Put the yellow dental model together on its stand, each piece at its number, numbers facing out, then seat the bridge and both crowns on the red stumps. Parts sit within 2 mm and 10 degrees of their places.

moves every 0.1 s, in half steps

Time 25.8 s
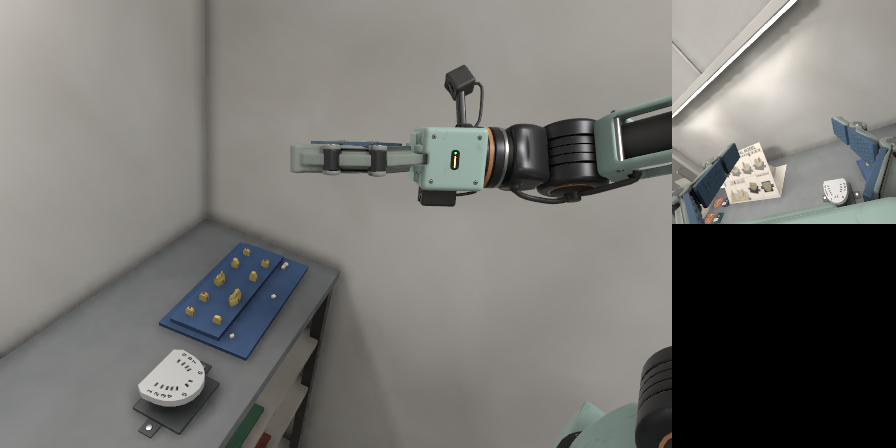C533 R499546352401516506511532594138e617488292

hold
hold
Re512502509
Re519502515
hold
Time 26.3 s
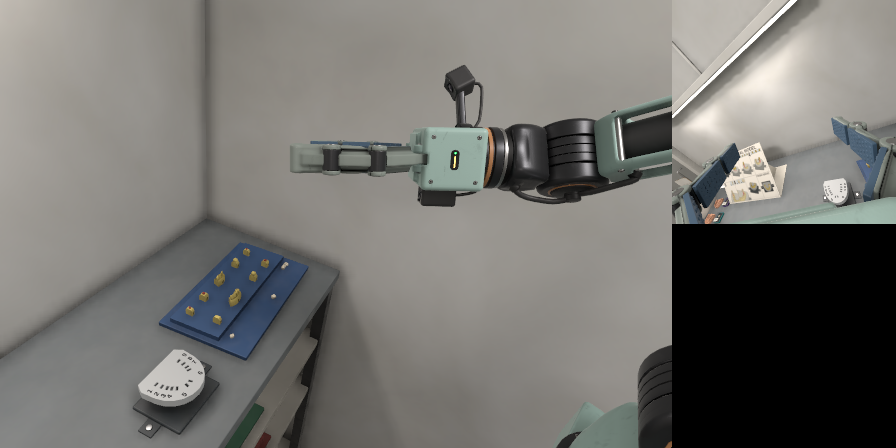C533 R499546352401516506511532594138e619488294

hold
hold
B503500500
B514500500
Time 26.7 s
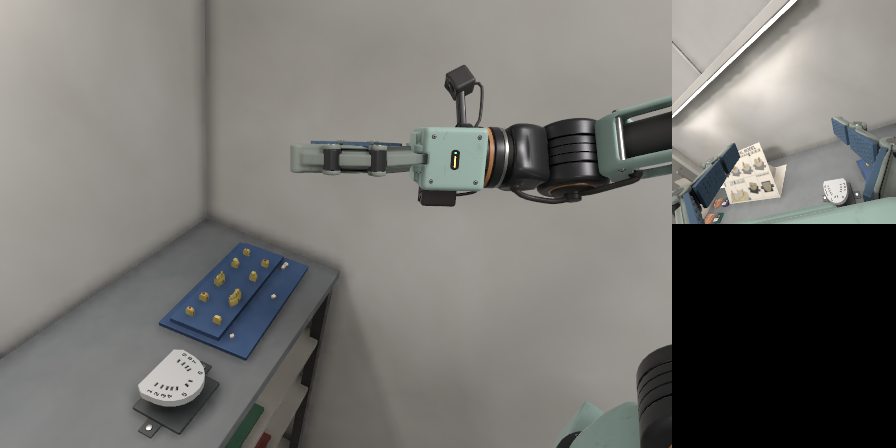C533 R499546352401516506511532594138e619488294

B529500500
B541500500
B546500500
B542500500
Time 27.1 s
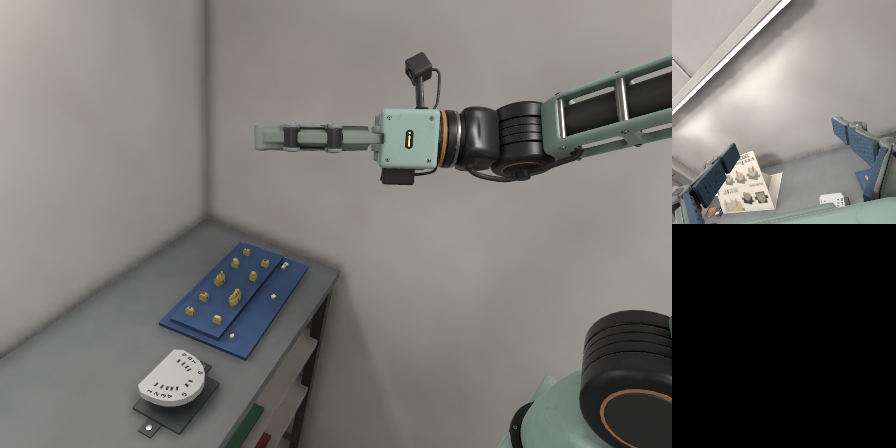C533 R488546363401516507511532594138e608488305

B529500500
hold
hold
hold
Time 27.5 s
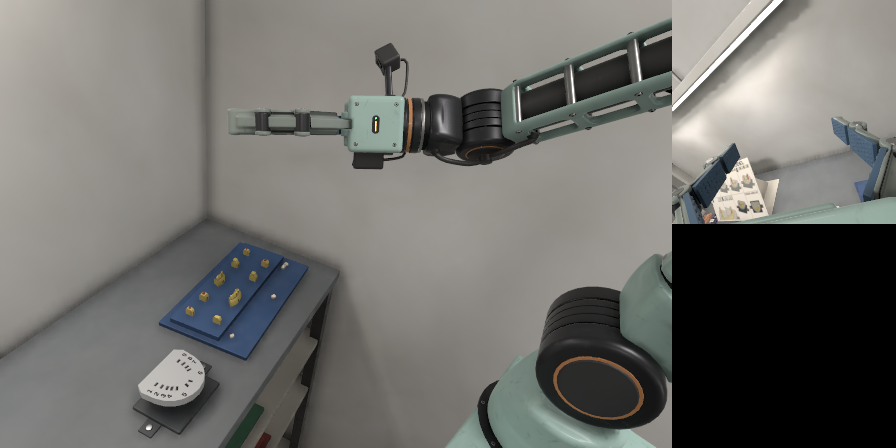C533 R482546368401516506511532594138e602488311

hold
hold
hold
hold
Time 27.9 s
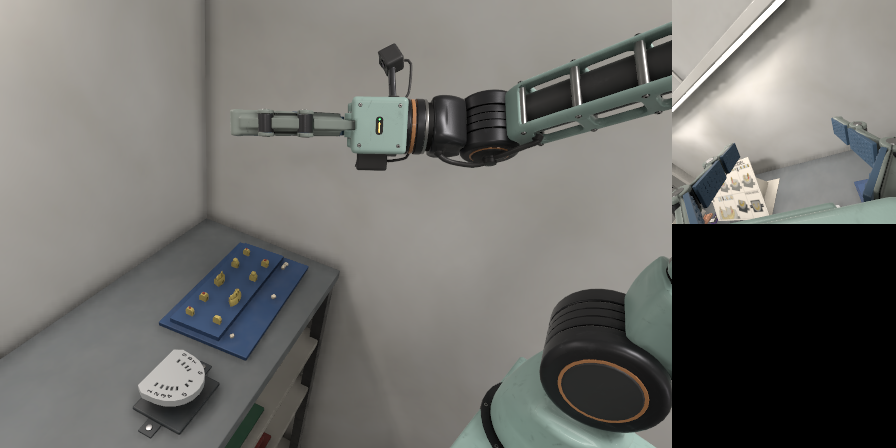C533 R483546368401516506511532594138e603488310

R492518517505498495500
R483538535513496487460
R475558552528492470460
R473570561543486457460
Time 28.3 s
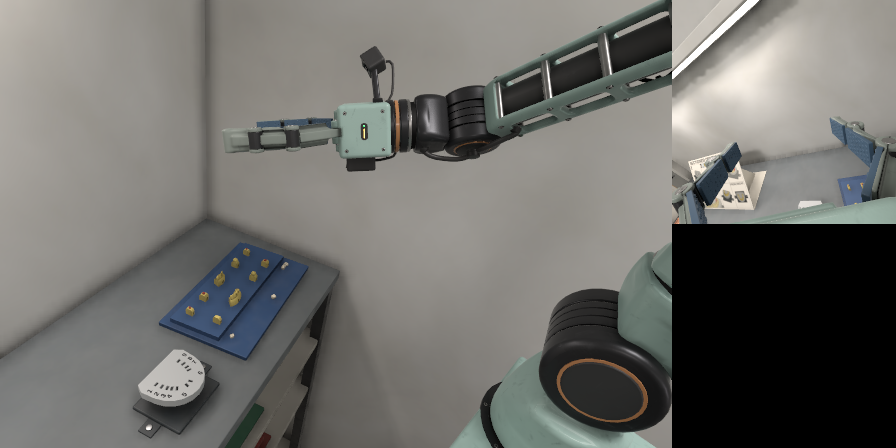C533 R479554375404527505511520597130e594486316

R472576563547482452460
R472580563547478450460
R475580562545472451460
R476580558541468450460
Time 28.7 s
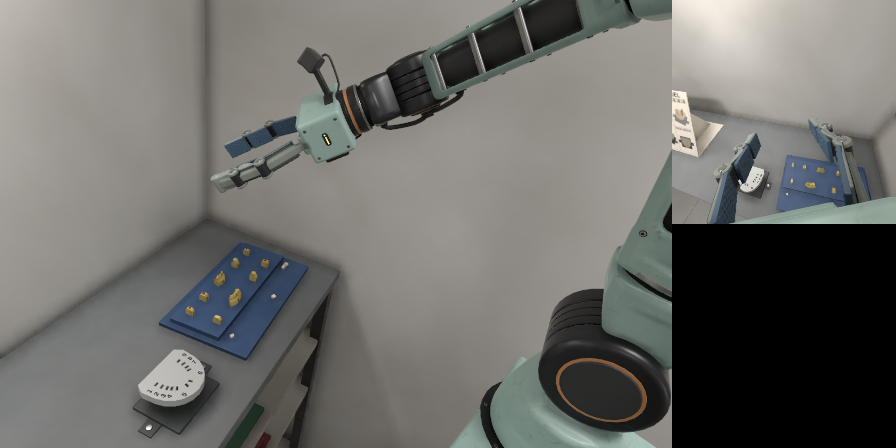C533 R473571388419558504493483598074e577486326

R476584556539464450460
R477584554536462451470
R480588551532458452500
R481590547528454451500
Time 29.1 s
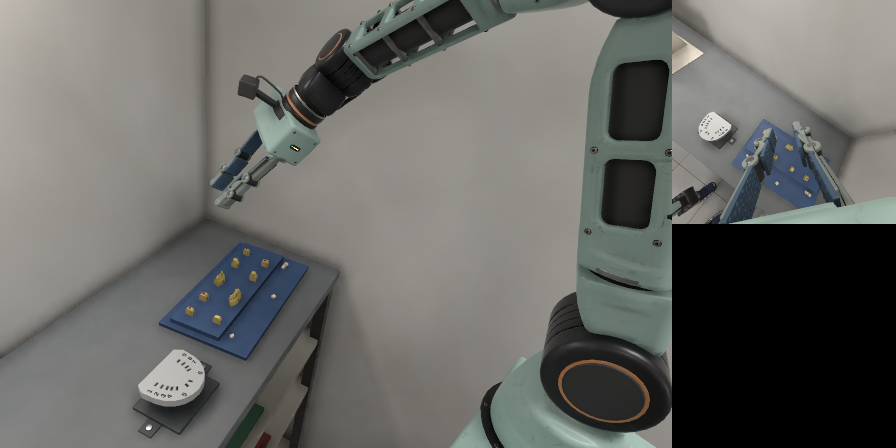C533 R468589401445583503455468584030e556491338

R483592543522452452500
R485592537517450453500
R488596532516448452500
R490598526511448455500
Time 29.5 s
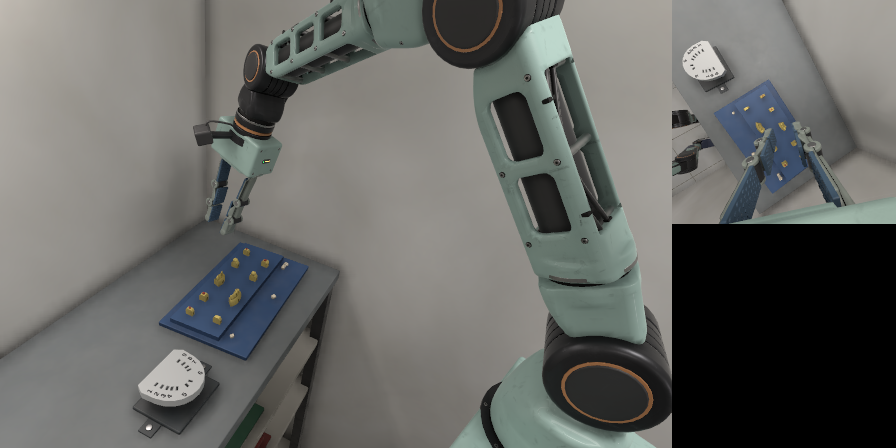C533 R465610410479598500418482555030e532506349

R493598519505458464500
R497598514502468474500
R499576506501482486500
R500552500
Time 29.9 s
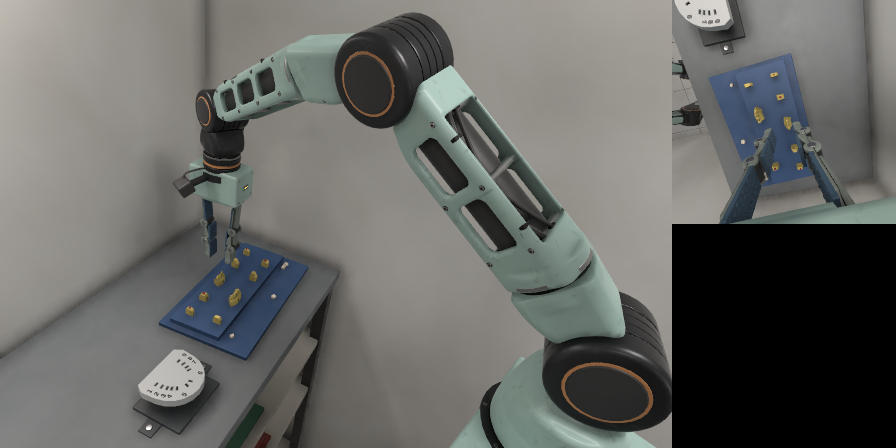C533 R464630413500600499405501532030e518523355

R500524500
hold
hold
hold
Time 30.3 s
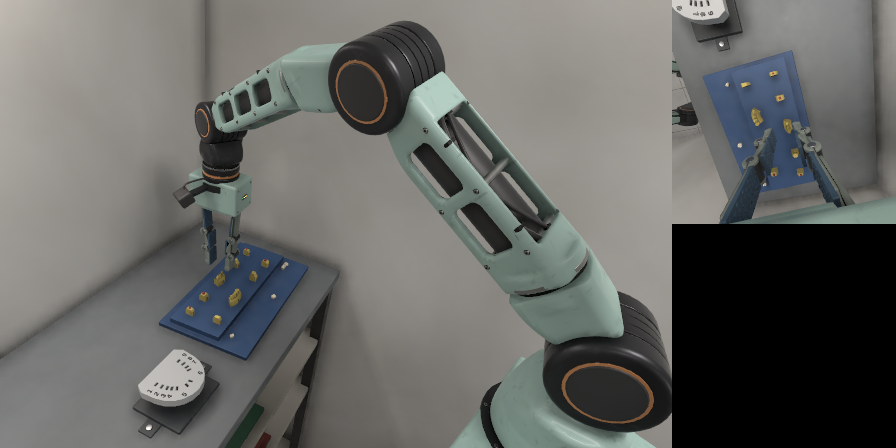C533 R464633413500600500405500532030e517524356

hold
R499514506
R496528509
R496538509
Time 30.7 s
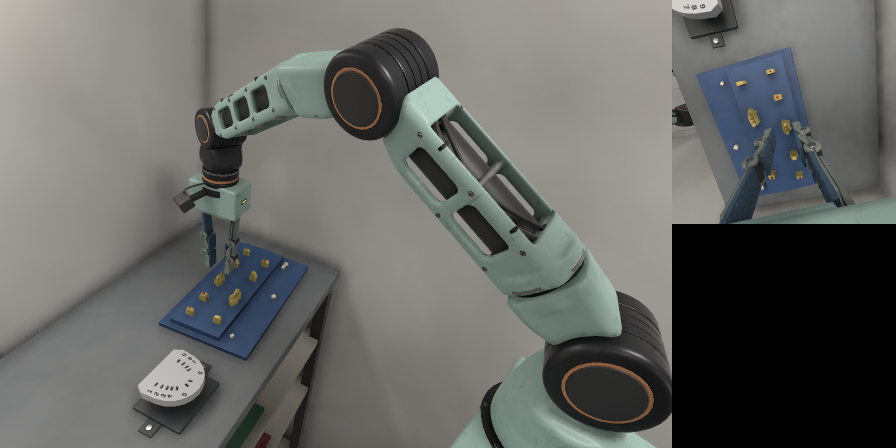C533 R463637414500600500405500532030e517526357

R498536508502500500500
R499536504
R500536502
R500528502
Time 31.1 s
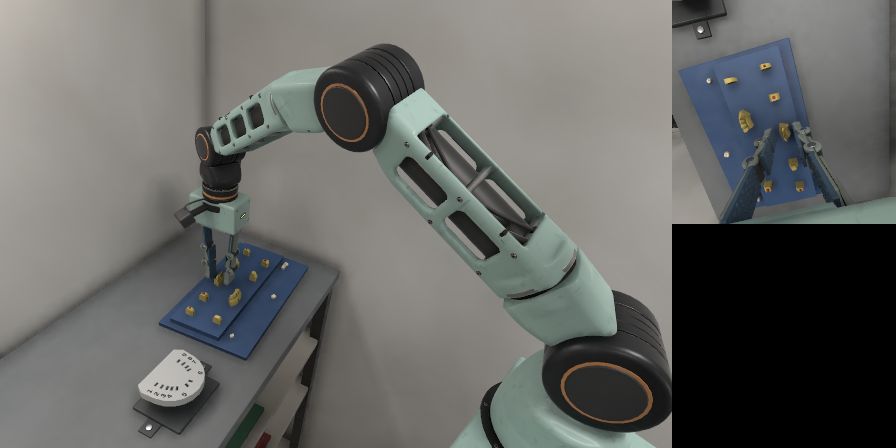C533 R463645415500600500405500533030e515531359

R500518500
hold
hold
hold
R498500500500500500470
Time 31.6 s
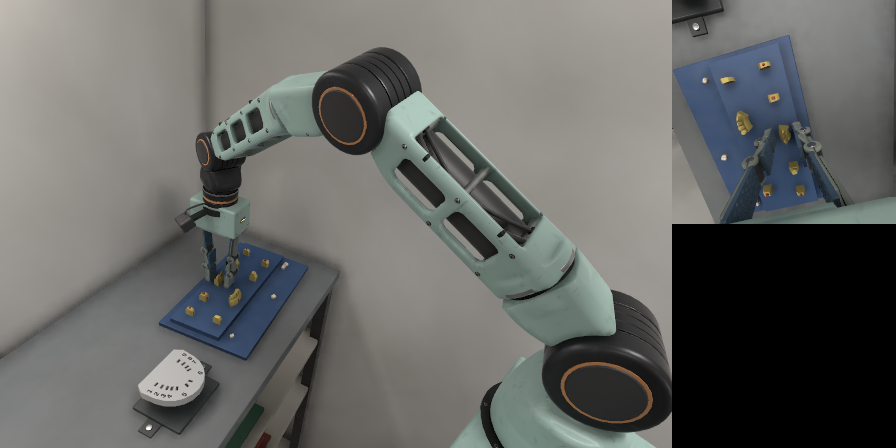C533 R463646415500600500405500533030e514532359

hold
hold
hold
hold
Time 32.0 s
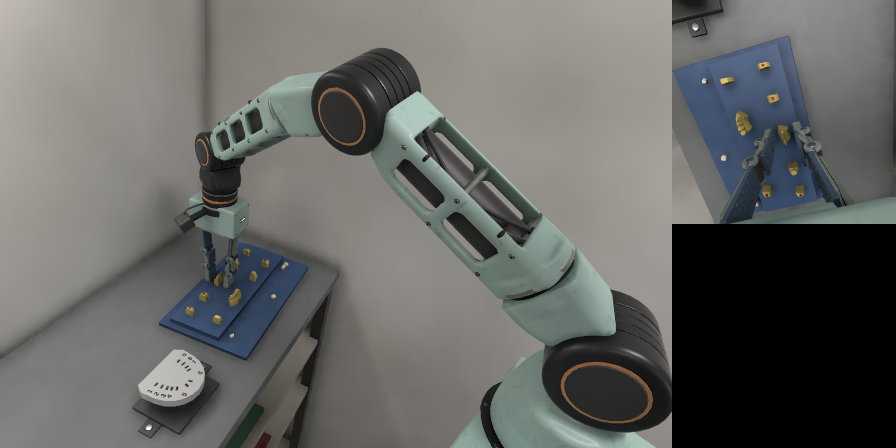C533 R463646415500600500405500533028e514532359

hold
hold
hold
hold
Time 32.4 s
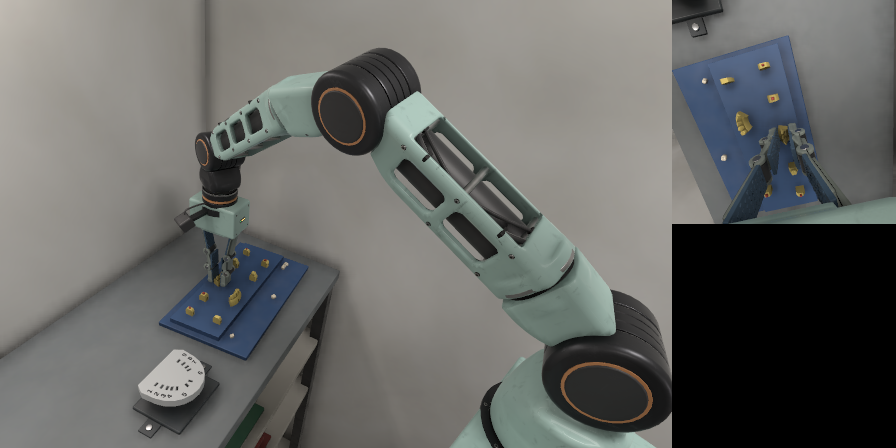C533 R463646415500600500405500533016e514532359

hold
R500492500
R500480500
R500462498500502500500
R500448492501504502500
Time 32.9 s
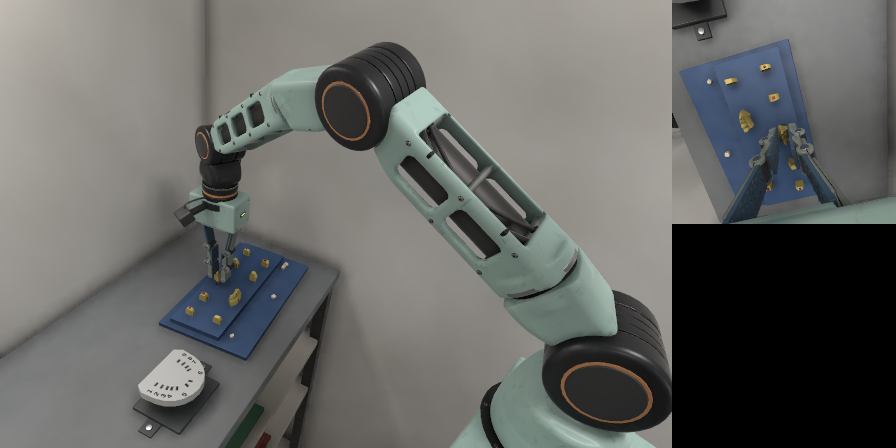C533 R463642415500600501406499533016e515530358

R498436473512514517500
R499432452523524534500
R502448424524528545500
R504476406517530547500
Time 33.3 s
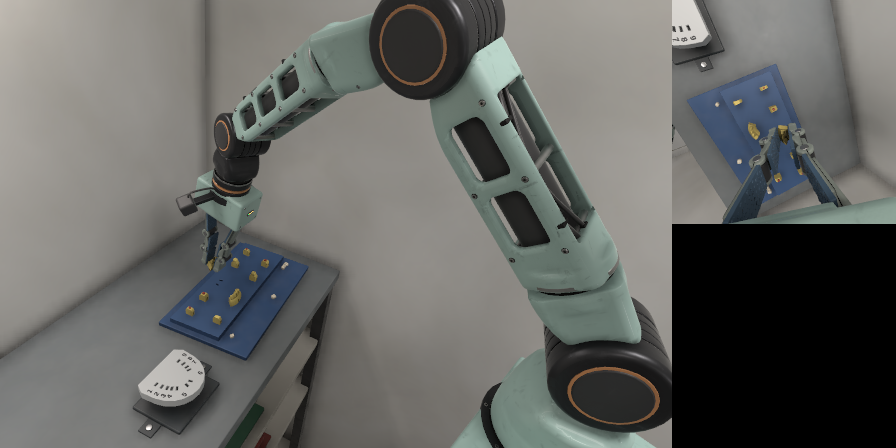C533 R462629404478596515415473545016e527509344

R505494392502532533500
R508498383486532515500
R505500378477532503500
R505502376474532496500
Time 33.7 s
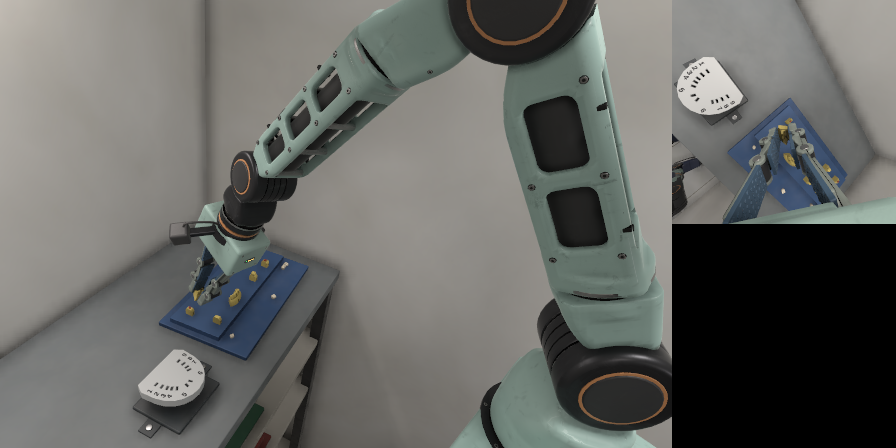C533 R463628379466593517434464566016e535500330

R505504384471530477500
R506504397469528458500
R504504404476526455500
R505506409486524466500
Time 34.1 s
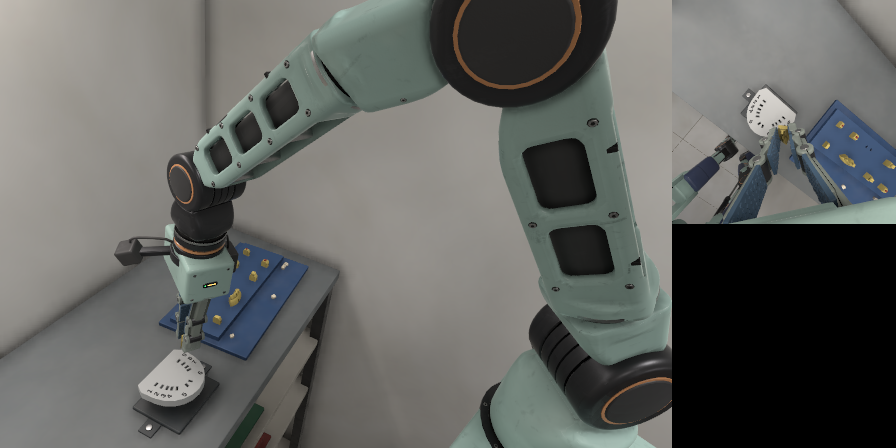C533 R465628355492600503446493584016e527504315

R505514437494514482500
R503522472498506493500
R502518492
hold
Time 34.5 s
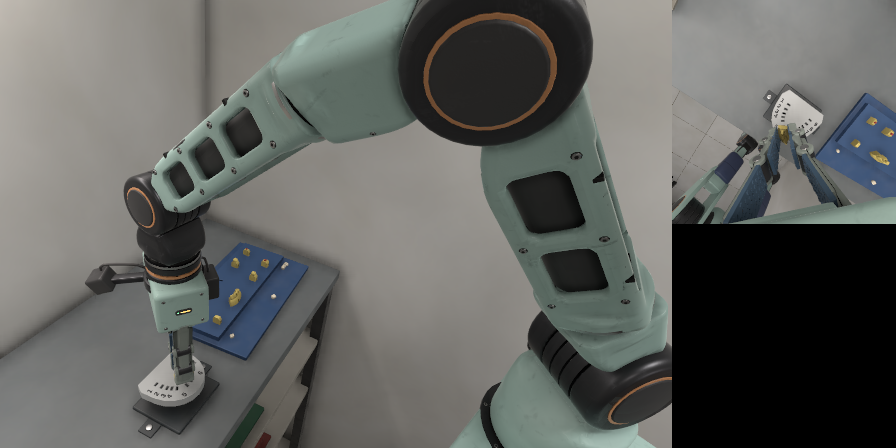C533 R465632347501600500452500588016e524507311

hold
hold
R498510500
R496518499
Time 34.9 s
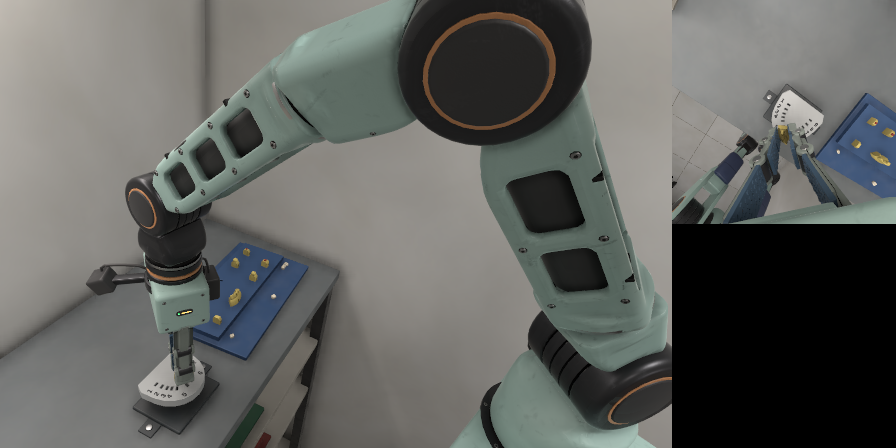C533 R465633346500600500452500588016e523508311

R496518499502500500500
R498512500
R500510500
R500510500
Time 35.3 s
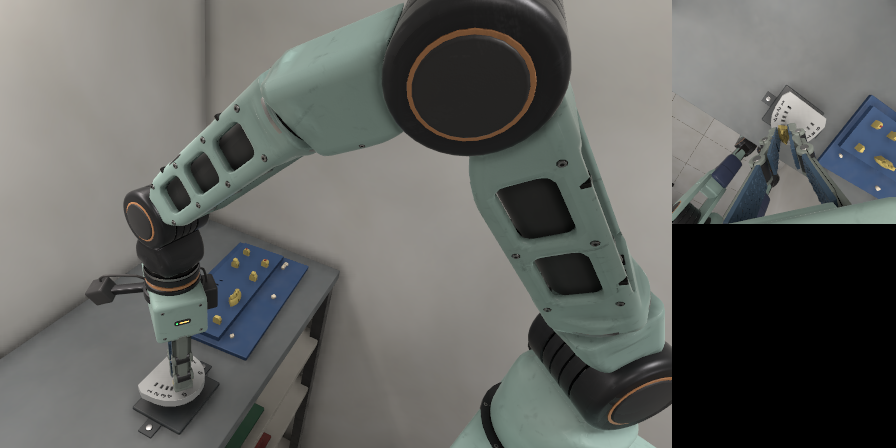C533 R465636346500600501452499588016e522509311

R500510500
R500508500
hold
hold
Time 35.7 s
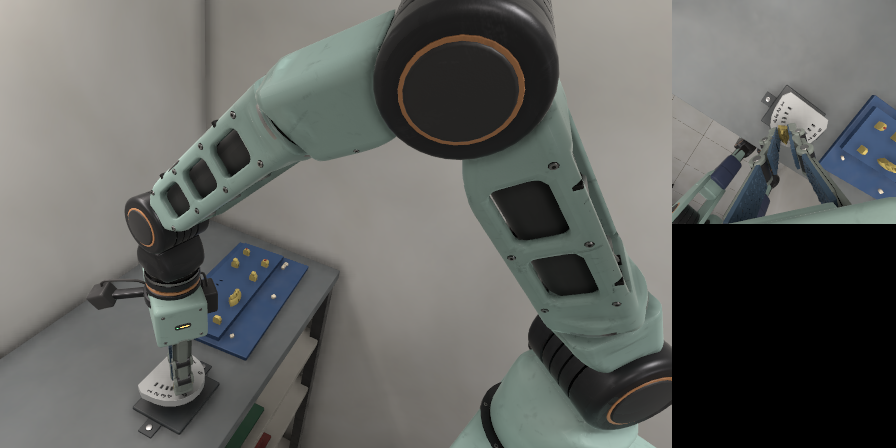C533 R465637346500600501452499588016e521510311

R500500500
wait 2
R500502500
R500506500
R500508500
R500506500500500500510
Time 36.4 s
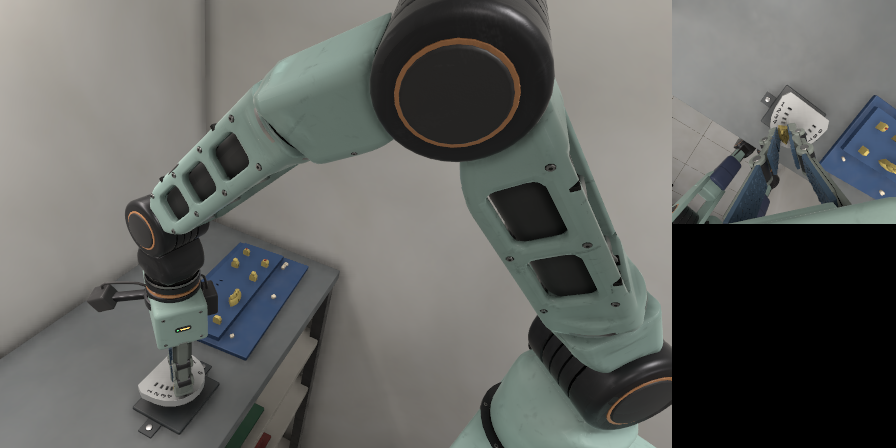C533 R465639346500600501452499588016e520511311

hold
R502502500
hold
R500500500
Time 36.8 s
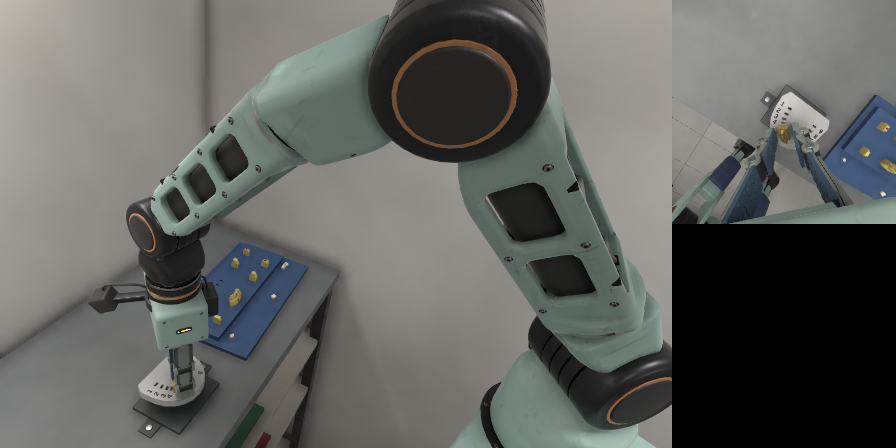C533 R465639346500600501452499588026e520511311

hold
hold
R500484500
R501464504500498500504
R503448523501492504500
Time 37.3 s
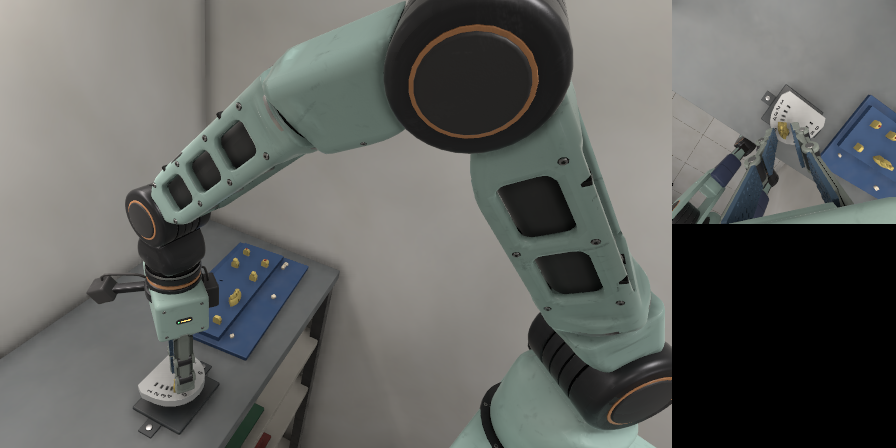C533 R465634347500600501450499587028e522509311

R505442547505484514500
R509462574511474529500
R511486591519468540500
R516498607524464528500
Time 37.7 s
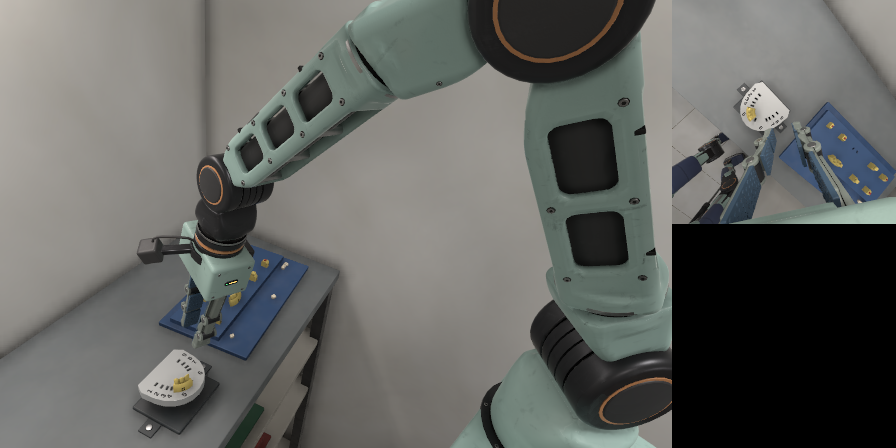C533 R467627364477597509436477574030e534500319

R517500617524460512500
R517502619519458496500
R517502617514460485500
R517502609499462471500
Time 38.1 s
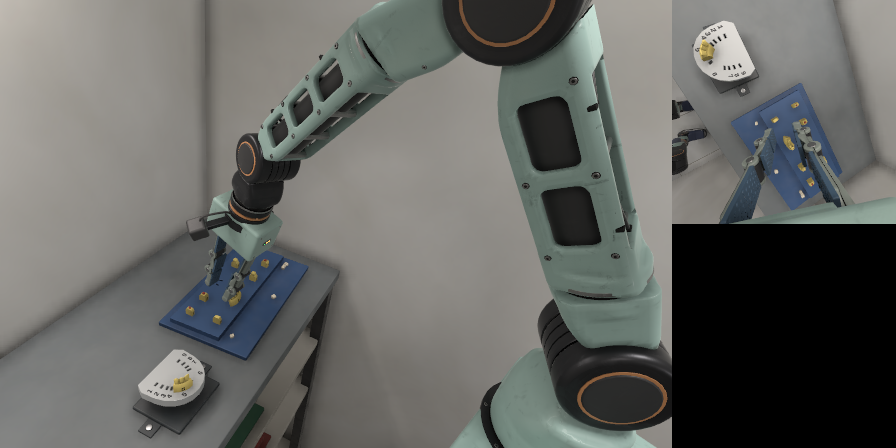C533 R471627390478597513416474547030e534500334

R516510594486464457500e433566566
R514536571484470463500e431576564
R510560546487478478500e450568556
R507554520494488490500
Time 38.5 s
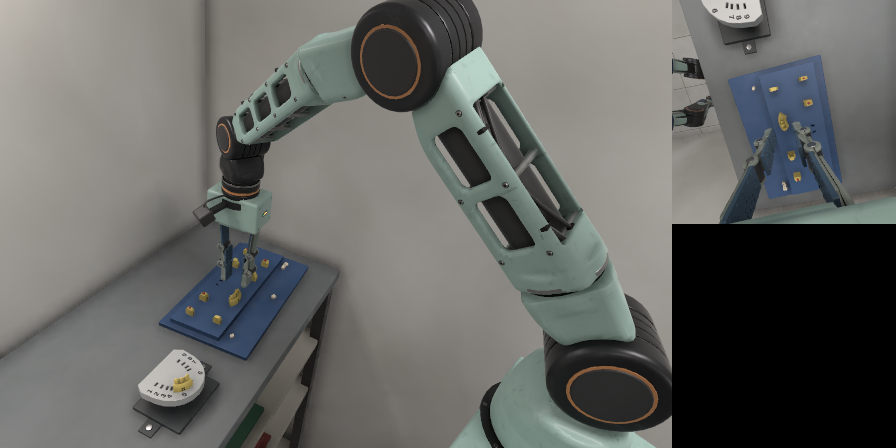C533 R474636404500600500405500530030e522515348

R501538506
R499518498
hold
hold
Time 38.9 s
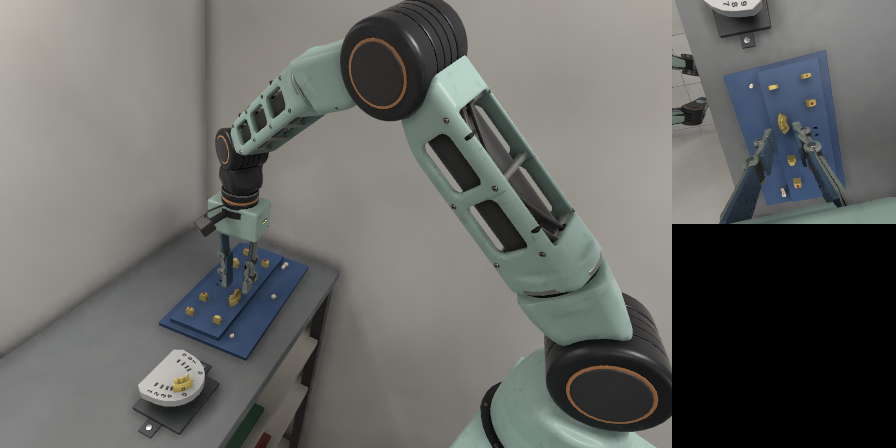C533 R474639404500600500404500530030e519518350

hold
R499518498
R499536498
R500538498
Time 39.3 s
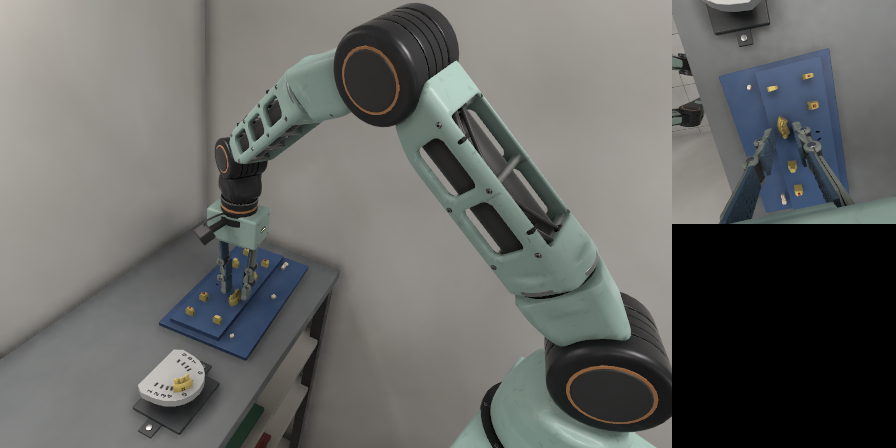C533 R474644404500600500404500530030e518520350

R500524500
R500512500
R500504500
hold
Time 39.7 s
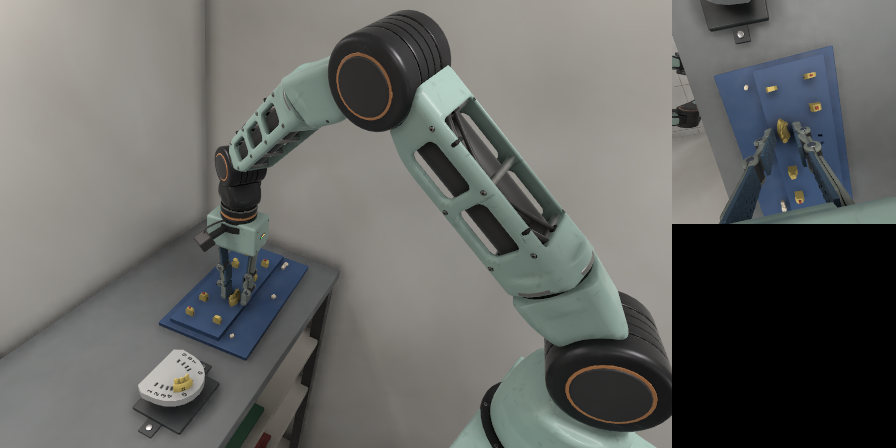C533 R474646404500600500404500530030e517522351

R500500500500500500470
hold
hold
hold
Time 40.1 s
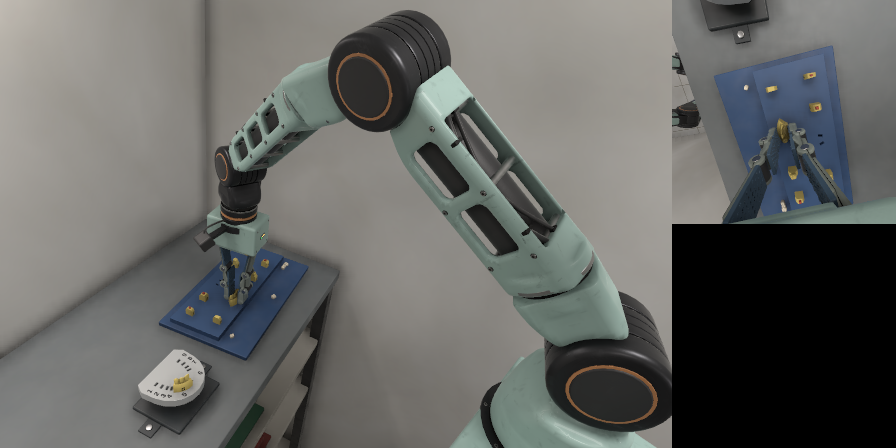C533 R474647404500600500404500530017e517522351

hold
hold
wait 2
R500490500
R500480500
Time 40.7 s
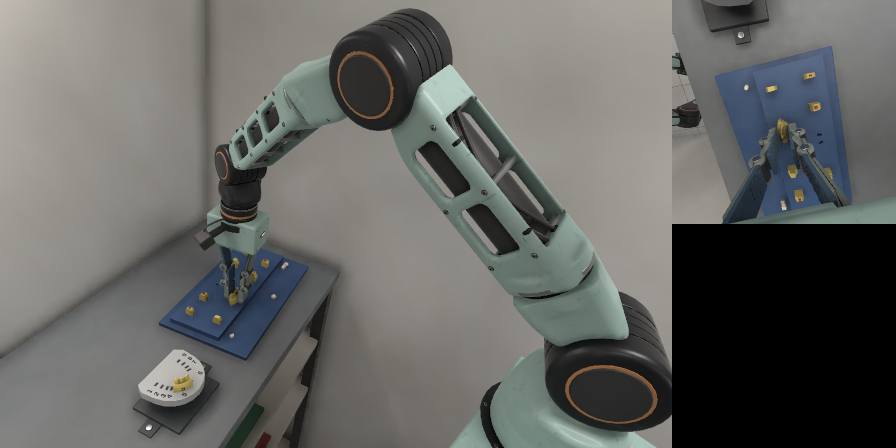C533 R474645404500600500404500530016e517521351

R500468500500498500500
R499456496501494502500
R495438478509484513500
R492428457517470523500
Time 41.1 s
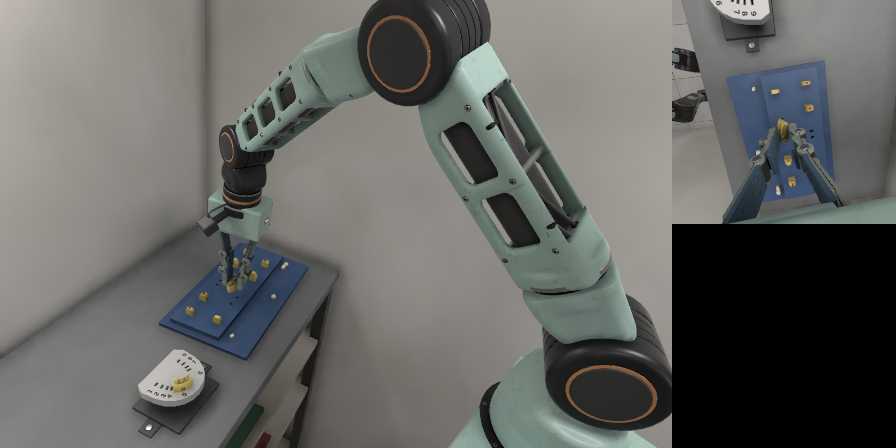C533 R473634401493600505402492520016e523514347

R488442429521462524500
R486468406518460519500
R481488391512456509500
R482496387502456499500
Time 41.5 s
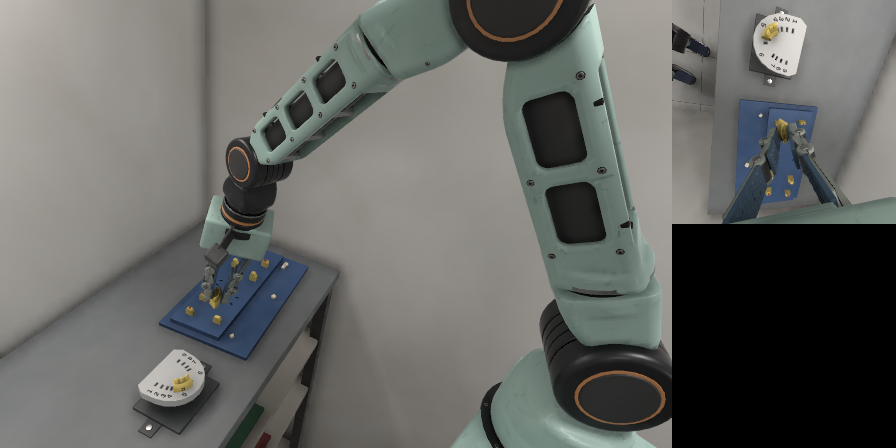C533 R469627380478597512403480487016e535500335

R483500391493458480500
R486504394488460466500
R486506402488464466500
R489510419491472477500
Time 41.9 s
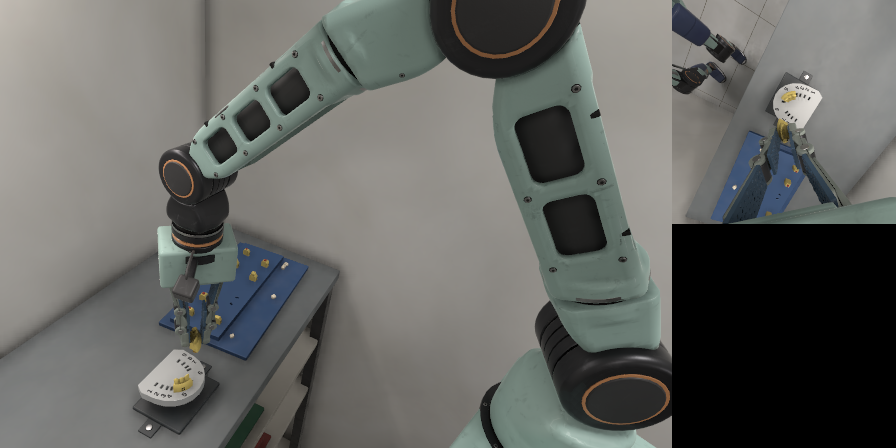C533 R466628357497600501408498460016e531502329

R495518452495486488500
R498524481
R500516498
hold
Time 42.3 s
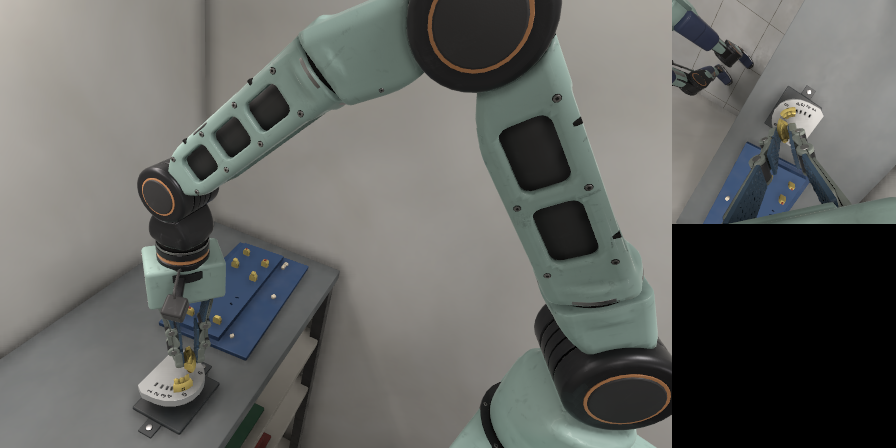C533 R466632353500600499410500457016e527505328

R500500500
hold
R500500500502498500500
hold
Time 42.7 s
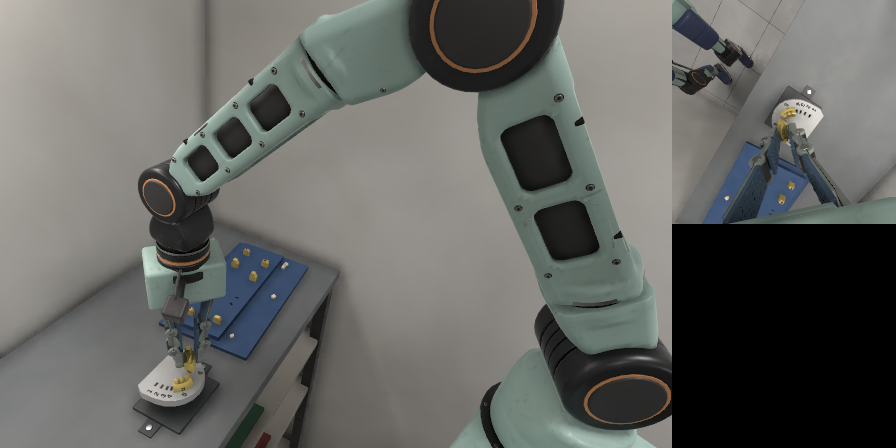C533 R466632353500600500410500456016e527505328

R500504500
R500514500
R500520500
R500516498
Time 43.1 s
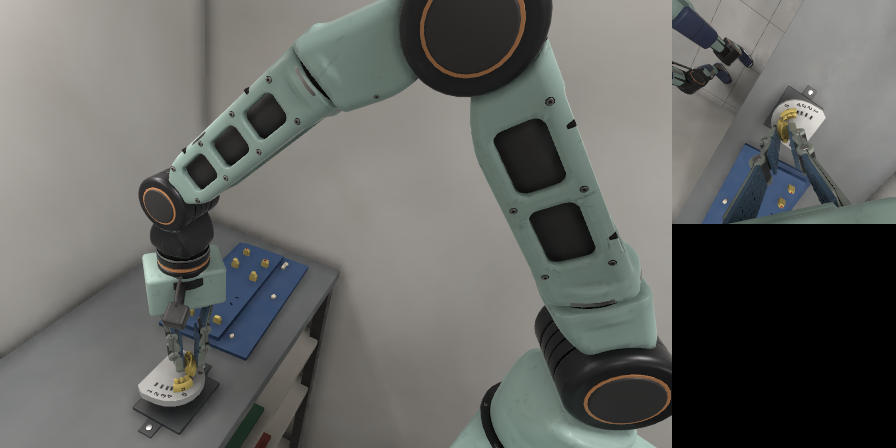C533 R466635353500600500410500456016e526506328

R500510498
R500508498
R500510500
R500510500
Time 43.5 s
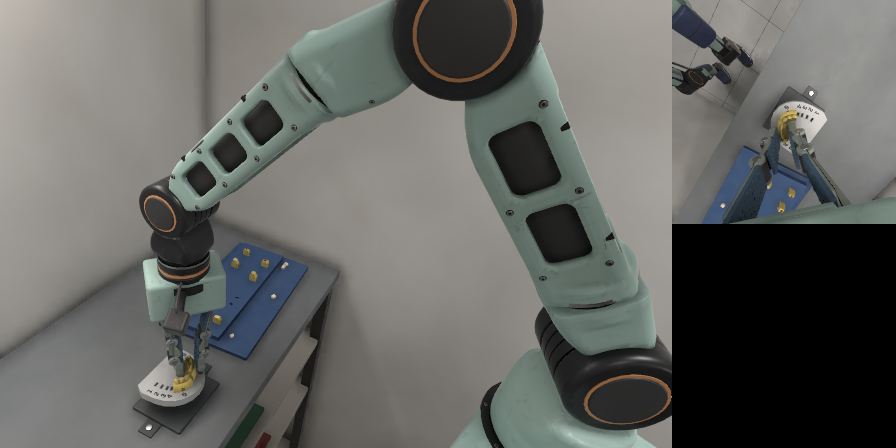C533 R466637353500600500410500456016e525507328

R500506500
R500502500
hold
hold
R500504500
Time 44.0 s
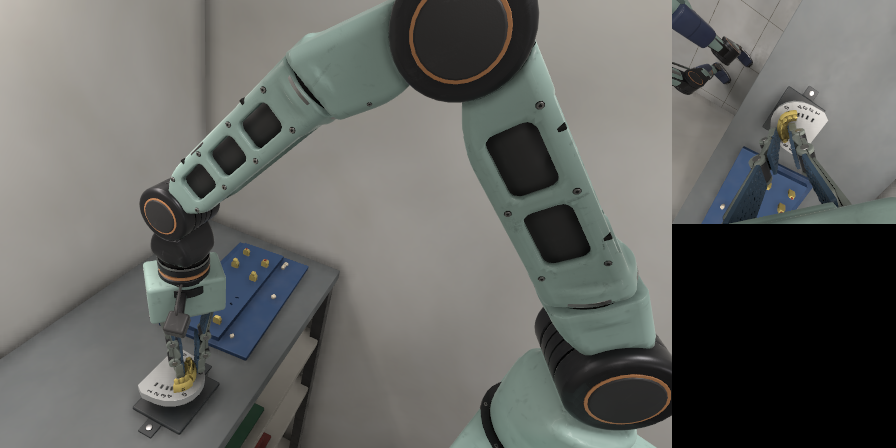C533 R466637353500600500410500456016e524507328

R500506500
R500506500
R500506500502500500510
hold
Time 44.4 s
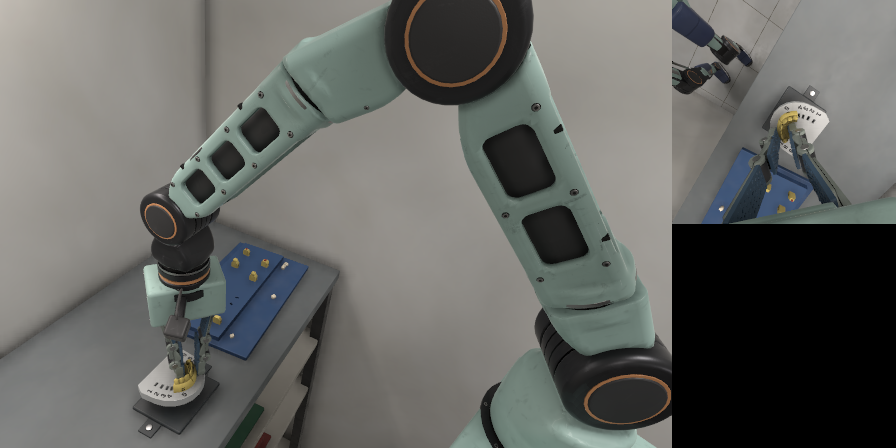C533 R466639353500600501410500456019e524508328

hold
hold
hold
hold
R500482500
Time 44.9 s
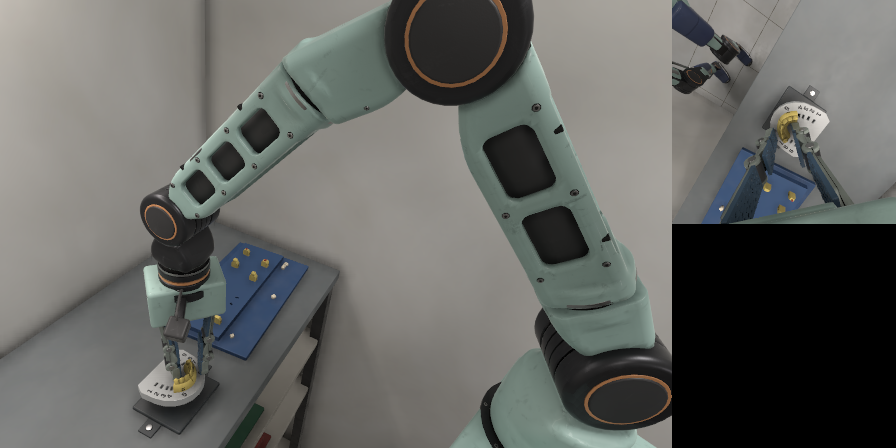C533 R466639353500600501410500456026e524508328

R500464508500498500504
R501460537501478504500
R503468566504458511500
R504482579511446521500
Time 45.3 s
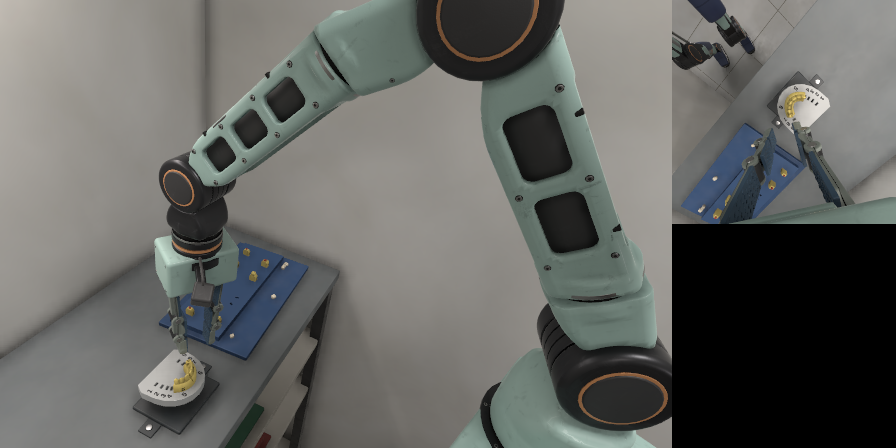C533 R466631363493600503422496438030e529504332

R502492577522442530500
R503498575530442530500
R503500575533444526500
R504500579534442514500
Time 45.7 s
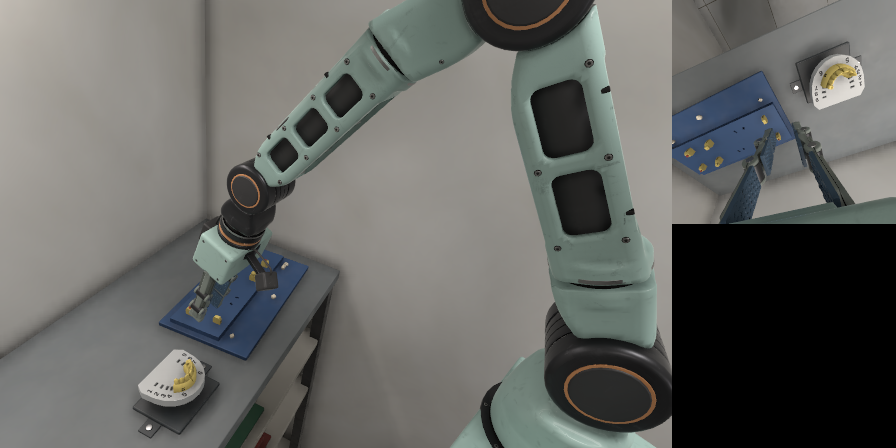C533 R467631380469594516456501410030e539499340

R505498583534440502500
R504500587533436491500
R504500585530438485500
R506502588531438483500
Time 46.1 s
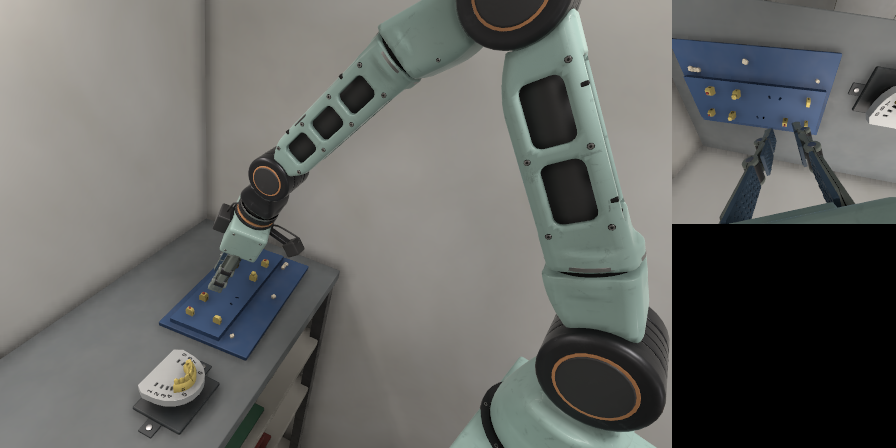C533 R468630399466591523504526403030e542501351

R506502586529438482500
R506500588524436477500
R506500586517438471500
R504502579504442466500
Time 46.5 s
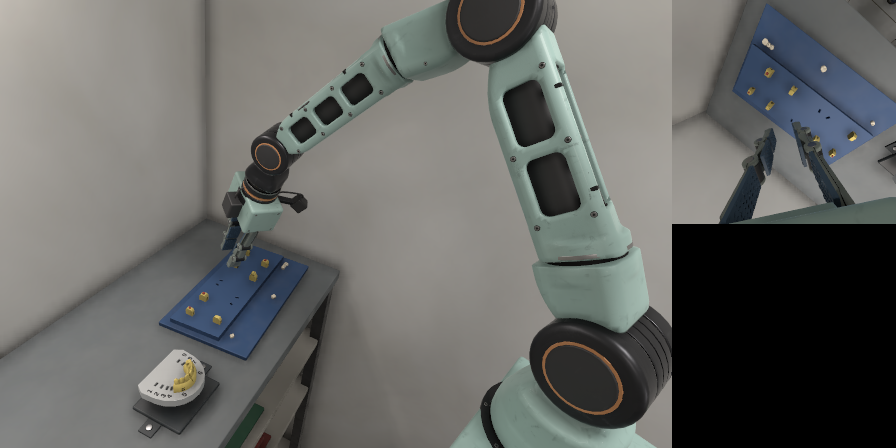C533 R469630418474594522553533422030e545507365

R506504571493444461500
R506506571485442461500
R505510567482442465500
R505526565484444473500
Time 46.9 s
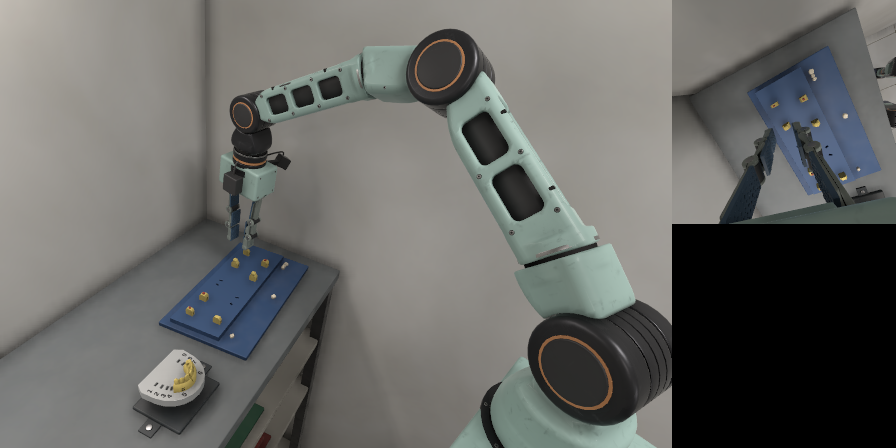C533 R470632433496600504587506451030e542527384

R503544554489452485500
R504546534496470493500
R500536510
R498518500502498500500
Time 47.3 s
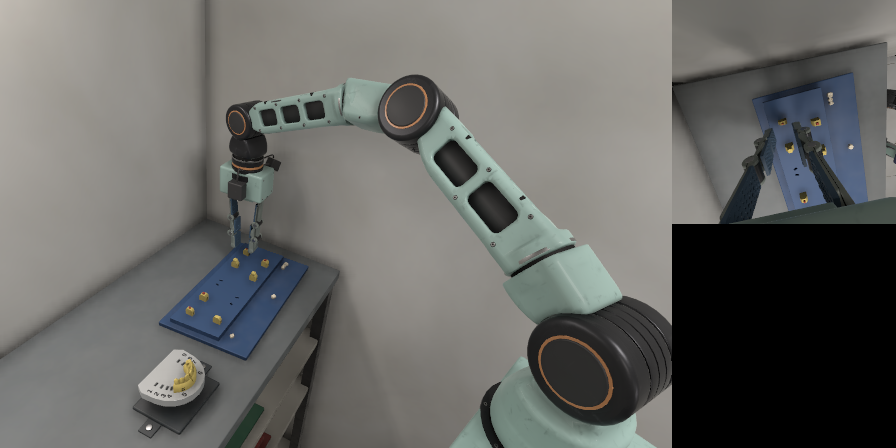C533 R471640439501600499595499468030e537543390

R500506500
hold
hold
R502514500
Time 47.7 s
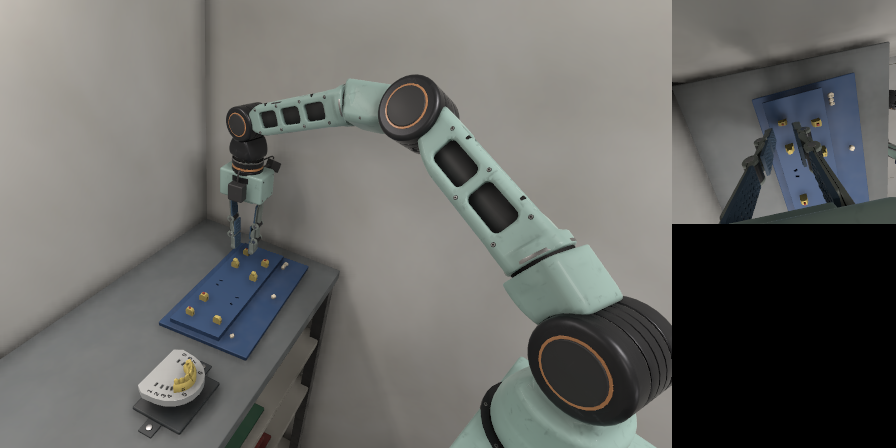C533 R471641439500600500595499468030e537543390

R502526500
R502528500
R500516500
R500508500
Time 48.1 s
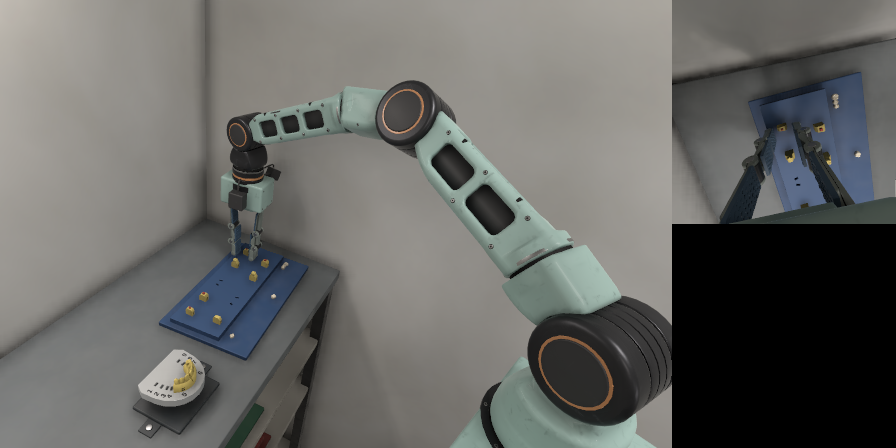C533 R472646439500600500595499468030e537545391

hold
hold
R500500500500500500470
hold
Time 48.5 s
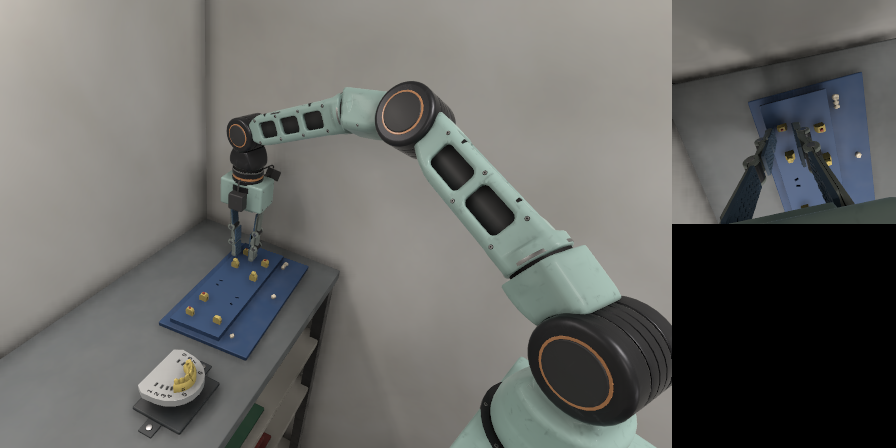C533 R471646440500600500595499468025e537545391

hold
hold
hold
hold
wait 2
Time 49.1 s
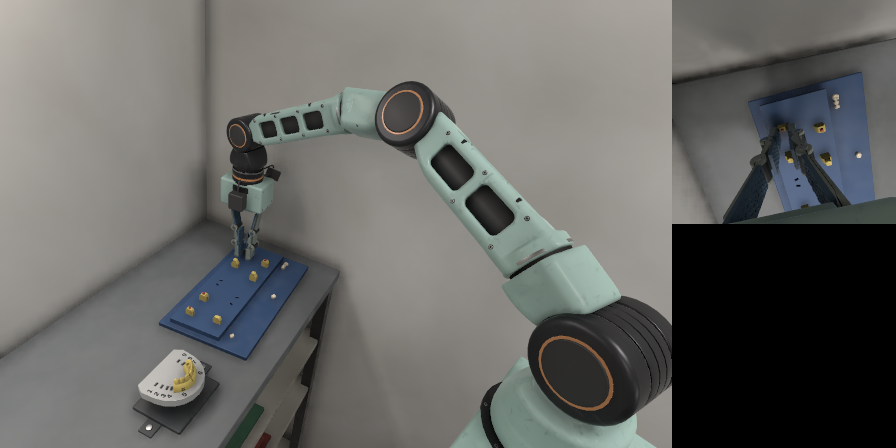C533 R471646440500600500595499468014e537545391

R500492500
R500480500
R500464498
R499448494501504502500
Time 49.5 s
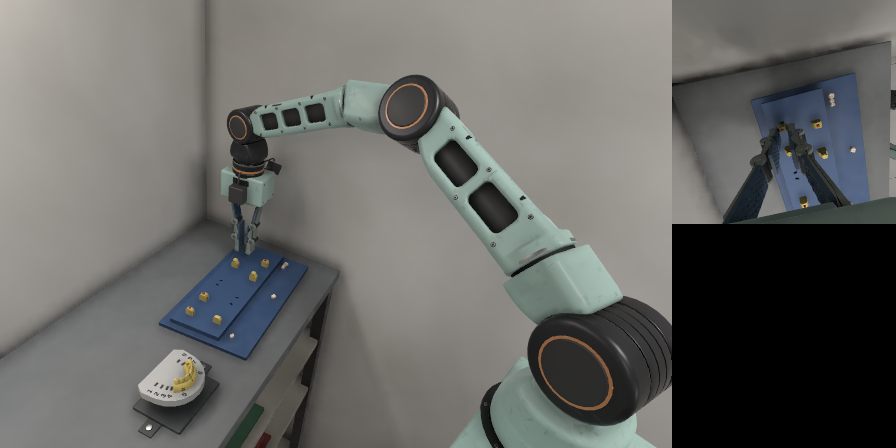C533 R471641439500600500595500468014e537543390

R494430472510516511500
R490424446516528518500
R490446430520532527500
R489478425522530536500
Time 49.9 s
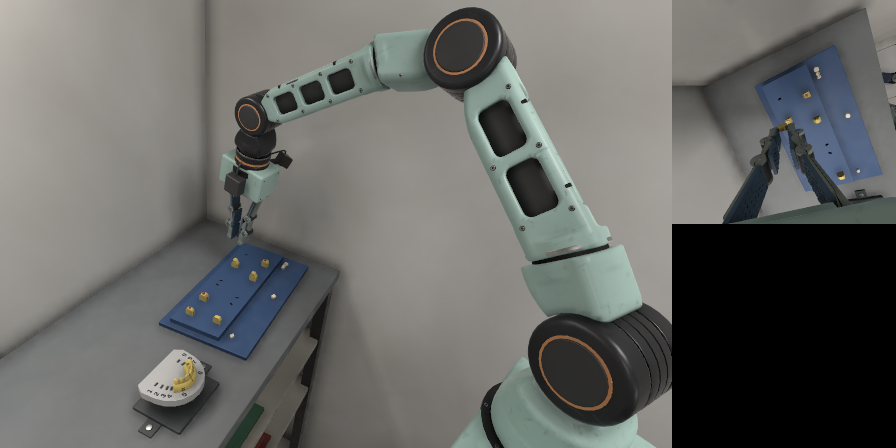C533 R469628427484598515584521451014e545520380

R488494413516532537500
R487496392506536536500
R483498381495538530500
R484500379483538519500
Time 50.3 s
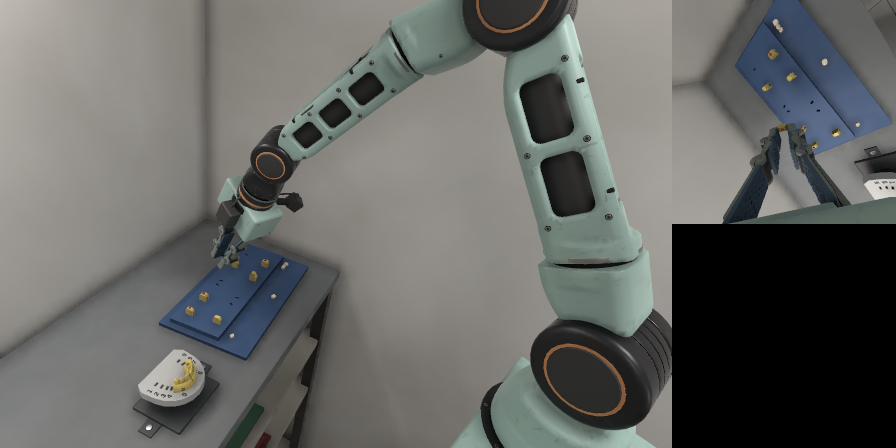C533 R466627404466591525560541432014e546504360

R482500378476538513500
R484500379475538510500
R484502377471540501500
R485504381465538483500
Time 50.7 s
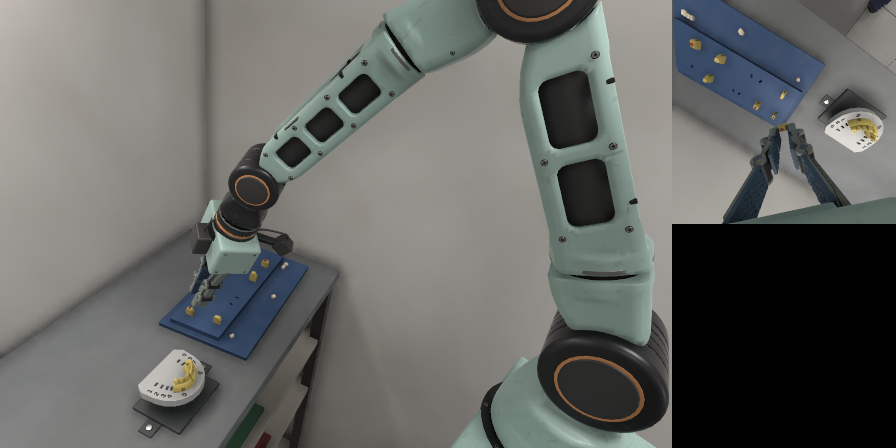C533 R463627377468593516535527410014e543499347

R485502383464538469500
R486502386467540457500
R488504388476536461500
R487508398488528474500
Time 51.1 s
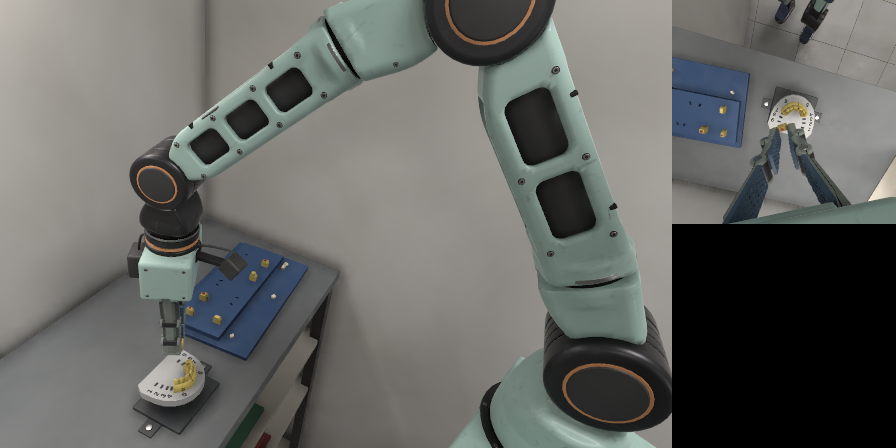C533 R460628353497600502511502401014e532504342

R491512426495518488500
R497522462
R500522492
hold
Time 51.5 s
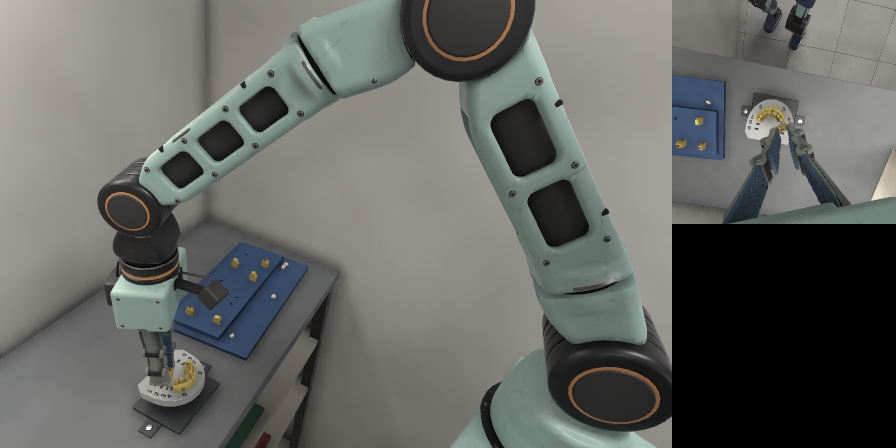C533 R459632345500600500506500400014e527507339

hold
hold
R498510501
R497518503498502501500
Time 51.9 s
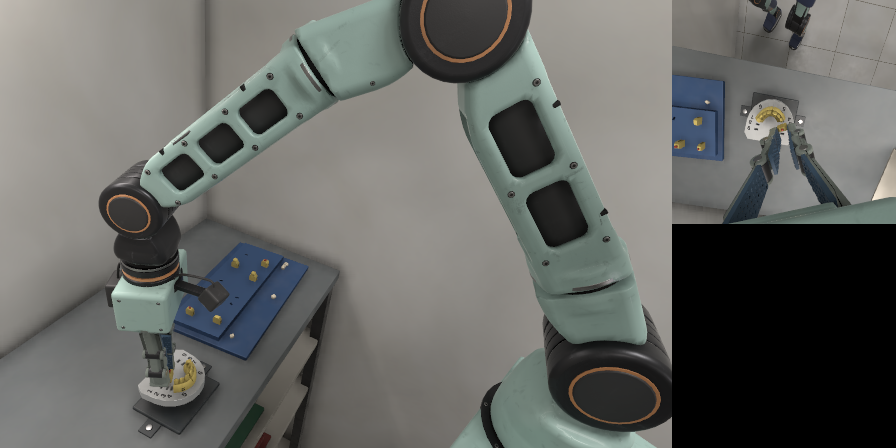C533 R459633345500600500506500400014e526508339

R500518502
R504514501
R502510500
R500510500
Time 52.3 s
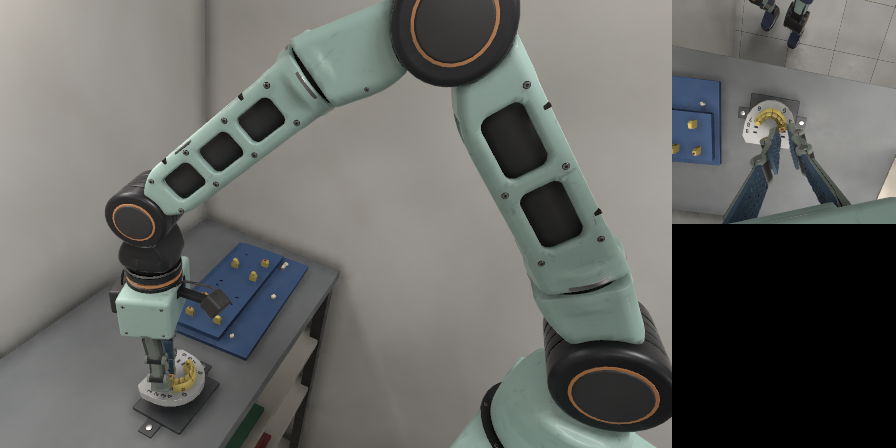C533 R459636346499600499505499400014e525509340

R500510500
R502508500
R502504500
R500502500
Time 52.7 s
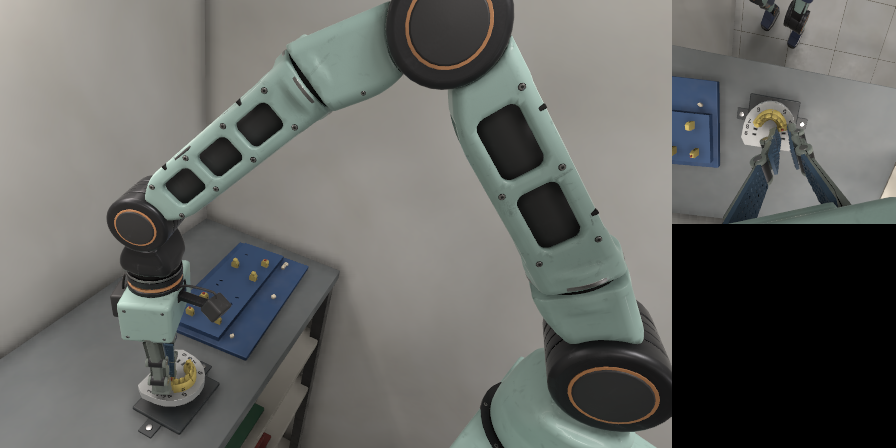C533 R459637346499600499505499400014e524509340

hold
hold
R500502500
R500504500
R500506500
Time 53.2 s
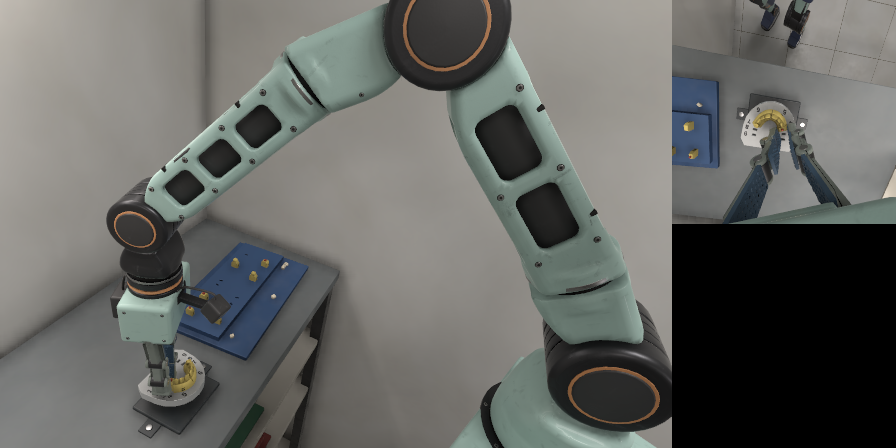C533 R459638346499600499505499400014e524510340

R500506500500500500512
R500504500
hold
hold
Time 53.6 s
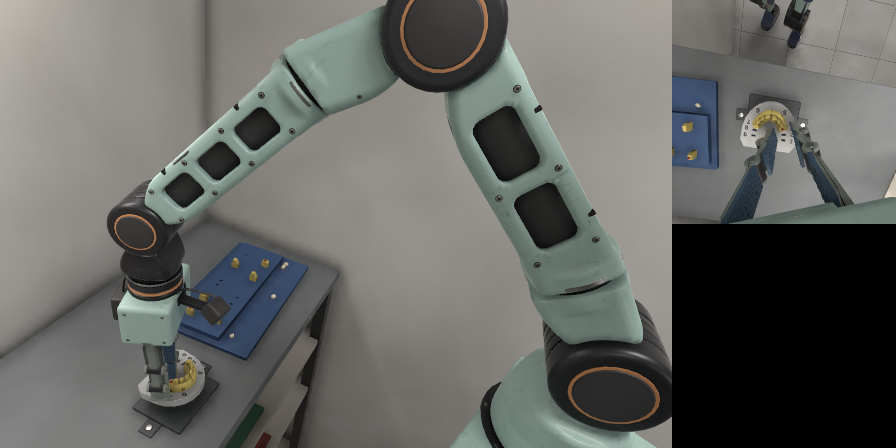C533 R459639346499600499505499400026e524510340

hold
hold
R500482500
R501464504500496502504
R506454528502480507500
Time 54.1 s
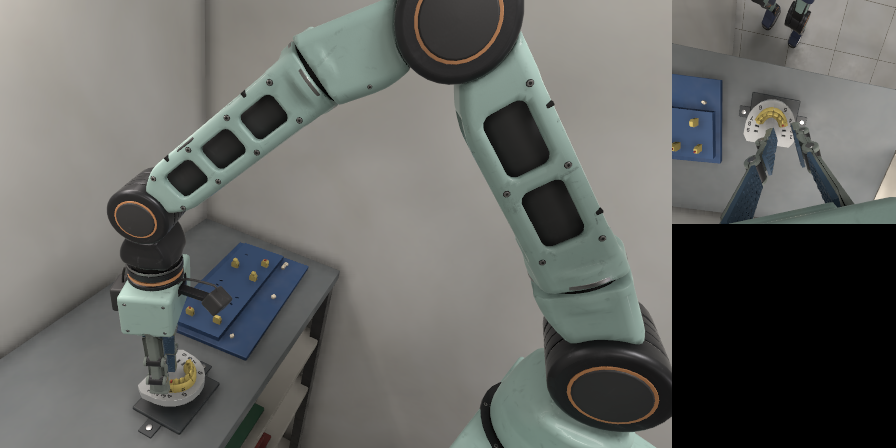C533 R459634346498600499508499400029e526508340

R512458554505460512500
R515474574510444517500
R517490582514436518500
R519498585514432510500
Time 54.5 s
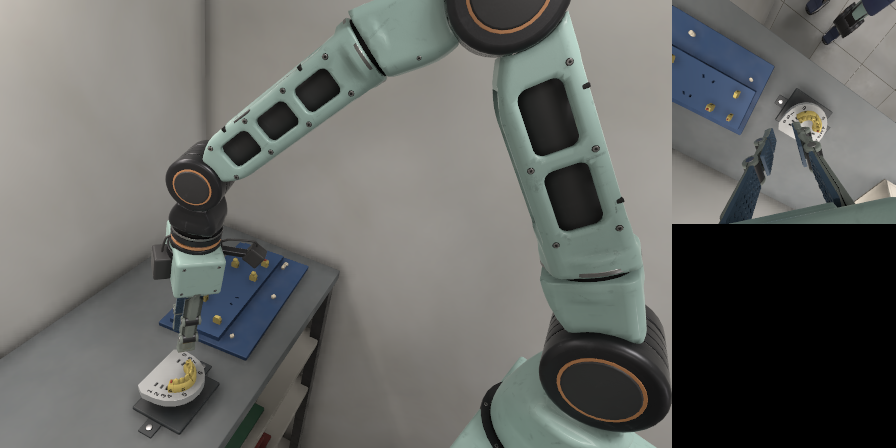C533 R463629363486599504549511413030e536503346

R518502587513430499500
R518506587507432489500
R518514580502434482500e494536560
R515536565499436479500
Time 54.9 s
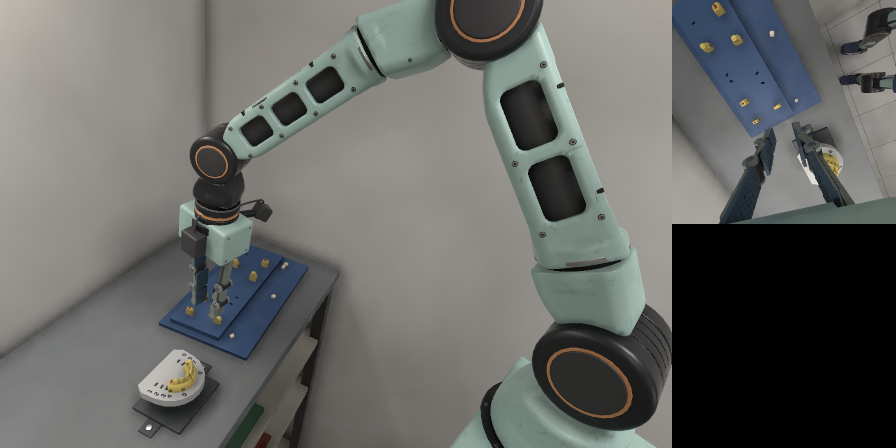C533 R467631381493600503586507450030e539507359

R513556542496444481500
R507554522496468489500
R502540507
R500520500502498500500
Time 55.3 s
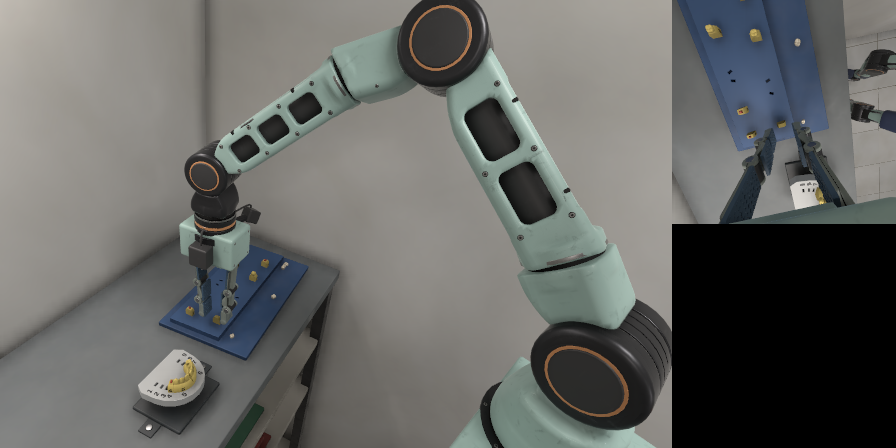C533 R468641385501600499595499468030e534517368

hold
R500500500
hold
R500502500
R498512500
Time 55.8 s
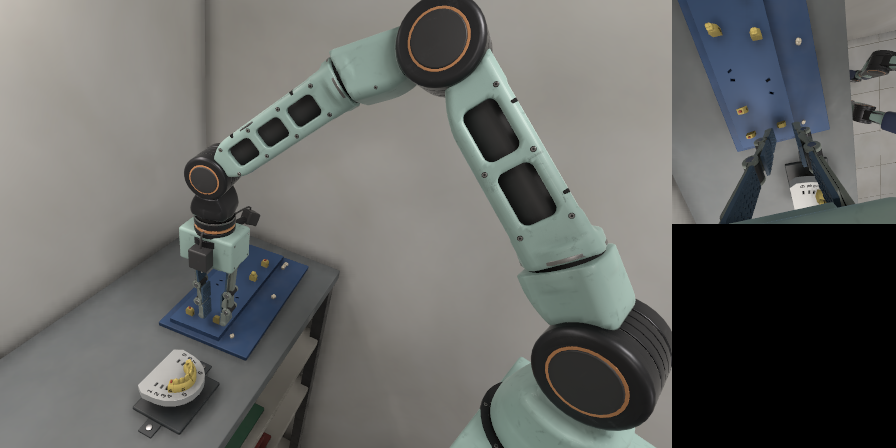C533 R468642385500600500595500468030e533517368

R498522500
R498522500
R498516500
hold
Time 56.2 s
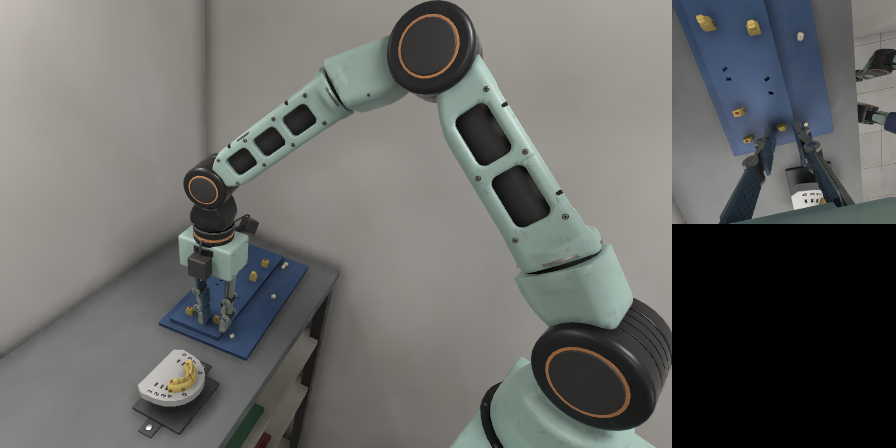C533 R468646385500600500595500468030e532519368

R500502500
R500500500500500502470
hold
hold
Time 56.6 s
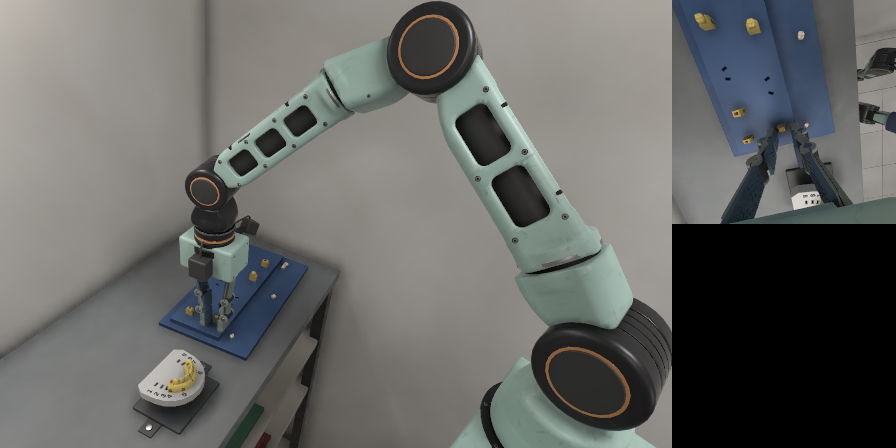C533 R468646385500600500595500468017e532519369

hold
hold
hold
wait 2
R500492500
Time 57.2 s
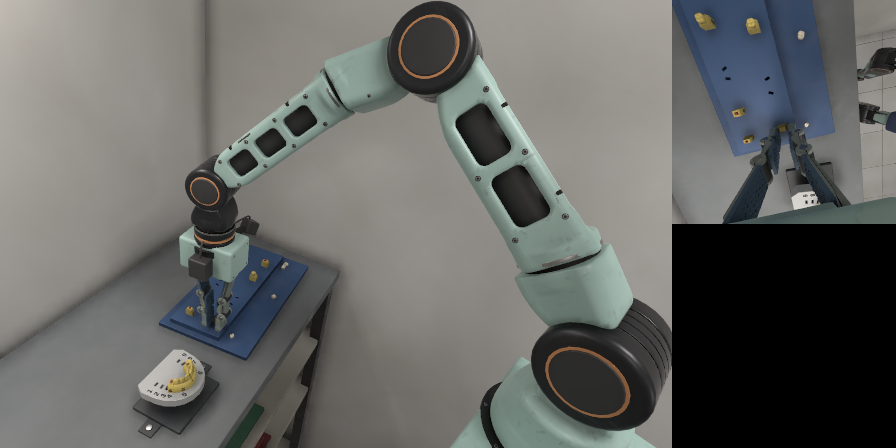C533 R468646385500600500595500468014e532519369

R500480500
R500462498500508500500
R499448494501520502500
R493440480504538511500
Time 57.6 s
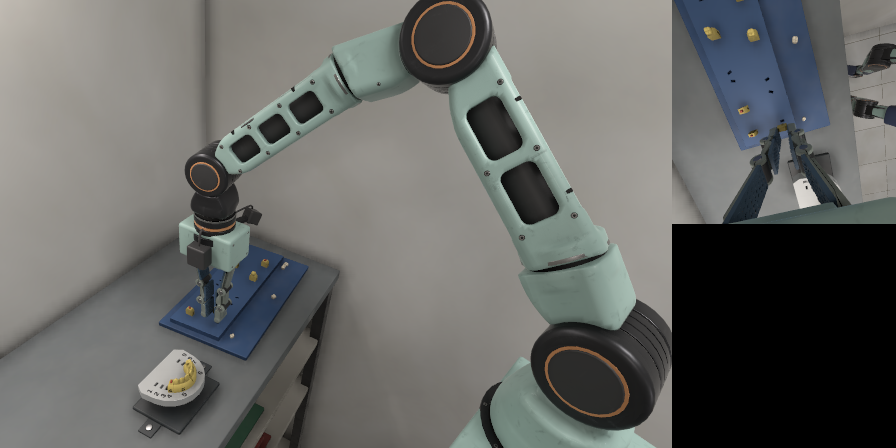C533 R467638385498600501592502461014e535515366

R488442464506554520500
R484454447504562519500
R481470432499566514500
R479488425492568508500
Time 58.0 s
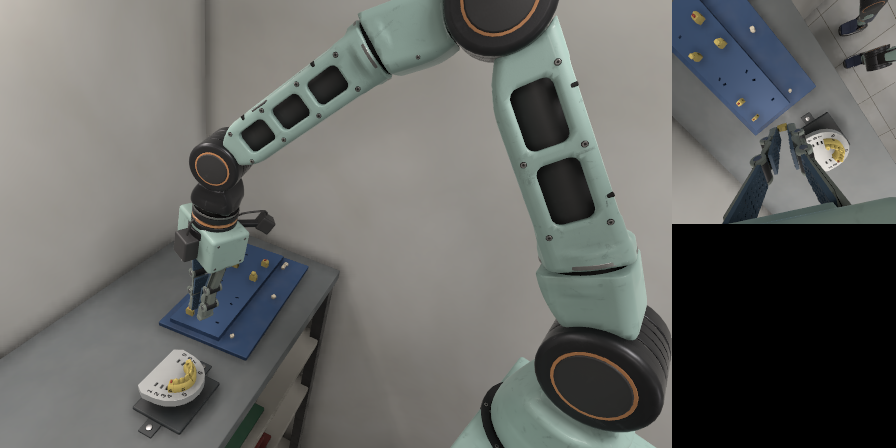C533 R464629373486599506565514425014e539504352

R478498421489568504500
R480502421487566495500
R479502423485566486500
R480506427488562483500
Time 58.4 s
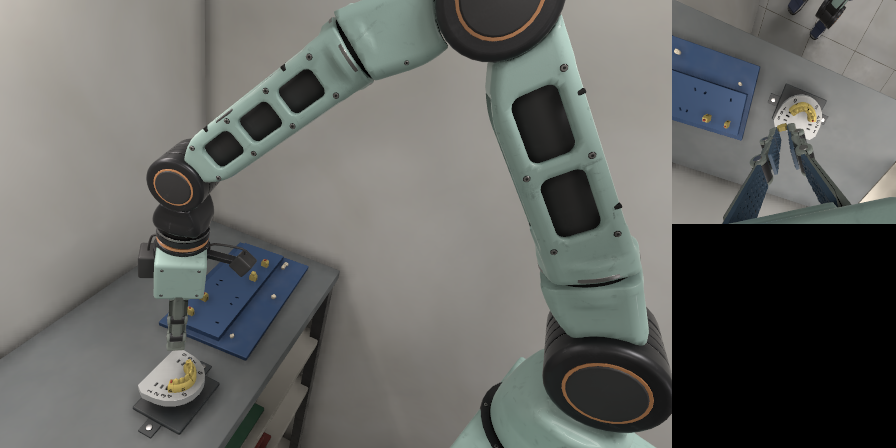C533 R459628356492600503519505402014e532504342

R483512432492556484500
R488520454496534491500
R495524478499512498500
R499518496498502500500
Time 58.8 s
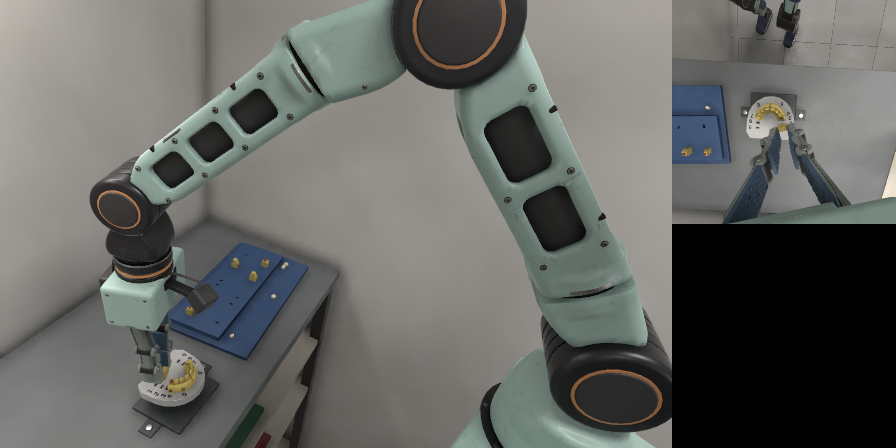C533 R457632346500600500493500400014e525508337

hold
R500500500
hold
hold
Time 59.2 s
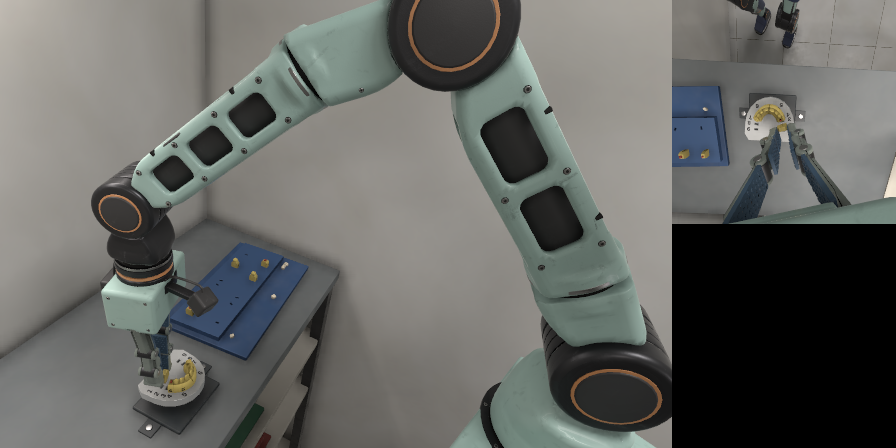C533 R457633346500600500492500400014e524509337

hold
R500506500500502502500
R502512500
R501514502
R502510500
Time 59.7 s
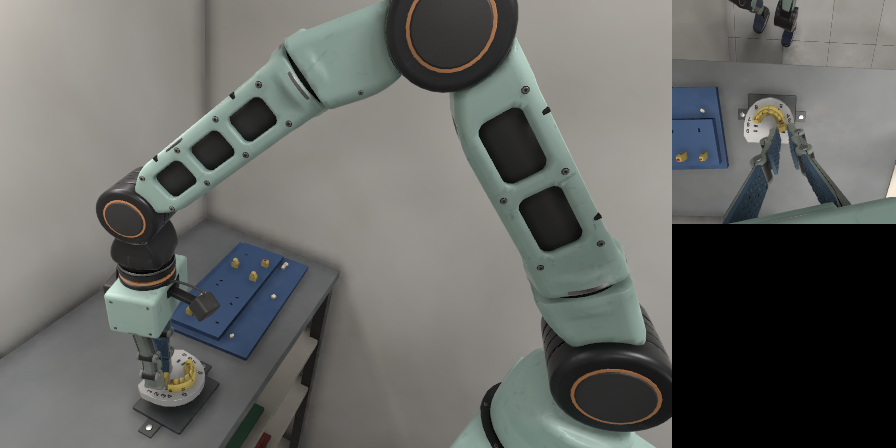C533 R457635346499600500492500400014e524509338

R502508500
R502506500
R500508500
R500508500
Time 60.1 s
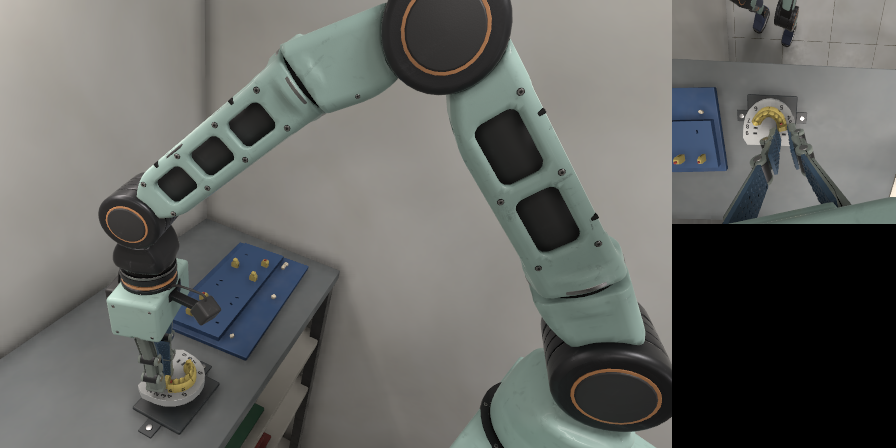C533 R457637346499600500492499400014e523510338

hold
hold
hold
R500502500
R500506500
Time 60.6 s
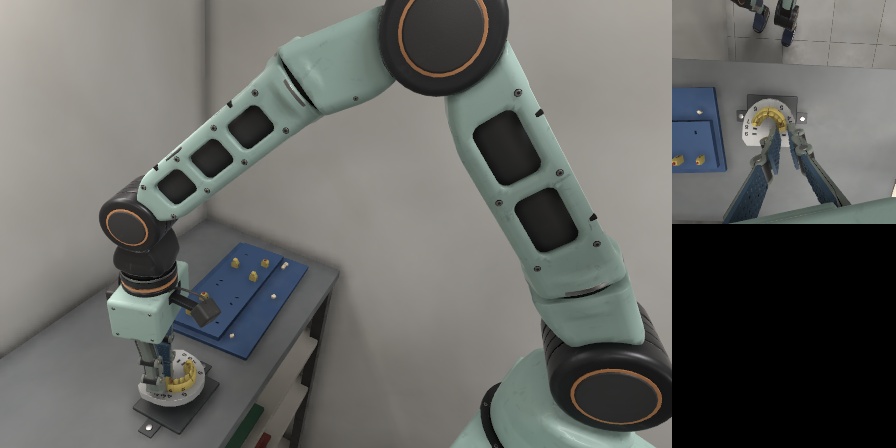C533 R457637346499600500492500400014e523510338

R500506500
R500506500500500500512
hold
R500502500
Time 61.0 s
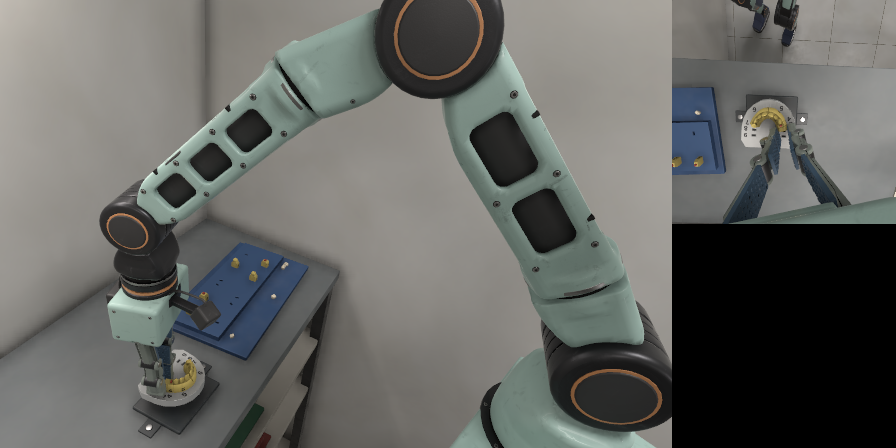C533 R457639346499600500492500400014e522511338

hold
hold
hold
hold
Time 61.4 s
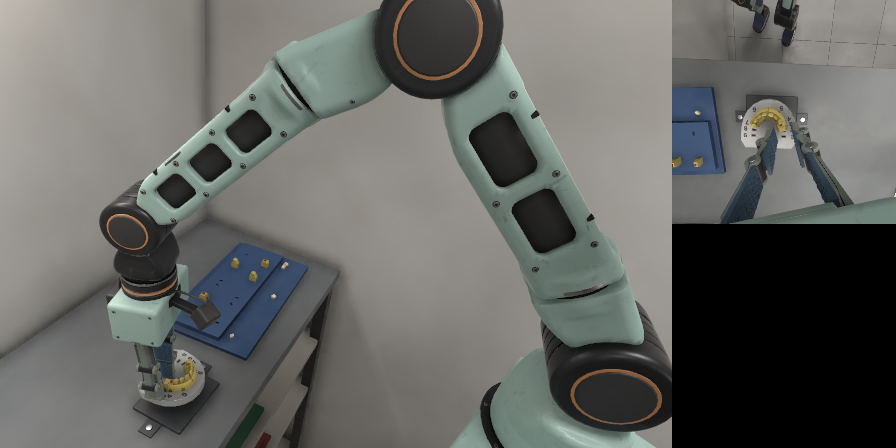C533 R457639346499600500492500400026e522511338

hold
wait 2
R500482500
R501466506500498502504
R500462535504480509500
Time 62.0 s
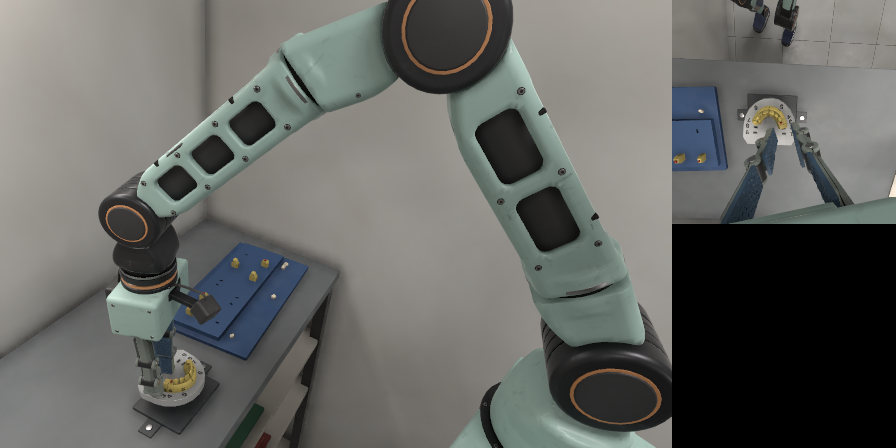C533 R457635346499600500492499400026e524509338

R499468564508460518500
R498480578514450526500
R497490582521446532500
R498496586523440522500
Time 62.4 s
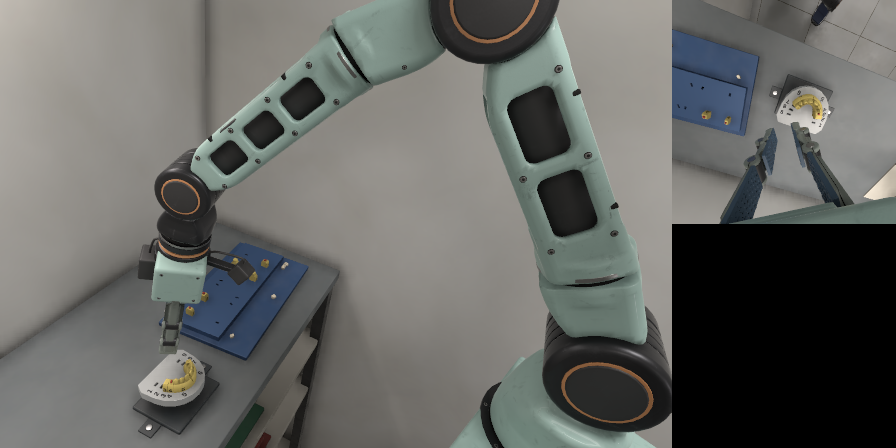C533 R457630362480598507526512404030e534503344

R500498595523436506500
R499502598522434493500
R500504595517436488500
R499506588508438477500
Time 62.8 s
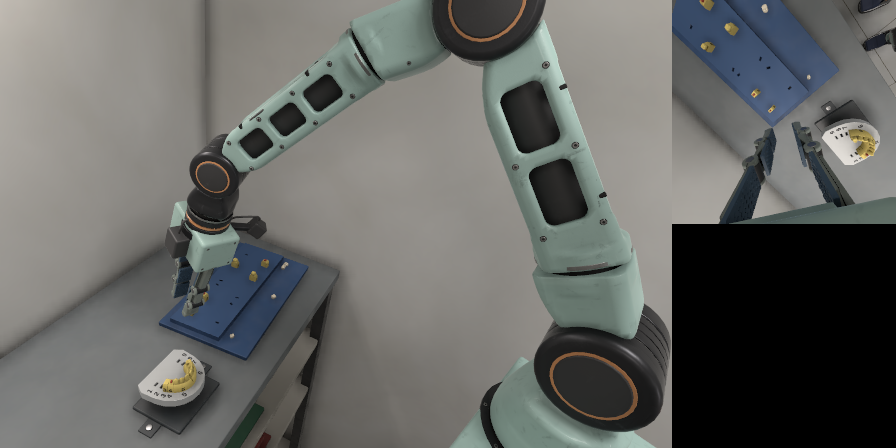C533 R457630383477597511568524431030e537507357

R502510579496444466500
R501528566491448467500
R501544554490452473500
R503544532493470486500
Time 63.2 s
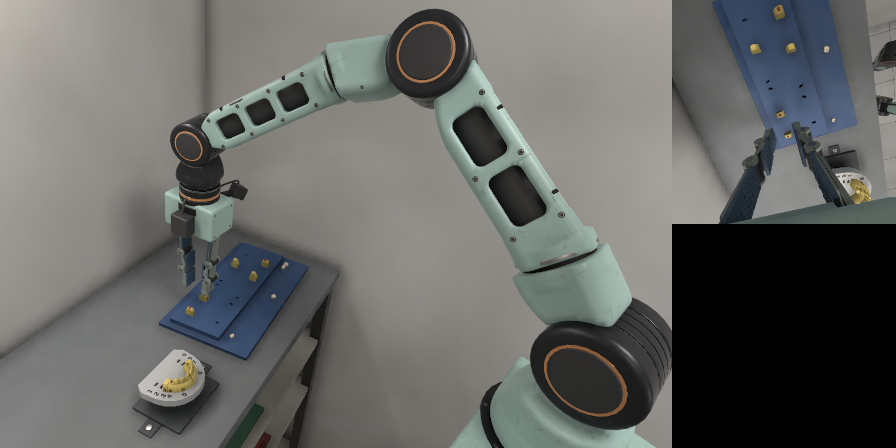C533 R457636398498600500593502463030e531524373

R502536511499488496500
R500518500
hold
R500500500
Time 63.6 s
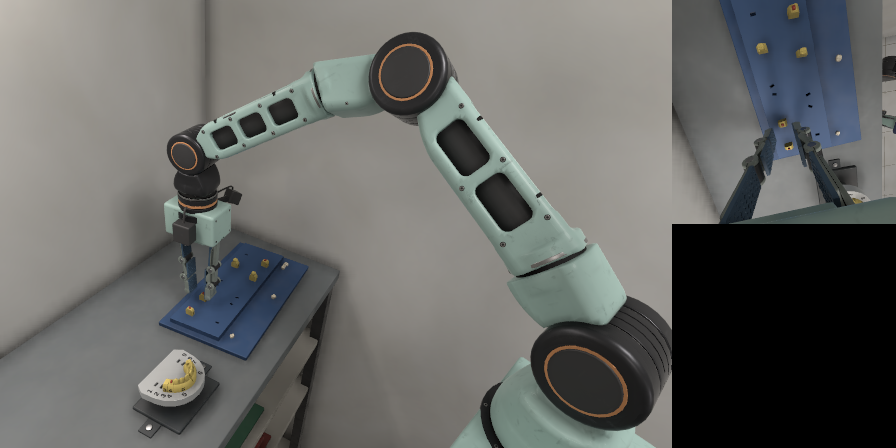C533 R457641399500600500595499469030e529528375

hold
hold
hold
R500516500
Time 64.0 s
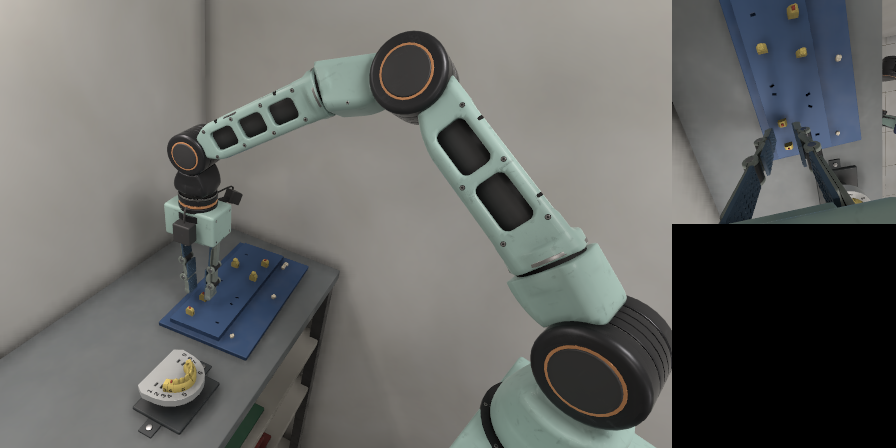C533 R457641399500600500595500468030e529528375

R502528500
R501528502
R500518502
R500510500
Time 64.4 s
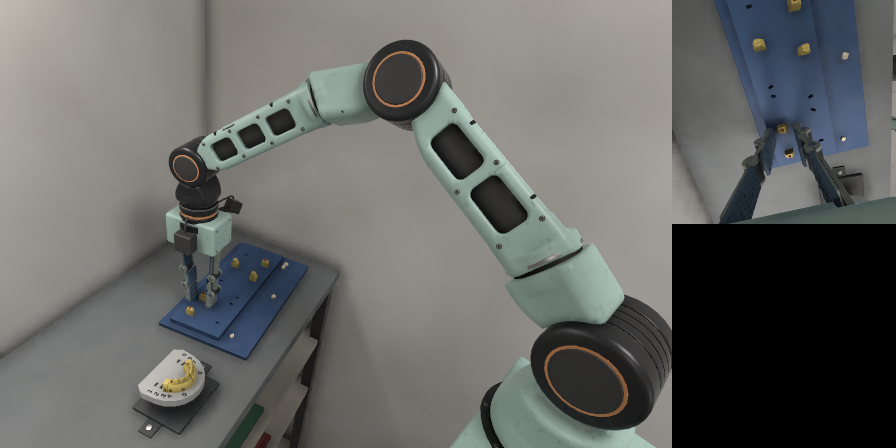C533 R458646400500600500595500468030e528531376

hold
hold
R500498500500500500470
hold
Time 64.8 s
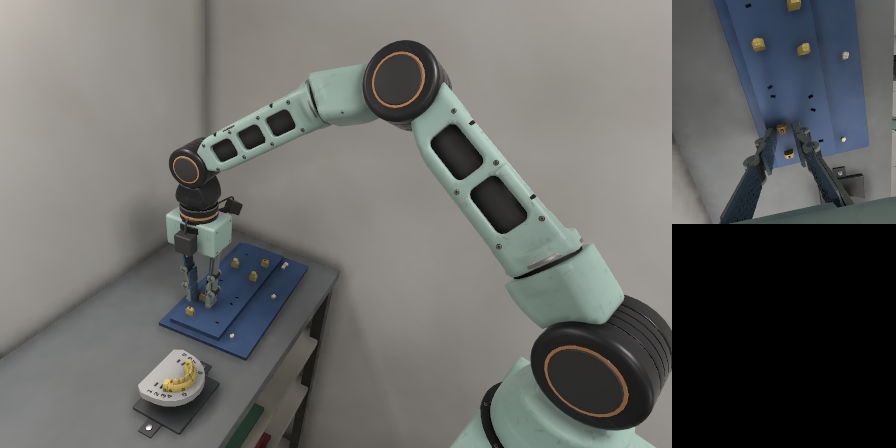C533 R458646400500600500595500468023e528531376

hold
hold
hold
hold
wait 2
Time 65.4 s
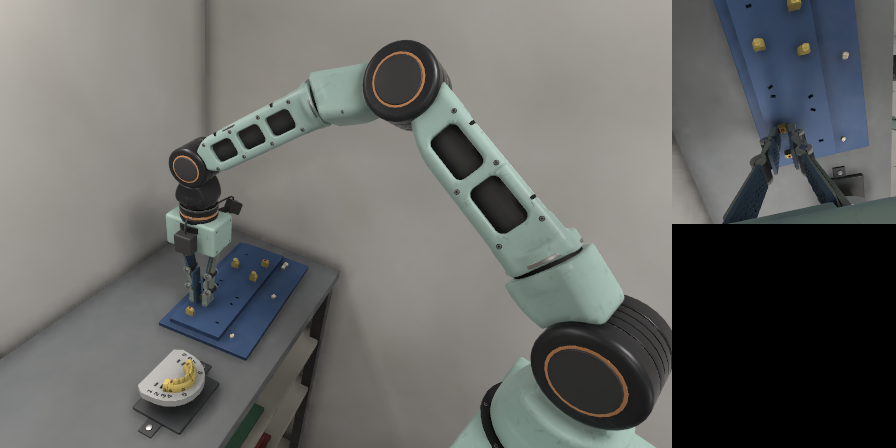C533 R458646400500600500595500468014e528531376

R500492500
R500480500
R500460498500506502500
R500444492501514504500
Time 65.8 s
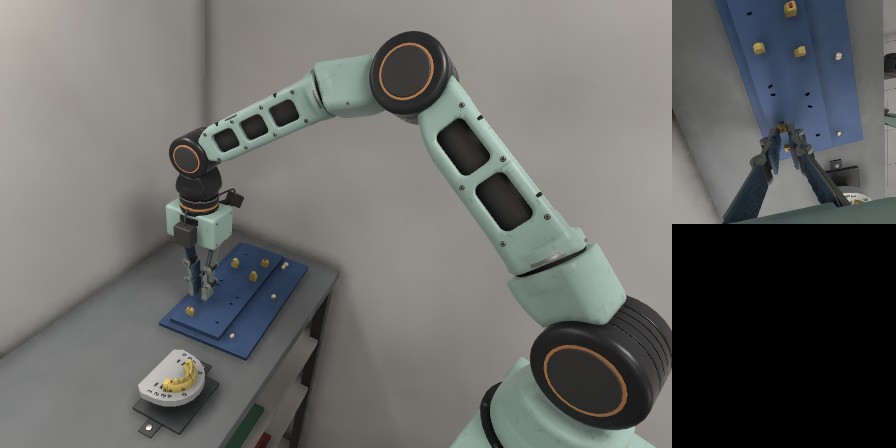C533 R458640399499600500594501465014e529528375

R497436479507532514500
R495440460512552528500
R496456439511560533500
R495474425502560533500
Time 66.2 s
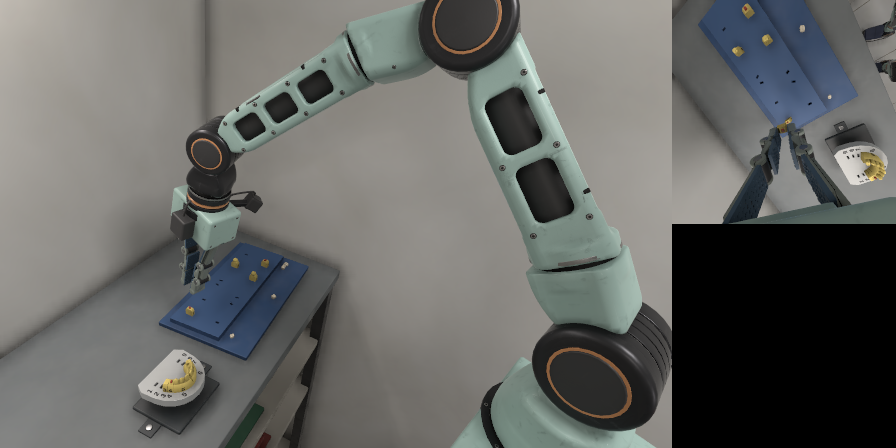C533 R457629389480597511572522434014e537511363

R495490417492562523500
R495496410483566512500
R493498408478568505500
R495500408476566498500
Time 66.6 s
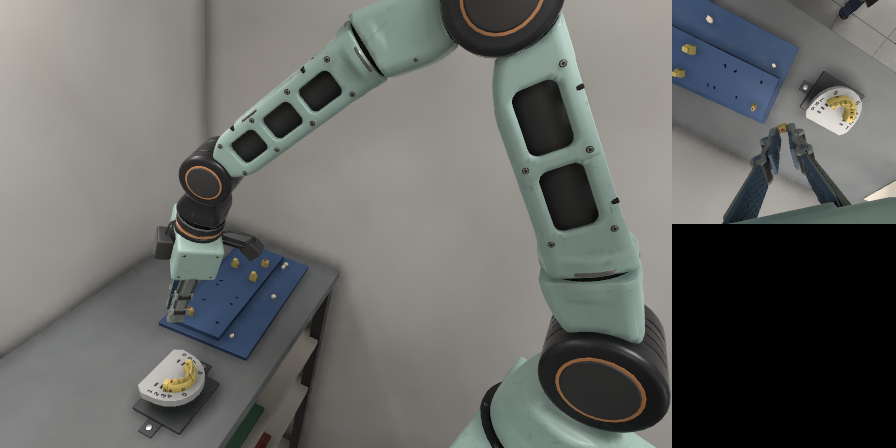C533 R456628369476597510529517406014e536503348

R498502413475562484500
R499502419476560472500
R498508421483554469500
R497514425489548477500
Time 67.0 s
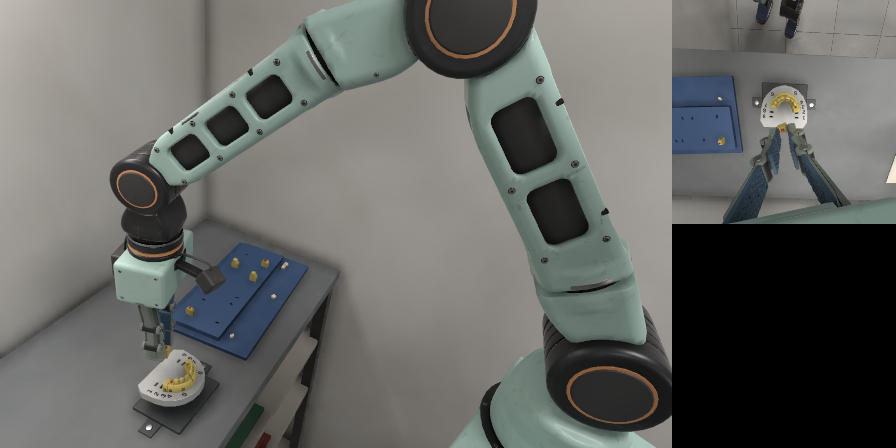C533 R455629351497600501487501401014e528507340

R500522451495530486500
R500528482499510496500
R500520498
R500506500500500502500
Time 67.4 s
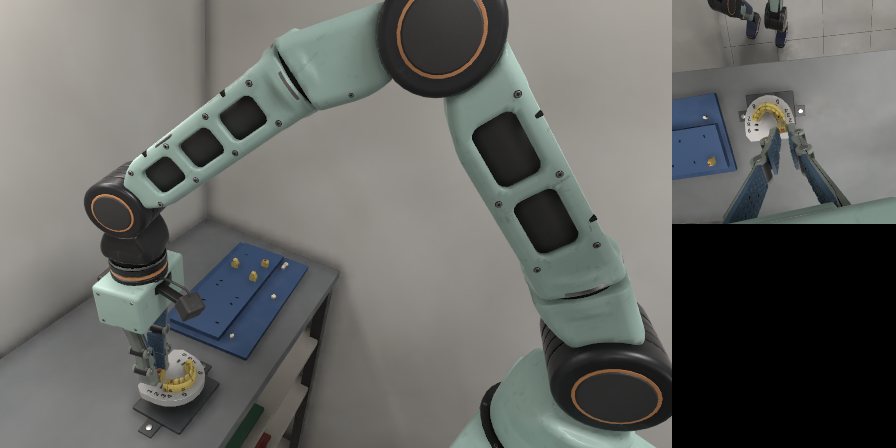C533 R455634347501600500478500403014e523510337

hold
hold
R500506502498502501500
R501510502497502503500
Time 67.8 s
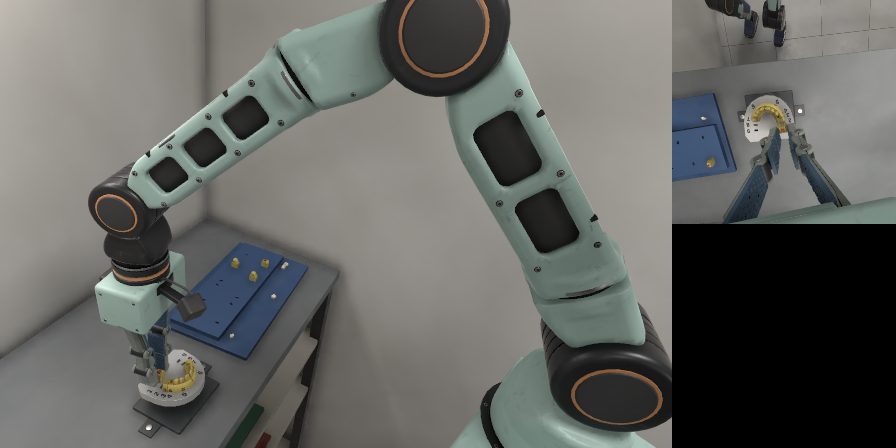C533 R455634347500600499477499403014e523510338

R502510500497502503500
R502506500497502503500
R502508500
R500508500
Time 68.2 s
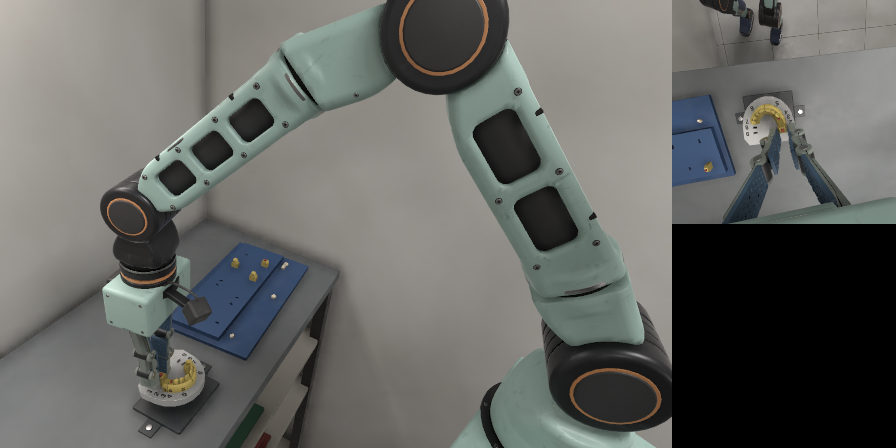C533 R456636347498600497476497403014e523510339

R500508500
R500506500
hold
hold
hold
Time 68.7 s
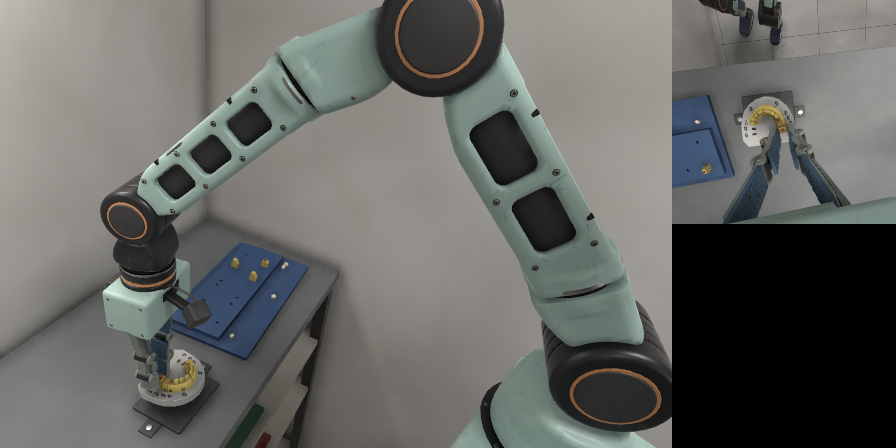C533 R456637347498600497476497403014e523511339

R500504500
R500506500
R500508500
R500506500500500500512
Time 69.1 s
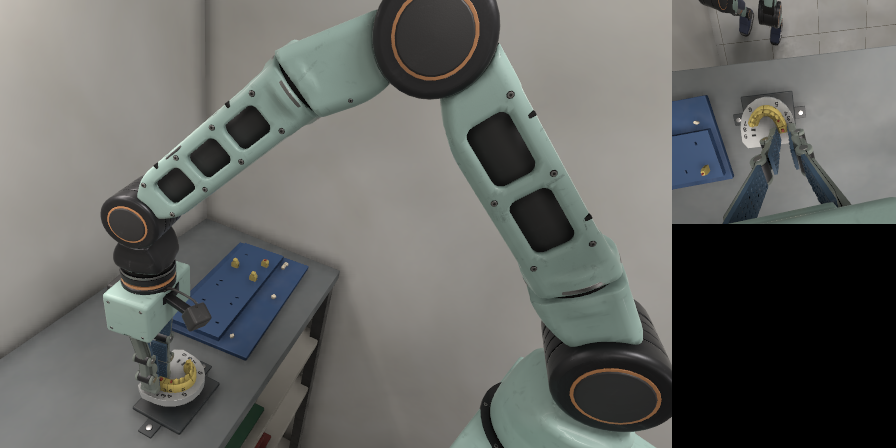C533 R456638347498600497476497403014e522511339

R500504500
hold
hold
hold
hold
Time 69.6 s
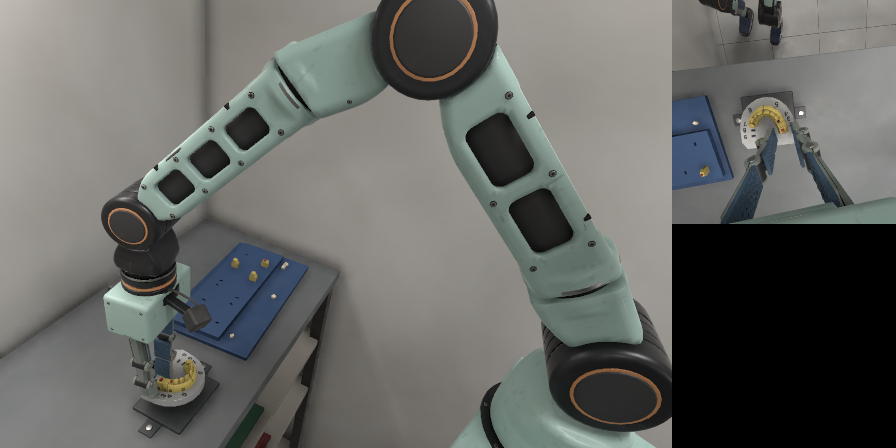C533 R456639347498600497476497403026e522511339

R500484500
R502468507500498502504
R511462533502486507500
R518466562507472514500
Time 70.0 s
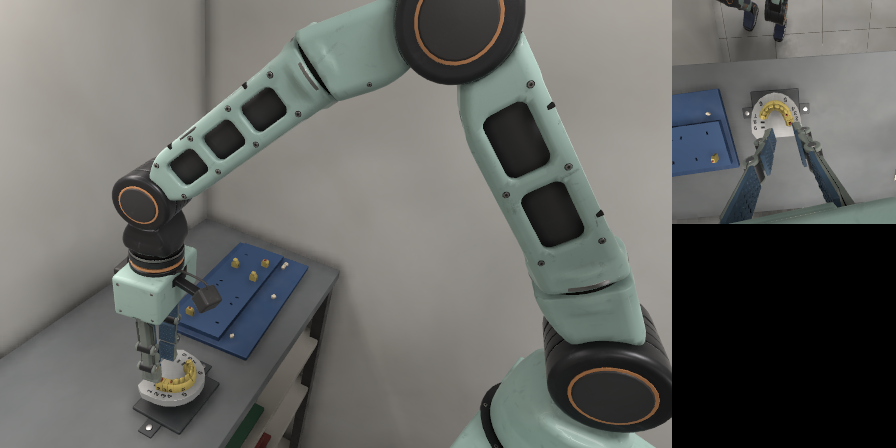C533 R457632352494600499483498401030e526508340

R521478575517462525500
R523490577525458535500
R524496580532456537500
R523498584537454527500
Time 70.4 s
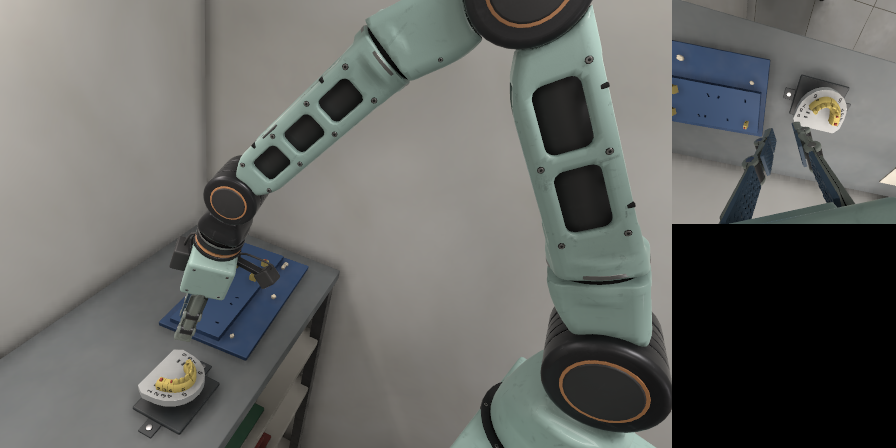C533 R462630369468594513514518403030e539500343

R528500591535450510500
R532500600532446493500
R533500604530444485500
R533500603527444482500
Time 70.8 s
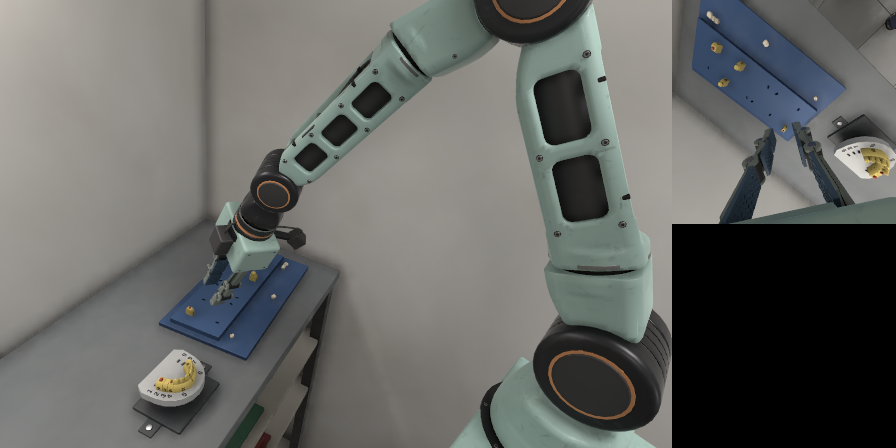C533 R469630391466592521553537424030e545500351

R532502596515448471500e524524574
R529502585501452461500e513540583
R524506574486454457500e503560591
R524510570479456458500e488578592
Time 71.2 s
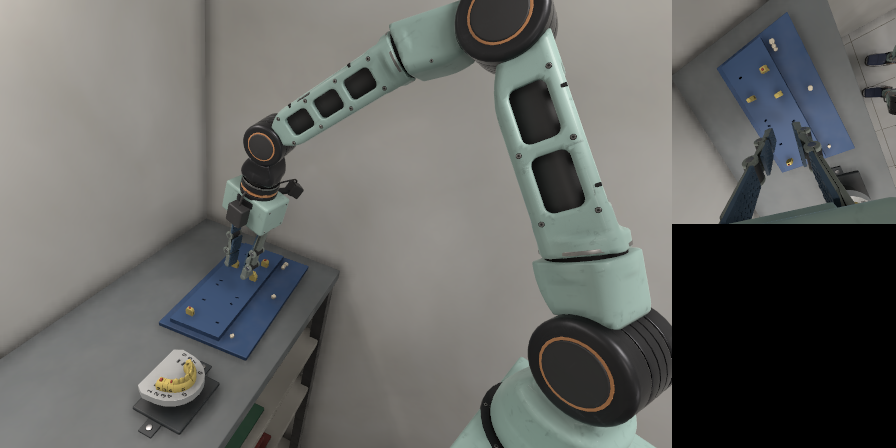C533 R475631409487599509585515449030e548509370

R524526563481458467500
R520542552488464481500
R511542531496478493500
R504532511499492498500
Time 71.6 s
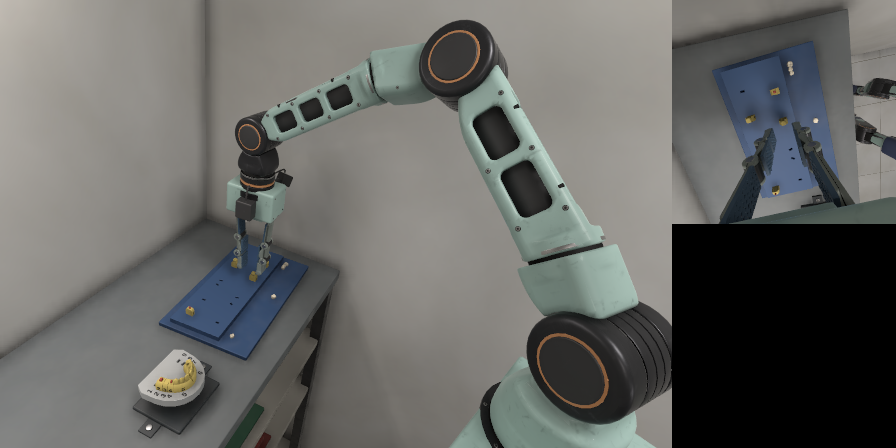C533 R479638419500600499595500468030e545524383

R500518500
hold
hold
hold
hold
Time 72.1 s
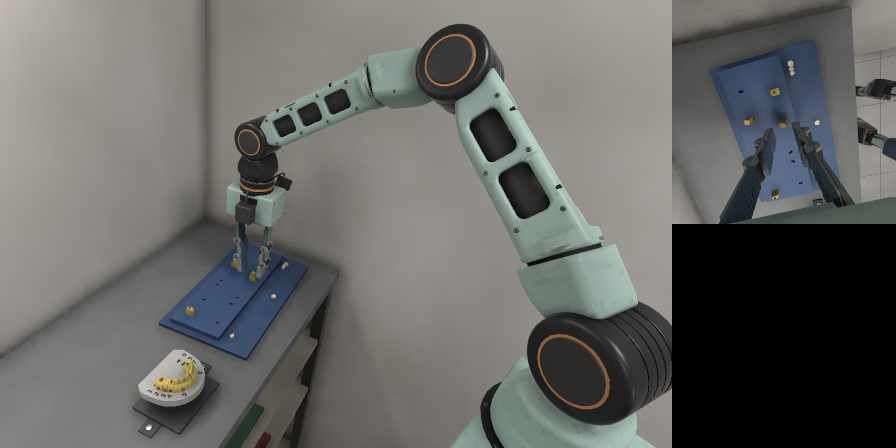C533 R479640419500600499595500468030e545525384

R502516499
R502530499502500500500
R502532499
R500520498
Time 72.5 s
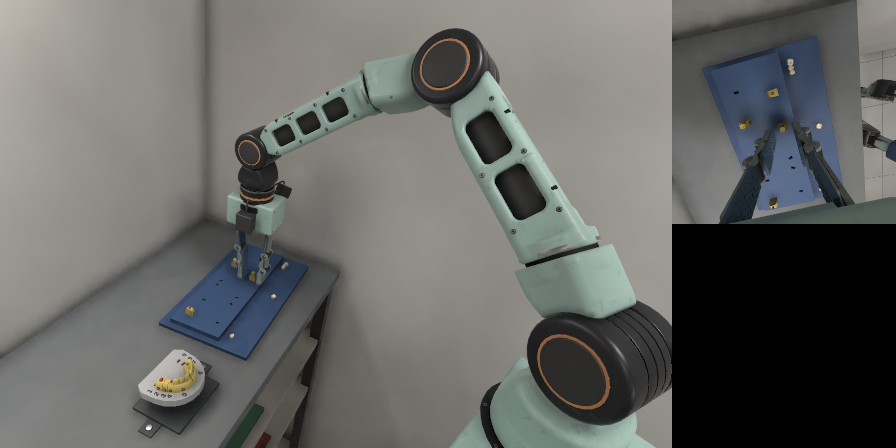C533 R479645419500600500595500468030e544527385

R500510500
hold
hold
R500500500500500500470
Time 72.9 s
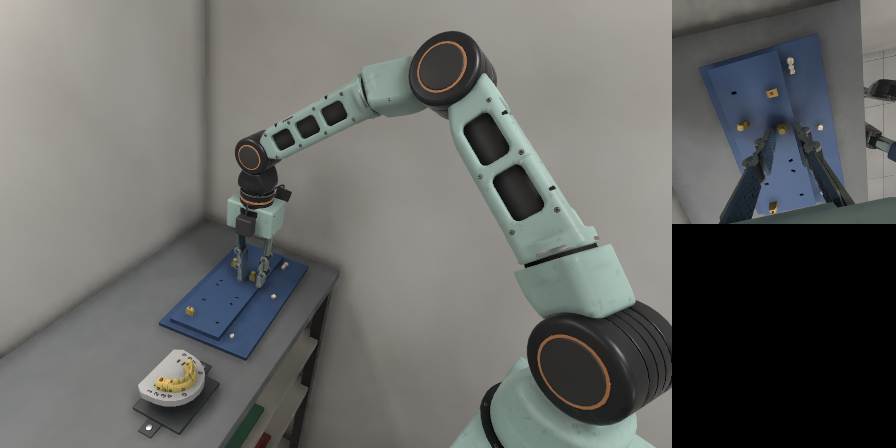C533 R479646419500600500595500468030e543527385

hold
hold
hold
hold
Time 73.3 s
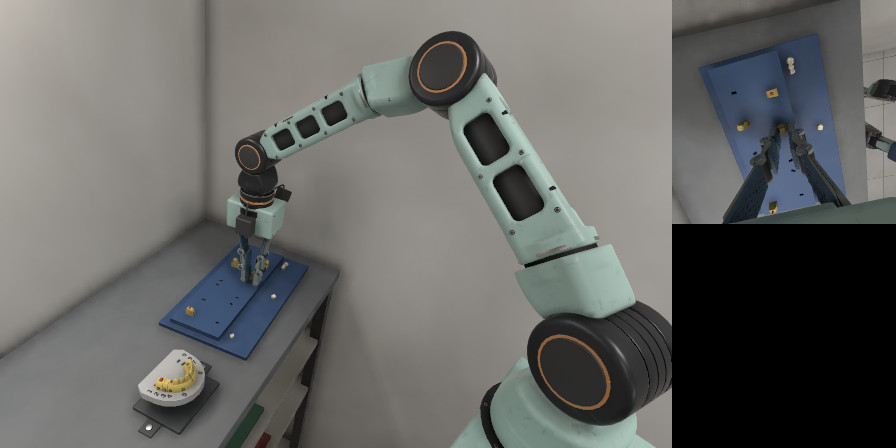C533 R479646419500600500595500468014e543527385

hold
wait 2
R500492500
R500482500
R500466498500502500500
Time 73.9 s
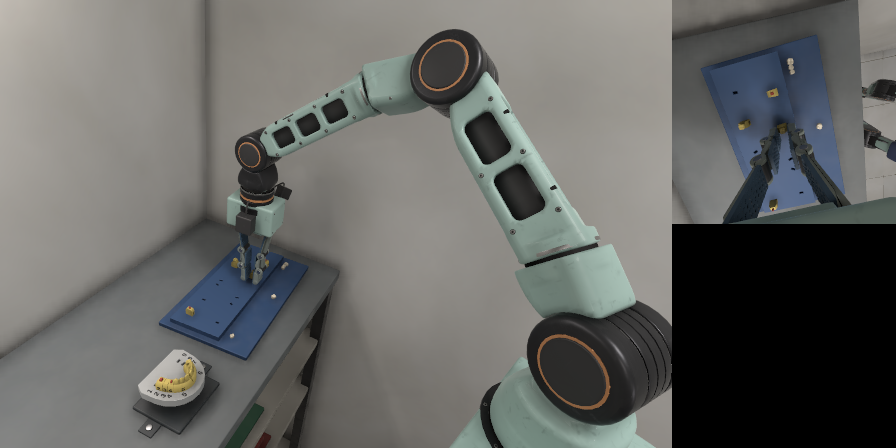C533 R479644419500600500595500468014e544526384

R498452493501508502500
R491438479508526510500
R484434463515542522500
R478448447519546533500
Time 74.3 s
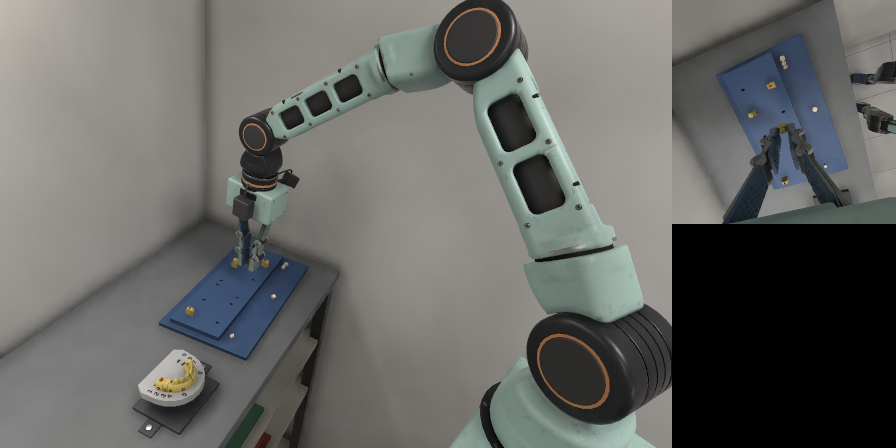C533 R477632414491599507587511452014e548514376

R474470436519546540500
R471488425509548541500
R467496416497550538500
R465498407485556529500
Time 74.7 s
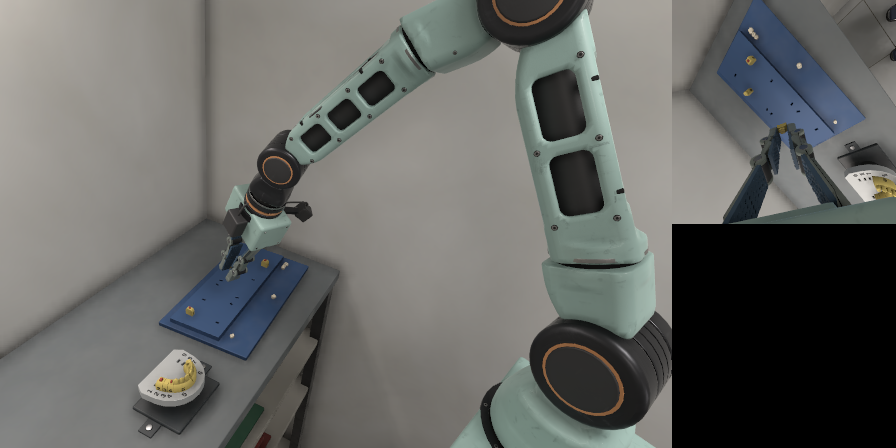C533 R471628398467592522556538426014e548501356

R462498402475558519500
R462500400468556513500
R464502401467556509500
R467502408466554494500
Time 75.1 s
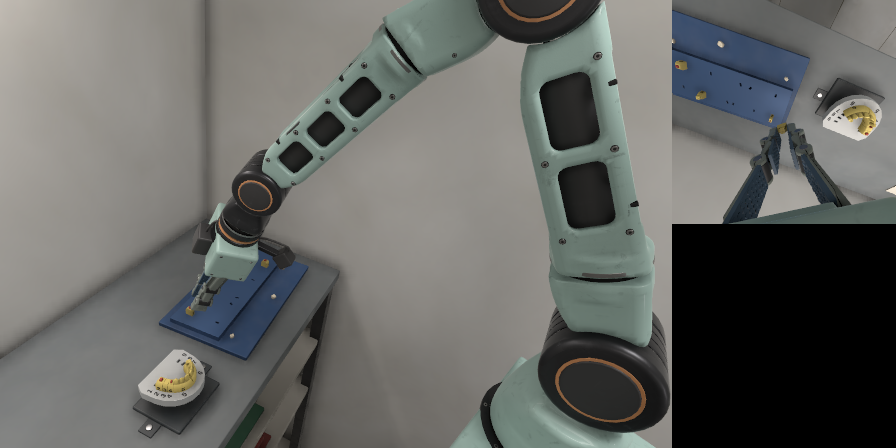C533 R463628376465592517515523404014e542499343

R471502415466550478500
R474502422469546468500
R474504422474544463500
R474508422483542469500
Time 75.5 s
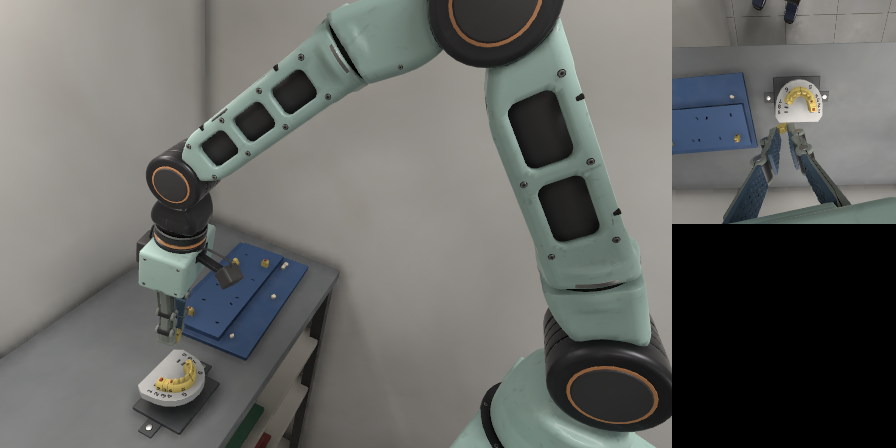C533 R457628358491599504480502402014e530505339

R476514428491536479500
R486520456496522491500
R494524480
R499516496500502502500
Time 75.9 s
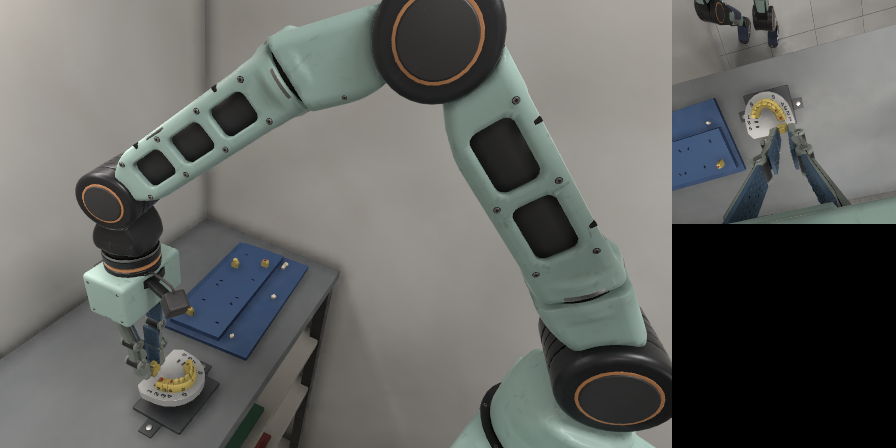C533 R453632348501600500463500407014e522511335

R500504500
hold
hold
R500508502500500502500
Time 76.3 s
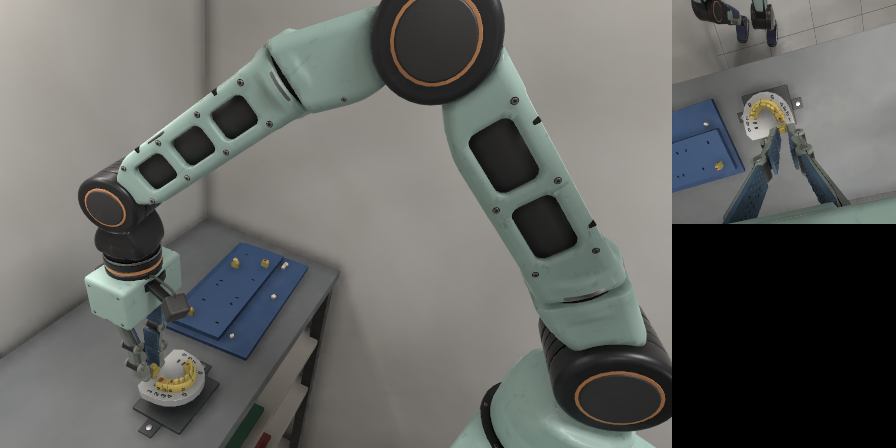C533 R453633348500600500463500407014e522511335

R500514502
R502512500500500502500
R502508499
R502506500
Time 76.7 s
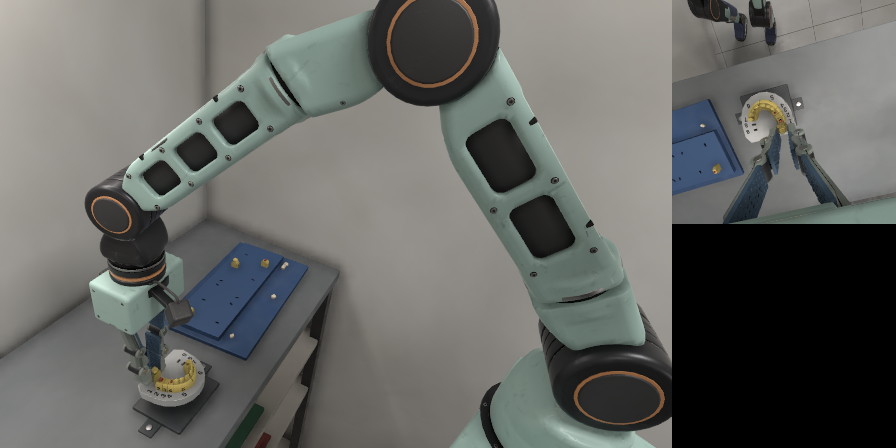C533 R453635348499600500463499407014e521511335

R500508500
R500510500
R500508500
hold
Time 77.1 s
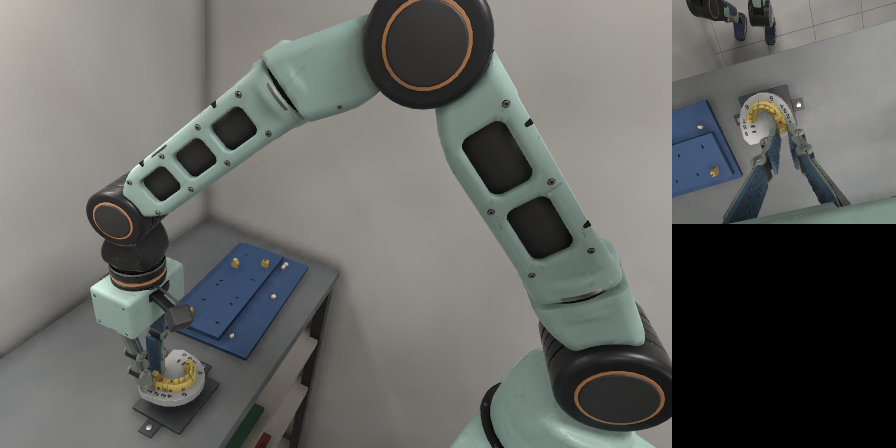C533 R453637348499600500463499407014e520512336

hold
hold
R500504500
R500506500
R500508500
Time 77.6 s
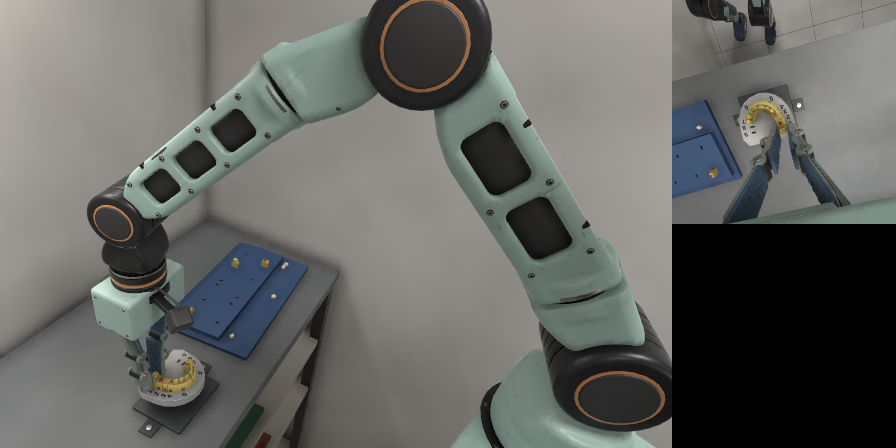C533 R453638348499600500463499407014e520512336

R500506500500500500512
hold
hold
hold
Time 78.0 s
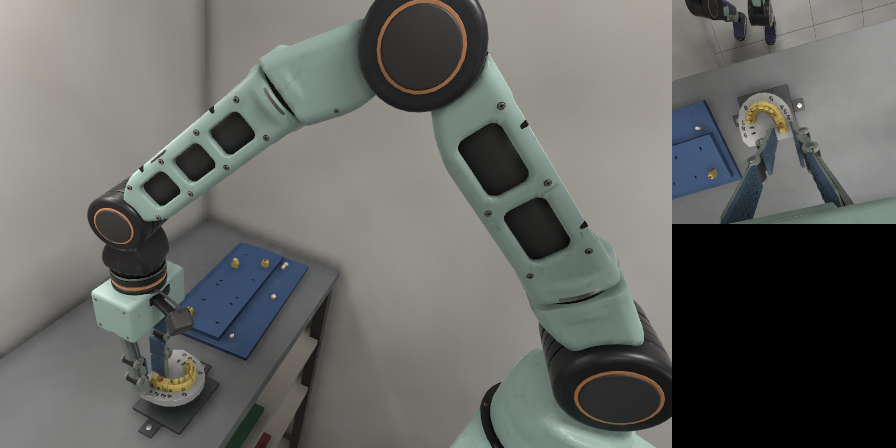C533 R453639348499600500463499407026e520513336

hold
hold
R500482502
R501466506500504502504
R501462531500526508500
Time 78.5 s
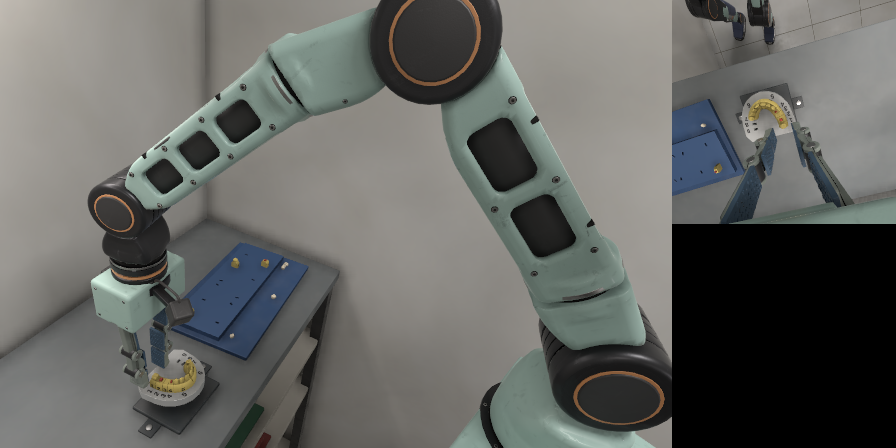C533 R453634349497600500459499409030e522511336

R503468556503548515500
R502480568503560523500
R504490571502564525500
R503498575500566518500
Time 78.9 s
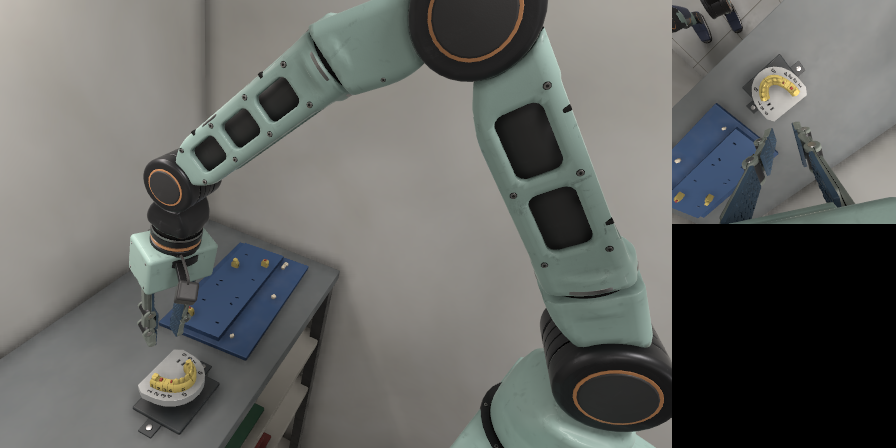C533 R454630364482598506424490436030e528505336

R502500577495568511500
R504502577490570506500
R505500575489570502500
R503504573488566491500
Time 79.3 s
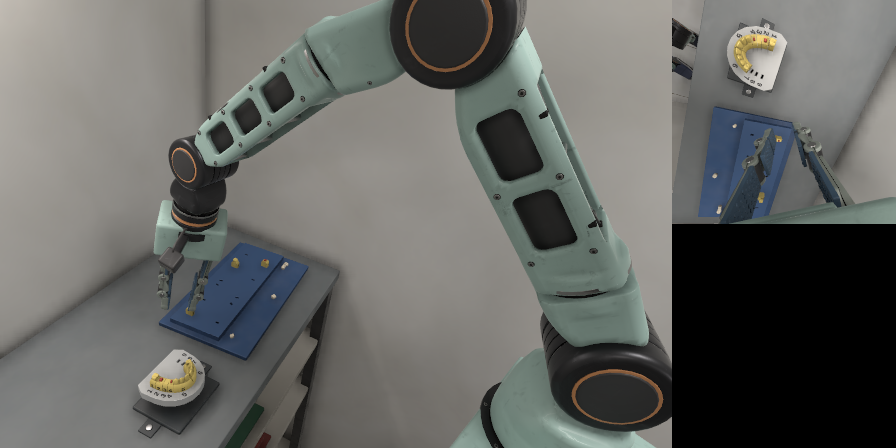C533 R455630381483598508402485485030e526507339

R505514567484564482500
R504528561484562480500
R503540546488556481500
R504542528493536488500
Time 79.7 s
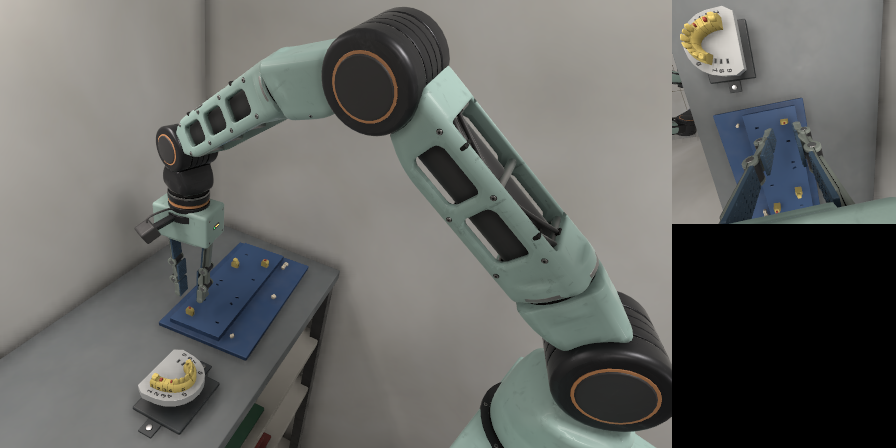C533 R456637392500600500404500529030e515521345

R502536511499514498500
R500518502
hold
R499500498
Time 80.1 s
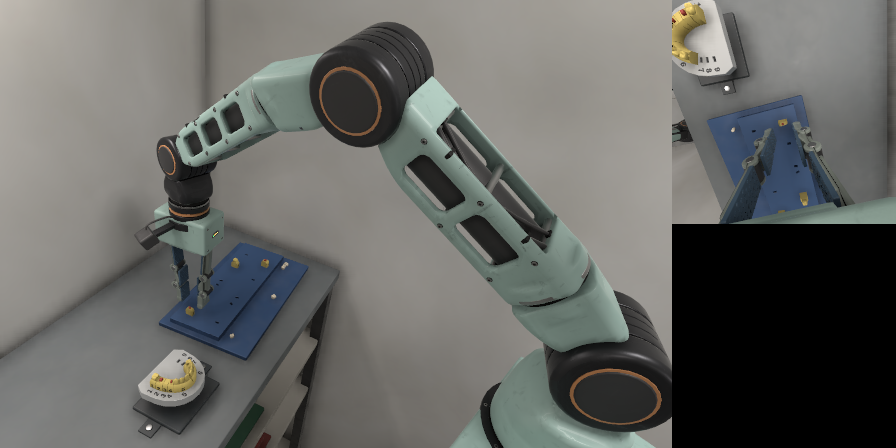C533 R456641393500600500405500532030e513524346

hold
R500502500
R500514500
R500528500
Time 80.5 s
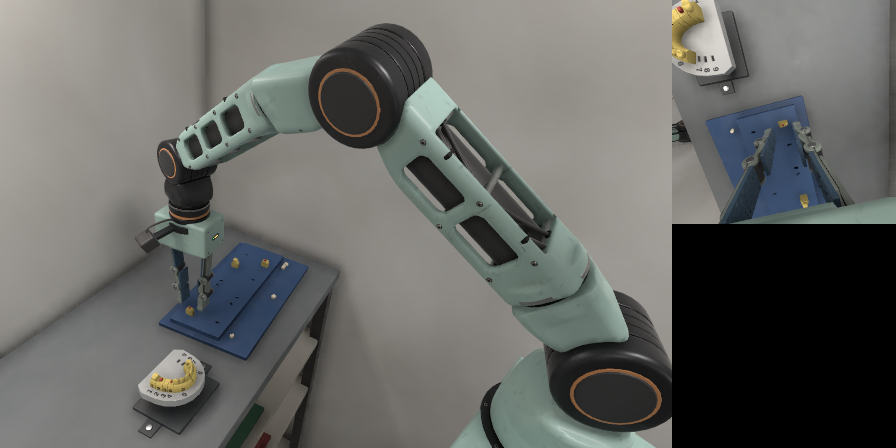C533 R456643393500600500405500532030e513525346

R500528500
R500518502
R500508500
R500502500
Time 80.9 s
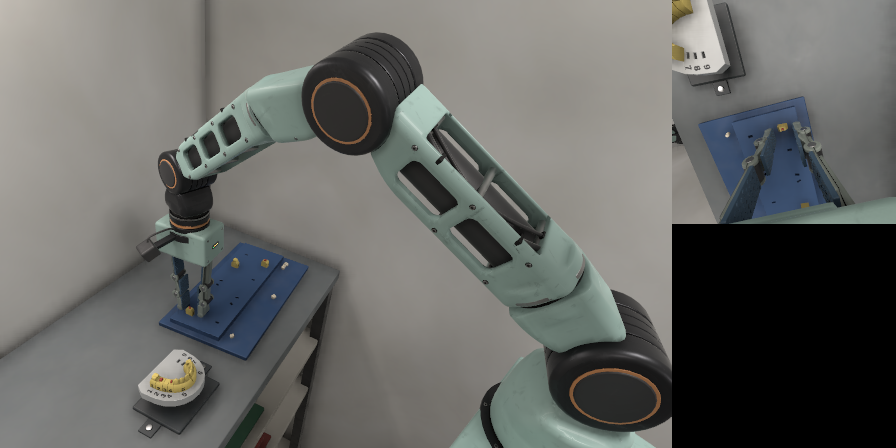C533 R456646393500600500405500532030e512527347

hold
R500500500500500500470
hold
hold
hold
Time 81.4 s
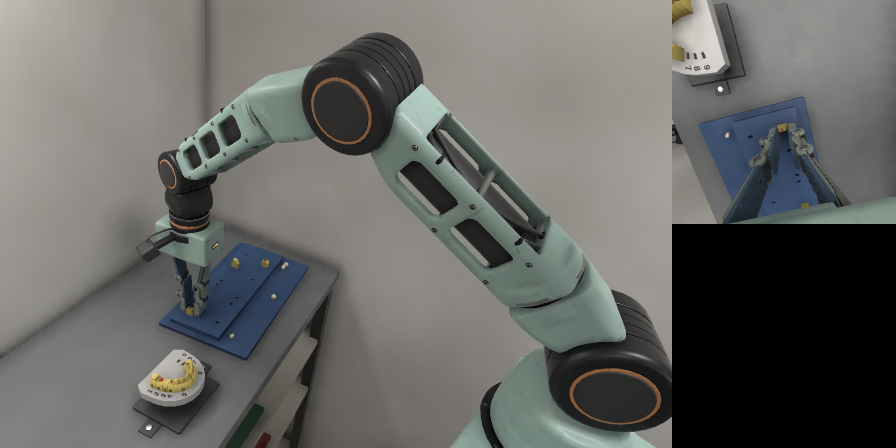C533 R456646393500600500405500532015e512527347

hold
hold
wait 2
R500492500
R500482500
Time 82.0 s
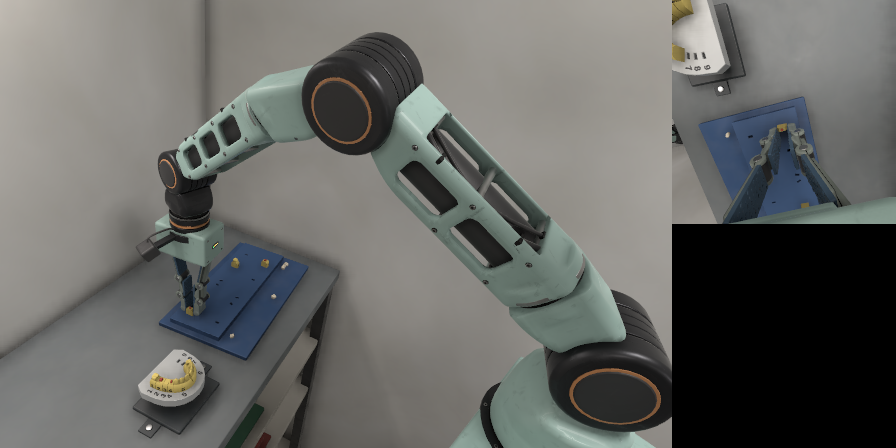C533 R456646393500600500405500532014e512527347

R500468500500496500500
R501456496500488500500
R501446486504468507500
R504440474509450513500
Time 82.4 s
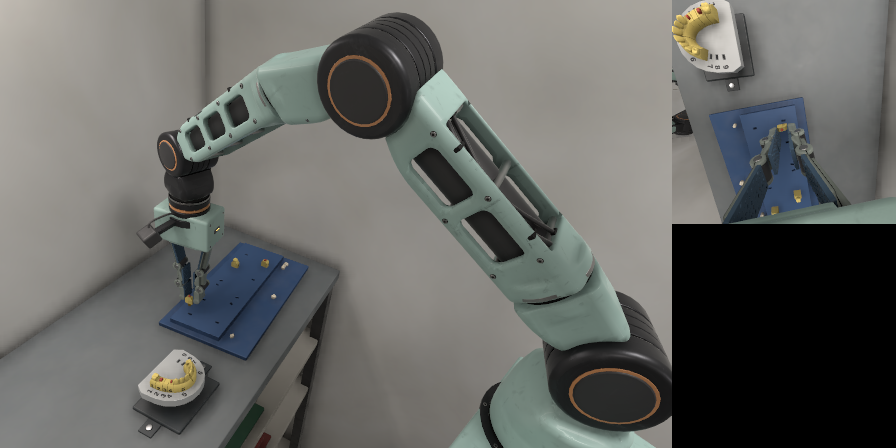C533 R456637392497600502402497520014e516520345

R508448457511440513500
R510462441509438506500
R511480429506436501500
R512494425503436497500
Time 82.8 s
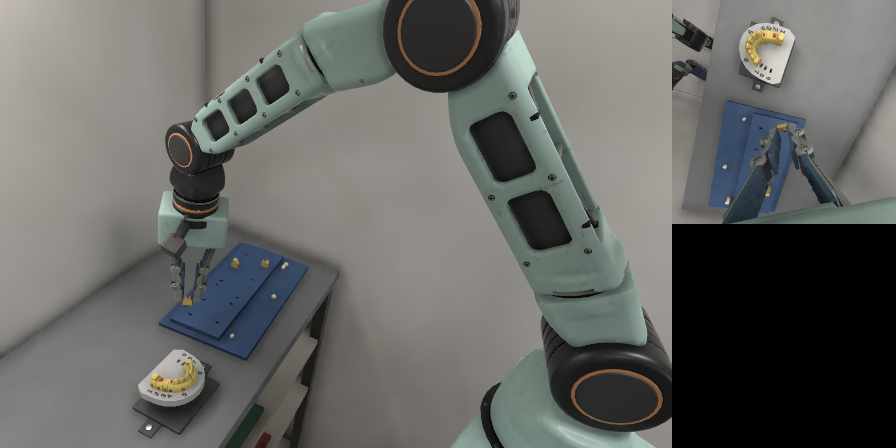C533 R458628379489599506404491473014e527508339

R511500427500438490500
R511502427497440485500
R513504429496444483500
R513506435495450485500
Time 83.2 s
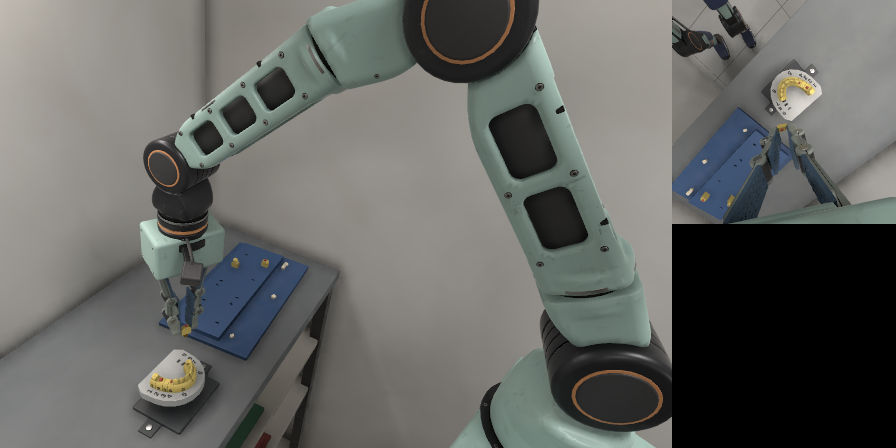C533 R460628363497600502426499433014e528506337

R508514457496470491500
R505520481499490498500
R501514494
R500504500
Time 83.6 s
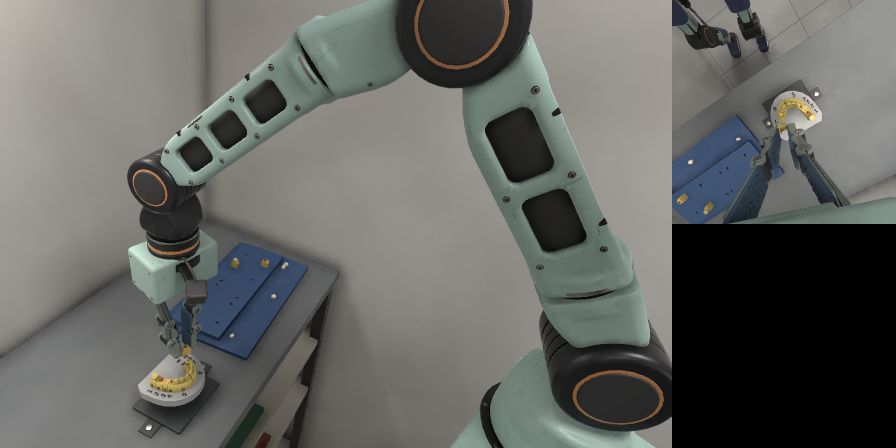C533 R462631357500600500436500423014e526507336

hold
hold
R500510500
R500518498502498499500
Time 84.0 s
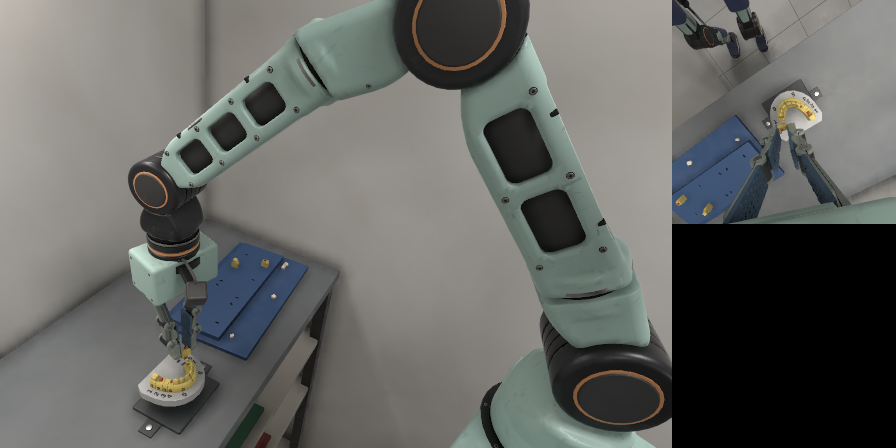C533 R462633357500600500436501423014e526507336

R500520498505498497500
R502514499
R502510499
R502510500
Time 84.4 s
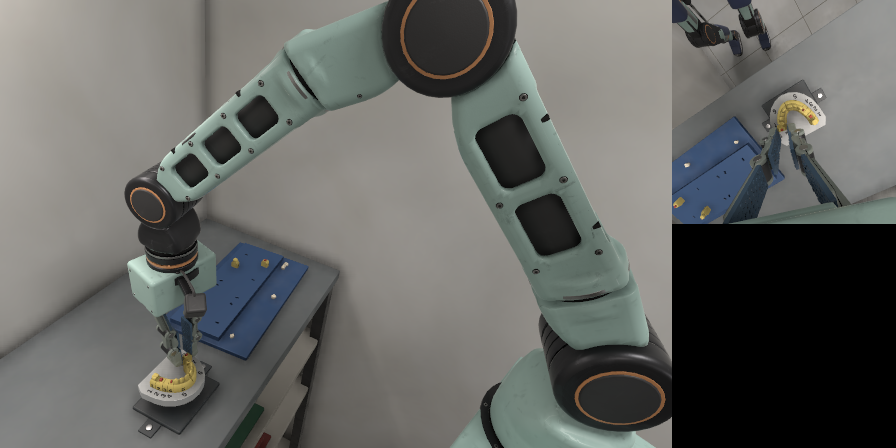C533 R462636357502600502437503423014e524509335

R500510500
R500510500
hold
hold
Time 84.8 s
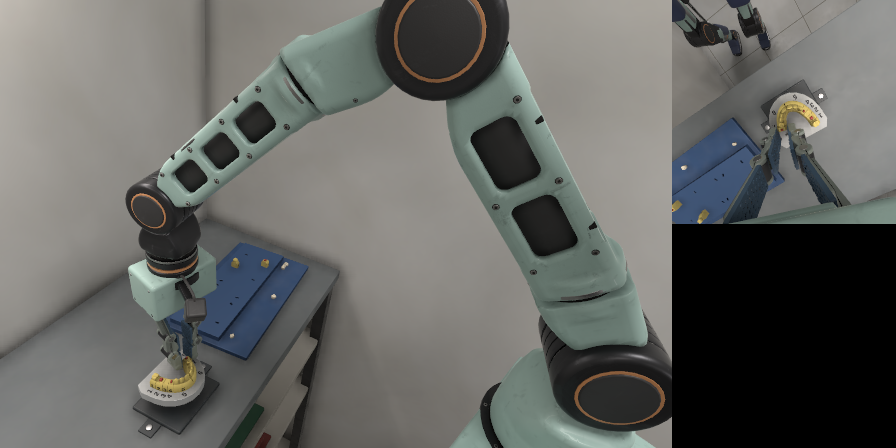C533 R462638357501600502437503423014e523510336

hold
R500502500500500498500
R500504500
R500508500
R500506500500500500512
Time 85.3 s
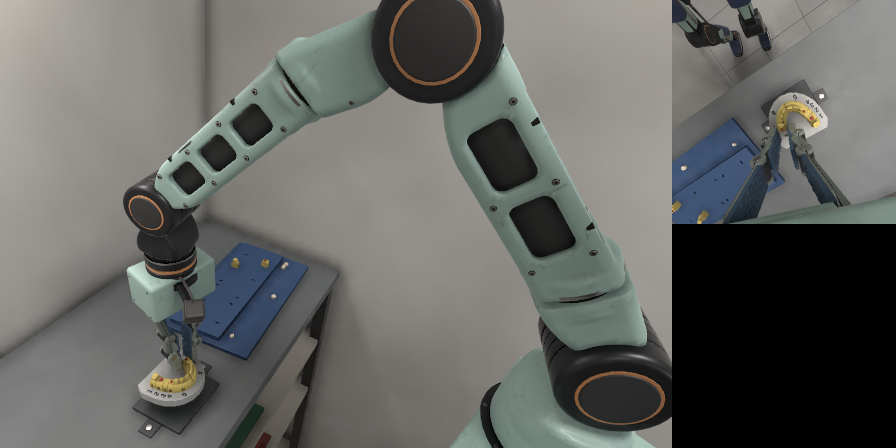C533 R462638357502600502437503423014e522510336

R500504500
hold
hold
hold
hold
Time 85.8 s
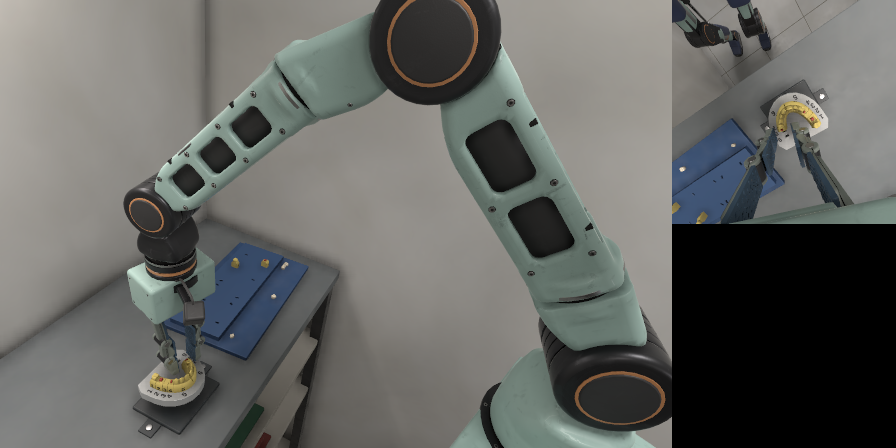C533 R462639357502600502437503423026e522511336

R501482502
R502464509501502502504
R511458542504514511500
R521468577505528522500
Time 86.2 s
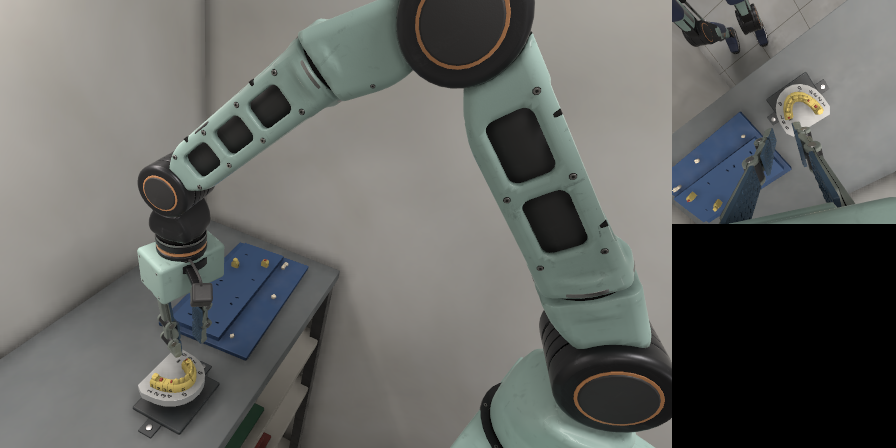C533 R463632363497600504431501428030e527507336

R525482594509536539500
R526492599515540551500
R528496605512546544500
R530498614507550532500
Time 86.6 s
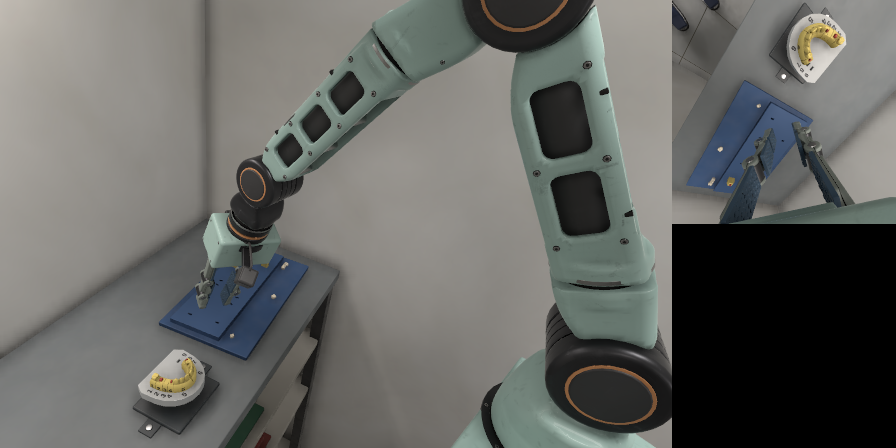C533 R470630386469593518414480453030e539500341

R532500623502552519500
R537500622494552509500
R535500621485552501500
R534502617480550491500
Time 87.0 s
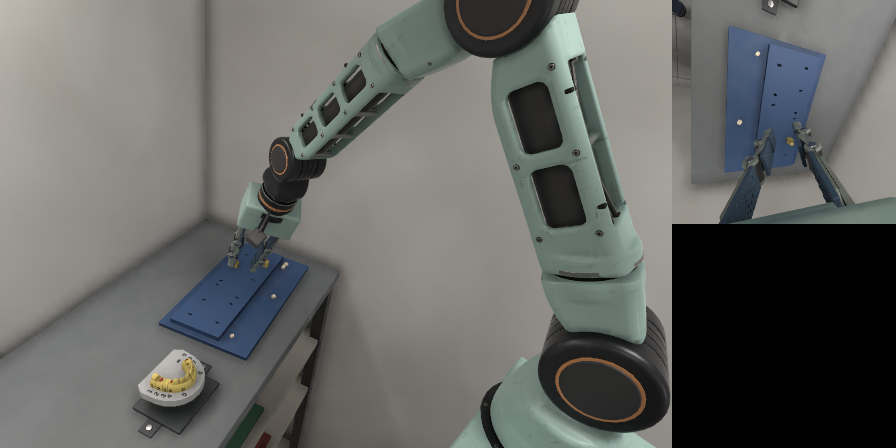C533 R477630413473593523404474491030e540502350

R531504604471546477500
R528508589462540468500
R524524580466538471500
R522544569476534480500
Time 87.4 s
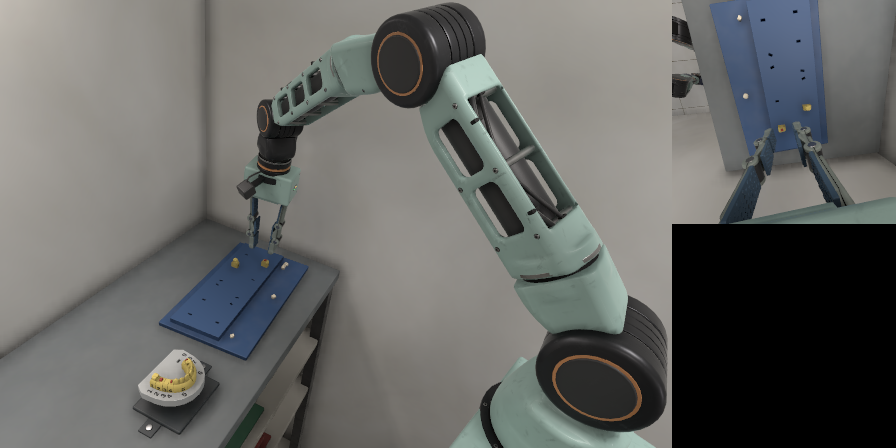C533 R483634432497600503403496525030e528519364

R514548543488522489500
R505538515
R500520500
hold
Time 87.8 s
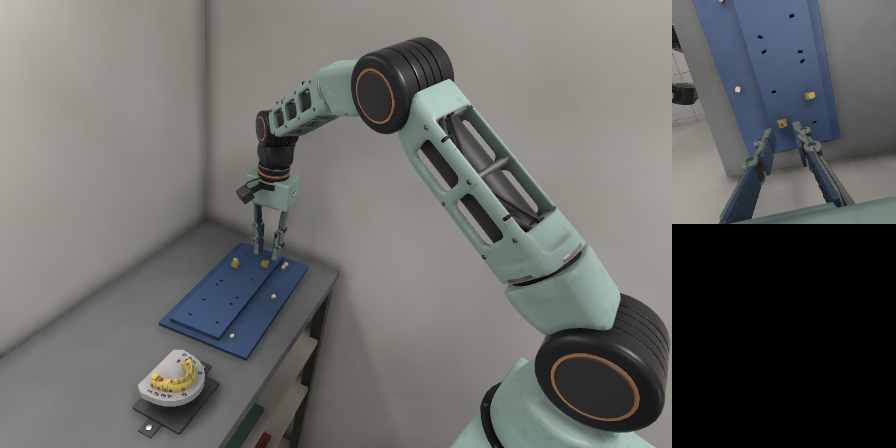C533 R485641436500600500405500532030e525529371

hold
hold
hold
hold
R502514499
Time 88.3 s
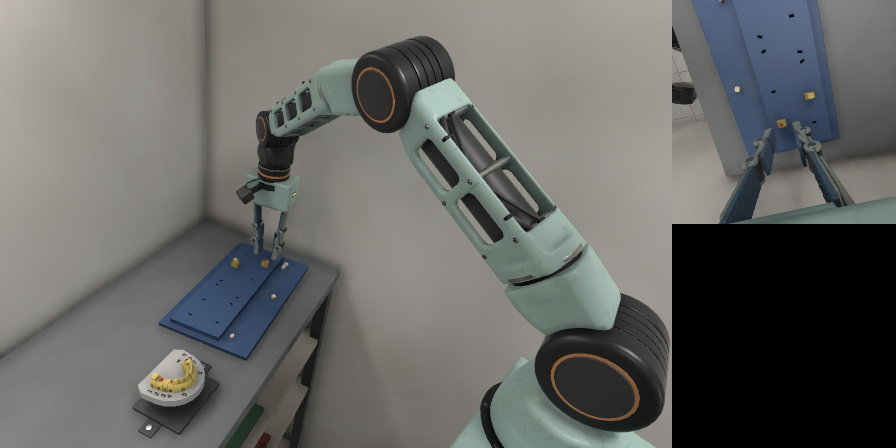C533 R485641436500600500405500532030e525529370

R502528499
R502530499
R500520500
hold
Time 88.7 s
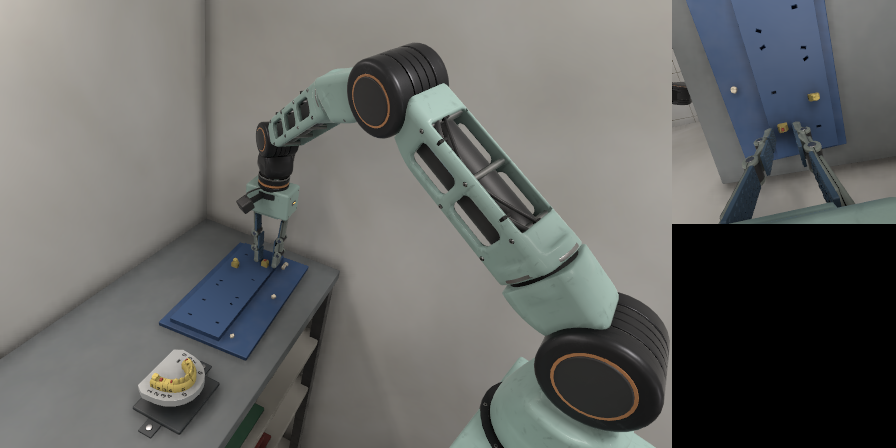C533 R485646435500600500405500532030e524531371

R500502500
R500500500500500500470
hold
hold
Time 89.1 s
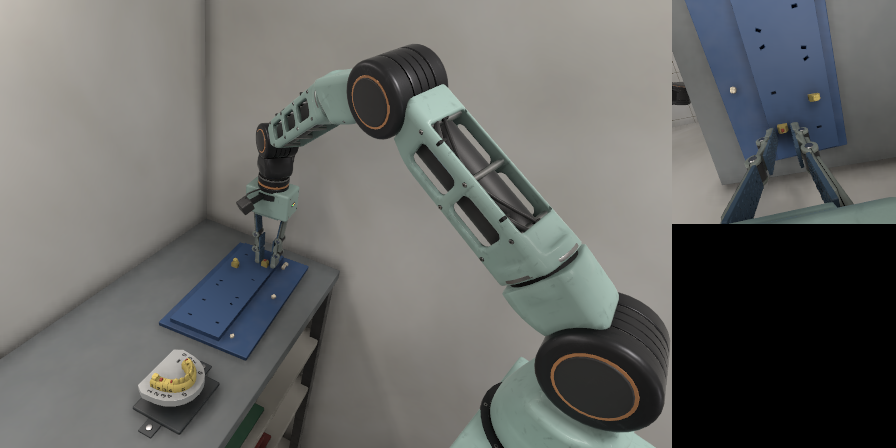C533 R485646435500600500405500532019e524531372

hold
hold
hold
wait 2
R500492500
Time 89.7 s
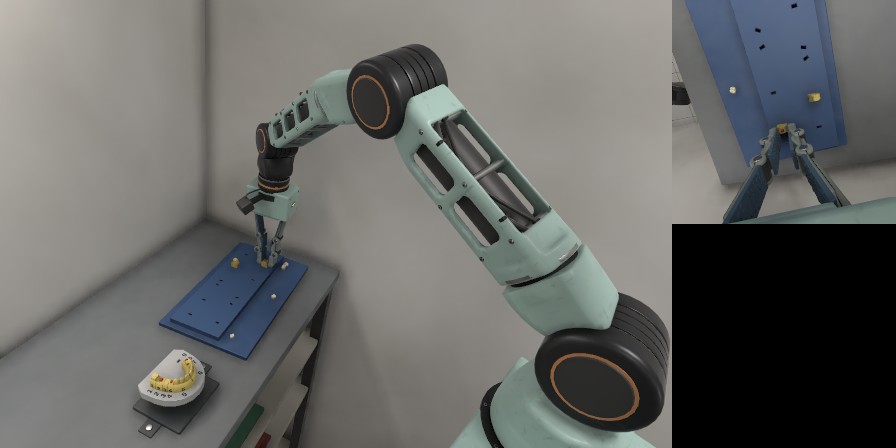C533 R485646435500600500405500532014e524531372

R500480500
R500460498500498500500
R498444491503492503500
R488432472516476512500
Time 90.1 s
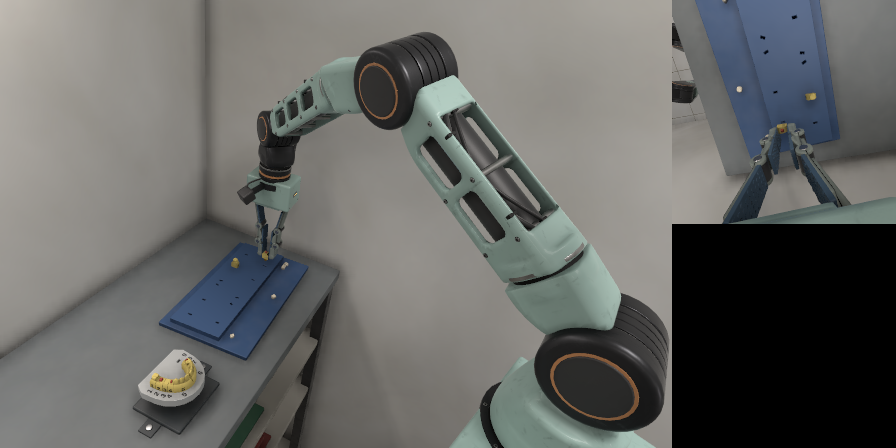C533 R485639435499600501404499529014e526526369

R480432446528460521500
R475452426539456528500
R469478414541456528500
R468494400531452518500
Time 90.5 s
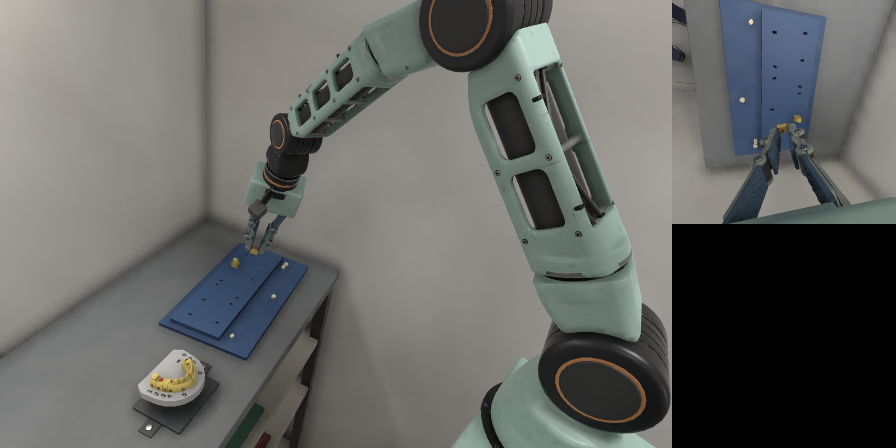C533 R479628420476594524403477495014e537505353

R463498386519446505500
R461500382511446496500
R461502380507444489500
R462502382500444482500
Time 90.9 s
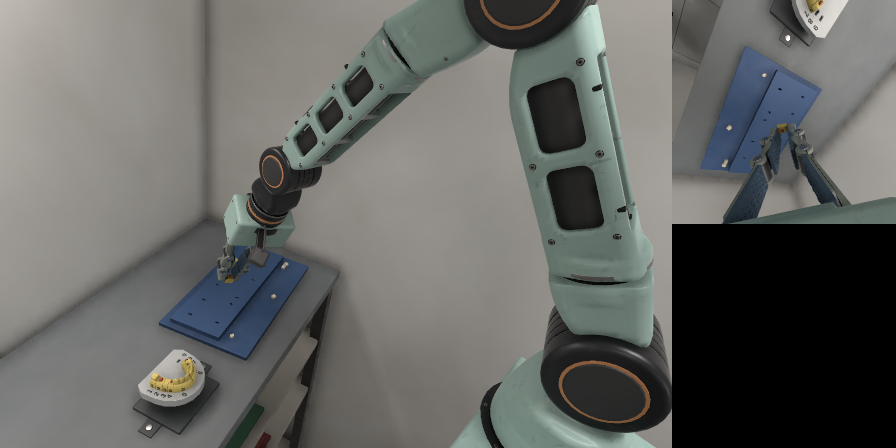C533 R471628394467592523414480453014e541499343

R463500386492448471500
R468502394485450459500
R472504403481454452500
R474508410485460461500
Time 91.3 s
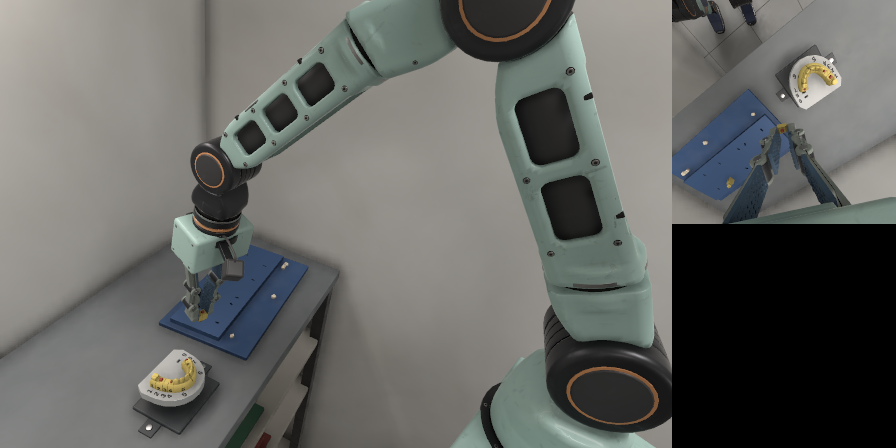C533 R464628371488599505435496424014e533503340

R475514416490466475500
R483520442495480486500
R492524475499492496500
R499516496
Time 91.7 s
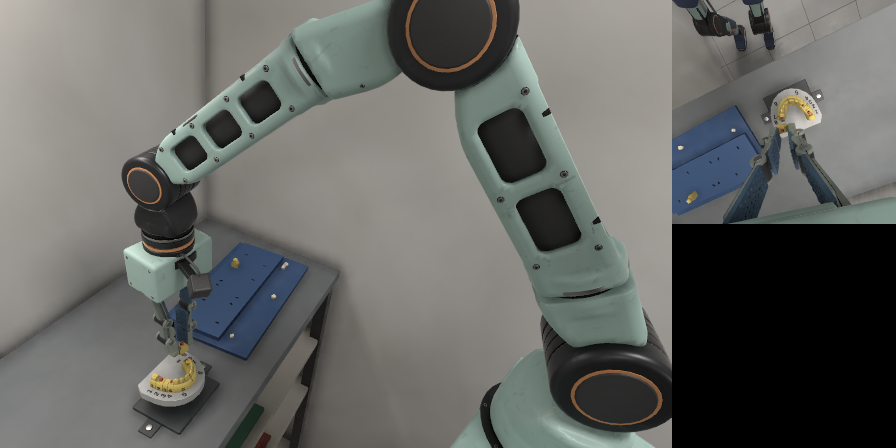C533 R460632358501600500448500415014e525509338

R500506500
hold
R500500500
R502502500
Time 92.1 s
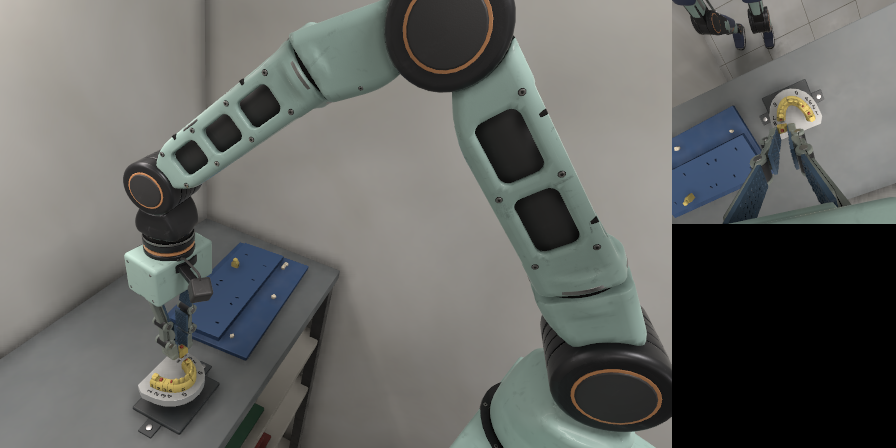C533 R460633358500600500448500414014e525509338

R500508500502500500500
R500512500
R500512498502500500500
R502510499
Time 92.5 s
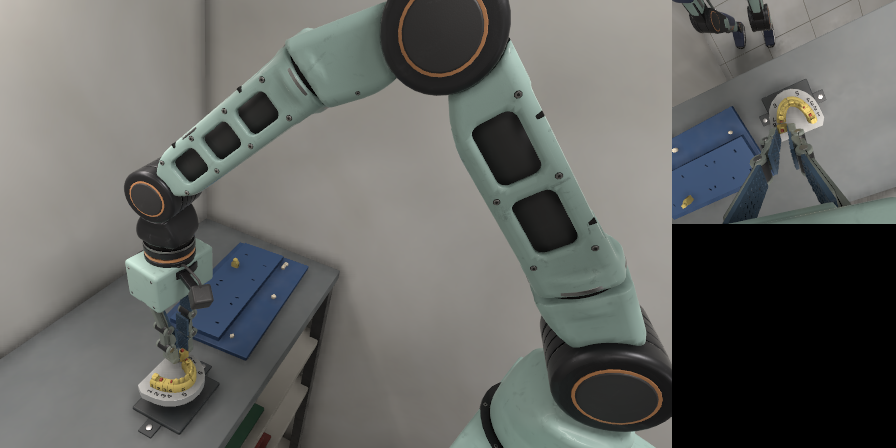C533 R460635358500600501448501414014e524509338

R502508499502500499500
R500506500
R498506500
R500508500
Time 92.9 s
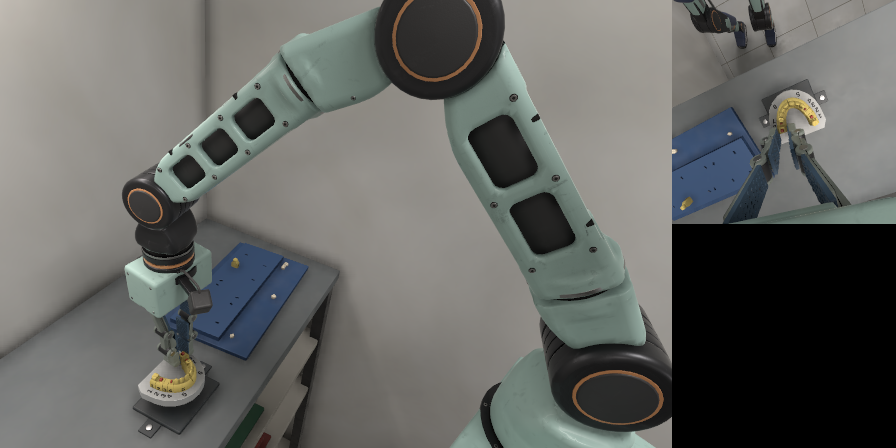C533 R460637358501600502448502414014e523510337

hold
hold
hold
R500502500
R500506500
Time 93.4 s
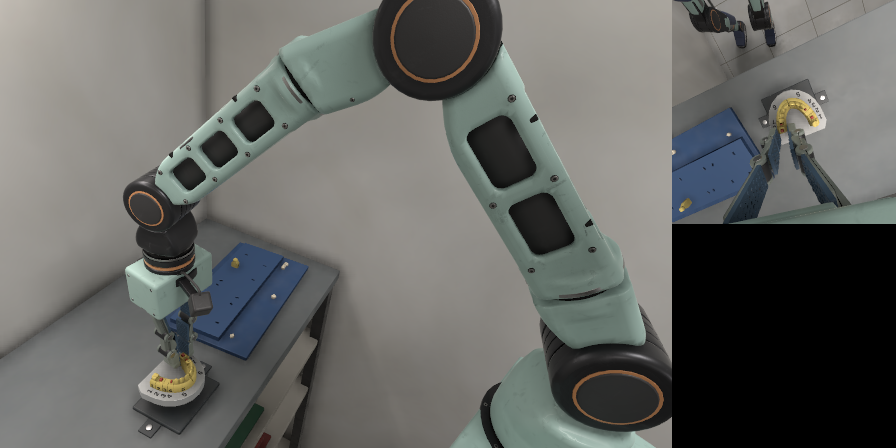C533 R460638358501600502448502415014e523510337

R500508500
R500506500500500500512
hold
hold
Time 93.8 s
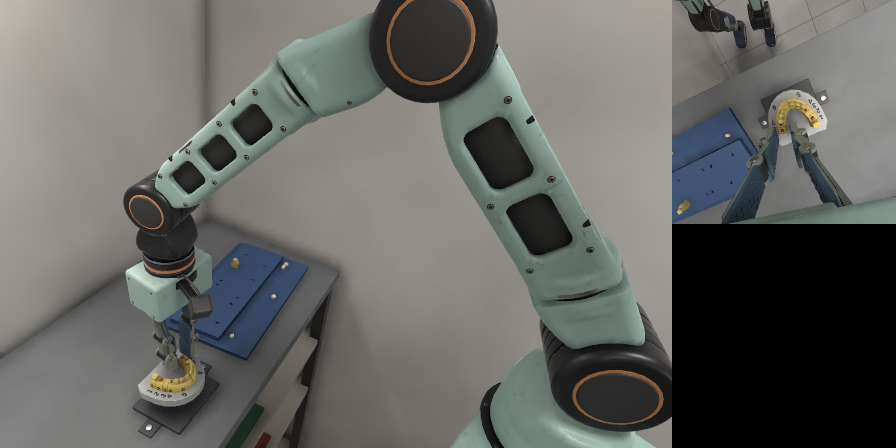C533 R460639358501600502448502415026e522511338

hold
hold
hold
R500482500
R500466508500504502504
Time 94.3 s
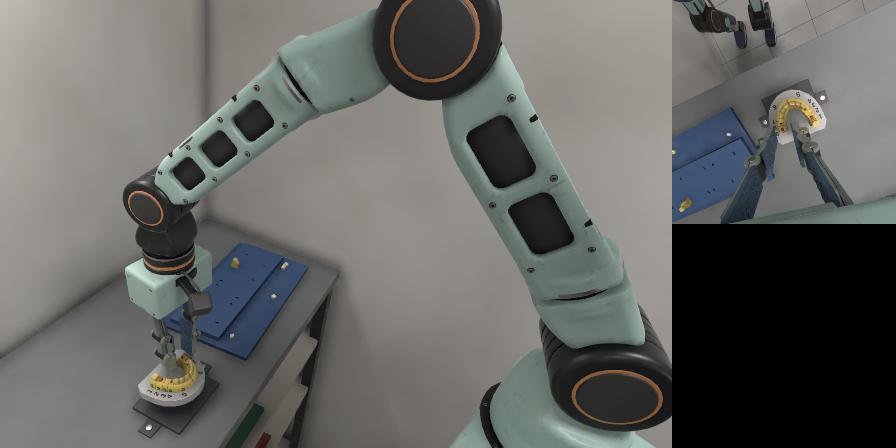C533 R460636358501600502448502415026e523510337

R503460540502518511500
R507468574505532522500
R508482586510538535500
R508492586514542546500
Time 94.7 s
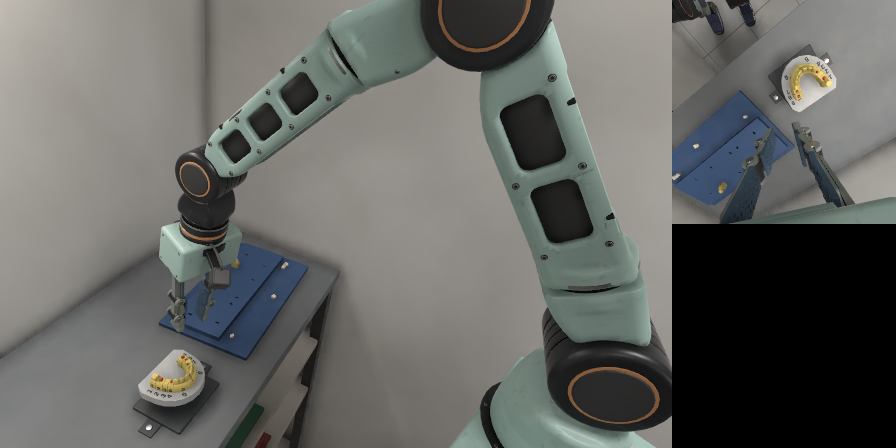C533 R462631373481598509429493430030e531504339

R510496595512548544500
R511498608506554536500
R513500618498560524500
R515500625490564514500
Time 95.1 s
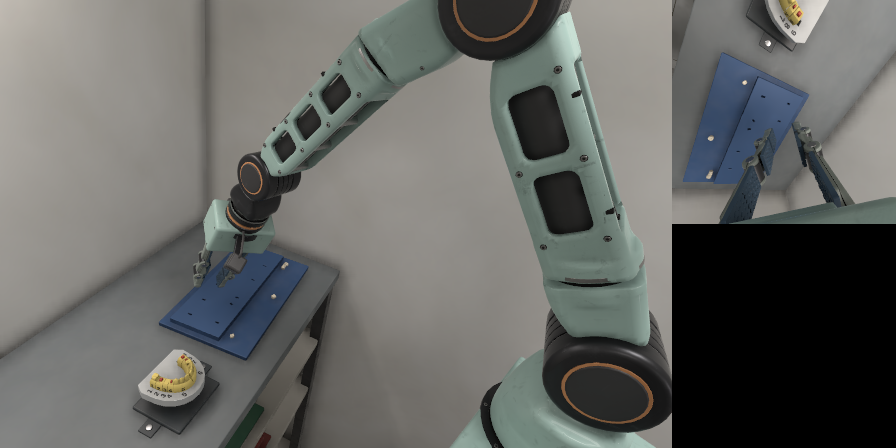C533 R464630398466591523410475465030e536502344

R513500618481560502500
R513502610474554490500
R512504595468548478500
R510508577466542469500
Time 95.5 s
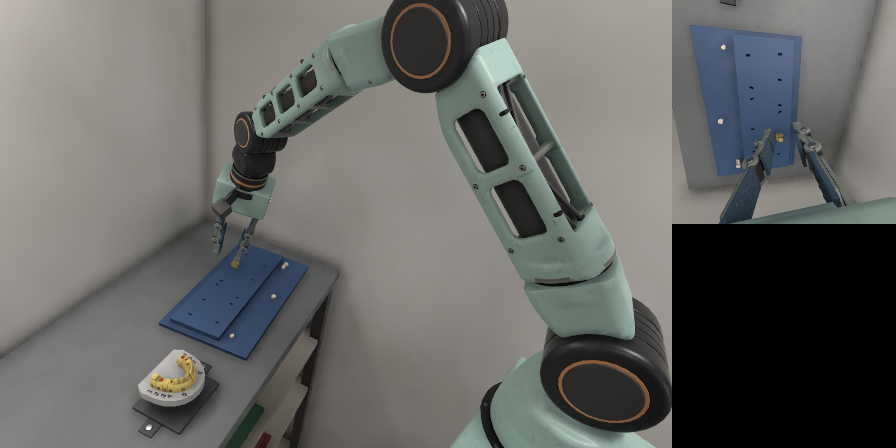C533 R467631420484598513402483508030e528512354

R510522568470540470500
R509540564477536476500
R506542543487524487500
R502538519497510497500
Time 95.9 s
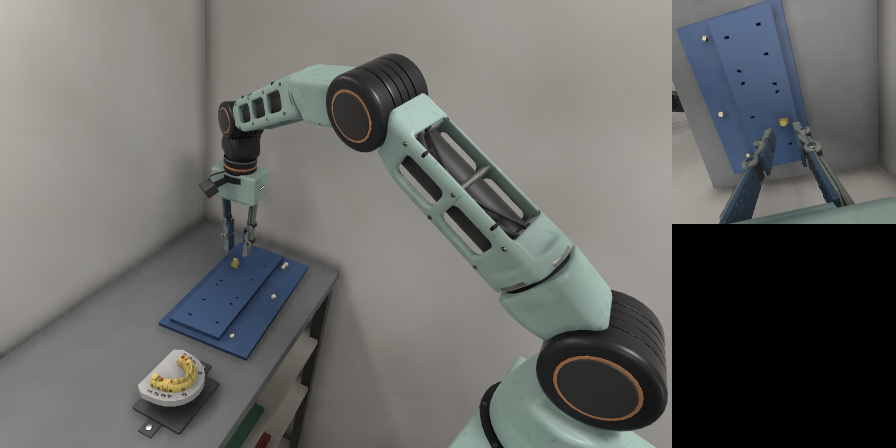C533 R469638432501600499405501532030e518534368

R500520502
hold
hold
R500500500
R500502500
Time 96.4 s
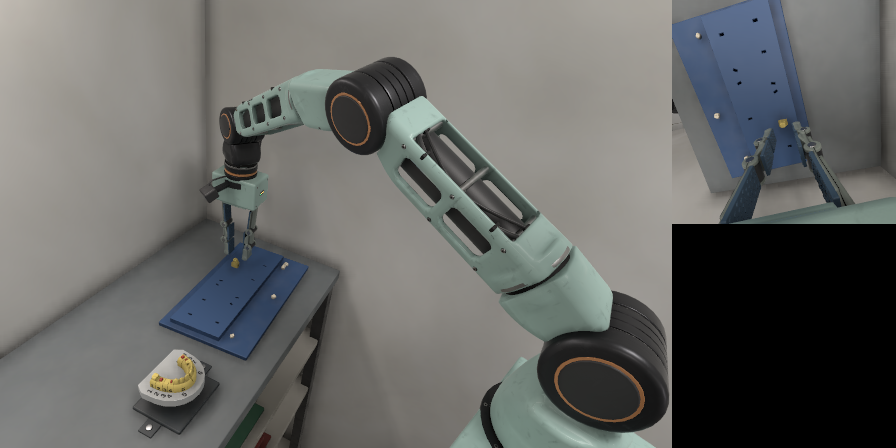C533 R469640432500600500405500532030e518535368

R500514500
R500528500
R500532502
R500524502
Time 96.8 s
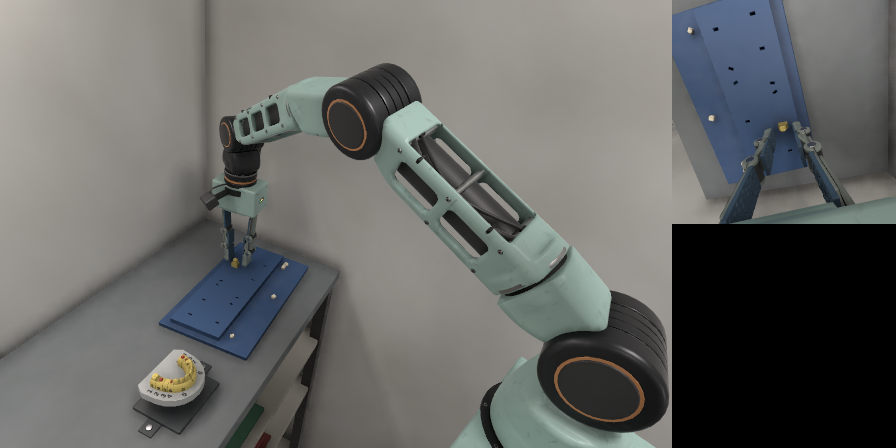C533 R469645432500600500405500532030e517538369

R500512500
hold
hold
R500500500500500500470
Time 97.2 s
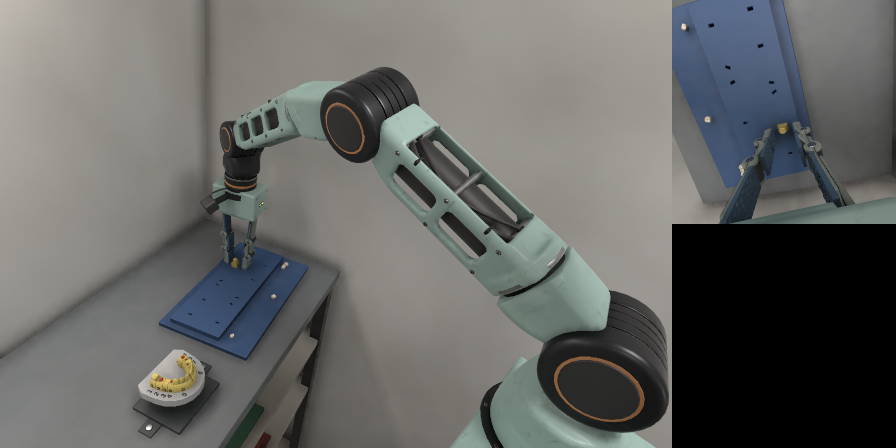C533 R469646432500600500405500532030e517538369

hold
hold
hold
hold
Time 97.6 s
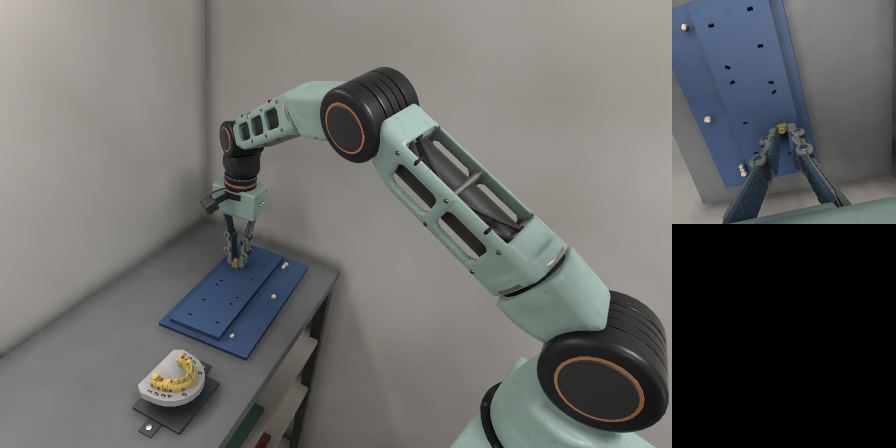C533 R469646432500600500405500532014e517538369

hold
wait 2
R500490500
R500480498
R499462496500496500500
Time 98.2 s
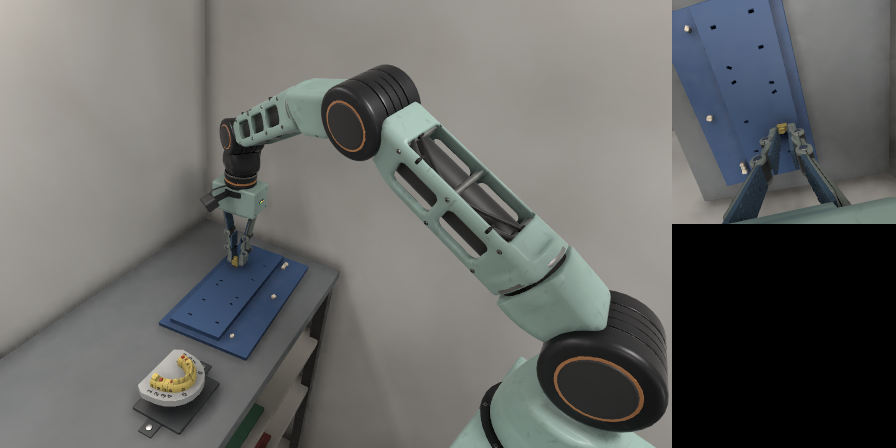C533 R469644432500600500405500532014e517537369

R498446493503490503500
R493434476513474513500
R492436455525458523500
R488452438536454529500
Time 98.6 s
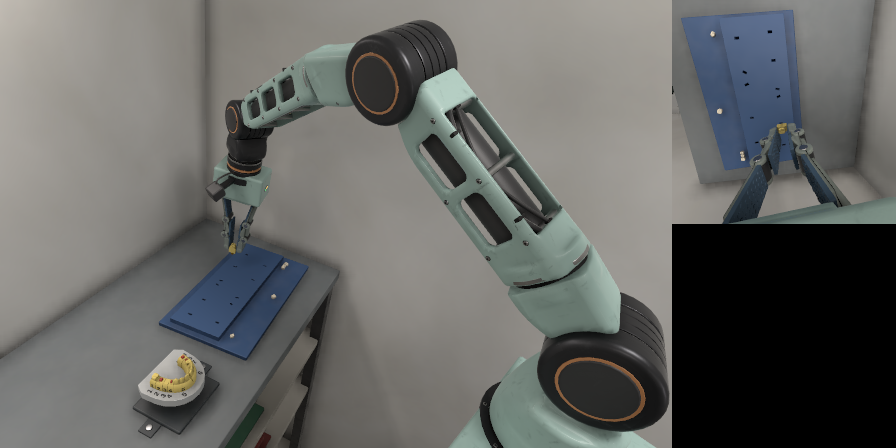C533 R468632427489599510401488512014e524520360

R487474425540454530500
R486490406533448518500
R485496391525440506500
R481500380518436494500
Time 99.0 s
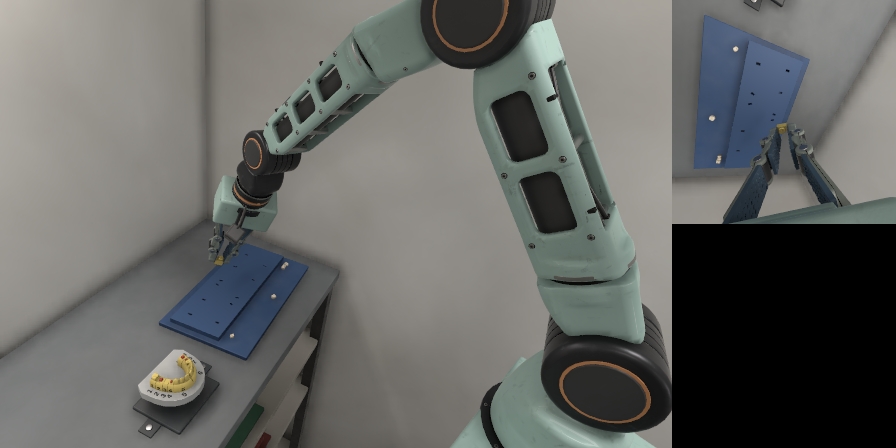C533 R464628406467591525409475468014e535504348

R480502378512436486500
R482502385503438478500
R487504392496442466500
R486502406487448458500
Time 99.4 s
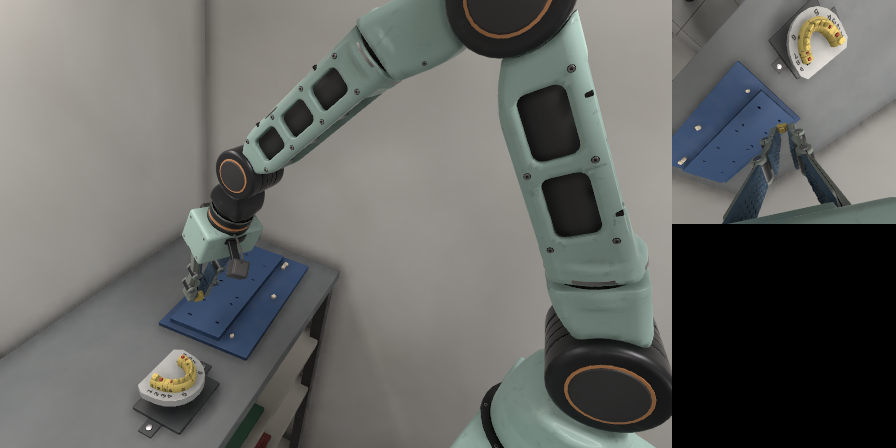C533 R461628381472595514431491428014e536501341

R487504410485452453500
R489508415487456460500
R491512418491462471500
R495520445495478486500
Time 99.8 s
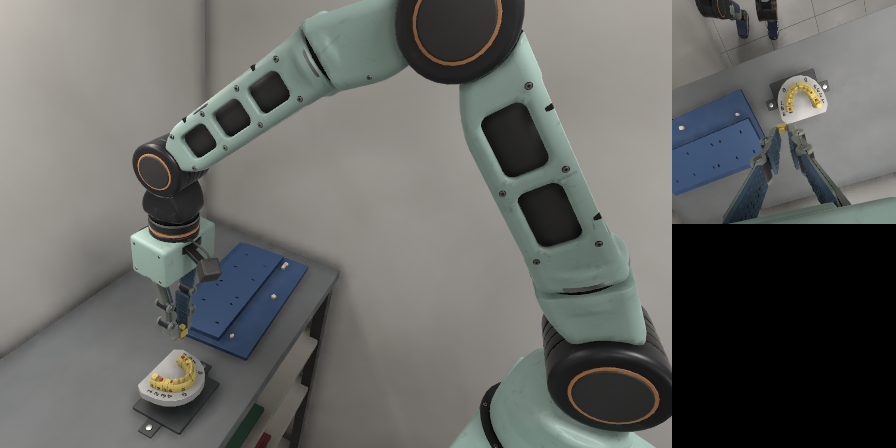C533 R458630362499600501458500409014e526508340

R497524479499492498500
R499518496
hold
hold
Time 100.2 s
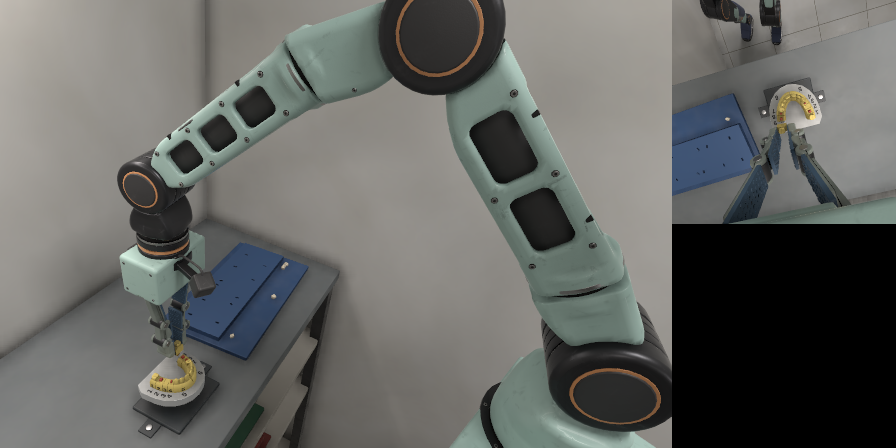C533 R458633359500600500461500408014e524510340

hold
R500506500
R500512500502500499500
R500512498
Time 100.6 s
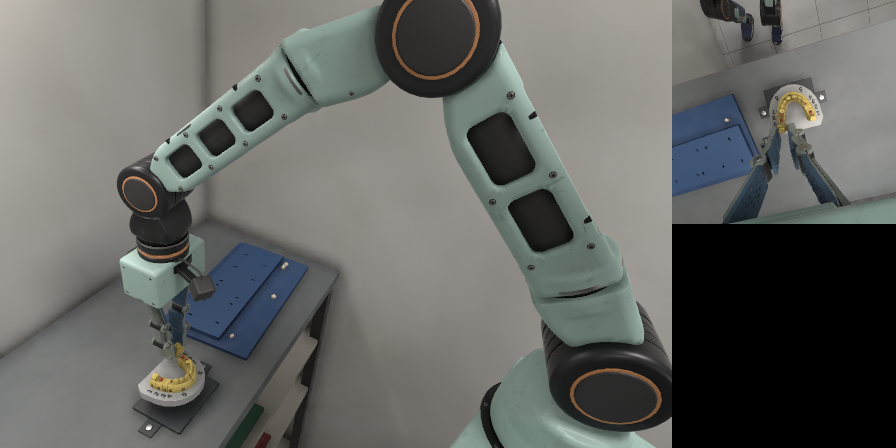C533 R458635359500600501461501408014e523510339

R500508498
R502508500502500500500
R502508500
R500508500
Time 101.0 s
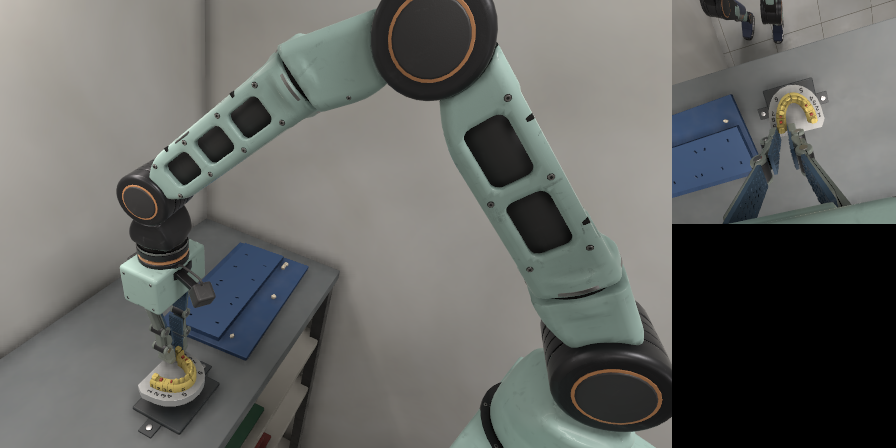C533 R458636359500600502461502408014e523511339

R500508500
hold
hold
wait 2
R500502500
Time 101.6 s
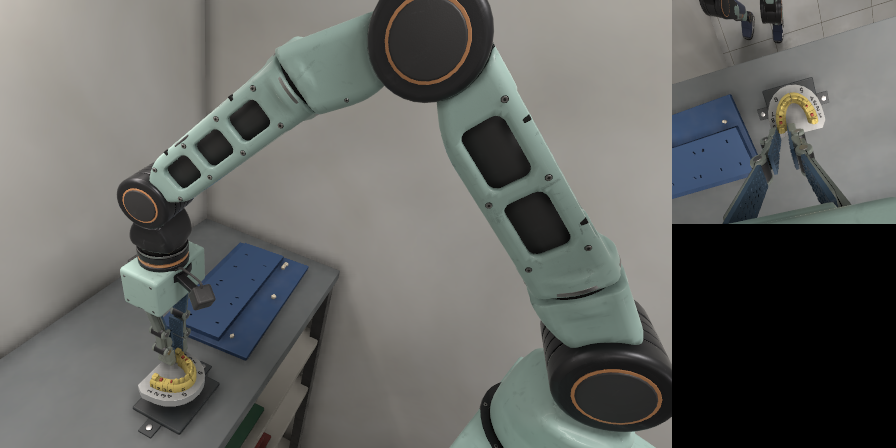C533 R458637359500600502461502408014e522511339

R500506500
R500508500
R500506500500500500512
hold
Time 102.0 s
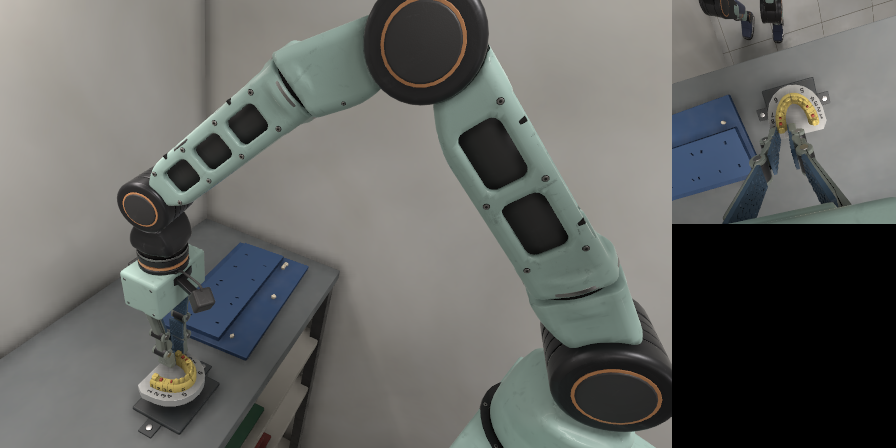C533 R458639359500600502461502408019e521512339

R500502500
hold
R500500500
hold
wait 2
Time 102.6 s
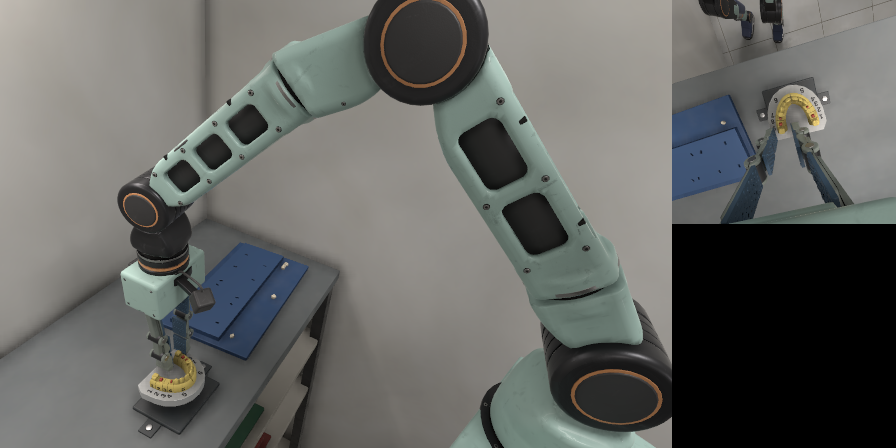C533 R458639359500600502461502408026e521512339

R500486500500500500504
R501470504
R509454521500500502500
R522448544502500507500
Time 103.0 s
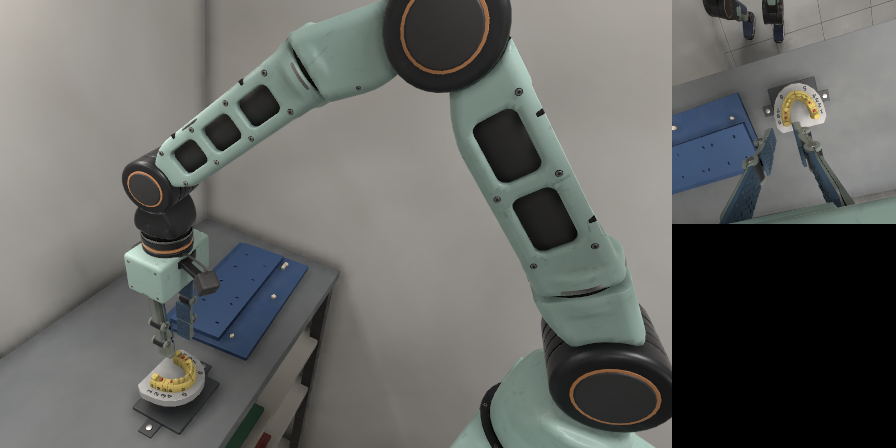C533 R459631362499600502461502408030e525509339

R537462577510498525500
R548484602519498540500
R553496612525498543500
R553498612527498535500
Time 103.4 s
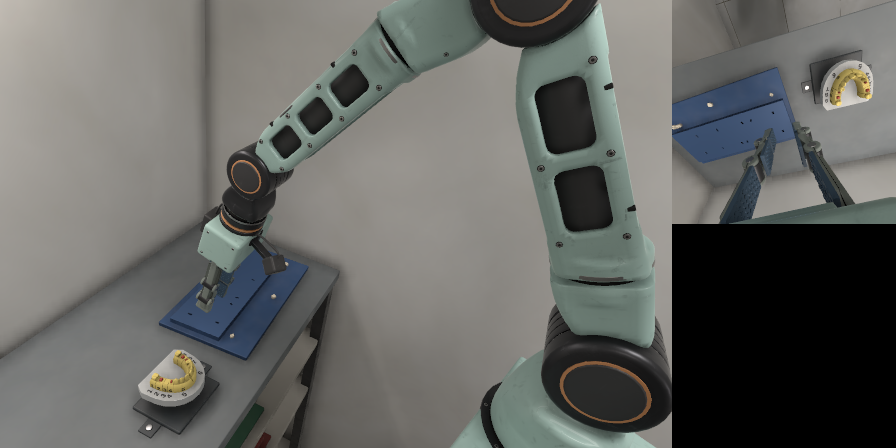C533 R470628384471594517462505408030e541499343

R552498609521500517500
R555500612514502501500
R555502614510502494500
R554500610508500492500
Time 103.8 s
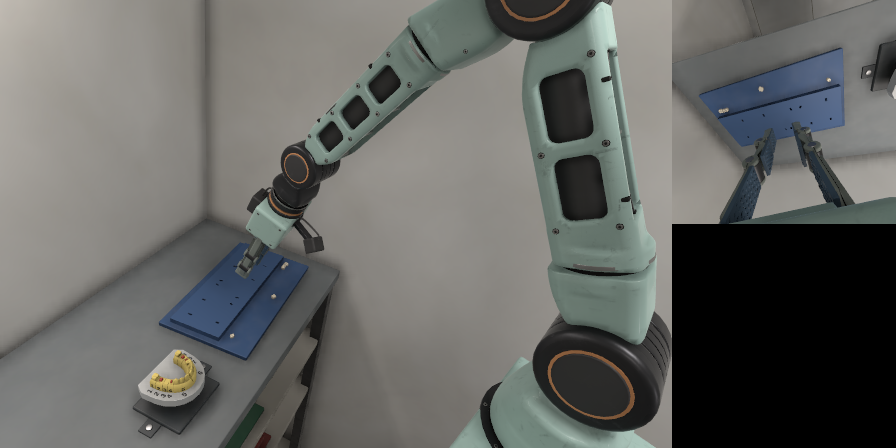C533 R482628408469592526462513409030e548499351

R556500610500500484500
R555504606488500474500
R550520598473500467500
R545536587463500464500
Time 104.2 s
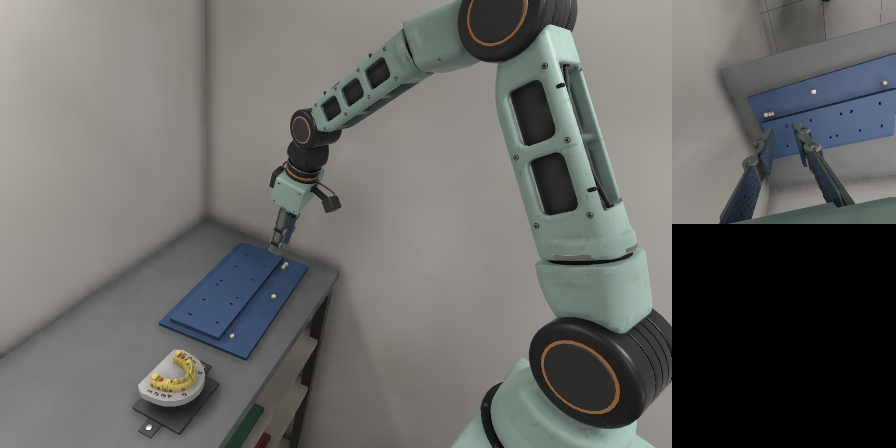C533 R494630431489599512464508407030e549507367

R535558562470500472500
R519578531483500486500
R508568510493500494500
R501546502
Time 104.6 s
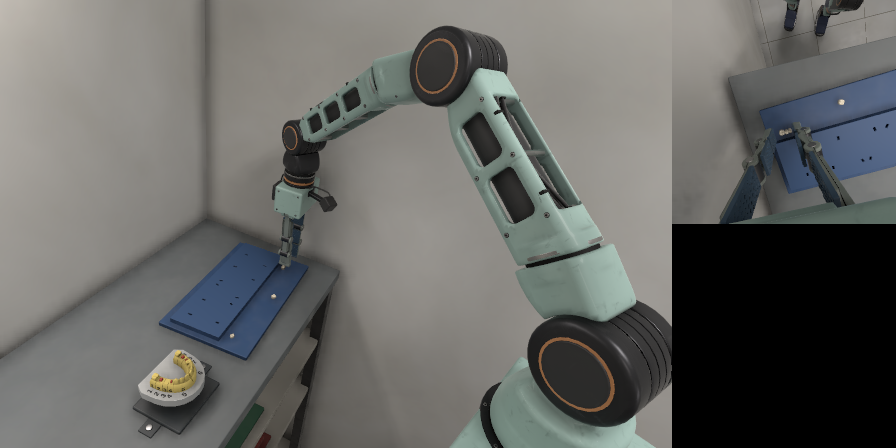C533 R497644438500600499465499406030e543524382

R500522500
hold
hold
hold
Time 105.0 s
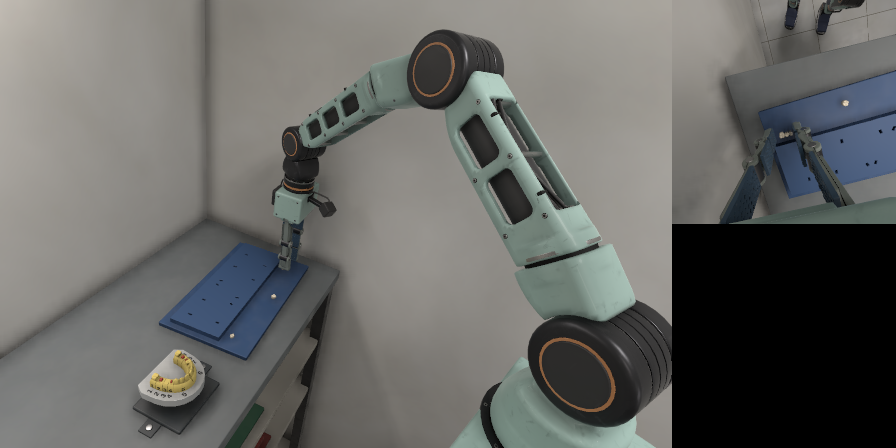C533 R497646437500600500465500406030e542525383

R500510500
R499520498500498498500
R499520498
R498512500
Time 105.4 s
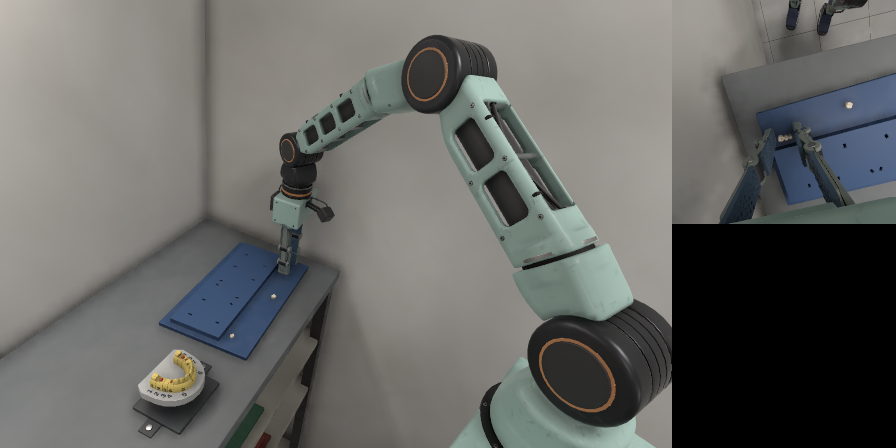C533 R497650437501600500466500406030e541527383

hold
R500504500
hold
hold
R500502500
R500500500
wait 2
R500500502500500500495
hold
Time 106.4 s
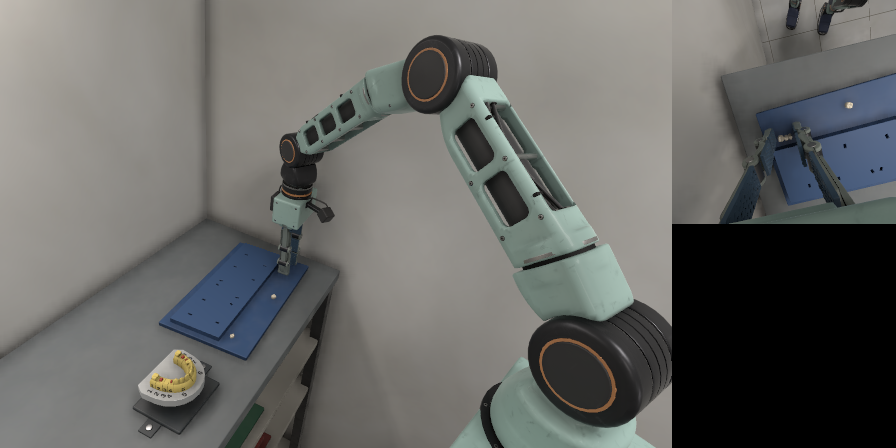C533 R497650437500600500466500406030e541527383

R500500500
hold
R500498500500500500495
hold
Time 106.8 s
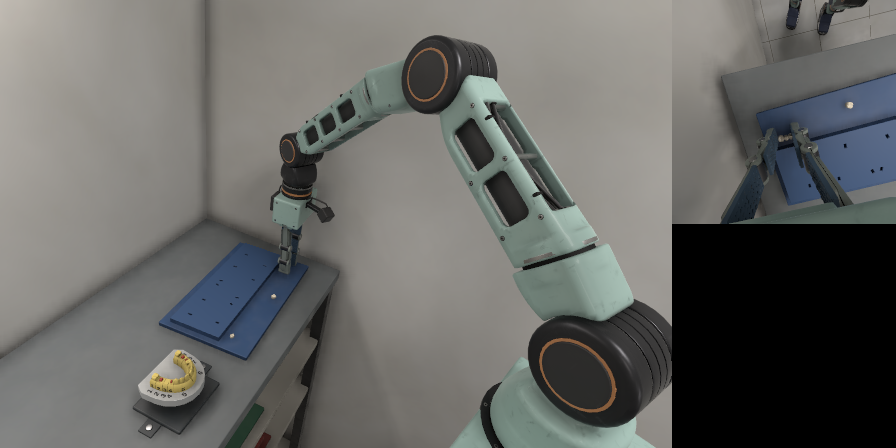C533 R497649437500600500466500406023e541527383

R500500500
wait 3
R500494500
R503488497
R510486482
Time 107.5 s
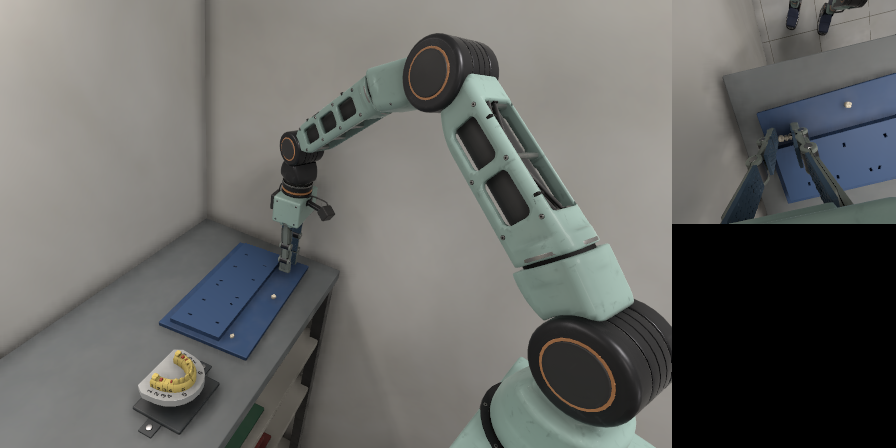C533 R497648437500600500466500406023e542526383

R518490467
R518500467
R514512477
R507516489
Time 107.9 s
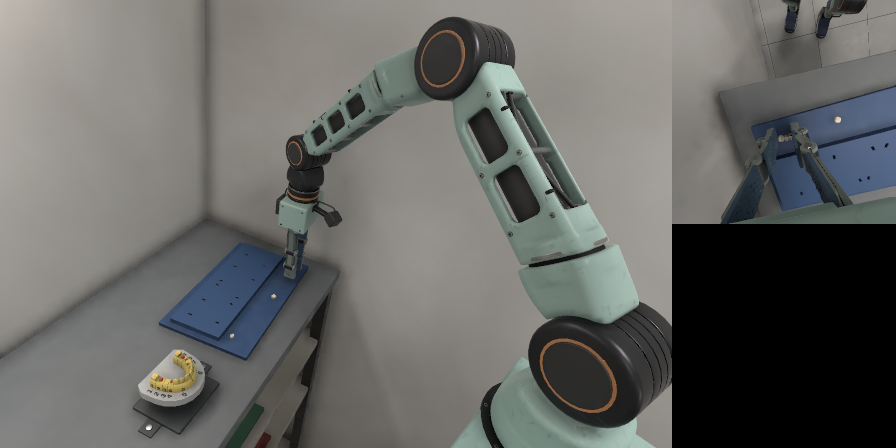C533 R501648431500600500466500406023e543521380

R503512497
hold
R500502500
hold
hold
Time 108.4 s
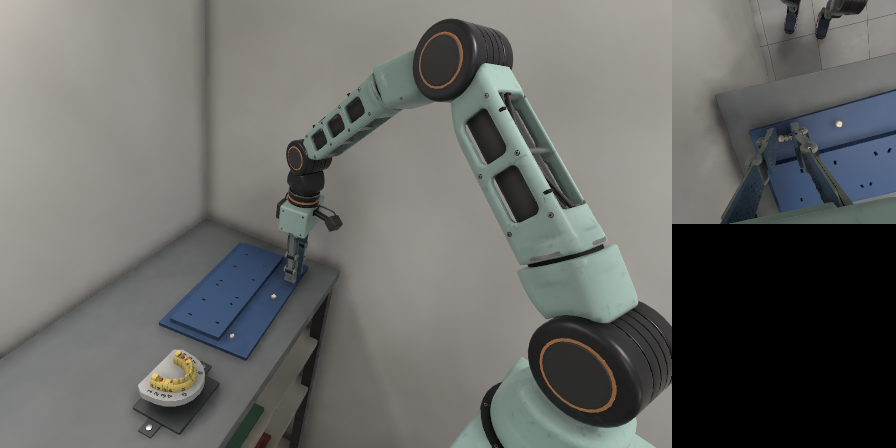C533 R501650430500600500466500406023e543522380

R500500500500500500507
hold
hold
hold
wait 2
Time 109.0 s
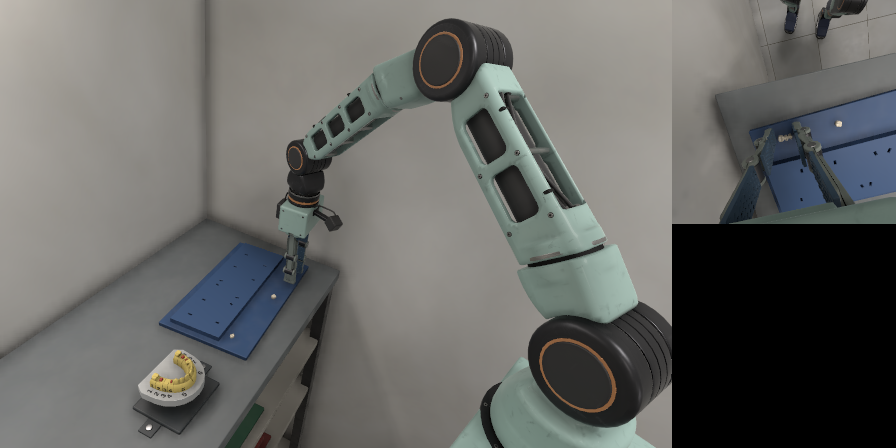C533 R501650430500600500466500406030e543522380

R500488500500502500490
R500474500500510500500
R498476500500534500500
R498488501500558500500
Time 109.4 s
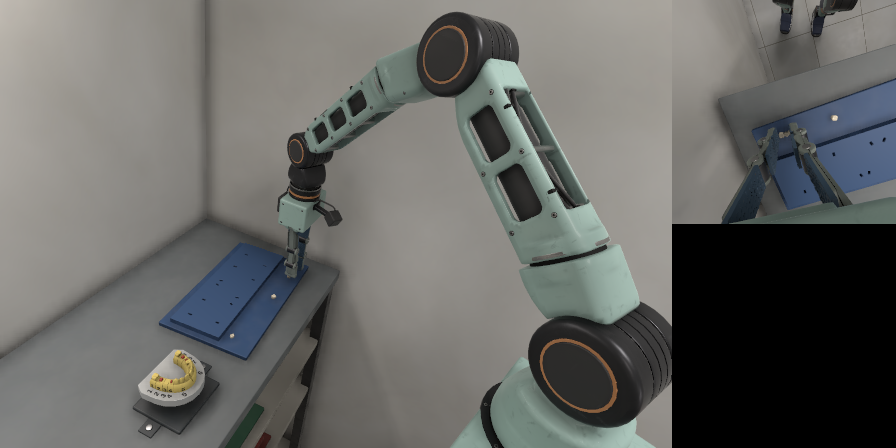C533 R501646430500600500455500411020e543520378

R498494501500570500500
R500494502500572500500
R498494501500572498500
R496496501500572498500
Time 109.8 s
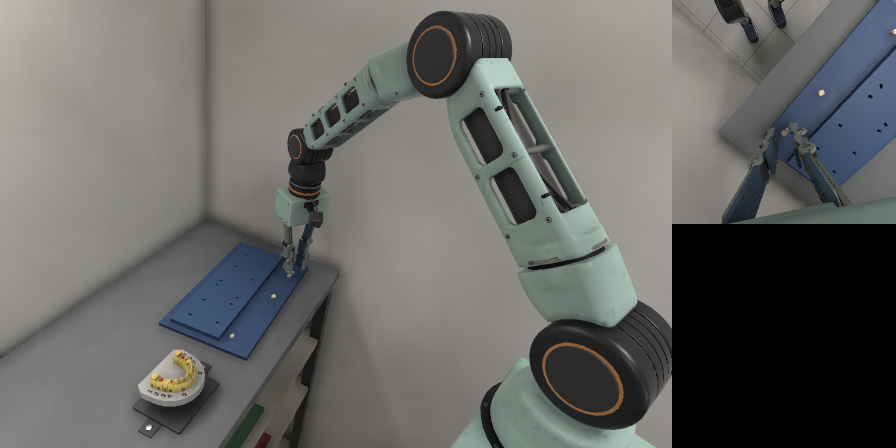C533 R501644431500600500415500447020e539519375

R494498501500572500500
R495500503500572500500
R495502503500572500500
R496504501502572500500
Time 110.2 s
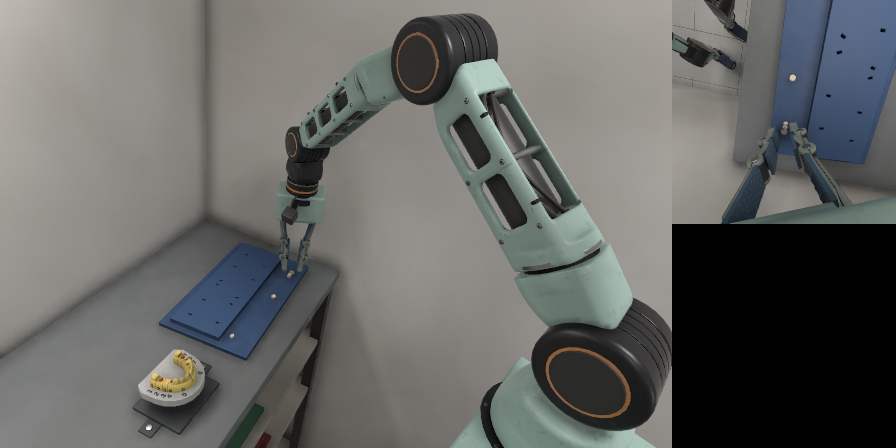C533 R499644431500600499400500500020e534520372

R498506501502568500500
R500508500500558500500
R500506500500534500500
hold
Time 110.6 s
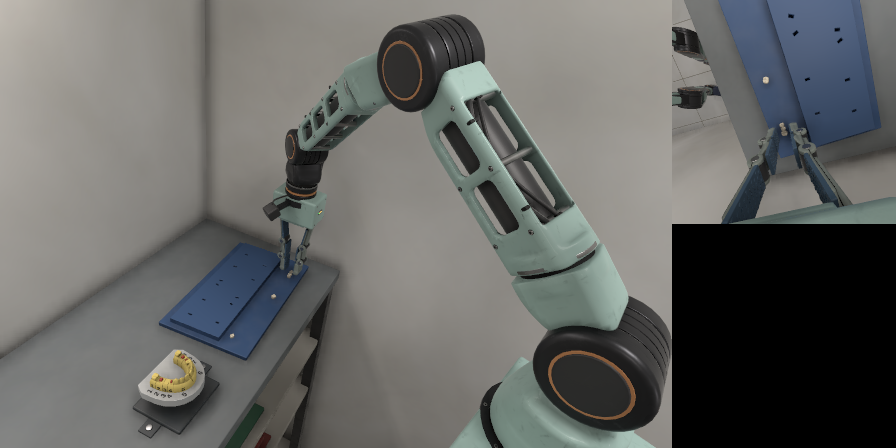C533 R499646431500600500408500540020e531522370

hold
hold
R502510500
R504518501
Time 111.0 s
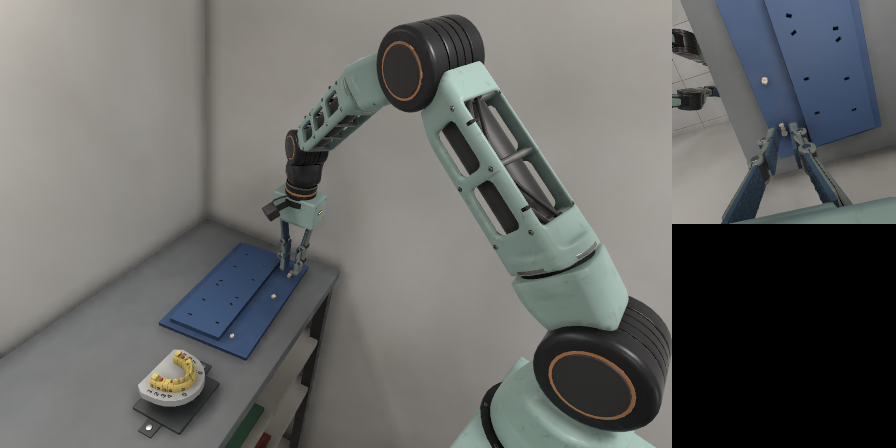C533 R499646431500600500409500540020e530522370

R502520500
R500514500
R500510500
R500508500
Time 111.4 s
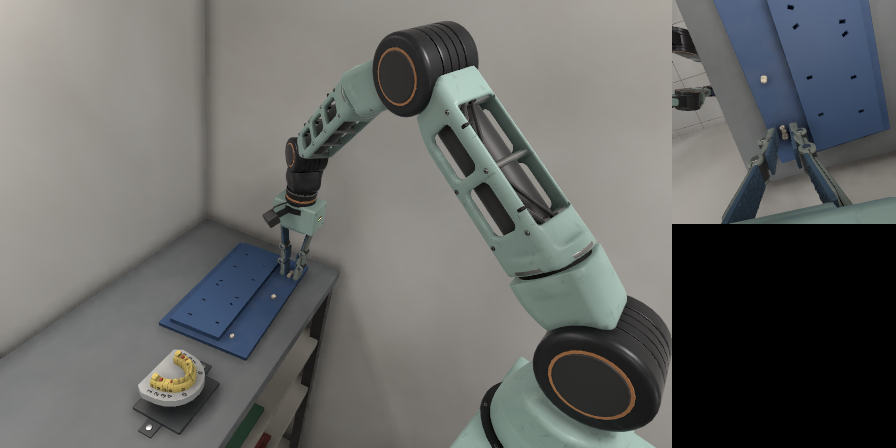C533 R500650431500600500408500540020e530524371

hold
hold
R498502500
R498500500
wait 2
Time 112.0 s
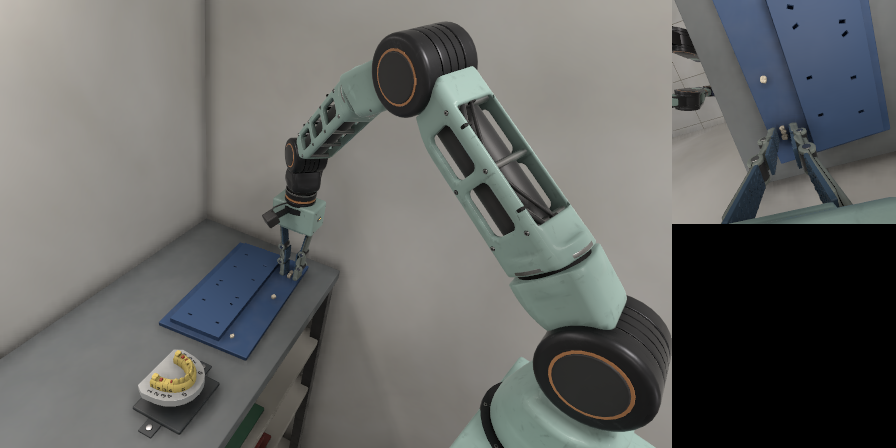C533 R499650431500600500408500540020e530524371

hold
R500500500500500500492
hold
hold
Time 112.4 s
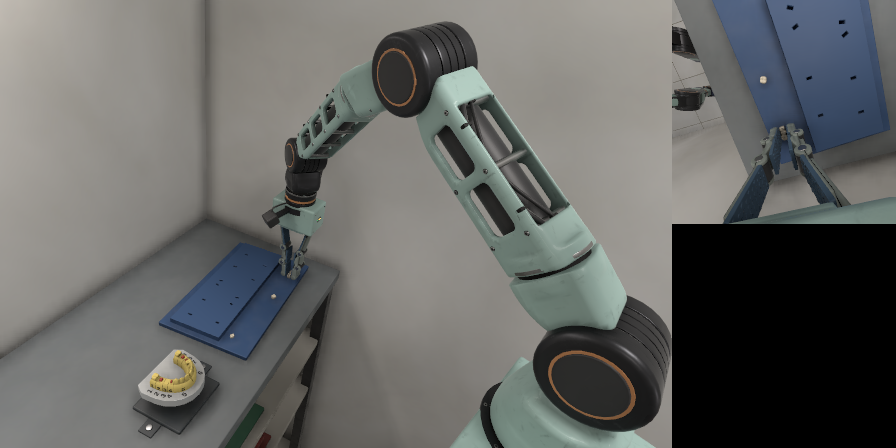C533 R499650431500600500408500540012e530524371

hold
R500500500500500500497
hold
hold
hold
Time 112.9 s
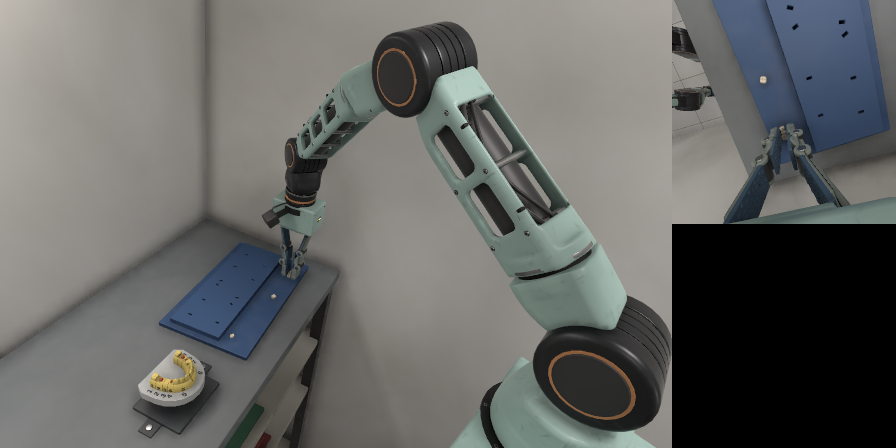C533 R499650431500600500408500540011e530524371

R500500500500500500497
hold
hold
R500490500
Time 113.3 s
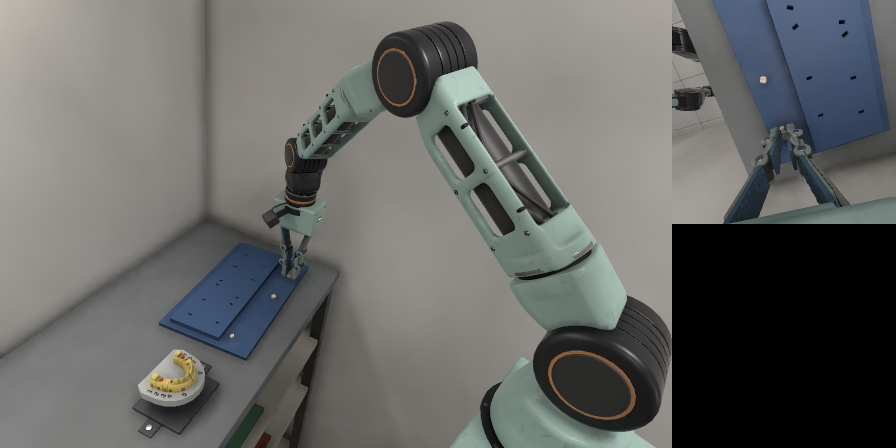C533 R499650431500600500408500540010e530524371

R500478498
R499454496500494500500
R494434490504484501500
R484424472514468510500
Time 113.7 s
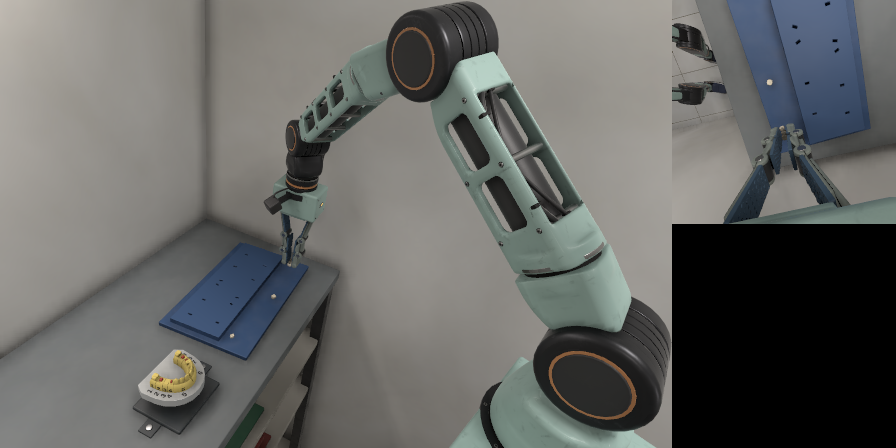C533 R498638429498600503405497532010e532518367

R473428448527452517500
R467452432536448521500
R459478420538446523500
R456494409529444515500
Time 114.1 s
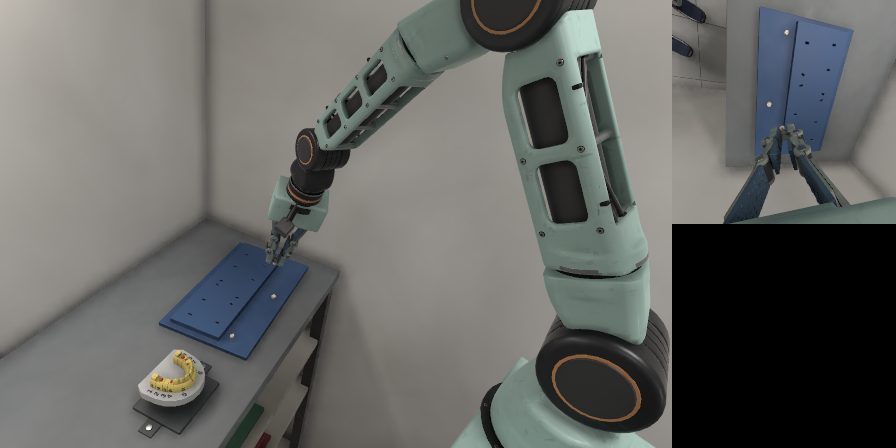C533 R490630413477594524403479489010e544501352

R452498398523440506500
R446500390517438498500
R445500386512436493500
R446500384511434490500
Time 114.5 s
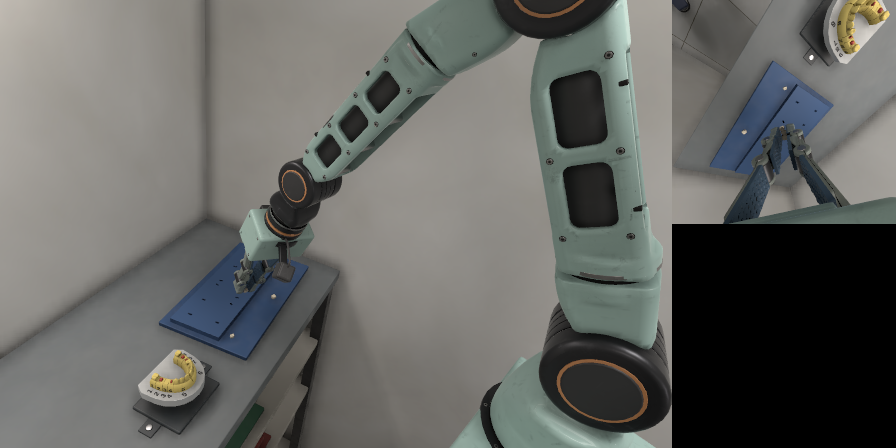C533 R479630389468592523419486442010e546497343

R449500387507434487500
R453502394499438477500
R456502401494442466500
R457502405489446458500
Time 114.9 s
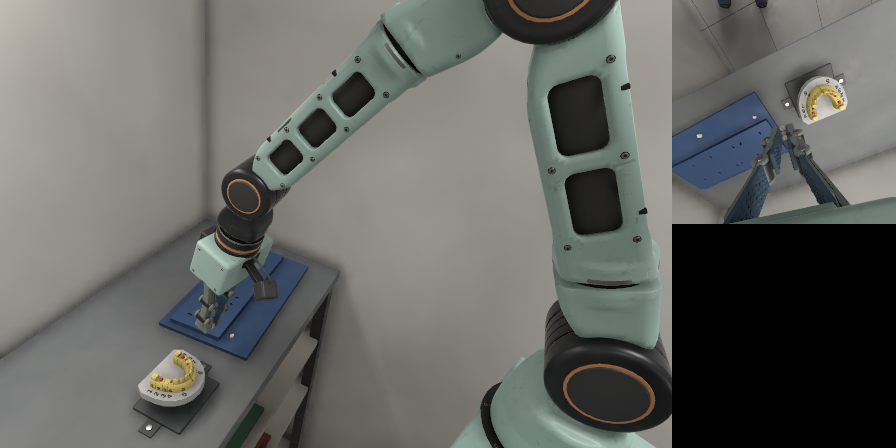C533 R469630366479597509452498412010e541498339

R460502408487448458500
R461504413491452467500
R464506419494460480500
R475510441496476491500
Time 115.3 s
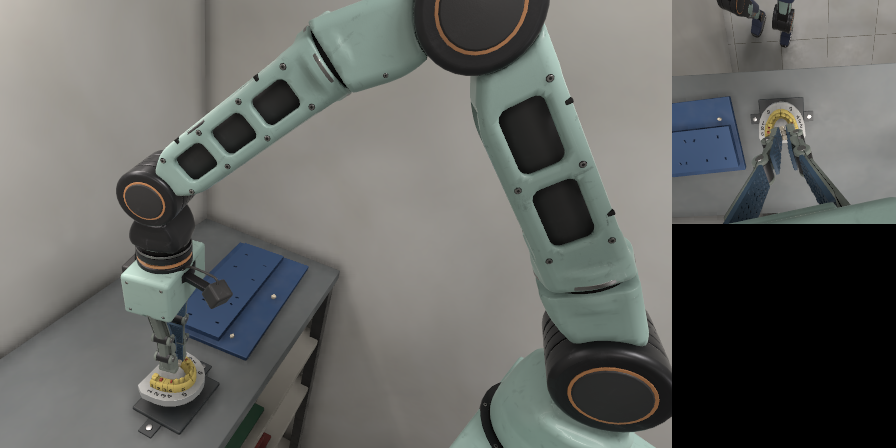C533 R460631348500600501484501401010e529505339

R489514471499490498500
R496510491
hold
hold
R500500500
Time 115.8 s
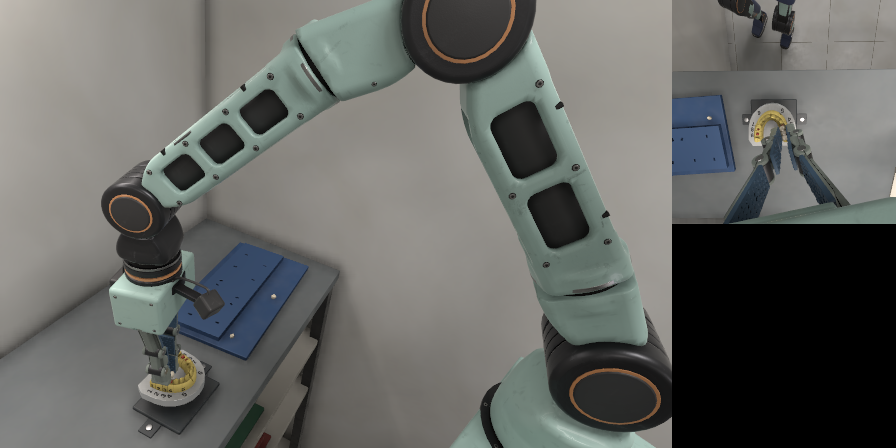C533 R460632346500600500486500401010e527507338

hold
R498504500
R498508501
R498510501
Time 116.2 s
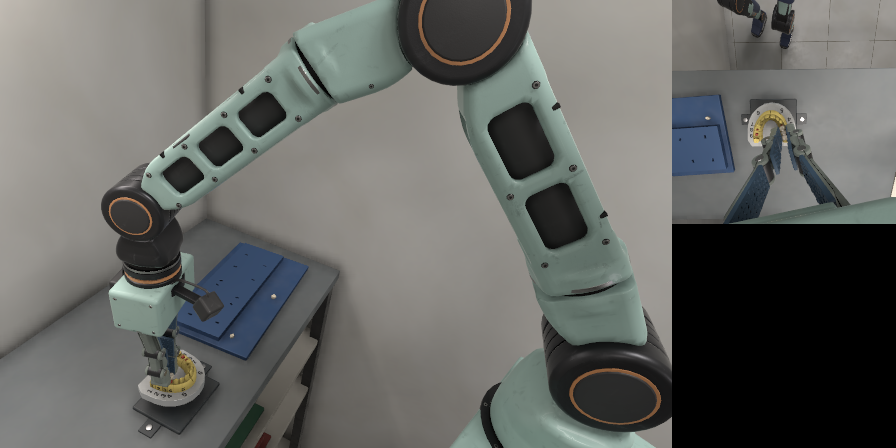C533 R459633346500600500486500401010e526508338

R500508500
hold
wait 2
R500502500
R500506500500502500500
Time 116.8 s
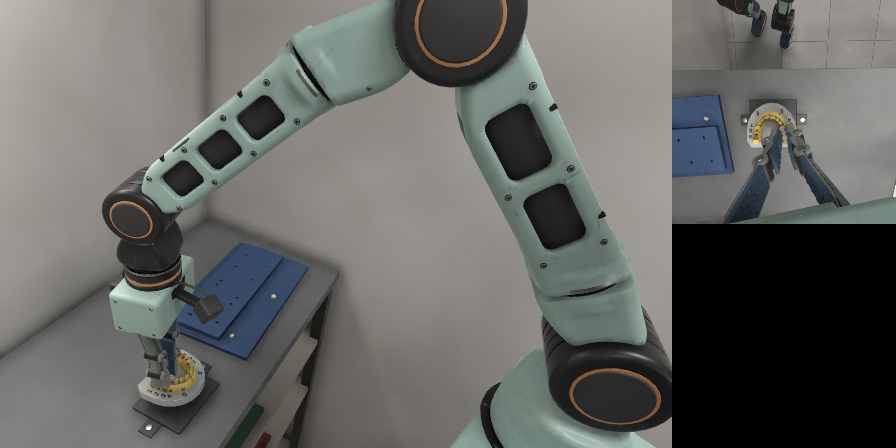C533 R459634346500600500486500401010e525508338

R500508500
R500508500
hold
hold
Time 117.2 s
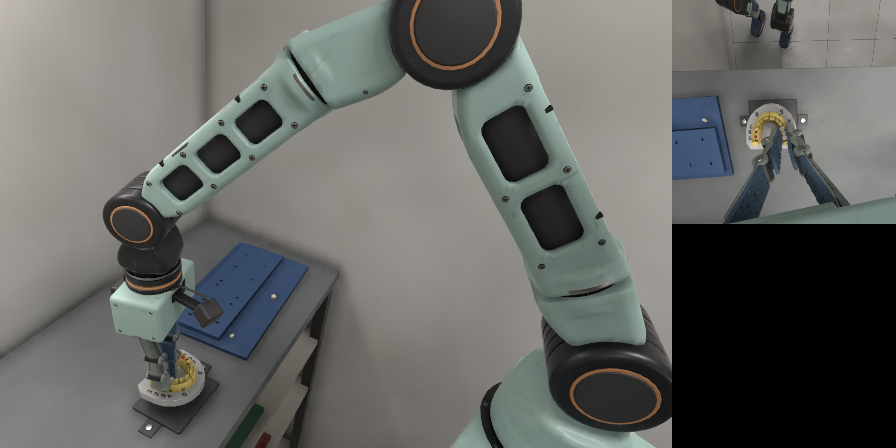C533 R459636346500600500485500401010e525509338

hold
R500500500500500500505
hold
hold
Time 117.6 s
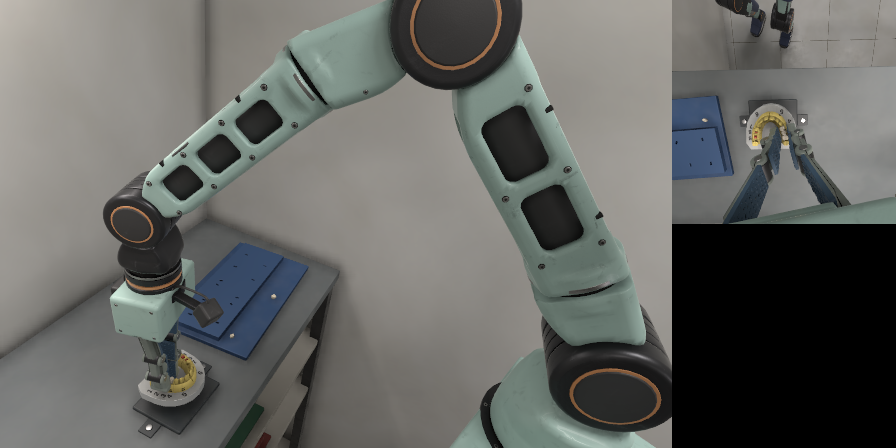C533 R459636346500600500485500401016e525509338

hold
hold
hold
R500488500
R502474507500502502500
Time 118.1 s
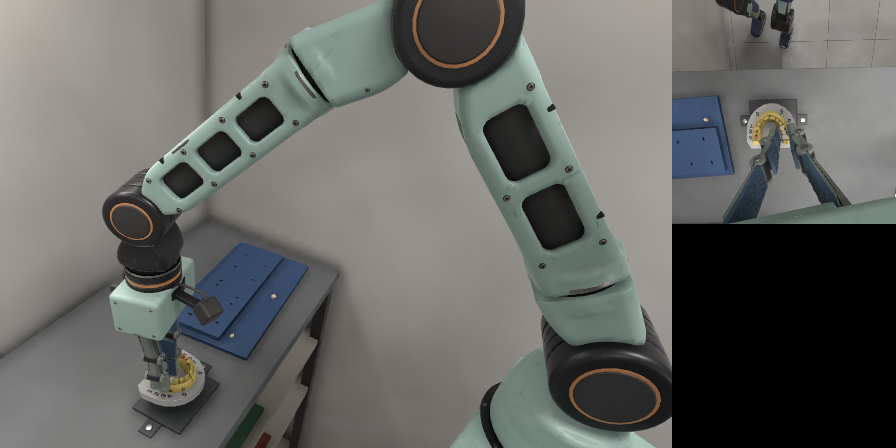C533 R459634346500600500485500401015e525508338

R516468535502512509500
R536474566505524515500
R548484590504534517500
R556496602502540517500
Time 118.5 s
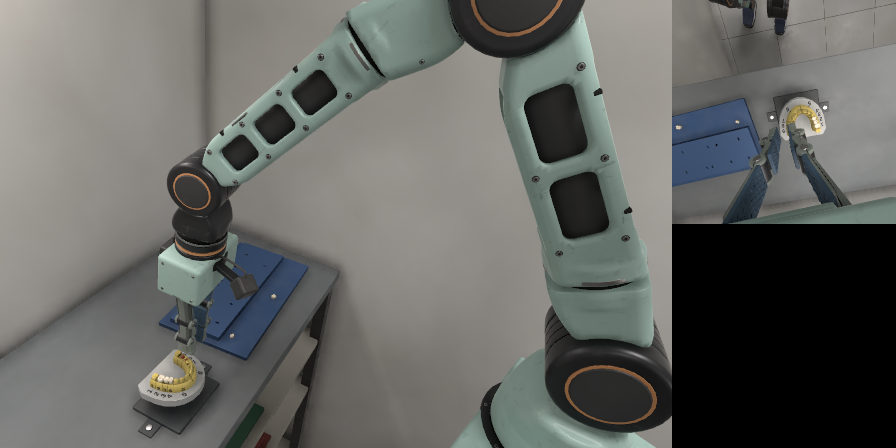C533 R467629361489599504465500406016e535501340

R557514606501542506500
R555532597496544493500
R539558569492540484500
R525574541490532481500
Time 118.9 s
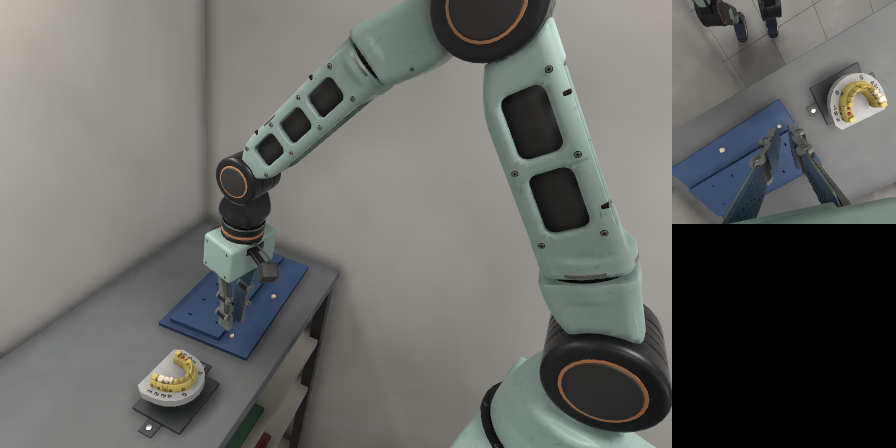C533 R478639379496600502438499421016e535504348

R512564519493520486500
R503540505
R500518498
hold
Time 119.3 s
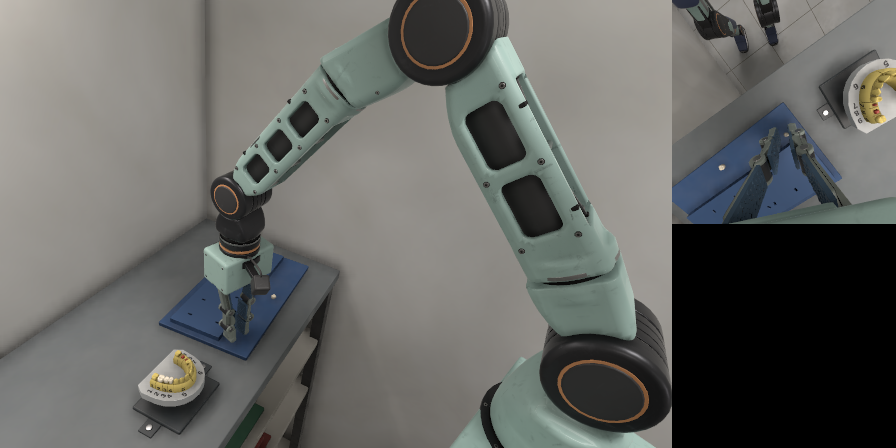C533 R478646380500600500434500425015e529511352

R500500500
hold
R500502500
R498512501
R496520501500498500500
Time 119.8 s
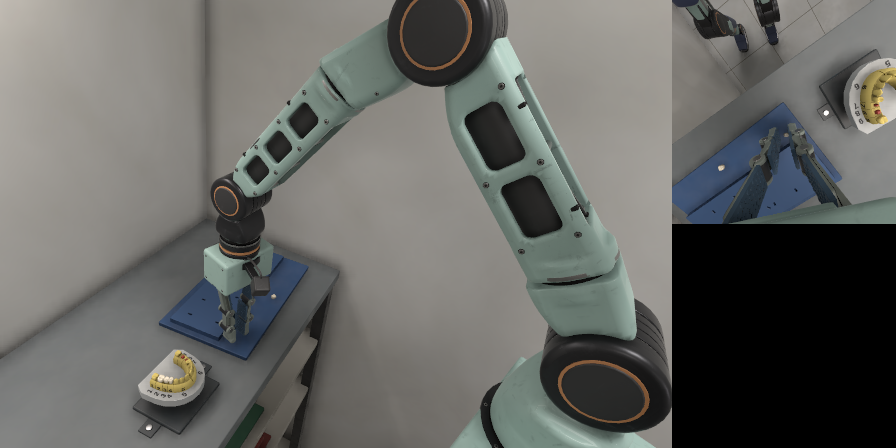C533 R478647380500600500434500425016e528511352

R496518501
R498510500
R500506500
hold
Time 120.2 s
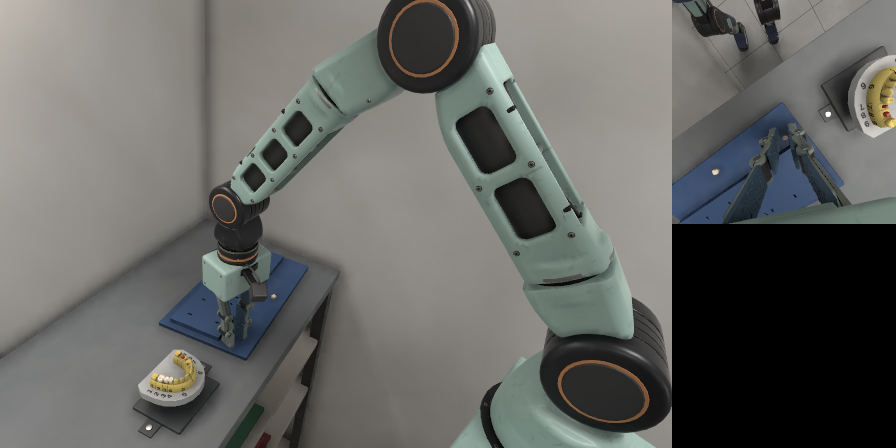C533 R478650381500600500435500424016e527513353

hold
hold
R500502500
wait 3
R500500502
hold
R500500500
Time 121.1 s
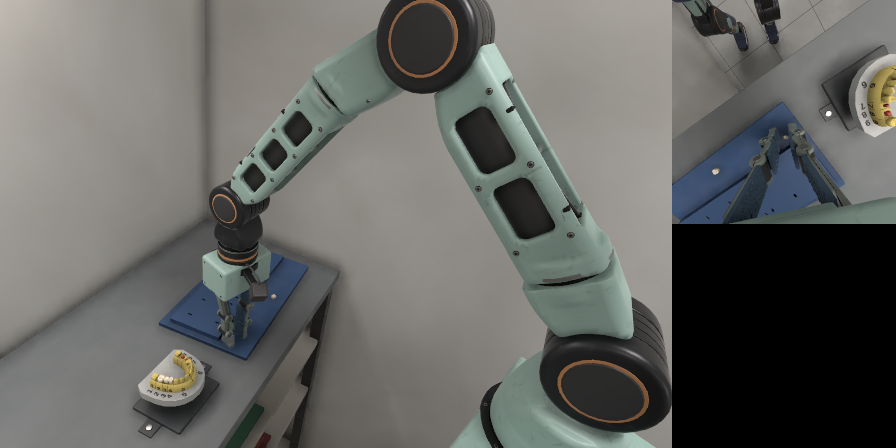C533 R478650381500600500435500424016e527513353

hold
hold
R500500500500500500495
hold
hold
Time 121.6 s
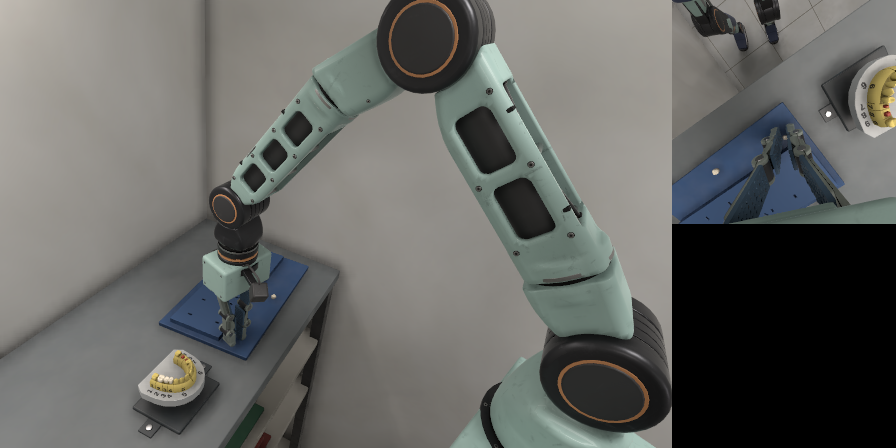C533 R478650381500600500435500424011e527513353

hold
R500500500500500500497
hold
hold
hold
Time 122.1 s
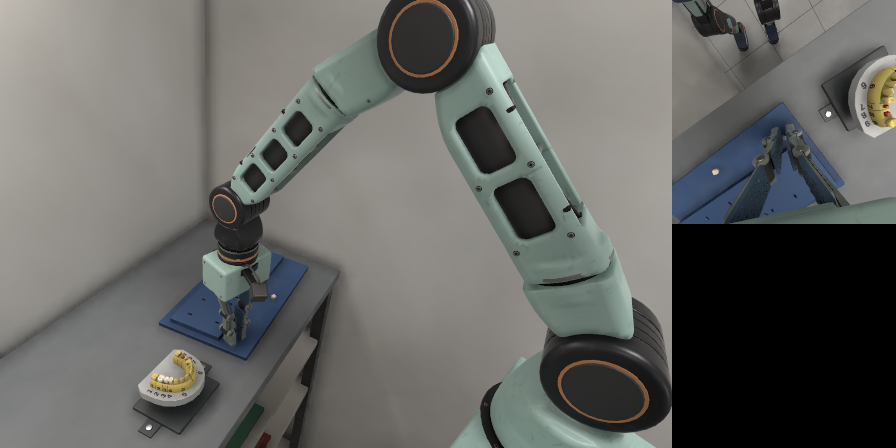C533 R478650381500600500435500424008e527513353

R500494500
R502490499
R512486493
R522488487
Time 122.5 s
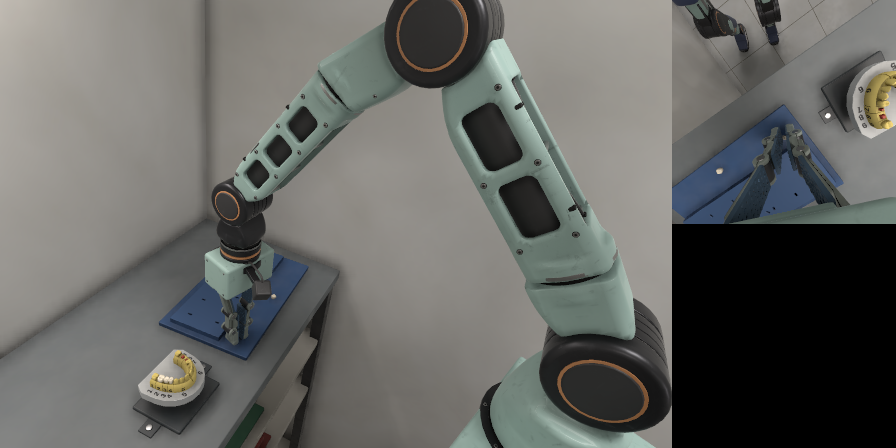C533 R479648380500600500435500424008e528511352

R524500487
R517512490
R507514496
R502510499
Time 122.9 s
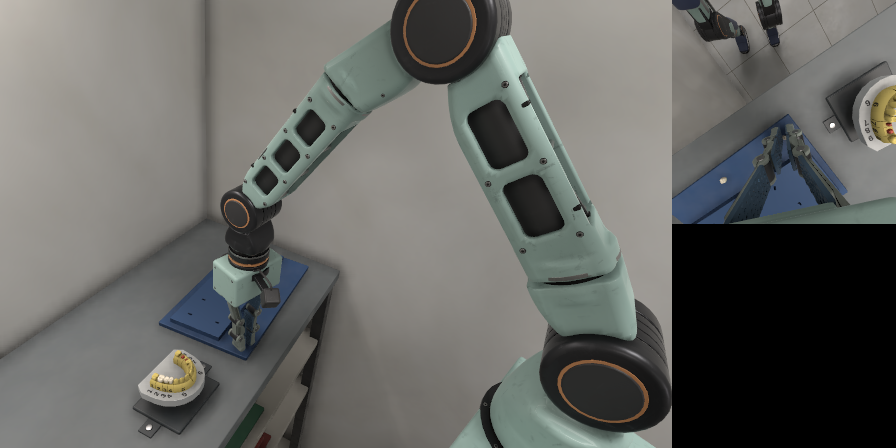C533 R483650378500600500435500424008e529510352

R500506500
hold
hold
R500500500500500500507
hold
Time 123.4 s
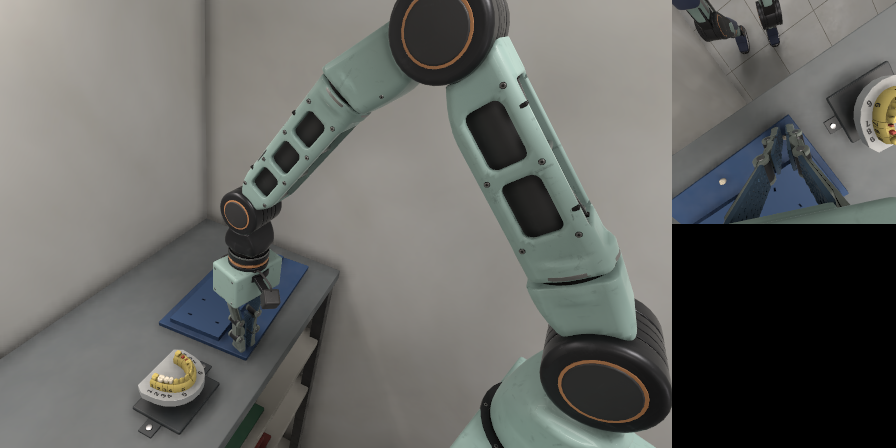C533 R483650378500600500435500424009e529511352

hold
hold
hold
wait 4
R500486500500500500505
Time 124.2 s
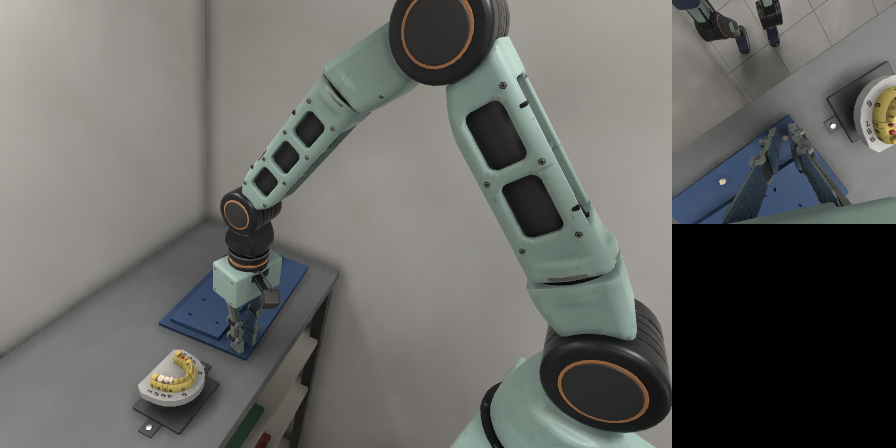C533 R483650378500600500435500424015e529511352

R500474500503504503500
R497472503519516517500
R497478505534530531500
R495490503536530531500
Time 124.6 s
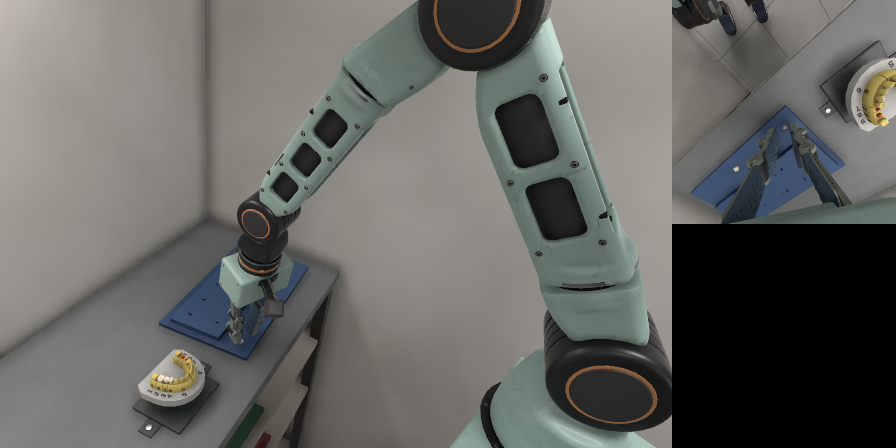C533 R482645378486597517424501435020e532504342

R493502504531526526500
R492506506524520518500
R497502503514510510500
hold
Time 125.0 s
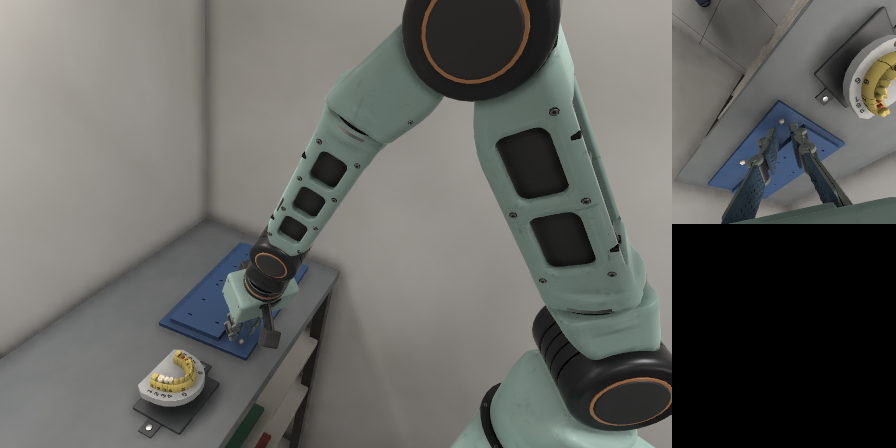C533 R481645379478592532417500444020e526505325

hold
hold
hold
R498512500
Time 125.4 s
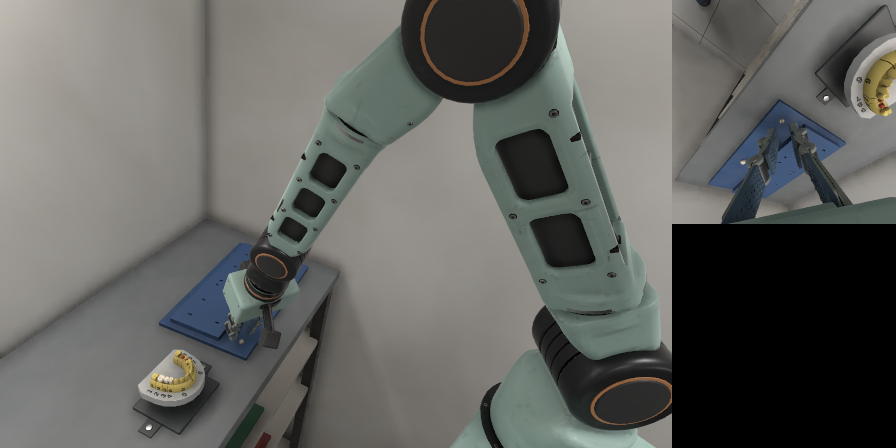C533 R481646379478592533417500444020e526505324

R498524500
R498522500500502500500
R500512498
R500504500
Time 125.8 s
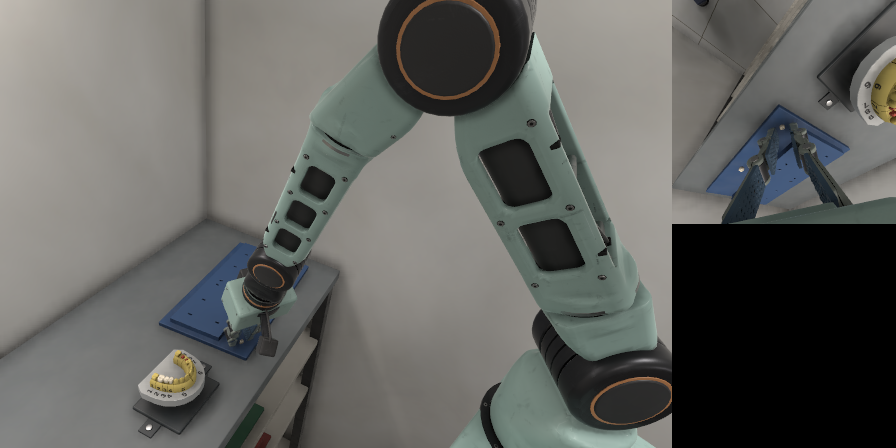C533 R481649379478592533416500445020e523508325

hold
hold
R502502499
R502500499
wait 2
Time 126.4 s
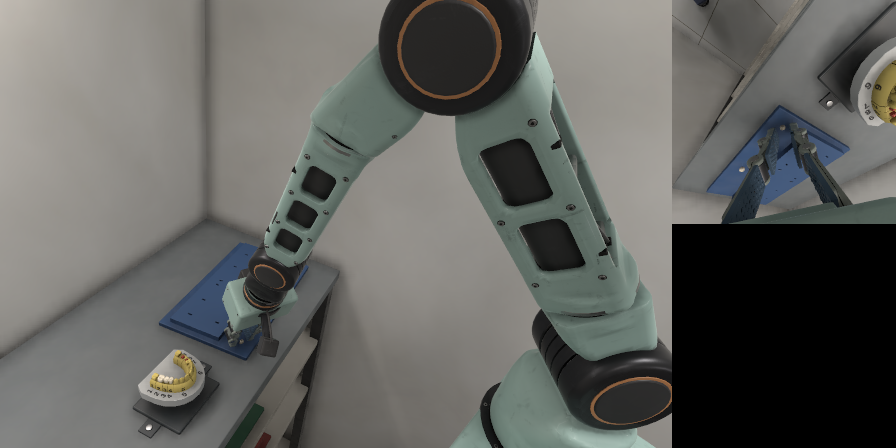C533 R481649379478592533416500445020e523508324

hold
R500500500500500500490
hold
hold
hold
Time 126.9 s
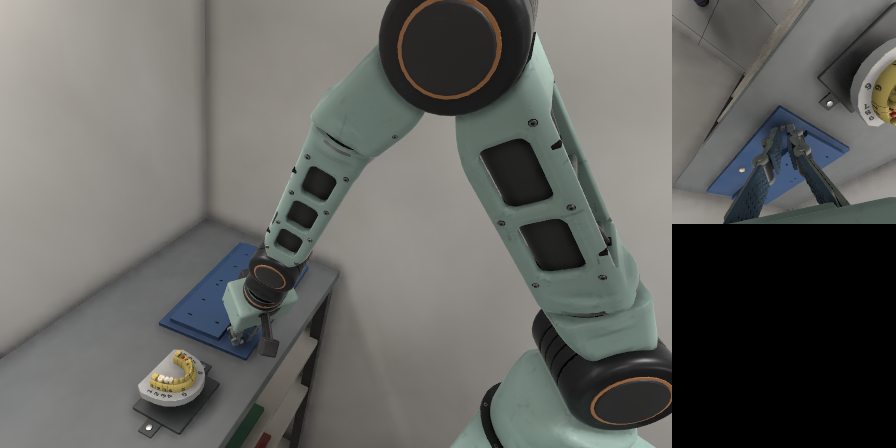C533 R481649379478592533416500445010e523508324

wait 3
R500500500500500500503
hold
R500500500500500500496
hold
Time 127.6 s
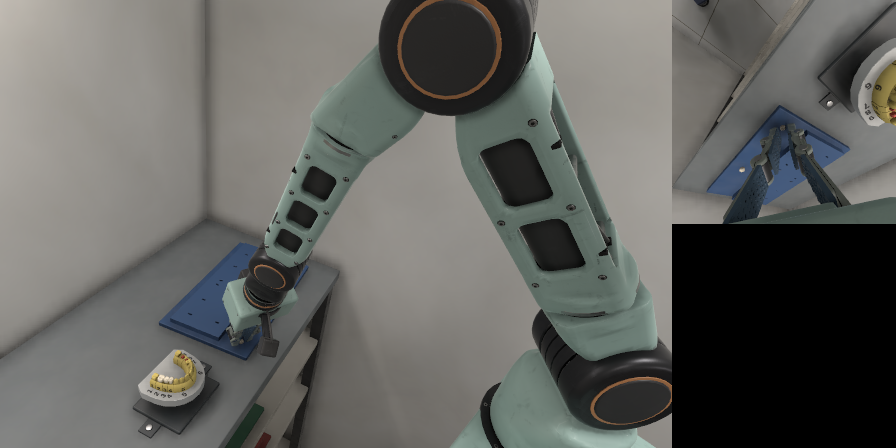C533 R481649379478592533416500445013e523508324

hold
hold
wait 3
R500492500
R500482500500498500500
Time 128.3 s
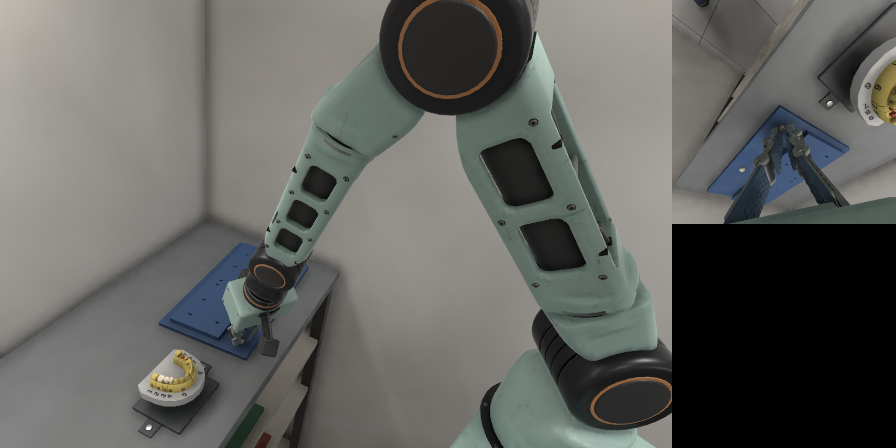C533 R481649379478592533416500445008e523507324

R499464498500496500500
R496446493500494500500
R485428478498486501500
R472424462498478501500
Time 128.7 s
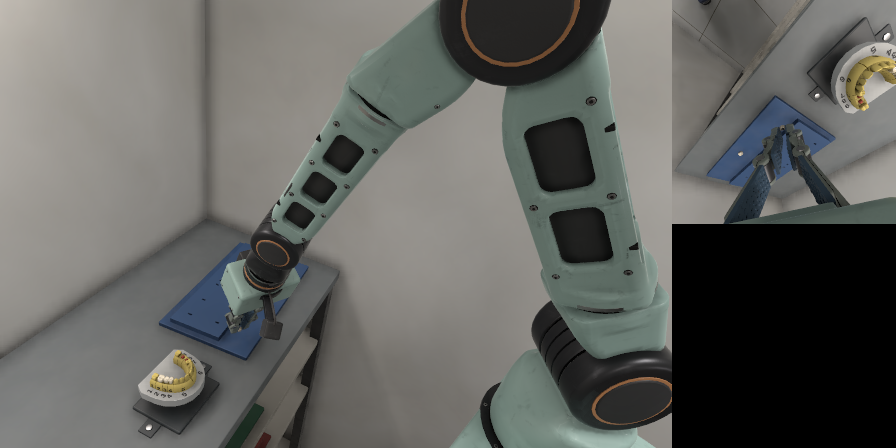C533 R480637376476592531420499440008e533500323

R455444440498476501500
R439472422500476500500
R439494422502478499500
R450504433502484499500
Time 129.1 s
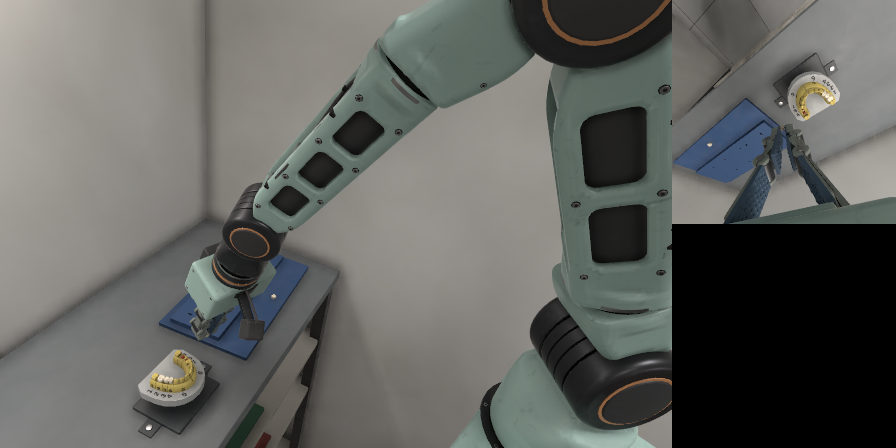C533 R468629362471592526432499426008e538497318

R469510458502490500500
R484514480
R495510495
R498504500
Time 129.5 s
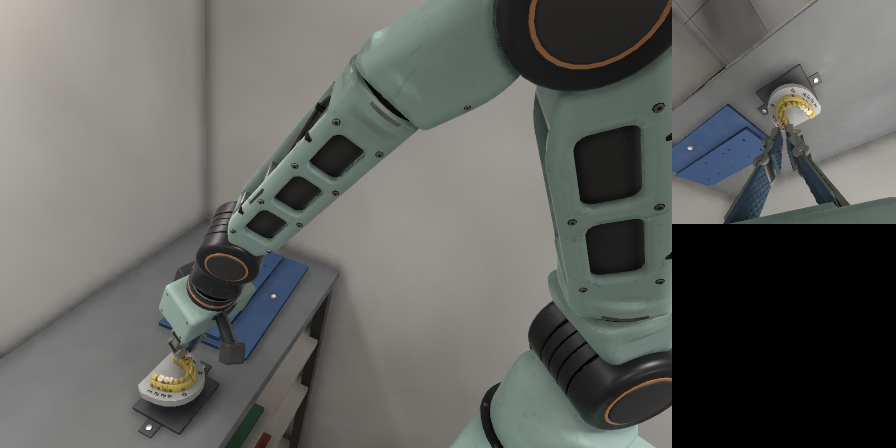C533 R464632356469592526435500424008e535499314

hold
R500500500
hold
R500504498
R500508498
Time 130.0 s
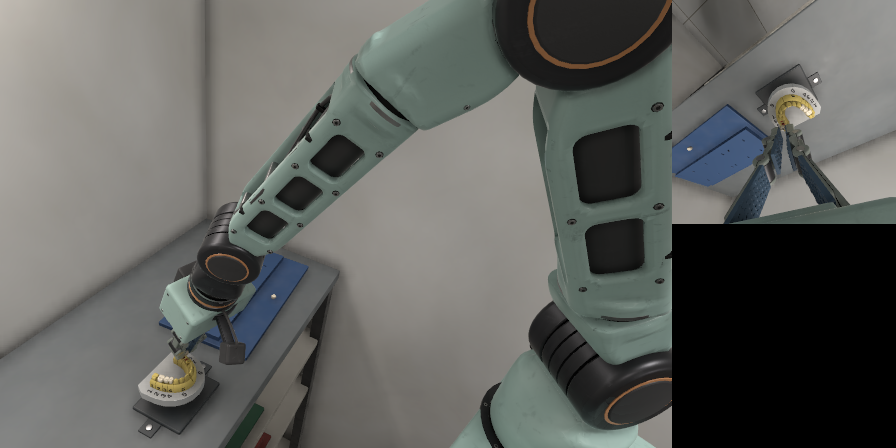C533 R464632355469592526435500424008e534499314

R500510498
R502508500
hold
hold
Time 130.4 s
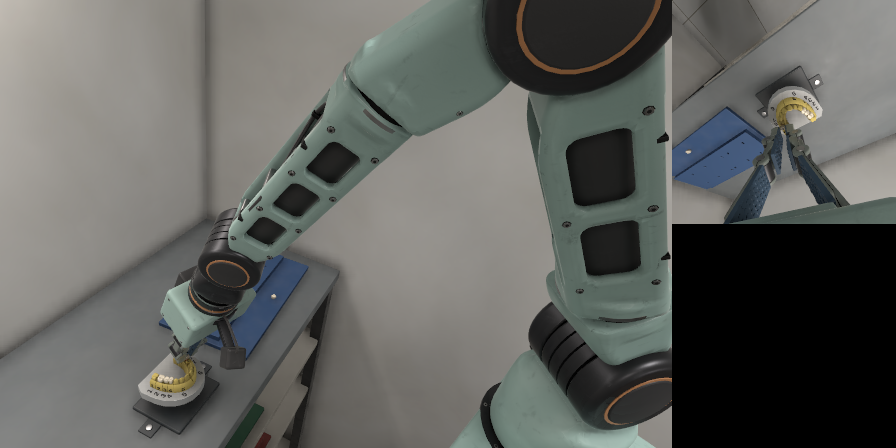C533 R464634355469592526435500424008e533500314

hold
R498502500
R498506500
R500508500
R500506500
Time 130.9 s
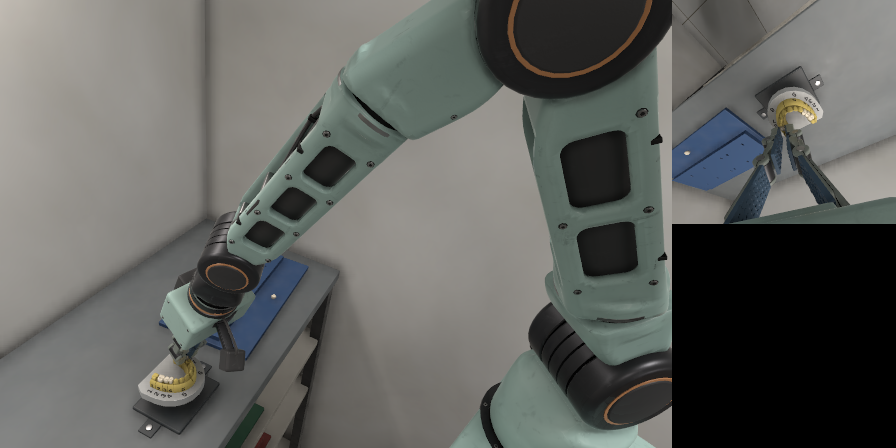C533 R464635355469592526435500424008e532501314

hold
hold
hold
R500500498500498500507
hold
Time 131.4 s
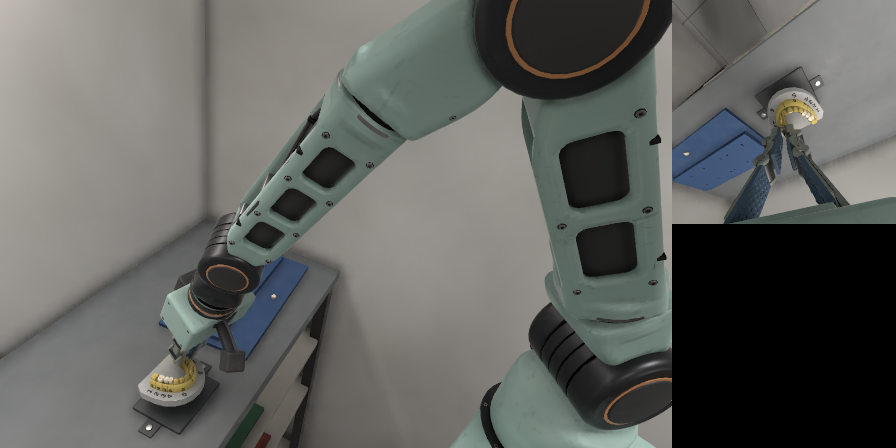C533 R464635355469592526436500423010e532501314

R500500500
hold
hold
hold
R500488500500500500505
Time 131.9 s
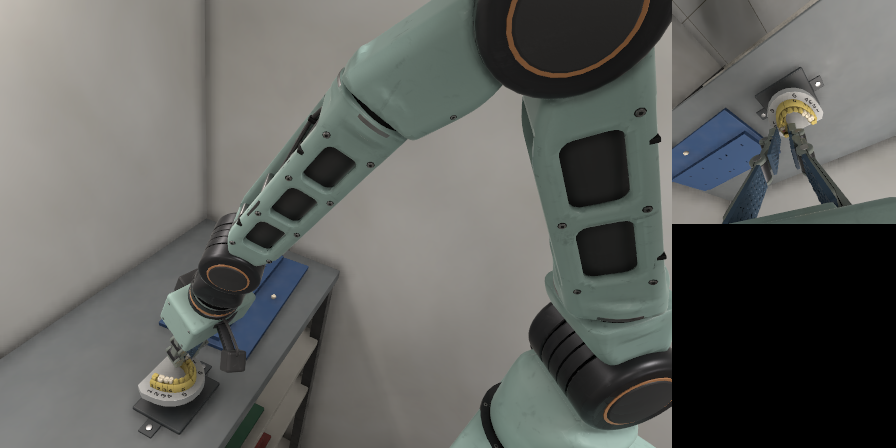C533 R464635355469592525436500423016e532501315

R503476505
R515474530498500500500
R529478558496500501500
R537486577493498504500
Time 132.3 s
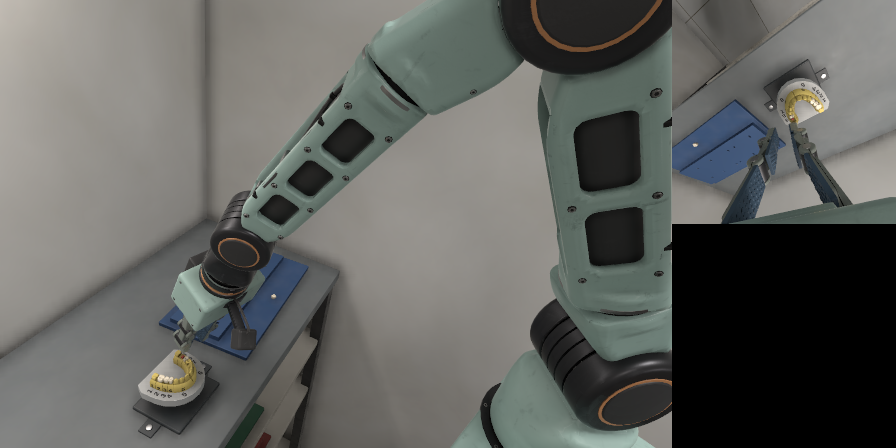C533 R467630362469592524436499423021e538497321

R539494577492498506500e534488582
R541500580e532494573
R546502589e527498566
R550500600502504499500e523502557
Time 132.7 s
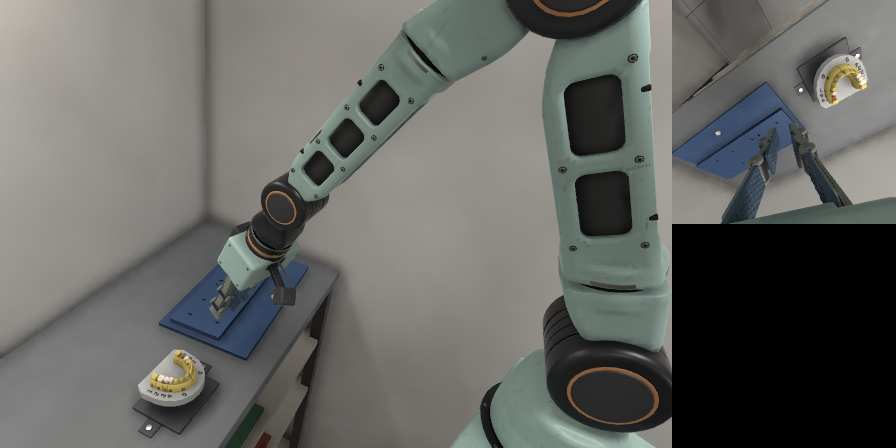C533 R476629380466592521437494423021e545496337

R551500605505506497500
R553506605505504495500
R552522601505504495500
R545542587503504495500
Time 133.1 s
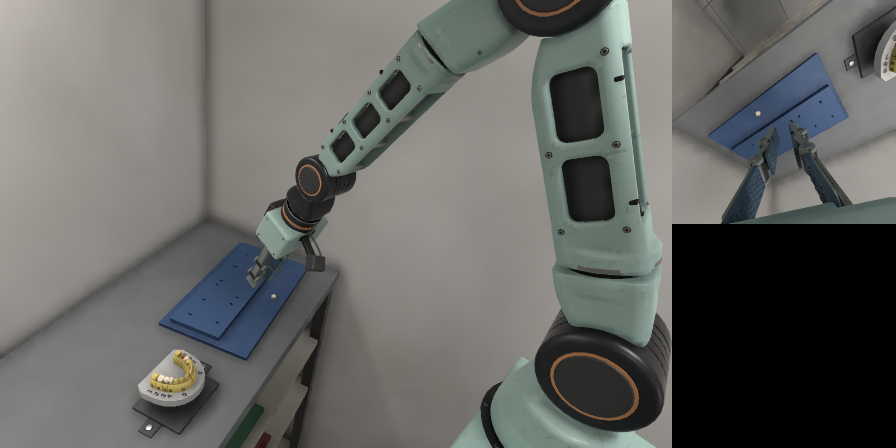C533 R488631403469592525434499425021e549498350

R528562554
R516566528500502500500
R506552510
R502530500
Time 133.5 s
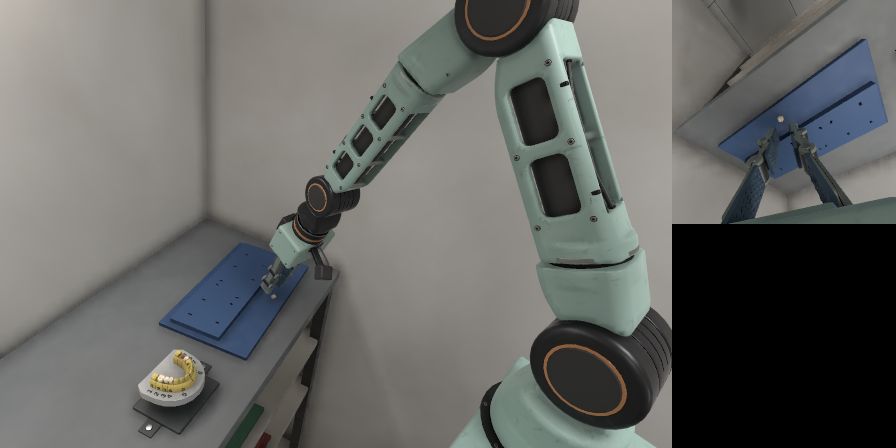C533 R492644411471592526433499426021e545505362

R500512498
hold
hold
hold
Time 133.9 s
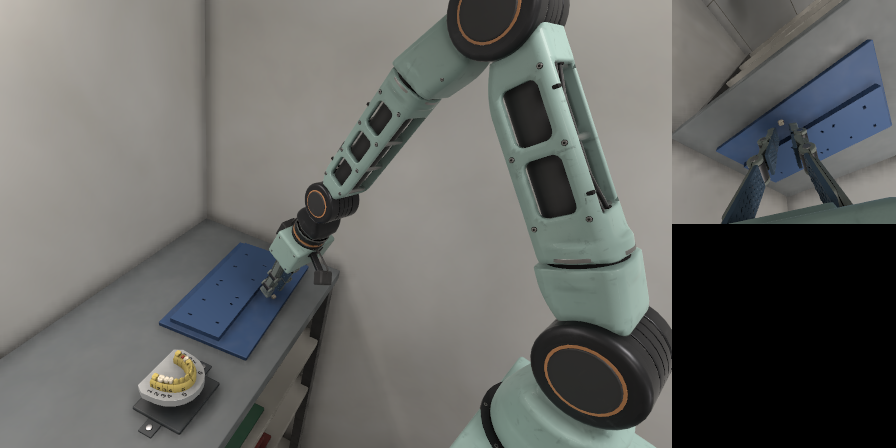C533 R492646411471592526433500426021e545506363

R500512502
R501522502500500498500
R501520502
R500512500
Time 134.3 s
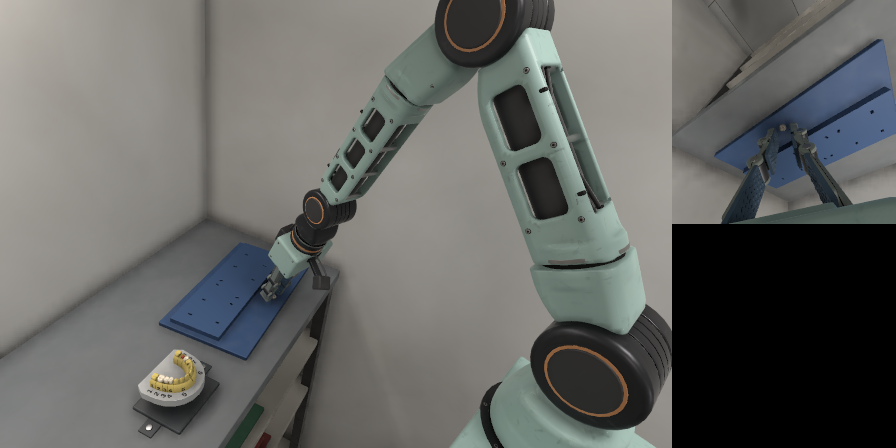C533 R492649411471592526433500426021e542508364

hold
hold
R500502498
R500500498
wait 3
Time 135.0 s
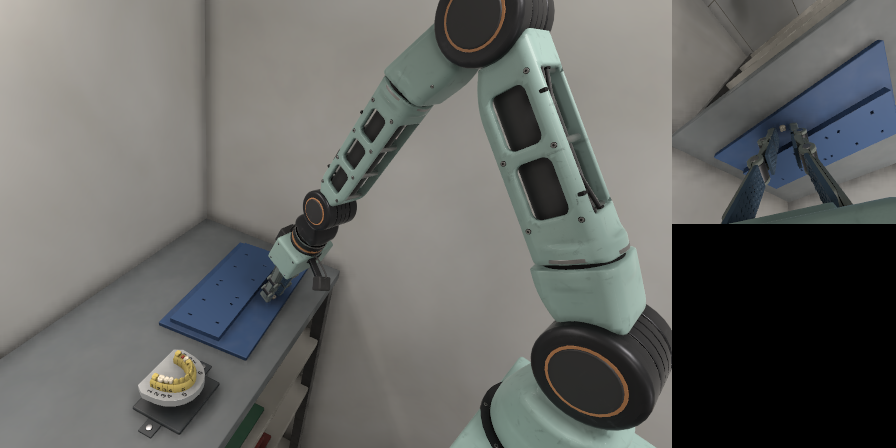C533 R492649411471592526433500426021e542508364

R500500500500500500492
hold
hold
hold
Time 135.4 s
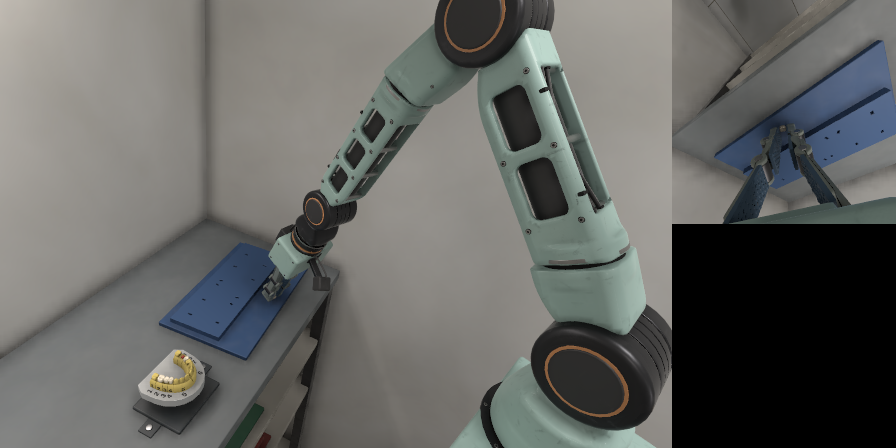C533 R492649411471592526433500426012e542508364

R500500500500500500496
hold
hold
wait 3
R498490500
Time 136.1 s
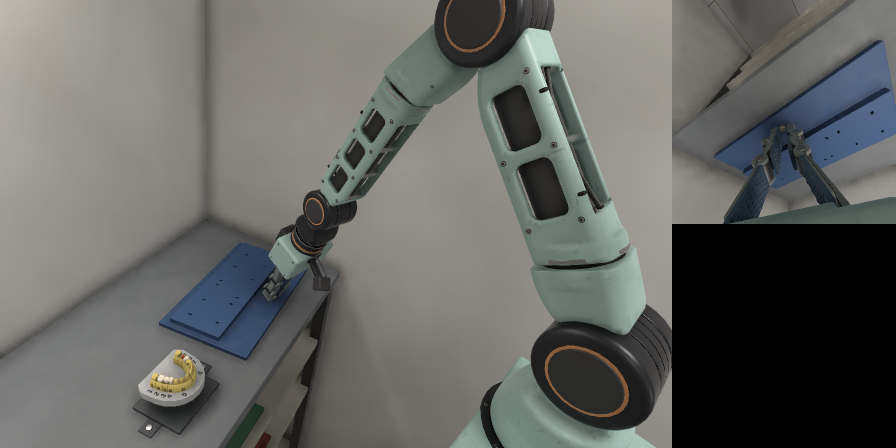C533 R492649411471592526433500426010e542508364

R498478500
R499456498
R496438489500498500500
R481426467502494500500
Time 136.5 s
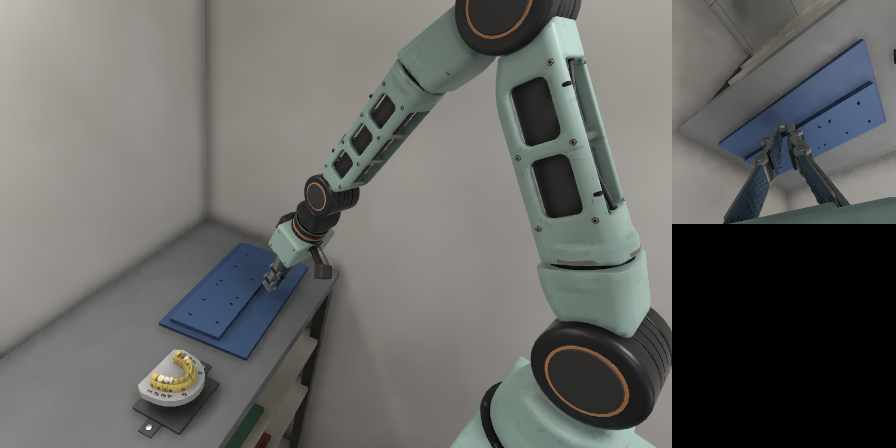C533 R492640410471592526434500425010e546503358

R465426440502492500500
R452452417500490502500
R444480400497488503500
R443498396495488503500
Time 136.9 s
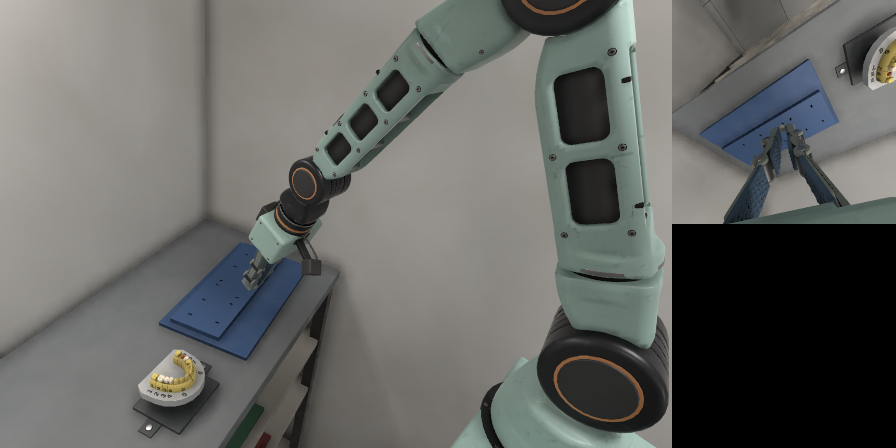C533 R482629393468592524439499420010e547496344

R442500391495488503500
R442500391498490500500
R445500396501492496500
R447502403501494496500
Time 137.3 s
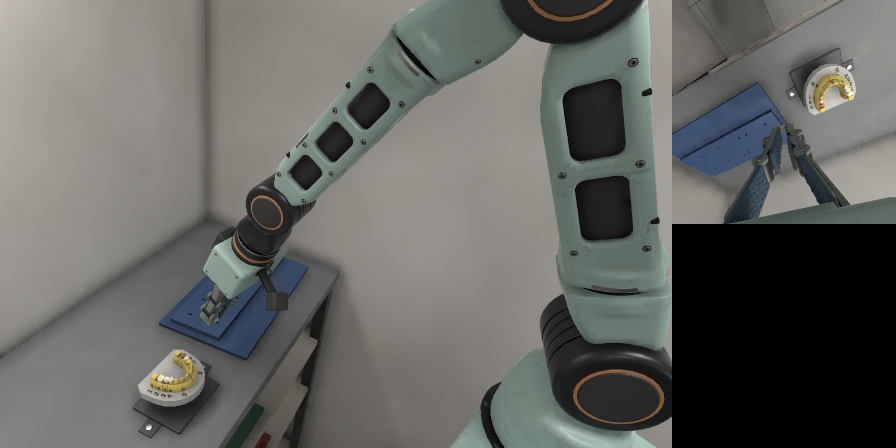C533 R469629369466592520446498416010e541496330

R454504419502494499500
R470510444502496499500
R485514470
R494510490
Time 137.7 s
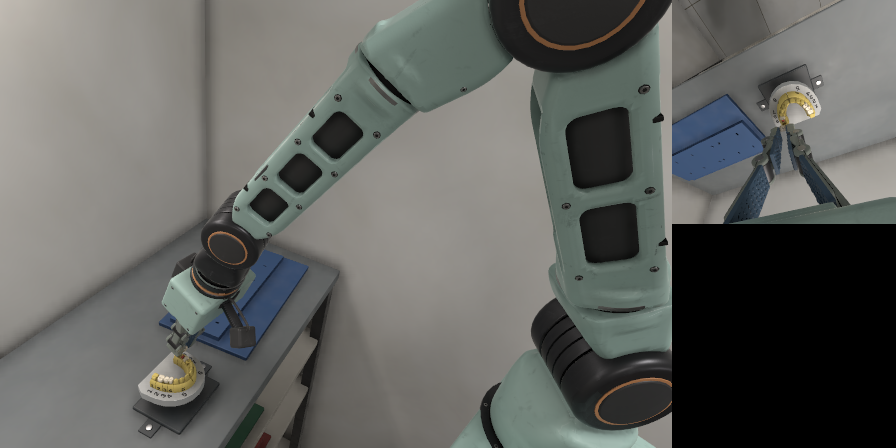C533 R462631356467592521448501415010e535499320

hold
hold
R500504500
R500508500
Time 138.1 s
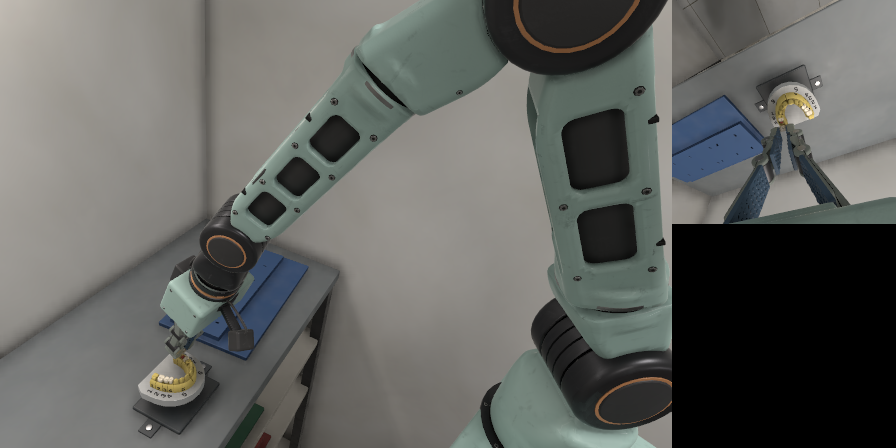C533 R462632356467592520448500415010e535499320

R500510500
R502508500
hold
hold
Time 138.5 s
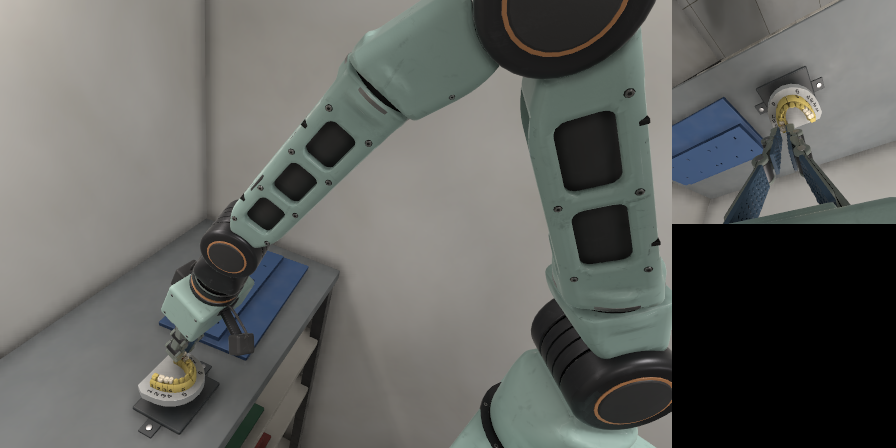C533 R462634356467592520448500415010e534500321

hold
R498502500
R498506500
R500508500
R500506502
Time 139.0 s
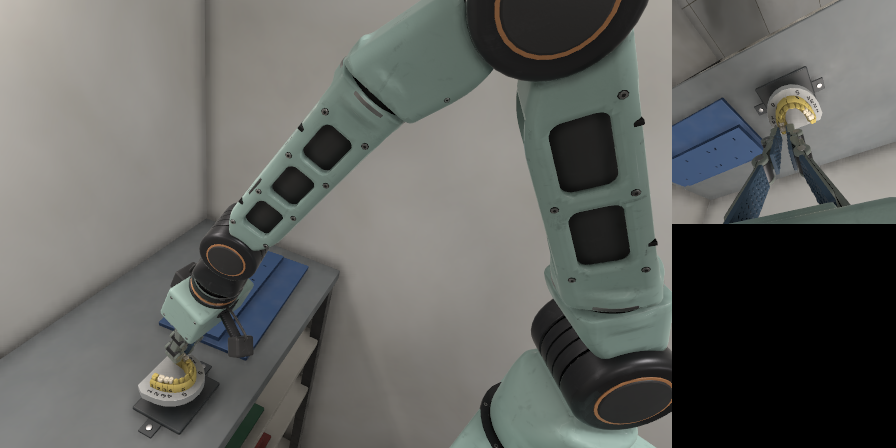C533 R462635356467592520448500415010e533500321

R500504500
R500502500
hold
hold
R500500500500500500505
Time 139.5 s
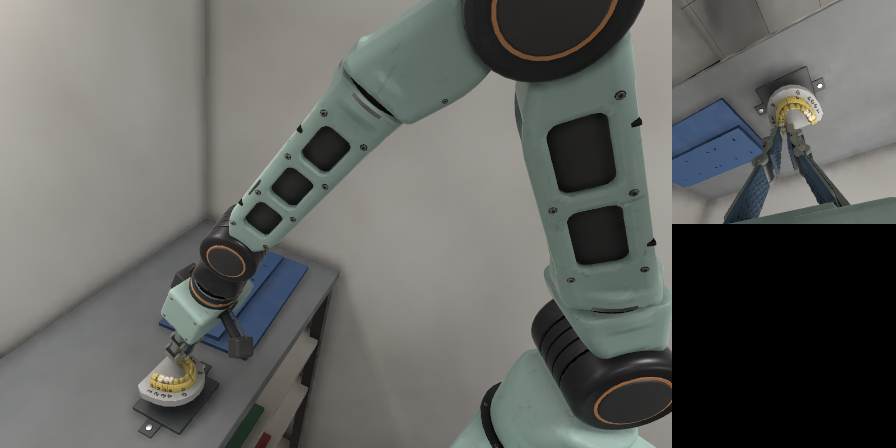C533 R462635356467592520448500415010e532500321

hold
hold
hold
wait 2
R500492500
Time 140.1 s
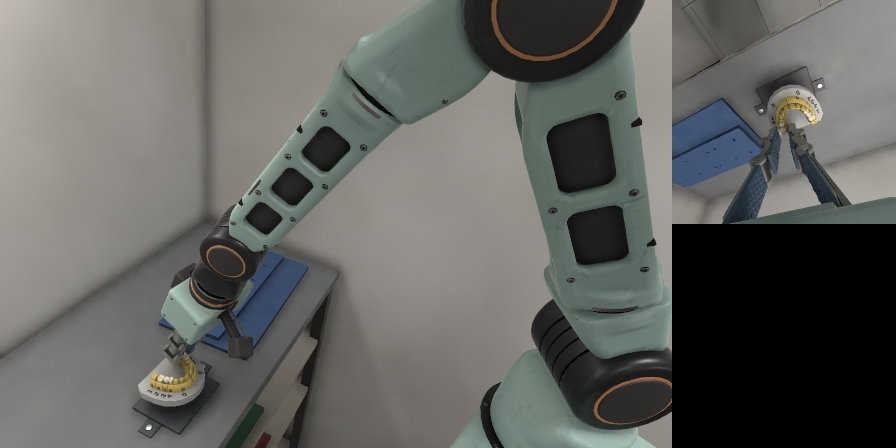C533 R462635356467592520448500415016e532500321

R500480500500500500540
R502462500498500500540
R502448499499500498540
R505434497497500495540
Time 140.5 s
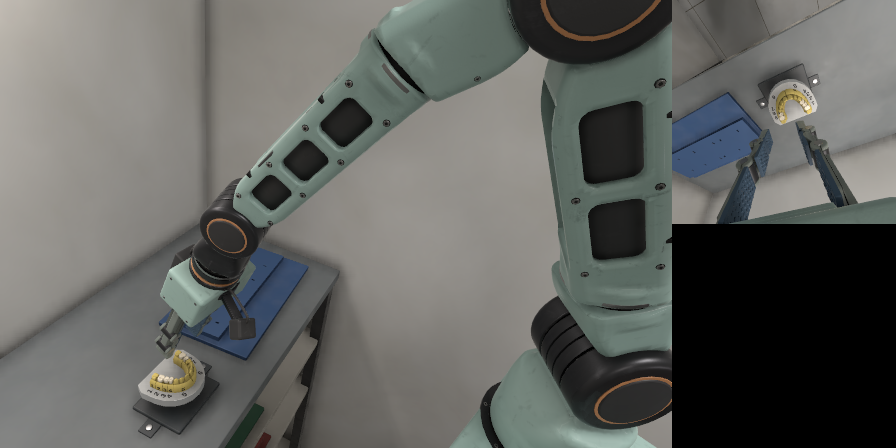C533 R463626356468593519448500415049e538497321

R507426496496500493538
R509436496496500493500
R507452496497500495500
R505476497
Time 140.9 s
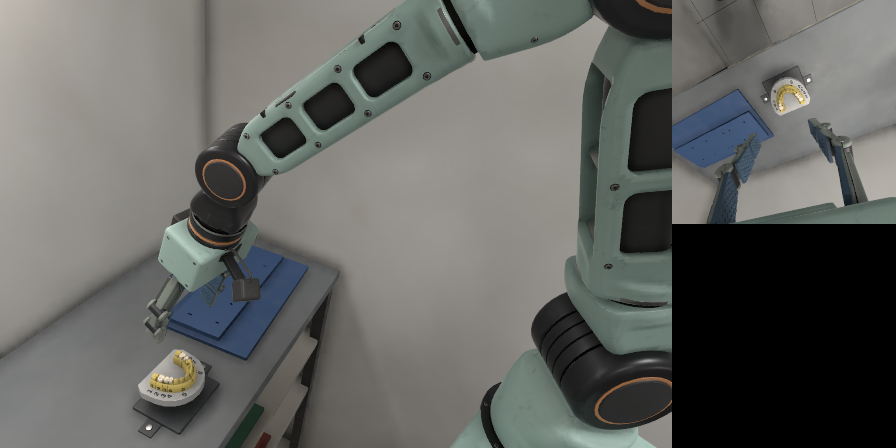C533 R464613355472594517448500415080e548492321

R502492500500500498500
hold
hold
hold
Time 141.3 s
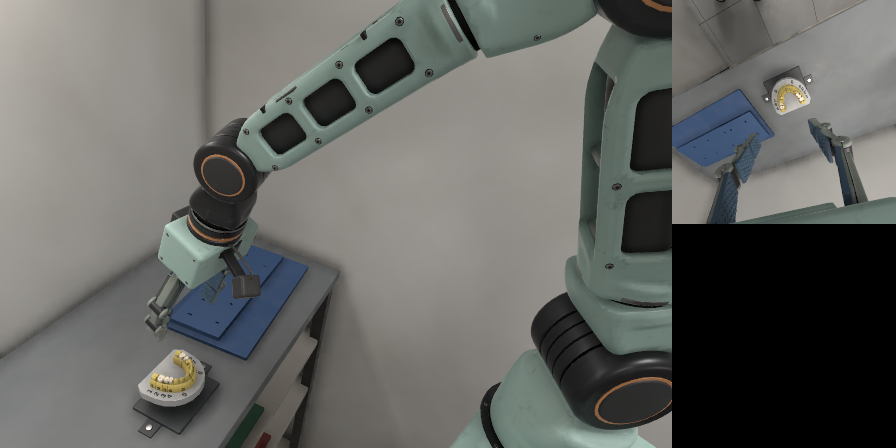C533 R465613356473595517448500415080e548492321

hold
hold
hold
hold
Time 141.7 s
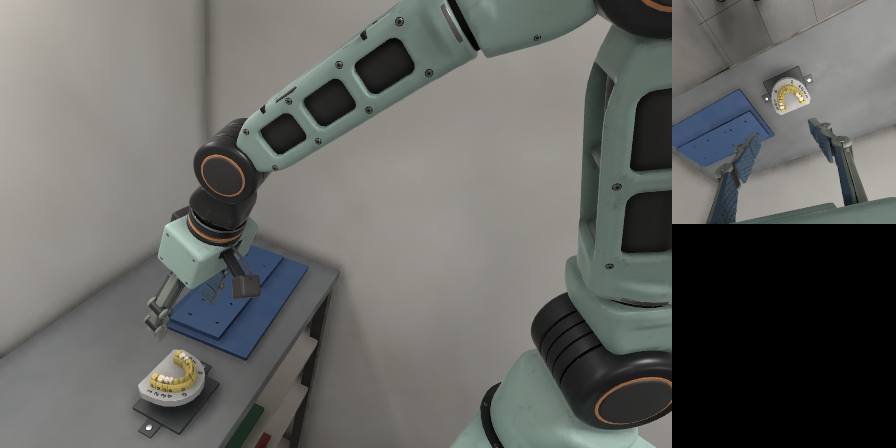C533 R465613355473595517448500415080e548492321

hold
hold
hold
hold
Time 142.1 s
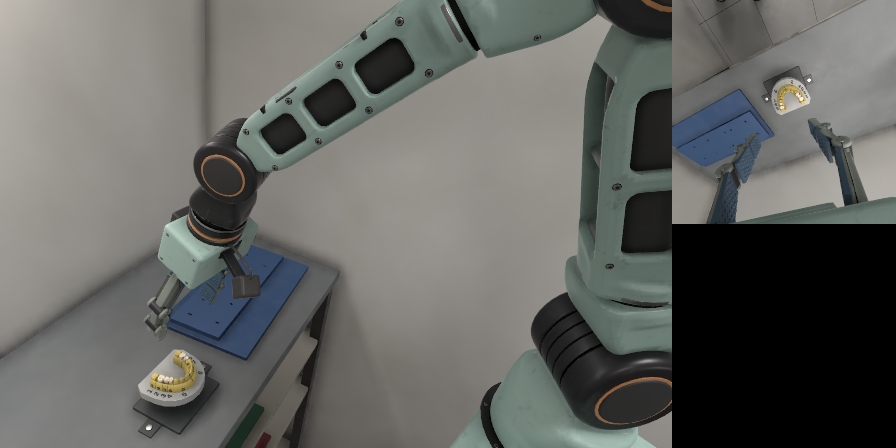C533 R465613355473595517448500415080e548492321

done
